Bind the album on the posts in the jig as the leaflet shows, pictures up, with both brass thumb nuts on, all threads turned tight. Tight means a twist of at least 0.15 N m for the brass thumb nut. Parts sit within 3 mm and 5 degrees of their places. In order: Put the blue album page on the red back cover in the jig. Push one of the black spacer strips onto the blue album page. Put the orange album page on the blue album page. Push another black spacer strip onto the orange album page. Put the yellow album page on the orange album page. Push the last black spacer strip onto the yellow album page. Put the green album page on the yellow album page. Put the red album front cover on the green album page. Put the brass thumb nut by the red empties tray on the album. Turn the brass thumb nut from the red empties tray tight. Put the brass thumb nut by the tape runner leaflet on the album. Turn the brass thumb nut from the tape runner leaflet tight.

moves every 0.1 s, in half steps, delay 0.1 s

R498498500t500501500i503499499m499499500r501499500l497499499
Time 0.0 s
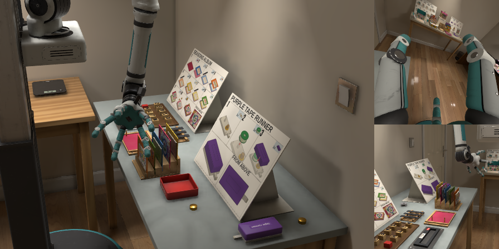C524 R450653569498529404411543515158t500410647i585472647m553573647r447573647l415472647e460534627

Rt500505501i506498497m496495502r504495502l494498497
Rt500527507m489485505r511485505
Rt500533507m489485505r511485505
Rt500533505m491487503r509487503
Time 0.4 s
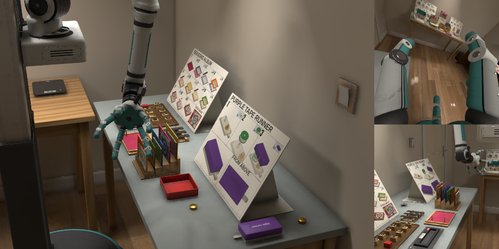C524 R450653570498529404411543515130t500432653i591470644m544561651r456561651l409470644e460534627

Rt500537498m494492501r506492501
Rt500539492m496494500r504494500
Rt500537487m496495499r504495499
Rt500535481m496495499r504495499
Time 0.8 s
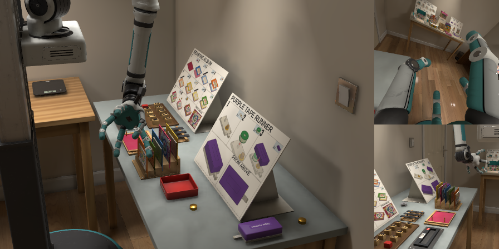C524 R450653570498529404411543515079t500484644i591470644m537551651r463551651l409470644e459534627

Rt500531475m497495499r503495499
Rt500525478m496495499r504495499
Rt500519482m497495498r503495498
Rt500515486m497495498r503495498
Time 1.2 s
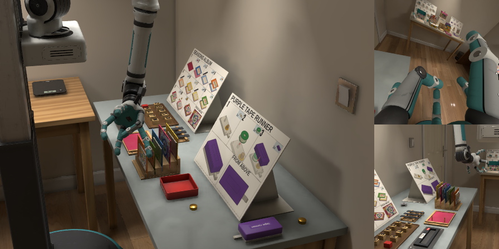C524 R450653570498529404411543515069t500513620i591470644m533546650r467546650l409470644e460534627

Rt500514486m497495498r503495498
Rt500511489m496495498r504495498
Rt500506492
R496498499t500502494
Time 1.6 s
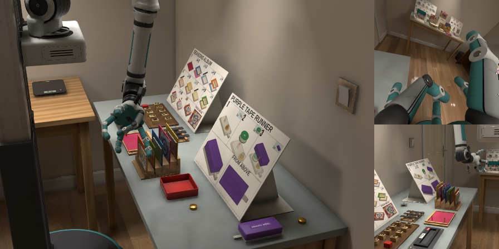C524 R450653570498529404411543515069t500528606i591470644m529540647r471540647l409470644e460534627

Rt500500494
hold
Rt500500498
hold
B499499500
B490496500
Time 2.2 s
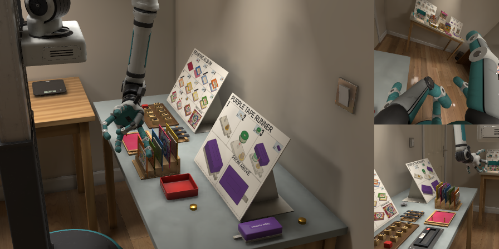C524 R450653569498529404411543515068t500528600i591470644m529540647r471540647l409470644e459533627

B476491500
B462486500
B453482500
B451481500
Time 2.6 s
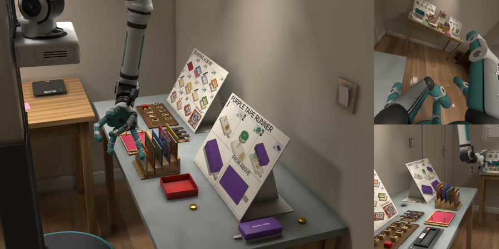C524 R440653562498529404411543515068t500528600i591470644m529540647r471540647l409470644e447533617

B456483500
R505500503 B466488500
B481493500
hold
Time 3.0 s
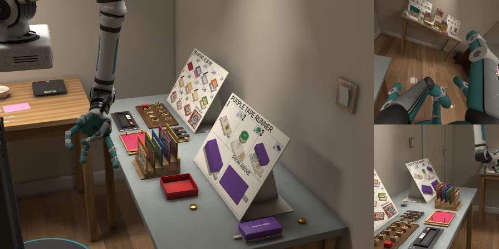C524 R424653550499529404411544515068t500528600i591470644m529540647r471540647l409470644e434533608

hold
hold
hold
hold
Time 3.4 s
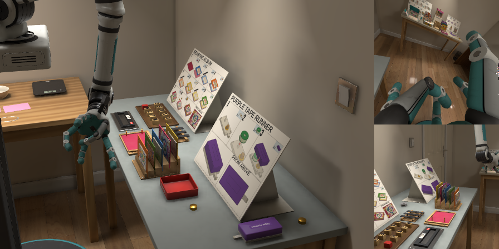C524 R425653551498529404411543514068t500528600i591470644m529540647r471540647l409470644e435533608

Rm494492500
Rm495493503
Rm494492501
Rm489485495
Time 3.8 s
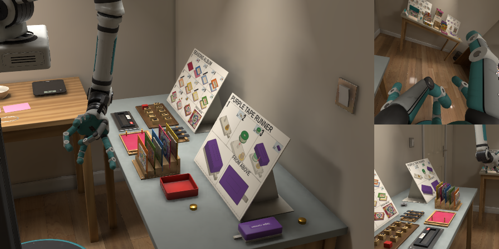C524 R425653550498529404411543515063t500528600i591470644m524533649r471540647l409470644e434533608

Rm489485494
Rm489485493
Rm490486492
Rm490486491
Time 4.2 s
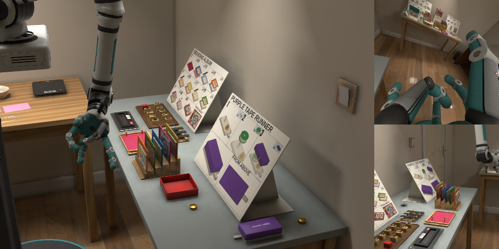C524 R425653550498529404411543515050t500528600i591470644m513518642r471540647l409470644e434533608

Rm491487490
Rm491488489
Rm492489488
Rm492489487
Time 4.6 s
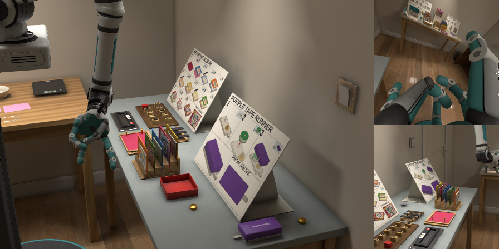C524 R425653550498529404411543515036t500528600i591470644m500500629r471540647l409470644e434533608

R498498502m493490487
R501500508505502495500m494491486
R506500515511504490500m494492487
R512500525518508483500m494493487
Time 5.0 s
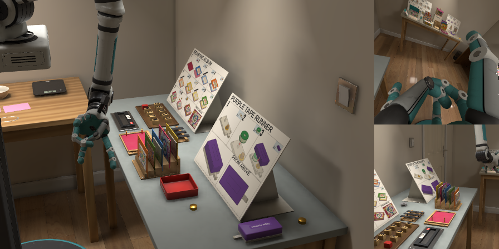C524 R425653552498532405412545517041t500528599i591470644m495492618r471540647l409470644e434531610

R515500532523510479500m494493488
R515500536525512478500m494493488
R515500534525516476500m494493488
R517500532525516476500m495493487
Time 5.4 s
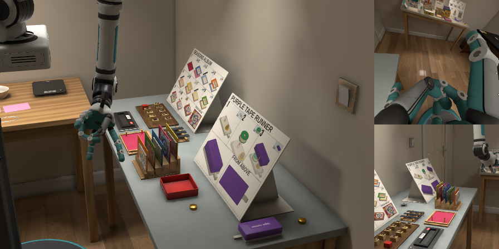C524 R429654560497549413424555534043t500529598i591470644m494491616r471540647l409470644e430522615

R514502530525518476500
R512502531525518476500m494493487
R514500530525520478500
R514500530525520478500
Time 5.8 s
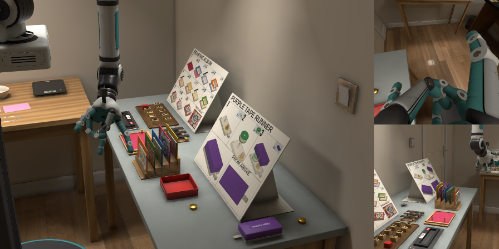C524 R432655566496563422437559551043t500529598i591470644m494491616r471540647l409470644e425513617

R514500528523520479500
R512502527524522481500
R514500526524522481500
R514500526525522480500
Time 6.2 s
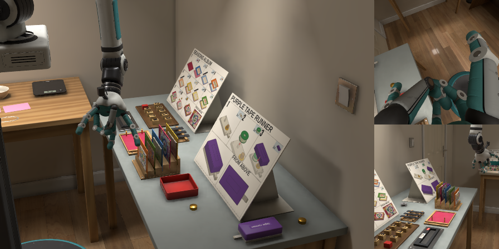C524 R436656573495576435456557570043t500529598i591470644m493491616r471540647l409470644e420508617

R512502527525524480500
R512502527524524481500
R512500527524524483500
R512500527524524483500
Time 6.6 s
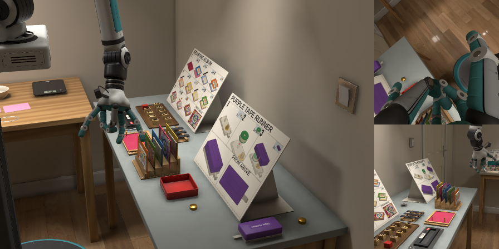C524 R439657580497588453481546587043t500529598i591470644m493491616r471540647l409470644e416503616

R512502525524524483500
R512502525526522482500
R512502527526522482500
R512502529524524483500
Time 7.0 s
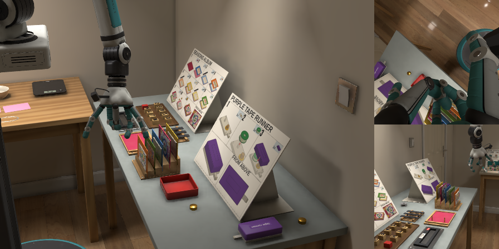C524 R443658586502595469502531595043t500529598i591470644m493491616r471540647l409470644e412501614

R512502529524524483500
R512502529524524483500
R510504529526524482500
R510504529526524482500
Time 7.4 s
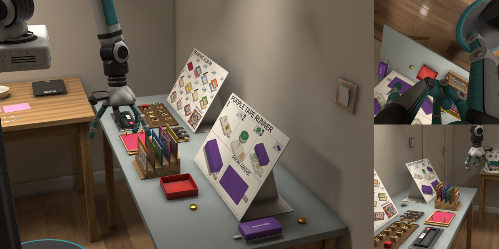C524 R446658593510598483520515597043t500529598i591470644m493491616r471540647l409470644e411500612

R512504531524522483500
R512504531524522483500
R510504531526524484500
R510504531526524484500
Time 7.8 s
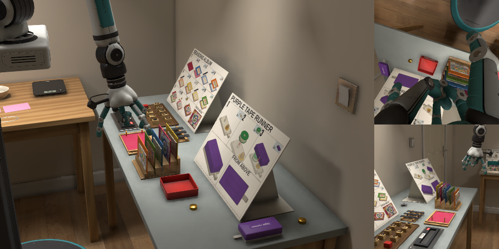C524 R449659599521598498537494593043t500529598i591470644m493491616r471540647l409470644e410500610

R513504533526524484500
R515504532524524484500
R513504535524524484500
R513506537524524484500
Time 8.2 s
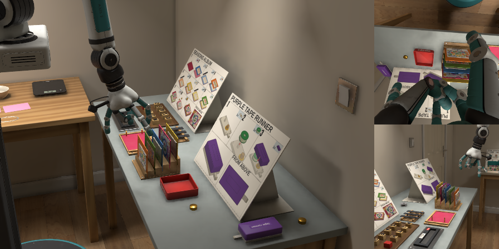C524 R453660607533594511552473581043t500529598i591470644m493491616r471540647l409470644e412502608

R515506536522524483500
R515504536520522483500
R513504537520522485500
R513504537520520485500
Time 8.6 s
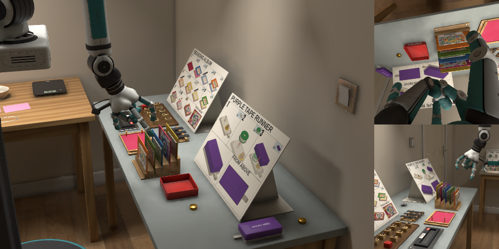C524 R457662616547586519561452563043t500529598i591470644m493491616r471540647l409470644e417507608

R515504536520520485500
R515504536518520485500
R515504536518518485500
R513504537518516485500
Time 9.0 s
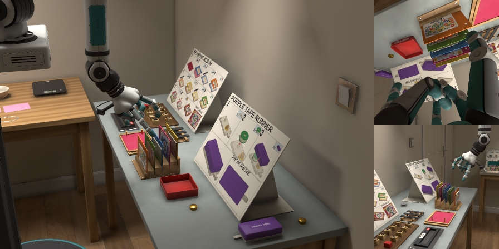C524 R461663623558579522564440548043t500529598i591470644m493491616r471540647l409470644e423512611

R513504537518516483500
R513504537516514484500
R515506536516512486500
R515506536518512485500
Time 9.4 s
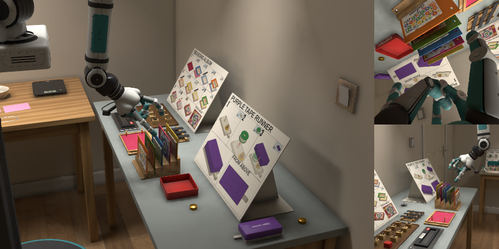C524 R465663632568569524561428533043t500529598i591470644m493491616r471540647l409470644e429520616

R513504535518512483500
R510502527514508486500
R507502519509504491500
R503500510
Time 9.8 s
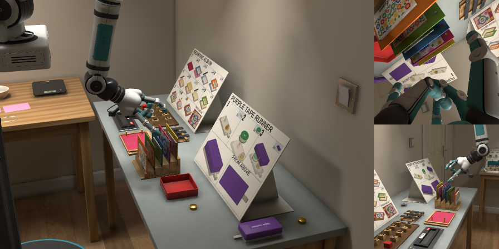C524 R468664638577559526555419520043t500529598i591470644m493491616r471540647l409470644e434527620

R501500504502500498500
hold
R498498498
hold
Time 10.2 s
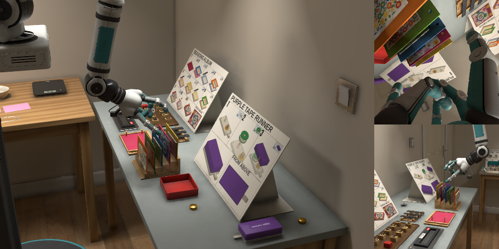C524 R469664639578557527554418519043t500529598i591470644m493491616r471540647l409470644e435528621

hold
R500498498
hold
R500498500
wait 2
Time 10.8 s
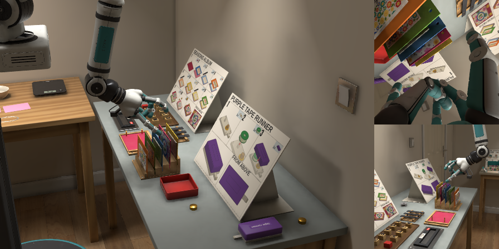C524 R469664639578557527554418519043t500529598i591470644m493491616r471540647l409470644e434528621

hold
Rr506491501
Rr505493503
Rr511485496
Rr511485494
Rr511485494
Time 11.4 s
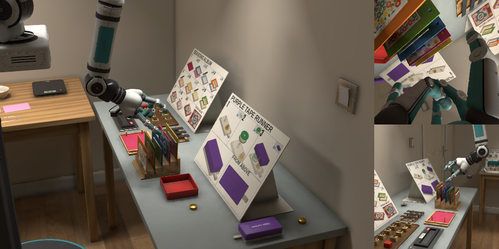C524 R469664639578557527554418519032t500529598i591470644m493491616r481526645l409470644e434528621

Rr510486492
Rr510487492
Rr509488492
Rr508489494
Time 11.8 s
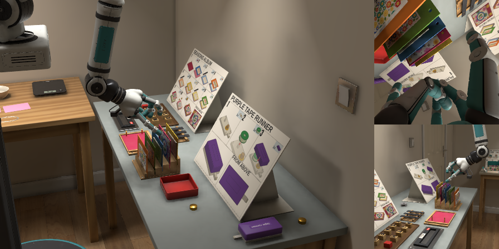C524 R469664639578557527554418519020t500529598i591470644m493491616r492512638l409470644e434528621

Rr507490494
Rr507490493
Rr507491493
R500500498r507491492
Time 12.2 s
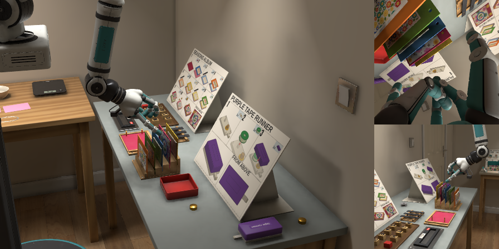C524 R469664639578557527554418519011t500528598i591470644m494490616r499500632l409470644e434528621

R502510500r507491491
R504524501r507491490
R506538503r507491490
R510546503m494494488r508491489
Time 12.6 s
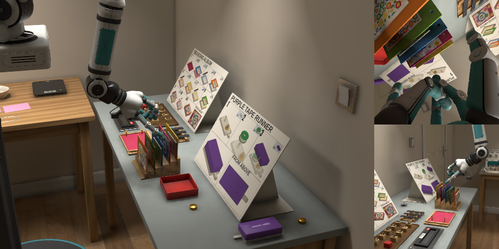C524 R470668640578557527554418519013t500528598i591470644m494490615r501498631l409470644e437533621

R508548503r508491489
R504542501r508491488
R500536500r508491488
R498530500r508491488
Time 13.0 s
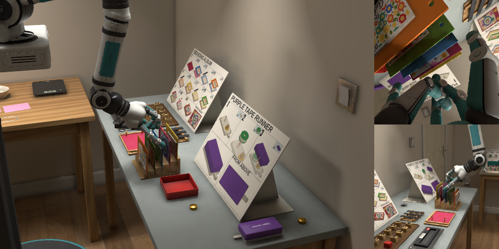C524 R472679640578557527554418518014t500528597i591470644m494489615r501496631l409470644e440543622

R498522500
R498516498
hold
hold
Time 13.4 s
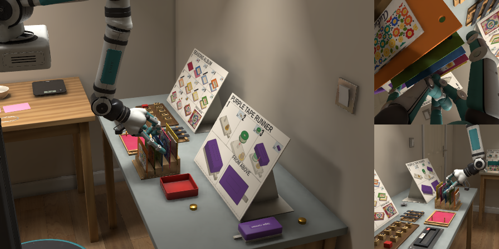C524 R472683640578557527554418519014t500528597i591470644m494489615r502496631l409470644e441547622

R498498500
hold
Ri493503503l507503503
Ri489504504l511504504
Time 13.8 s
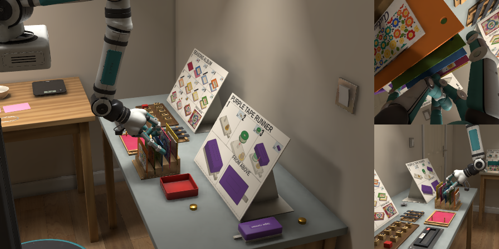C524 R472683640578557527554418519014t500528597i588471645m494489615r502496631l412471645e441547622

Ri481506507l519506507
Ri480506506l520506506
Ri483505504l517505504
Ri480506504l520506504
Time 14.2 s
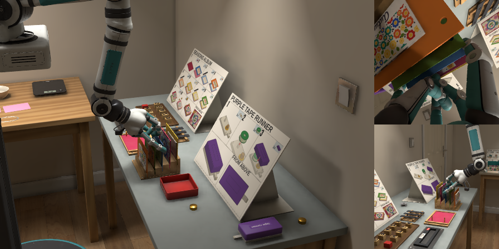C524 R472683640578557527554418519014t500528597i578476649m494489615r502496631l422476649e441547622

Ri480505504l520505504
Rl520504504
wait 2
R500484500
R500468500
R500450500
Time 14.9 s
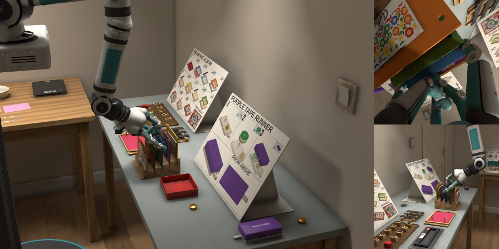C524 R472679640578557527554418519014t500528597i578476649m494489615r502496631l422476649e441544622

R502438502500500502500
R505426505499500504500
R507420509497500508500
R510420515494498515500
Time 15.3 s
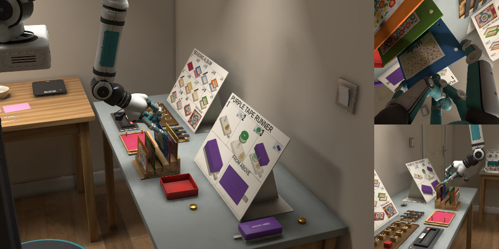C524 R474663642574562526558421520014t500529597i579477649m494489615r502496631l422477649e434526625

R511426521493498519500
R508446525489498524500
R504468532488496526500
R501488538486494528500
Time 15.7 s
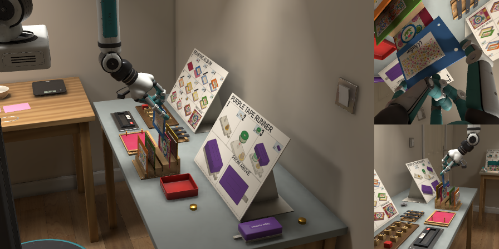C524 R475654647564574522569433526014t500529597i579478649m494489615r502496631l422477649e421507632

R498504541484494531500
R494512541482496531500
R496514541482496531500
R496514541484496532500
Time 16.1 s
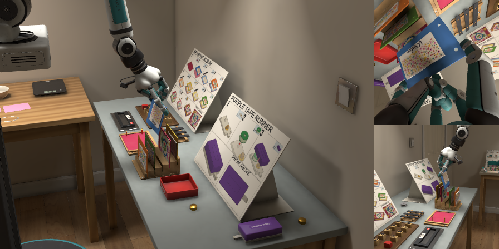C524 R474657657542590513582457537014t500529597i579478649m494489615r502496631l422477649e417504641

R494516541487498534500
R494516541487500534500
R495516539485502534500
R493518539485502534500
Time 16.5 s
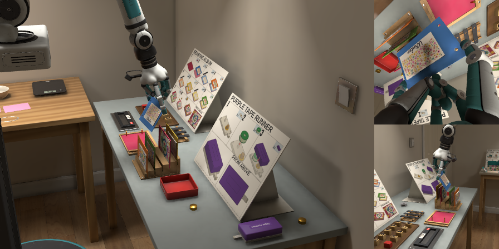C524 R472661666518598502590483540014t500529597i579478649m494489615r502496631l422477649e418507649

R493518537487504534500
R493518535489504536500
R493518535491506536500
R493518535491506536500
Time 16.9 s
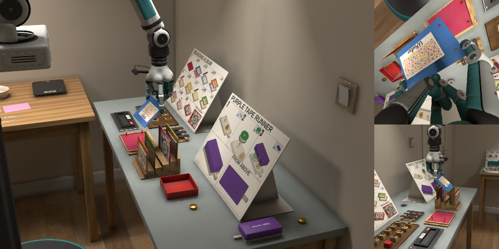C524 R470666674491599494592510537014t500529597i579478649m494489615r502496631l422477649e423516656

R493518535491506534500
R493518533491506534500
R492520531491506536500
R492524531491506534500
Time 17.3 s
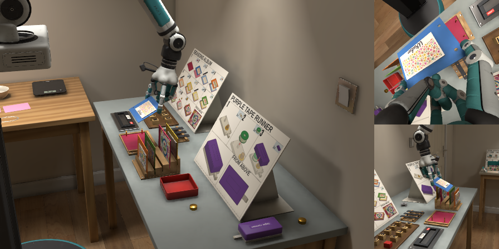C524 R468669681469594488589533532014t500529597i579478649m494489615r502496631l422477649e429531662

R492530529490504530500
R491536523491502523500
R492544517495500519500
R494552513496500515500
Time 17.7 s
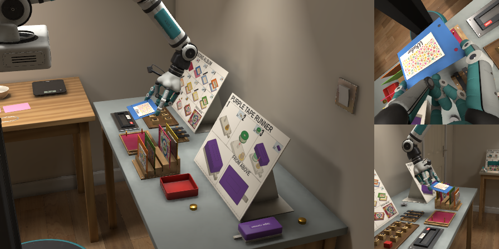C524 R467677687451586483581551528014t500529597i579478649m494489615r502496631l422477649e434549667

R495558509497500510500
R497566505
R498568500
R498556498
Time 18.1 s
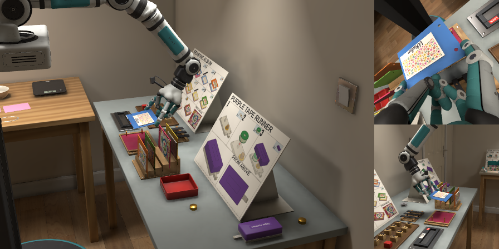C524 R466693688447583482578556527014t500529597i579478649m494489615r502496631l422477649e435566668

R499538496
R499520496
R500506498500500500500
hold
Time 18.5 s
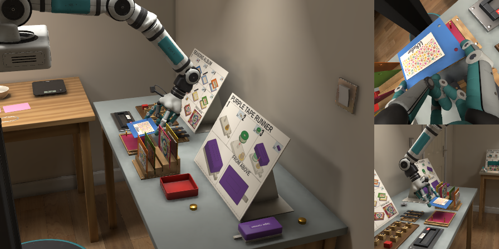C524 R466697688447583482578556527014t500529597i579478649m494489615r502496631l422477649e435572668

hold
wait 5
R492504501
R485512508
R478522515
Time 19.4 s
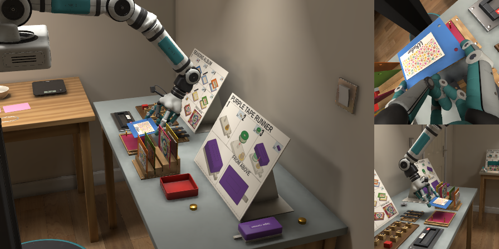C524 R465698689447583482578556527014t500529597i579478649m494489615r502496631l422477649e434573669

R475528520
R476530519
R480528515
R487524508
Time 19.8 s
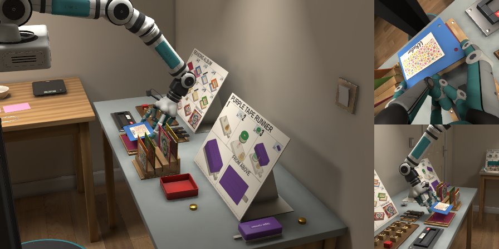C524 R461704693447583481578556527014t500529597i579478649m494489615r502496631l422477649e432578672

R494520503
R498518498
R498518498
R498518498
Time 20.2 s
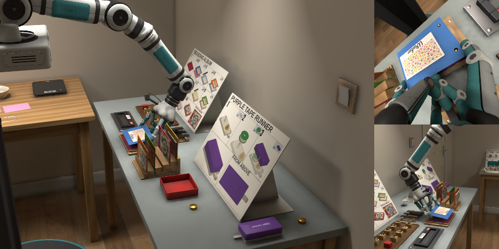C524 R459710694447583481578556527014t500529597i579478649m494489615r502496631l422477649e431583672

R500518498
R499514496
R500508498
R498502498
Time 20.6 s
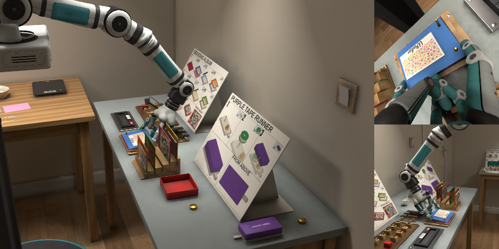C524 R460713694447583481578556527014t500529597i579478649m494489615r502496631l422477649e431588671

hold
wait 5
Ri507498499l493498499
Ri507498498l493498498
Ri509497497l491497497
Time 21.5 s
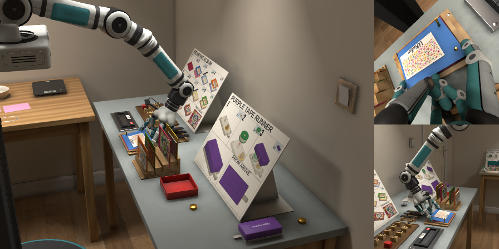C524 R459713694447583482578556527014t500529597i582476649m494489615r502496631l418476649e431588671

Ri510496496l490496496
Ri507496497l493496497
Ri503497498l497497498
hold
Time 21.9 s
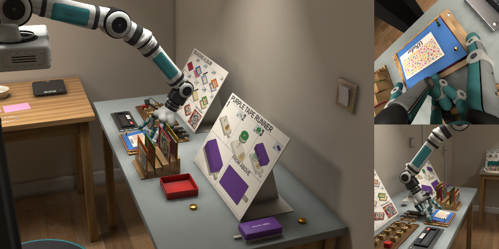C524 R459713694447583482578556527014t500529597i591472645m494489615r502496631l409472645e431588671

R500498498
Ri500499499l500499499
hold
hold
R498482498
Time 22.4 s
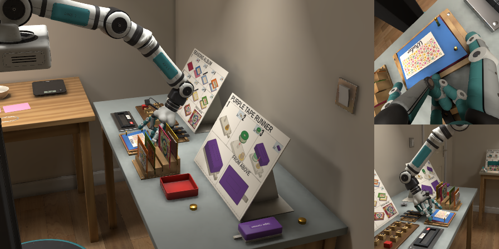C524 R459713694447583481578556527014t500529597i590471644m494489615r502496631l410471644e431588671

R498466498
R502452500504500497500
R502446502505500495500
R507454507511502490500
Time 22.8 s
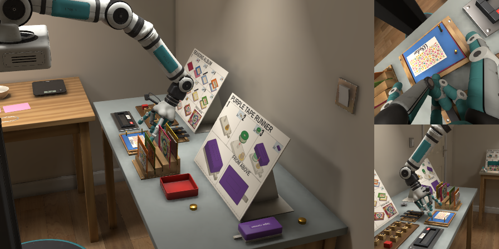C524 R460703695450585484580553528014t500529597i590471644m494489615r502496631l410471644e432575672

R512468512516504484500
R516482516519506479500
R519492518523508475500
R519496520522510473500
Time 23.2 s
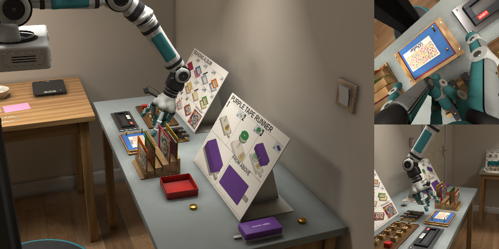C524 R464701699462592497588537531014t500529597i590471644m494489615r502496631l410471644e433561671

R519496520520510473500
R517496520520508471500
R517496520518508469500
R517496522516508468500
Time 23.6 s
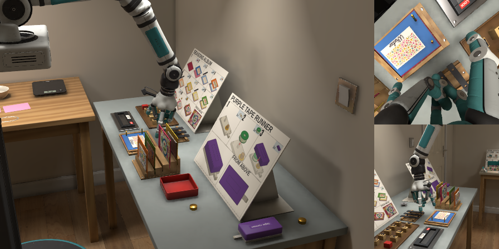C524 R469700705486598514596510528014t500529597i590471644m494489615r502496631l410471644e432552671

R517498522514506468500
R517498522509504466500
R517498522505502465500
R515496522499500464500
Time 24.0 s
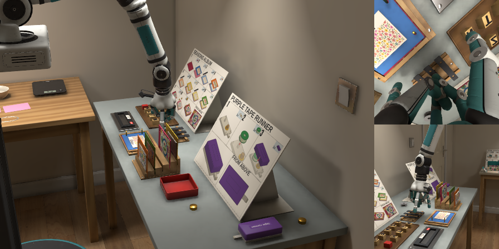C524 R474700710511597520595484525014t500529597i590471644m494489615r502496631l410471644e430548674

R513498522495498464500
R513500522495498464500
R513500522495498464500
R510498517494500471500
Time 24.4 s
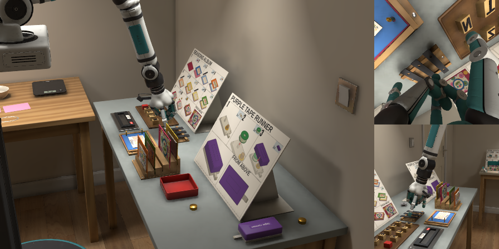C524 R478701715533593517589464528014t500529597i590471644m494489615r502496631l410471644e425548681

R508498511495500478500
R503498506498500486500
hold
hold
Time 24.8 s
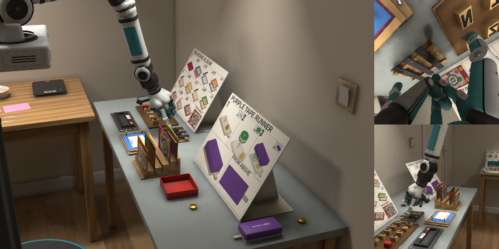C524 R479700717543589514585455529014t500529597i590471644m494489615r502496631l410471644e423549684

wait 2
Ri493502503l506502503
R500498498i487504505l513504505
Ri481506507l519506507
Ri480506506l520506506
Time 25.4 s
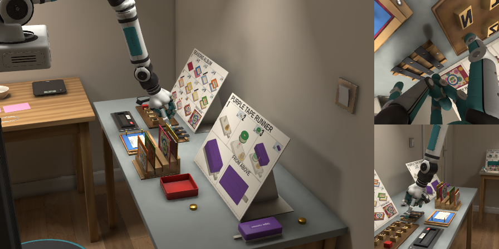C524 R479700717543589514585455529014t500529597i582473647m494489615r502496631l417473647e423550684

Ri480507504l520506504
Ri480507503l520507503
Ri480507501l520507501
Ri480506500l520507500
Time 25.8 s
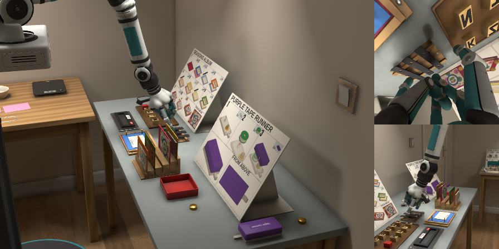C524 R479700717543589514585455529014t500529597i559481653m494489615r502496631l441481653e423550684

Ri480506498l520506498
Ri480506497l520506497
Ri481506496l519506496
Ri484505495l517506495
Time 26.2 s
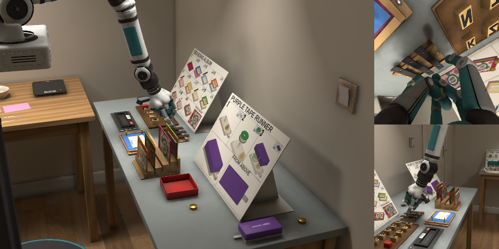C524 R479700717543589514585455529015t500529598i535489651m494489614r502495630l465488651e423550684

Rl513504496
R500504498
R502512498500498500500
R504520499
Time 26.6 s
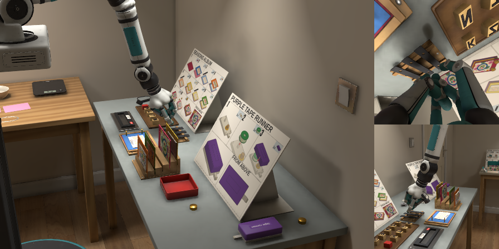C524 R480702717542589515585455529015t500529596i522493647m494489614r502495630l480493647e423551684

R504526499
R504528499
R500524498
R500518498
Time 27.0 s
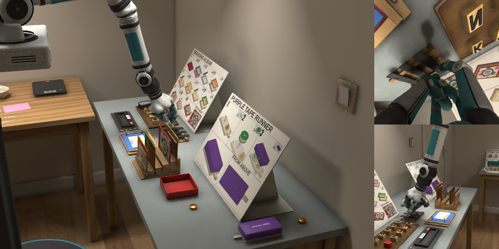C524 R480708717542589514585455529016t500529597i522493647m494489614r502495630l480493647e424557684

R498514498
R498510500
R497506505
R497504505
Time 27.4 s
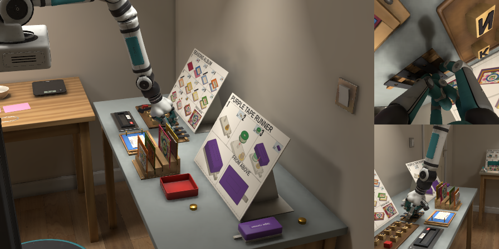C524 R480711718542589515584455529016t500529597i522493647m494488614r502494630l481493647e424560685

R496504503
Ri499500500
Ri500500501
Ri501500502
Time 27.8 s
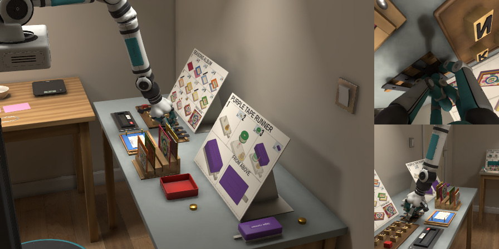C524 R480711719542589515584455529016t500529597i520494647m494488613r502494630l481494647e424561685

Rl500499501
Rt500499502i501499501m497499495r504498496
R500498498t500499503i503498501l501499501
R500496498
Ri502498500l500499500
Rt500498502i502498500m497499496r503497496
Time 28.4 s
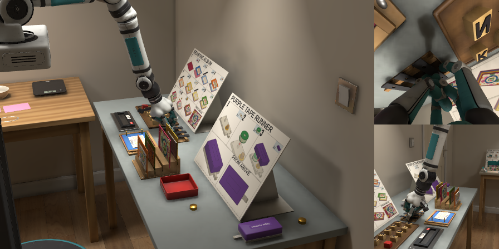C524 R480711719542589515584455529014t500529595i522492647m494489614r502496631l481493647e424560685

Rl498499500
Rt500498502i501500500l499500500
hold
Rt500499503i500502500
Rt500499504i499501500m497499496
R497496496t500500504
Rt500500505m497499496
hold
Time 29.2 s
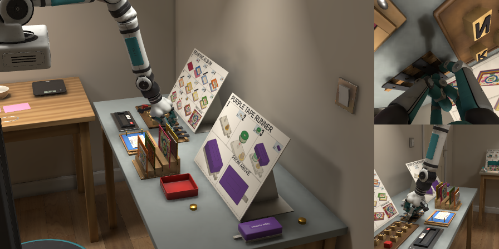C524 R480711719542589515584455529015t500529596i521493647m494489614r502495631l480493647e424560685

hold
Rt500498502
hold
Rt500498502i498500500l502501500
hold
Ri498501500
Ri498501500
Rt500499504i498501500
Rt500500505
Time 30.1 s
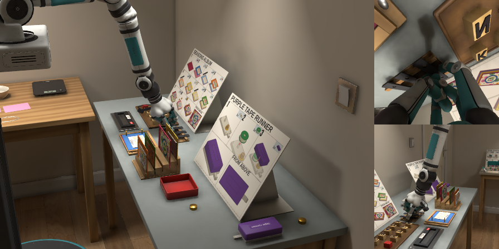C524 R480711719542589515584455529015t500528596i518494647m494489613r502495631l482494647e424560685

Rm497499496
Ri499500500
Rt500498502
hold
Rt500498502
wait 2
R500486498t500499504
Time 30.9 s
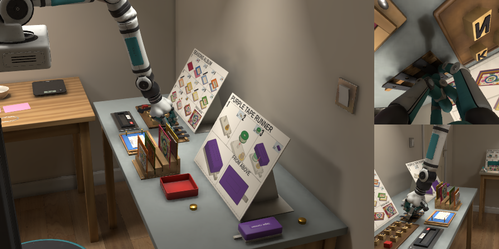C524 R480711719542589515584455529014t500528595i518494647m494489614r502496631l482494647e424560685

R498472498
R495458497t500499505
R491454493
R478456487
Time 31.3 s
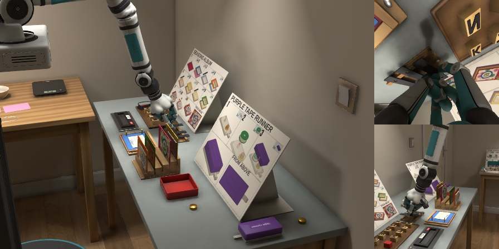C524 R480704719542589515584455529015t500529596i518494647m494489614r502495631l482494647e423552685

R460468477t500498502
R439482468t500498502
R424492460
R417496457
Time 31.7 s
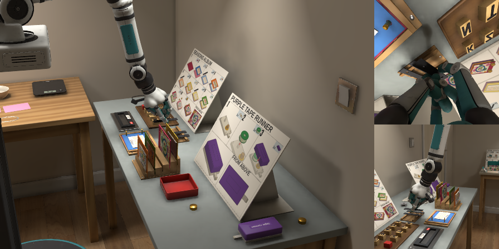C524 R467699712542589515584455529014t500528594i518494647m494489614r502495631l482494647e420544685

R415498455
R415498455t500499504
R417500457t500500504
R432500465t500500505
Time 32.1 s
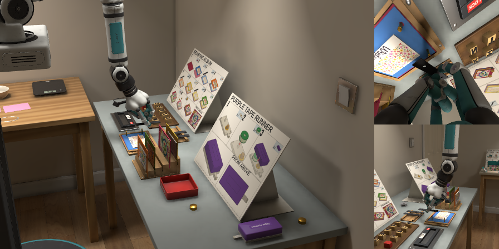C524 R451699704542589515584455529015t500528595i518494647m494489613r502495631l482494647e417541688

R452498474
R476498485
R491500493t500498502
hold
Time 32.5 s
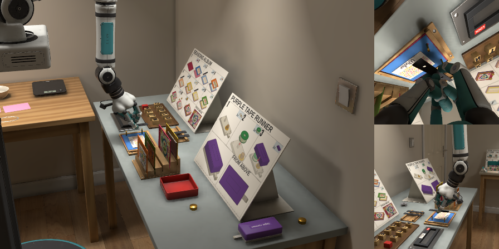C524 R443699700542589515584455529015t500529595i518494647m494489614r502496631l482494647e415541690

Rt500498502
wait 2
Rt500499504
hold
Rt500500505
Rm497499496
R497502505500502500500
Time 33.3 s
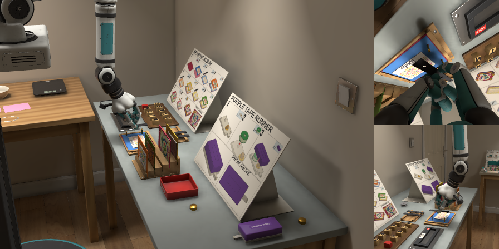C524 R443699700542589515584455529015t500529596i518494647m494489614r502495631l482494647e415541690

R493510511t500498502
R490518516500502500500
R490522516t500498502
R493522511
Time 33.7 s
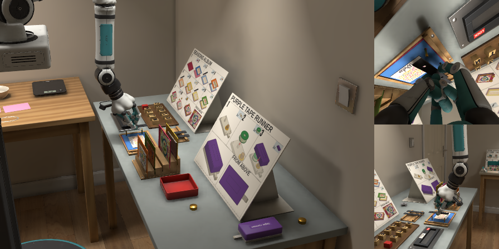C524 R441703704543589514585455528014t500529594i518494647m494489614r502495631l482494647e413545693

R496522503
R498520500t500499504
R498520498
R500516498t500500505
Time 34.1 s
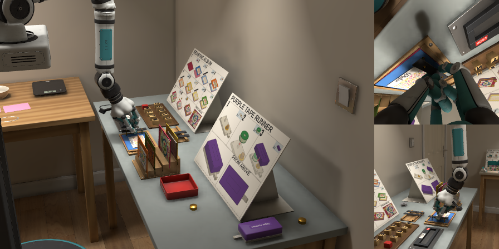C524 R441708704543589514585455528015t500528595i518494647m494489613r502495631l482494647e413550694

R500510498
R500504498
Rt500498502
Rl501500499
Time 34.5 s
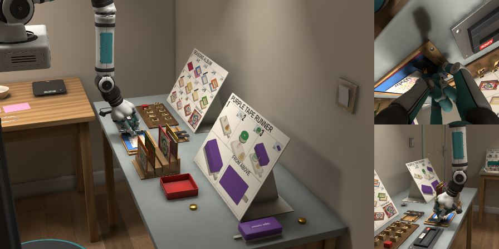C524 R441709704542589514585455528015t500530596i517495646m494490614r502496631l482494647e414551695

R500500498i501498501
hold
hold
Rt500499504
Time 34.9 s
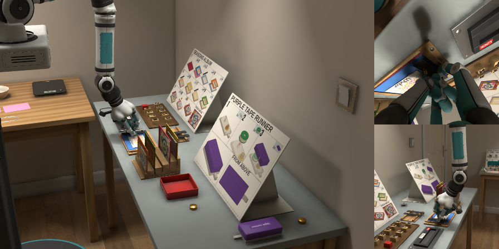C524 R441709704542589514585455528015t500528595i517495646m494489613r502495631l482494646e414551695

Rt500499504
Rt500499505l502500500
hold
Ri502498500l498499500
Rt500498502i502499500
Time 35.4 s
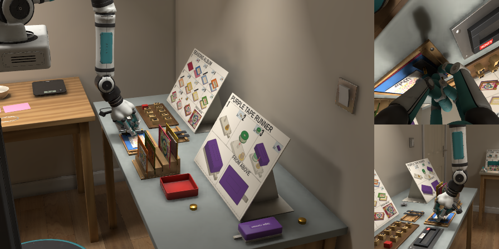C524 R441709704542589514585455528015t500529595i517495646m494489614r502495631l483494647e414551694

Rt500498502i505498502l495498502
Ri505498502l495498502
Rl495498502
Ri505498502l495498502
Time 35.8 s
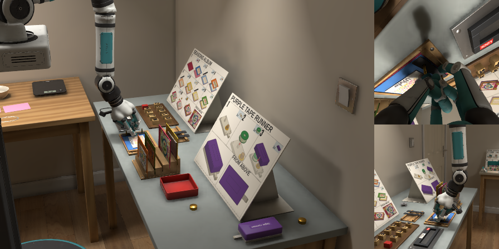C524 R441709704543589514585455528014t500528594i519495646m494489613r502495631l481494647e414551695

Rt500499504i505498502l494498502
Rt500500504
Rt500500505i505497502
Rt500500505
hold
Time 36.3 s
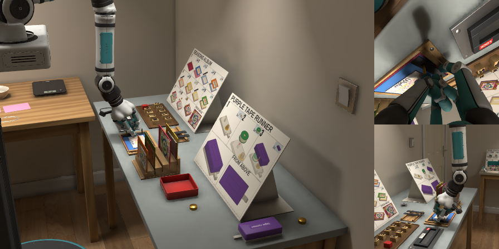C524 R441709705543589514585455528015t500529596i520495646m494489613r502495631l480494647e414551695

Rt500498502i505496502
hold
R497498496t500499505i518491506m494494490r508492488l481493506
R497488496t500499506m494494490
R499474496i518491505l481493505
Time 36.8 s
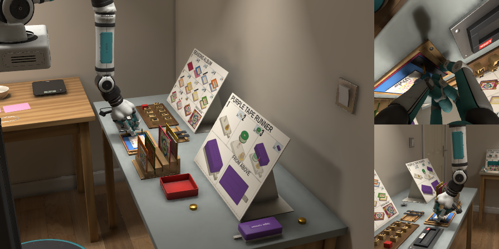C524 R441707705543589514585455528017t500529596i533488651m493488613r502494630l471491650e413550694

R499454492i520493503m494495490r507493489l481493504
R500434488i520495502l480493502
R503420477501500496500i521495501l480494501
R507412467501500494500i521495499l480494500
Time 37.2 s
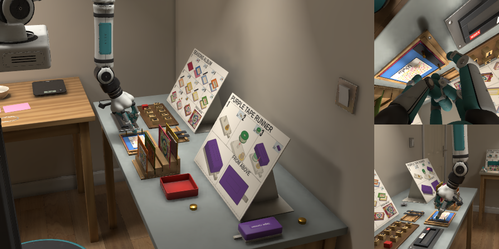C524 R442693701544589514584454528017t500529595i556481654m494488613r502493629l447482654e412538691

R508410454503500492500i520494497l480494498
R511414446503498492500i520494496l480494497
R513426436503494490500i520494495l480494495
R516442427504492487500i518494493l483495494
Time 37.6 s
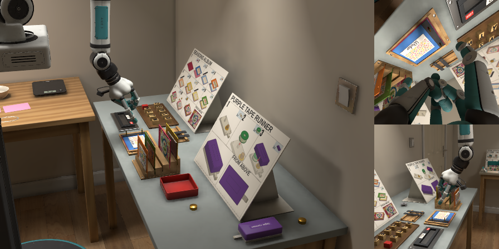C524 R444677691549586517581449529017t500529596i577475650m493488613r502493629l426476651e413522680

R516464415506492487500i515495493l485495494
R519480404506492487500i509497495l487496494
R520494398508492487500
R521502394508494485500
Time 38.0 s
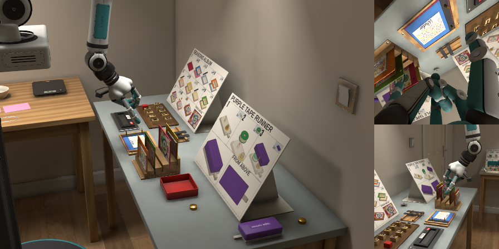C524 R449672672555580524574440531017t500529596i591470644m493488613r502493629l410471645e424521661

R519506394510500482500
R518506397511502478500
R518506397511506476500
R520506396509510475500
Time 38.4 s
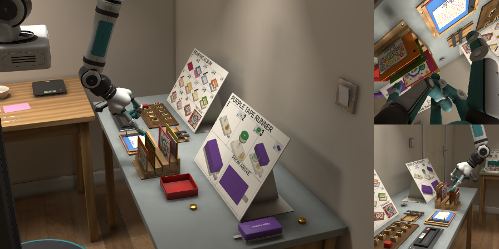C524 R453673650566569529564428525017t500529596i591470643m493488613r502493629l408471644e436531632

R518506411507510475500
R511504434505508479500
R505502463502506488500
R500500488
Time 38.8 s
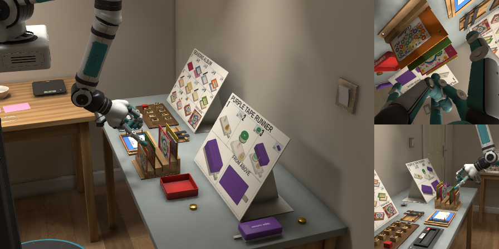C524 R456674635577558527555418519017t500529596i591470643m493488613r502493629l408470644e438541611

hold
hold
hold
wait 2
R500504500
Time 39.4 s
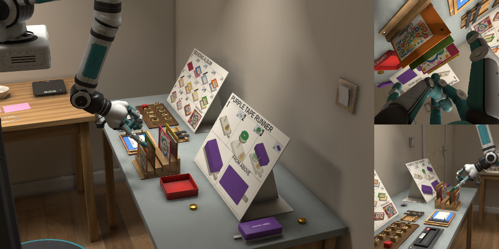C524 R457674635577558527554418519017t500529596i591470643m493488613r502493629l408470644e438541611

R504512501
R506520503
R506526503
R504528501
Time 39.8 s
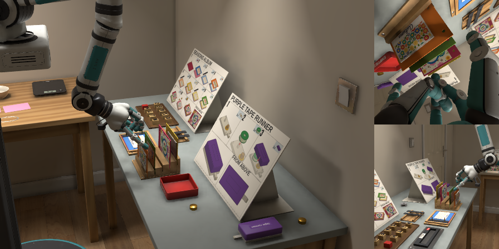C524 R458677635577558527554418519017t500529596i591470643m493488613r502493629l408470644e439545612

R502530500
R500528500
R498526500
R498520498
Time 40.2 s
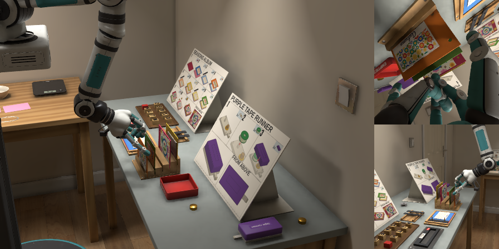C524 R459684636577557527554418519017t500529596i591470643m493488613r502493629l408470644e441552613

R498514498
hold
hold
R498498500
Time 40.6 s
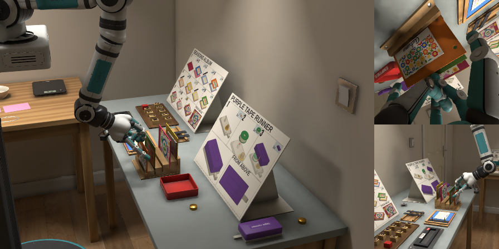C524 R459686636577558527554418519017t500529596i591470643m493488613r502493629l408470644e441554612

hold
Ri492503503l506502503
Ri487504505l510503504
Ri481506507l519506507
Ri480506505l520506506
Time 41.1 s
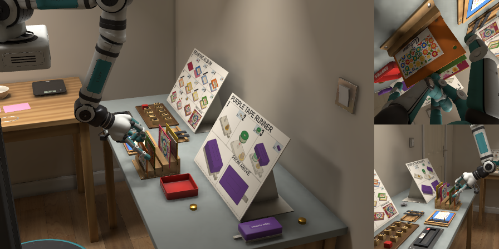C524 R459687636577558527554418519017t500529596i583473647m493488613r502493629l415473647e441554613

Ri483506503l517505504
Ri480506503l520505504
Ri480505503
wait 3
R500484500
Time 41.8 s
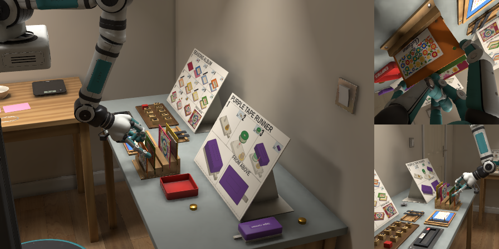C524 R459687636577558527554418519017t500529596i577476649m493488613r502493629l420476649e441554613

R500468500
R500450500
R502438502500500502500
R505426505499500504500
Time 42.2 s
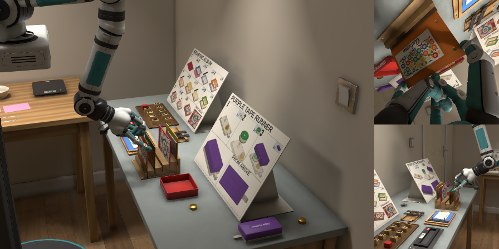C524 R459677636577558527555419519017t500529596i577478649m493488613r502493629l420477649e439543614

R507420509497500508500
R510420517496500515500
R513426522493498519500
R512444529489494524500
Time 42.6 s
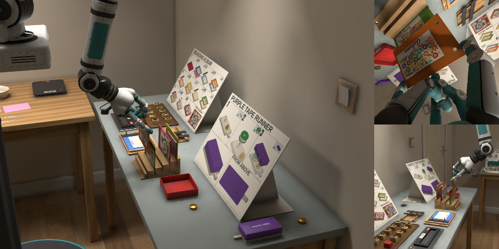C524 R462661639571566525563425522017t500529596i577478649m493488613r502493629l420477649e429518622

R511466533488492526500
R508488541486492528500
R508502545484492531500
R509508547482492531500
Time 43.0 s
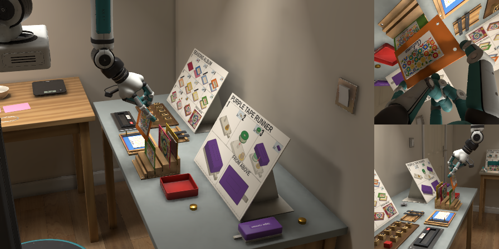C524 R463658648554582521575442533017t500529596i577478649m493488613r502493629l420477649e419505634

R506510546480492531500
R506512546482494531500
R506512546484496532500
R506514546485498534500
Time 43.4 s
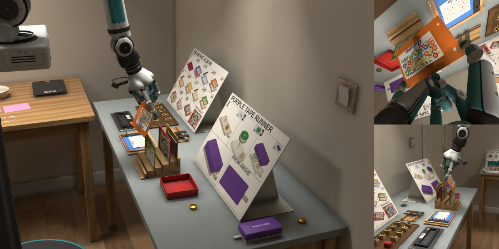C524 R465661658532594511584466543017t500529596i577478649m493488613r502493629l420477649e416504644

R506514544485500534500
R506514542485502534500
R504514544485504534500
R506514542487506534500
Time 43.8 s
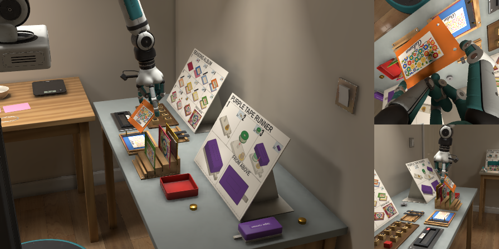C524 R466665669504600498590497543017t500529596i577478649m493488613r502493629l420477649e419510653

R506514540489508534500
R505514536489508534500
R505516536491510534500
R503516536491510534500
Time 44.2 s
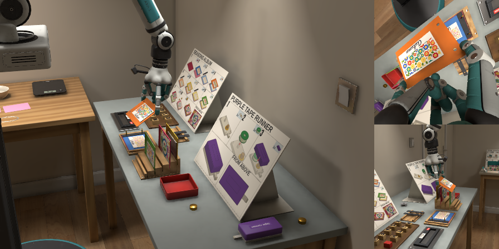C524 R466668677479597490590523536017t500529596i577478649m493488613r502493629l420477649e425521659

R503516536489508534500
R503520534491506534500
R502528532490506530500
R500534526491504525500
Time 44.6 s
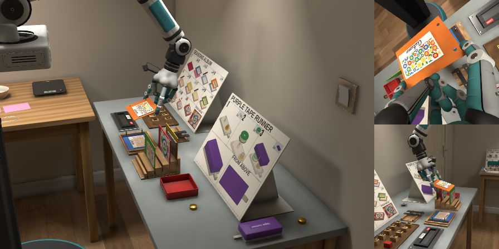C524 R467672684458590485584544530017t500529596i577478649m493488613r502493629l420477649e432539665

R499542520495502519500
R498550514496502515500
R497558510497502510500
R499564504
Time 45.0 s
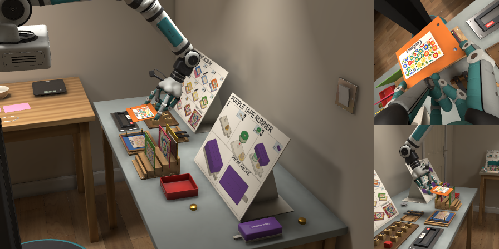C524 R466683688447583482579556527017t500529596i577478649m493488613r502493629l420477649e435558668

R500566500500500500500
R500556498
R498540498
R498520498
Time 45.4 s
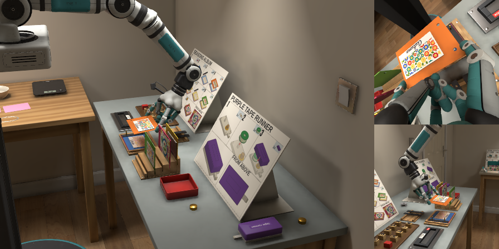C524 R466696688447583482578556527017t500529596i577478649m493488613r502493629l420477649e435571668

hold
R499498496
hold
hold
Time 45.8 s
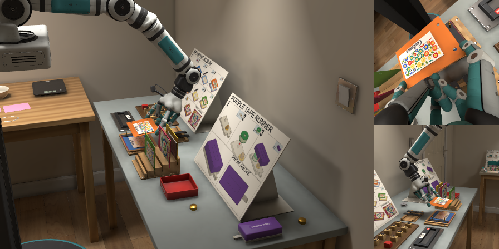C524 R466696688447583482579556527017t500529596i577478649m493488613r502493629l420477649e435572668

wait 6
R492504503
R487512510
R480524515500498500500
R476530519
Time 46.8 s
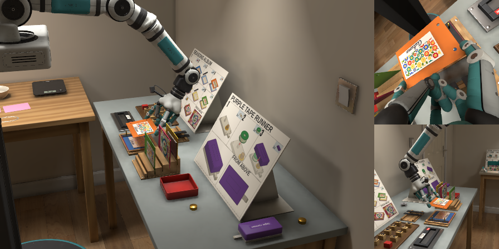C524 R464700690447583482578556527017t500529596i577478649m493488613r502493629l420477649e434574670

R476530519
R478530517
R485526510
R493522505
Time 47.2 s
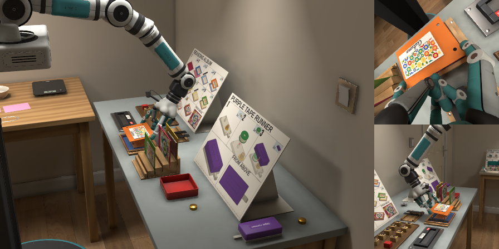C524 R460706694447583481578556527017t500529596i577478649m493488613r502493629l420477649e432580672

R498518500
R498518498
R498516498
R497516496
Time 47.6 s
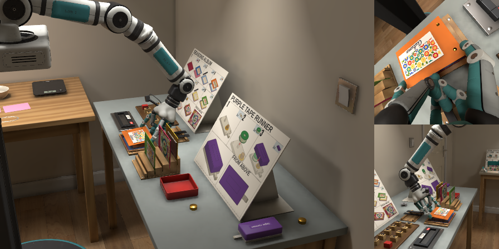C524 R460710695447583481578556527017t500529596i577478649m493488613r502493629l420477649e431585672

R500512498
R498510498
R500504498
hold
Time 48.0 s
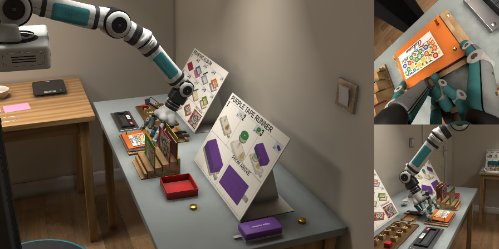C524 R460713695447583482578556527017t500529596i577478649m493488613r502493629l420477649e430588671

hold
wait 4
Ri506498499l493498498
hold
Ri506498499l492497498
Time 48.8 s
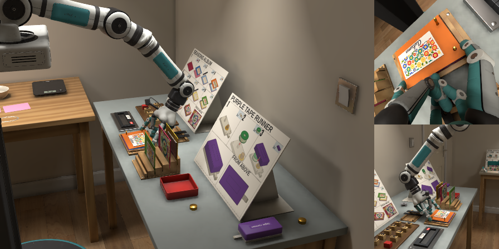C524 R460713695447583482578556527017t500529596i581477648m493488613r502493629l417476648e430588671

R498498498i508497498l492497497
Ri509495496l494496497
Rl497497498
Ri503497498l499498499
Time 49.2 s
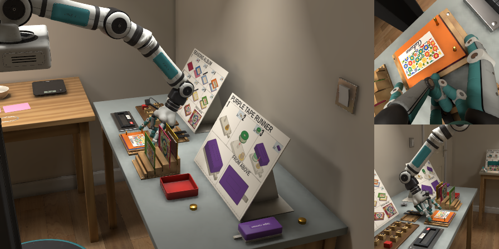C524 R460713695447583482578556527017t500529596i590472645m493488613r502493629l409472645e430588671

hold
hold
R498482498
R498464498
R502448500504500497500
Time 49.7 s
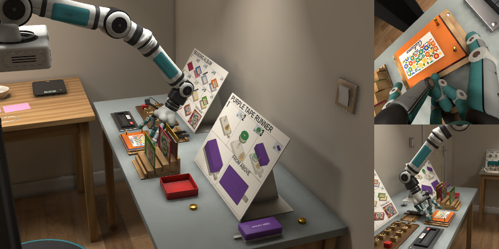C524 R460710695447583482578556527017t500529596i590471644m493488613r502493629l409471645e431583672

R506444501507500493500
R513454504512502486500
R517470506518504481500
R521484507521506475500
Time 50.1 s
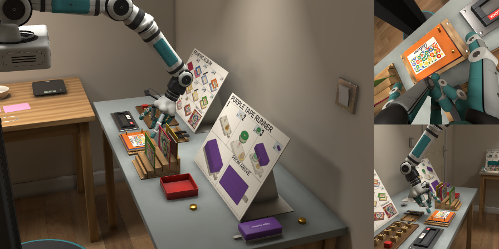C524 R462701696454588488583548530017t500529596i590471644m493488613r502493629l409471645e433566672

R525492509522508471500
R524496511522510471500
R524496511520510469500
R524496513518508467500
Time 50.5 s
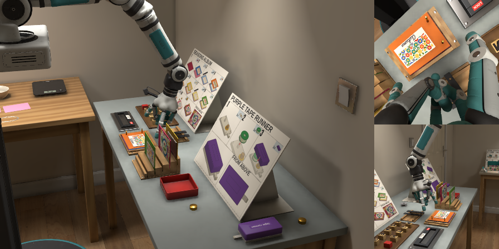C524 R468701699473596505592524530017t500529596i590471644m493488613r502493629l409471645e433555669

R524496513515506466500
R522498513513504464500
R522498513511504462500
R520498511505502463500
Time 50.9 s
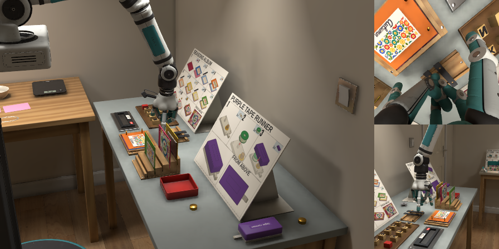C524 R474700703499599516596497528017t500529596i590471644m493488613r502493629l409471645e432548670

R522496513501500462500
R520498515497498462500
R518500514495498462500
R514500510496498468500
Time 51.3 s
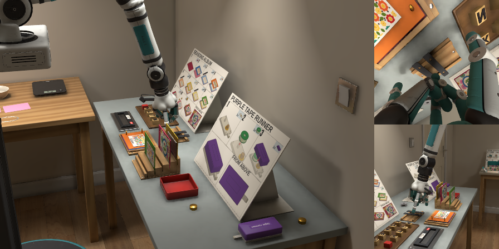C524 R480700706526595516591470528017t500529596i590471644m493488613r502493629l409471645e428547676

R511500507497500476500
R506498503498500486500
hold
hold
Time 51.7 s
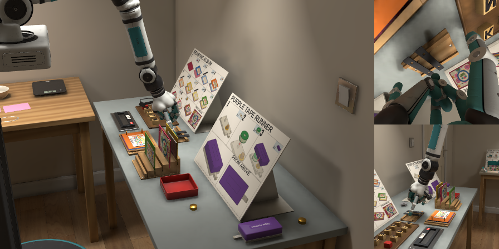C524 R483700707540591513586458530017t500529596i590471644m493488613r502493629l409471645e427548678

hold
Ri494502501l504500500
Ri480506507l517505506
Ri480506506l520506506
Ri480506505l520506505
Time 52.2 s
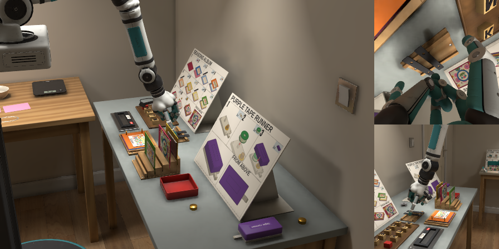C524 R483700708540591514586458530017t500529596i576475649m493488613r502493629l422475649e427548678

Ri480507503l520506503
Ri480507502l520506502
Ri480507500l520507501
Ri480506499l520507499
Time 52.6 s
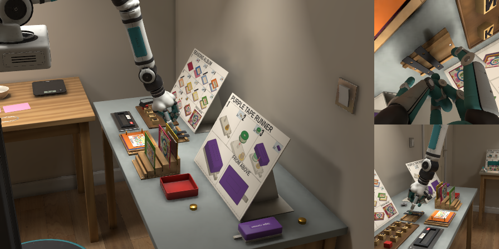C524 R483700708540591514586458530017t500529596i550484652m493488613r502493629l448483652e427548678

Ri480506497l520507498
Ri481506496l518506497
Ri483506496l516505497
Ri486505497l515505497
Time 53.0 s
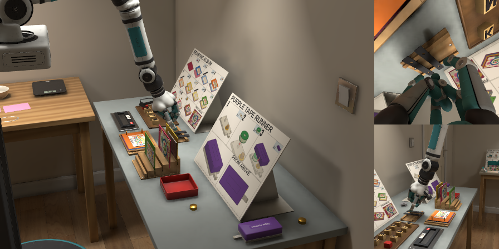C524 R483700708540591514586458530018t500529597i528491648m493488613r502493629l469490649e427548678

Ri491503498l513504497
R500502498
R502508498
R502516498
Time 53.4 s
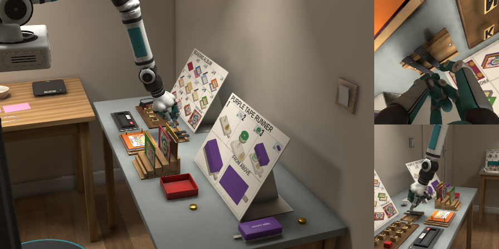C524 R483701708540591514586458530017t500529595i522493647m494488613r502493629l479493647e427549678

R504520497502498500500
R504522497
R502520498
R500520498
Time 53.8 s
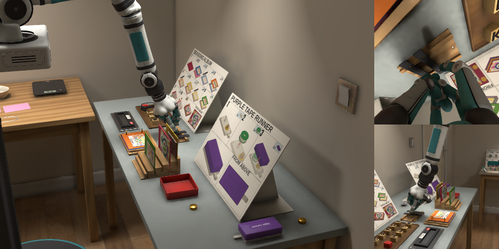C524 R484706708540591514586458530018t500529596i521493647m493488613r502493629l480494647e428554678

R500518500
R498514498
R498510498
R498504500
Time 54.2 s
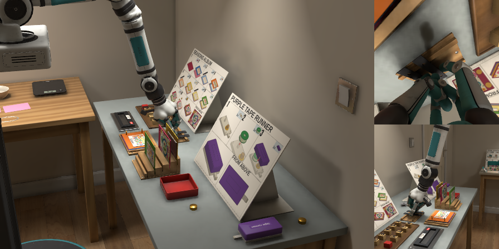C524 R484710708540591515586458530018t500529595i521493647m493488613r502493629l480494647e429558678

R496504501
R496502501
R498502500
hold
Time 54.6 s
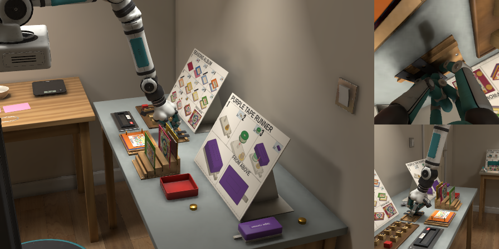C524 R484711709540591515585458530018t500529596i521493647m493488613r502493629l480494647e428559679

hold
Rl501500500
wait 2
R498496498t500499504m497499495r505498496
Rt500498502
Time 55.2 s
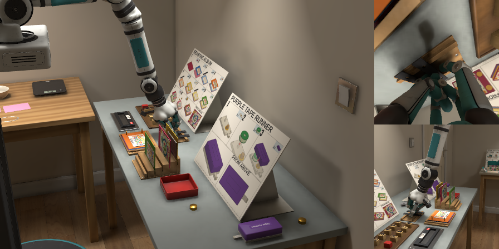C524 R484711709540591515585458530017t500529595i521493647m494488613r502493630l481494646e428559679

Rm497499495r504498496
Rm497499495r504498496
hold
Rt500499504
Rt500499505
hold
Rt500499505
Rt500499505
hold
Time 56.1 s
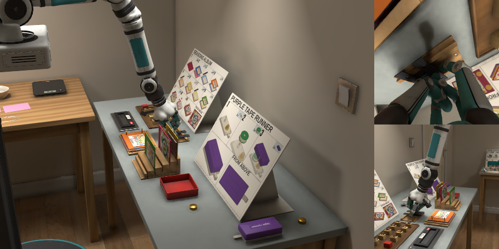C524 R483711709540591515585458530016t500529595i521493647m494489613r503494630l481494646e428559679

Rt500498503m497499496
Rt500498502
R500500498t500498503
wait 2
Rt500499504
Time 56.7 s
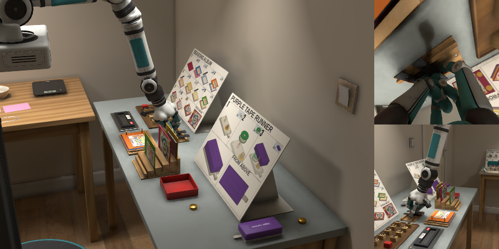C524 R484711709540591515585458530016t500529595i521493647m494488613r503494630l481494646e428559679

Rt500499505
Rt500499505
Rt500499505m497499496
Ri498501500l502501500
Rt500498503
Rt500498502i498501500
Ri497501500
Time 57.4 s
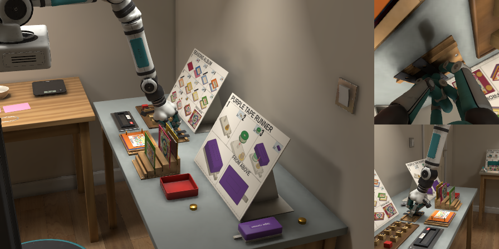C524 R484711709540591515585458530016t500529594i519494647m494489613r503494631l483494646e428559679

hold
Rt500499504i498500500
Rt500499505
Rt500499505
Rt500499505
Rt500499505
hold
Rt500498503
Rt500498502
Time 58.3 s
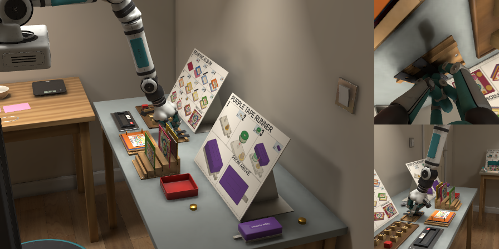C524 R484711709540591515585458530016t500529594i518494647m494489613r503495631l483495647e428559679

R498496498r503497496
R498486498
R497474496t500499504
R495460497t500499505
R491452495
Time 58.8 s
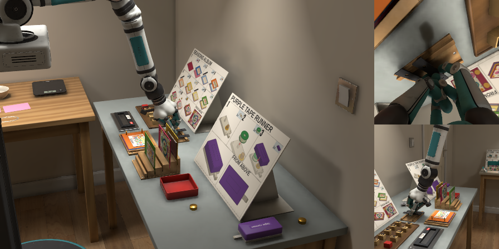C524 R483708709540591515585458530016t500529594i518494647m494488613r503494631l483495647e428554679

R475456491t500499505
R456468488t500499505
R433482485
R419492481t500498503
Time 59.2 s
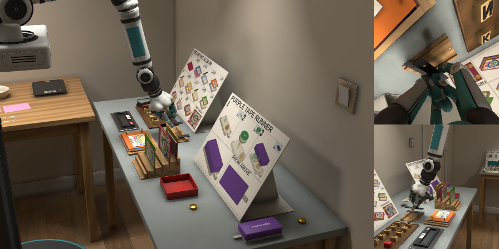C524 R477699707540591515585458530016t500529595i518494647m494489613r503494631l483495647e425545680

R410496478t500498502
R406498477500502500500
R406498479
R408500479t500499504
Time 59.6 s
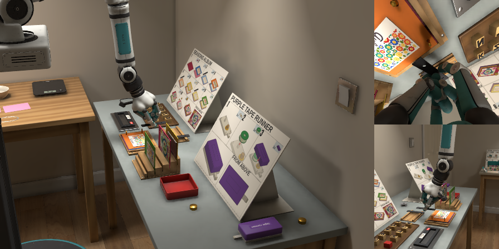C524 R455699703540591514586457529016t500529594i518494647m494488613r503494631l483495647e420541685

R427500482t500499505
R448498487
R473498492t500499505
Rt500499505
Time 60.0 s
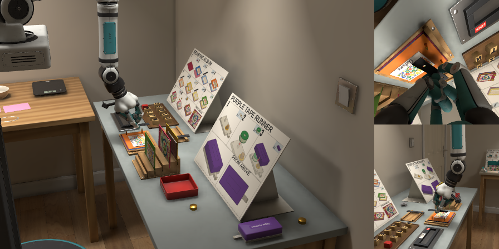C524 R443699700540591514586457529016t500529595i518494647m494488613r503494631l483495647e416540689

hold
Rt500498503
Rt500498502
R498498498
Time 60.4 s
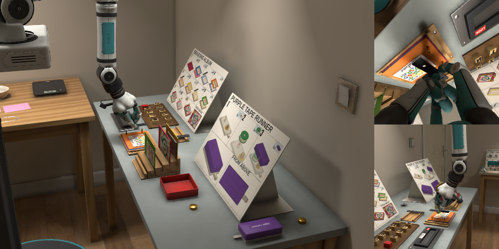C524 R443699700540591514586458529016t500529594i518494647m494489613r503494631l483495647e416540689

hold
Rt500499504
Rt500499505
hold
R496502503t500499505
R495508509500502500500t500499505
R494516513
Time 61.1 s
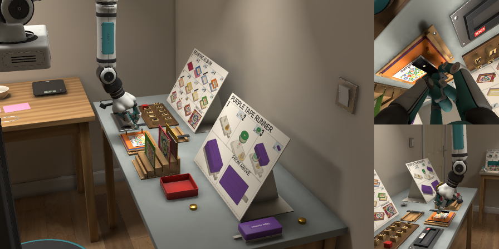C524 R442700701540591514586458529016t500529595i518494647m494489613r503494631l483495647e415541690

R492520517500502500500t500498503
R493522511t500498502
R495520505
R498518500
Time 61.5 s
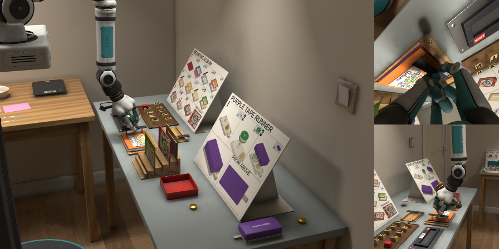C524 R441705704540591513586458528016t500529594i518494647m494489613r503494631l483495647e414546693

R500516500t500499504
R500514498t500499505
R498508498
R498504498t500499505
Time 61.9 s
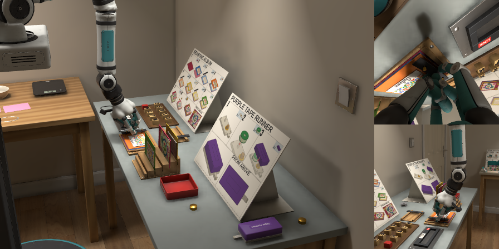C524 R441708704540591513586458528016t500529595i518494647m494488613r503494631l483495646e414549694

Rt500499505l500499500
R500500498l500498501
Rt500498503
Rt500498502
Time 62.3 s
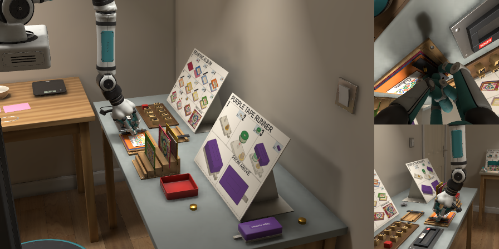C524 R441708704540591513586458528016t500529595i518494647m494489613r503494631l483496646e414550694

hold
Ri499501499l500498500
Rt500499504
Rt500499505
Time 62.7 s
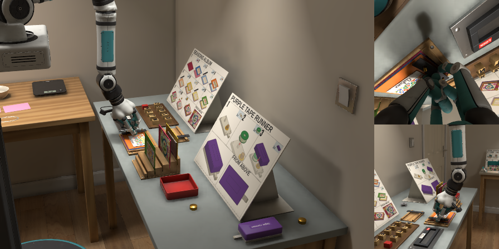C524 R441708704540591513586458528016t500529594i518495646m494488613r503494631l483496646e414550694

Ri499500499
Rt500499505
Rt500499505i498499500
Ri498498501
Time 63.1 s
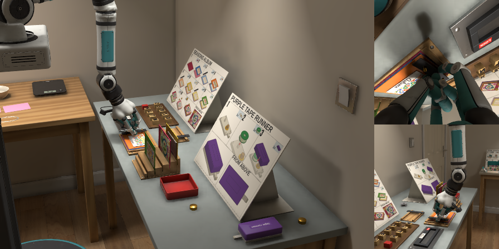C524 R441708704540591513586458528016t500529595i517495646m494489613r503494631l483495646e414550694

Rt500498503
Rt500498502
Ri499500499
Ri501501500
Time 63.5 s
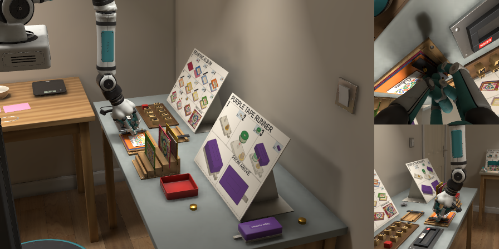C524 R441708704540591513586458528016t500529594i517493647m494489613r503494631l483495646e414550694

Rt500499504i502499500l498499500
Rt500499505i503499501
Ri505498502l495498502
Rt500499505i505498502l495498502
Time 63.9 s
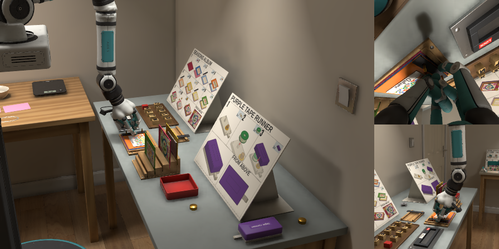C524 R441708704540591513586458528016t500529595i520492648m494488613r503494631l482495646e414550694

Rt500499505i505498502
Ri505497502l495498502
Rt500498503i505497502l495497502
Rt500498502i505497502
Ri505497502
Ri505497502l495497502
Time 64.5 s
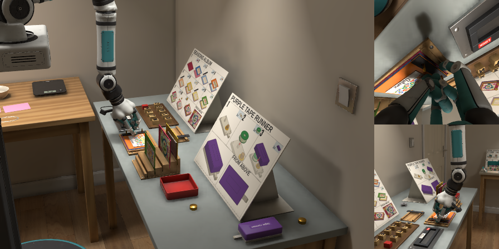C524 R441708704540591514586458528016t500529595i522491649m494489613r503494631l480494646e414550694

Rt500499504
Rt500499505i505496502
hold
R497494496t500499506i519492505m494495490r507493489l481494506
R497482496t500499505
R499466494i519493504r507493489l481495506
R501448492i520494501l481494504
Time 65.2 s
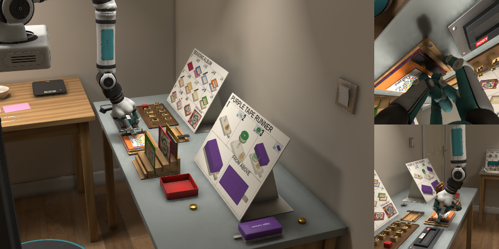C524 R441705704540591513586458528017t500529595i539484654m494488613r503493630l465490652e414546693

R507432489502500498500i521495500l480493502
R511422480501500496500i521496499l480493501
R518418471501500494500i521495497l480493499
R523414464503500492500i520495496l480493498
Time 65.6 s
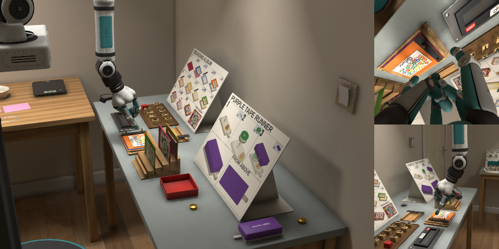C524 R445686700543589515585455528018t500529596i566478653m494488612r503493630l440481653e413531687

R526418458503500492500i518495495l480493496
R529426449503500490500i516495494l480493495
R536440442504498487500i515495494l482493494
R542454438506498487500i512496494l483494493
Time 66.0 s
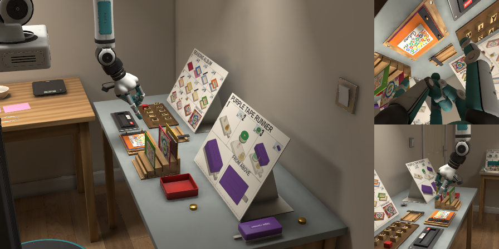C524 R451673690549586517581448527018t500529595i584473647m494488612r503493629l420474649e414518674

R547468429506498485500
R550480422506498485500
R553488418508498483500
R555492416507500481500
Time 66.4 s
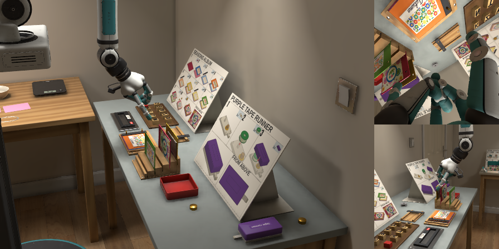C524 R462668675558579522574438526018t500529595i591470643m494488612r503493629l409470644e422517659

R555494416507500481500
R555494416507500479500
R553494416507502477500
R553494416507502477500
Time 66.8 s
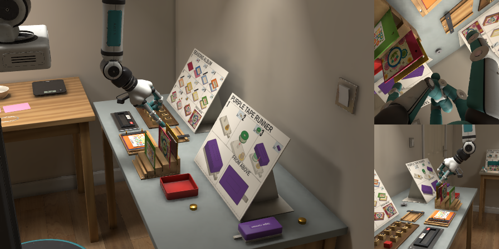C524 R475666657569568526564426522018t500529595i591470643m494488612r503493629l409470644e431522640

R546494427505502479500
R535496445503502481500
R522496467502502488500
R508498485
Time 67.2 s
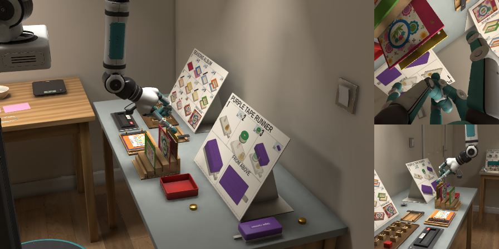C524 R483665644577557527554418519018t500529595i591470643m494488612r503493629l409470644e435528627

hold
hold
hold
hold
hold
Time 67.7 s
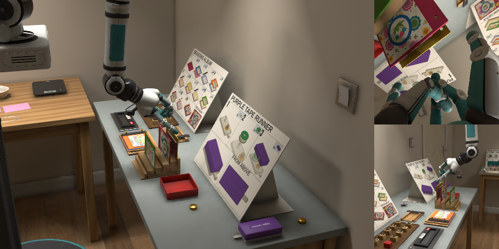C524 R483665644577557527554418519018t500529595i591470643m494488612r503493629l409470644e435528627

hold
R500504500
R504512501
R506520503
R506528503
R504530501500498500500
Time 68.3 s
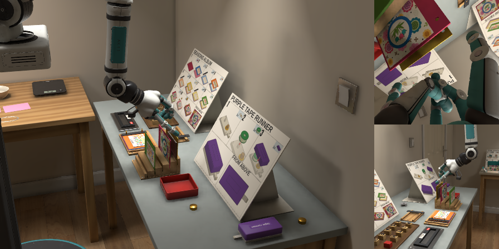C524 R484669645577557527554418519018t500529595i591470643m494488612r503493629l409470644e437532628

R502530500
R500528498
R500526498
R498520498
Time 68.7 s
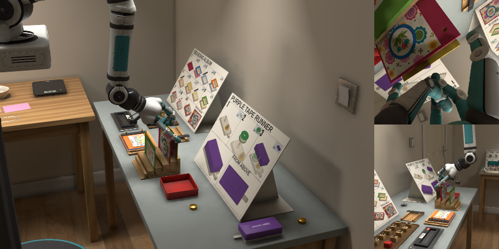C524 R485676645577557527554418519018t500529595i591470643m494488612r503493629l409470644e439539627

R498514498
hold
hold
hold
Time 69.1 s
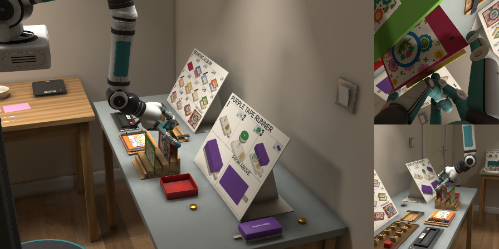C524 R485678645577557527554418519018t500529595i591470643m494488612r503493629l409470644e440541627

Ri492503503l507502502
Ri481506507l519506507
Ri481506506l519506506
Ri480506505l520507505
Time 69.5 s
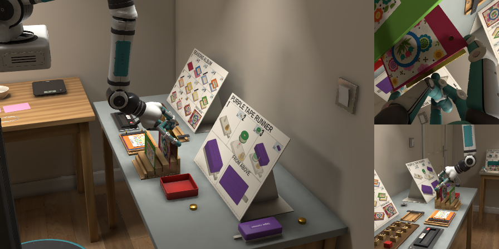C524 R485678645577558527554418519018t500529595i579475648m494488612r503493629l421475648e440541627

Ri480506504l520506504
R500498500i480505504
R500498500
hold
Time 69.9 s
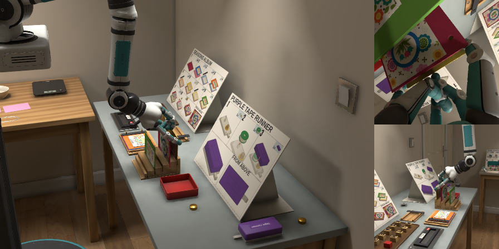C524 R485679645577558527554418519018t500529595i578476648m494488612r503493629l422476648e440541627

hold
hold
R500484500
R500468500
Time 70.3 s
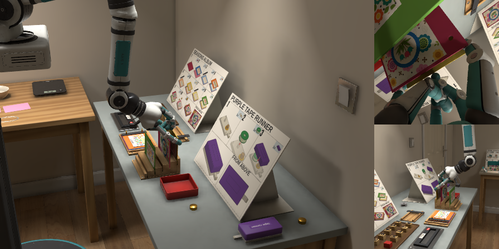C524 R485678645577558527554418519018t500529595i578476648m494488612r503493629l422477649e440540628

R500450500
R500438502
R505426503499500504500
R507420509497500510500
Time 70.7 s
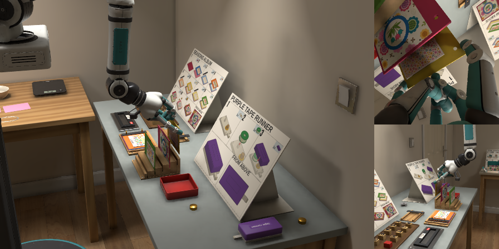C524 R486665646576559527555419520018t500529595i578477649m494488612r503493629l422478649e434526628

R508420515494500515500
R507428519493500519500
R506446525489500524500
R498468529488500526500
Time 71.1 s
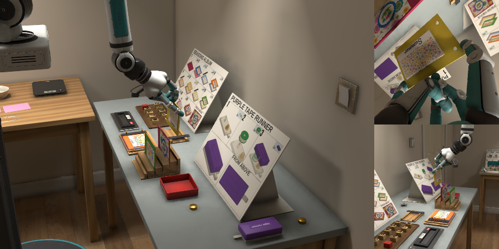C524 R487650651566572522567430525018t500529595i578478649m494488612r503493629l422478649e421508633

R493492533486498528500
R487508536484498531500
R485516536484498532500
R483518537484498532500
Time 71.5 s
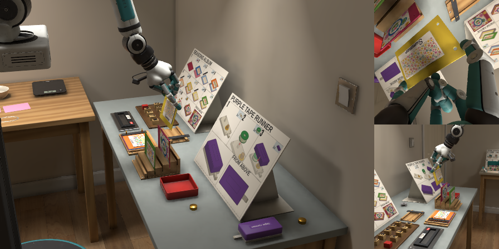C524 R485652657550585515579448532018t500529595i578478649m494488612r503493629l422478649e417504641

R483520537486498532500
R483520537487498534500
R483520535487500534500
R483520537487502534500
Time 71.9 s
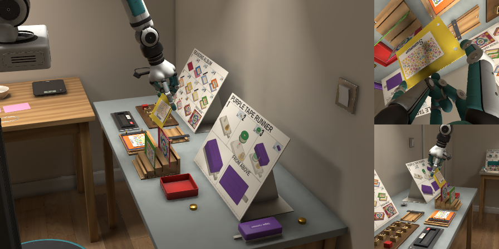C524 R480658666524597505590476537018t500529595i578478649m494488612r503493629l422478649e418506648

R483522535487502534500
R483522535489502536500
R482522533491504536500
R482522531491504536500
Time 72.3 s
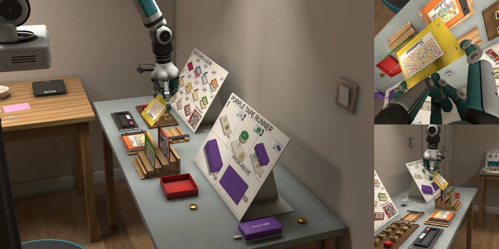C524 R477662673501600497593500536018t500529595i578478649m494488612r503493629l422478649e422515655

R482522531491504536500
R482522531491504536500
R482522531491504536500
R480524529491504534500
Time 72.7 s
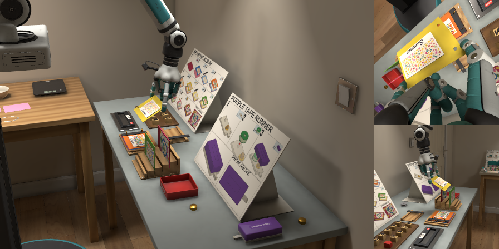C524 R472667680475596490591527532018t500529595i578478649m494488612r503493629l422478649e429528661

R480528529490504532500
R482532527490502530500
R485540520493500525500
R488546516495500521500
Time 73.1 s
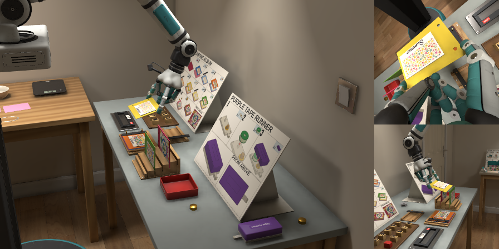C524 R468674686454587484583548528018t500529595i578478649m494488612r503493629l422478649e433545666

R490552512496500515500
R491560507497500508500
R494566503499500504500
R498566500
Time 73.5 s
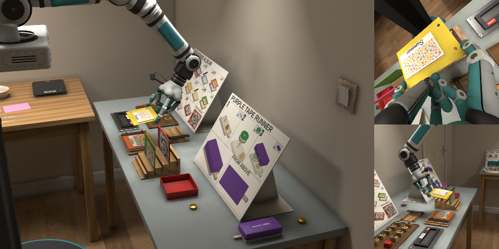C524 R466687688447583481578556526018t500529595i578478649m494488612r503493629l422478649e435562668

R500556498502500500500
R498540498
R497520496
hold
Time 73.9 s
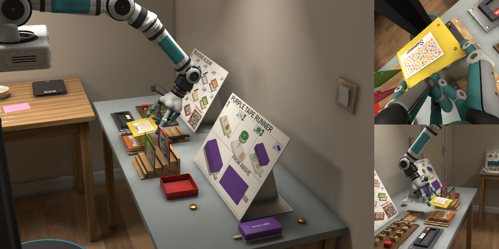C524 R466697688447583482578556527018t500529595i578478649m494488612r503493629l422478649e435572668

R500498498
hold
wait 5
R492504501
R487512508
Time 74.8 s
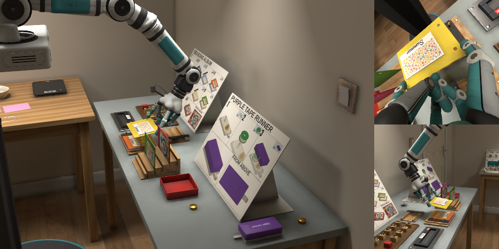C524 R466697689447583482579556527018t500529595i578478649m494488612r503493629l422478649e435572668

R480522515
R475528520
R476530519
R480528515
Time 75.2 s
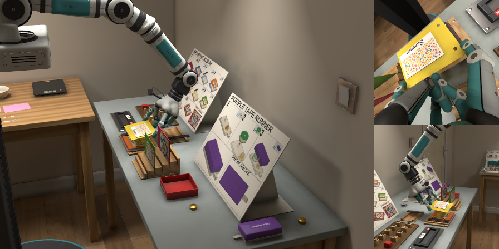C524 R462702692447583482578556527018t500529595i578478649m494488612r503493629l422478649e433577671

R487524508
R494520503
R498518498
R500518498
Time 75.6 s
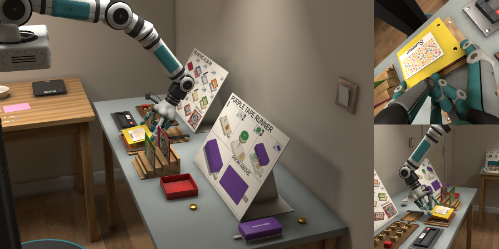C524 R460708694447583482578556527018t500529595i578478649m494488612r503493629l422478649e432582672

R500518498
R498516498
R498512498
R498508498
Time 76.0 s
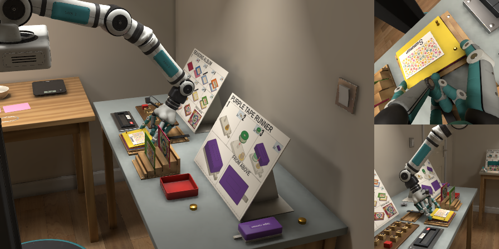C524 R460712694447583482578556527018t500529595i578478649m494488612r503493629l422478649e431587671

R500504498
hold
hold
hold
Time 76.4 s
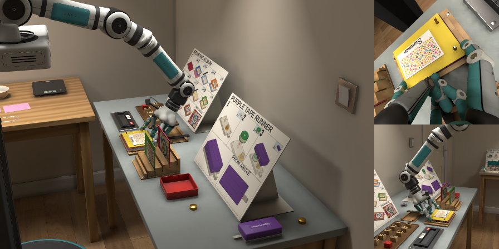C524 R460713694447583482578556527018t500529595i578478649m494488612r503493629l421478649e431588671

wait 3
Ri506498499l493498499
hold
Ri507498498l492497497
Ri508497497l490496496
Ri508495496l494496497
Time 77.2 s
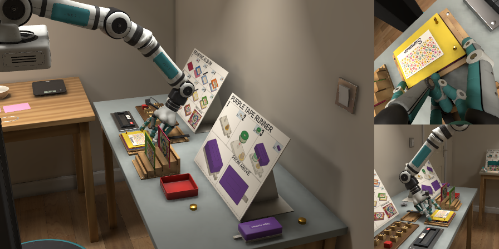C524 R460713694447583482578556527018t500529595i585475647m494488612r503493629l413475646e431588671

Ri506496497
Ri503497498l500498499
hold
hold
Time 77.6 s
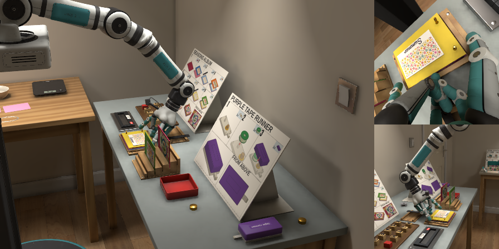C524 R460713694447583482578556527018t500529595i591471644m494488612r503493629l410472645e431588671

R497482496
R497464496l500499500
R504450499502500498500
R506446499505500493500
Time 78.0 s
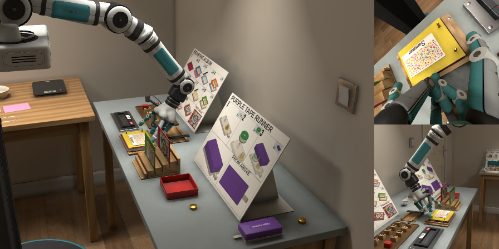C524 R460707694448583482579555527018t500529595i591471644m494488612r503493629l410471644e432580672

R512454498510502486500
R518470499515504480500
R524484499517506475500
R528492500518506471500
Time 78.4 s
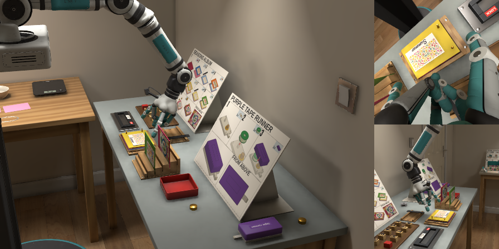C524 R465700695460591492586541530018t500529595i591471644m494488612r503493629l410470644e434563670

R528496500520506469500
R528496500518506467500
R528496500516506468500
R526496500515504466500
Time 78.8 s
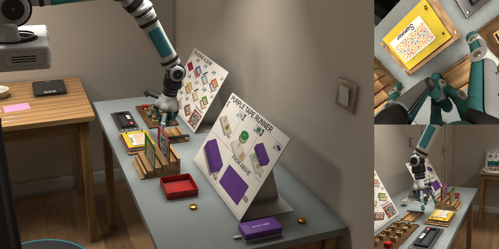C524 R472700696482598506594515529018t500529595i591471644m494488612r503493629l410470644e434553668

R526498500513504464500
R526498500509502464500
R525498503507500463500
R525498503503500461500
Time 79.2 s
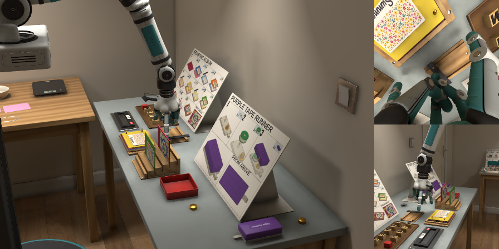C524 R479700697509599514595488528018t500529595i591471644m494488612r503493629l410470644e433547668

R525500503501498464500
R523500505501498464500
R518498501500498470500
R512498498499498478500
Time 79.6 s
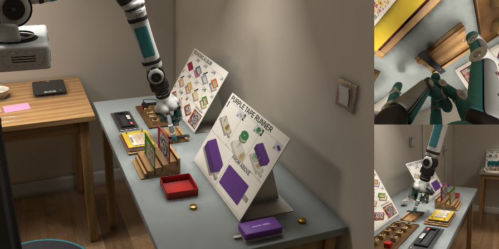C524 R484700698533593514589464529018t500529595i591471644m494488612r503493629l410470644e431547671

R506498499498500486500
R500500498
hold
hold
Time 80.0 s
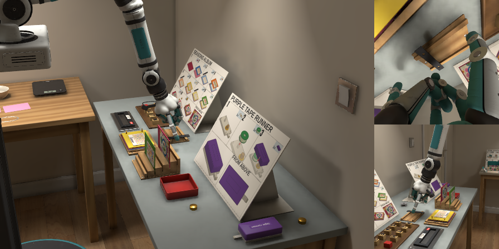C524 R486700698539591513586459530018t500529595i591471644m494488612r503493629l410470644e431547672

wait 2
Ri493502502l505502501
Ri480506507l519506507
Ri480506506l519507506
Ri480506505l520507505
Ri480506503l520507503
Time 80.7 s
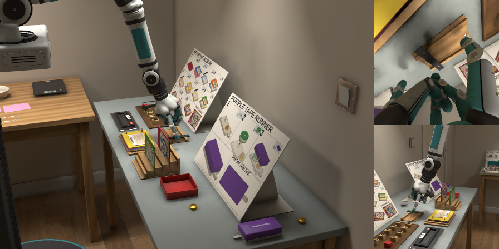C524 R486700698539591513586459530018t500529595i571477650m494488612r503493629l429477650e431547672

Ri480506502l520506502
Ri480506500l520506500
Ri480507499l520506499
Ri481507497l520506497
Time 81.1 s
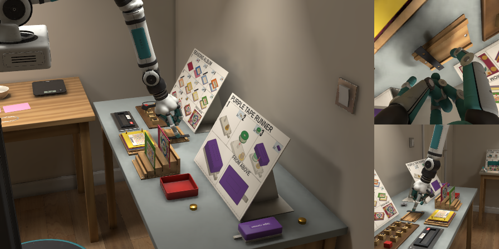C524 R486700698539591513586459530018t500529595i550483652m494488612r503493629l449483652e431547672

Ri482506497l519506497
Ri484505497l517506497
Ri486504497l515505497
Ri490503497
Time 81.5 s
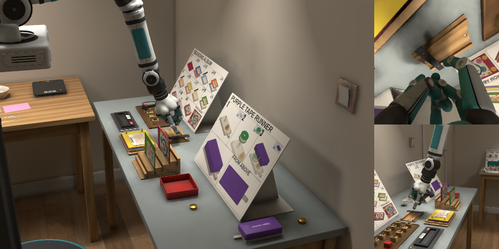C524 R486700698539591513586459530018t500529596i530490649m493487612r503493629l471491649e431547672

R500504498i494502498
R502510498502498500500
R504516497
R506520499500498500500
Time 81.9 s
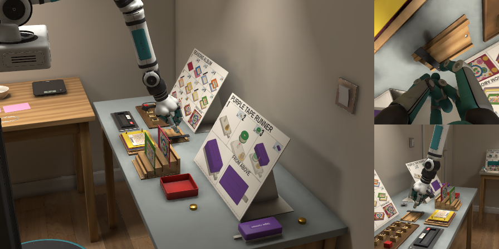C524 R486703698539591514586459530018t500529595i522493646m494488612r503493629l479493647e431550672

R504522499
R502522500
R500522498
R498520498
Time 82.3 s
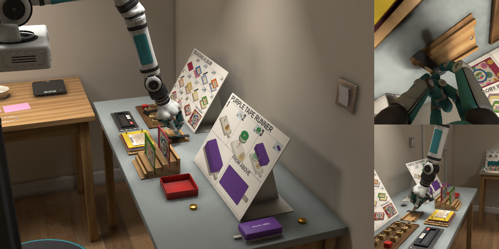C524 R487708698538591513586459531018t500529595i522493646m494487612r503493629l479493647e432555672

R500514498
R500510498
R500504498
hold
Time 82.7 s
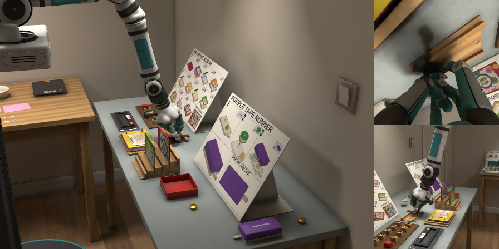C524 R487711698538591514586459531018t500529594i522493646m494488612r503493629l479493647e432558672

hold
Rt500498503m496499496r504498496
hold
Rt500498504
Rr504498496
Rt500499505
Rt500499505
Rt500499505i498501500l502501500
hold
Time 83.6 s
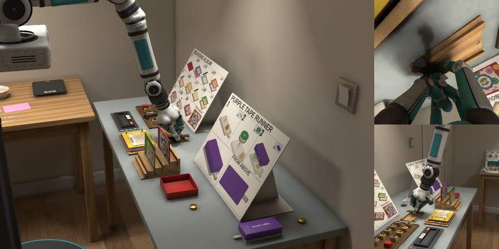C524 R487711698538591514586459531017t500530595i520494646m494488613r503494631l480494647e432558672

Rt500498503i498501500m497499495l503501500
Ri498501500m497499495
Rt500498503i498501500l502501500
Ri498501500
Ri498500500
Rt500499505
hold
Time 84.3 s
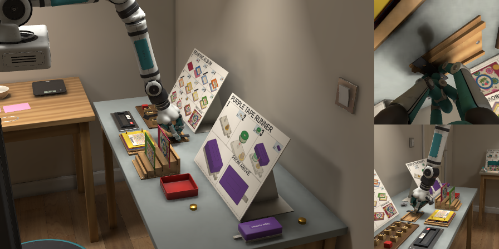C524 R487711698538591514586459531017t500529594i518494646m494488612r503494630l482495647e432558672

Rt500499506
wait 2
Rt500498503
hold
R498496498
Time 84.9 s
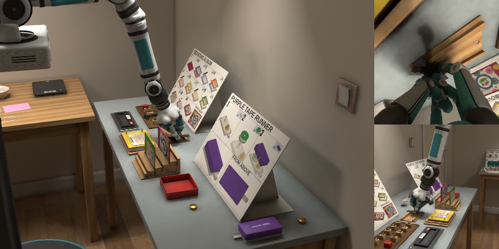C524 R487711698538591514586459531017t500529594i518494647m494488613r503494630l482495647e432558672

R498484498
R500472498
R497458496t500498505
R487452496t500499505
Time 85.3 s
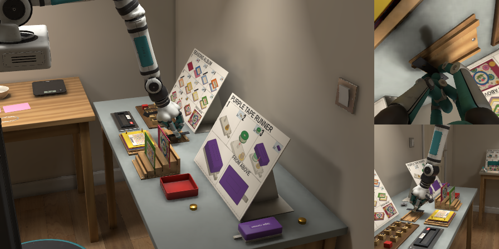C524 R487704698538591514586459531017t500529594i518494647m494488612r503494630l482495647e432553672

R469456498t500499506
R450468501
R428482502
R409494503t500498503
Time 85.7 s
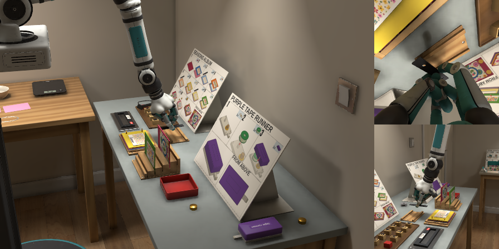C524 R477699699538591514586459531017t500530595i518494647m494489613r503494631l482495647e428544675

R401500502500502500500r503497496
R401498502
R399498502
R403500501
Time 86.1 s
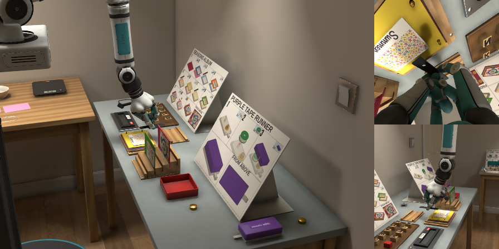C524 R455699700539591513586459530017t500529594i518494647m494488613r503494630l482495647e421541683

R421500501
R443498500t500499505
R469498498t500499506
hold
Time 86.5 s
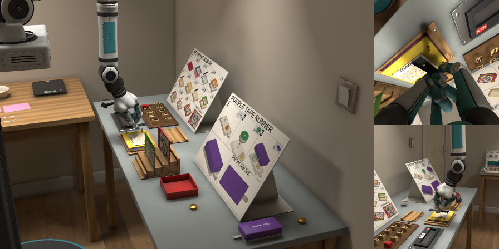C524 R443699700539591513586459530017t500530595i518494647m494488613r503494630l482495647e416540689

hold
Rt500498503
hold
hold
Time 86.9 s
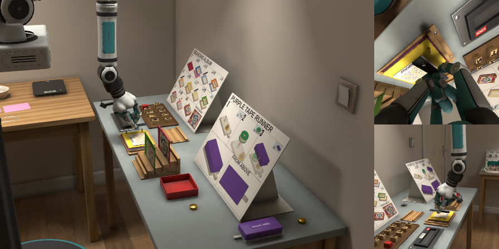C524 R443699700539591513586459530017t500529594i518494647m494488613r503494631l482495647e416540689

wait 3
Rt500499505
Rt500499505
R497504505500502500500t500499505
R493510511
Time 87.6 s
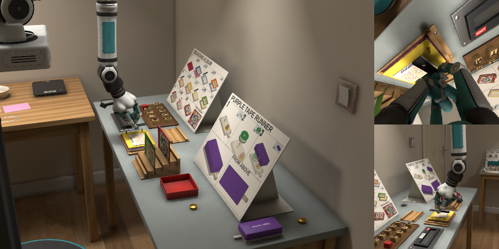C524 R443699701539591513586459530017t500530595i518494647m494488613r503494631l482495647e415540689

R492516517500504500500t500498503
R494522517
R495524511
R499520504
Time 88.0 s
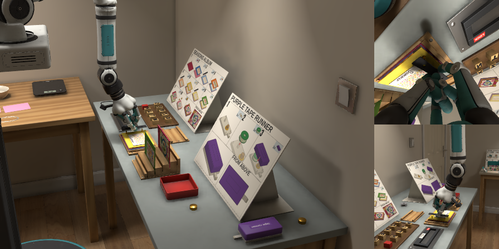C524 R442704704539591512587459528017t500529594i518494647m494488613r503494631l482495647e414545693

R498516498
R500510498t500499505
R497506496
Rt500499505l500499499
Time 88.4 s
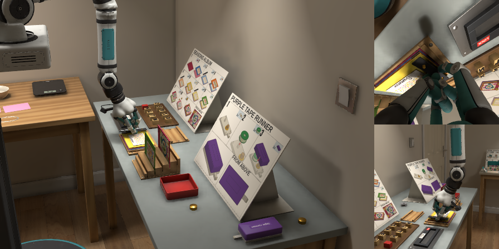C524 R441707704539591512587459528017t500529595i518494647m494488613r503494631l483496646e414548693

Rt500499505
Ri499501500l500498500
Rt500498503
hold
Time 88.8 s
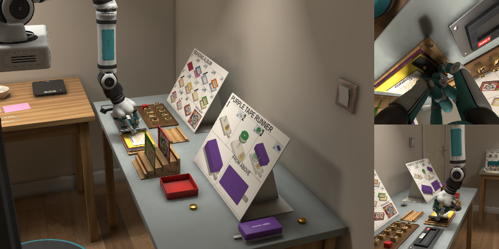C524 R441707704539591512587459528017t500530595i518495647m494489613r503494631l483496646e414548693

hold
Ri498500499
Ri502499500l498499500
Rt500498505
Rt500499505i505498502l495498502
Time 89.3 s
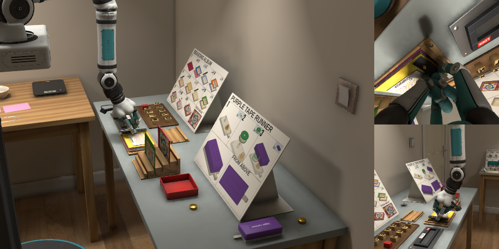C524 R441707704539591512587459528017t500529594i518494647m494488613r503494631l483496646e414548693

Rt500499505i506498502l495498502
Rt500499505l495498502
Ri506498502l495498502
Rt500498503i506498502l495498502
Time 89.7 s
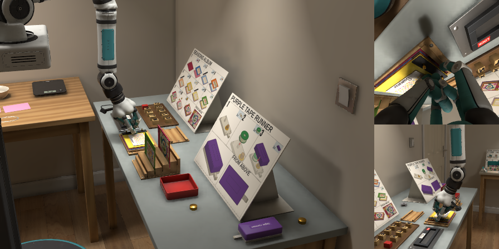C524 R441707704539591512587459528017t500530595i524492649m494489613r503494631l481495646e414548693

Ri506498502
Ri506498502
Ri506498502
Ri506498501
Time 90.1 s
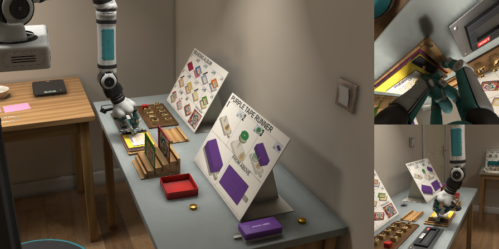C524 R441707704539591512587459528017t500529594i532490651m494488613r503494631l481495646e414548693

Rt500499505i506498501l495497502
Ri506498501
R500492498t500499506i520494502m494495490r506494489l482493506
R500480498i520494501
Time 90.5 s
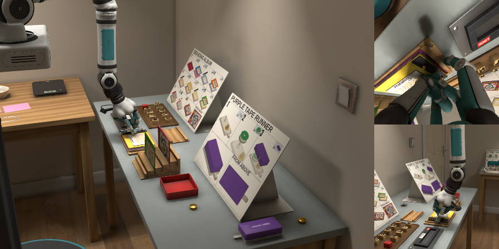C524 R441707704539591512587459528017t500529595i541487653m494488612r503493630l479494647e414547693

R499464496i520494500r506494489l481494505
R501448492i520493498l481494504
R504432485502500498500i520493497l480494502
R506422473503500494500i520493496l480493501
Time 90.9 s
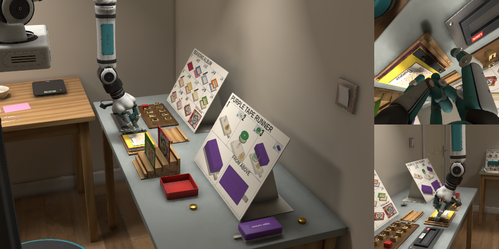C524 R442698703539591512587459528018t500530595i563480653m494488612r503493629l459487652e413537690

R511418460503500492500i519494494l480493499
R515420447503498490500i517495494l480493498
R519428437504496487500i514495494l480493497
R522442428504494487500l480493496
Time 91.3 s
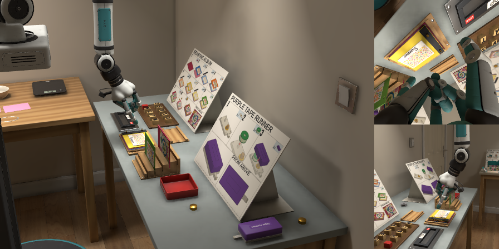C524 R445679693546588516583452528018t500530595i588472646m493487612r503493629l432478652e414523680

R525458420506494487500l480493494
R526474412508494485500l483495493
R527484403508494483500
R528492399508494483500l494498497
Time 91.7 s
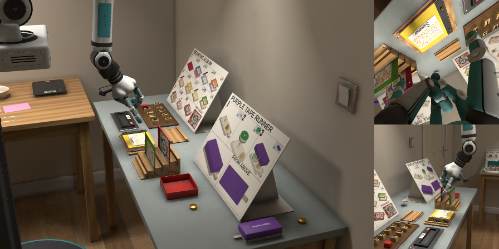C524 R450673677552582522577443530018t500530595i592470644m493487612r503493629l412472646e423520663

R528496399509498481500
R528498399511502478500
R528498399511504476500
R528498399508506473500
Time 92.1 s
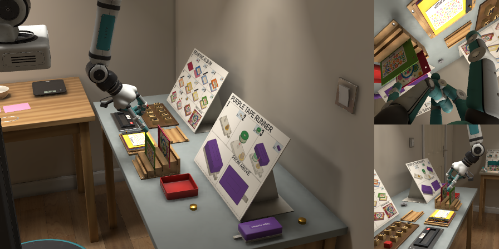C524 R457672656563572528567431526018t500530595i592470644m493487612r503493629l408470644e434527637

R526498410506508473500
R519500431505508479500
R512500456504506485500
R505498481
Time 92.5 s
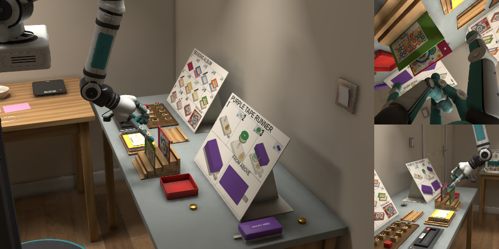C524 R463672638577558527555419519018t500530595i592470644m493487612r503493629l408470644e437536617

R499498496
hold
hold
hold
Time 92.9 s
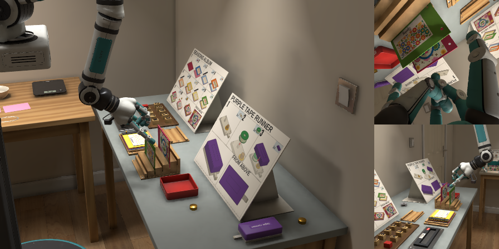C524 R463672637577558527555418519018t500530595i592470644m493487612r503493629l408470644e437536617

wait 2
R500506500
R504512501
R506520503
R508528503
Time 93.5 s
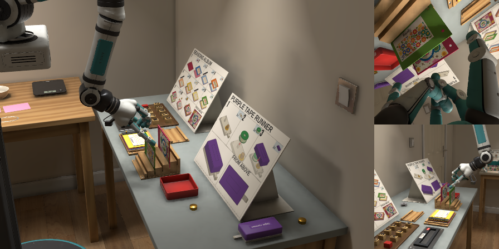C524 R465675638577558527555418519018t500530595i592470644m493487612r503493629l408470644e439539617

R504532501
R502530500
R500528500
R498526500
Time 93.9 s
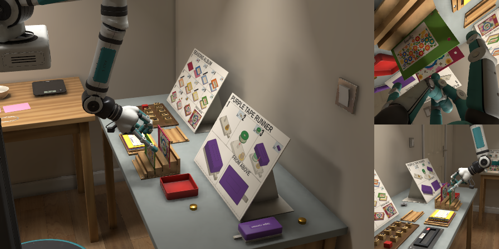C524 R465681638577558527555418519018t500530595i592470644m493487612r503493629l408470644e441546618

R498520500
R498514498
R500506498
hold
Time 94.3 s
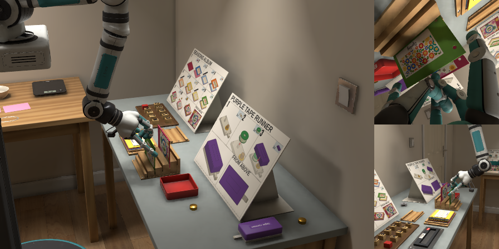C524 R465685638577558527555418519018t500530595i592470644m493487612r503493629l408470644e441550618

hold
Ri494502503l506502503
Ri492503503l509503504
Ri481506507l519506507
Ri483506506l518506506
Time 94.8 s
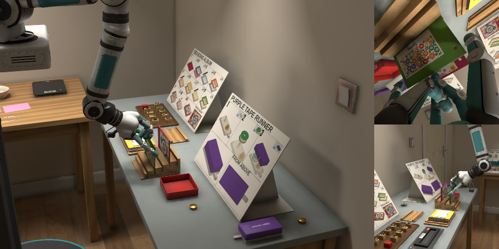C524 R465685638577558527555418519018t500530595i580474649m493487612r503493629l420474649e441550618

Ri484505504l515505504
Ri482505504l517505504
Ri481505504l519505504
hold
Rl519504504
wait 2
R500484500
R500468500
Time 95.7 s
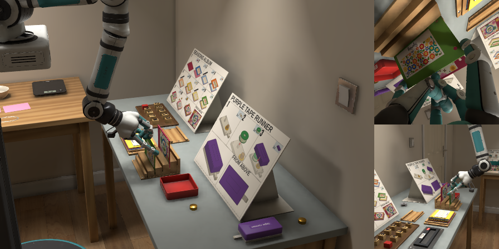C524 R465684638577558527555418519018t500530595i579476649m493487612r503493629l422477650e441549618

R500450500
R500436502
R505426505499500504500
R507422509497500508500
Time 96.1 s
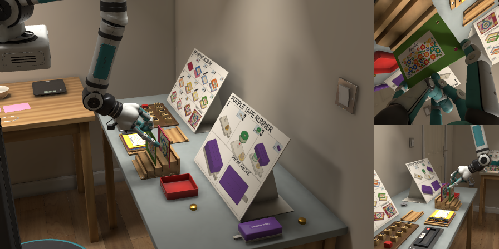C524 R466673638577558527555419519018t500530595i579477649m493487612r503493629l422477650e437534619

R510420517494498515500
R511426521493498519500
R510444527489496524500
R507466533488494526500
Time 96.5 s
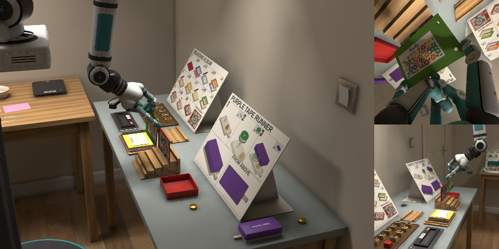C524 R468657643567570524566429524018t500530595i579478649m493487612r503493629l422478650e424511628

R506488540486494528500
R504504544484494531500
R502512544482494531500
R500512544482494531500
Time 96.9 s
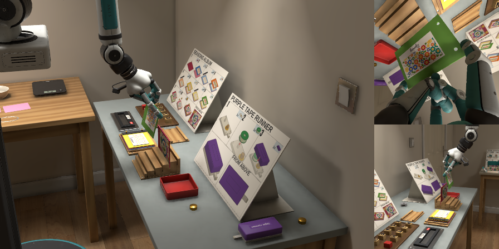C524 R469657652549585517578448535018t500530595i579478649m493487612r503493629l422478650e417504638

R500512542484496532500
R500514542485498534500
R500516542485498534500
R500516542485500534500
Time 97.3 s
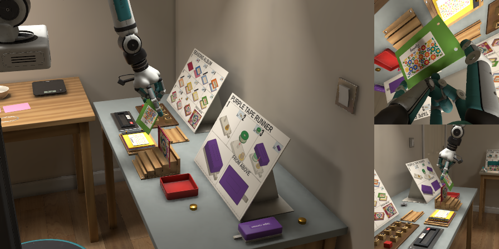C524 R469660660529595509586470541018t500530595i579478649m493487612r503493629l422478650e417505647

R500516540487502534500
R500516540487504534500
R499516538487506534500
R499516536489506534500
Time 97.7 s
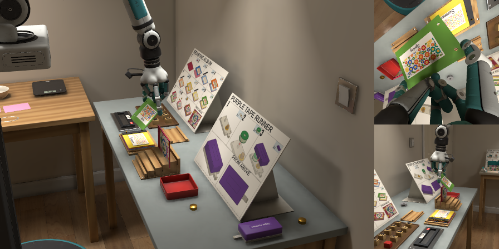C524 R469664669505600498591497541018t500530595i579478649m493487612r503493629l422478650e421513655

R499516536491506536500
R499516535491508536500
R499518535491508536500
R497520535491506534500
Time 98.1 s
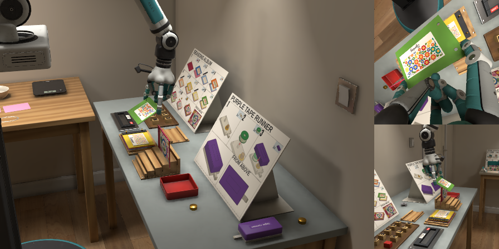C524 R468668678478597491591524535018t500530595i579478649m493487612r503493629l422478650e428526661

R497522533490506532500
R496528529490504530500
R495536525491502525500
R497544521493502519500
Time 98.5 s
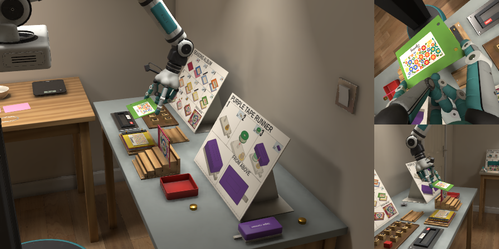C524 R467675686454587484582549529018t500530595i579478649m493487612r503493629l422478650e433545666

R498550514496502513500
R497558508497500510500
R496564503
R498568500
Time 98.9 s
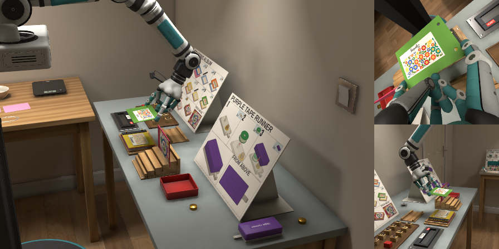C524 R466685688447583482578556527018t500530595i579478649m493487612r503493629l422478650e435563668

R498556498
R498540498
R500520498
hold
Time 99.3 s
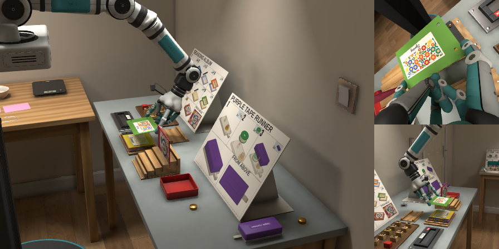C524 R466697688447583482578556527018t500530595i579478649m493487612r503493629l422478650e435572668

hold
hold
hold
hold
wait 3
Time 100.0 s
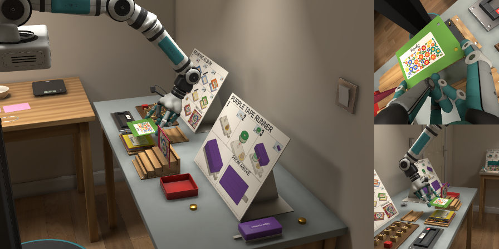C524 R466697688447583482578556527018t500530595i579478649m493487612r503493629l422478650e435572668

hold
R492504503
R487514508
R480524515
R474532518
R476532517
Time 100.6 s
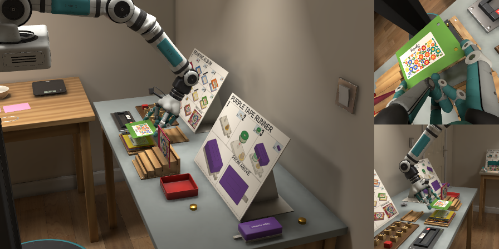C524 R463701691447583482578556527018t500530595i579478649m493487612r503493629l422478650e433576670

R480532515
R487526510
R492522503
R498518498
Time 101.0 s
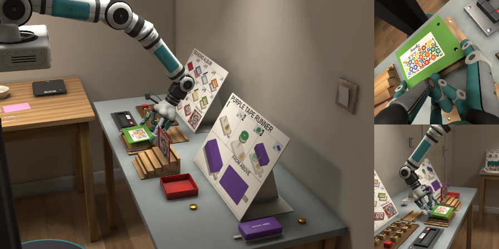C524 R460708694447583482578556527018t500530595i579478649m493487612r503493629l422478650e432582672

R498516498
R500512498
R498510498
hold
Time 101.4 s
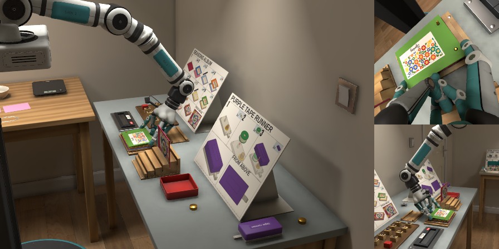C524 R460711694447583482578556527018t500530595i579478649m493487612r503493629l422478650e431586671

hold
hold
hold
hold
hold
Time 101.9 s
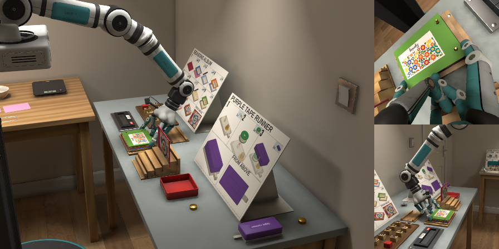C524 R460712694447583482578556527018t500530595i579478649m493487612r503493629l422478650e431586671

hold
Ri509497497l491497497
Ri512496496l488496496
Ri514495495l486495495
Ri513495494l487495494
Ri505496497l494496497
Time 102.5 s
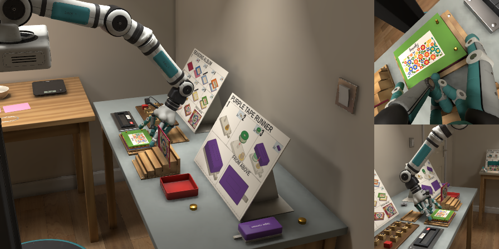C524 R460712694447583482578556527018t500530595i593473645m493487612r503493629l408473645e431586671

Ri501497498l499497498
Ri500498499l499498499
Ri499499500
Ri499500500l501500500
Ri499500500l501500500
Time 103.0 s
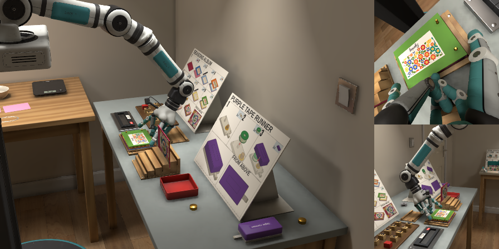C524 R460712694447583482578556527018t500530595i593470643m493487612r503493629l406470643e431586671

hold
Rl500500499
R500496498l501500500
R500484498
R499466496
R499446494502500498500
R501430492501500496500
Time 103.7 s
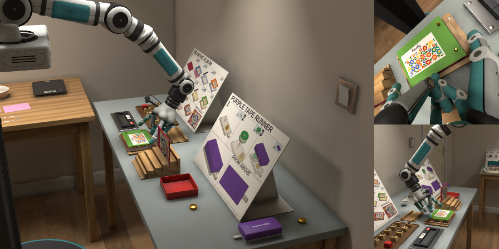C524 R460706694448583482579555527018t500530595i593470643m493487612r503493629l407470643e432577672

R504414483503500492500
R504406473506500485500
R505406467507500479500
R507408465509500475500
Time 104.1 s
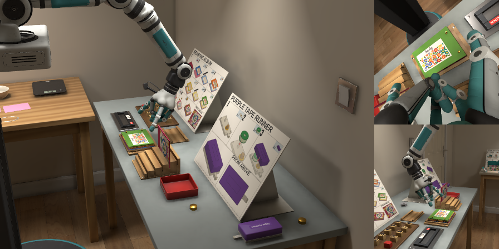C524 R461687689458589486585545529018t500530595i593470643m493487612r503493629l407470643e433550669

R507416463510498470500
R507428461510498468500
R506448459509496466500
R508464456511494464500
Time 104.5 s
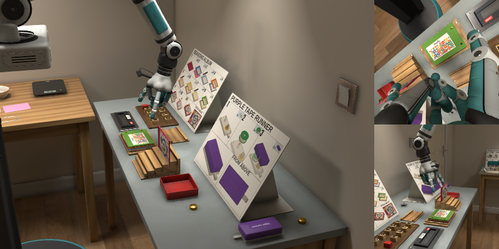C524 R464672681480598492592521533018t500530595i593470643m493487612r503493629l407470643e426525663

R508478456511492464500
R510490454509492464500
R509496452511492466500
R509494452513494466500
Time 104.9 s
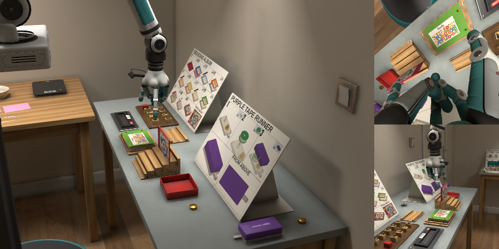C524 R466670673504600499592497539018t500530595i593470643m493487612r503493629l407470643e422515656

R509494452515496466500
R509496452515498466500
R511496452515498466500
R511494452515498466500
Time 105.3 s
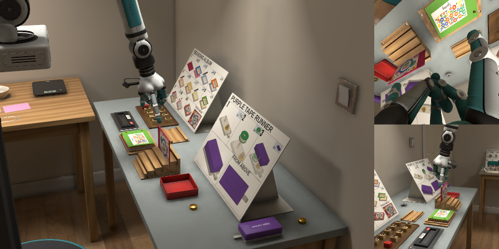C524 R469669664529595510587470539018t500530595i593470643m493487612r503493629l407470643e423512648

R511496450515500466500
R509496452515502466500
R510496454517504465500
R510496454517506465500
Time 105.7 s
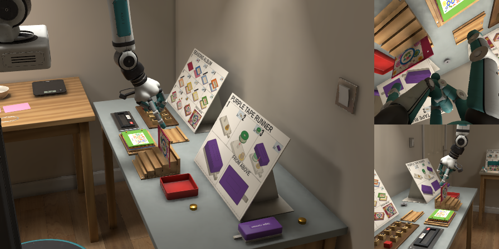C524 R473668653554581522574442533018t500530595i593470643m493487612r503493629l407470643e427516638

R510498454517506465500
R510498454515506466500
R507498461514508470500
R506498471511506476500
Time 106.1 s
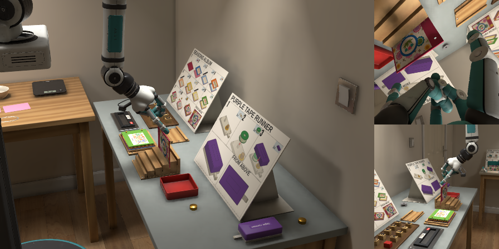C524 R476667645571565527561424523018t500530595i593470643m493487612r503493629l407470643e434526627

R504498483506504485500
hold
R498498498
R498498500500500498500
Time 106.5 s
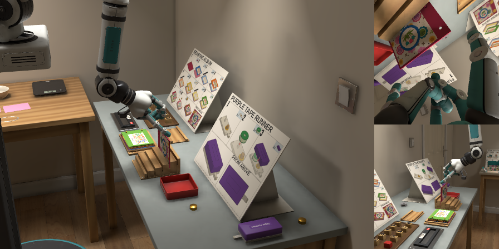C524 R477667642577558527555418519018t500530595i593470643m493487612r503493629l407470643e435529624

hold
hold
hold
R500504498
R502512500
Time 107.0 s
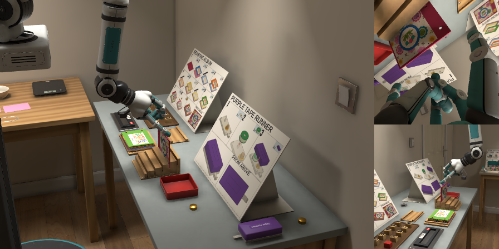C524 R477667642577557527554418519018t500530595i593470643m493487612r503493629l407470643e436530624

R504520499
R504526501
R502530500
R500530500
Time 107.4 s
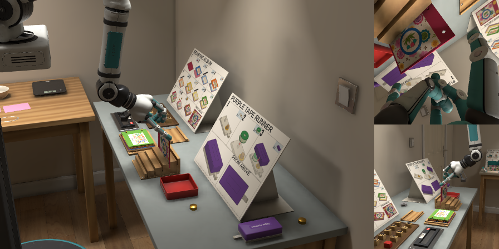C524 R478673642577557527554418519018t500530595i593470643m493487612r503493629l407470643e438536625

R498528498
R498526498
R498522498
R498514500
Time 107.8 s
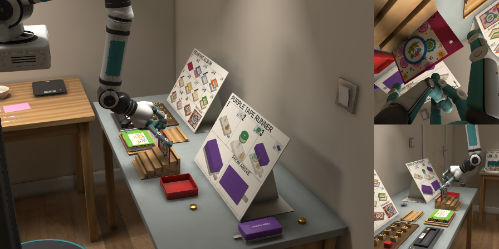C524 R478678642577557527554418519018t500530595i593470643m493487612r503493629l407470643e440542624

R498506500
hold
hold
Ri493502503l507502503
Ri482506507l519506508
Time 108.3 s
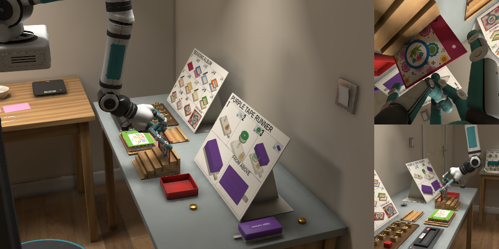C524 R478680642577557527554418519018t500530595i592470643m493488612r503493629l408470644e440543625

Ri481506507l519506507
Ri480506506l519506506
Ri480506505l520506505
hold
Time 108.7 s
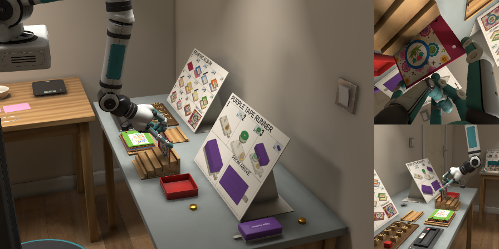C524 R478680642577557527554418519018t500530595i581475648m493488612r503493629l419474648e440543625

hold
Ri481502504l519502504
hold
hold
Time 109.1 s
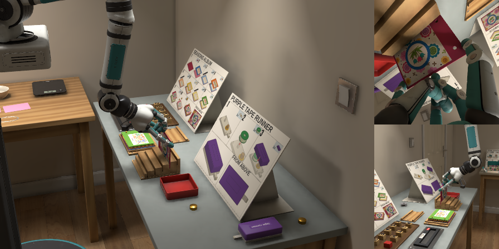C524 R478680642577557527554418519018t500530595i581477649m493488612r503493629l419477649e440543625

R498484498
R498468498
R498450500
R500434502500500502500
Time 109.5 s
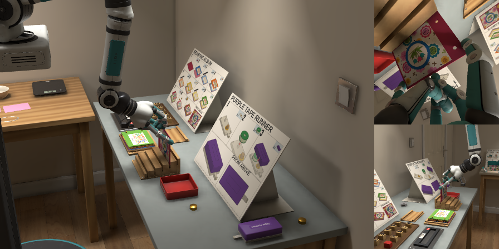C524 R478672642577557527554418519018t500530595i581477649m493488612r503493629l419477649e438537625

R505424505499500506500
R507420509497500510500
R510420515494500515500
R511426521491500519500
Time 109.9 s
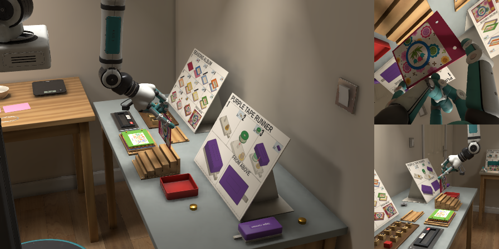C524 R480657644573563525560423521018t500530595i581477649m493488612r503493629l419477649e428516628

R508448527489498524500
R502470532488496528500
R499494536484496531500
R495508539482496531500
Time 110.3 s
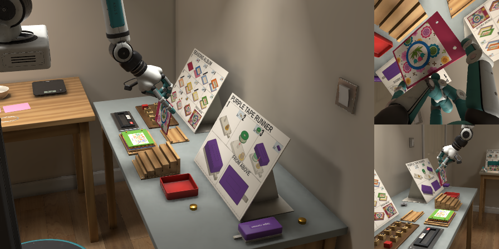C524 R480651652556581519575441530018t500530595i581477649m493487612r503493629l419477649e417503636

R491516540484496531500
R489516540484498532500
R489518538485498534500
R489518540487498534500
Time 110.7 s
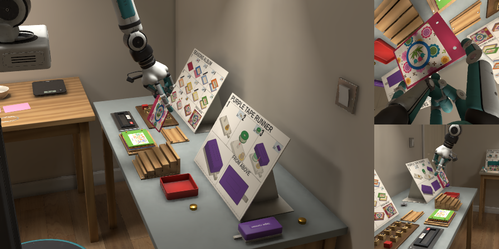C524 R478655660537592510585461536018t500530595i580477649m493487612r503493629l419477649e416504644

R489520538487500534500
R489520538487502534500
R489520538487502536500
R489520536487504536500
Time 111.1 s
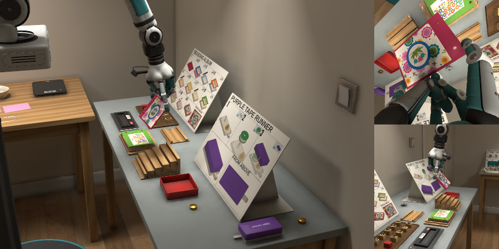C524 R475661669509600499592492538018t500530595i580477649m493487612r503493629l419477649e419509651

R489520534489504536500
R491520534491506536500
R490520532491506536500
R488522532491506536500
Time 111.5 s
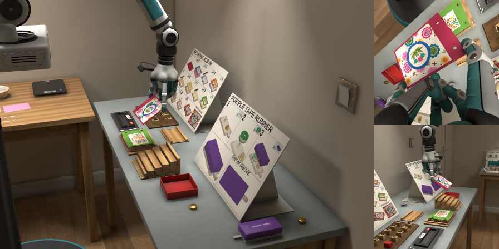C524 R473665676486599492593516534018t500530595i580477649m493487612r503493629l419477649e426521658

R486522532491504536500
R486522532491504536500
R488526530491504534500
R488532528490502532500
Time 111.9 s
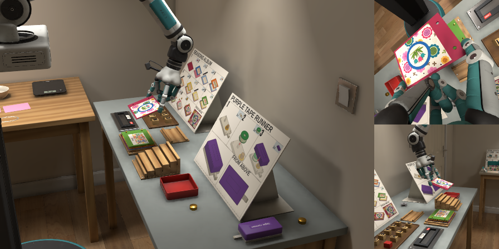C524 R469671684458589485585545529018t500530595i580477649m493487612r503493629l419477649e432537664

R489540524491500525500
R490546518495500519500
R491552511496500515500
R493558507497500510500
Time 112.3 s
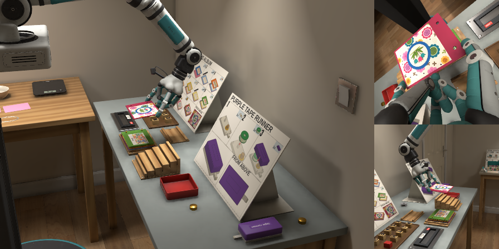C524 R467680688446582481578557526018t500530595i580477649m493487612r503493629l419477649e435557667

R495566505
R496568501500500502500
R498558498
R500542498
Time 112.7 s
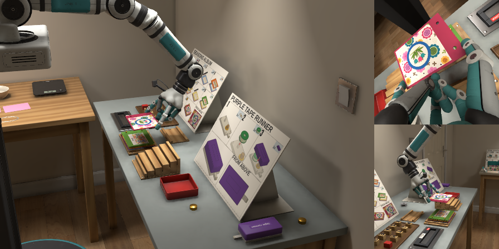C524 R466694688444580481576560526018t500530595i580477649m493487612r503493629l419477649e435573668

R500520498
hold
hold
hold
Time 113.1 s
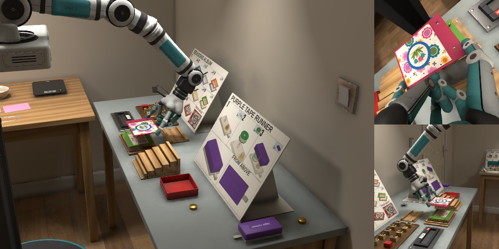C524 R467697689444581481576559526018t500530595i580477649m493487612r503493629l419477649e435576668

hold
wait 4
R492508503
R485518510
R478530517
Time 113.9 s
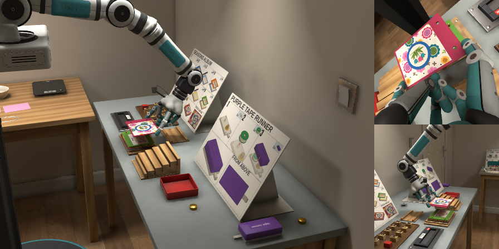C524 R465699690444581481576559526018t500530595i580477649m493487612r503493629l419477649e434578669

R475538520
R474538518
R482534515
R491528507
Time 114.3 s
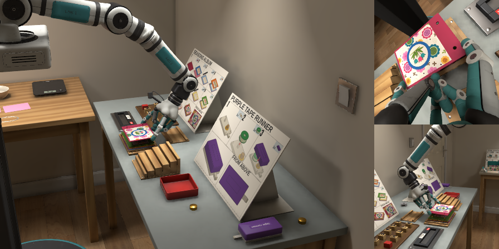C524 R461707694444581481576559526018t500530595i580477649m493487612r503493629l419477649e431586671

R496522501
R498516498
R497512496
hold
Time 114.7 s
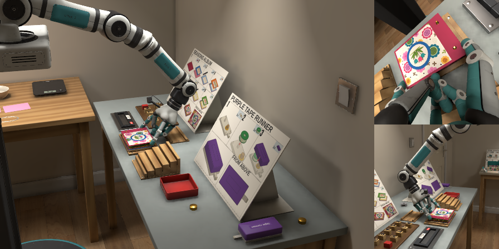C524 R460712694444581481576559526018t500530595i580477649m493487612r503493629l419477649e430591670

hold
hold
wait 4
Ri513496495l487496495
Ri518494492l482494492
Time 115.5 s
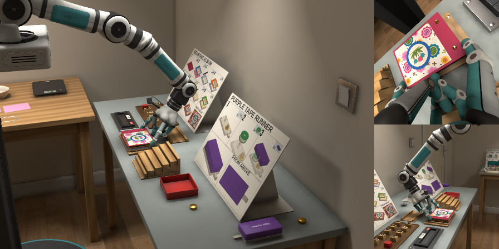C524 R460712694444581481576559526018t500530595i581476648m493487612r503493629l418476649e430591670

Ri519494491l481494491
Ri513495493l487495493
Ri502498498l498498498
Ri497499501
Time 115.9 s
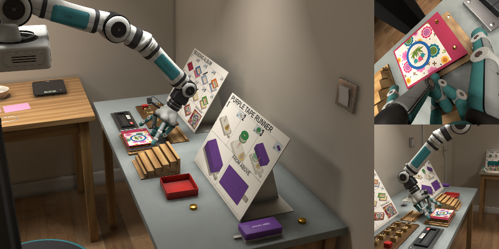C524 R460712694444581481576559526018t500530595i599470640m493487612r503493629l401470641e430591670

Rl501499500
Ri498499501l503499501
hold
Rl503500501
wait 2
R498480498t500475535i486504505m516525528r484526516l513504505
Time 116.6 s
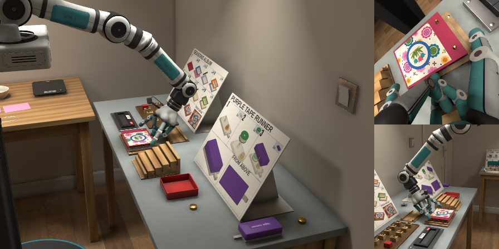C524 R460712694444581481576559526018t500530595i596469642m493487612r503493629l405469642e430591670

R500458498t500440552i483506505m524537535r480531518l516505505
R503438492t500442548i482506504m523536530l517506504
R505430481502498498500i487504501l513505501
R512434458504498497500i489504500l511504500
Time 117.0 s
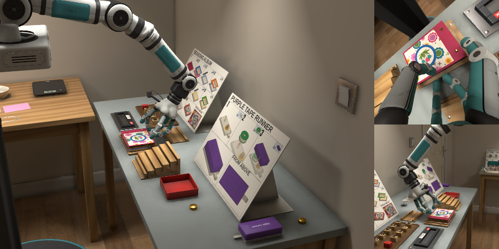C524 R461701693445581481577558527037t500474646i576475647m516521646r484522646l424475647e433576671

R521448432505498495500t500466503i489503500l511503500
R526462413507498493500t500459500i489503500l511503500
R531468405507496491500t500469498i489503500l511503500
R530470401507494489500t500491498i489504500l511504500
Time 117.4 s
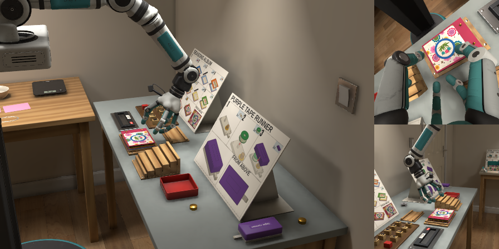C524 R467692676449585484579553531066t500436648i563479647m518524646r483523647l437479647e438560662

R530470401506492487500t500505499i489504500l511504500
R530472401506492485500t500510500i489504500l511504500
R532474401506494485500t500511500i489504500l511504500
R532476401506494487500t500511500i489504500l511504500
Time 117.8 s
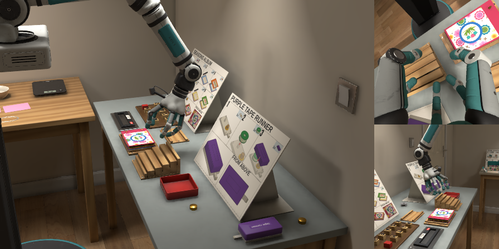C524 R474686655459590487582542538061t500444647i550484647m518524646r483524647l450484647e440548649

R530478399508494487500t500511500i489504500l511504500
R530482399508496487500t500511500i488504500l512503500
R532484399509496489500t500512500i488504500l512503500
R532486399510496488500t500512500i488504500l512503500
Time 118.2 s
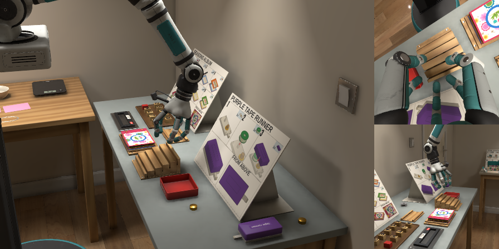C524 R483682630469595493584531544050t500460647i535489647m518524646r483524647l465488647e440542635

R532488399510496488500t500511500i495501500l505502500
R532490399509496489500t500506500i495501500l505502500
R532490399508496487500i499500500l501501500
R532490399508496485500t500504498i492503497m496494498r504495497l508503497
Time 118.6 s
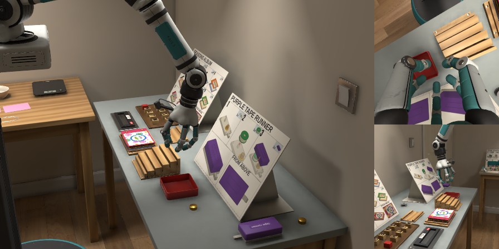C524 R489681611477597499585521548045t500468647i530490647m518524646r483524647l470490647e439541620

R530490399506494483500t500502500i498501500m500500501r500501500l502501500
R530490401504492483500t500504499i496502499m498497499r502497499l504501499
R530490401502492484500t500506498i492502497m496494497r504494497l508502497
R530490401499490482500t500500501i502499501m501502501r498502501l499499501
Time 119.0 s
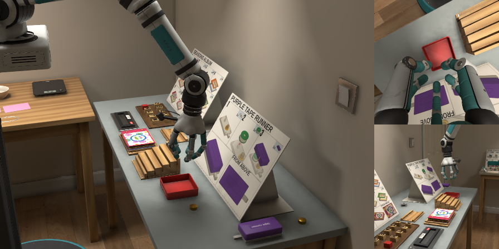C524 R498679587490600501584508554033t500473645i523492644m514519644r486519644l477492644e437542607

R529490405499490482500t500498501
R524490424498492486500
R517494445497494490500
R508496473497496494500i501500500m501501500
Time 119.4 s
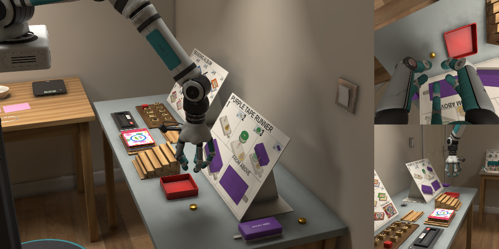C524 R503678572499600500581501558043t500470647i528491647m517524647r483524647l472491647e435544599

Rl499500500
R498496502500500498500
hold
hold
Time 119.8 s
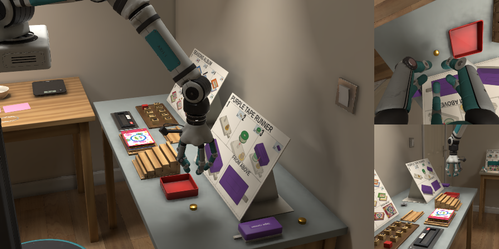C524 R503677571500600500581500559043t500470647i529491647m518524647r482524647l472491647e435544598

hold
hold
R496498503
R497498505
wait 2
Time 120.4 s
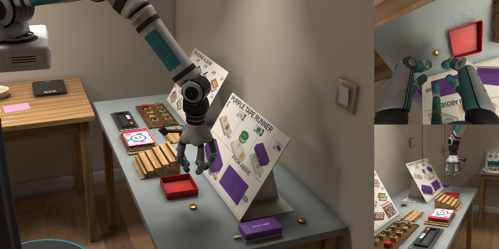C524 R503678572500600500581500559044t500470647i529491647m518524647r482524647l472491647e435543598

hold
R498500500
R498512500e500518500
R498528500e500534500
R498542500e500546500
R498550500e502552500
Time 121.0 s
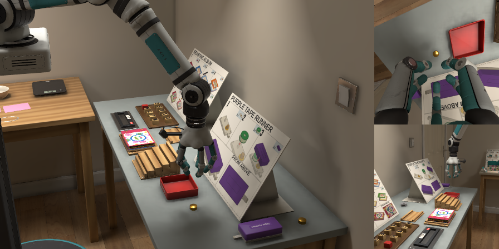C524 R503682572500600500581500559044t500470647i529491647m518524647r482524647l472491647e435550598

R496556503e504556499
R498546502e502548500
R498538500e500544500
R498538500e500544500
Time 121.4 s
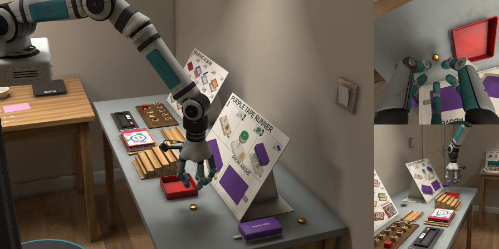C524 R503694572500600500581500559044t500470647i529491647m518524647r482524647l472491647e435560598

R496542501e500546500
R498536502e500542502
R498524502e498530502
hold
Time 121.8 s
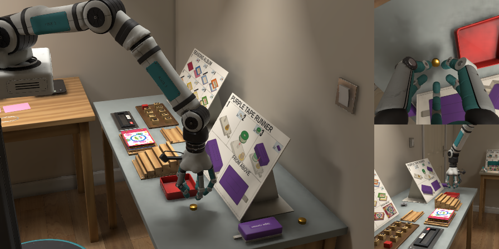C524 R503702572500600500581500559044t500470647i529491647m518524647r482524647l472491647e435568598

hold
hold
hold
hold
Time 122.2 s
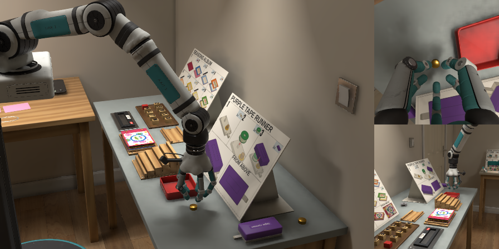C524 R503703572500600500581500559044t500470647i529491647m518524647r482524647l472491647e435569598

R498504498t500502500i498501500m498498500r502498500l502501500
R496512499t500502500i496501499m498497499r502497499l504501499
R494520497500502500500t500511495i485505493m490487493r510487493l516505493
R494526497t500502500i498501500m499498500r501498500l502501500
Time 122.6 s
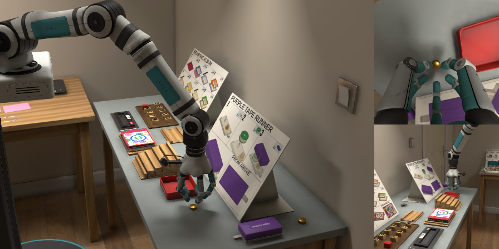C524 R503705571500600500581500558034t500474646i524492645m515520645r485520645l477492645e435571598

R494526499t500506498i492502497m495493497r505493497l508503497
R496524501t500496502i506498503m504505503r496505503l494498503
R496522501i504499502
R498520500t500497502
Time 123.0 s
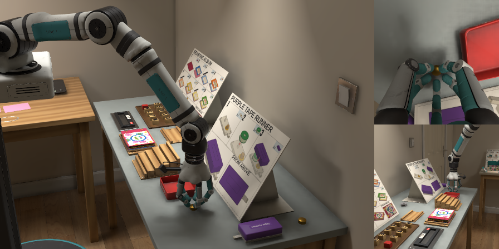C524 R502711571500600500582500558032t500475646i523493645m514519645r486519645l478493645e436575597

R498514500t500499501
R498508500
R498502500
R498502500
hold
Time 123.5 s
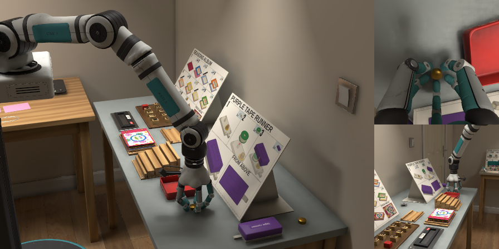C524 R502713571500600500582500558036t500474646i524492646m515521646r485521646l476492646e436577597

hold
Rt500503500i497501500m498498500r502498500l502501500
Rt500506500i494502500m496495500r504495500l506502500
Rt500510500i491503500m494492500r506493500l509503500
Rt500510500i490503500m493491500r506491500l510503500
Rt500502499i496501498m498497498r502497498l504501498
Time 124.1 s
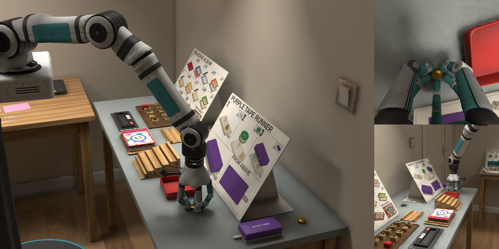C524 R502713571500600500582500558023t500481647i519494647m512516647r488516647l481494647e436577597

R496500503t500504496i493502495m496494495r504494495l506502495
R496486501t500506495i491503494m495493494r506493494l508503494
R498462500t500506497i492503496r505494496l507503496
R500432500l506502497
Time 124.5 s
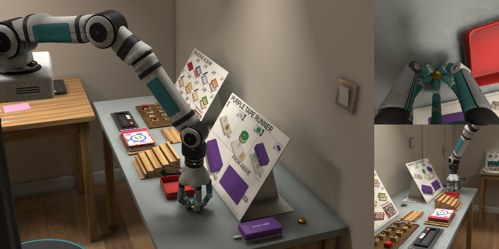C524 R502710571500600500582500558020t500482645i517495646m511515646r489515645l483494645e436574597

R497418505500498500500i492502496
R490420516500492502500
R480432533501482504500
R468452559503466506500
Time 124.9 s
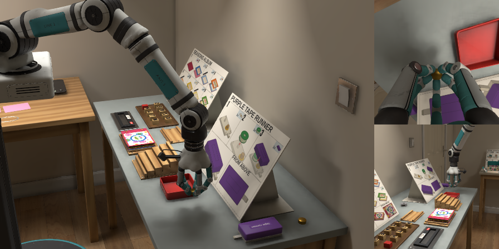C524 R501696573499600500579500561020t500482646i517494646m511515646r489515645l483494645e432560600

R455472583505452507500
R445486601505444507500
R443490609505438507500
R441492611505434505500
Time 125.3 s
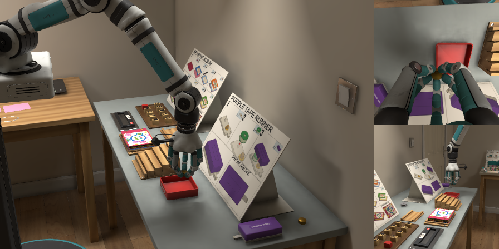C524 R490690595494600502546501589020t500482646i517494646m511515646r489515645l483494645e430549610

R439494612505432505500
R439494610505430505500
R441494609507428505500
R441494609506428503500
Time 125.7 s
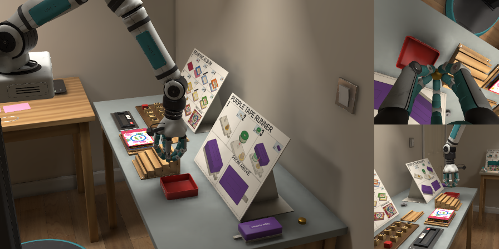C524 R478689616490600501502500600020t500482646i517494646m511515646r489515645l483494645e428541623

R439494612506428503500
R439494612506426503500
R439494610506424501500
R439494610506422501500r506495496
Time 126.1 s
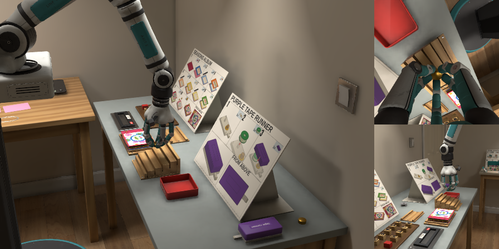C524 R466688640488599498448495586020t500482646i517494646m511515646r489515645l483494645e423536638

R441494609508420499500
R441494609508420499500
R439494610508420499500
R438494608508420497500
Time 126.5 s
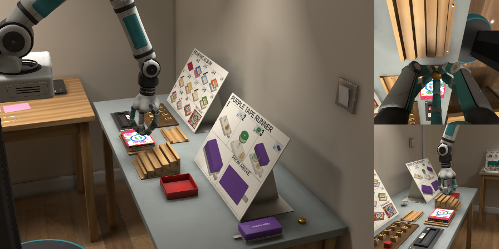C524 R453687664491599496409493541020t500482646i517494646m511515646r489515645l483494645e416532654

R440494607508418497500
R442494605507420495500
R445498599509426495500
R453506583507436495500
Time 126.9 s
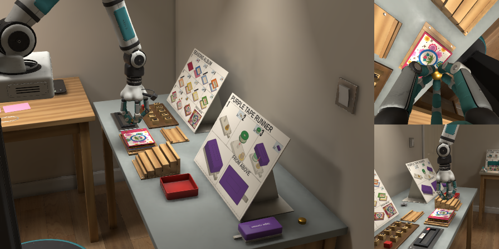C524 R439687690497600497403496475020t500482646i517494646m511515646r489515645l483494645e407531668

R465516566506450497500i492503495m496493496r505495497l505501498
R476528544506466497500
R486534526506480499500
R491532509
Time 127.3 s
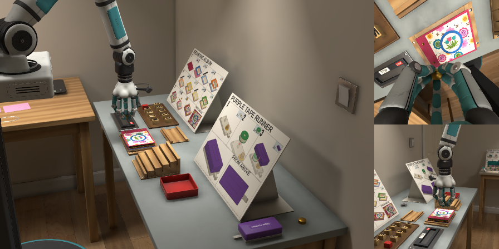C524 R433691701500600499414499449021t500482646i517494645m511515645r489515646l483494645e405535676

R498524502
R500512498
hold
R499498496500500498500
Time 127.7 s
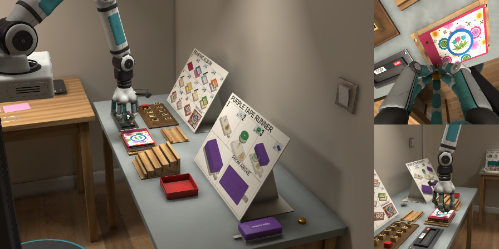C524 R433696702499600500415500448021t500482646i517494645m511515645r489515646l483494645e407538677

hold
R498498498
hold
hold
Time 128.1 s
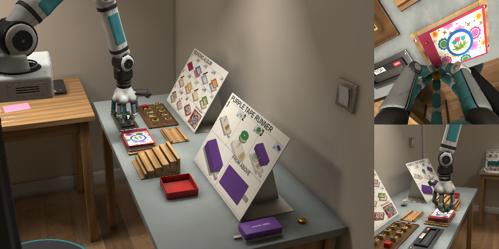C524 R433696702500600500415500448021t500482646i517494645m511515645r489515646l483494645e407538677

hold
R499498496
R499498494t500506497i493503497m495494497
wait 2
R500498498
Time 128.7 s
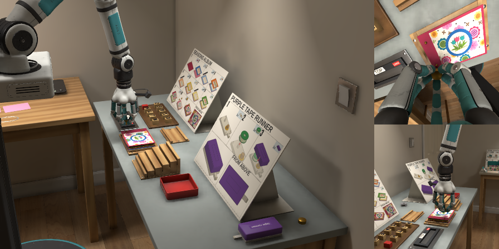C524 R433696701500600500415500448021t500482646i517495646m511515646r489515646l483494645e407538677

hold
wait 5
R498508498
R498518498
R500526498
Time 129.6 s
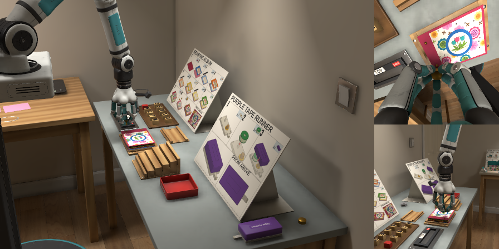C524 R433697701500600500415500448021t500482646i517495646m511515646r489515646l483494645e408539678

R500530498
R500528498m495493495l505502498
R500520498
R498512498
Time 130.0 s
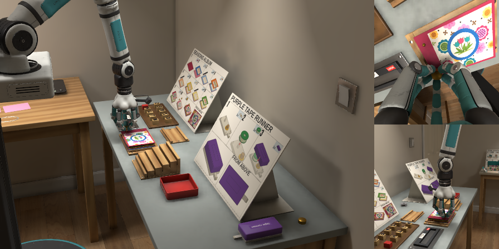C524 R433704701500600500415500448021t500482646i517495646m511515646r489515646l483494646e410544680

R498508498
hold
hold
R500500498500516500500
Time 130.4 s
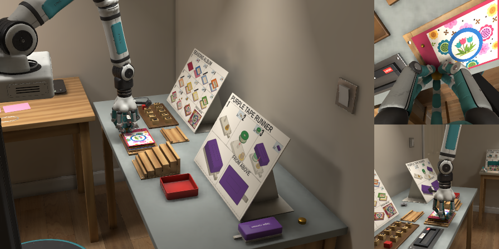C524 R433705701500600500415500448020t500482646i517495646m511515645r489515646l483494646e411545681

R500500498500536500500
R500500498502564500500
R500500498502590500500
R500500498500604500500
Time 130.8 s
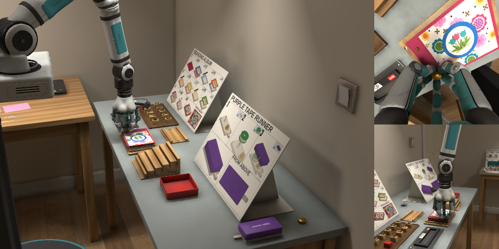C524 R433705701500600500401500490021t500482646i517495646m511515645r489515646l483495646e411545681

R500500498500606500500
R500500500500606500500
R500500500500606500500
R500500500500606500500
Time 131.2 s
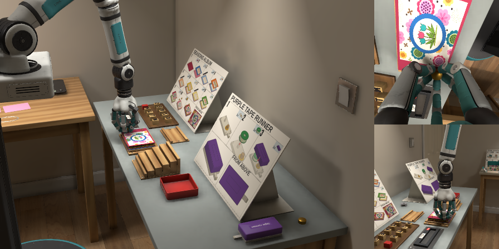C524 R433705701500600500422500563021t500482646i517494646m511515645r490515646l483495646e411545681

R500500500500606500500t500505497r505493496l506500497
R500500500500606500500
R500500500502606500500
R500500498502606500500i492504496m494494497r505494497l505501498
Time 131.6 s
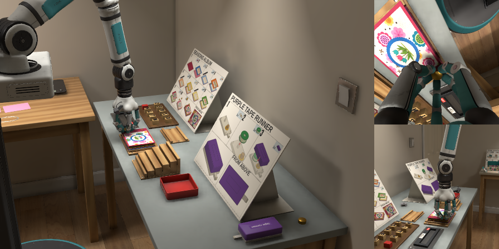C524 R433705701500600500479500598020t500482645i517494646m511515645r489515645l483494645e411545681

R500500498500606500500
R500500500500606500500
R500500500500606500500
R502500498500606500500
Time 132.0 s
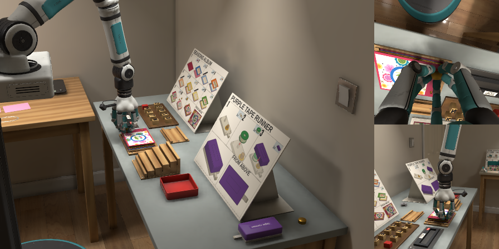C524 R433705701500600500562500578020t500482645i517494646m511515646r489515646l483494646e411545681

R502500498500606500500
R500500498500606500500
R500500498500606500500
R500500498500606498500
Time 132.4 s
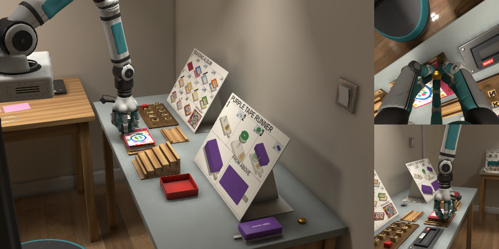C524 R433705701500600500599501511020t500482645i517494646m511515646r489515646l483494646e411545681

R500500498500606498500
R500500498502606500500
R502500498502606500500
R500500498500606500500
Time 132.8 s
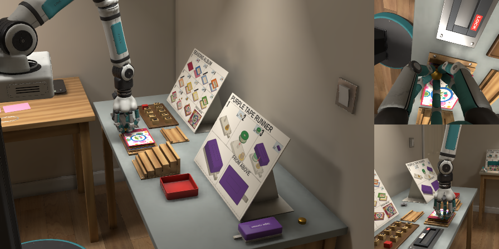C524 R433705701500600500584500446020t500482645i517494646m511515646r489515646l483494646e411545681

R500500498500606500500
R500500498500606500500
R500500498500606500500m496494496r506495496l506502497
R500500498500606500500
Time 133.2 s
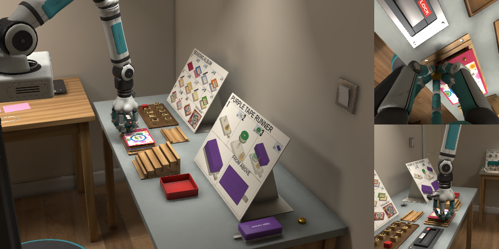C524 R433705701500600500521500402020t500482645i517494646m510515646r489515646l483494646e411545681

R500500498500606500500
R500500498500606500500
R500498498500580500500
R500498498500538498500
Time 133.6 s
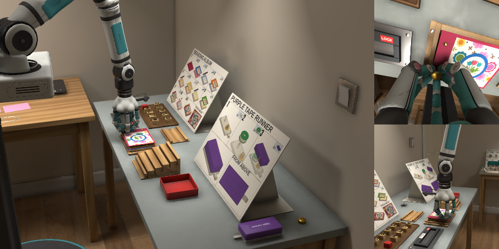C524 R433705701499600500448500414020t500482645i517494646m511515646r489515646l483494646e411545681

hold
hold
Rt500505498i493503496r505494496l506500497
Rt500502499i497502498m498497498r502497498l503500499
R500498498502498500500t500499500i500500501m500500501r501500500l500501500
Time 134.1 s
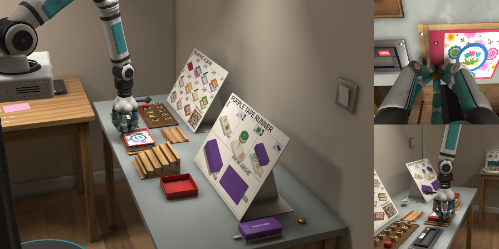C524 R433705701500600500441500419021t500482645i517494646m511515646r489515646l483494646e411545681

R500498498502484500500i501500500m500501500r500501500l499500500
R500498498500466500500t500499500m500501500r500501500
R500498498500436500500i501500499m501501499l499500499
R500498498500410500500t500499500i501499500r500501500l499500500
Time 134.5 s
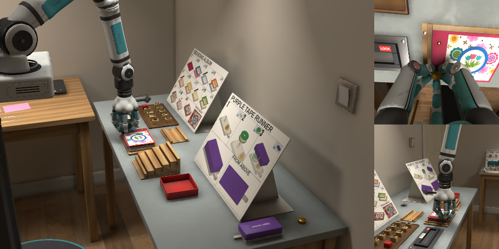C524 R433705702500600500464500407024t500480646i518494646m511517646r488517646l481494646e411545681

R500498498500398500500i501499500l499500500
R498498498500394500500
R497498496500394500500r500500499
R499498496500396500500
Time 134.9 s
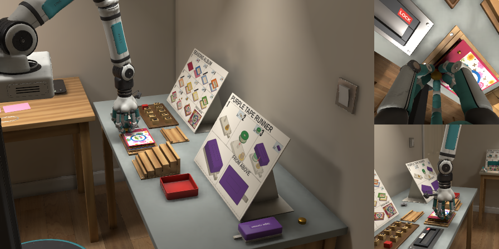C524 R433705701500600500540500408025t500480646i519494646m512517645r488517646l480494646e411545681

R500498498500396500500t500499500i501500500r499501500l499500500
R500498498500394500500
R498498498500394500500
R498498498500396500500
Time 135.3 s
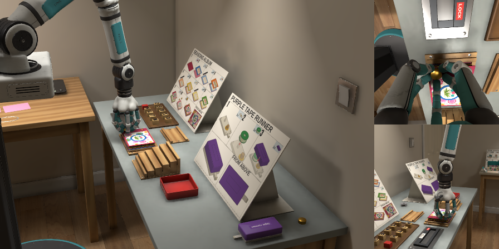C524 R433705701500600500593500464027t500479646i520494646m512517645r487518646l479494646e411545681

R500498498500396500500i501500500m501501500
R500498498500394500500t500499501m501501501
R500498498500394500500i501499501l499499501
R498500498500396500500t500499501i501499501m501501501
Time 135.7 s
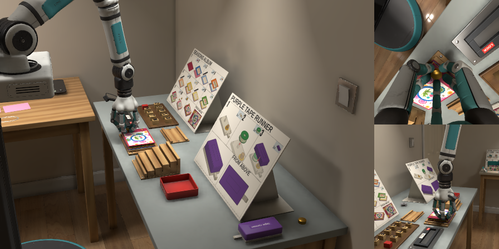C524 R433705701500600500591500541028t500478646i521493646m513518646r487518646l479494646e411545681

R500498498500396500500t500499500
R500498498500394500500
R500498498500394500500
R498498498500396500500
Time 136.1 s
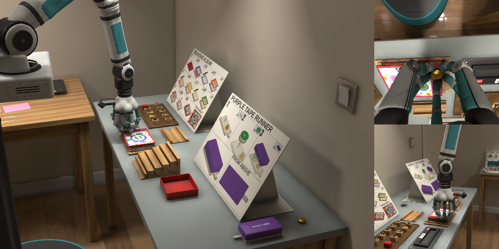C524 R433705701500600500545500590029t500477646i522493647m514518646r487518646l478493647e411545681

R498498498500396500500
R498498498500394500500
R500498498500394500500
R500498498500396500500
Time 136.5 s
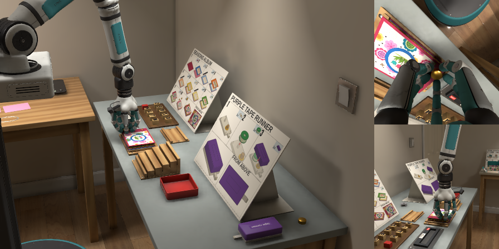C524 R433705702500600500459500591029t500477646i522493647m514518646r487518646l478493647e411545681

R500498498500396500500
R500498498500394500500
R498498498500394500500
R497498496500396500500
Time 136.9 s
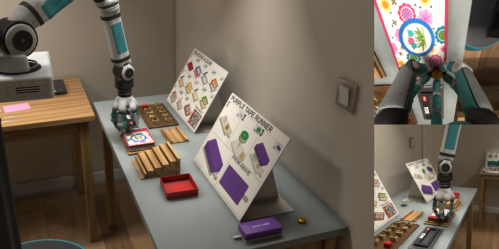C524 R433705702500600500410500544029t500477646i522493647m514518646r487518646l478493647e411545681

R497498496500396500500
R500498498502396500500
R500498498502396500500
R500498498500422500500
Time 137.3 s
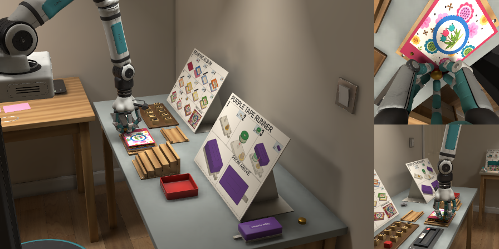C524 R433705701500600500405500468029t500477646i522493647m514518646r487518646l478493647e411545681

R500498498500464500500
hold
hold
Ri499501500l501501500
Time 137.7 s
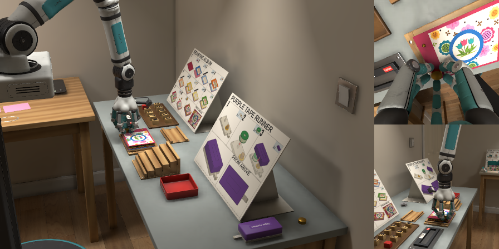C524 R433705701500600500416500445029t500477646i522493647m514518646r487518646l478493647e411545681

R498500498t500503500i496502500m498497500r501498501l504502500
R498500498500502500500t500507500i495502500m496495500r503495501l506502500
R498500498500516500500t500508500i495502499m497496500r502496500l506502499
R500500498500534500500t500505500i495502500m497496500r503495500l506502499
R500500498500562500500t500501499i496501498m497497498r502496498l504501498
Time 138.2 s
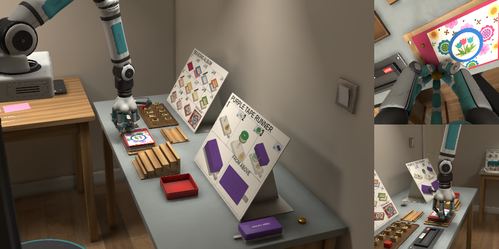C524 R433705701500600500410500456022t500482647i518494647m512515647r489516648l482495647e411545681

R497502496500590500500t500504497i492503495m494493495r505492495l509502495
R498502498500602500500t500508495i488504492m491490492r507488492l513503492
R500500498500604500500i488505493m491490493
R499500496500604500500l514499493
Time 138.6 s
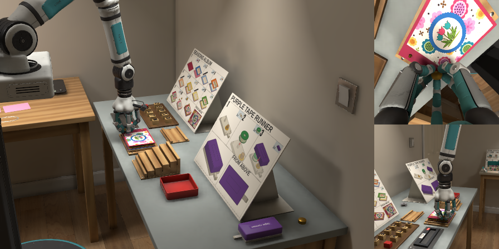C524 R433706702499600500401499515020t500482646i517493646m512514646r490515646l482498647e411545681

R499500496500604500500m491491494l515494494
R500498498500604500500i488506494l514493495
R500498498500604500500
R499500496500604500500r507491495l514494494
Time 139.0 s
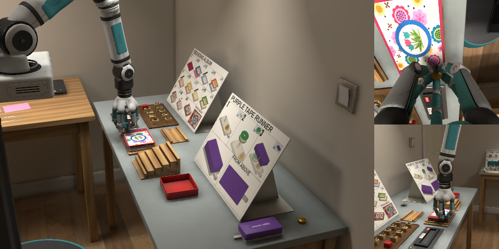C524 R433705702500600500440500580019t500482646i518494647m511514646r489514646l483498646e411545681

R499500496500604500500
R500500498500604500500
R498500498500604500500
R497500496500604500500t500509495i488506493r507492494l514494494
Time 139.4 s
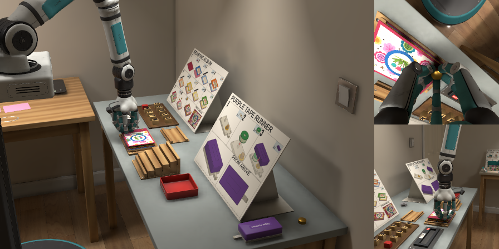C524 R433705702500600500513500599019t500482647i518494647m511514646r490514647l483497647e411545681

R497500496500604500500
R497500496500604500500
R500498498500604500500
R500498498502604500500
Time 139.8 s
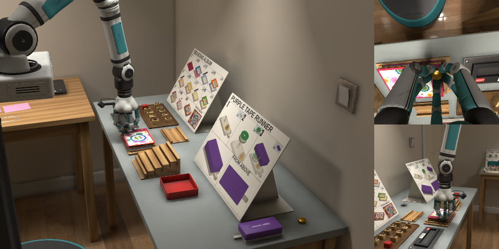C524 R433706701500600500579500561019t500482646i517495646m510514646r490514646l484493647e411545681

R498500498502604500500m493490494l512499494
R498498498500604500500
R500498498500604500500i487504493l512500494
R500498498500604500500
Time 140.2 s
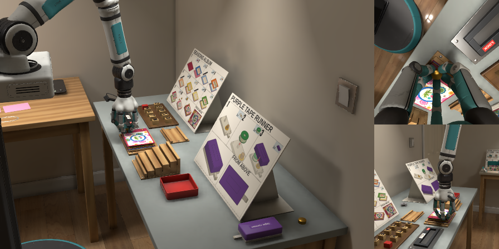C524 R433706701500600500599500488019t500482646i518495647m511514646r490514646l484493646e411545681

R500498498502604500500
R500498498502604500500
R500498498500604500500
R500500500500604500500i489512493m494490494
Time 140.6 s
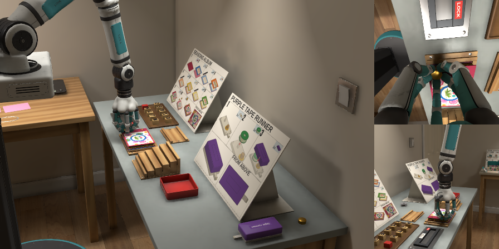C524 R433706701500600500555500416020t500482646i515487646m511514646r490514646l484494646e411545681

R500500500500604500500i491517493m493490493r506491494
R500498498500604500500
R500498498500602500500
R500498498500602500500
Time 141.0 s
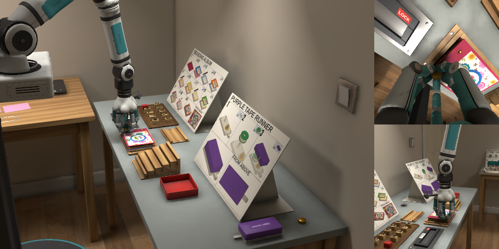C524 R433706701500600500490500400020t500482646i516492646m510515646r489514646l484493646e411545681

R500498498500596500500
R500498498500562498500i491512493m495488493l511501494
hold
R500498498500504500500l511503495
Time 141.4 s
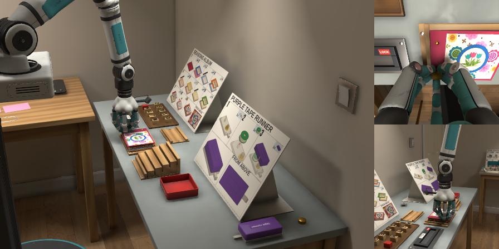C524 R433706701500600500439500421020t500483646i516493646m510515646r489514646l484492646e411545681

hold
hold
Rt500506497i492506496m497490495r505493496l508503496
R499496496502498500500t500502499i497503499m499497499r502497499l503501499
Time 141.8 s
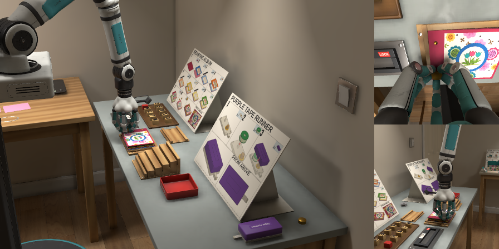C524 R433706702500600500439500421020t500483646i516494646m510515646r489514646l484493647e411546681

R499496496502484500500t500499500i501500500m500501500r500501500l500499500
R500496498500464500500l500499500
R500498498500436500500i501500499m501500499r500501499l499500499
R500498498500410500500t500499499m501500499l499500499
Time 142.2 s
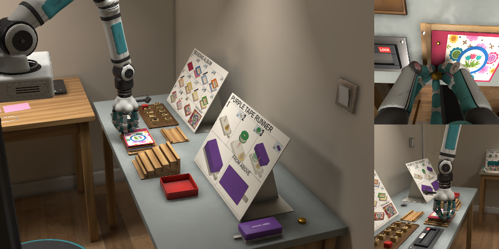C524 R433705701500600500462500407023t500481646i518494646m511517647r487516647l482491648e411545681

R498498498500398500500t500497500i502499500m502501500r499502500l497500499
R498498498500394500500t500497500r499502500
R498498498502394500500t500498500i502499500
R500498498502394500500t500499500i502500500r500501500l498500500
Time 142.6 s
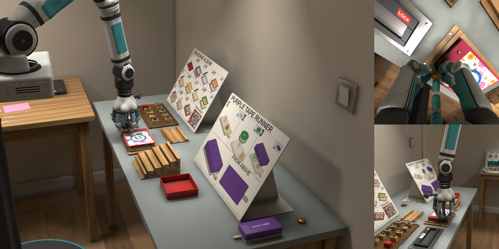C524 R433705701500600500529500404027t500479646i519493646m512518646r486517647l480491646e411545681

R499498496500396500500m501501500l498501500
R500498498500396500500t500499501
R498498498500394500500i501500501l499501500
R500498498500394500500
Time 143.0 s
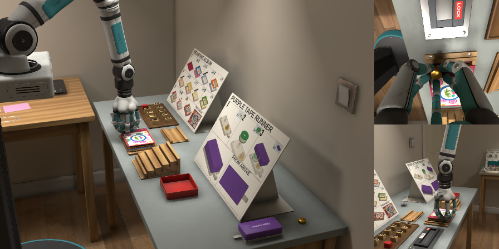C524 R433705701500600500588500453029t500478646i521493646m513519646r486518647l478492646e411545681

R500498498500396500500
R500498498502396500500
R498498498502394500500
R498498498500394500500
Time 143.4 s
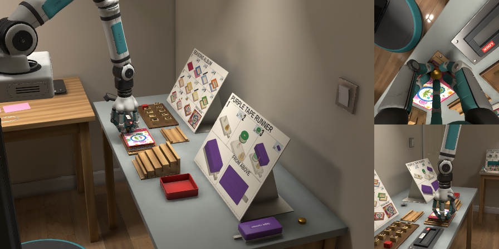C524 R433705701500600500592500539029t500477647i522493647m513519646r486518647l478493647e411545681

R500498498500394500500
R500498498500396500500
R500498498500396500500
R498498498500394500500
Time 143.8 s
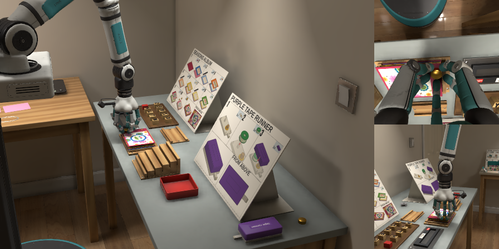C524 R433705701500600500547500588029t500477647i522493647m513519646r486518647l478493647e411545681

R498500498500394500500
R498498498500396500500
R500498498500396500500
R499498496500394500500
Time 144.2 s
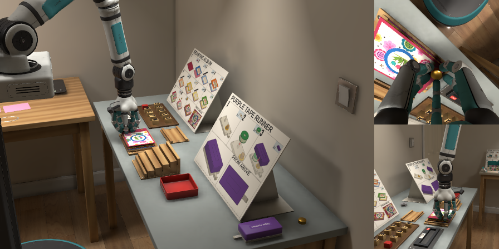C524 R433705702500600500470500596029t500477647i522493647m513519646r486518647l478493647e411545681

R499498496502394500500
R498498498502396500500
R500498498500396498500
R500498498500394498500
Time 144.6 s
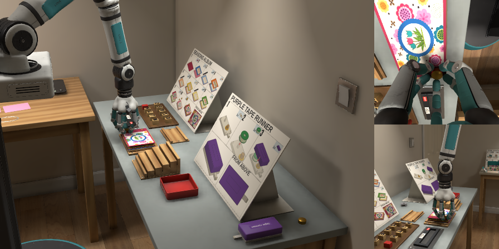C524 R433705701500600500407500537029t500477647i522493647m513519646r486518647l478493647e411545681

R498498498500394500500
R498498498500396500500
R500498498500396500500
R500498498500422500500
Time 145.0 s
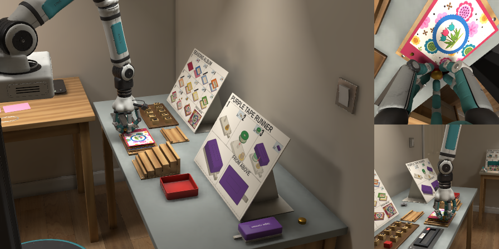C524 R433705701500600500405500470029t500477647i522493647m513519646r486518647l478493647e411545681

R500498498500464500500
hold
hold
Rt500502500i497501500m499498500r501499500l502501500
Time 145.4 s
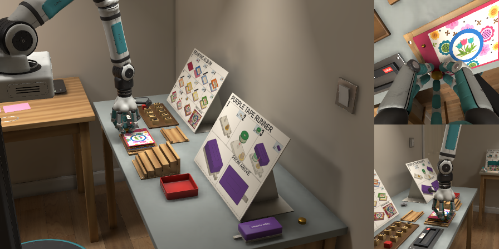C524 R433705701500600499416500446029t500477647i522493647m513519646r486518647l478493647e411545681

R498500498502504500500t500505500i494502500m497496500r503496500l505502500
R498500498502516500500t500505500m495493500l508503500
R499500496500534500500t500505500i494502500m497496500r503496500l505502500
R500502498500564500500t500505500i499501500m501500500r501500500l501500500
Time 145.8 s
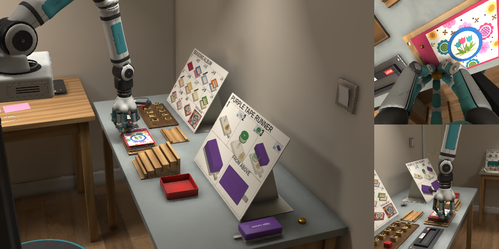C524 R433705701500600500410500457022t500482647i517493648m511515648r488516647l482494648e411545681

R498502498500590500500t500502498i496503497m497496497r503496497l505501497
R498502498500604500500t500505497i492505495m493492495r505491495l510502495
R498502498500606500500t500508495i487507492m489488492r507487492l514503492
R498500498502606500500i488507493m490489493r507488493
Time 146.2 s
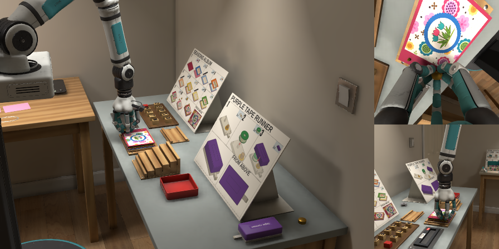C524 R433706701500600500407500536020t500483646i516493647m511515647r489515646l483494646e411545681

R498500498502606500500
R500500498500608500500
R500500500500606500500m491490494
R500500500500606500500i489508494
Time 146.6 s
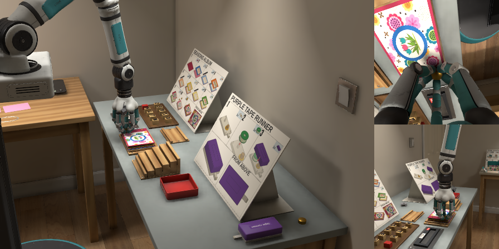C524 R433706701500600500460500592020t500483646i516493647m511515647r489515646l484494646e411545681

R500500498500606500500
R500500498502606500500
R500500498502606500500
R500500498500604500500
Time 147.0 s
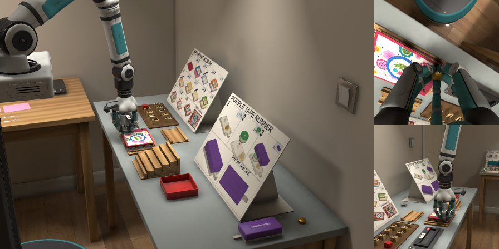C524 R433706701500600500528500596020t500483646i516493647m511515647r489515646l484494646e411545681

R500500500500604500500
R500500500500606498500
R502500498500606498500i489509493m491490493r506489494l512504494
R502500498500606500500
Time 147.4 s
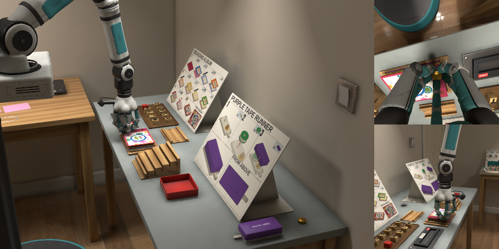C524 R433706701500600500587500549020t500483646i516493647m514513647r489515646l483494646e411545681

R502500498500606500500m486492492
R502500498500606500500i489507493m482495492
R502500498500606498500t500507496i489506494m479498492r508489493l513502493
R502500498500606498500m481500494l513501493
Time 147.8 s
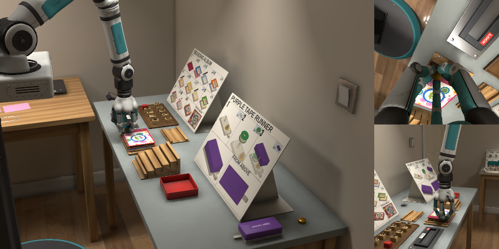C524 R433706702500600499593500464019t500484646i516495646m514509646r487515647l483494647e411545681

R501500496502606500500
R499500496502606500500
R499500496500606500500i490504494m484498494r510491493l513505493
R499500496500606500500
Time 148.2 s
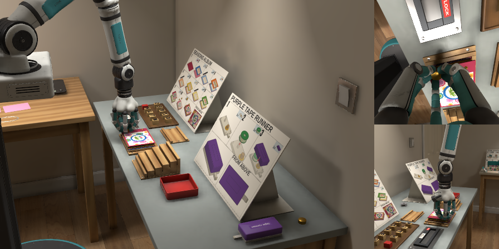C524 R433706702500600500540500408019t500484646i515496646m513510646r486514646l483493647e411545681

R497500496500606500500i490502494r511491493l513506493
R497500494500606500500
R497500496500604500500
R497500496502604500500
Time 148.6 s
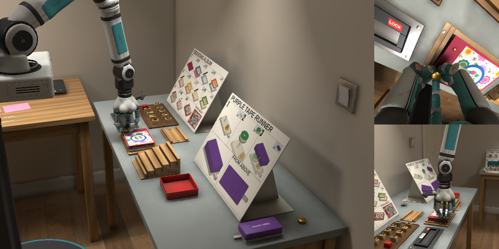C524 R433706702500600500473499404019t500484646i515495646m514511646r487515647l483494646e411546681

R497500496502578500500
R498498498500536498500
Ri490502495r512491493
R498500498
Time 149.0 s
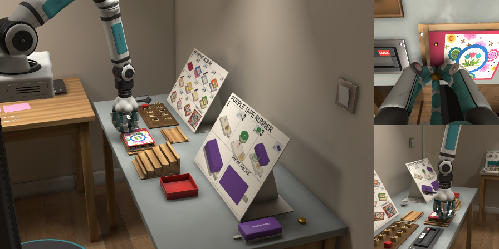C524 R433706701500600500441500419019t500484646i515495646m514511646r487515646l483494647e411545681

Rt500506497i490501495m486496494r511491493l513505493
R498498498t500503499i495501498m494498498r506496497l506503497
R498496498t500500499i500501500m499500500r500500501l500501500
R498496498500490500500t500499500i501500500m500501500r500501500l499500500
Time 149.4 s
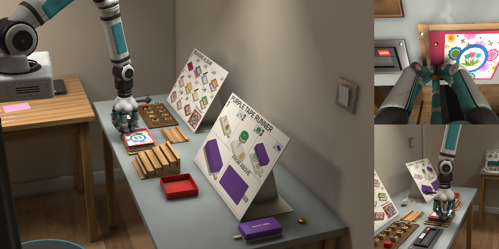C524 R433705701500600500441500419021t500483646i516495647m515511646r487516647l482493647e411545681

R500496498500474500500r499501500
R500498498502448500500t500499500i500499499m499501500l499500500
R499498496502418500500i501499499m500502499r499501499l499500499
R499498496500402500500t500497499i503498499m501503499r499503499l497499499
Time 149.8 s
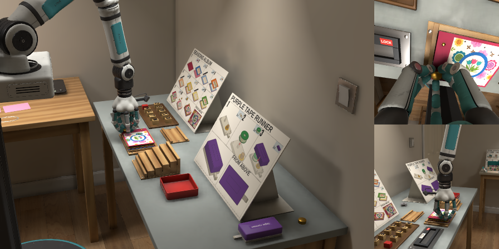C524 R433705701500600500476500403024t500481646i517494646m515512646r486517647l481493647e411545681

R498498498500396500500t500497499l497499499
R498498498500394500500i502499500m501502500r500501500l497500499
R500498498500396500500t500499500i502500500l499500500
R500498498500396500500t500499501i502500501m499502501r501499501l500501501
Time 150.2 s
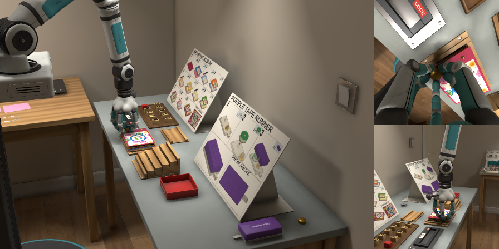C524 R433705701500600500559500419029t500478645i520493646m516515646r485518646l478492646e411545681

R500498498500396500500m498503501
R500498498500394500500t500499501r501500500
R500498498500394500500
R500498498500396500500m499501500
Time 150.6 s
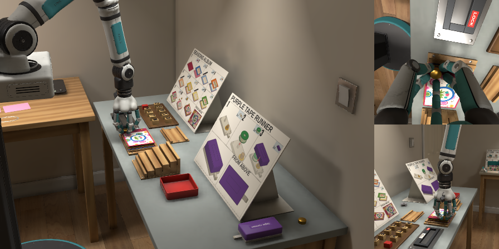C524 R433705701500600500597500475029t500477646i521493646m514517647r486518646l478493647e411545681

R498498498500396500500
R498498498500396502500m500501500
R500498498500394502500
R500498498500394500500
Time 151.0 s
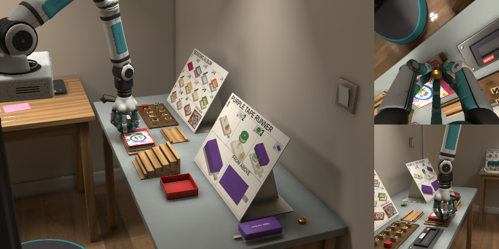C524 R433705701500600500580500559030t500477646i521493647m514518647r486518646l478493647e411545681

R498498498502396500500
R498498498502396500500
R500498498500396500500
R500498498500396500500
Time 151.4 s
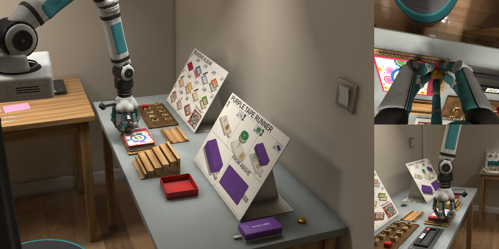C524 R433705701500600500525500597030t500477646i521493647m514518647r486518646l478493647e411545681

R500498498500394500500
R500498498500394500500
R498498498500396500500
R498500498500396500500
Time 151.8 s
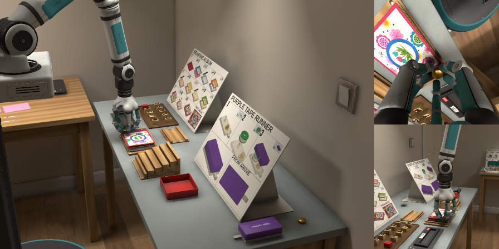C524 R433705701499600500441500581030t500477646i521493647m514518647r486518646l478493647e411545681

R500498498502394500500
R500498498502394500500
R499498496500396498500
R498498498500396498500
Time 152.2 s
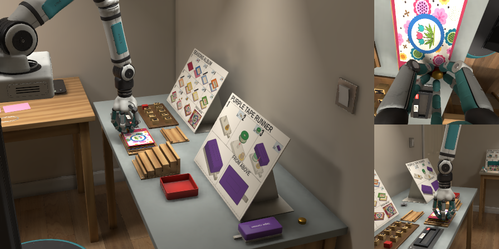C524 R433705701500600500401500515030t500477646i521493647m514518647r486518646l478493647e411545681

R498498498500396500500
R500498498500396500500
R500498498500408500500
R500498498500446500500
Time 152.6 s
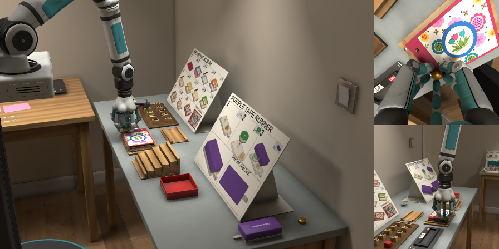C524 R433705701500600500412500452030t500477646i521493647m514518647r486518646l478493647e411545681

hold
hold
R498500498m499500500l501501500
R498500498502504500500t500504500i496501500m497497500r502497500l505502500
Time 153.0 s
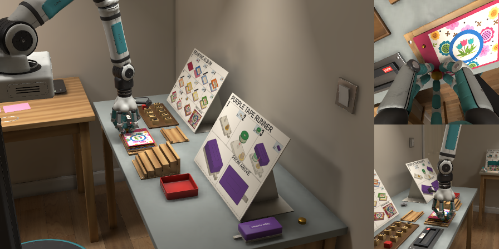C524 R433705701500600499416500445030t500477646i521493647m514519647r486518646l478493647e411545681

R498500498502516500500t500507500m497496500r505495500
R500500498500534500500t500505500i495502500m497496500r505495500l506502499
R500500498500564500500t500505500i495502500r501500500l506502499
R500500498500590500500t500500499i495502500m500501500l501500499
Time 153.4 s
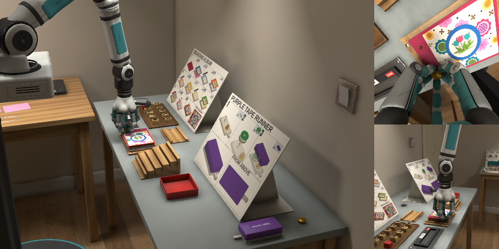C524 R433705701500600500405500469022t500482647i518494647m513515647r490516647l482495648e411545681

R500502498500604500500t500504498i496502497m495496497r502494497l506501497
R498502498500606500500t500506496i493503495m492492494r506489494l510502494
R498502498500606500500t500509496i490506493m489488492r508486492l516500492
R500500498500608500500i488507493m490490493r507488494l517496493
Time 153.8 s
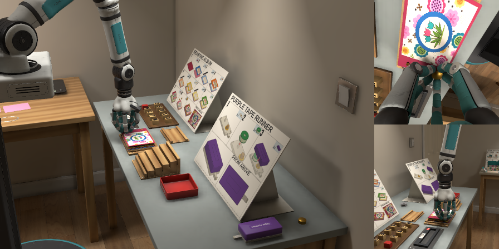C524 R433705702500600500410500544020t500483646i517493647m512514646r490515646l480502647e411545681

R499500496500608500500r506490495l518490493
R499500496500606500500r507491494l512499494
R499500496500606500500m492490494l511501494
R498500498500606500500
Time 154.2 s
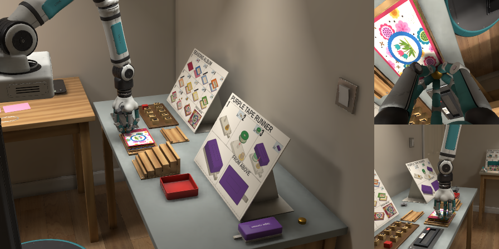C524 R433705701500600500469500595019t500483647i517494647m511515646r490514646l483500646e411545681

R498500498500606500500
R500500498500606500500m493489493l511501495
R500500498500604500500
R498500498502604500500
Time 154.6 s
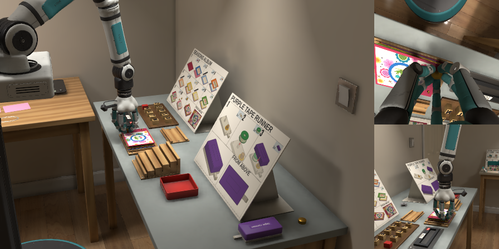C524 R433705701500600499545501589019t500483647i517493647m512514647r490514646l483501646e411545681

R498500498502606500500
R500500498500606500500
R500500498500606500500l510502495
R500500498502604500500
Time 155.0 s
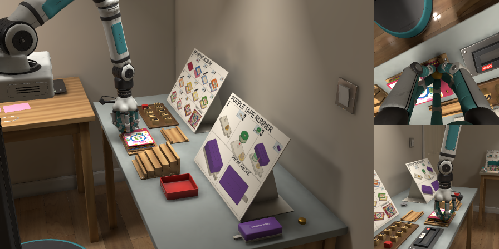C524 R433706701500600499595500531019t500483647i517493647m512514646r490514646l483501646e411545681

R500500498502604500500
R500500498500606500500
R500500498500606500500
R500500498500606498500
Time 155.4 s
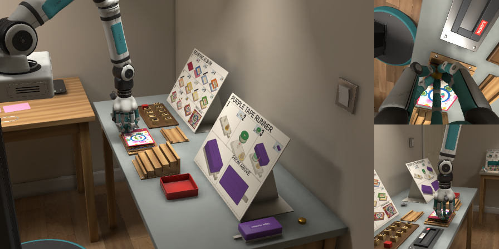C524 R433706701499600500589501455019t500483647i517493647m512514646r490515646l483502646e411545681

R500500498500606498500
R500500498500604500500
R500500498500604500500
R500500498500606500500i489509493m493490494
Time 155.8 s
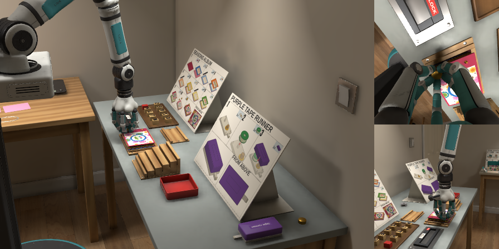C524 R433706701500600500531500405020t500483647i516492646m512514646r491515646l483503646e411545681

R500500498500606500500m492489493r506489494
R499500496500606500500m492490494l510499496
R499500496500606498500
R499500496500578498500
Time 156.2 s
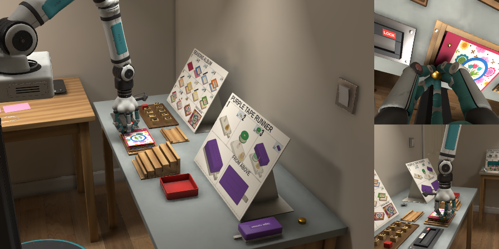C524 R433706702500600500454500411020t500483647i516492646m513513646r491515646l483503646e411545681

R500500498500536500500i490510493m491490493r505488494
hold
Ri490511493m491491494r504488494
Ri490509493m491492494r504489494
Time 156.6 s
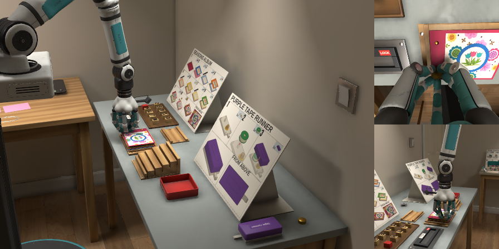C524 R433706702500600500441500419020t500483647i516492646m513513646r491516647l483503646e411545681

R499498496t500504498i495505497m496496497r502494497l505499498
R499496496t500499500i500499500m500499500r501500500l501500500
R499496496500490500500i501500500m501500500r500501500l499500500
R500496498500474500500i501500500m501501500
R500498498500448500500t500500499i501501500r499501500l499499500
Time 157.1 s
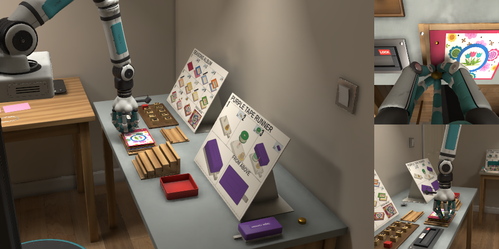C524 R433705701500600500445500416023t500481647i517491647m514514647r490517647l481503646e411545681

R500498498500418500500t500499499i502500499m501501499l499499499
R498498498500398500500t500496499i504499499m502503499r498503499l497499499
R498498498500394500500t500495500i503499500m502502500r498503499l497499499
R500498498500394500500t500497500m501502500r498502499l497498500
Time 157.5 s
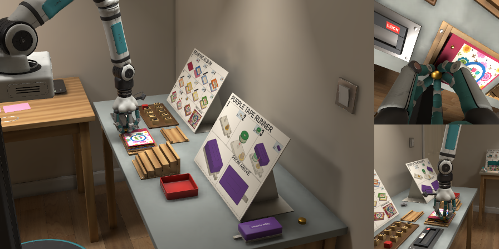C524 R433705701500600500515500401029t500478646i520491646m515516646r488519646l478502645e411545681

R500498498500392500500i501501501m499501501r499500501l499495501
R498498498502392500500m498502500l500493501
R498498498502394500500i501502500r499499500l501494501
R500498498500394500500m499501500l500496501
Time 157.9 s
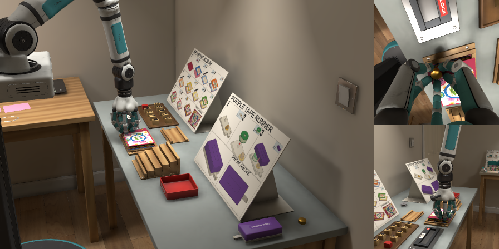C524 R433705702500600500575500434030t500477646i521492647m514518646r487520647l478496646e411545681

R500498498500392500500l500498500
R500498498500392500500
R499498496500394500500l500499500
R498498498500394500500
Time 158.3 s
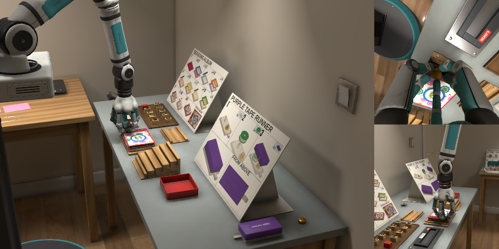C524 R433705701500600500600500509030t500477646i522493646m514519647r487519646l478494646e411545681

R498498498500392500500
R500498498500392500500
R500498498500394500500
R500498498500394500500
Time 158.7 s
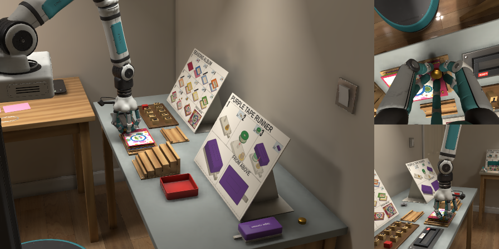C524 R433705701500600500563500578030t500477646i522493646m514519647r486519646l478493647e411545681

R498498498500394500500
R498498498500420500500
R500498498500464500500
R500498498500492500500
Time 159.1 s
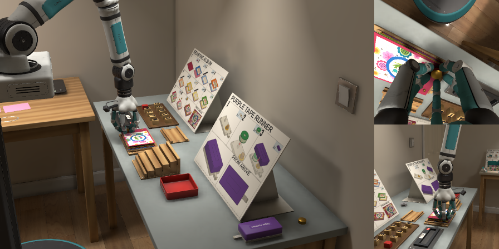C524 R433705701500600500503500600030t500477646i522493646m514519647r486519646l478493647e411545681

hold
Rl501500500
R498500498t500503500i497501500m498497500r502497500l504501500
R500502498t500507500i493502500m496494500r504495500l505501500
R500502498t500509500i495501500m497496500r506492500l505502500
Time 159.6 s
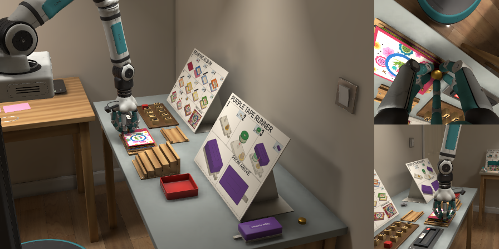C524 R433706702500600500502500600025t500479646i520494647m512517647r488517646l481494647e411545681

Rt500504500i498501500m497496500r503496500l505502500
R500500498502514500500t500501499i498500499m499498499r501499499l502501499
R497502496500536500500t500505496i491503495m495493495r504494495l507502495
R497502496500552500500t500510494i485505491m491488491r507489492l513503492
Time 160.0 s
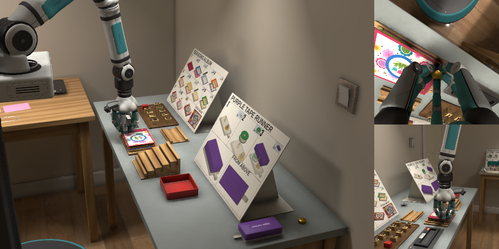C524 R433706701500600500519500598020t500482646i518493646m511514647r491515646l483496646e411545681

R498500498500556500500t500513493i482507490m488486490r509485490l516504491
R498500498500556500500t500512494i484507491r508485491l516502492
R500498498500556500500m488488491r507485491
R500498498502556500500i485508491l516500492
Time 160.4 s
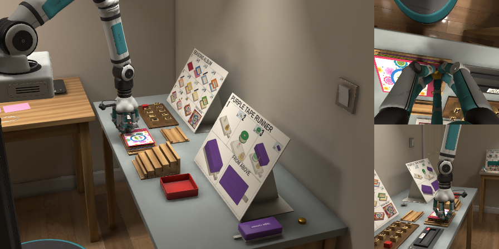C524 R433706701500600500558500582019t500482646i517493646m512513646r491515646l483497646e411546681

R498498498502556500500m487488491
R500498498500556500500
R500498498500556500500i486511491m485490491r505484491l516497492
R500498498500556500500
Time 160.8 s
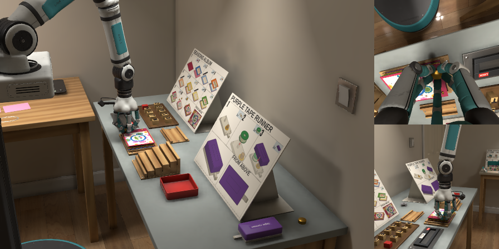C524 R433706701500600500583500556019t500483646i516493646m514512646r492515646l483497646e411546681

R500500498500556500500m483491490l517496492
R500500498500556500500i487512491m481493490
R500498498500556500500m478495490r505483491
R500498498500556500500
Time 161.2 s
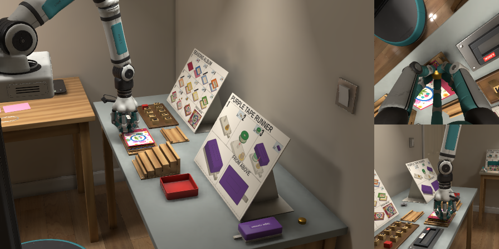C524 R433706701499600500599501513019t500483646i516494646m513512646r491515646l483495646e411546681

R500500498502558500500
R499498496502558498500m482493491l518496491
R499498496500556500500
R499500496500556500500
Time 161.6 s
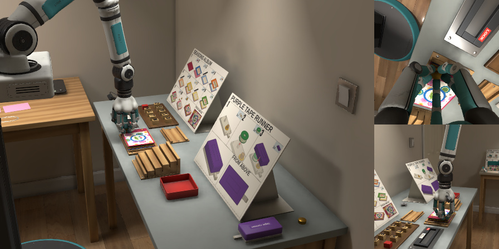C524 R433706702500600500597500476019t500482646i516495646m511513646r490514646l483494646e411546681

R499500496500556500500i487509492r507485491l518499491
R497498496500556500500i486506492m487490491r510487491l516503491
R497498496500556500500
R497500496500556500500
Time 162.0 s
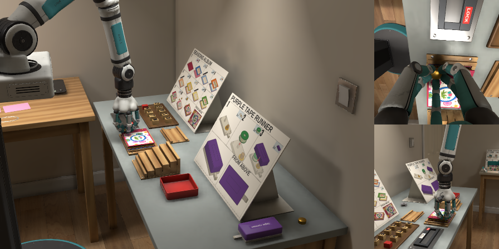C524 R433706701500600500579500439019t500482646i517495646m507516646r490514646l484493646e411545681

R500500498500556500500m491488492l517502491
R500500498500542500500m491487491r505484491l516503491
R500500498500520500500i487511491r504483491l515505491
hold
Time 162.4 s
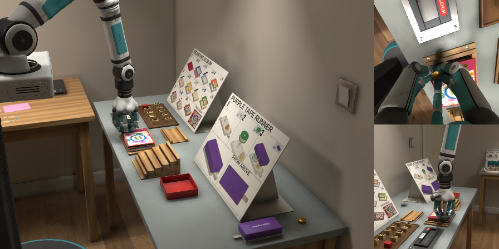C524 R433706701499600500559500419019t500482646i516492646m509515646r492516646l484493646e411546681

Ri488514491r502482491
Ri488511492m490488492r504483491l515503492
R500498498t500505497i494505496m495494496r502492496l507502496
R499496496500502498500t500499500i500499500m499500500r501500500l501500500
R500496498500512498500m500501500r499500500l499500500
R500496498500526500500i501501500r499501500
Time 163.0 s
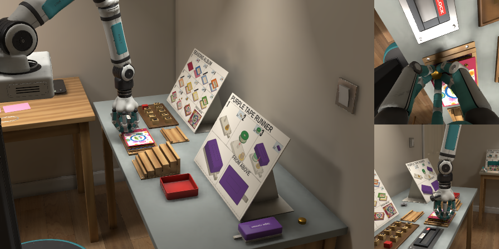C524 R433705701500600500557500418021t500481646i516490646m510515647r493517646l483493647e411545681

R500498498500516500500t500500499m500501500r498500500
R500498498500490500500t500499499i502501499m500501499r498501499l499499499
R498498498502480500500t500498499i503500499m501503499r498502499l498498499
Rt500498500r498502500
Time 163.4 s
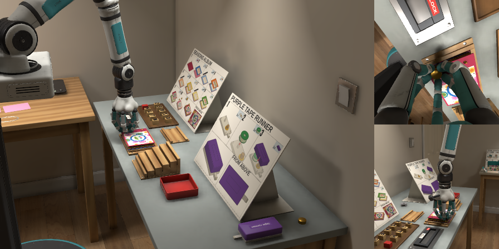C524 R433705701500600500556500417024t500479646i518491646m511517646r491518645l481493646e411545681

R500498498500498500500l498499500
R500498498i502501501m502501501r498500501l498500501
Ri502502501r497500501l499501501
Rt500499501i502502501m502500501r497499501l498501501
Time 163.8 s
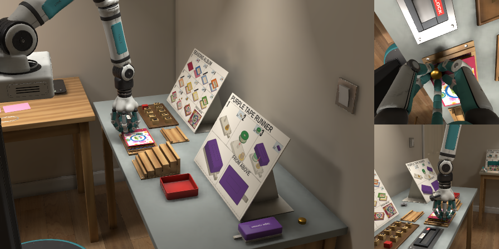C524 R433705701500600500557500418028t500478646i521491646m512519646r489519646l479492646e411545681

Rt500503500i498502500m499497500r500497500l502502500
R500500498t500506500i494503500m498496500r502495500l505502500
Rt500505500i495502500m497496500
Rt500500501i495502500m497496500r503496500l505502500
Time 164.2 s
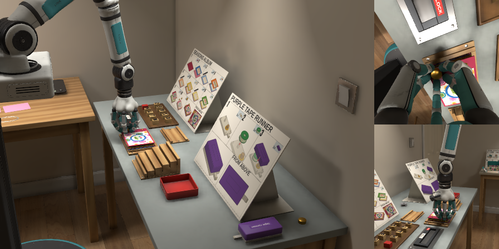C524 R433705701500600500557500418023t500481647i518494647m511516647r489516647l481494647e411545681

Rt500499500i499500500m497496500r500500499l501500500
Rt500503499i497501499m499498499r502497499l503501499
R498502498500508500500t500509496i491503495m495493495r506492495l510503495
R498502498500518500500t500513493i484505491m491488491r510486491l517506490
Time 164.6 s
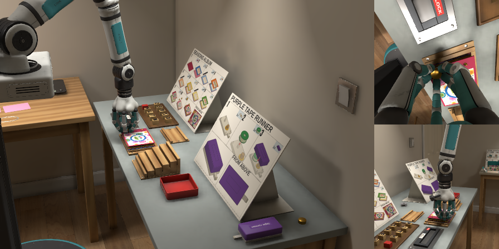C524 R433706701500600500553500415020t500482647i517494647m511514647r490515647l483495647e411545681

R497500496500526500500t500514493i481506489m489485489r511484489l519506489
R499500496500528500500t500513493l518505489
R500500498500528500500i483507489l518503489
R500498498500528500500i484509490m487487490
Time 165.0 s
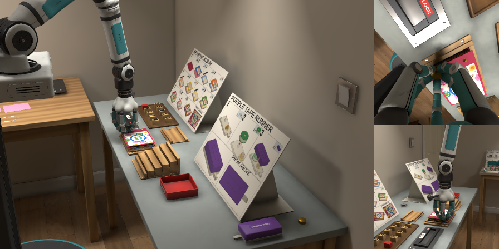C524 R433706701500600500538500407019t500482646i515492646m512512646r491515646l483497646e411546681

R500498498500530500500m486488490r508483490l519501490
R499498496500530500500
R497498496500528500500i485511490m485490490l520498490
R498498498500528500500
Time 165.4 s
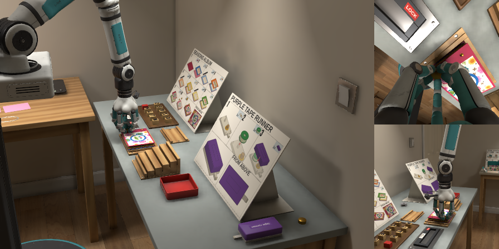C524 R433706701500600500517500402019t500482646i515492646m513511646r493515646l482498646e411545681

R498498498500530500500i485513490m483491490r505482490l520496489
R500498498500530500500
R500498498500530500500i486515490m482491490r502481491l521493490
R499498496500530500500i487516490r501480490l520497489
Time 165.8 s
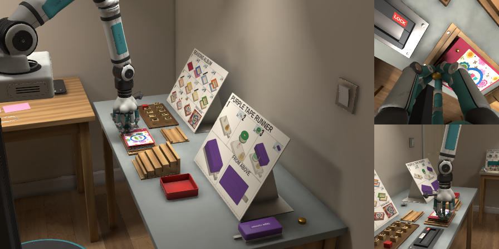C524 R433706702500600500496500400019t500483646i514492646m512512646r493516646l484492646e411546681

R497498496500530500500r502479489l519502489
R497500496500528500500i489515491r502478489l516509490
R498500498500522500500i488507492m485492490l517512489
Ri488503493m486491491l516513490
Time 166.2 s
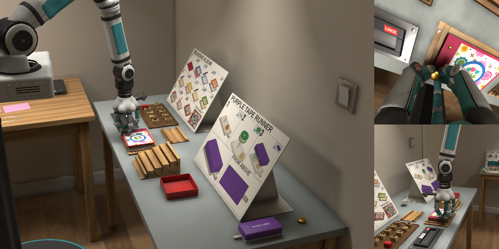C524 R433706701500600500477500403018t500483646i514499645m510512646r491517647l484489646e411545681

Rr503477488l516513489
hold
R495500497i489503494m489490491r504478488l517512489
R495498497t500506497i495501497m494496496r503490495l508506495
Rt500499500i500501500m499500500r500500501l501500500
R495496497500492500500i501500500m500501500r499500500l499500500
R497496496500476500500r499500500
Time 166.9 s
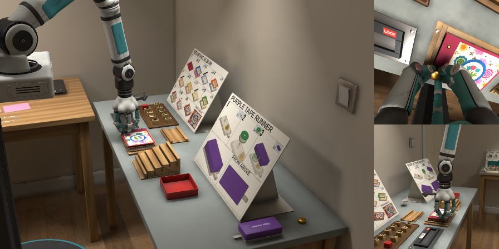C524 R433705701500600500478500402021t500481647i516498646m511513646r492518648l483488647e411545681

R498498498500450500500t500500499i500500499m499501499r498500499
R498498498500424500500t500499499i501500499m500501499r498501499l499501499
R498498498500408500500t500497499i503499499m502503499r497503499l496500499
R498498498502406500500t500497500i503498500r498503501
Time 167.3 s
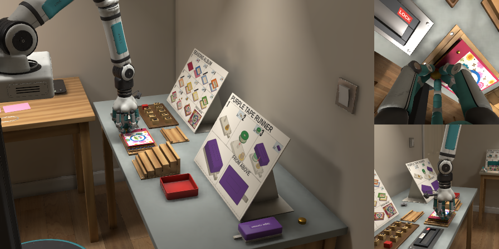C524 R433705701500600500537500407026t500479646i518498645m512515645r489520646l481488646e411545681

R500498498502430500500t500497500i502498500r499502500
R500498498500468500500t500499500l499500500
R500498498i501498501m501501501r499499500l500502501
Ri502498501l500503500
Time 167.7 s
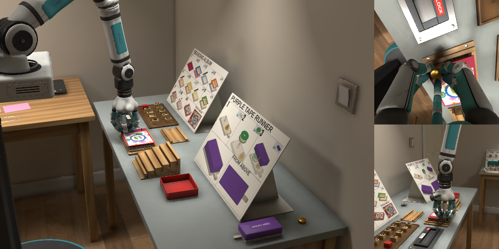C524 R433705701500600500557500418029t500477646i520496645m513517646r488520647l478489647e411545681

Rt500499500i502497501m501502501r498498500l498504500
Rt500503501i498499501m499499501r501496500l502504500
R500500498t500506501i494501501m497496501r503493500l505504501
R500502498t500510500m494493500r503495499l509504500
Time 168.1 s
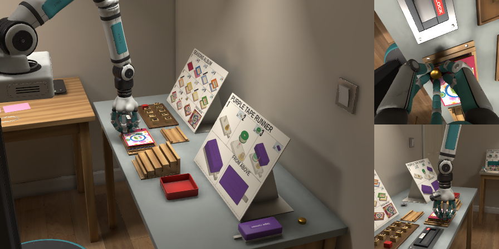C524 R433705701500600500557500418026t500479647i519494647m513517647r488517647l479493647e411545681

Rt500501500i495501500m497496500r503495500l505502500
Ri499500499r501499499l501500499
Rt500507496i491502495m495493495r505493496l509502495
R500502498500508500500t500513493i485505491m491488491r509488491l516505491
R500500498500518498500t500516492i481506489m489485489r511484489l521507488
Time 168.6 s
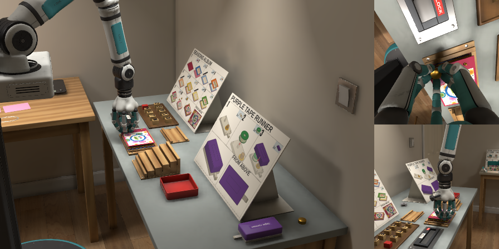C524 R433706701499600500556500417020t500481647i517495647m510514647r489515647l481494647e411546681

R500500498500526498500
R498500498502528500500l520504489
R500500498502528500500i482507489l520502489
R500498498500528500500r508483489l520500489
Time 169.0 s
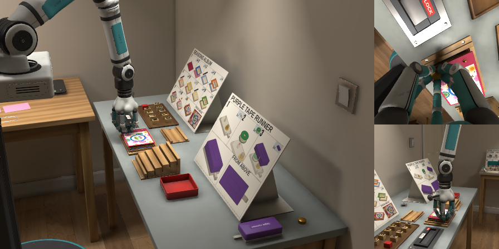C524 R433706701500600500538500407018t500482647i516494646m511512646r492515646l482497647e411545681

R500498498500530500500
R500500498500530500500i482508489m486488490r505482490l520499490
R498498498500530500500
R498498498500528500500i484511489m485490490r503481490l521498489
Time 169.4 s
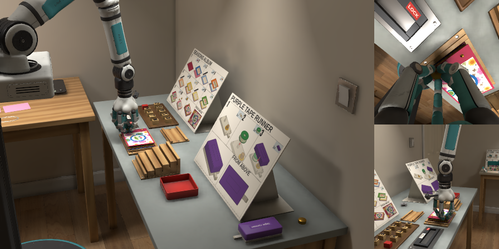C524 R433706701500600500520500402018t500482647i515493646m512511646r493516646l482497647e411545681

R497500496500528500500
R497498496500530500500i486514490m484491490r501479490l522496489
R497498496500530500500
R498500498500530500500i487516490m482493491r499477490l522494489
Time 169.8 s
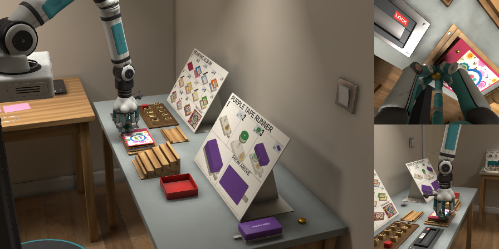C524 R433706701500600500497500400018t500483647i514491646m513510646r495517646l482498647e411545681

R498498498500530500500
R497498496500530498500i487518490m480494491r501478489l523492489
R497500496498524500500i488517490m479494490r503477488l520501489
Ri490514491m481494490l514511490
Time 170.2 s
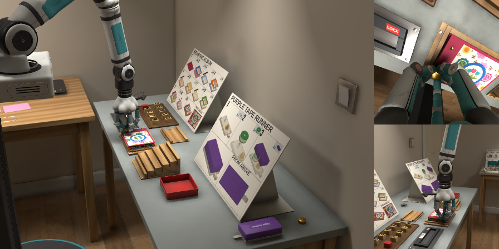C524 R433705702500600500479500402018t500485646i512497645m511510645r489517647l490485645e411545681

R495502497500504500500t501510495i492508494m484493491l509517493
hold
Ri493505495m486492491r508476486l511513492
Rt500504498i497503498m493496497r504489495l505506497
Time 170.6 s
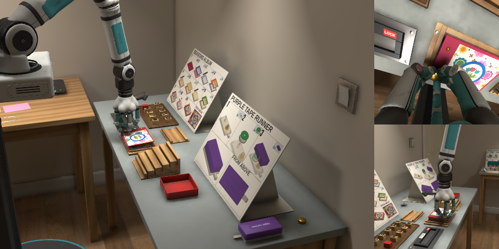C524 R434705702500600500476500403017t500486646i511498644m509510645r488518648l491486644e411545681

Rt500500499i500501500m499500500r500499500l500499500
Rt500499500i501500500m500501500r499500500l499500500
Rr499500500l499500500
Rt500500499i500501499m499501499r498500500l499501500
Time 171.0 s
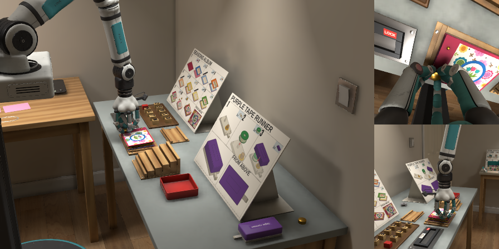C524 R433705702500600500476500403021t500483646i514497645m512512646r489519648l489484644e411545681

Rt500499499i501501499m499501499r497501500l499501499
R495492497t500495499i505499499m502506499r495504500l495501500
R495476497t500491501i512496501m505510500r492507500l490501501
R506458497t500489500i515494501m507512500r494507499l488500501
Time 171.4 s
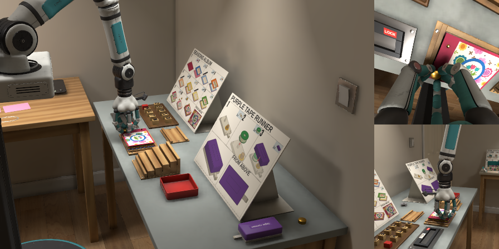C524 R433703701500600500476500403030t500479646i518496644m513516645r485522647l484485644e410543680

R519448493502498498500t500492501i511495502m505508501r497503499l488505502
R547454489501498496500m502504501
R575468485501498494500r501499500l496505501
R595482483501496490500t500499500
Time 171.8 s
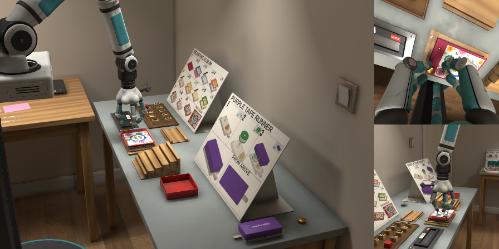C524 R445694699504600501477502403044t500471647i529491646m518524646r482525646l473490646e410538674

R606488479500494488500l499501500
R612490478500492488500
R614492478500490486500
R612492478500490484500
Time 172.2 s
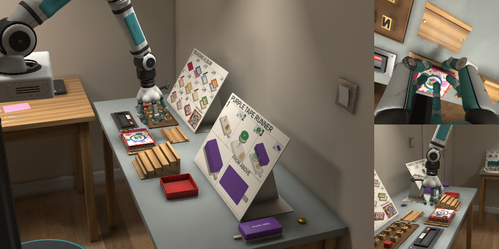C524 R467693695511599502483504402044t500470646i529491646m518524646r482525647l472491646e417541668

R612492478498490484500
R612492478496490484500
R614492478496488482500
R614490478496488482500
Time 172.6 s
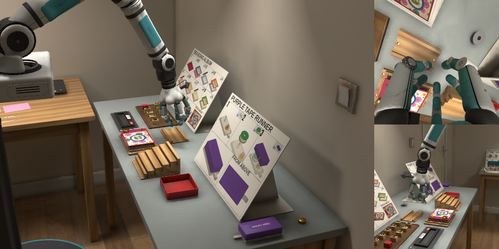C524 R492691691522597501491503400044t500470646i529491646m518524646r482525647l472491646e424548664

R610490478496488482500
R596492482496490484500
R575494485496492486500
R543496492497494490500
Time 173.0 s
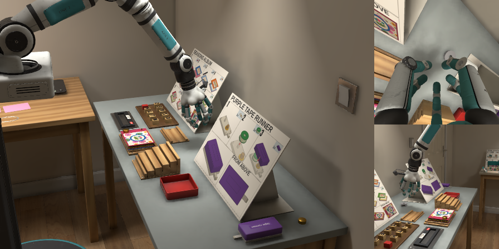C524 R515690687533594499499500400044t500470646i529491646m518524646r482525647l472491646e430555661

R516496496
hold
hold
hold
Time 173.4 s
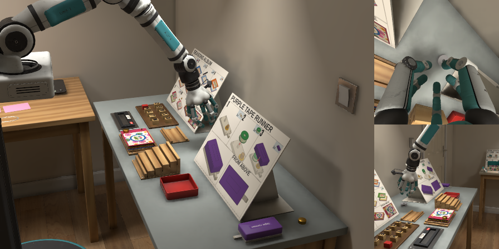C524 R516690687534594499500499400044t500470646i529491646m518524646r482525647l472491646e430556661

R495498497500498500500
R482496486496484503500
R464494475491466505500
R444492463485446508500
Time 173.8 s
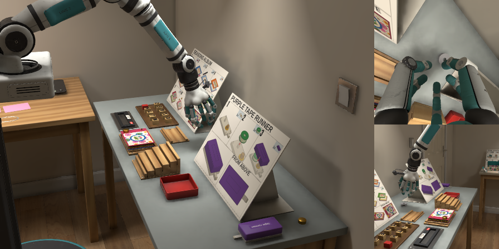C524 R512689685532595500513496401044t500470646i529491646m518524646r482525647l472491646e429553659

R429492457483434510500
R423490454483428510500
R422490450483426510500
R426490446485424510500
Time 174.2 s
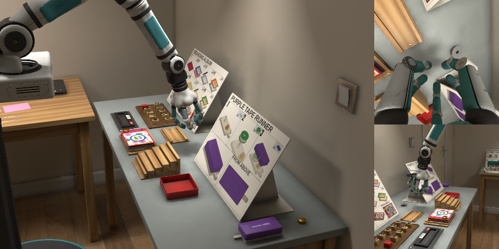C524 R496688675525597503561487422044t500470646i529491646m518524646r482525647l472491646e425543654

R429492441485426508500
R438494430485428506500
R446496419485432506500
R461498409486436504500
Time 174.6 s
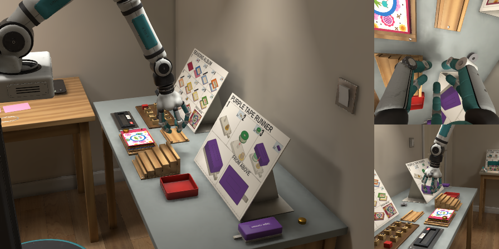C524 R481686658518598503594484471044t500470646i529491646m518524646r482525647l472491646e422536646

R474500399486440504500
R482502387486444502500
R489504382486448502500
R493504380486450502500
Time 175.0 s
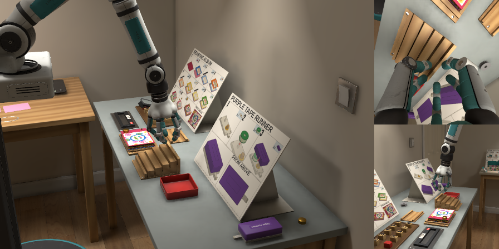C524 R478687637516599501598484508044t500470646i529491646m518524646r482525647l472491646e422534634

R495504378486450502500
R495504378488450500500
R495504378488450500500
R495504378486452500500
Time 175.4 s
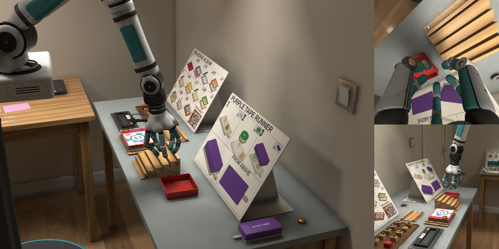C524 R477688611516599499589487544044t500470646i529491646m518524646r482525647l472491646e423535619

R495506378484450498500
R495506379484450498500
R493504380484450500500
R495502394484454500500
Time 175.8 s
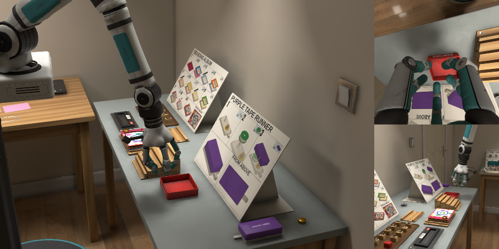C524 R476690582517598493563494578044t500470646i529491646m518524646r482525647l472491646e421538605

R497502420488464500500
R497500450492478499500
R497498478
hold
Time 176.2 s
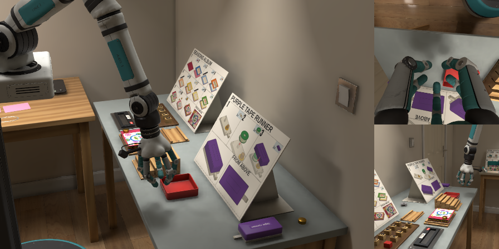C524 R476690572519598492551497586044t500470646i529491646m518524646r482525647l472491646e420540599

R498498502
hold
hold
hold
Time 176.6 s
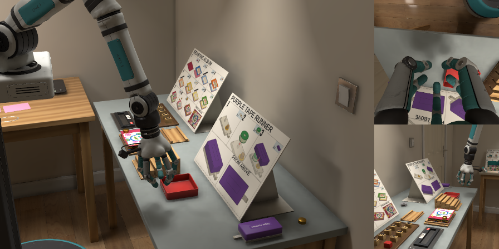C524 R476690573519598491552498586044t500470646i529491646m518524646r482525647l472491646e420539599

R496498503
hold
R498498502
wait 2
B501500500
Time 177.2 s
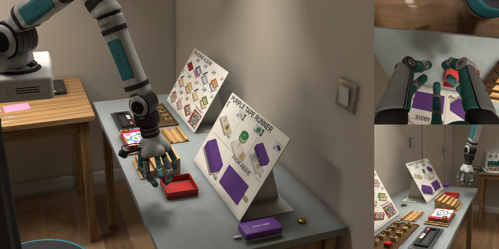C524 R476690573519598491552498586044t500470646i529491646m518524646r482525647l472491646e420539599

B504496500
B510488500
B517478500
B523470501
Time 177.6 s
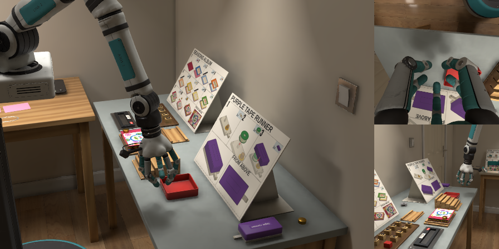C524 R480690570519598491552498586044t500470646i529491646m518524646r482525647l472491646e425539596

B528463501
B533457500
B537452500
B540449501
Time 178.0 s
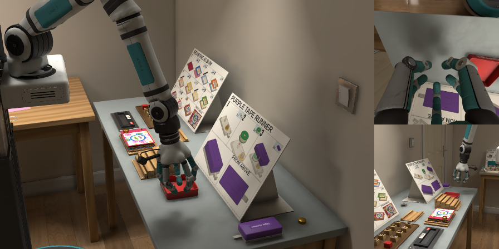C524 R499690556519598491552498586044t500470646i529491646m518524646r482525647l472491646e444539582

B541448501
B541448501
B540449501
B537452501
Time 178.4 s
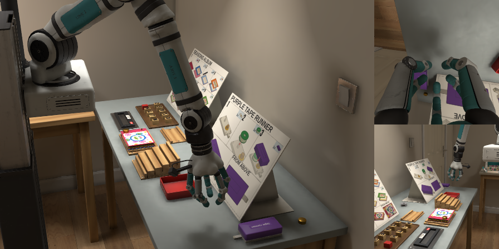C524 R520690542519598491551498586044t500470646i529491646m518524646r482525647l472491646e467539566

B533456500
B529462500
B524470500
B518478500
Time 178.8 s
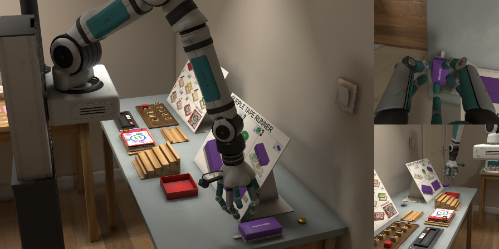C524 R540691528519598491551498586044t500470646i529491646m518524646r482525647l472491646e484539554

B511486500
hold
hold
hold
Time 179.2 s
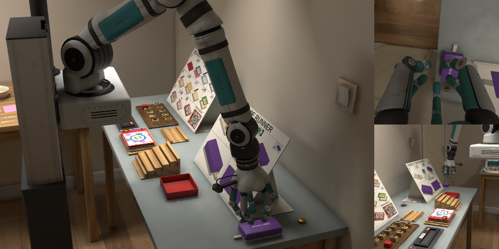C524 R544690525519598491551498586044t500470646i529491646m518524646r482525647l472491646e488539551

hold
hold
hold
hold
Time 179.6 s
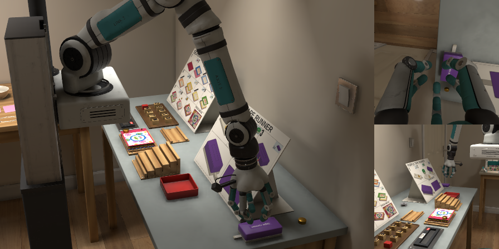C524 R544690525519598491551498586044t500470646i529491646m518524646r482525647l472491646e488539551

R500498502
R515502508501494504500
R534506516503490508500
R558510522504484512500
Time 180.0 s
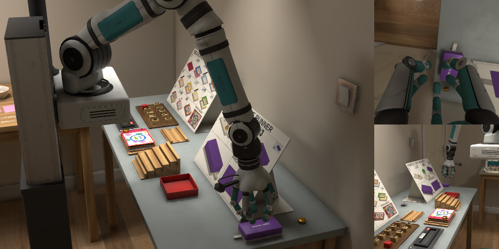C524 R549692528515599494547499588044t500470646i529491646m518524646r482525647l472491646e490542552

R575512530504478514500
R583514535504476514500
R583514535504476514500
R579514534504478512500
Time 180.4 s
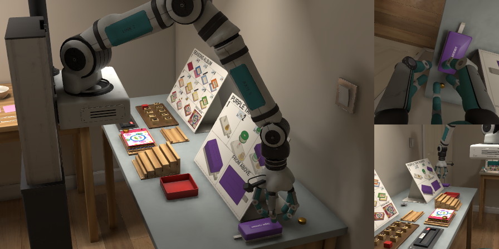C524 R565695534506600498532500595044t500470646i529491646m518524646r482525647l472491646e499554556

R574514536503478510500
R564516542503480508500
R554518543501480504500
R544520544500480500500
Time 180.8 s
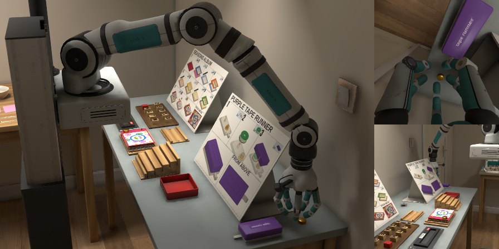C524 R581699544500600500515500599044t500470646i529491646m518524646r482525647l472491646e506568561

R534518546500482500500
R525514537500486498500
R518510526500490498500
R508504513
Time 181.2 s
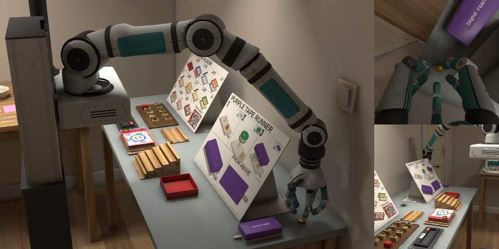C524 R586703551500600499506501600044t500470646i529491646m518524646r482525647l472491646e508575565

R501500506502498500500
hold
hold
hold
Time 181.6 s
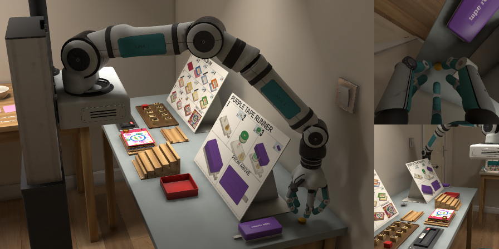C524 R586703551500600500505500600044t500470646i529491646m518524646r482525647l472491646e509575566

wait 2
R498504502t500503500i498500500m498497500r502497500l502501500
R497510505t500504500i496501500l503501500
R495520507500498498500t500501500i499500500m499499500r501499500l501500500
R495524507t500507497i490503496m494492496r506491496l510503496
R497526506t500501500i500500501m499499500r501499500l501500500
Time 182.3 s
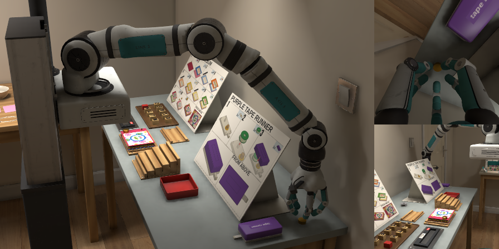C524 R586707552500600500505500600036t500474646i525492645m515521646r485521646l475492646e509578566

R499524504t500502499i498500499m498497499r502497499l503501499
R498522502t500506498i491503496m494492496r505492496l509503496
R498518500t500499500i499500500m500500501r500500501l499500500
R498514498t500497502i503499502m503504502r497504502l496499502
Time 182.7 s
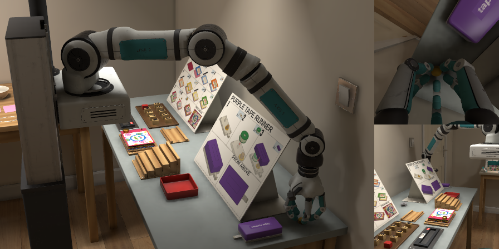C524 R586712553500600500505500600022t500479644i519494643m511515643r489515644l482494643e510582566

R498508498
R498504500
hold
hold
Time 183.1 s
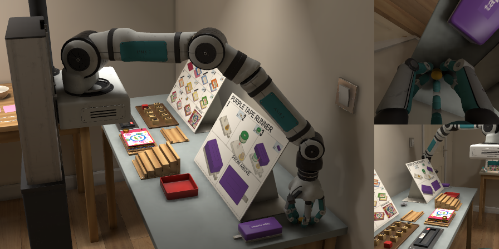C524 R586713553501600500505500600034t500475646i524492646m515520646r485521646l476492646e510583566

Rt500503500i498501500m498498500r502498500l502501500
Rt500506500i494502500m496495500r504495500l506502500
Rt500510500i491503500m494492500r506492500l509503500
Rt500510500i490503500m494492500r506491500l511504500
Rt500503499i496501498m498497498r503496498l504501498
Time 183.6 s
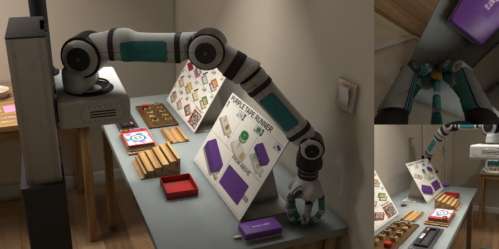C524 R586713553501600500505500600022t500481647i519494647m511516647r489516647l481494647e510583566

R496500501t500504496i493502495m495493495r504494495l506502495
R496486499t500505495i492503494m495492494r505493494l507502494
R497464496i493503495m495493495
R495444491i494502497l506502497
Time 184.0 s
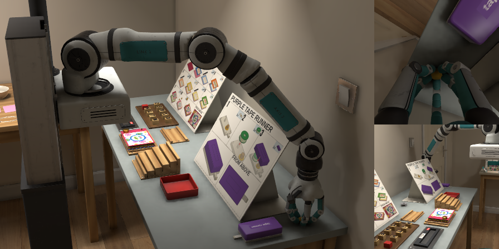C524 R586711553501600500505500600020t500482645i517494645m511515646r489515646l483494645e509580566

R487436482500502502500t500505498m496494496r504495496
R477440467500506502500
R466452456500510500500
R451462450500510500500
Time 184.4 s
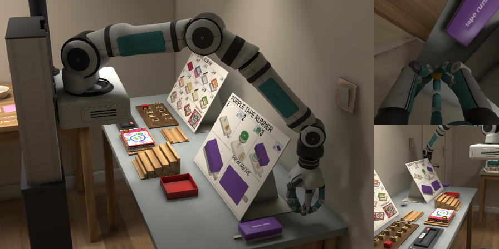C524 R582699547500600500508500600020t500482646i517494645m511515645r490515645l483494645e506568563

R439468452500510502500
R423474456500508502500
R410478460500506502500
R400480465
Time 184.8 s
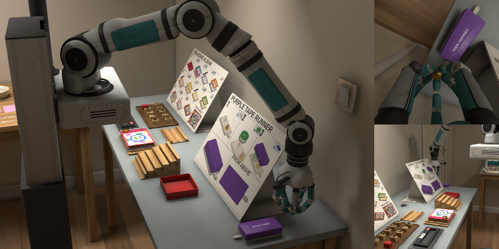C524 R568693537500600501514500599020t500482646i517494645m511515645r490515645l483494645e500555557

R397480470498504500500
R396480480
R398480494500498500500
R399482518500490500500
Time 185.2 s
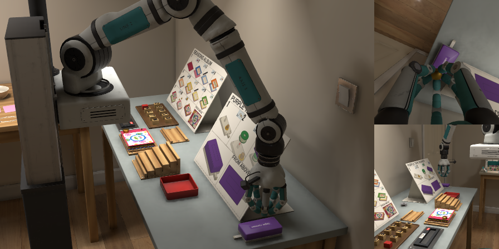C524 R546689532500600500516500599020t500482646i517494645m511515645r490515645l483494645e490542554

R401484544500482502500
R404484567500474502500
R408486583500468502500i493503496r503495497
R416488594501462504500
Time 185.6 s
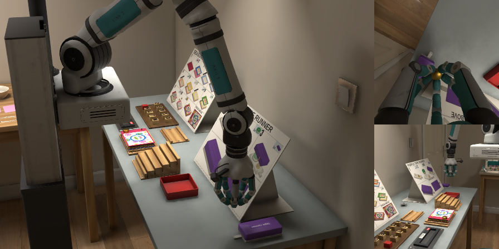C524 R523686545500600500498500600020t500482646i517494645m511515645r489515645l483494645e483531559

R425492601503456508500
R436496608504452512500
R445500612504448514500
R449502616504444514500
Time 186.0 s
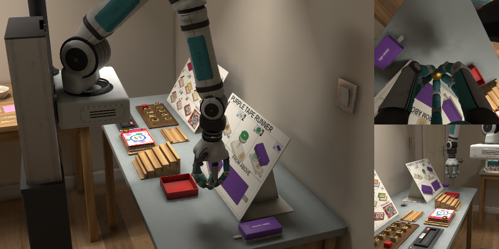C524 R509685568493600500463497593020t500482646i517494645m510515645r489515645l483494645e482526573

R449502618506442513500
R449502618506438511500
R447502618504434512500
R447500618503432510500
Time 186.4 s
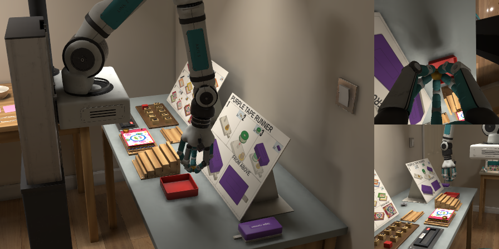C524 R498686593484599496426491566020t500482646i517494645m510515645r489515645l483494645e481526591

R449502618503432510500
R449502618503432508500
R447502618505430505500t500505497m497493496r504495498
R447502618506432503500
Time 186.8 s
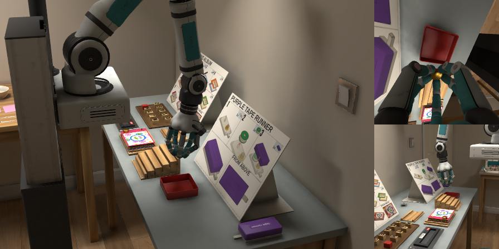C524 R488686616483598489405486527020t500482646i517494645m510515645r489515645l482494645e474526612

R449502618506434503500
R449500618506436503500
R449500618508438501500
R447502618510440501500
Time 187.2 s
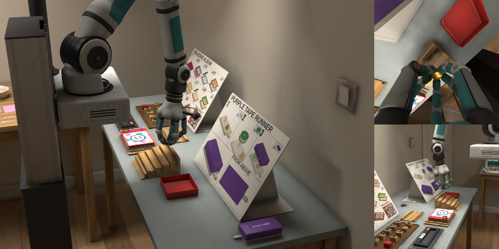C524 R477687641488598485404485478020t500482645i517494645m511515645r489515646l483494645e462528629

R447502616510442501500
R449502616510446499500
R449502618510450499500
R447500618512452500500
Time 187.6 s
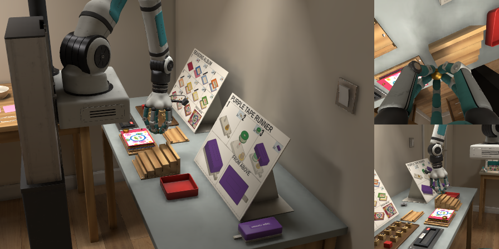C524 R466688666495599487422488439020t500482645i517494645m511515645r489515646l483494645e450532641

R447500618512454500500
R451502616512458498500
R452504609512462498500
R458508592512468500500
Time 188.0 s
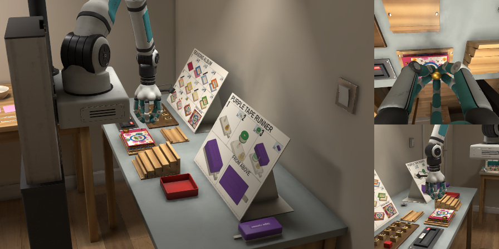C524 R455688692499600493446494416020t500482645i517494645m511515645r489515646l483494645e441537649

R468514573510476501500
R478522549508484499500
R488528528506490499500
R493526511
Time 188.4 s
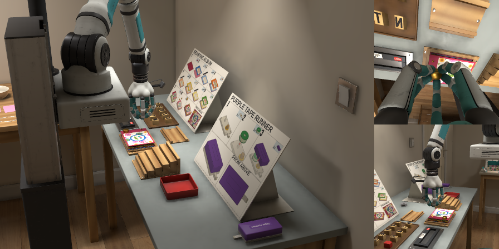C524 R448694707500600499462499408020t500482645i517494645m511515645r489515646l483494645e438544655

R498520502
R500510498i494502497m496493496r504494496l505503498
hold
R500498498
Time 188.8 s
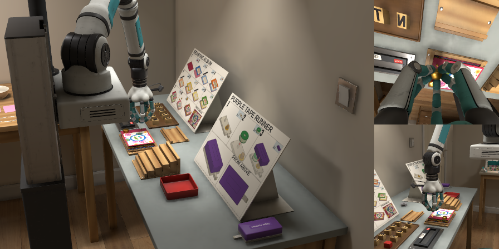C524 R448697707500600500462500408020t500482645i517494645m511514645r489515646l482494646e438546656

hold
R500498498
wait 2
Ri494503497l506502497
R499498496
hold
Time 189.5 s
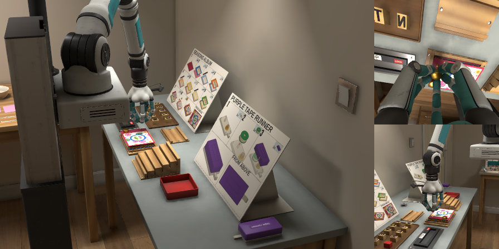C524 R448697707500600500462500408020t500482645i517494645m511514645r489515645l482494646e438546656

R499498496
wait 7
R500506498
R502516498
R502526498
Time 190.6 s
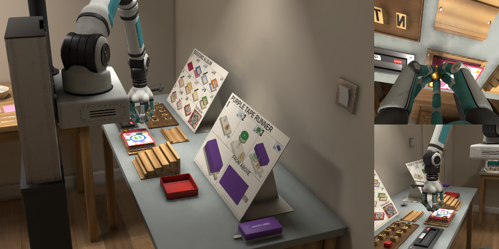C524 R448698707500600500462500408020t500482645i517494645m511514645r489515645l482494646e438547657

R500528498l506501497
R500524498
R500518498
R500512498
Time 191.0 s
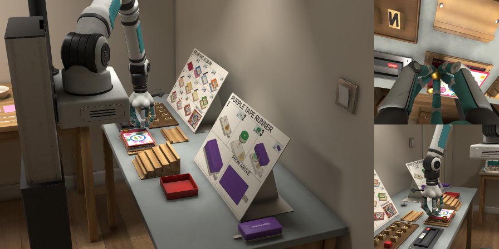C524 R449704707500600500462500408020t500482645i517494645m511514645r489515645l483494646e439552659

R500508498
hold
hold
R500500498500516500500
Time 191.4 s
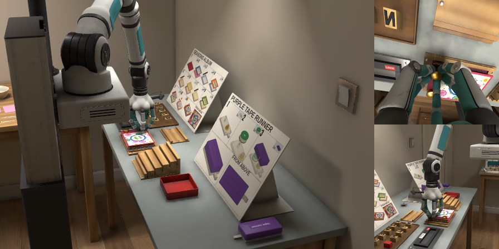C524 R449705707500600500462500408020t500482645i517494645m511514645r489515645l483494645e439553659

R500500498500536500500
R502500498500564500500
R502500498502590500500
R500500498502604500500
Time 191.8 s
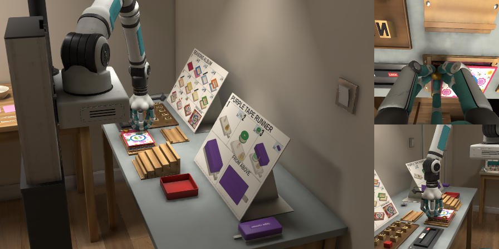C524 R449705707500600500432500426020t500482645i517494645m511514645r490515645l483494645e439553659

R500498498500606500500
R500498498500606500500
R500500498500606500500
R500500498500604500500
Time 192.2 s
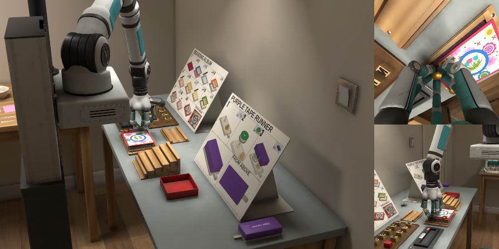C524 R449705707500600500400500506020t500482645i517494645m511514645r490515645l483494645e439553659

R500498498500604500500
R500498498500606500500
R500500498500606500500
R500500498500604500500m495494496l505502497
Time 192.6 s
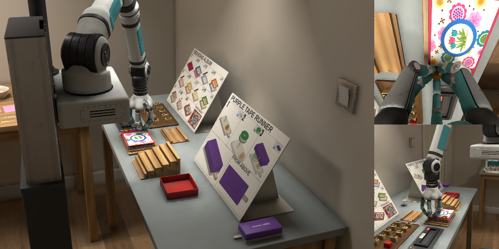C524 R449705707500600500434500575020t500482645i517494645m511514645r490515645l483494645e439553659

R500498498500604500500
R500498498500604500500
R500498498500606500500
R500498498500606500500
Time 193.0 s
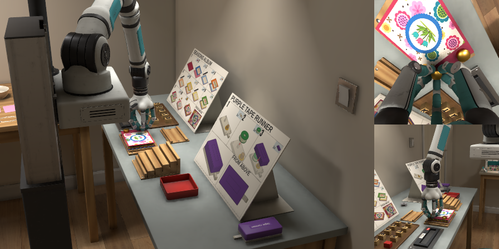C524 R449705707500600500506500600020t500482645i517494645m511514645r490515645l482494645e439553659

R500498498502604500500
R500498498502604500500
R500498498500604500500
R500498498500604500500
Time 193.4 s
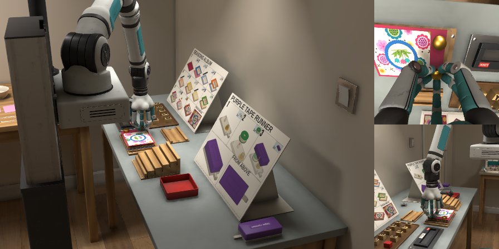C524 R449705707500600500568500574020t500482645i517494645m511514645r490515645l482494645e439553659

R500498498500604500500
R500498498500606500500
R500498498500606500500
R500498498500604500500
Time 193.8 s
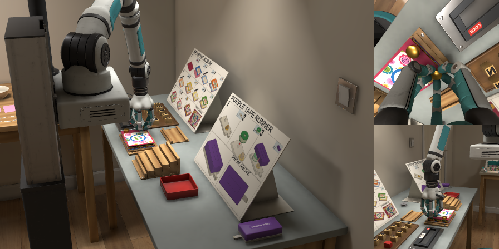C524 R449705707500600500600500494020t500482645i517494645m511514645r490515645l482494645e439553660

R500498498500604500500
R500498498500604500500
R499498496502604498500
R499498496502606498500
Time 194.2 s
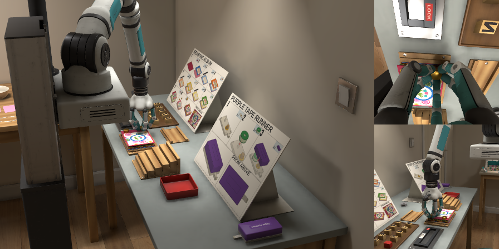C524 R449705707500600500567500426020t500482645i517494645m511514645r490515645l482494645e439553659

R498498498500606500500
R498498498500604500500
R500498498500578500500
R500498498500536500500
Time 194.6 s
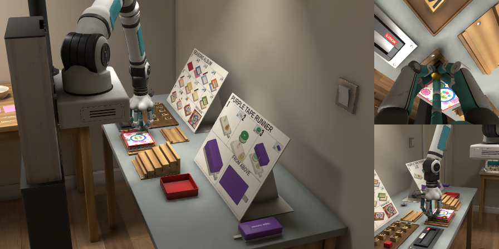C524 R449705707500600500502500400020t500482645i517494645m511514645r490515645l482494645e439553659

hold
hold
Rt500503499i495503498m496496498r502496498l504501499
R498496498500498500500t500501499i499501499m499499499r501499499l501500499
R498496498500484500500t500499500i501500500m501500500r500501500l499500500
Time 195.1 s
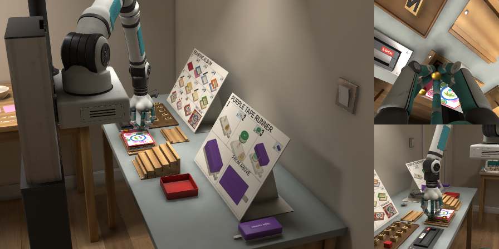C524 R449705707500600499499499400021t500482645i518494646m511515645r489515645l482494646e439553659

R500498498500466500500m501500500
R500498498500436500500t500499500i501499500m501500500r500501500l499500500
R500496498500410500500
R500496498500398500500
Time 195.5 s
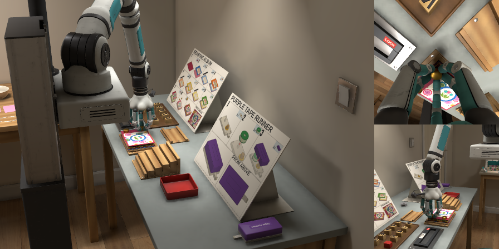C524 R449705707500600499534499406024t500480646i519494646m512515646r488516646l481493645e439553659

R500498498500394500500
R500498498500394500500
R500498498500396502500
R500498498500396502500
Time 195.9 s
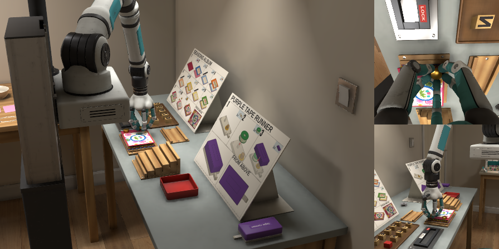C524 R449705707501600500590499457024t500480645i519493646m512515646r489517646l481493645e439552659

R500498498500394500500
R499498496500394500500
R500498498500396500500
R500498498500396500500
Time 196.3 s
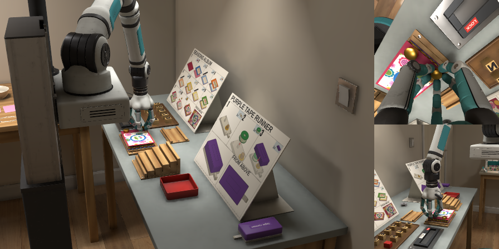C524 R449705707500600500594500534024t500480646i519493646m512516646r489517646l481493645e439552659

R498498498500396500500
R498498498500396500500
R500498498500394500500
R500498498500394500500
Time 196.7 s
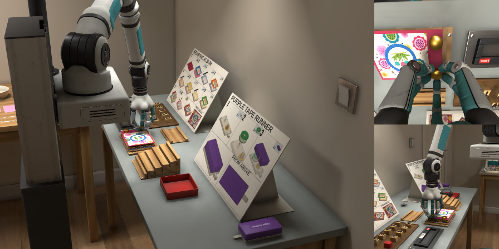C524 R449705707500600500534500594024t500480645i519493646m512516646r489517646l481493645e439552659

R500498498500396500500
R500498498500396500500
R500498498500394500500
R500498498500394500500m499500499
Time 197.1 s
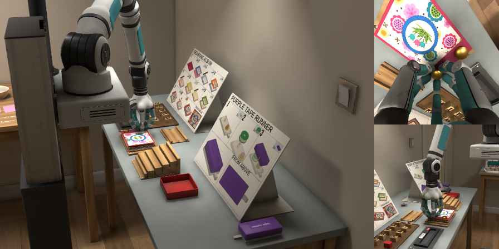C524 R449705707500600500466500594024t500480645i519493646m512516646r489517646l481493645e439552659

R500498498500396500500
R500498498500396500500
R500498498500396500500
R500498498500396500500
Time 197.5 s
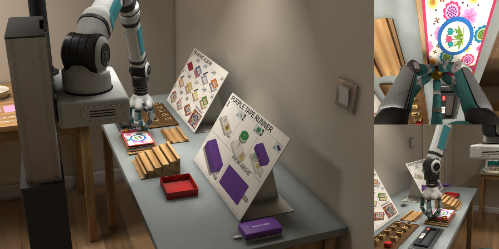C524 R449705707500600500410500543024t500480645i519493646m512516645r489517646l481493645e439552659

R499498496500394500500
R497498496500394500500
R498498498500396500500m501499500
R500498498500396500500l501500500
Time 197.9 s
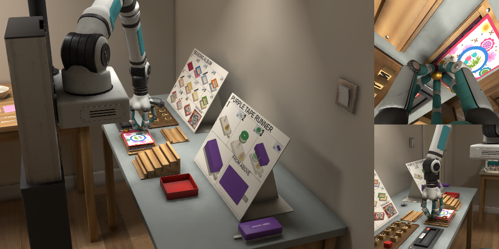C524 R449705707500600500406500466024t500480646i519493646m512516645r489517646l481493645e439552659

R500498498500394500500
R500498498500396500500
R500498498502422500500
R500498498502464500500
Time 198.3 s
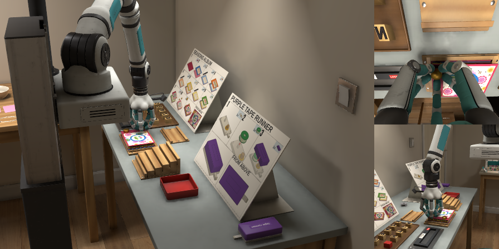C524 R449705707500600500460500408024t500480645i519493646m513516645r489517646l481493646e439552659

hold
hold
Rt500500501i500501501m500501502r500499501l500501501
R500500498500504500500t500503501i497501501m498499501r501497501l503502501
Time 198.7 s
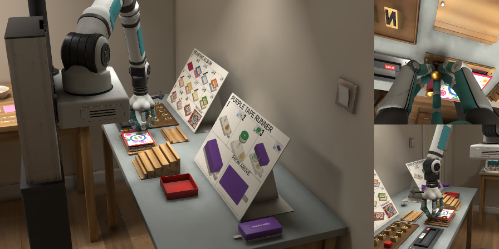C524 R449705707500600500463500407025t500480646i520493646m513516646r489517646l481493646e439552659

R500500498500516500500r502497501
R500500498500534500500t500504500i495502500m497496500r500499500l505502500
R500500498500564500500t500501500i499501500m499500500r501498499l502500499
R500500498500590500500t500504498i495502497m497496498r503493497l506501497
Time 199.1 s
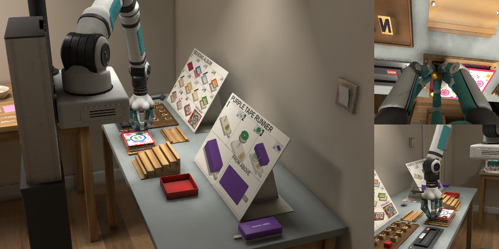C524 R449705707500600500440500420022t500482647i517494647m512515647r489517647l482495648e439553659

R498500498500602500500t500507496i491504494m494492494r506489494l511503494
R498500498500606500500t500509495i488505492m492490492r508487492l513504492
R500498498500606500500i488505493m492490493r507488493l513503493
R500498498500606498500
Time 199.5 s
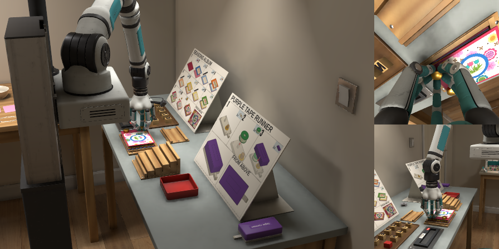C524 R449706707500600500401500486020t500483646i517494646m511514646r490515646l483495646e439553660

R499498496500606498500l512503494
R497498496500604500500m492491495r506489494
R499498496500604500500
R500498498500606500500
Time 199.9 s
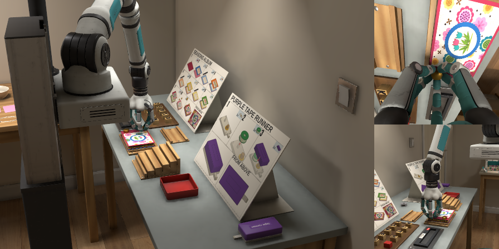C524 R449706707500600500420500560020t500483646i517493646m511514646r490515647l483496646e439553660

R498498498500606500500
R498498498502606500500i489507494m492491494l512501494
R500498498502604500500
R500498498500604500500t500507497i491506495m494493495r504489495l511501495
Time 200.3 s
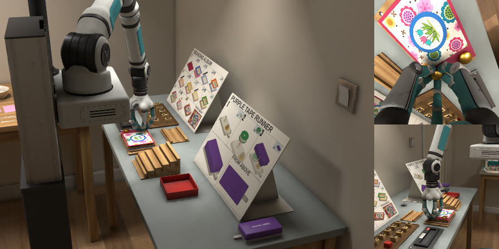C524 R449706707500600500486500599020t500482646i517494646m511514646r493517647l483495647e439553660

R500498498500606500500t500506497i493505496m495494496r499488495l509501496
R500498498500606500500i492505495m495493495r500488495l510502495
R500498498500606500500t500508496i490506494m494491494r501487494l512502494
R500498498500606500500t500509495i489506494r502486494l513503493
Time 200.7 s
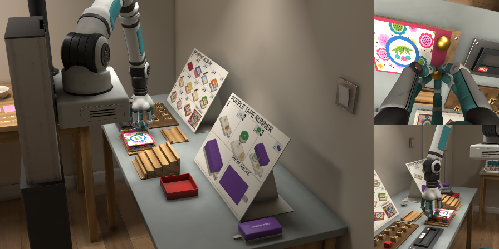C524 R449706707501600500560500580020t500482647i517495646m510515646r491515646l483494647e439553660

R500498498502606500500
R500498498502606500500i489505494
R500498498500604500500
R500498498500604500500
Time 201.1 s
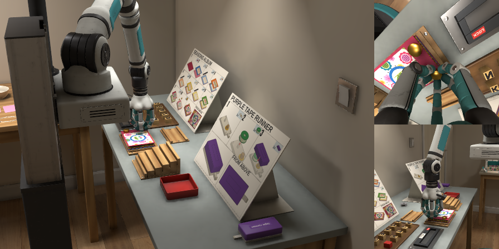C524 R449706707500600499600500504019t500482646i517495646m510515646r491515647l483494647e439553660

R498498498502606500500
R497498496502606500500m496490495r501486494
R498498498502606500500
R500498498502606500500
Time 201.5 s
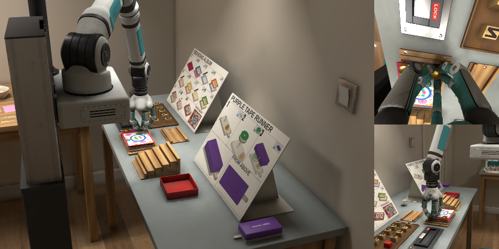C524 R449706707500600500573500432019t500482646i517495646m511514646r491515647l483495647e439553660

R500498498502604500500
R500498498500604500500
R500498498500606500500
R500498498502578500500
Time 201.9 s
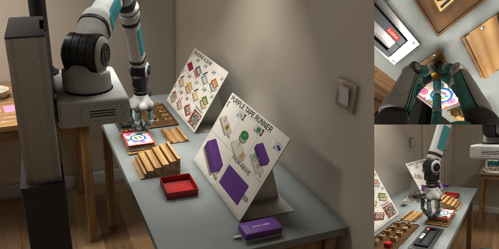C524 R449706707500600499513499401019t500482646i517495646m511514646r491515647l483494647e439553660

R500498498502536498500
Rt500508496i491504495m497492496r500488495l511502495
R498498498500500500500t500507497i492504496m497493497r500490496l510502496
Rt500508496i491504495m496492496r500488495l511502495
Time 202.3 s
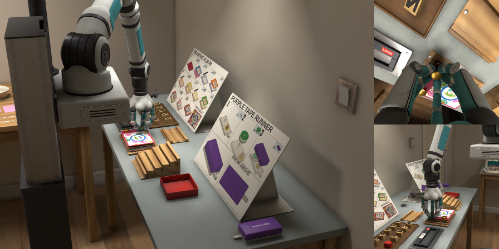C524 R449706707500600500498500400020t500482647i517494646m511514646r491515647l483494647e439553660

Rt500509495i490504494m495491494r501487494l512503493
Rr503488494
Rt500504498i495502498m498496498r501494498l506502498
R500496500t500500501i500500501m500500501r500501500l500500501
R500496498500492500500t500499500i501500500m501501500l499500500
R500496498500476500500r499500500
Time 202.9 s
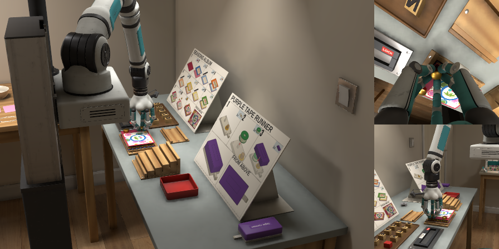C524 R449705707500600500499500400022t500481647i518494647m511515647r490516647l482494647e439553659

R500498498500448500500t500499499i501500499m501500499r499500499l499500499
R498498498500418500500t500498500i502499500m501501500r499501500l499500500
R498498498500400500500t500496500i503499500m502503500r498503499l497499500
R500498498500396500500t500498500i503499500m502502500r499502500
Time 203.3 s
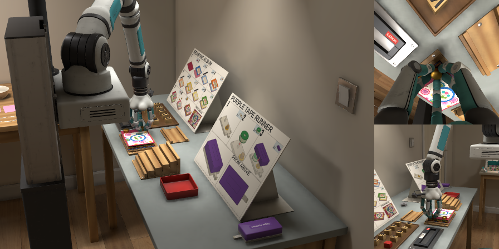C524 R449705707500600499552500415026t500478647i520494647m512517646r489517647l480493647e439553660

R500498498500396500500t500499500r499502500
R500498498500394500500r499501500l499500500
R500498498500394500500m500501500
R500498498500396500500r499500500
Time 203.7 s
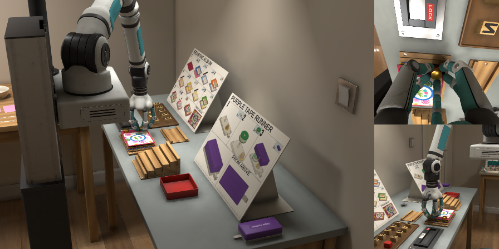C524 R449705707500600500595499468029t500477647i522493647m514518646r488519647l478493647e439553660

R500498498500396500500
R500498498500396500500
R500498498500394502500
R500496498500394502500
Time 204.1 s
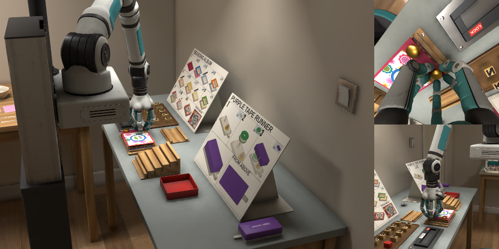C524 R449705707500600500585500553030t500477647i522493647m514518646r487519647l478493647e439553659

R500498498500396500500
R500498498500396500500
R498498498500396500500
R500498498500396500500
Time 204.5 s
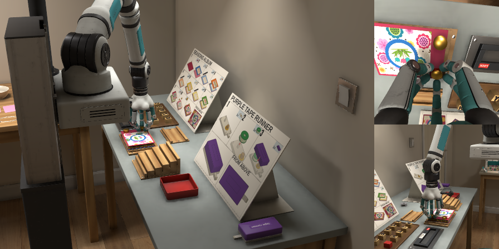C524 R449705707500600500533500595030t500477647i522493647m514518646r487519647l478493647e439552659

R500498498500394500500
R500498498500394500500
R500498498500396500500
R498498498500396500500
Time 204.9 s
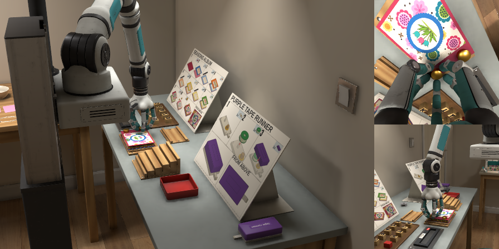C524 R449705707500600500456500590030t500477647i522493647m514518646r487519647l478493647e439553659

R498498498500394500500
R499498496500394500500
R499498496500396500500
R500498498500396500500
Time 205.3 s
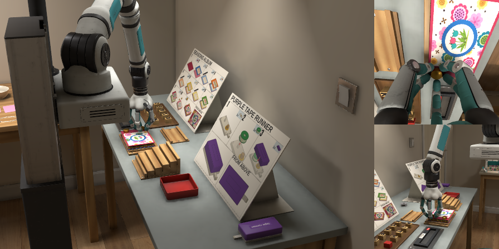C524 R449705707500600499403500523030t500477647i522493647m514518646r487519647l478493647e439553659

R500498498500396500500
R500498498500396500500
R500498498500394500500
R500498498502394500500
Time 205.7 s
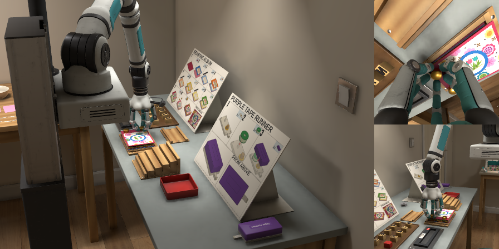C524 R449705707500600499410500456030t500477647i522493647m514518646r487519647l478493647e439553660

R498498498500396500500
R500498498500408500500
R500498498500448500500
R500498498500484500500
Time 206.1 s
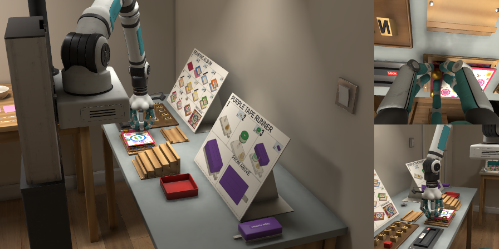C524 R449705707500600500460500408030t500477647i522493647m514518646r487519647l478493647e439553660

hold
hold
R499498496t500503500i498501500m499499500r501498500l503501500
R499498496500502500500t500506500i494502500m497496500r503495500l505502500
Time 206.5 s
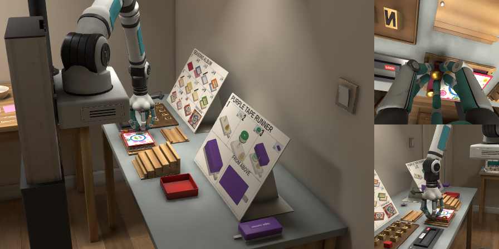C524 R449705707500600499462500407028t500478647i521493647m513518646r487518647l479493647e439553660

R500500498500516500500i495501500m495493501r503496500l505502500
R500500498502534500500i495501500m497496501r503496500l506502500
R499500496502564500500t500500499i495502500m500499500r500499500l501500500
R500500498500590500500t500505498i496502498m496497497r502495498l506501497
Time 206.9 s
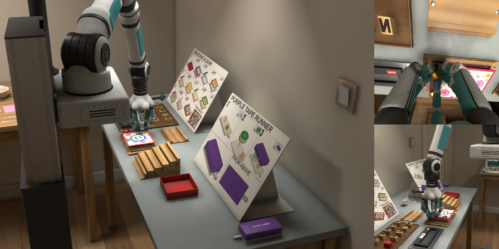C524 R449705707500600500433500426022t500481647i517494648m512515647r489516647l481494648e439552659

R500500498500604500500t500508496i492504495m493494495r505492495l511503494
R498500498500606500500t500511495i489505493m491490493r508488493l515504492
R498500498500606500500i489504493
R500498498500606500500r507489493
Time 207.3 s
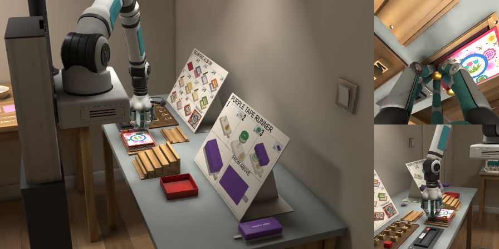C524 R449706707500600500401500486020t500483647i516495646m511514647r490515647l483495647e439553660

R500498498502604500500
R500498498500604500500m490491493l515499492
R500498498500606500500t500509495i489505493l516494492
R500498498500606500500i489506494m490492494r506490494l515491494
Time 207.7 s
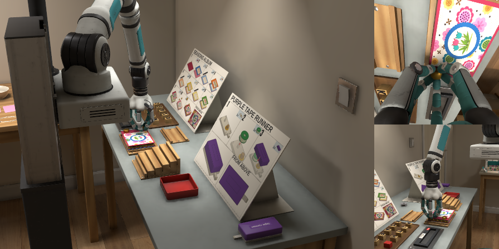C524 R449706707500600500426500568019t500482647i517494646m511514646r490514646l482499646e439553660

R498498498500604500500
R500498498500604500500
R500498498500606500500m492492494r508492494l515493493
R500498498500606500500
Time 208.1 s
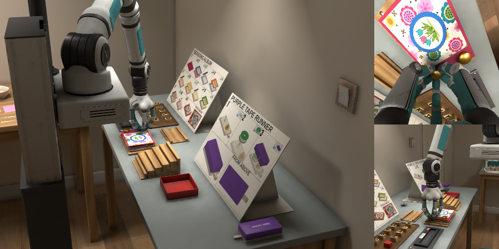C524 R449705707500600500486500599019t500481647i517495646m510514646r489514646l482497647e439553660

R499498496500606500500
R499498496502604500500
R499498496502604500500
R497498496500606500500
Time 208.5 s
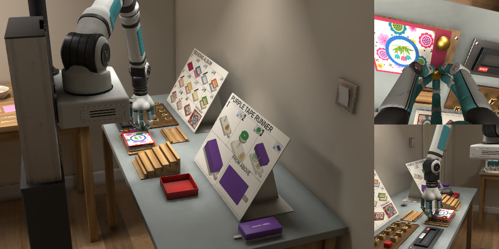C524 R449706707500600500567500574019t500482647i517496646m510514646r489514646l482496646e439553660

R498498498500606500500
R498498498502604500500i488503493r509493494
R500498498502604500500
R500498498500606500500i487501493r510494494
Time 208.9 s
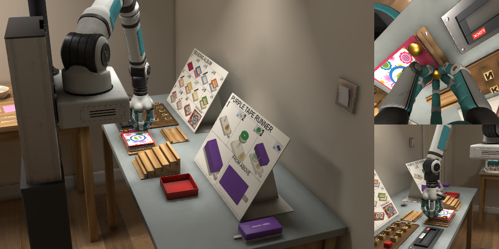C524 R449706707500600500600500505019t500482647i518496646m509515646r489513646l483494646e439553660

R500498498500606500500
R500498498500604498500
R500498498500604498500
R498498500502604498500
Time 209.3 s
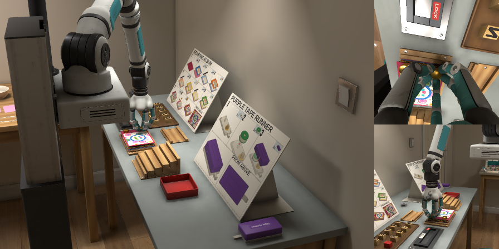C524 R449706707500600499574500433019t500482647i517496646m509514646r489514646l483494646e439553660

R500498498502606500500i487501493m494491494l513498494
R500498498500606500500
R500498498500604500500
R498498498500578498500
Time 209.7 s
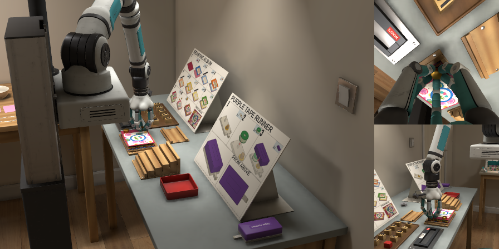C524 R449706707500600500507500400019t500481647i517495646m510514646r489514646l483495646e439553660

R500498498500536498500i487501493r509495495l513497494
R500498500500508500500
hold
hold
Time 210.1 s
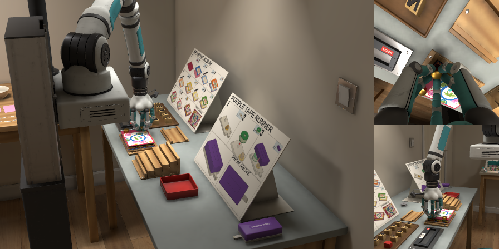C524 R449706707500600500499500400019t500481647i517495646m510514646r490514646l483495646e439553660

R500498498i487501494m494492495l512499495
R500496498t500505498i494500497m497496498r504497498l506498498
R500494498500498500500t500499500i500500501m500500501r499500500l500499500
R500496498500486500500i501500500m500501500l499500500
R500496498500466500500r500501500
R500496498500436500500t500500499i500499499m501501499r500501499l500500499
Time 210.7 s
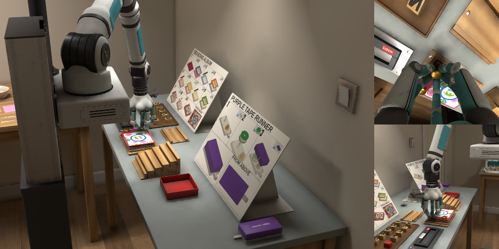C524 R449705707500600500507500400022t500480647i519495647m510515647r488515647l481494647e439553659

R500498498500410500500t500499499i501499499r500502499l499500499
R498498498500398500500t500496499i503498499m503502499r498503499l497499499
R498498498500394500500t500497500r499502500
R499498496500394500500i502499500m501501500l498499500
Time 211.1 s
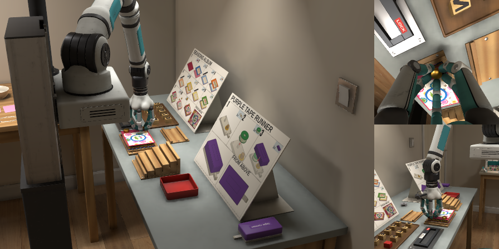C524 R449705707500600500567499426027t500477646i521494646m512517646r488517645l480494646e439552659

R499498496500396500500i500500501m501501501r499501501
R500498498500396500500i500500501
R500498500500394500500t500501500
R500498498500394500500
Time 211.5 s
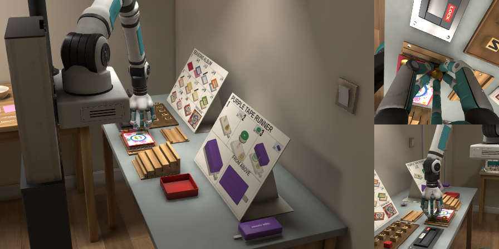C524 R449705707501600500600499505030t500476647i522493647m514518647r487518646l479493646e439552659

R500498498500396500500
R500498498500396500500
R500498498498396500500
R500498498498396500500
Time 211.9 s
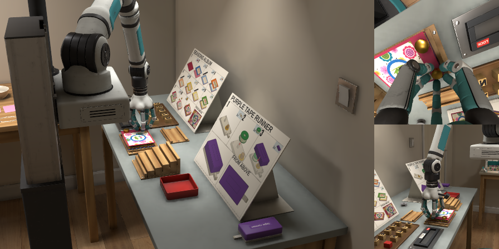C524 R449705707501600500574500567029t500477646i522493647m514518647r487518646l479493646e439552659

R500498498500394500500
R500498498500394500500
R500498498500396500500
R498498498500396500500
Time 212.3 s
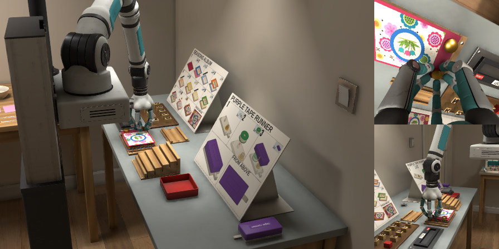C524 R449705707501600500505500600029t500477646i522493647m514518647r487518646l479493646e439552659

R498498498500396500500
R500498498500396500500
R500498498500394500500
R500498498500394500500
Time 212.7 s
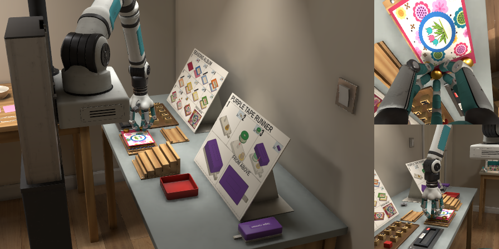C524 R449705707500600500433500574029t500477646i522493647m514518647r487518646l479493646e439552659

R500498498500396500500
R500498498500396500500
R500498498500396500500
R498498498500396500500
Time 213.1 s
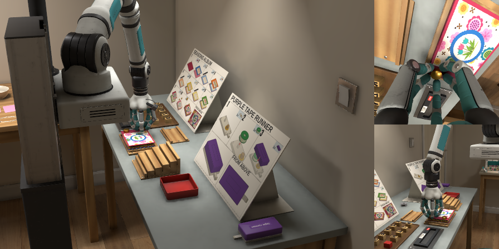C524 R449705707500600500400500505029t500477646i522493647m514518647r487518646l479493646e439552659

R498498498500394500500
R500498498500394500500
R500498498500396500500
R499498496500396500500
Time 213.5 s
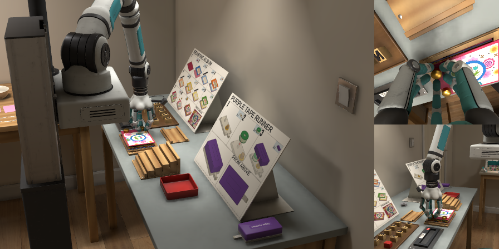C524 R449705707500600500426500433029t500477646i522493647m514518647r487518646l479493646e439553659

R499498496500422500500
R500498498500464500500
hold
hold
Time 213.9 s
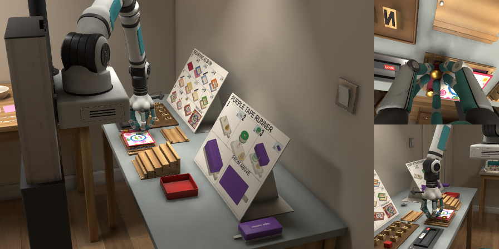C524 R449705707500600499463500407029t500477646i522493647m514518647r487518646l479493646e439553660

Ri499500500m499500500l499499501
Rt500504500i496501500m497497500r502497500l502500501
R500498498502504500500t500507500i495502500m497496500r504495500l506502500
R500500498502516500500t500505500i495502500m497495500r503496500l505502500
R500500498500534500500t500499500i494502500m497495500r503496500l505502500
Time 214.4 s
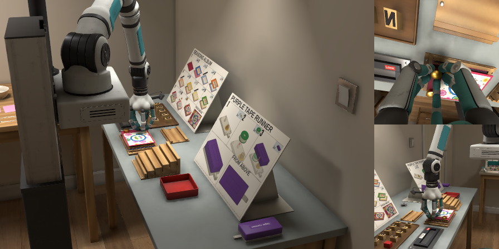C524 R449705707500600500458500409022t500481647i518494647m511515647r489516647l481494647e439552659

R497500496500564500500t500502499i497501499m499498499r501498499l502500499
R498500498500590500500t500506497i494503496m496496496r503494496l507501496
R500502498500604500500t500510496i491505494m493493494r506490494l511502494
R500500498500606500500t500511495i488506493m492491493r506489493l513503493
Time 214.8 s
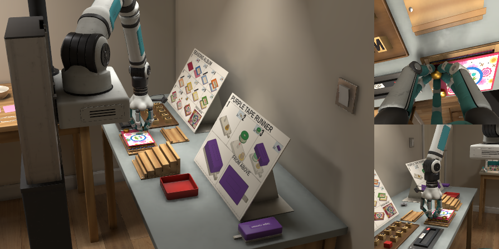C524 R449706707500600500414500449020t500482647i517494647m511514646r490515646l482494647e439553660

R500498498500606500500m492491494
R498498498500606500500i489504494
R498498498500604500500r506488494
R500498498500604500500
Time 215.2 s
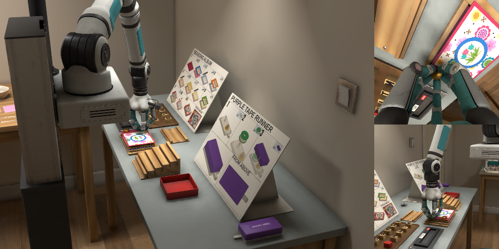C524 R449706707500600500406500534019t500482647i517495646m510514646r490515646l483494646e439553660

R500498498500606500500
R500498498500606500500
R500498498500606500500
R500498498500604500500
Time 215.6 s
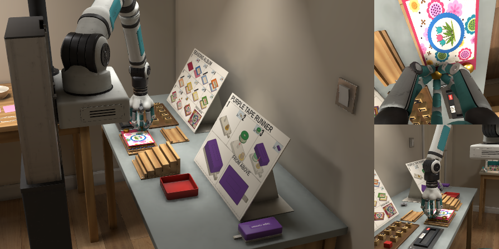C524 R449706707500600500458500591019t500482647i517495646m510514646r490515647l483494646e439553660

R499498496500604500500
R499498496500606500500
R500498498500606500500
R500498498500606500500
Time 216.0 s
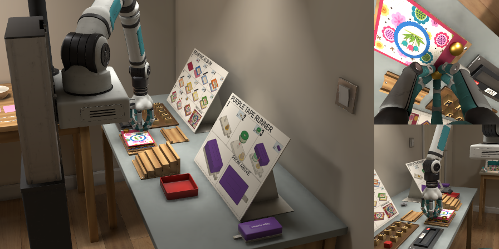C524 R449706707500600500535500594019t500482647i517495646m510514646r490515647l483494646e439553660

R500498498502604500500
R500498498502604500500
R500498498500606500500i489503494r505487493l512504493
R498498498500606500500
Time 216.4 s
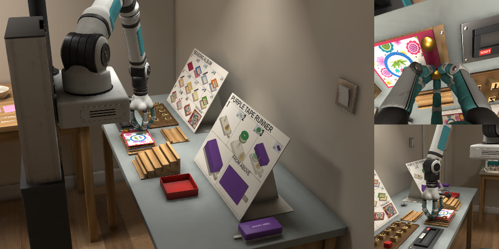C524 R449706707500600500586500550019t500482647i517495646m510514646r490515647l483494646e439553660

R498498498500606500500
R499498496500606500500
R499498496500604500500
R500498498500604500500
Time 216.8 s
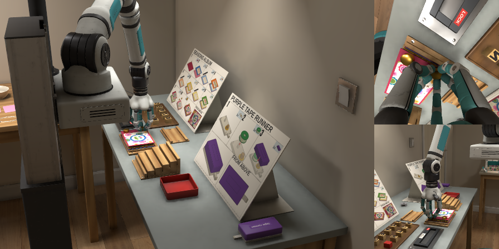C524 R449706707500600499594500465019t500482647i517495646m510514646r490515647l483495646e439553660

R498498498502606500500
R498498498502606498500
R498498498500604498500
R500498498500604500500
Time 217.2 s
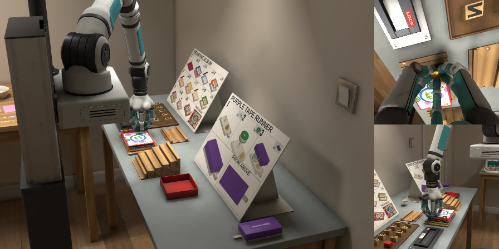C524 R449706707500600500550499414019t500482647i517494646m510514646r490515647l483495646e439553660

R500498498502606500500
R500498498502580500500
R500498498500536500500
hold
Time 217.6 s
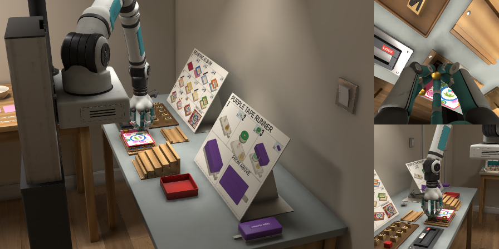C524 R449706707500600500498500400019t500482647i516494646m511514646r490515646l483495646e439553660

Ri490505494m492492494r504486492l512502493
Rm492493495r505488493l512502494
Rt500504498i495502498m496496498r502494497l506501498
R500496498t500499500i500499500m500499500r501500500l500501500
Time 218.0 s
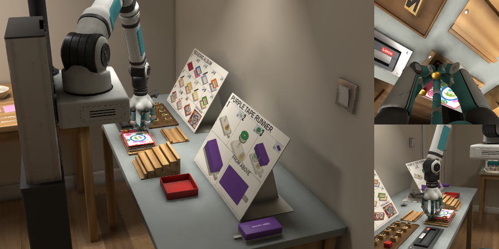C524 R449706707500600500498500400020t500482647i517494647m511514647r490515647l482495647e439553660

R500494498500492500500m501500500r500501500l499500500
R498496498500476500500i501500500m501501500
R498496498500450500500t500500499i501500499r499500499l499500499
R500496498500420500500t500499499m501501499r499501499l499500499
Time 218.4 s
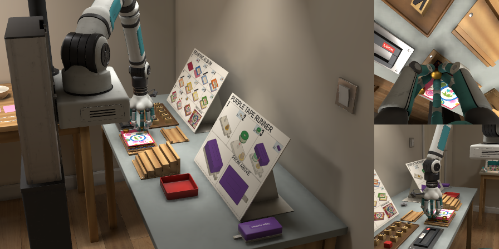C524 R449705707500600500525499403023t500480647i519494647m512516647r489516646l481494646e439553659

R500498498500404500500t500496500i503498499m502503499r498503500l497499499
R500498498500400500500i503499500l497499500
R500498498500400500500t500498500m501502500l499499500
R500498498500400500500l500500501
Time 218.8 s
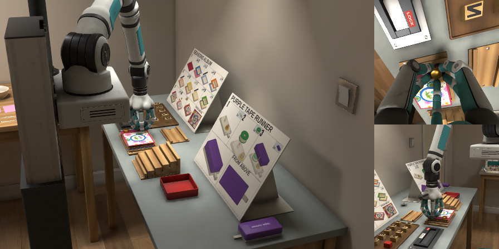C524 R449705707501600500584499446030t500477647i521493646m513518646r487519647l478493646e439552659

R500498498500400500500r499500500l500500501
R500498498500400502500
R500498498500400502500
R500498498500398500500m500501500
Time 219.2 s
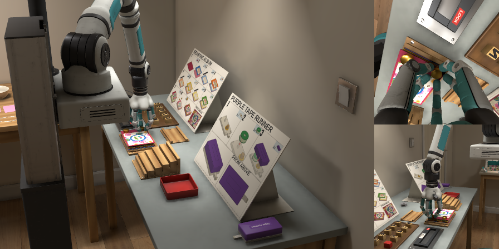C524 R449705707500600500598500518030t500477646i521493646m513518646r487519647l478493647e439552659

R498498498500398500500
R498498498500400500500
R500498498500400500500
R500498498500400500500
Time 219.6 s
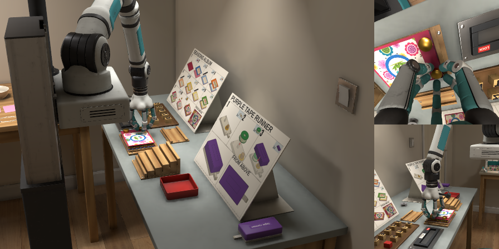C524 R449705707500600500559500581030t500477646i521493646m513519646r487519647l478493647e439552659

R500498498500400500500
R500498498500400500500
R500498498500426500500
R500498498500466500500
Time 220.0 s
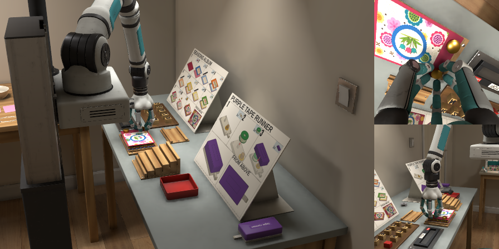C524 R449705707500600500502500600030t500477646i521493646m513519646r487519647l478493647e439552659

hold
hold
R500500498t500502500i499501500m500499500r501498500l503500500
R498502498t500505500i496502500m497496500r503495500l505501500
Rt500508500i492503500m495493500r503496500l506501499
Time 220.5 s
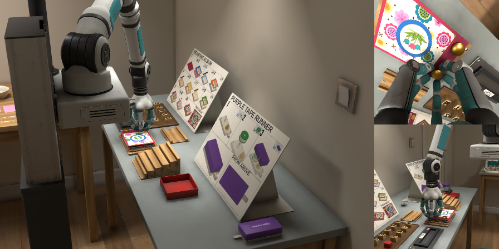C524 R449705707500600500501500600027t500479647i520493646m513518646r487517647l480493647e439553660

R500500498500504500500t500505500i496501500m496494500r503496500l505502500
R500500498500524500500t500499500i500499500r500499500l501500500
R500500498500544500500t500504497i494502496m497495496r504494496l506502496
R500500498500554500500t500510495i488505493m492491493r507489493l512503493
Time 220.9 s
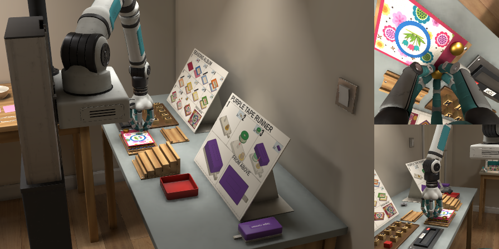C524 R449705707500600500513500599022t500480647i518493647m512514648r489516647l482495647e439553660

R499500496500556500500t500514493i483507490m488488490r510486490l517504490
R499498496502556500500r509486491l517502491
R500498498502556500500i486508491r507485491l517500491
R500498498500556500500t500511494m486489490l517499491
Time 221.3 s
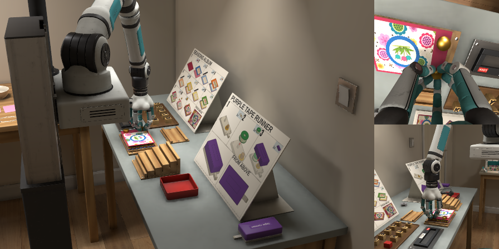C524 R449706707500600500556500583019t500483646i516493646m513513646r491515646l483497646e439553660

R500498498500556500500i486509491l517498491
R500498498500556500500
R500498498500556500500i487509492m486490491r506485491l518498491
R498498498500556498500
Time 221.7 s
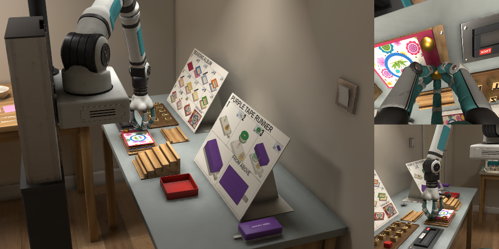C524 R449706707500600500582500557019t500483646i516493646m512513646r491515646l483497646e439553660

R498498498500554498500i487510492m485490491l518497491
R500498498500556500500
R500498498502556500500
R500498498502556500500l518496491
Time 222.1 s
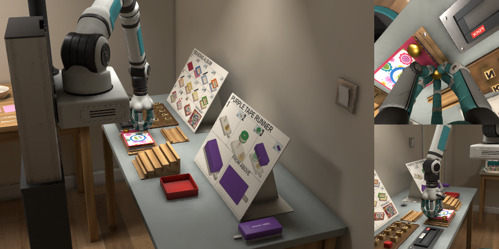C524 R449706707500600500599500515019t500483646i516494646m511514646r491515646l483496646e439553660

R498498498500556500500
R498498498500556500500
R500498498500556500500i487511492m486490490r505483491l516501491
R499498496500558500500i488511492r504482491l515505491
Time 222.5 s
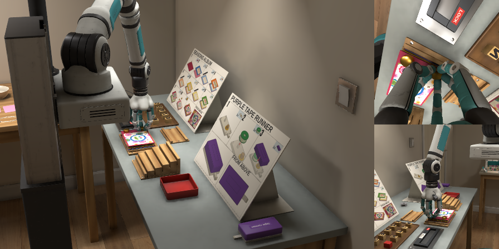C524 R449706707500600500597500474019t500483646i516494646m511514646r491516646l485491646e439553660

R499498496500558500500
R499498496500556500500l515506491
R499498496500556500500
R499498496500558500500i489512491r503481490l515506491
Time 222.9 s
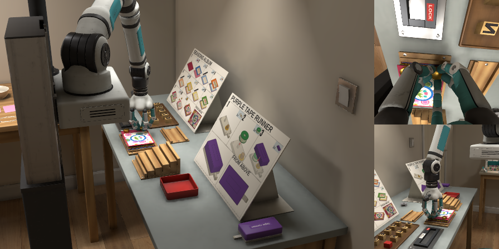C524 R449706707500600500581500441019t500483646i516493646m512514646r492516646l485492646e439553660

R499498496500554500500
R497498496500534500500i489511492m484492491r500479491l516503491
R497498496500514500500i489508493l518502490
hold
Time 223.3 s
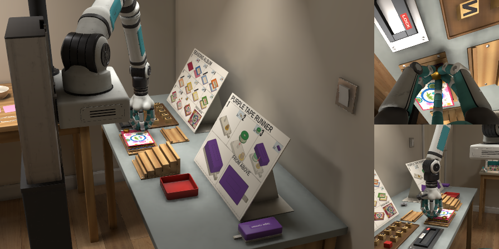C524 R449706707500600500559500419019t500483646i516498645m510513645r491516647l482493647e439553660

Ri490505494m486493492r501479490l518504490
Rt500508496i493504496m491493495r505486493l514503493
Rt500503499i497501499m496498499r500494498l505501498
R497496496500498500500t500499500i501500500m501500500r499500500l499500500
R497496496500484500500m500501500r499500500
R497498496500466500500i501501499m500501499r499500499
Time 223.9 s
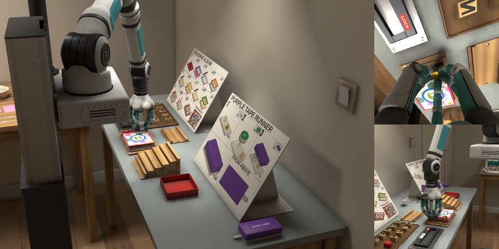C524 R449705707500600500561500420021t500481647i517497646m512513646r491518647l481493647e439553659

R497498496500438500500t500500499i501500499m500501499r499500499l499500499
R499498496500414500500t500498499i502499499m501502499r498502499l497499499
R500496498500404500500t500497499m501502499r498502500l497499500
R500496498500404500500i501499500
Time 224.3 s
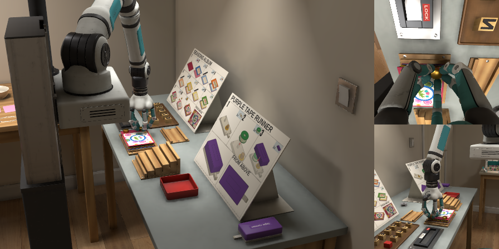C524 R449705707500600500595500469026t500479646i519497645m512516645r489519646l479492646e439553659

R498498498500402500500t500499500m500501500l500500501
R500498498500408500500i501499501m500501501
R500498500500442500500
Ri501498501r499500500
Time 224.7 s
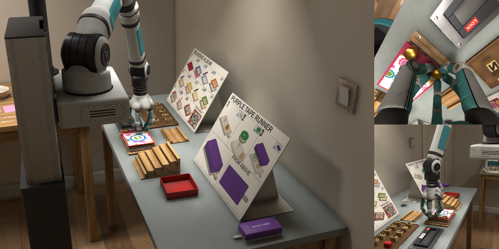C524 R449705707500600500596500527028t500478646i520496645m513517645r488519646l478492647e439552659

Rt500499501i501498501m500501501
Ri501498501m501501501r498499501
Rt500500501i500499501m500500501r499498501l502502500
R499500496t500505500i496500500m498497500r502496500l506503499
R499502496i496501500m497496500r503495499
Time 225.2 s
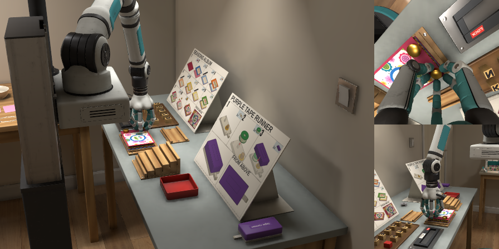C524 R449705707500600500595500530029t500477647i521494646m513518647r487518647l479493647e439553660

Rt500506500i495501500m497496500r504495500l506502500
Rt500501500i500499500m497496500r503496500l501500500
R500500500t500503498i495501497m497497497r502497497l505501497
R500502500500502500500t500508495i488503493m493491493r506491493l511504493
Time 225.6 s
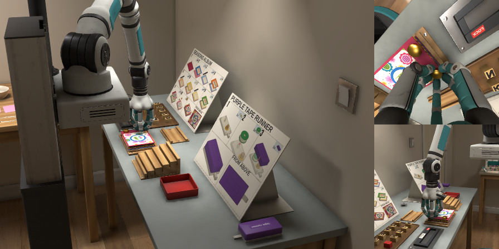C524 R449705707500600499596500530021t500481648i519494647m511515648r489515648l482494648e439553660

R500500498502512500500t500513493i482506490m490487490r510487490l518506489
R500500498502522500500t500513493i483506490m490486490r510486490l518506489
R500498498500526500500
R500498500500528500500l517504490
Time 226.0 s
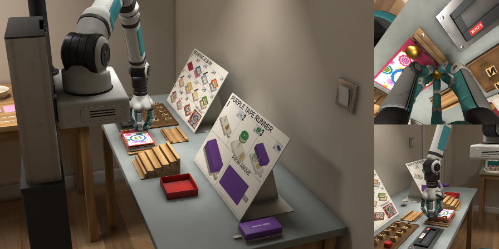C524 R449706707500600499599500517019t500482646i517494646m512513646r491515646l484496646e439553660

R500498500500530500500m488487490l517502490
R500498498502530500500
R500498498502528500500i484508491m486489491r507485491l518500491
R500498498500528500500
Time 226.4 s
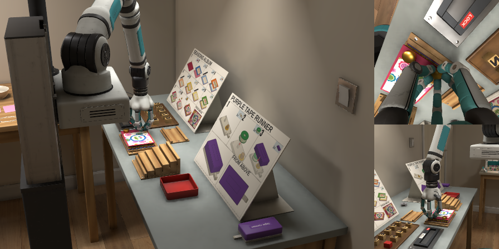C524 R449706707500600500600500496019t500482646i516492646m513512646r492515645l484498645e439553660

R500498500500530498500i485510490m484490490r505484491l518497491
R498498498500530498500
R498498498500530500500i486513490m482491490r504483491l519496490
R500498498502530500500m482492490r503482491l519494490
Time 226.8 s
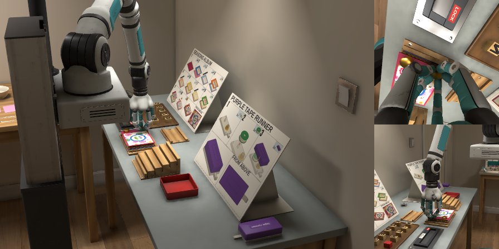C524 R449706707500600499597500475019t500483646i515491645m514512646r493516645l483499646e439553660

R500498498502530500500i488515491m481492490l520493490
R498498498500530500500
R500498498500530500500i488517491m484490490r501480491l518500490
R499498496500528500500i490516491m484489489r500479490l514508491
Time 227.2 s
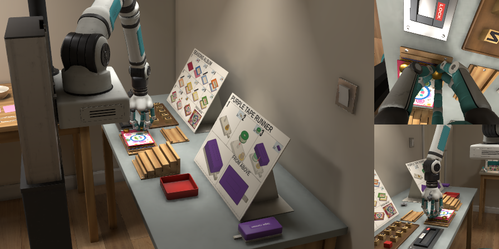C524 R449706707500600500589500455019t500484646i515495645m511514646r493518646l487488645e439553660

R499500494500518500500i490511493m485489490r500478489l513512491
R497500494i490506493m486490490r500477488l514514490
Ri490502495r500477489l514514491
Rt501510494i491501496l514515490
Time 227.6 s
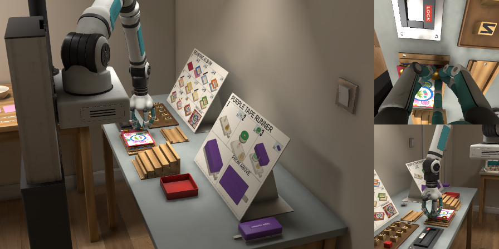C524 R449705708500600500586500448018t500484645i514500644m510513645r492518646l485489646e439553660

Rt501508496i493501497m490492494r504483492l511511493
R497500492t500503499i498501499m497497499r500494498l504504498
R497498492498498500500t500499500i500501500m501500500r499500500l501500500
R497498492498484500500i501500500m500501500r499500500l500499500
R499500494500466500500t500499499m500501499r499500499l499500499
R499500494500440500500i501500499m500501499r499500499
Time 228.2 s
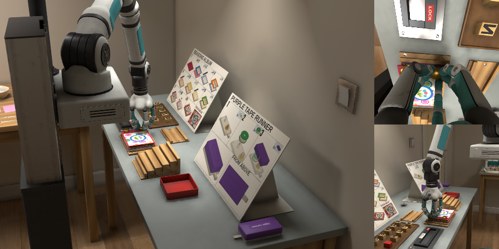C524 R449705707500600500589500455022t500482646i516500645m511515646r492519647l485488647e439552659

R499500496500418500500t500498500i502499499m501502500r498502500l497500500
R499498496500406500500t500498500m501502500l497500500
R500498498500412500500t500498500r499501500
R500498498500446500500i501499500l499500500
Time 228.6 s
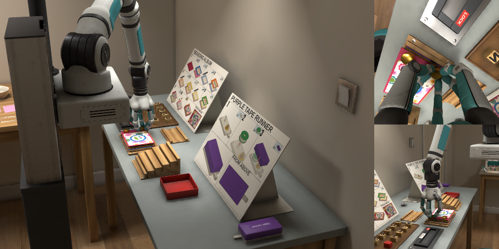C524 R449705707500600500599500514026t500480646i519500644m512516646r490521646l482488646e439552659

R498498498500480500500
Ri499500500
Ri499500500
Rt500499501i502494503m500500501r497497501l499506501
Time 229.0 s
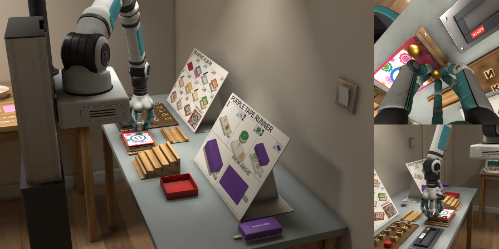C524 R448705707500600500595500530027t500479645i519499644m512517646r490520646l481488646e439552659

R500500500t500503501i499495503m498498501r499494501l502507501
R500502500t500506501i498496502r502492501l503506500
Rt500504501i496500501m497496500r502495500l505503500
Rt500499500i495501500m497496500r500499499l500501499
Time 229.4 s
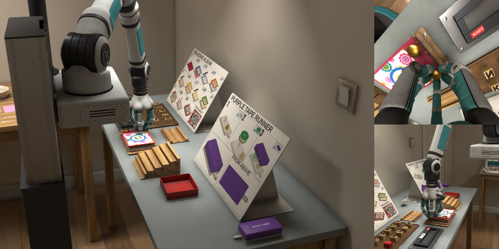C524 R449705707500600500595500530022t500481648i518494647m511515647r489516648l482493648e439553660

R500502498t500503498i498500499m499499499r502497498l503502498
R500502498500502500500t500508496i492502496m496494496r506491495l509504495
R500500498500512500500t500513494i487504492m492489492r511485491l516506491
R500500498500522500500t500515492i482506489m489485489r512482488l520507488
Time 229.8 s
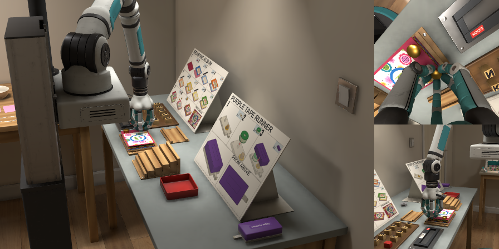C524 R449705707500600500596500526020t500482647i517495647m510514646r490515647l482494647e439553660

R500500498500528500500l519506489
R500500498500528500500r510482489
R500500498502528500500t500514493r508482489l518504490
R500500498502530500500m487488490r507481489
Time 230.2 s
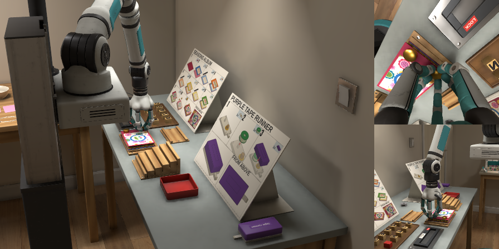C524 R449706707500600500600500506019t500483647i516493646m512512646r493516647l483495646e439553660

R500500498500530500500i484508489m486489490r506480489l519502490
R500500498500528500500
R500500498500528500500i485511489m484490490r504479489l519500490
R500500498502530500500
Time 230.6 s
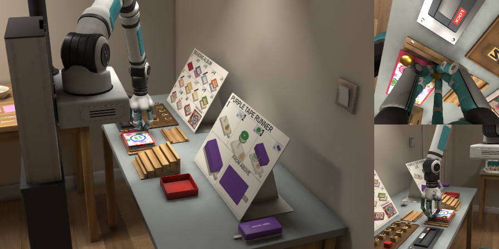C524 R449706707500600499599500483019t500483647i515492646m514511646r493517646l483498646e439553660

R500500498502530500500i485513490m481491490r503478489l520496490
R500500498500530500500
R500500498500532500500i487515490m480493490r502477489l521493490
R499500496500532500500i488515490m479493489l520499489
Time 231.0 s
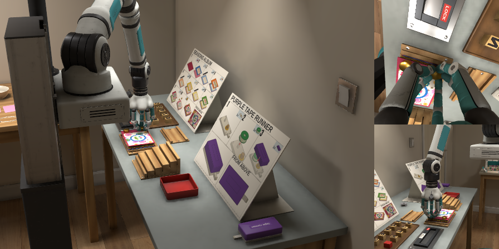C524 R449705708500600500593500462018t500484646i513493645m512511646r493518647l486488646e439553660

R499500496500530500500i490515491r501475489l519504489
R499502492500528500500t501512493i492509494m483493490r502474487l515512490
R497504490500518500500i495504497m489492493l514515490
R497506490498508500500t501507497i496498499m497498499r502481491l506514496
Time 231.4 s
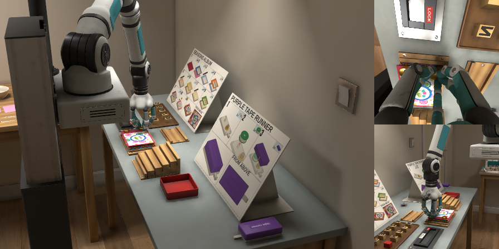C524 R449705708500600501586500449015t500486645i510500642m505512643r491518648l488487645e439552659

Rt501505498m498498499r502482492l505515496
Rt501502499i499497500m500499500r502486494l502515497
R497508490t500501499i500499500r503491496l503506498
Ri500501500m500499500r500496499l501503500
Rt500501500i500501500m499500500r499500500l500499500
Rt500499500i501501500m500501500l499499500
Rr498500500l498499500
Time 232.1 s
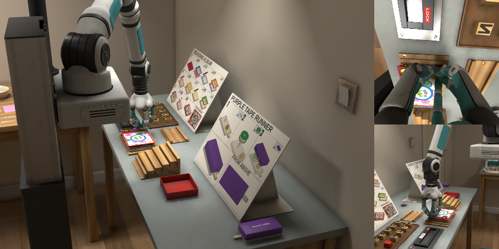C524 R449705708500600500585500448017t500485645i510498643m506512644r491520648l487487645e439552659

Rt500499500i502500500m501502500
R497506490t500497500i504500500m502504500r497502499l496499500
R497496490t500491501i511497502m506508502r494504499l491500501
R497484492t500485501i518494503m510514503r491506498l487500501
R497466496502496500500t500485501i520492503m513516503r492506499l486502501
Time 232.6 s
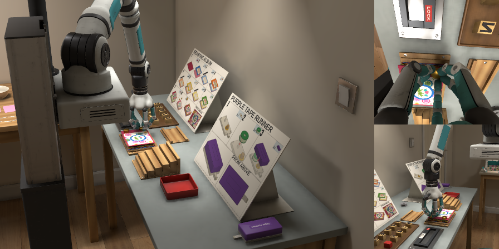C524 R449704707500600500585500448032t500477646i520495644m511519645r486522647l479487646e439551659

R497448496506494499500t500488501r493507500l487501501
R495436495512488496500t500490501i512495502m508509501r494507501l488500501
R491432493517484494500t500490500i510496501m506508500r494508500l488498500
R489430491521480493500t500492500r495506500
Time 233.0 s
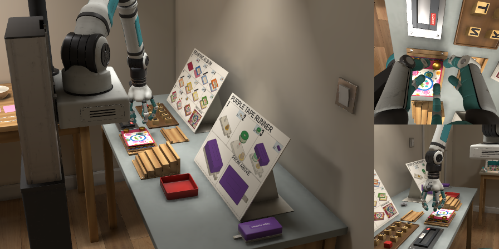C524 R448691707503600508589501455060t500462647i536489646m523532647r478531647l464488647e437540652

R489430491522478495500m503503500l495499500
R491442493518482496500r498502500
R493460495514488496500
R496480499
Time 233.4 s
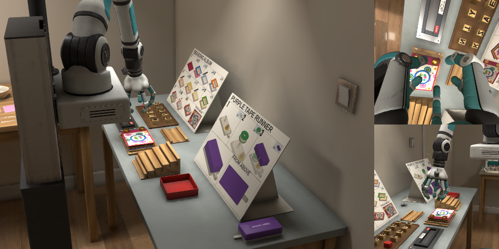C524 R446678706504597523595503468070t500457647i541487647m525535646r475535647l459487646e434529643

R500492498502498500500
hold
hold
hold
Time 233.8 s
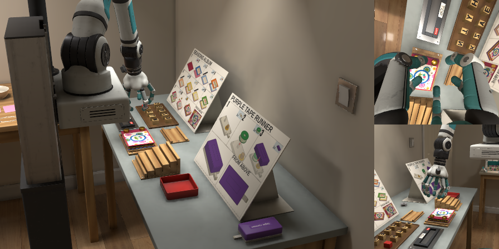C524 R446678706504597523595503468070t500457647i541487647m525535647r475535647l459487647e434528642

hold
hold
hold
hold
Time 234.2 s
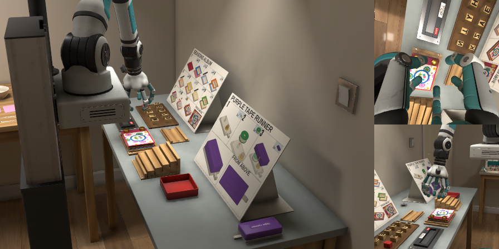C524 R446678706504597523595503468070t500457647i541487647m525535647r475535647l459487647e434528642

hold
hold
hold
hold
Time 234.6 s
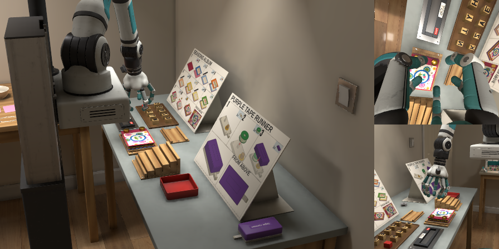C524 R446678706504597523595503468070t500457647i541487647m525535647r475535647l459487647e434528642

done
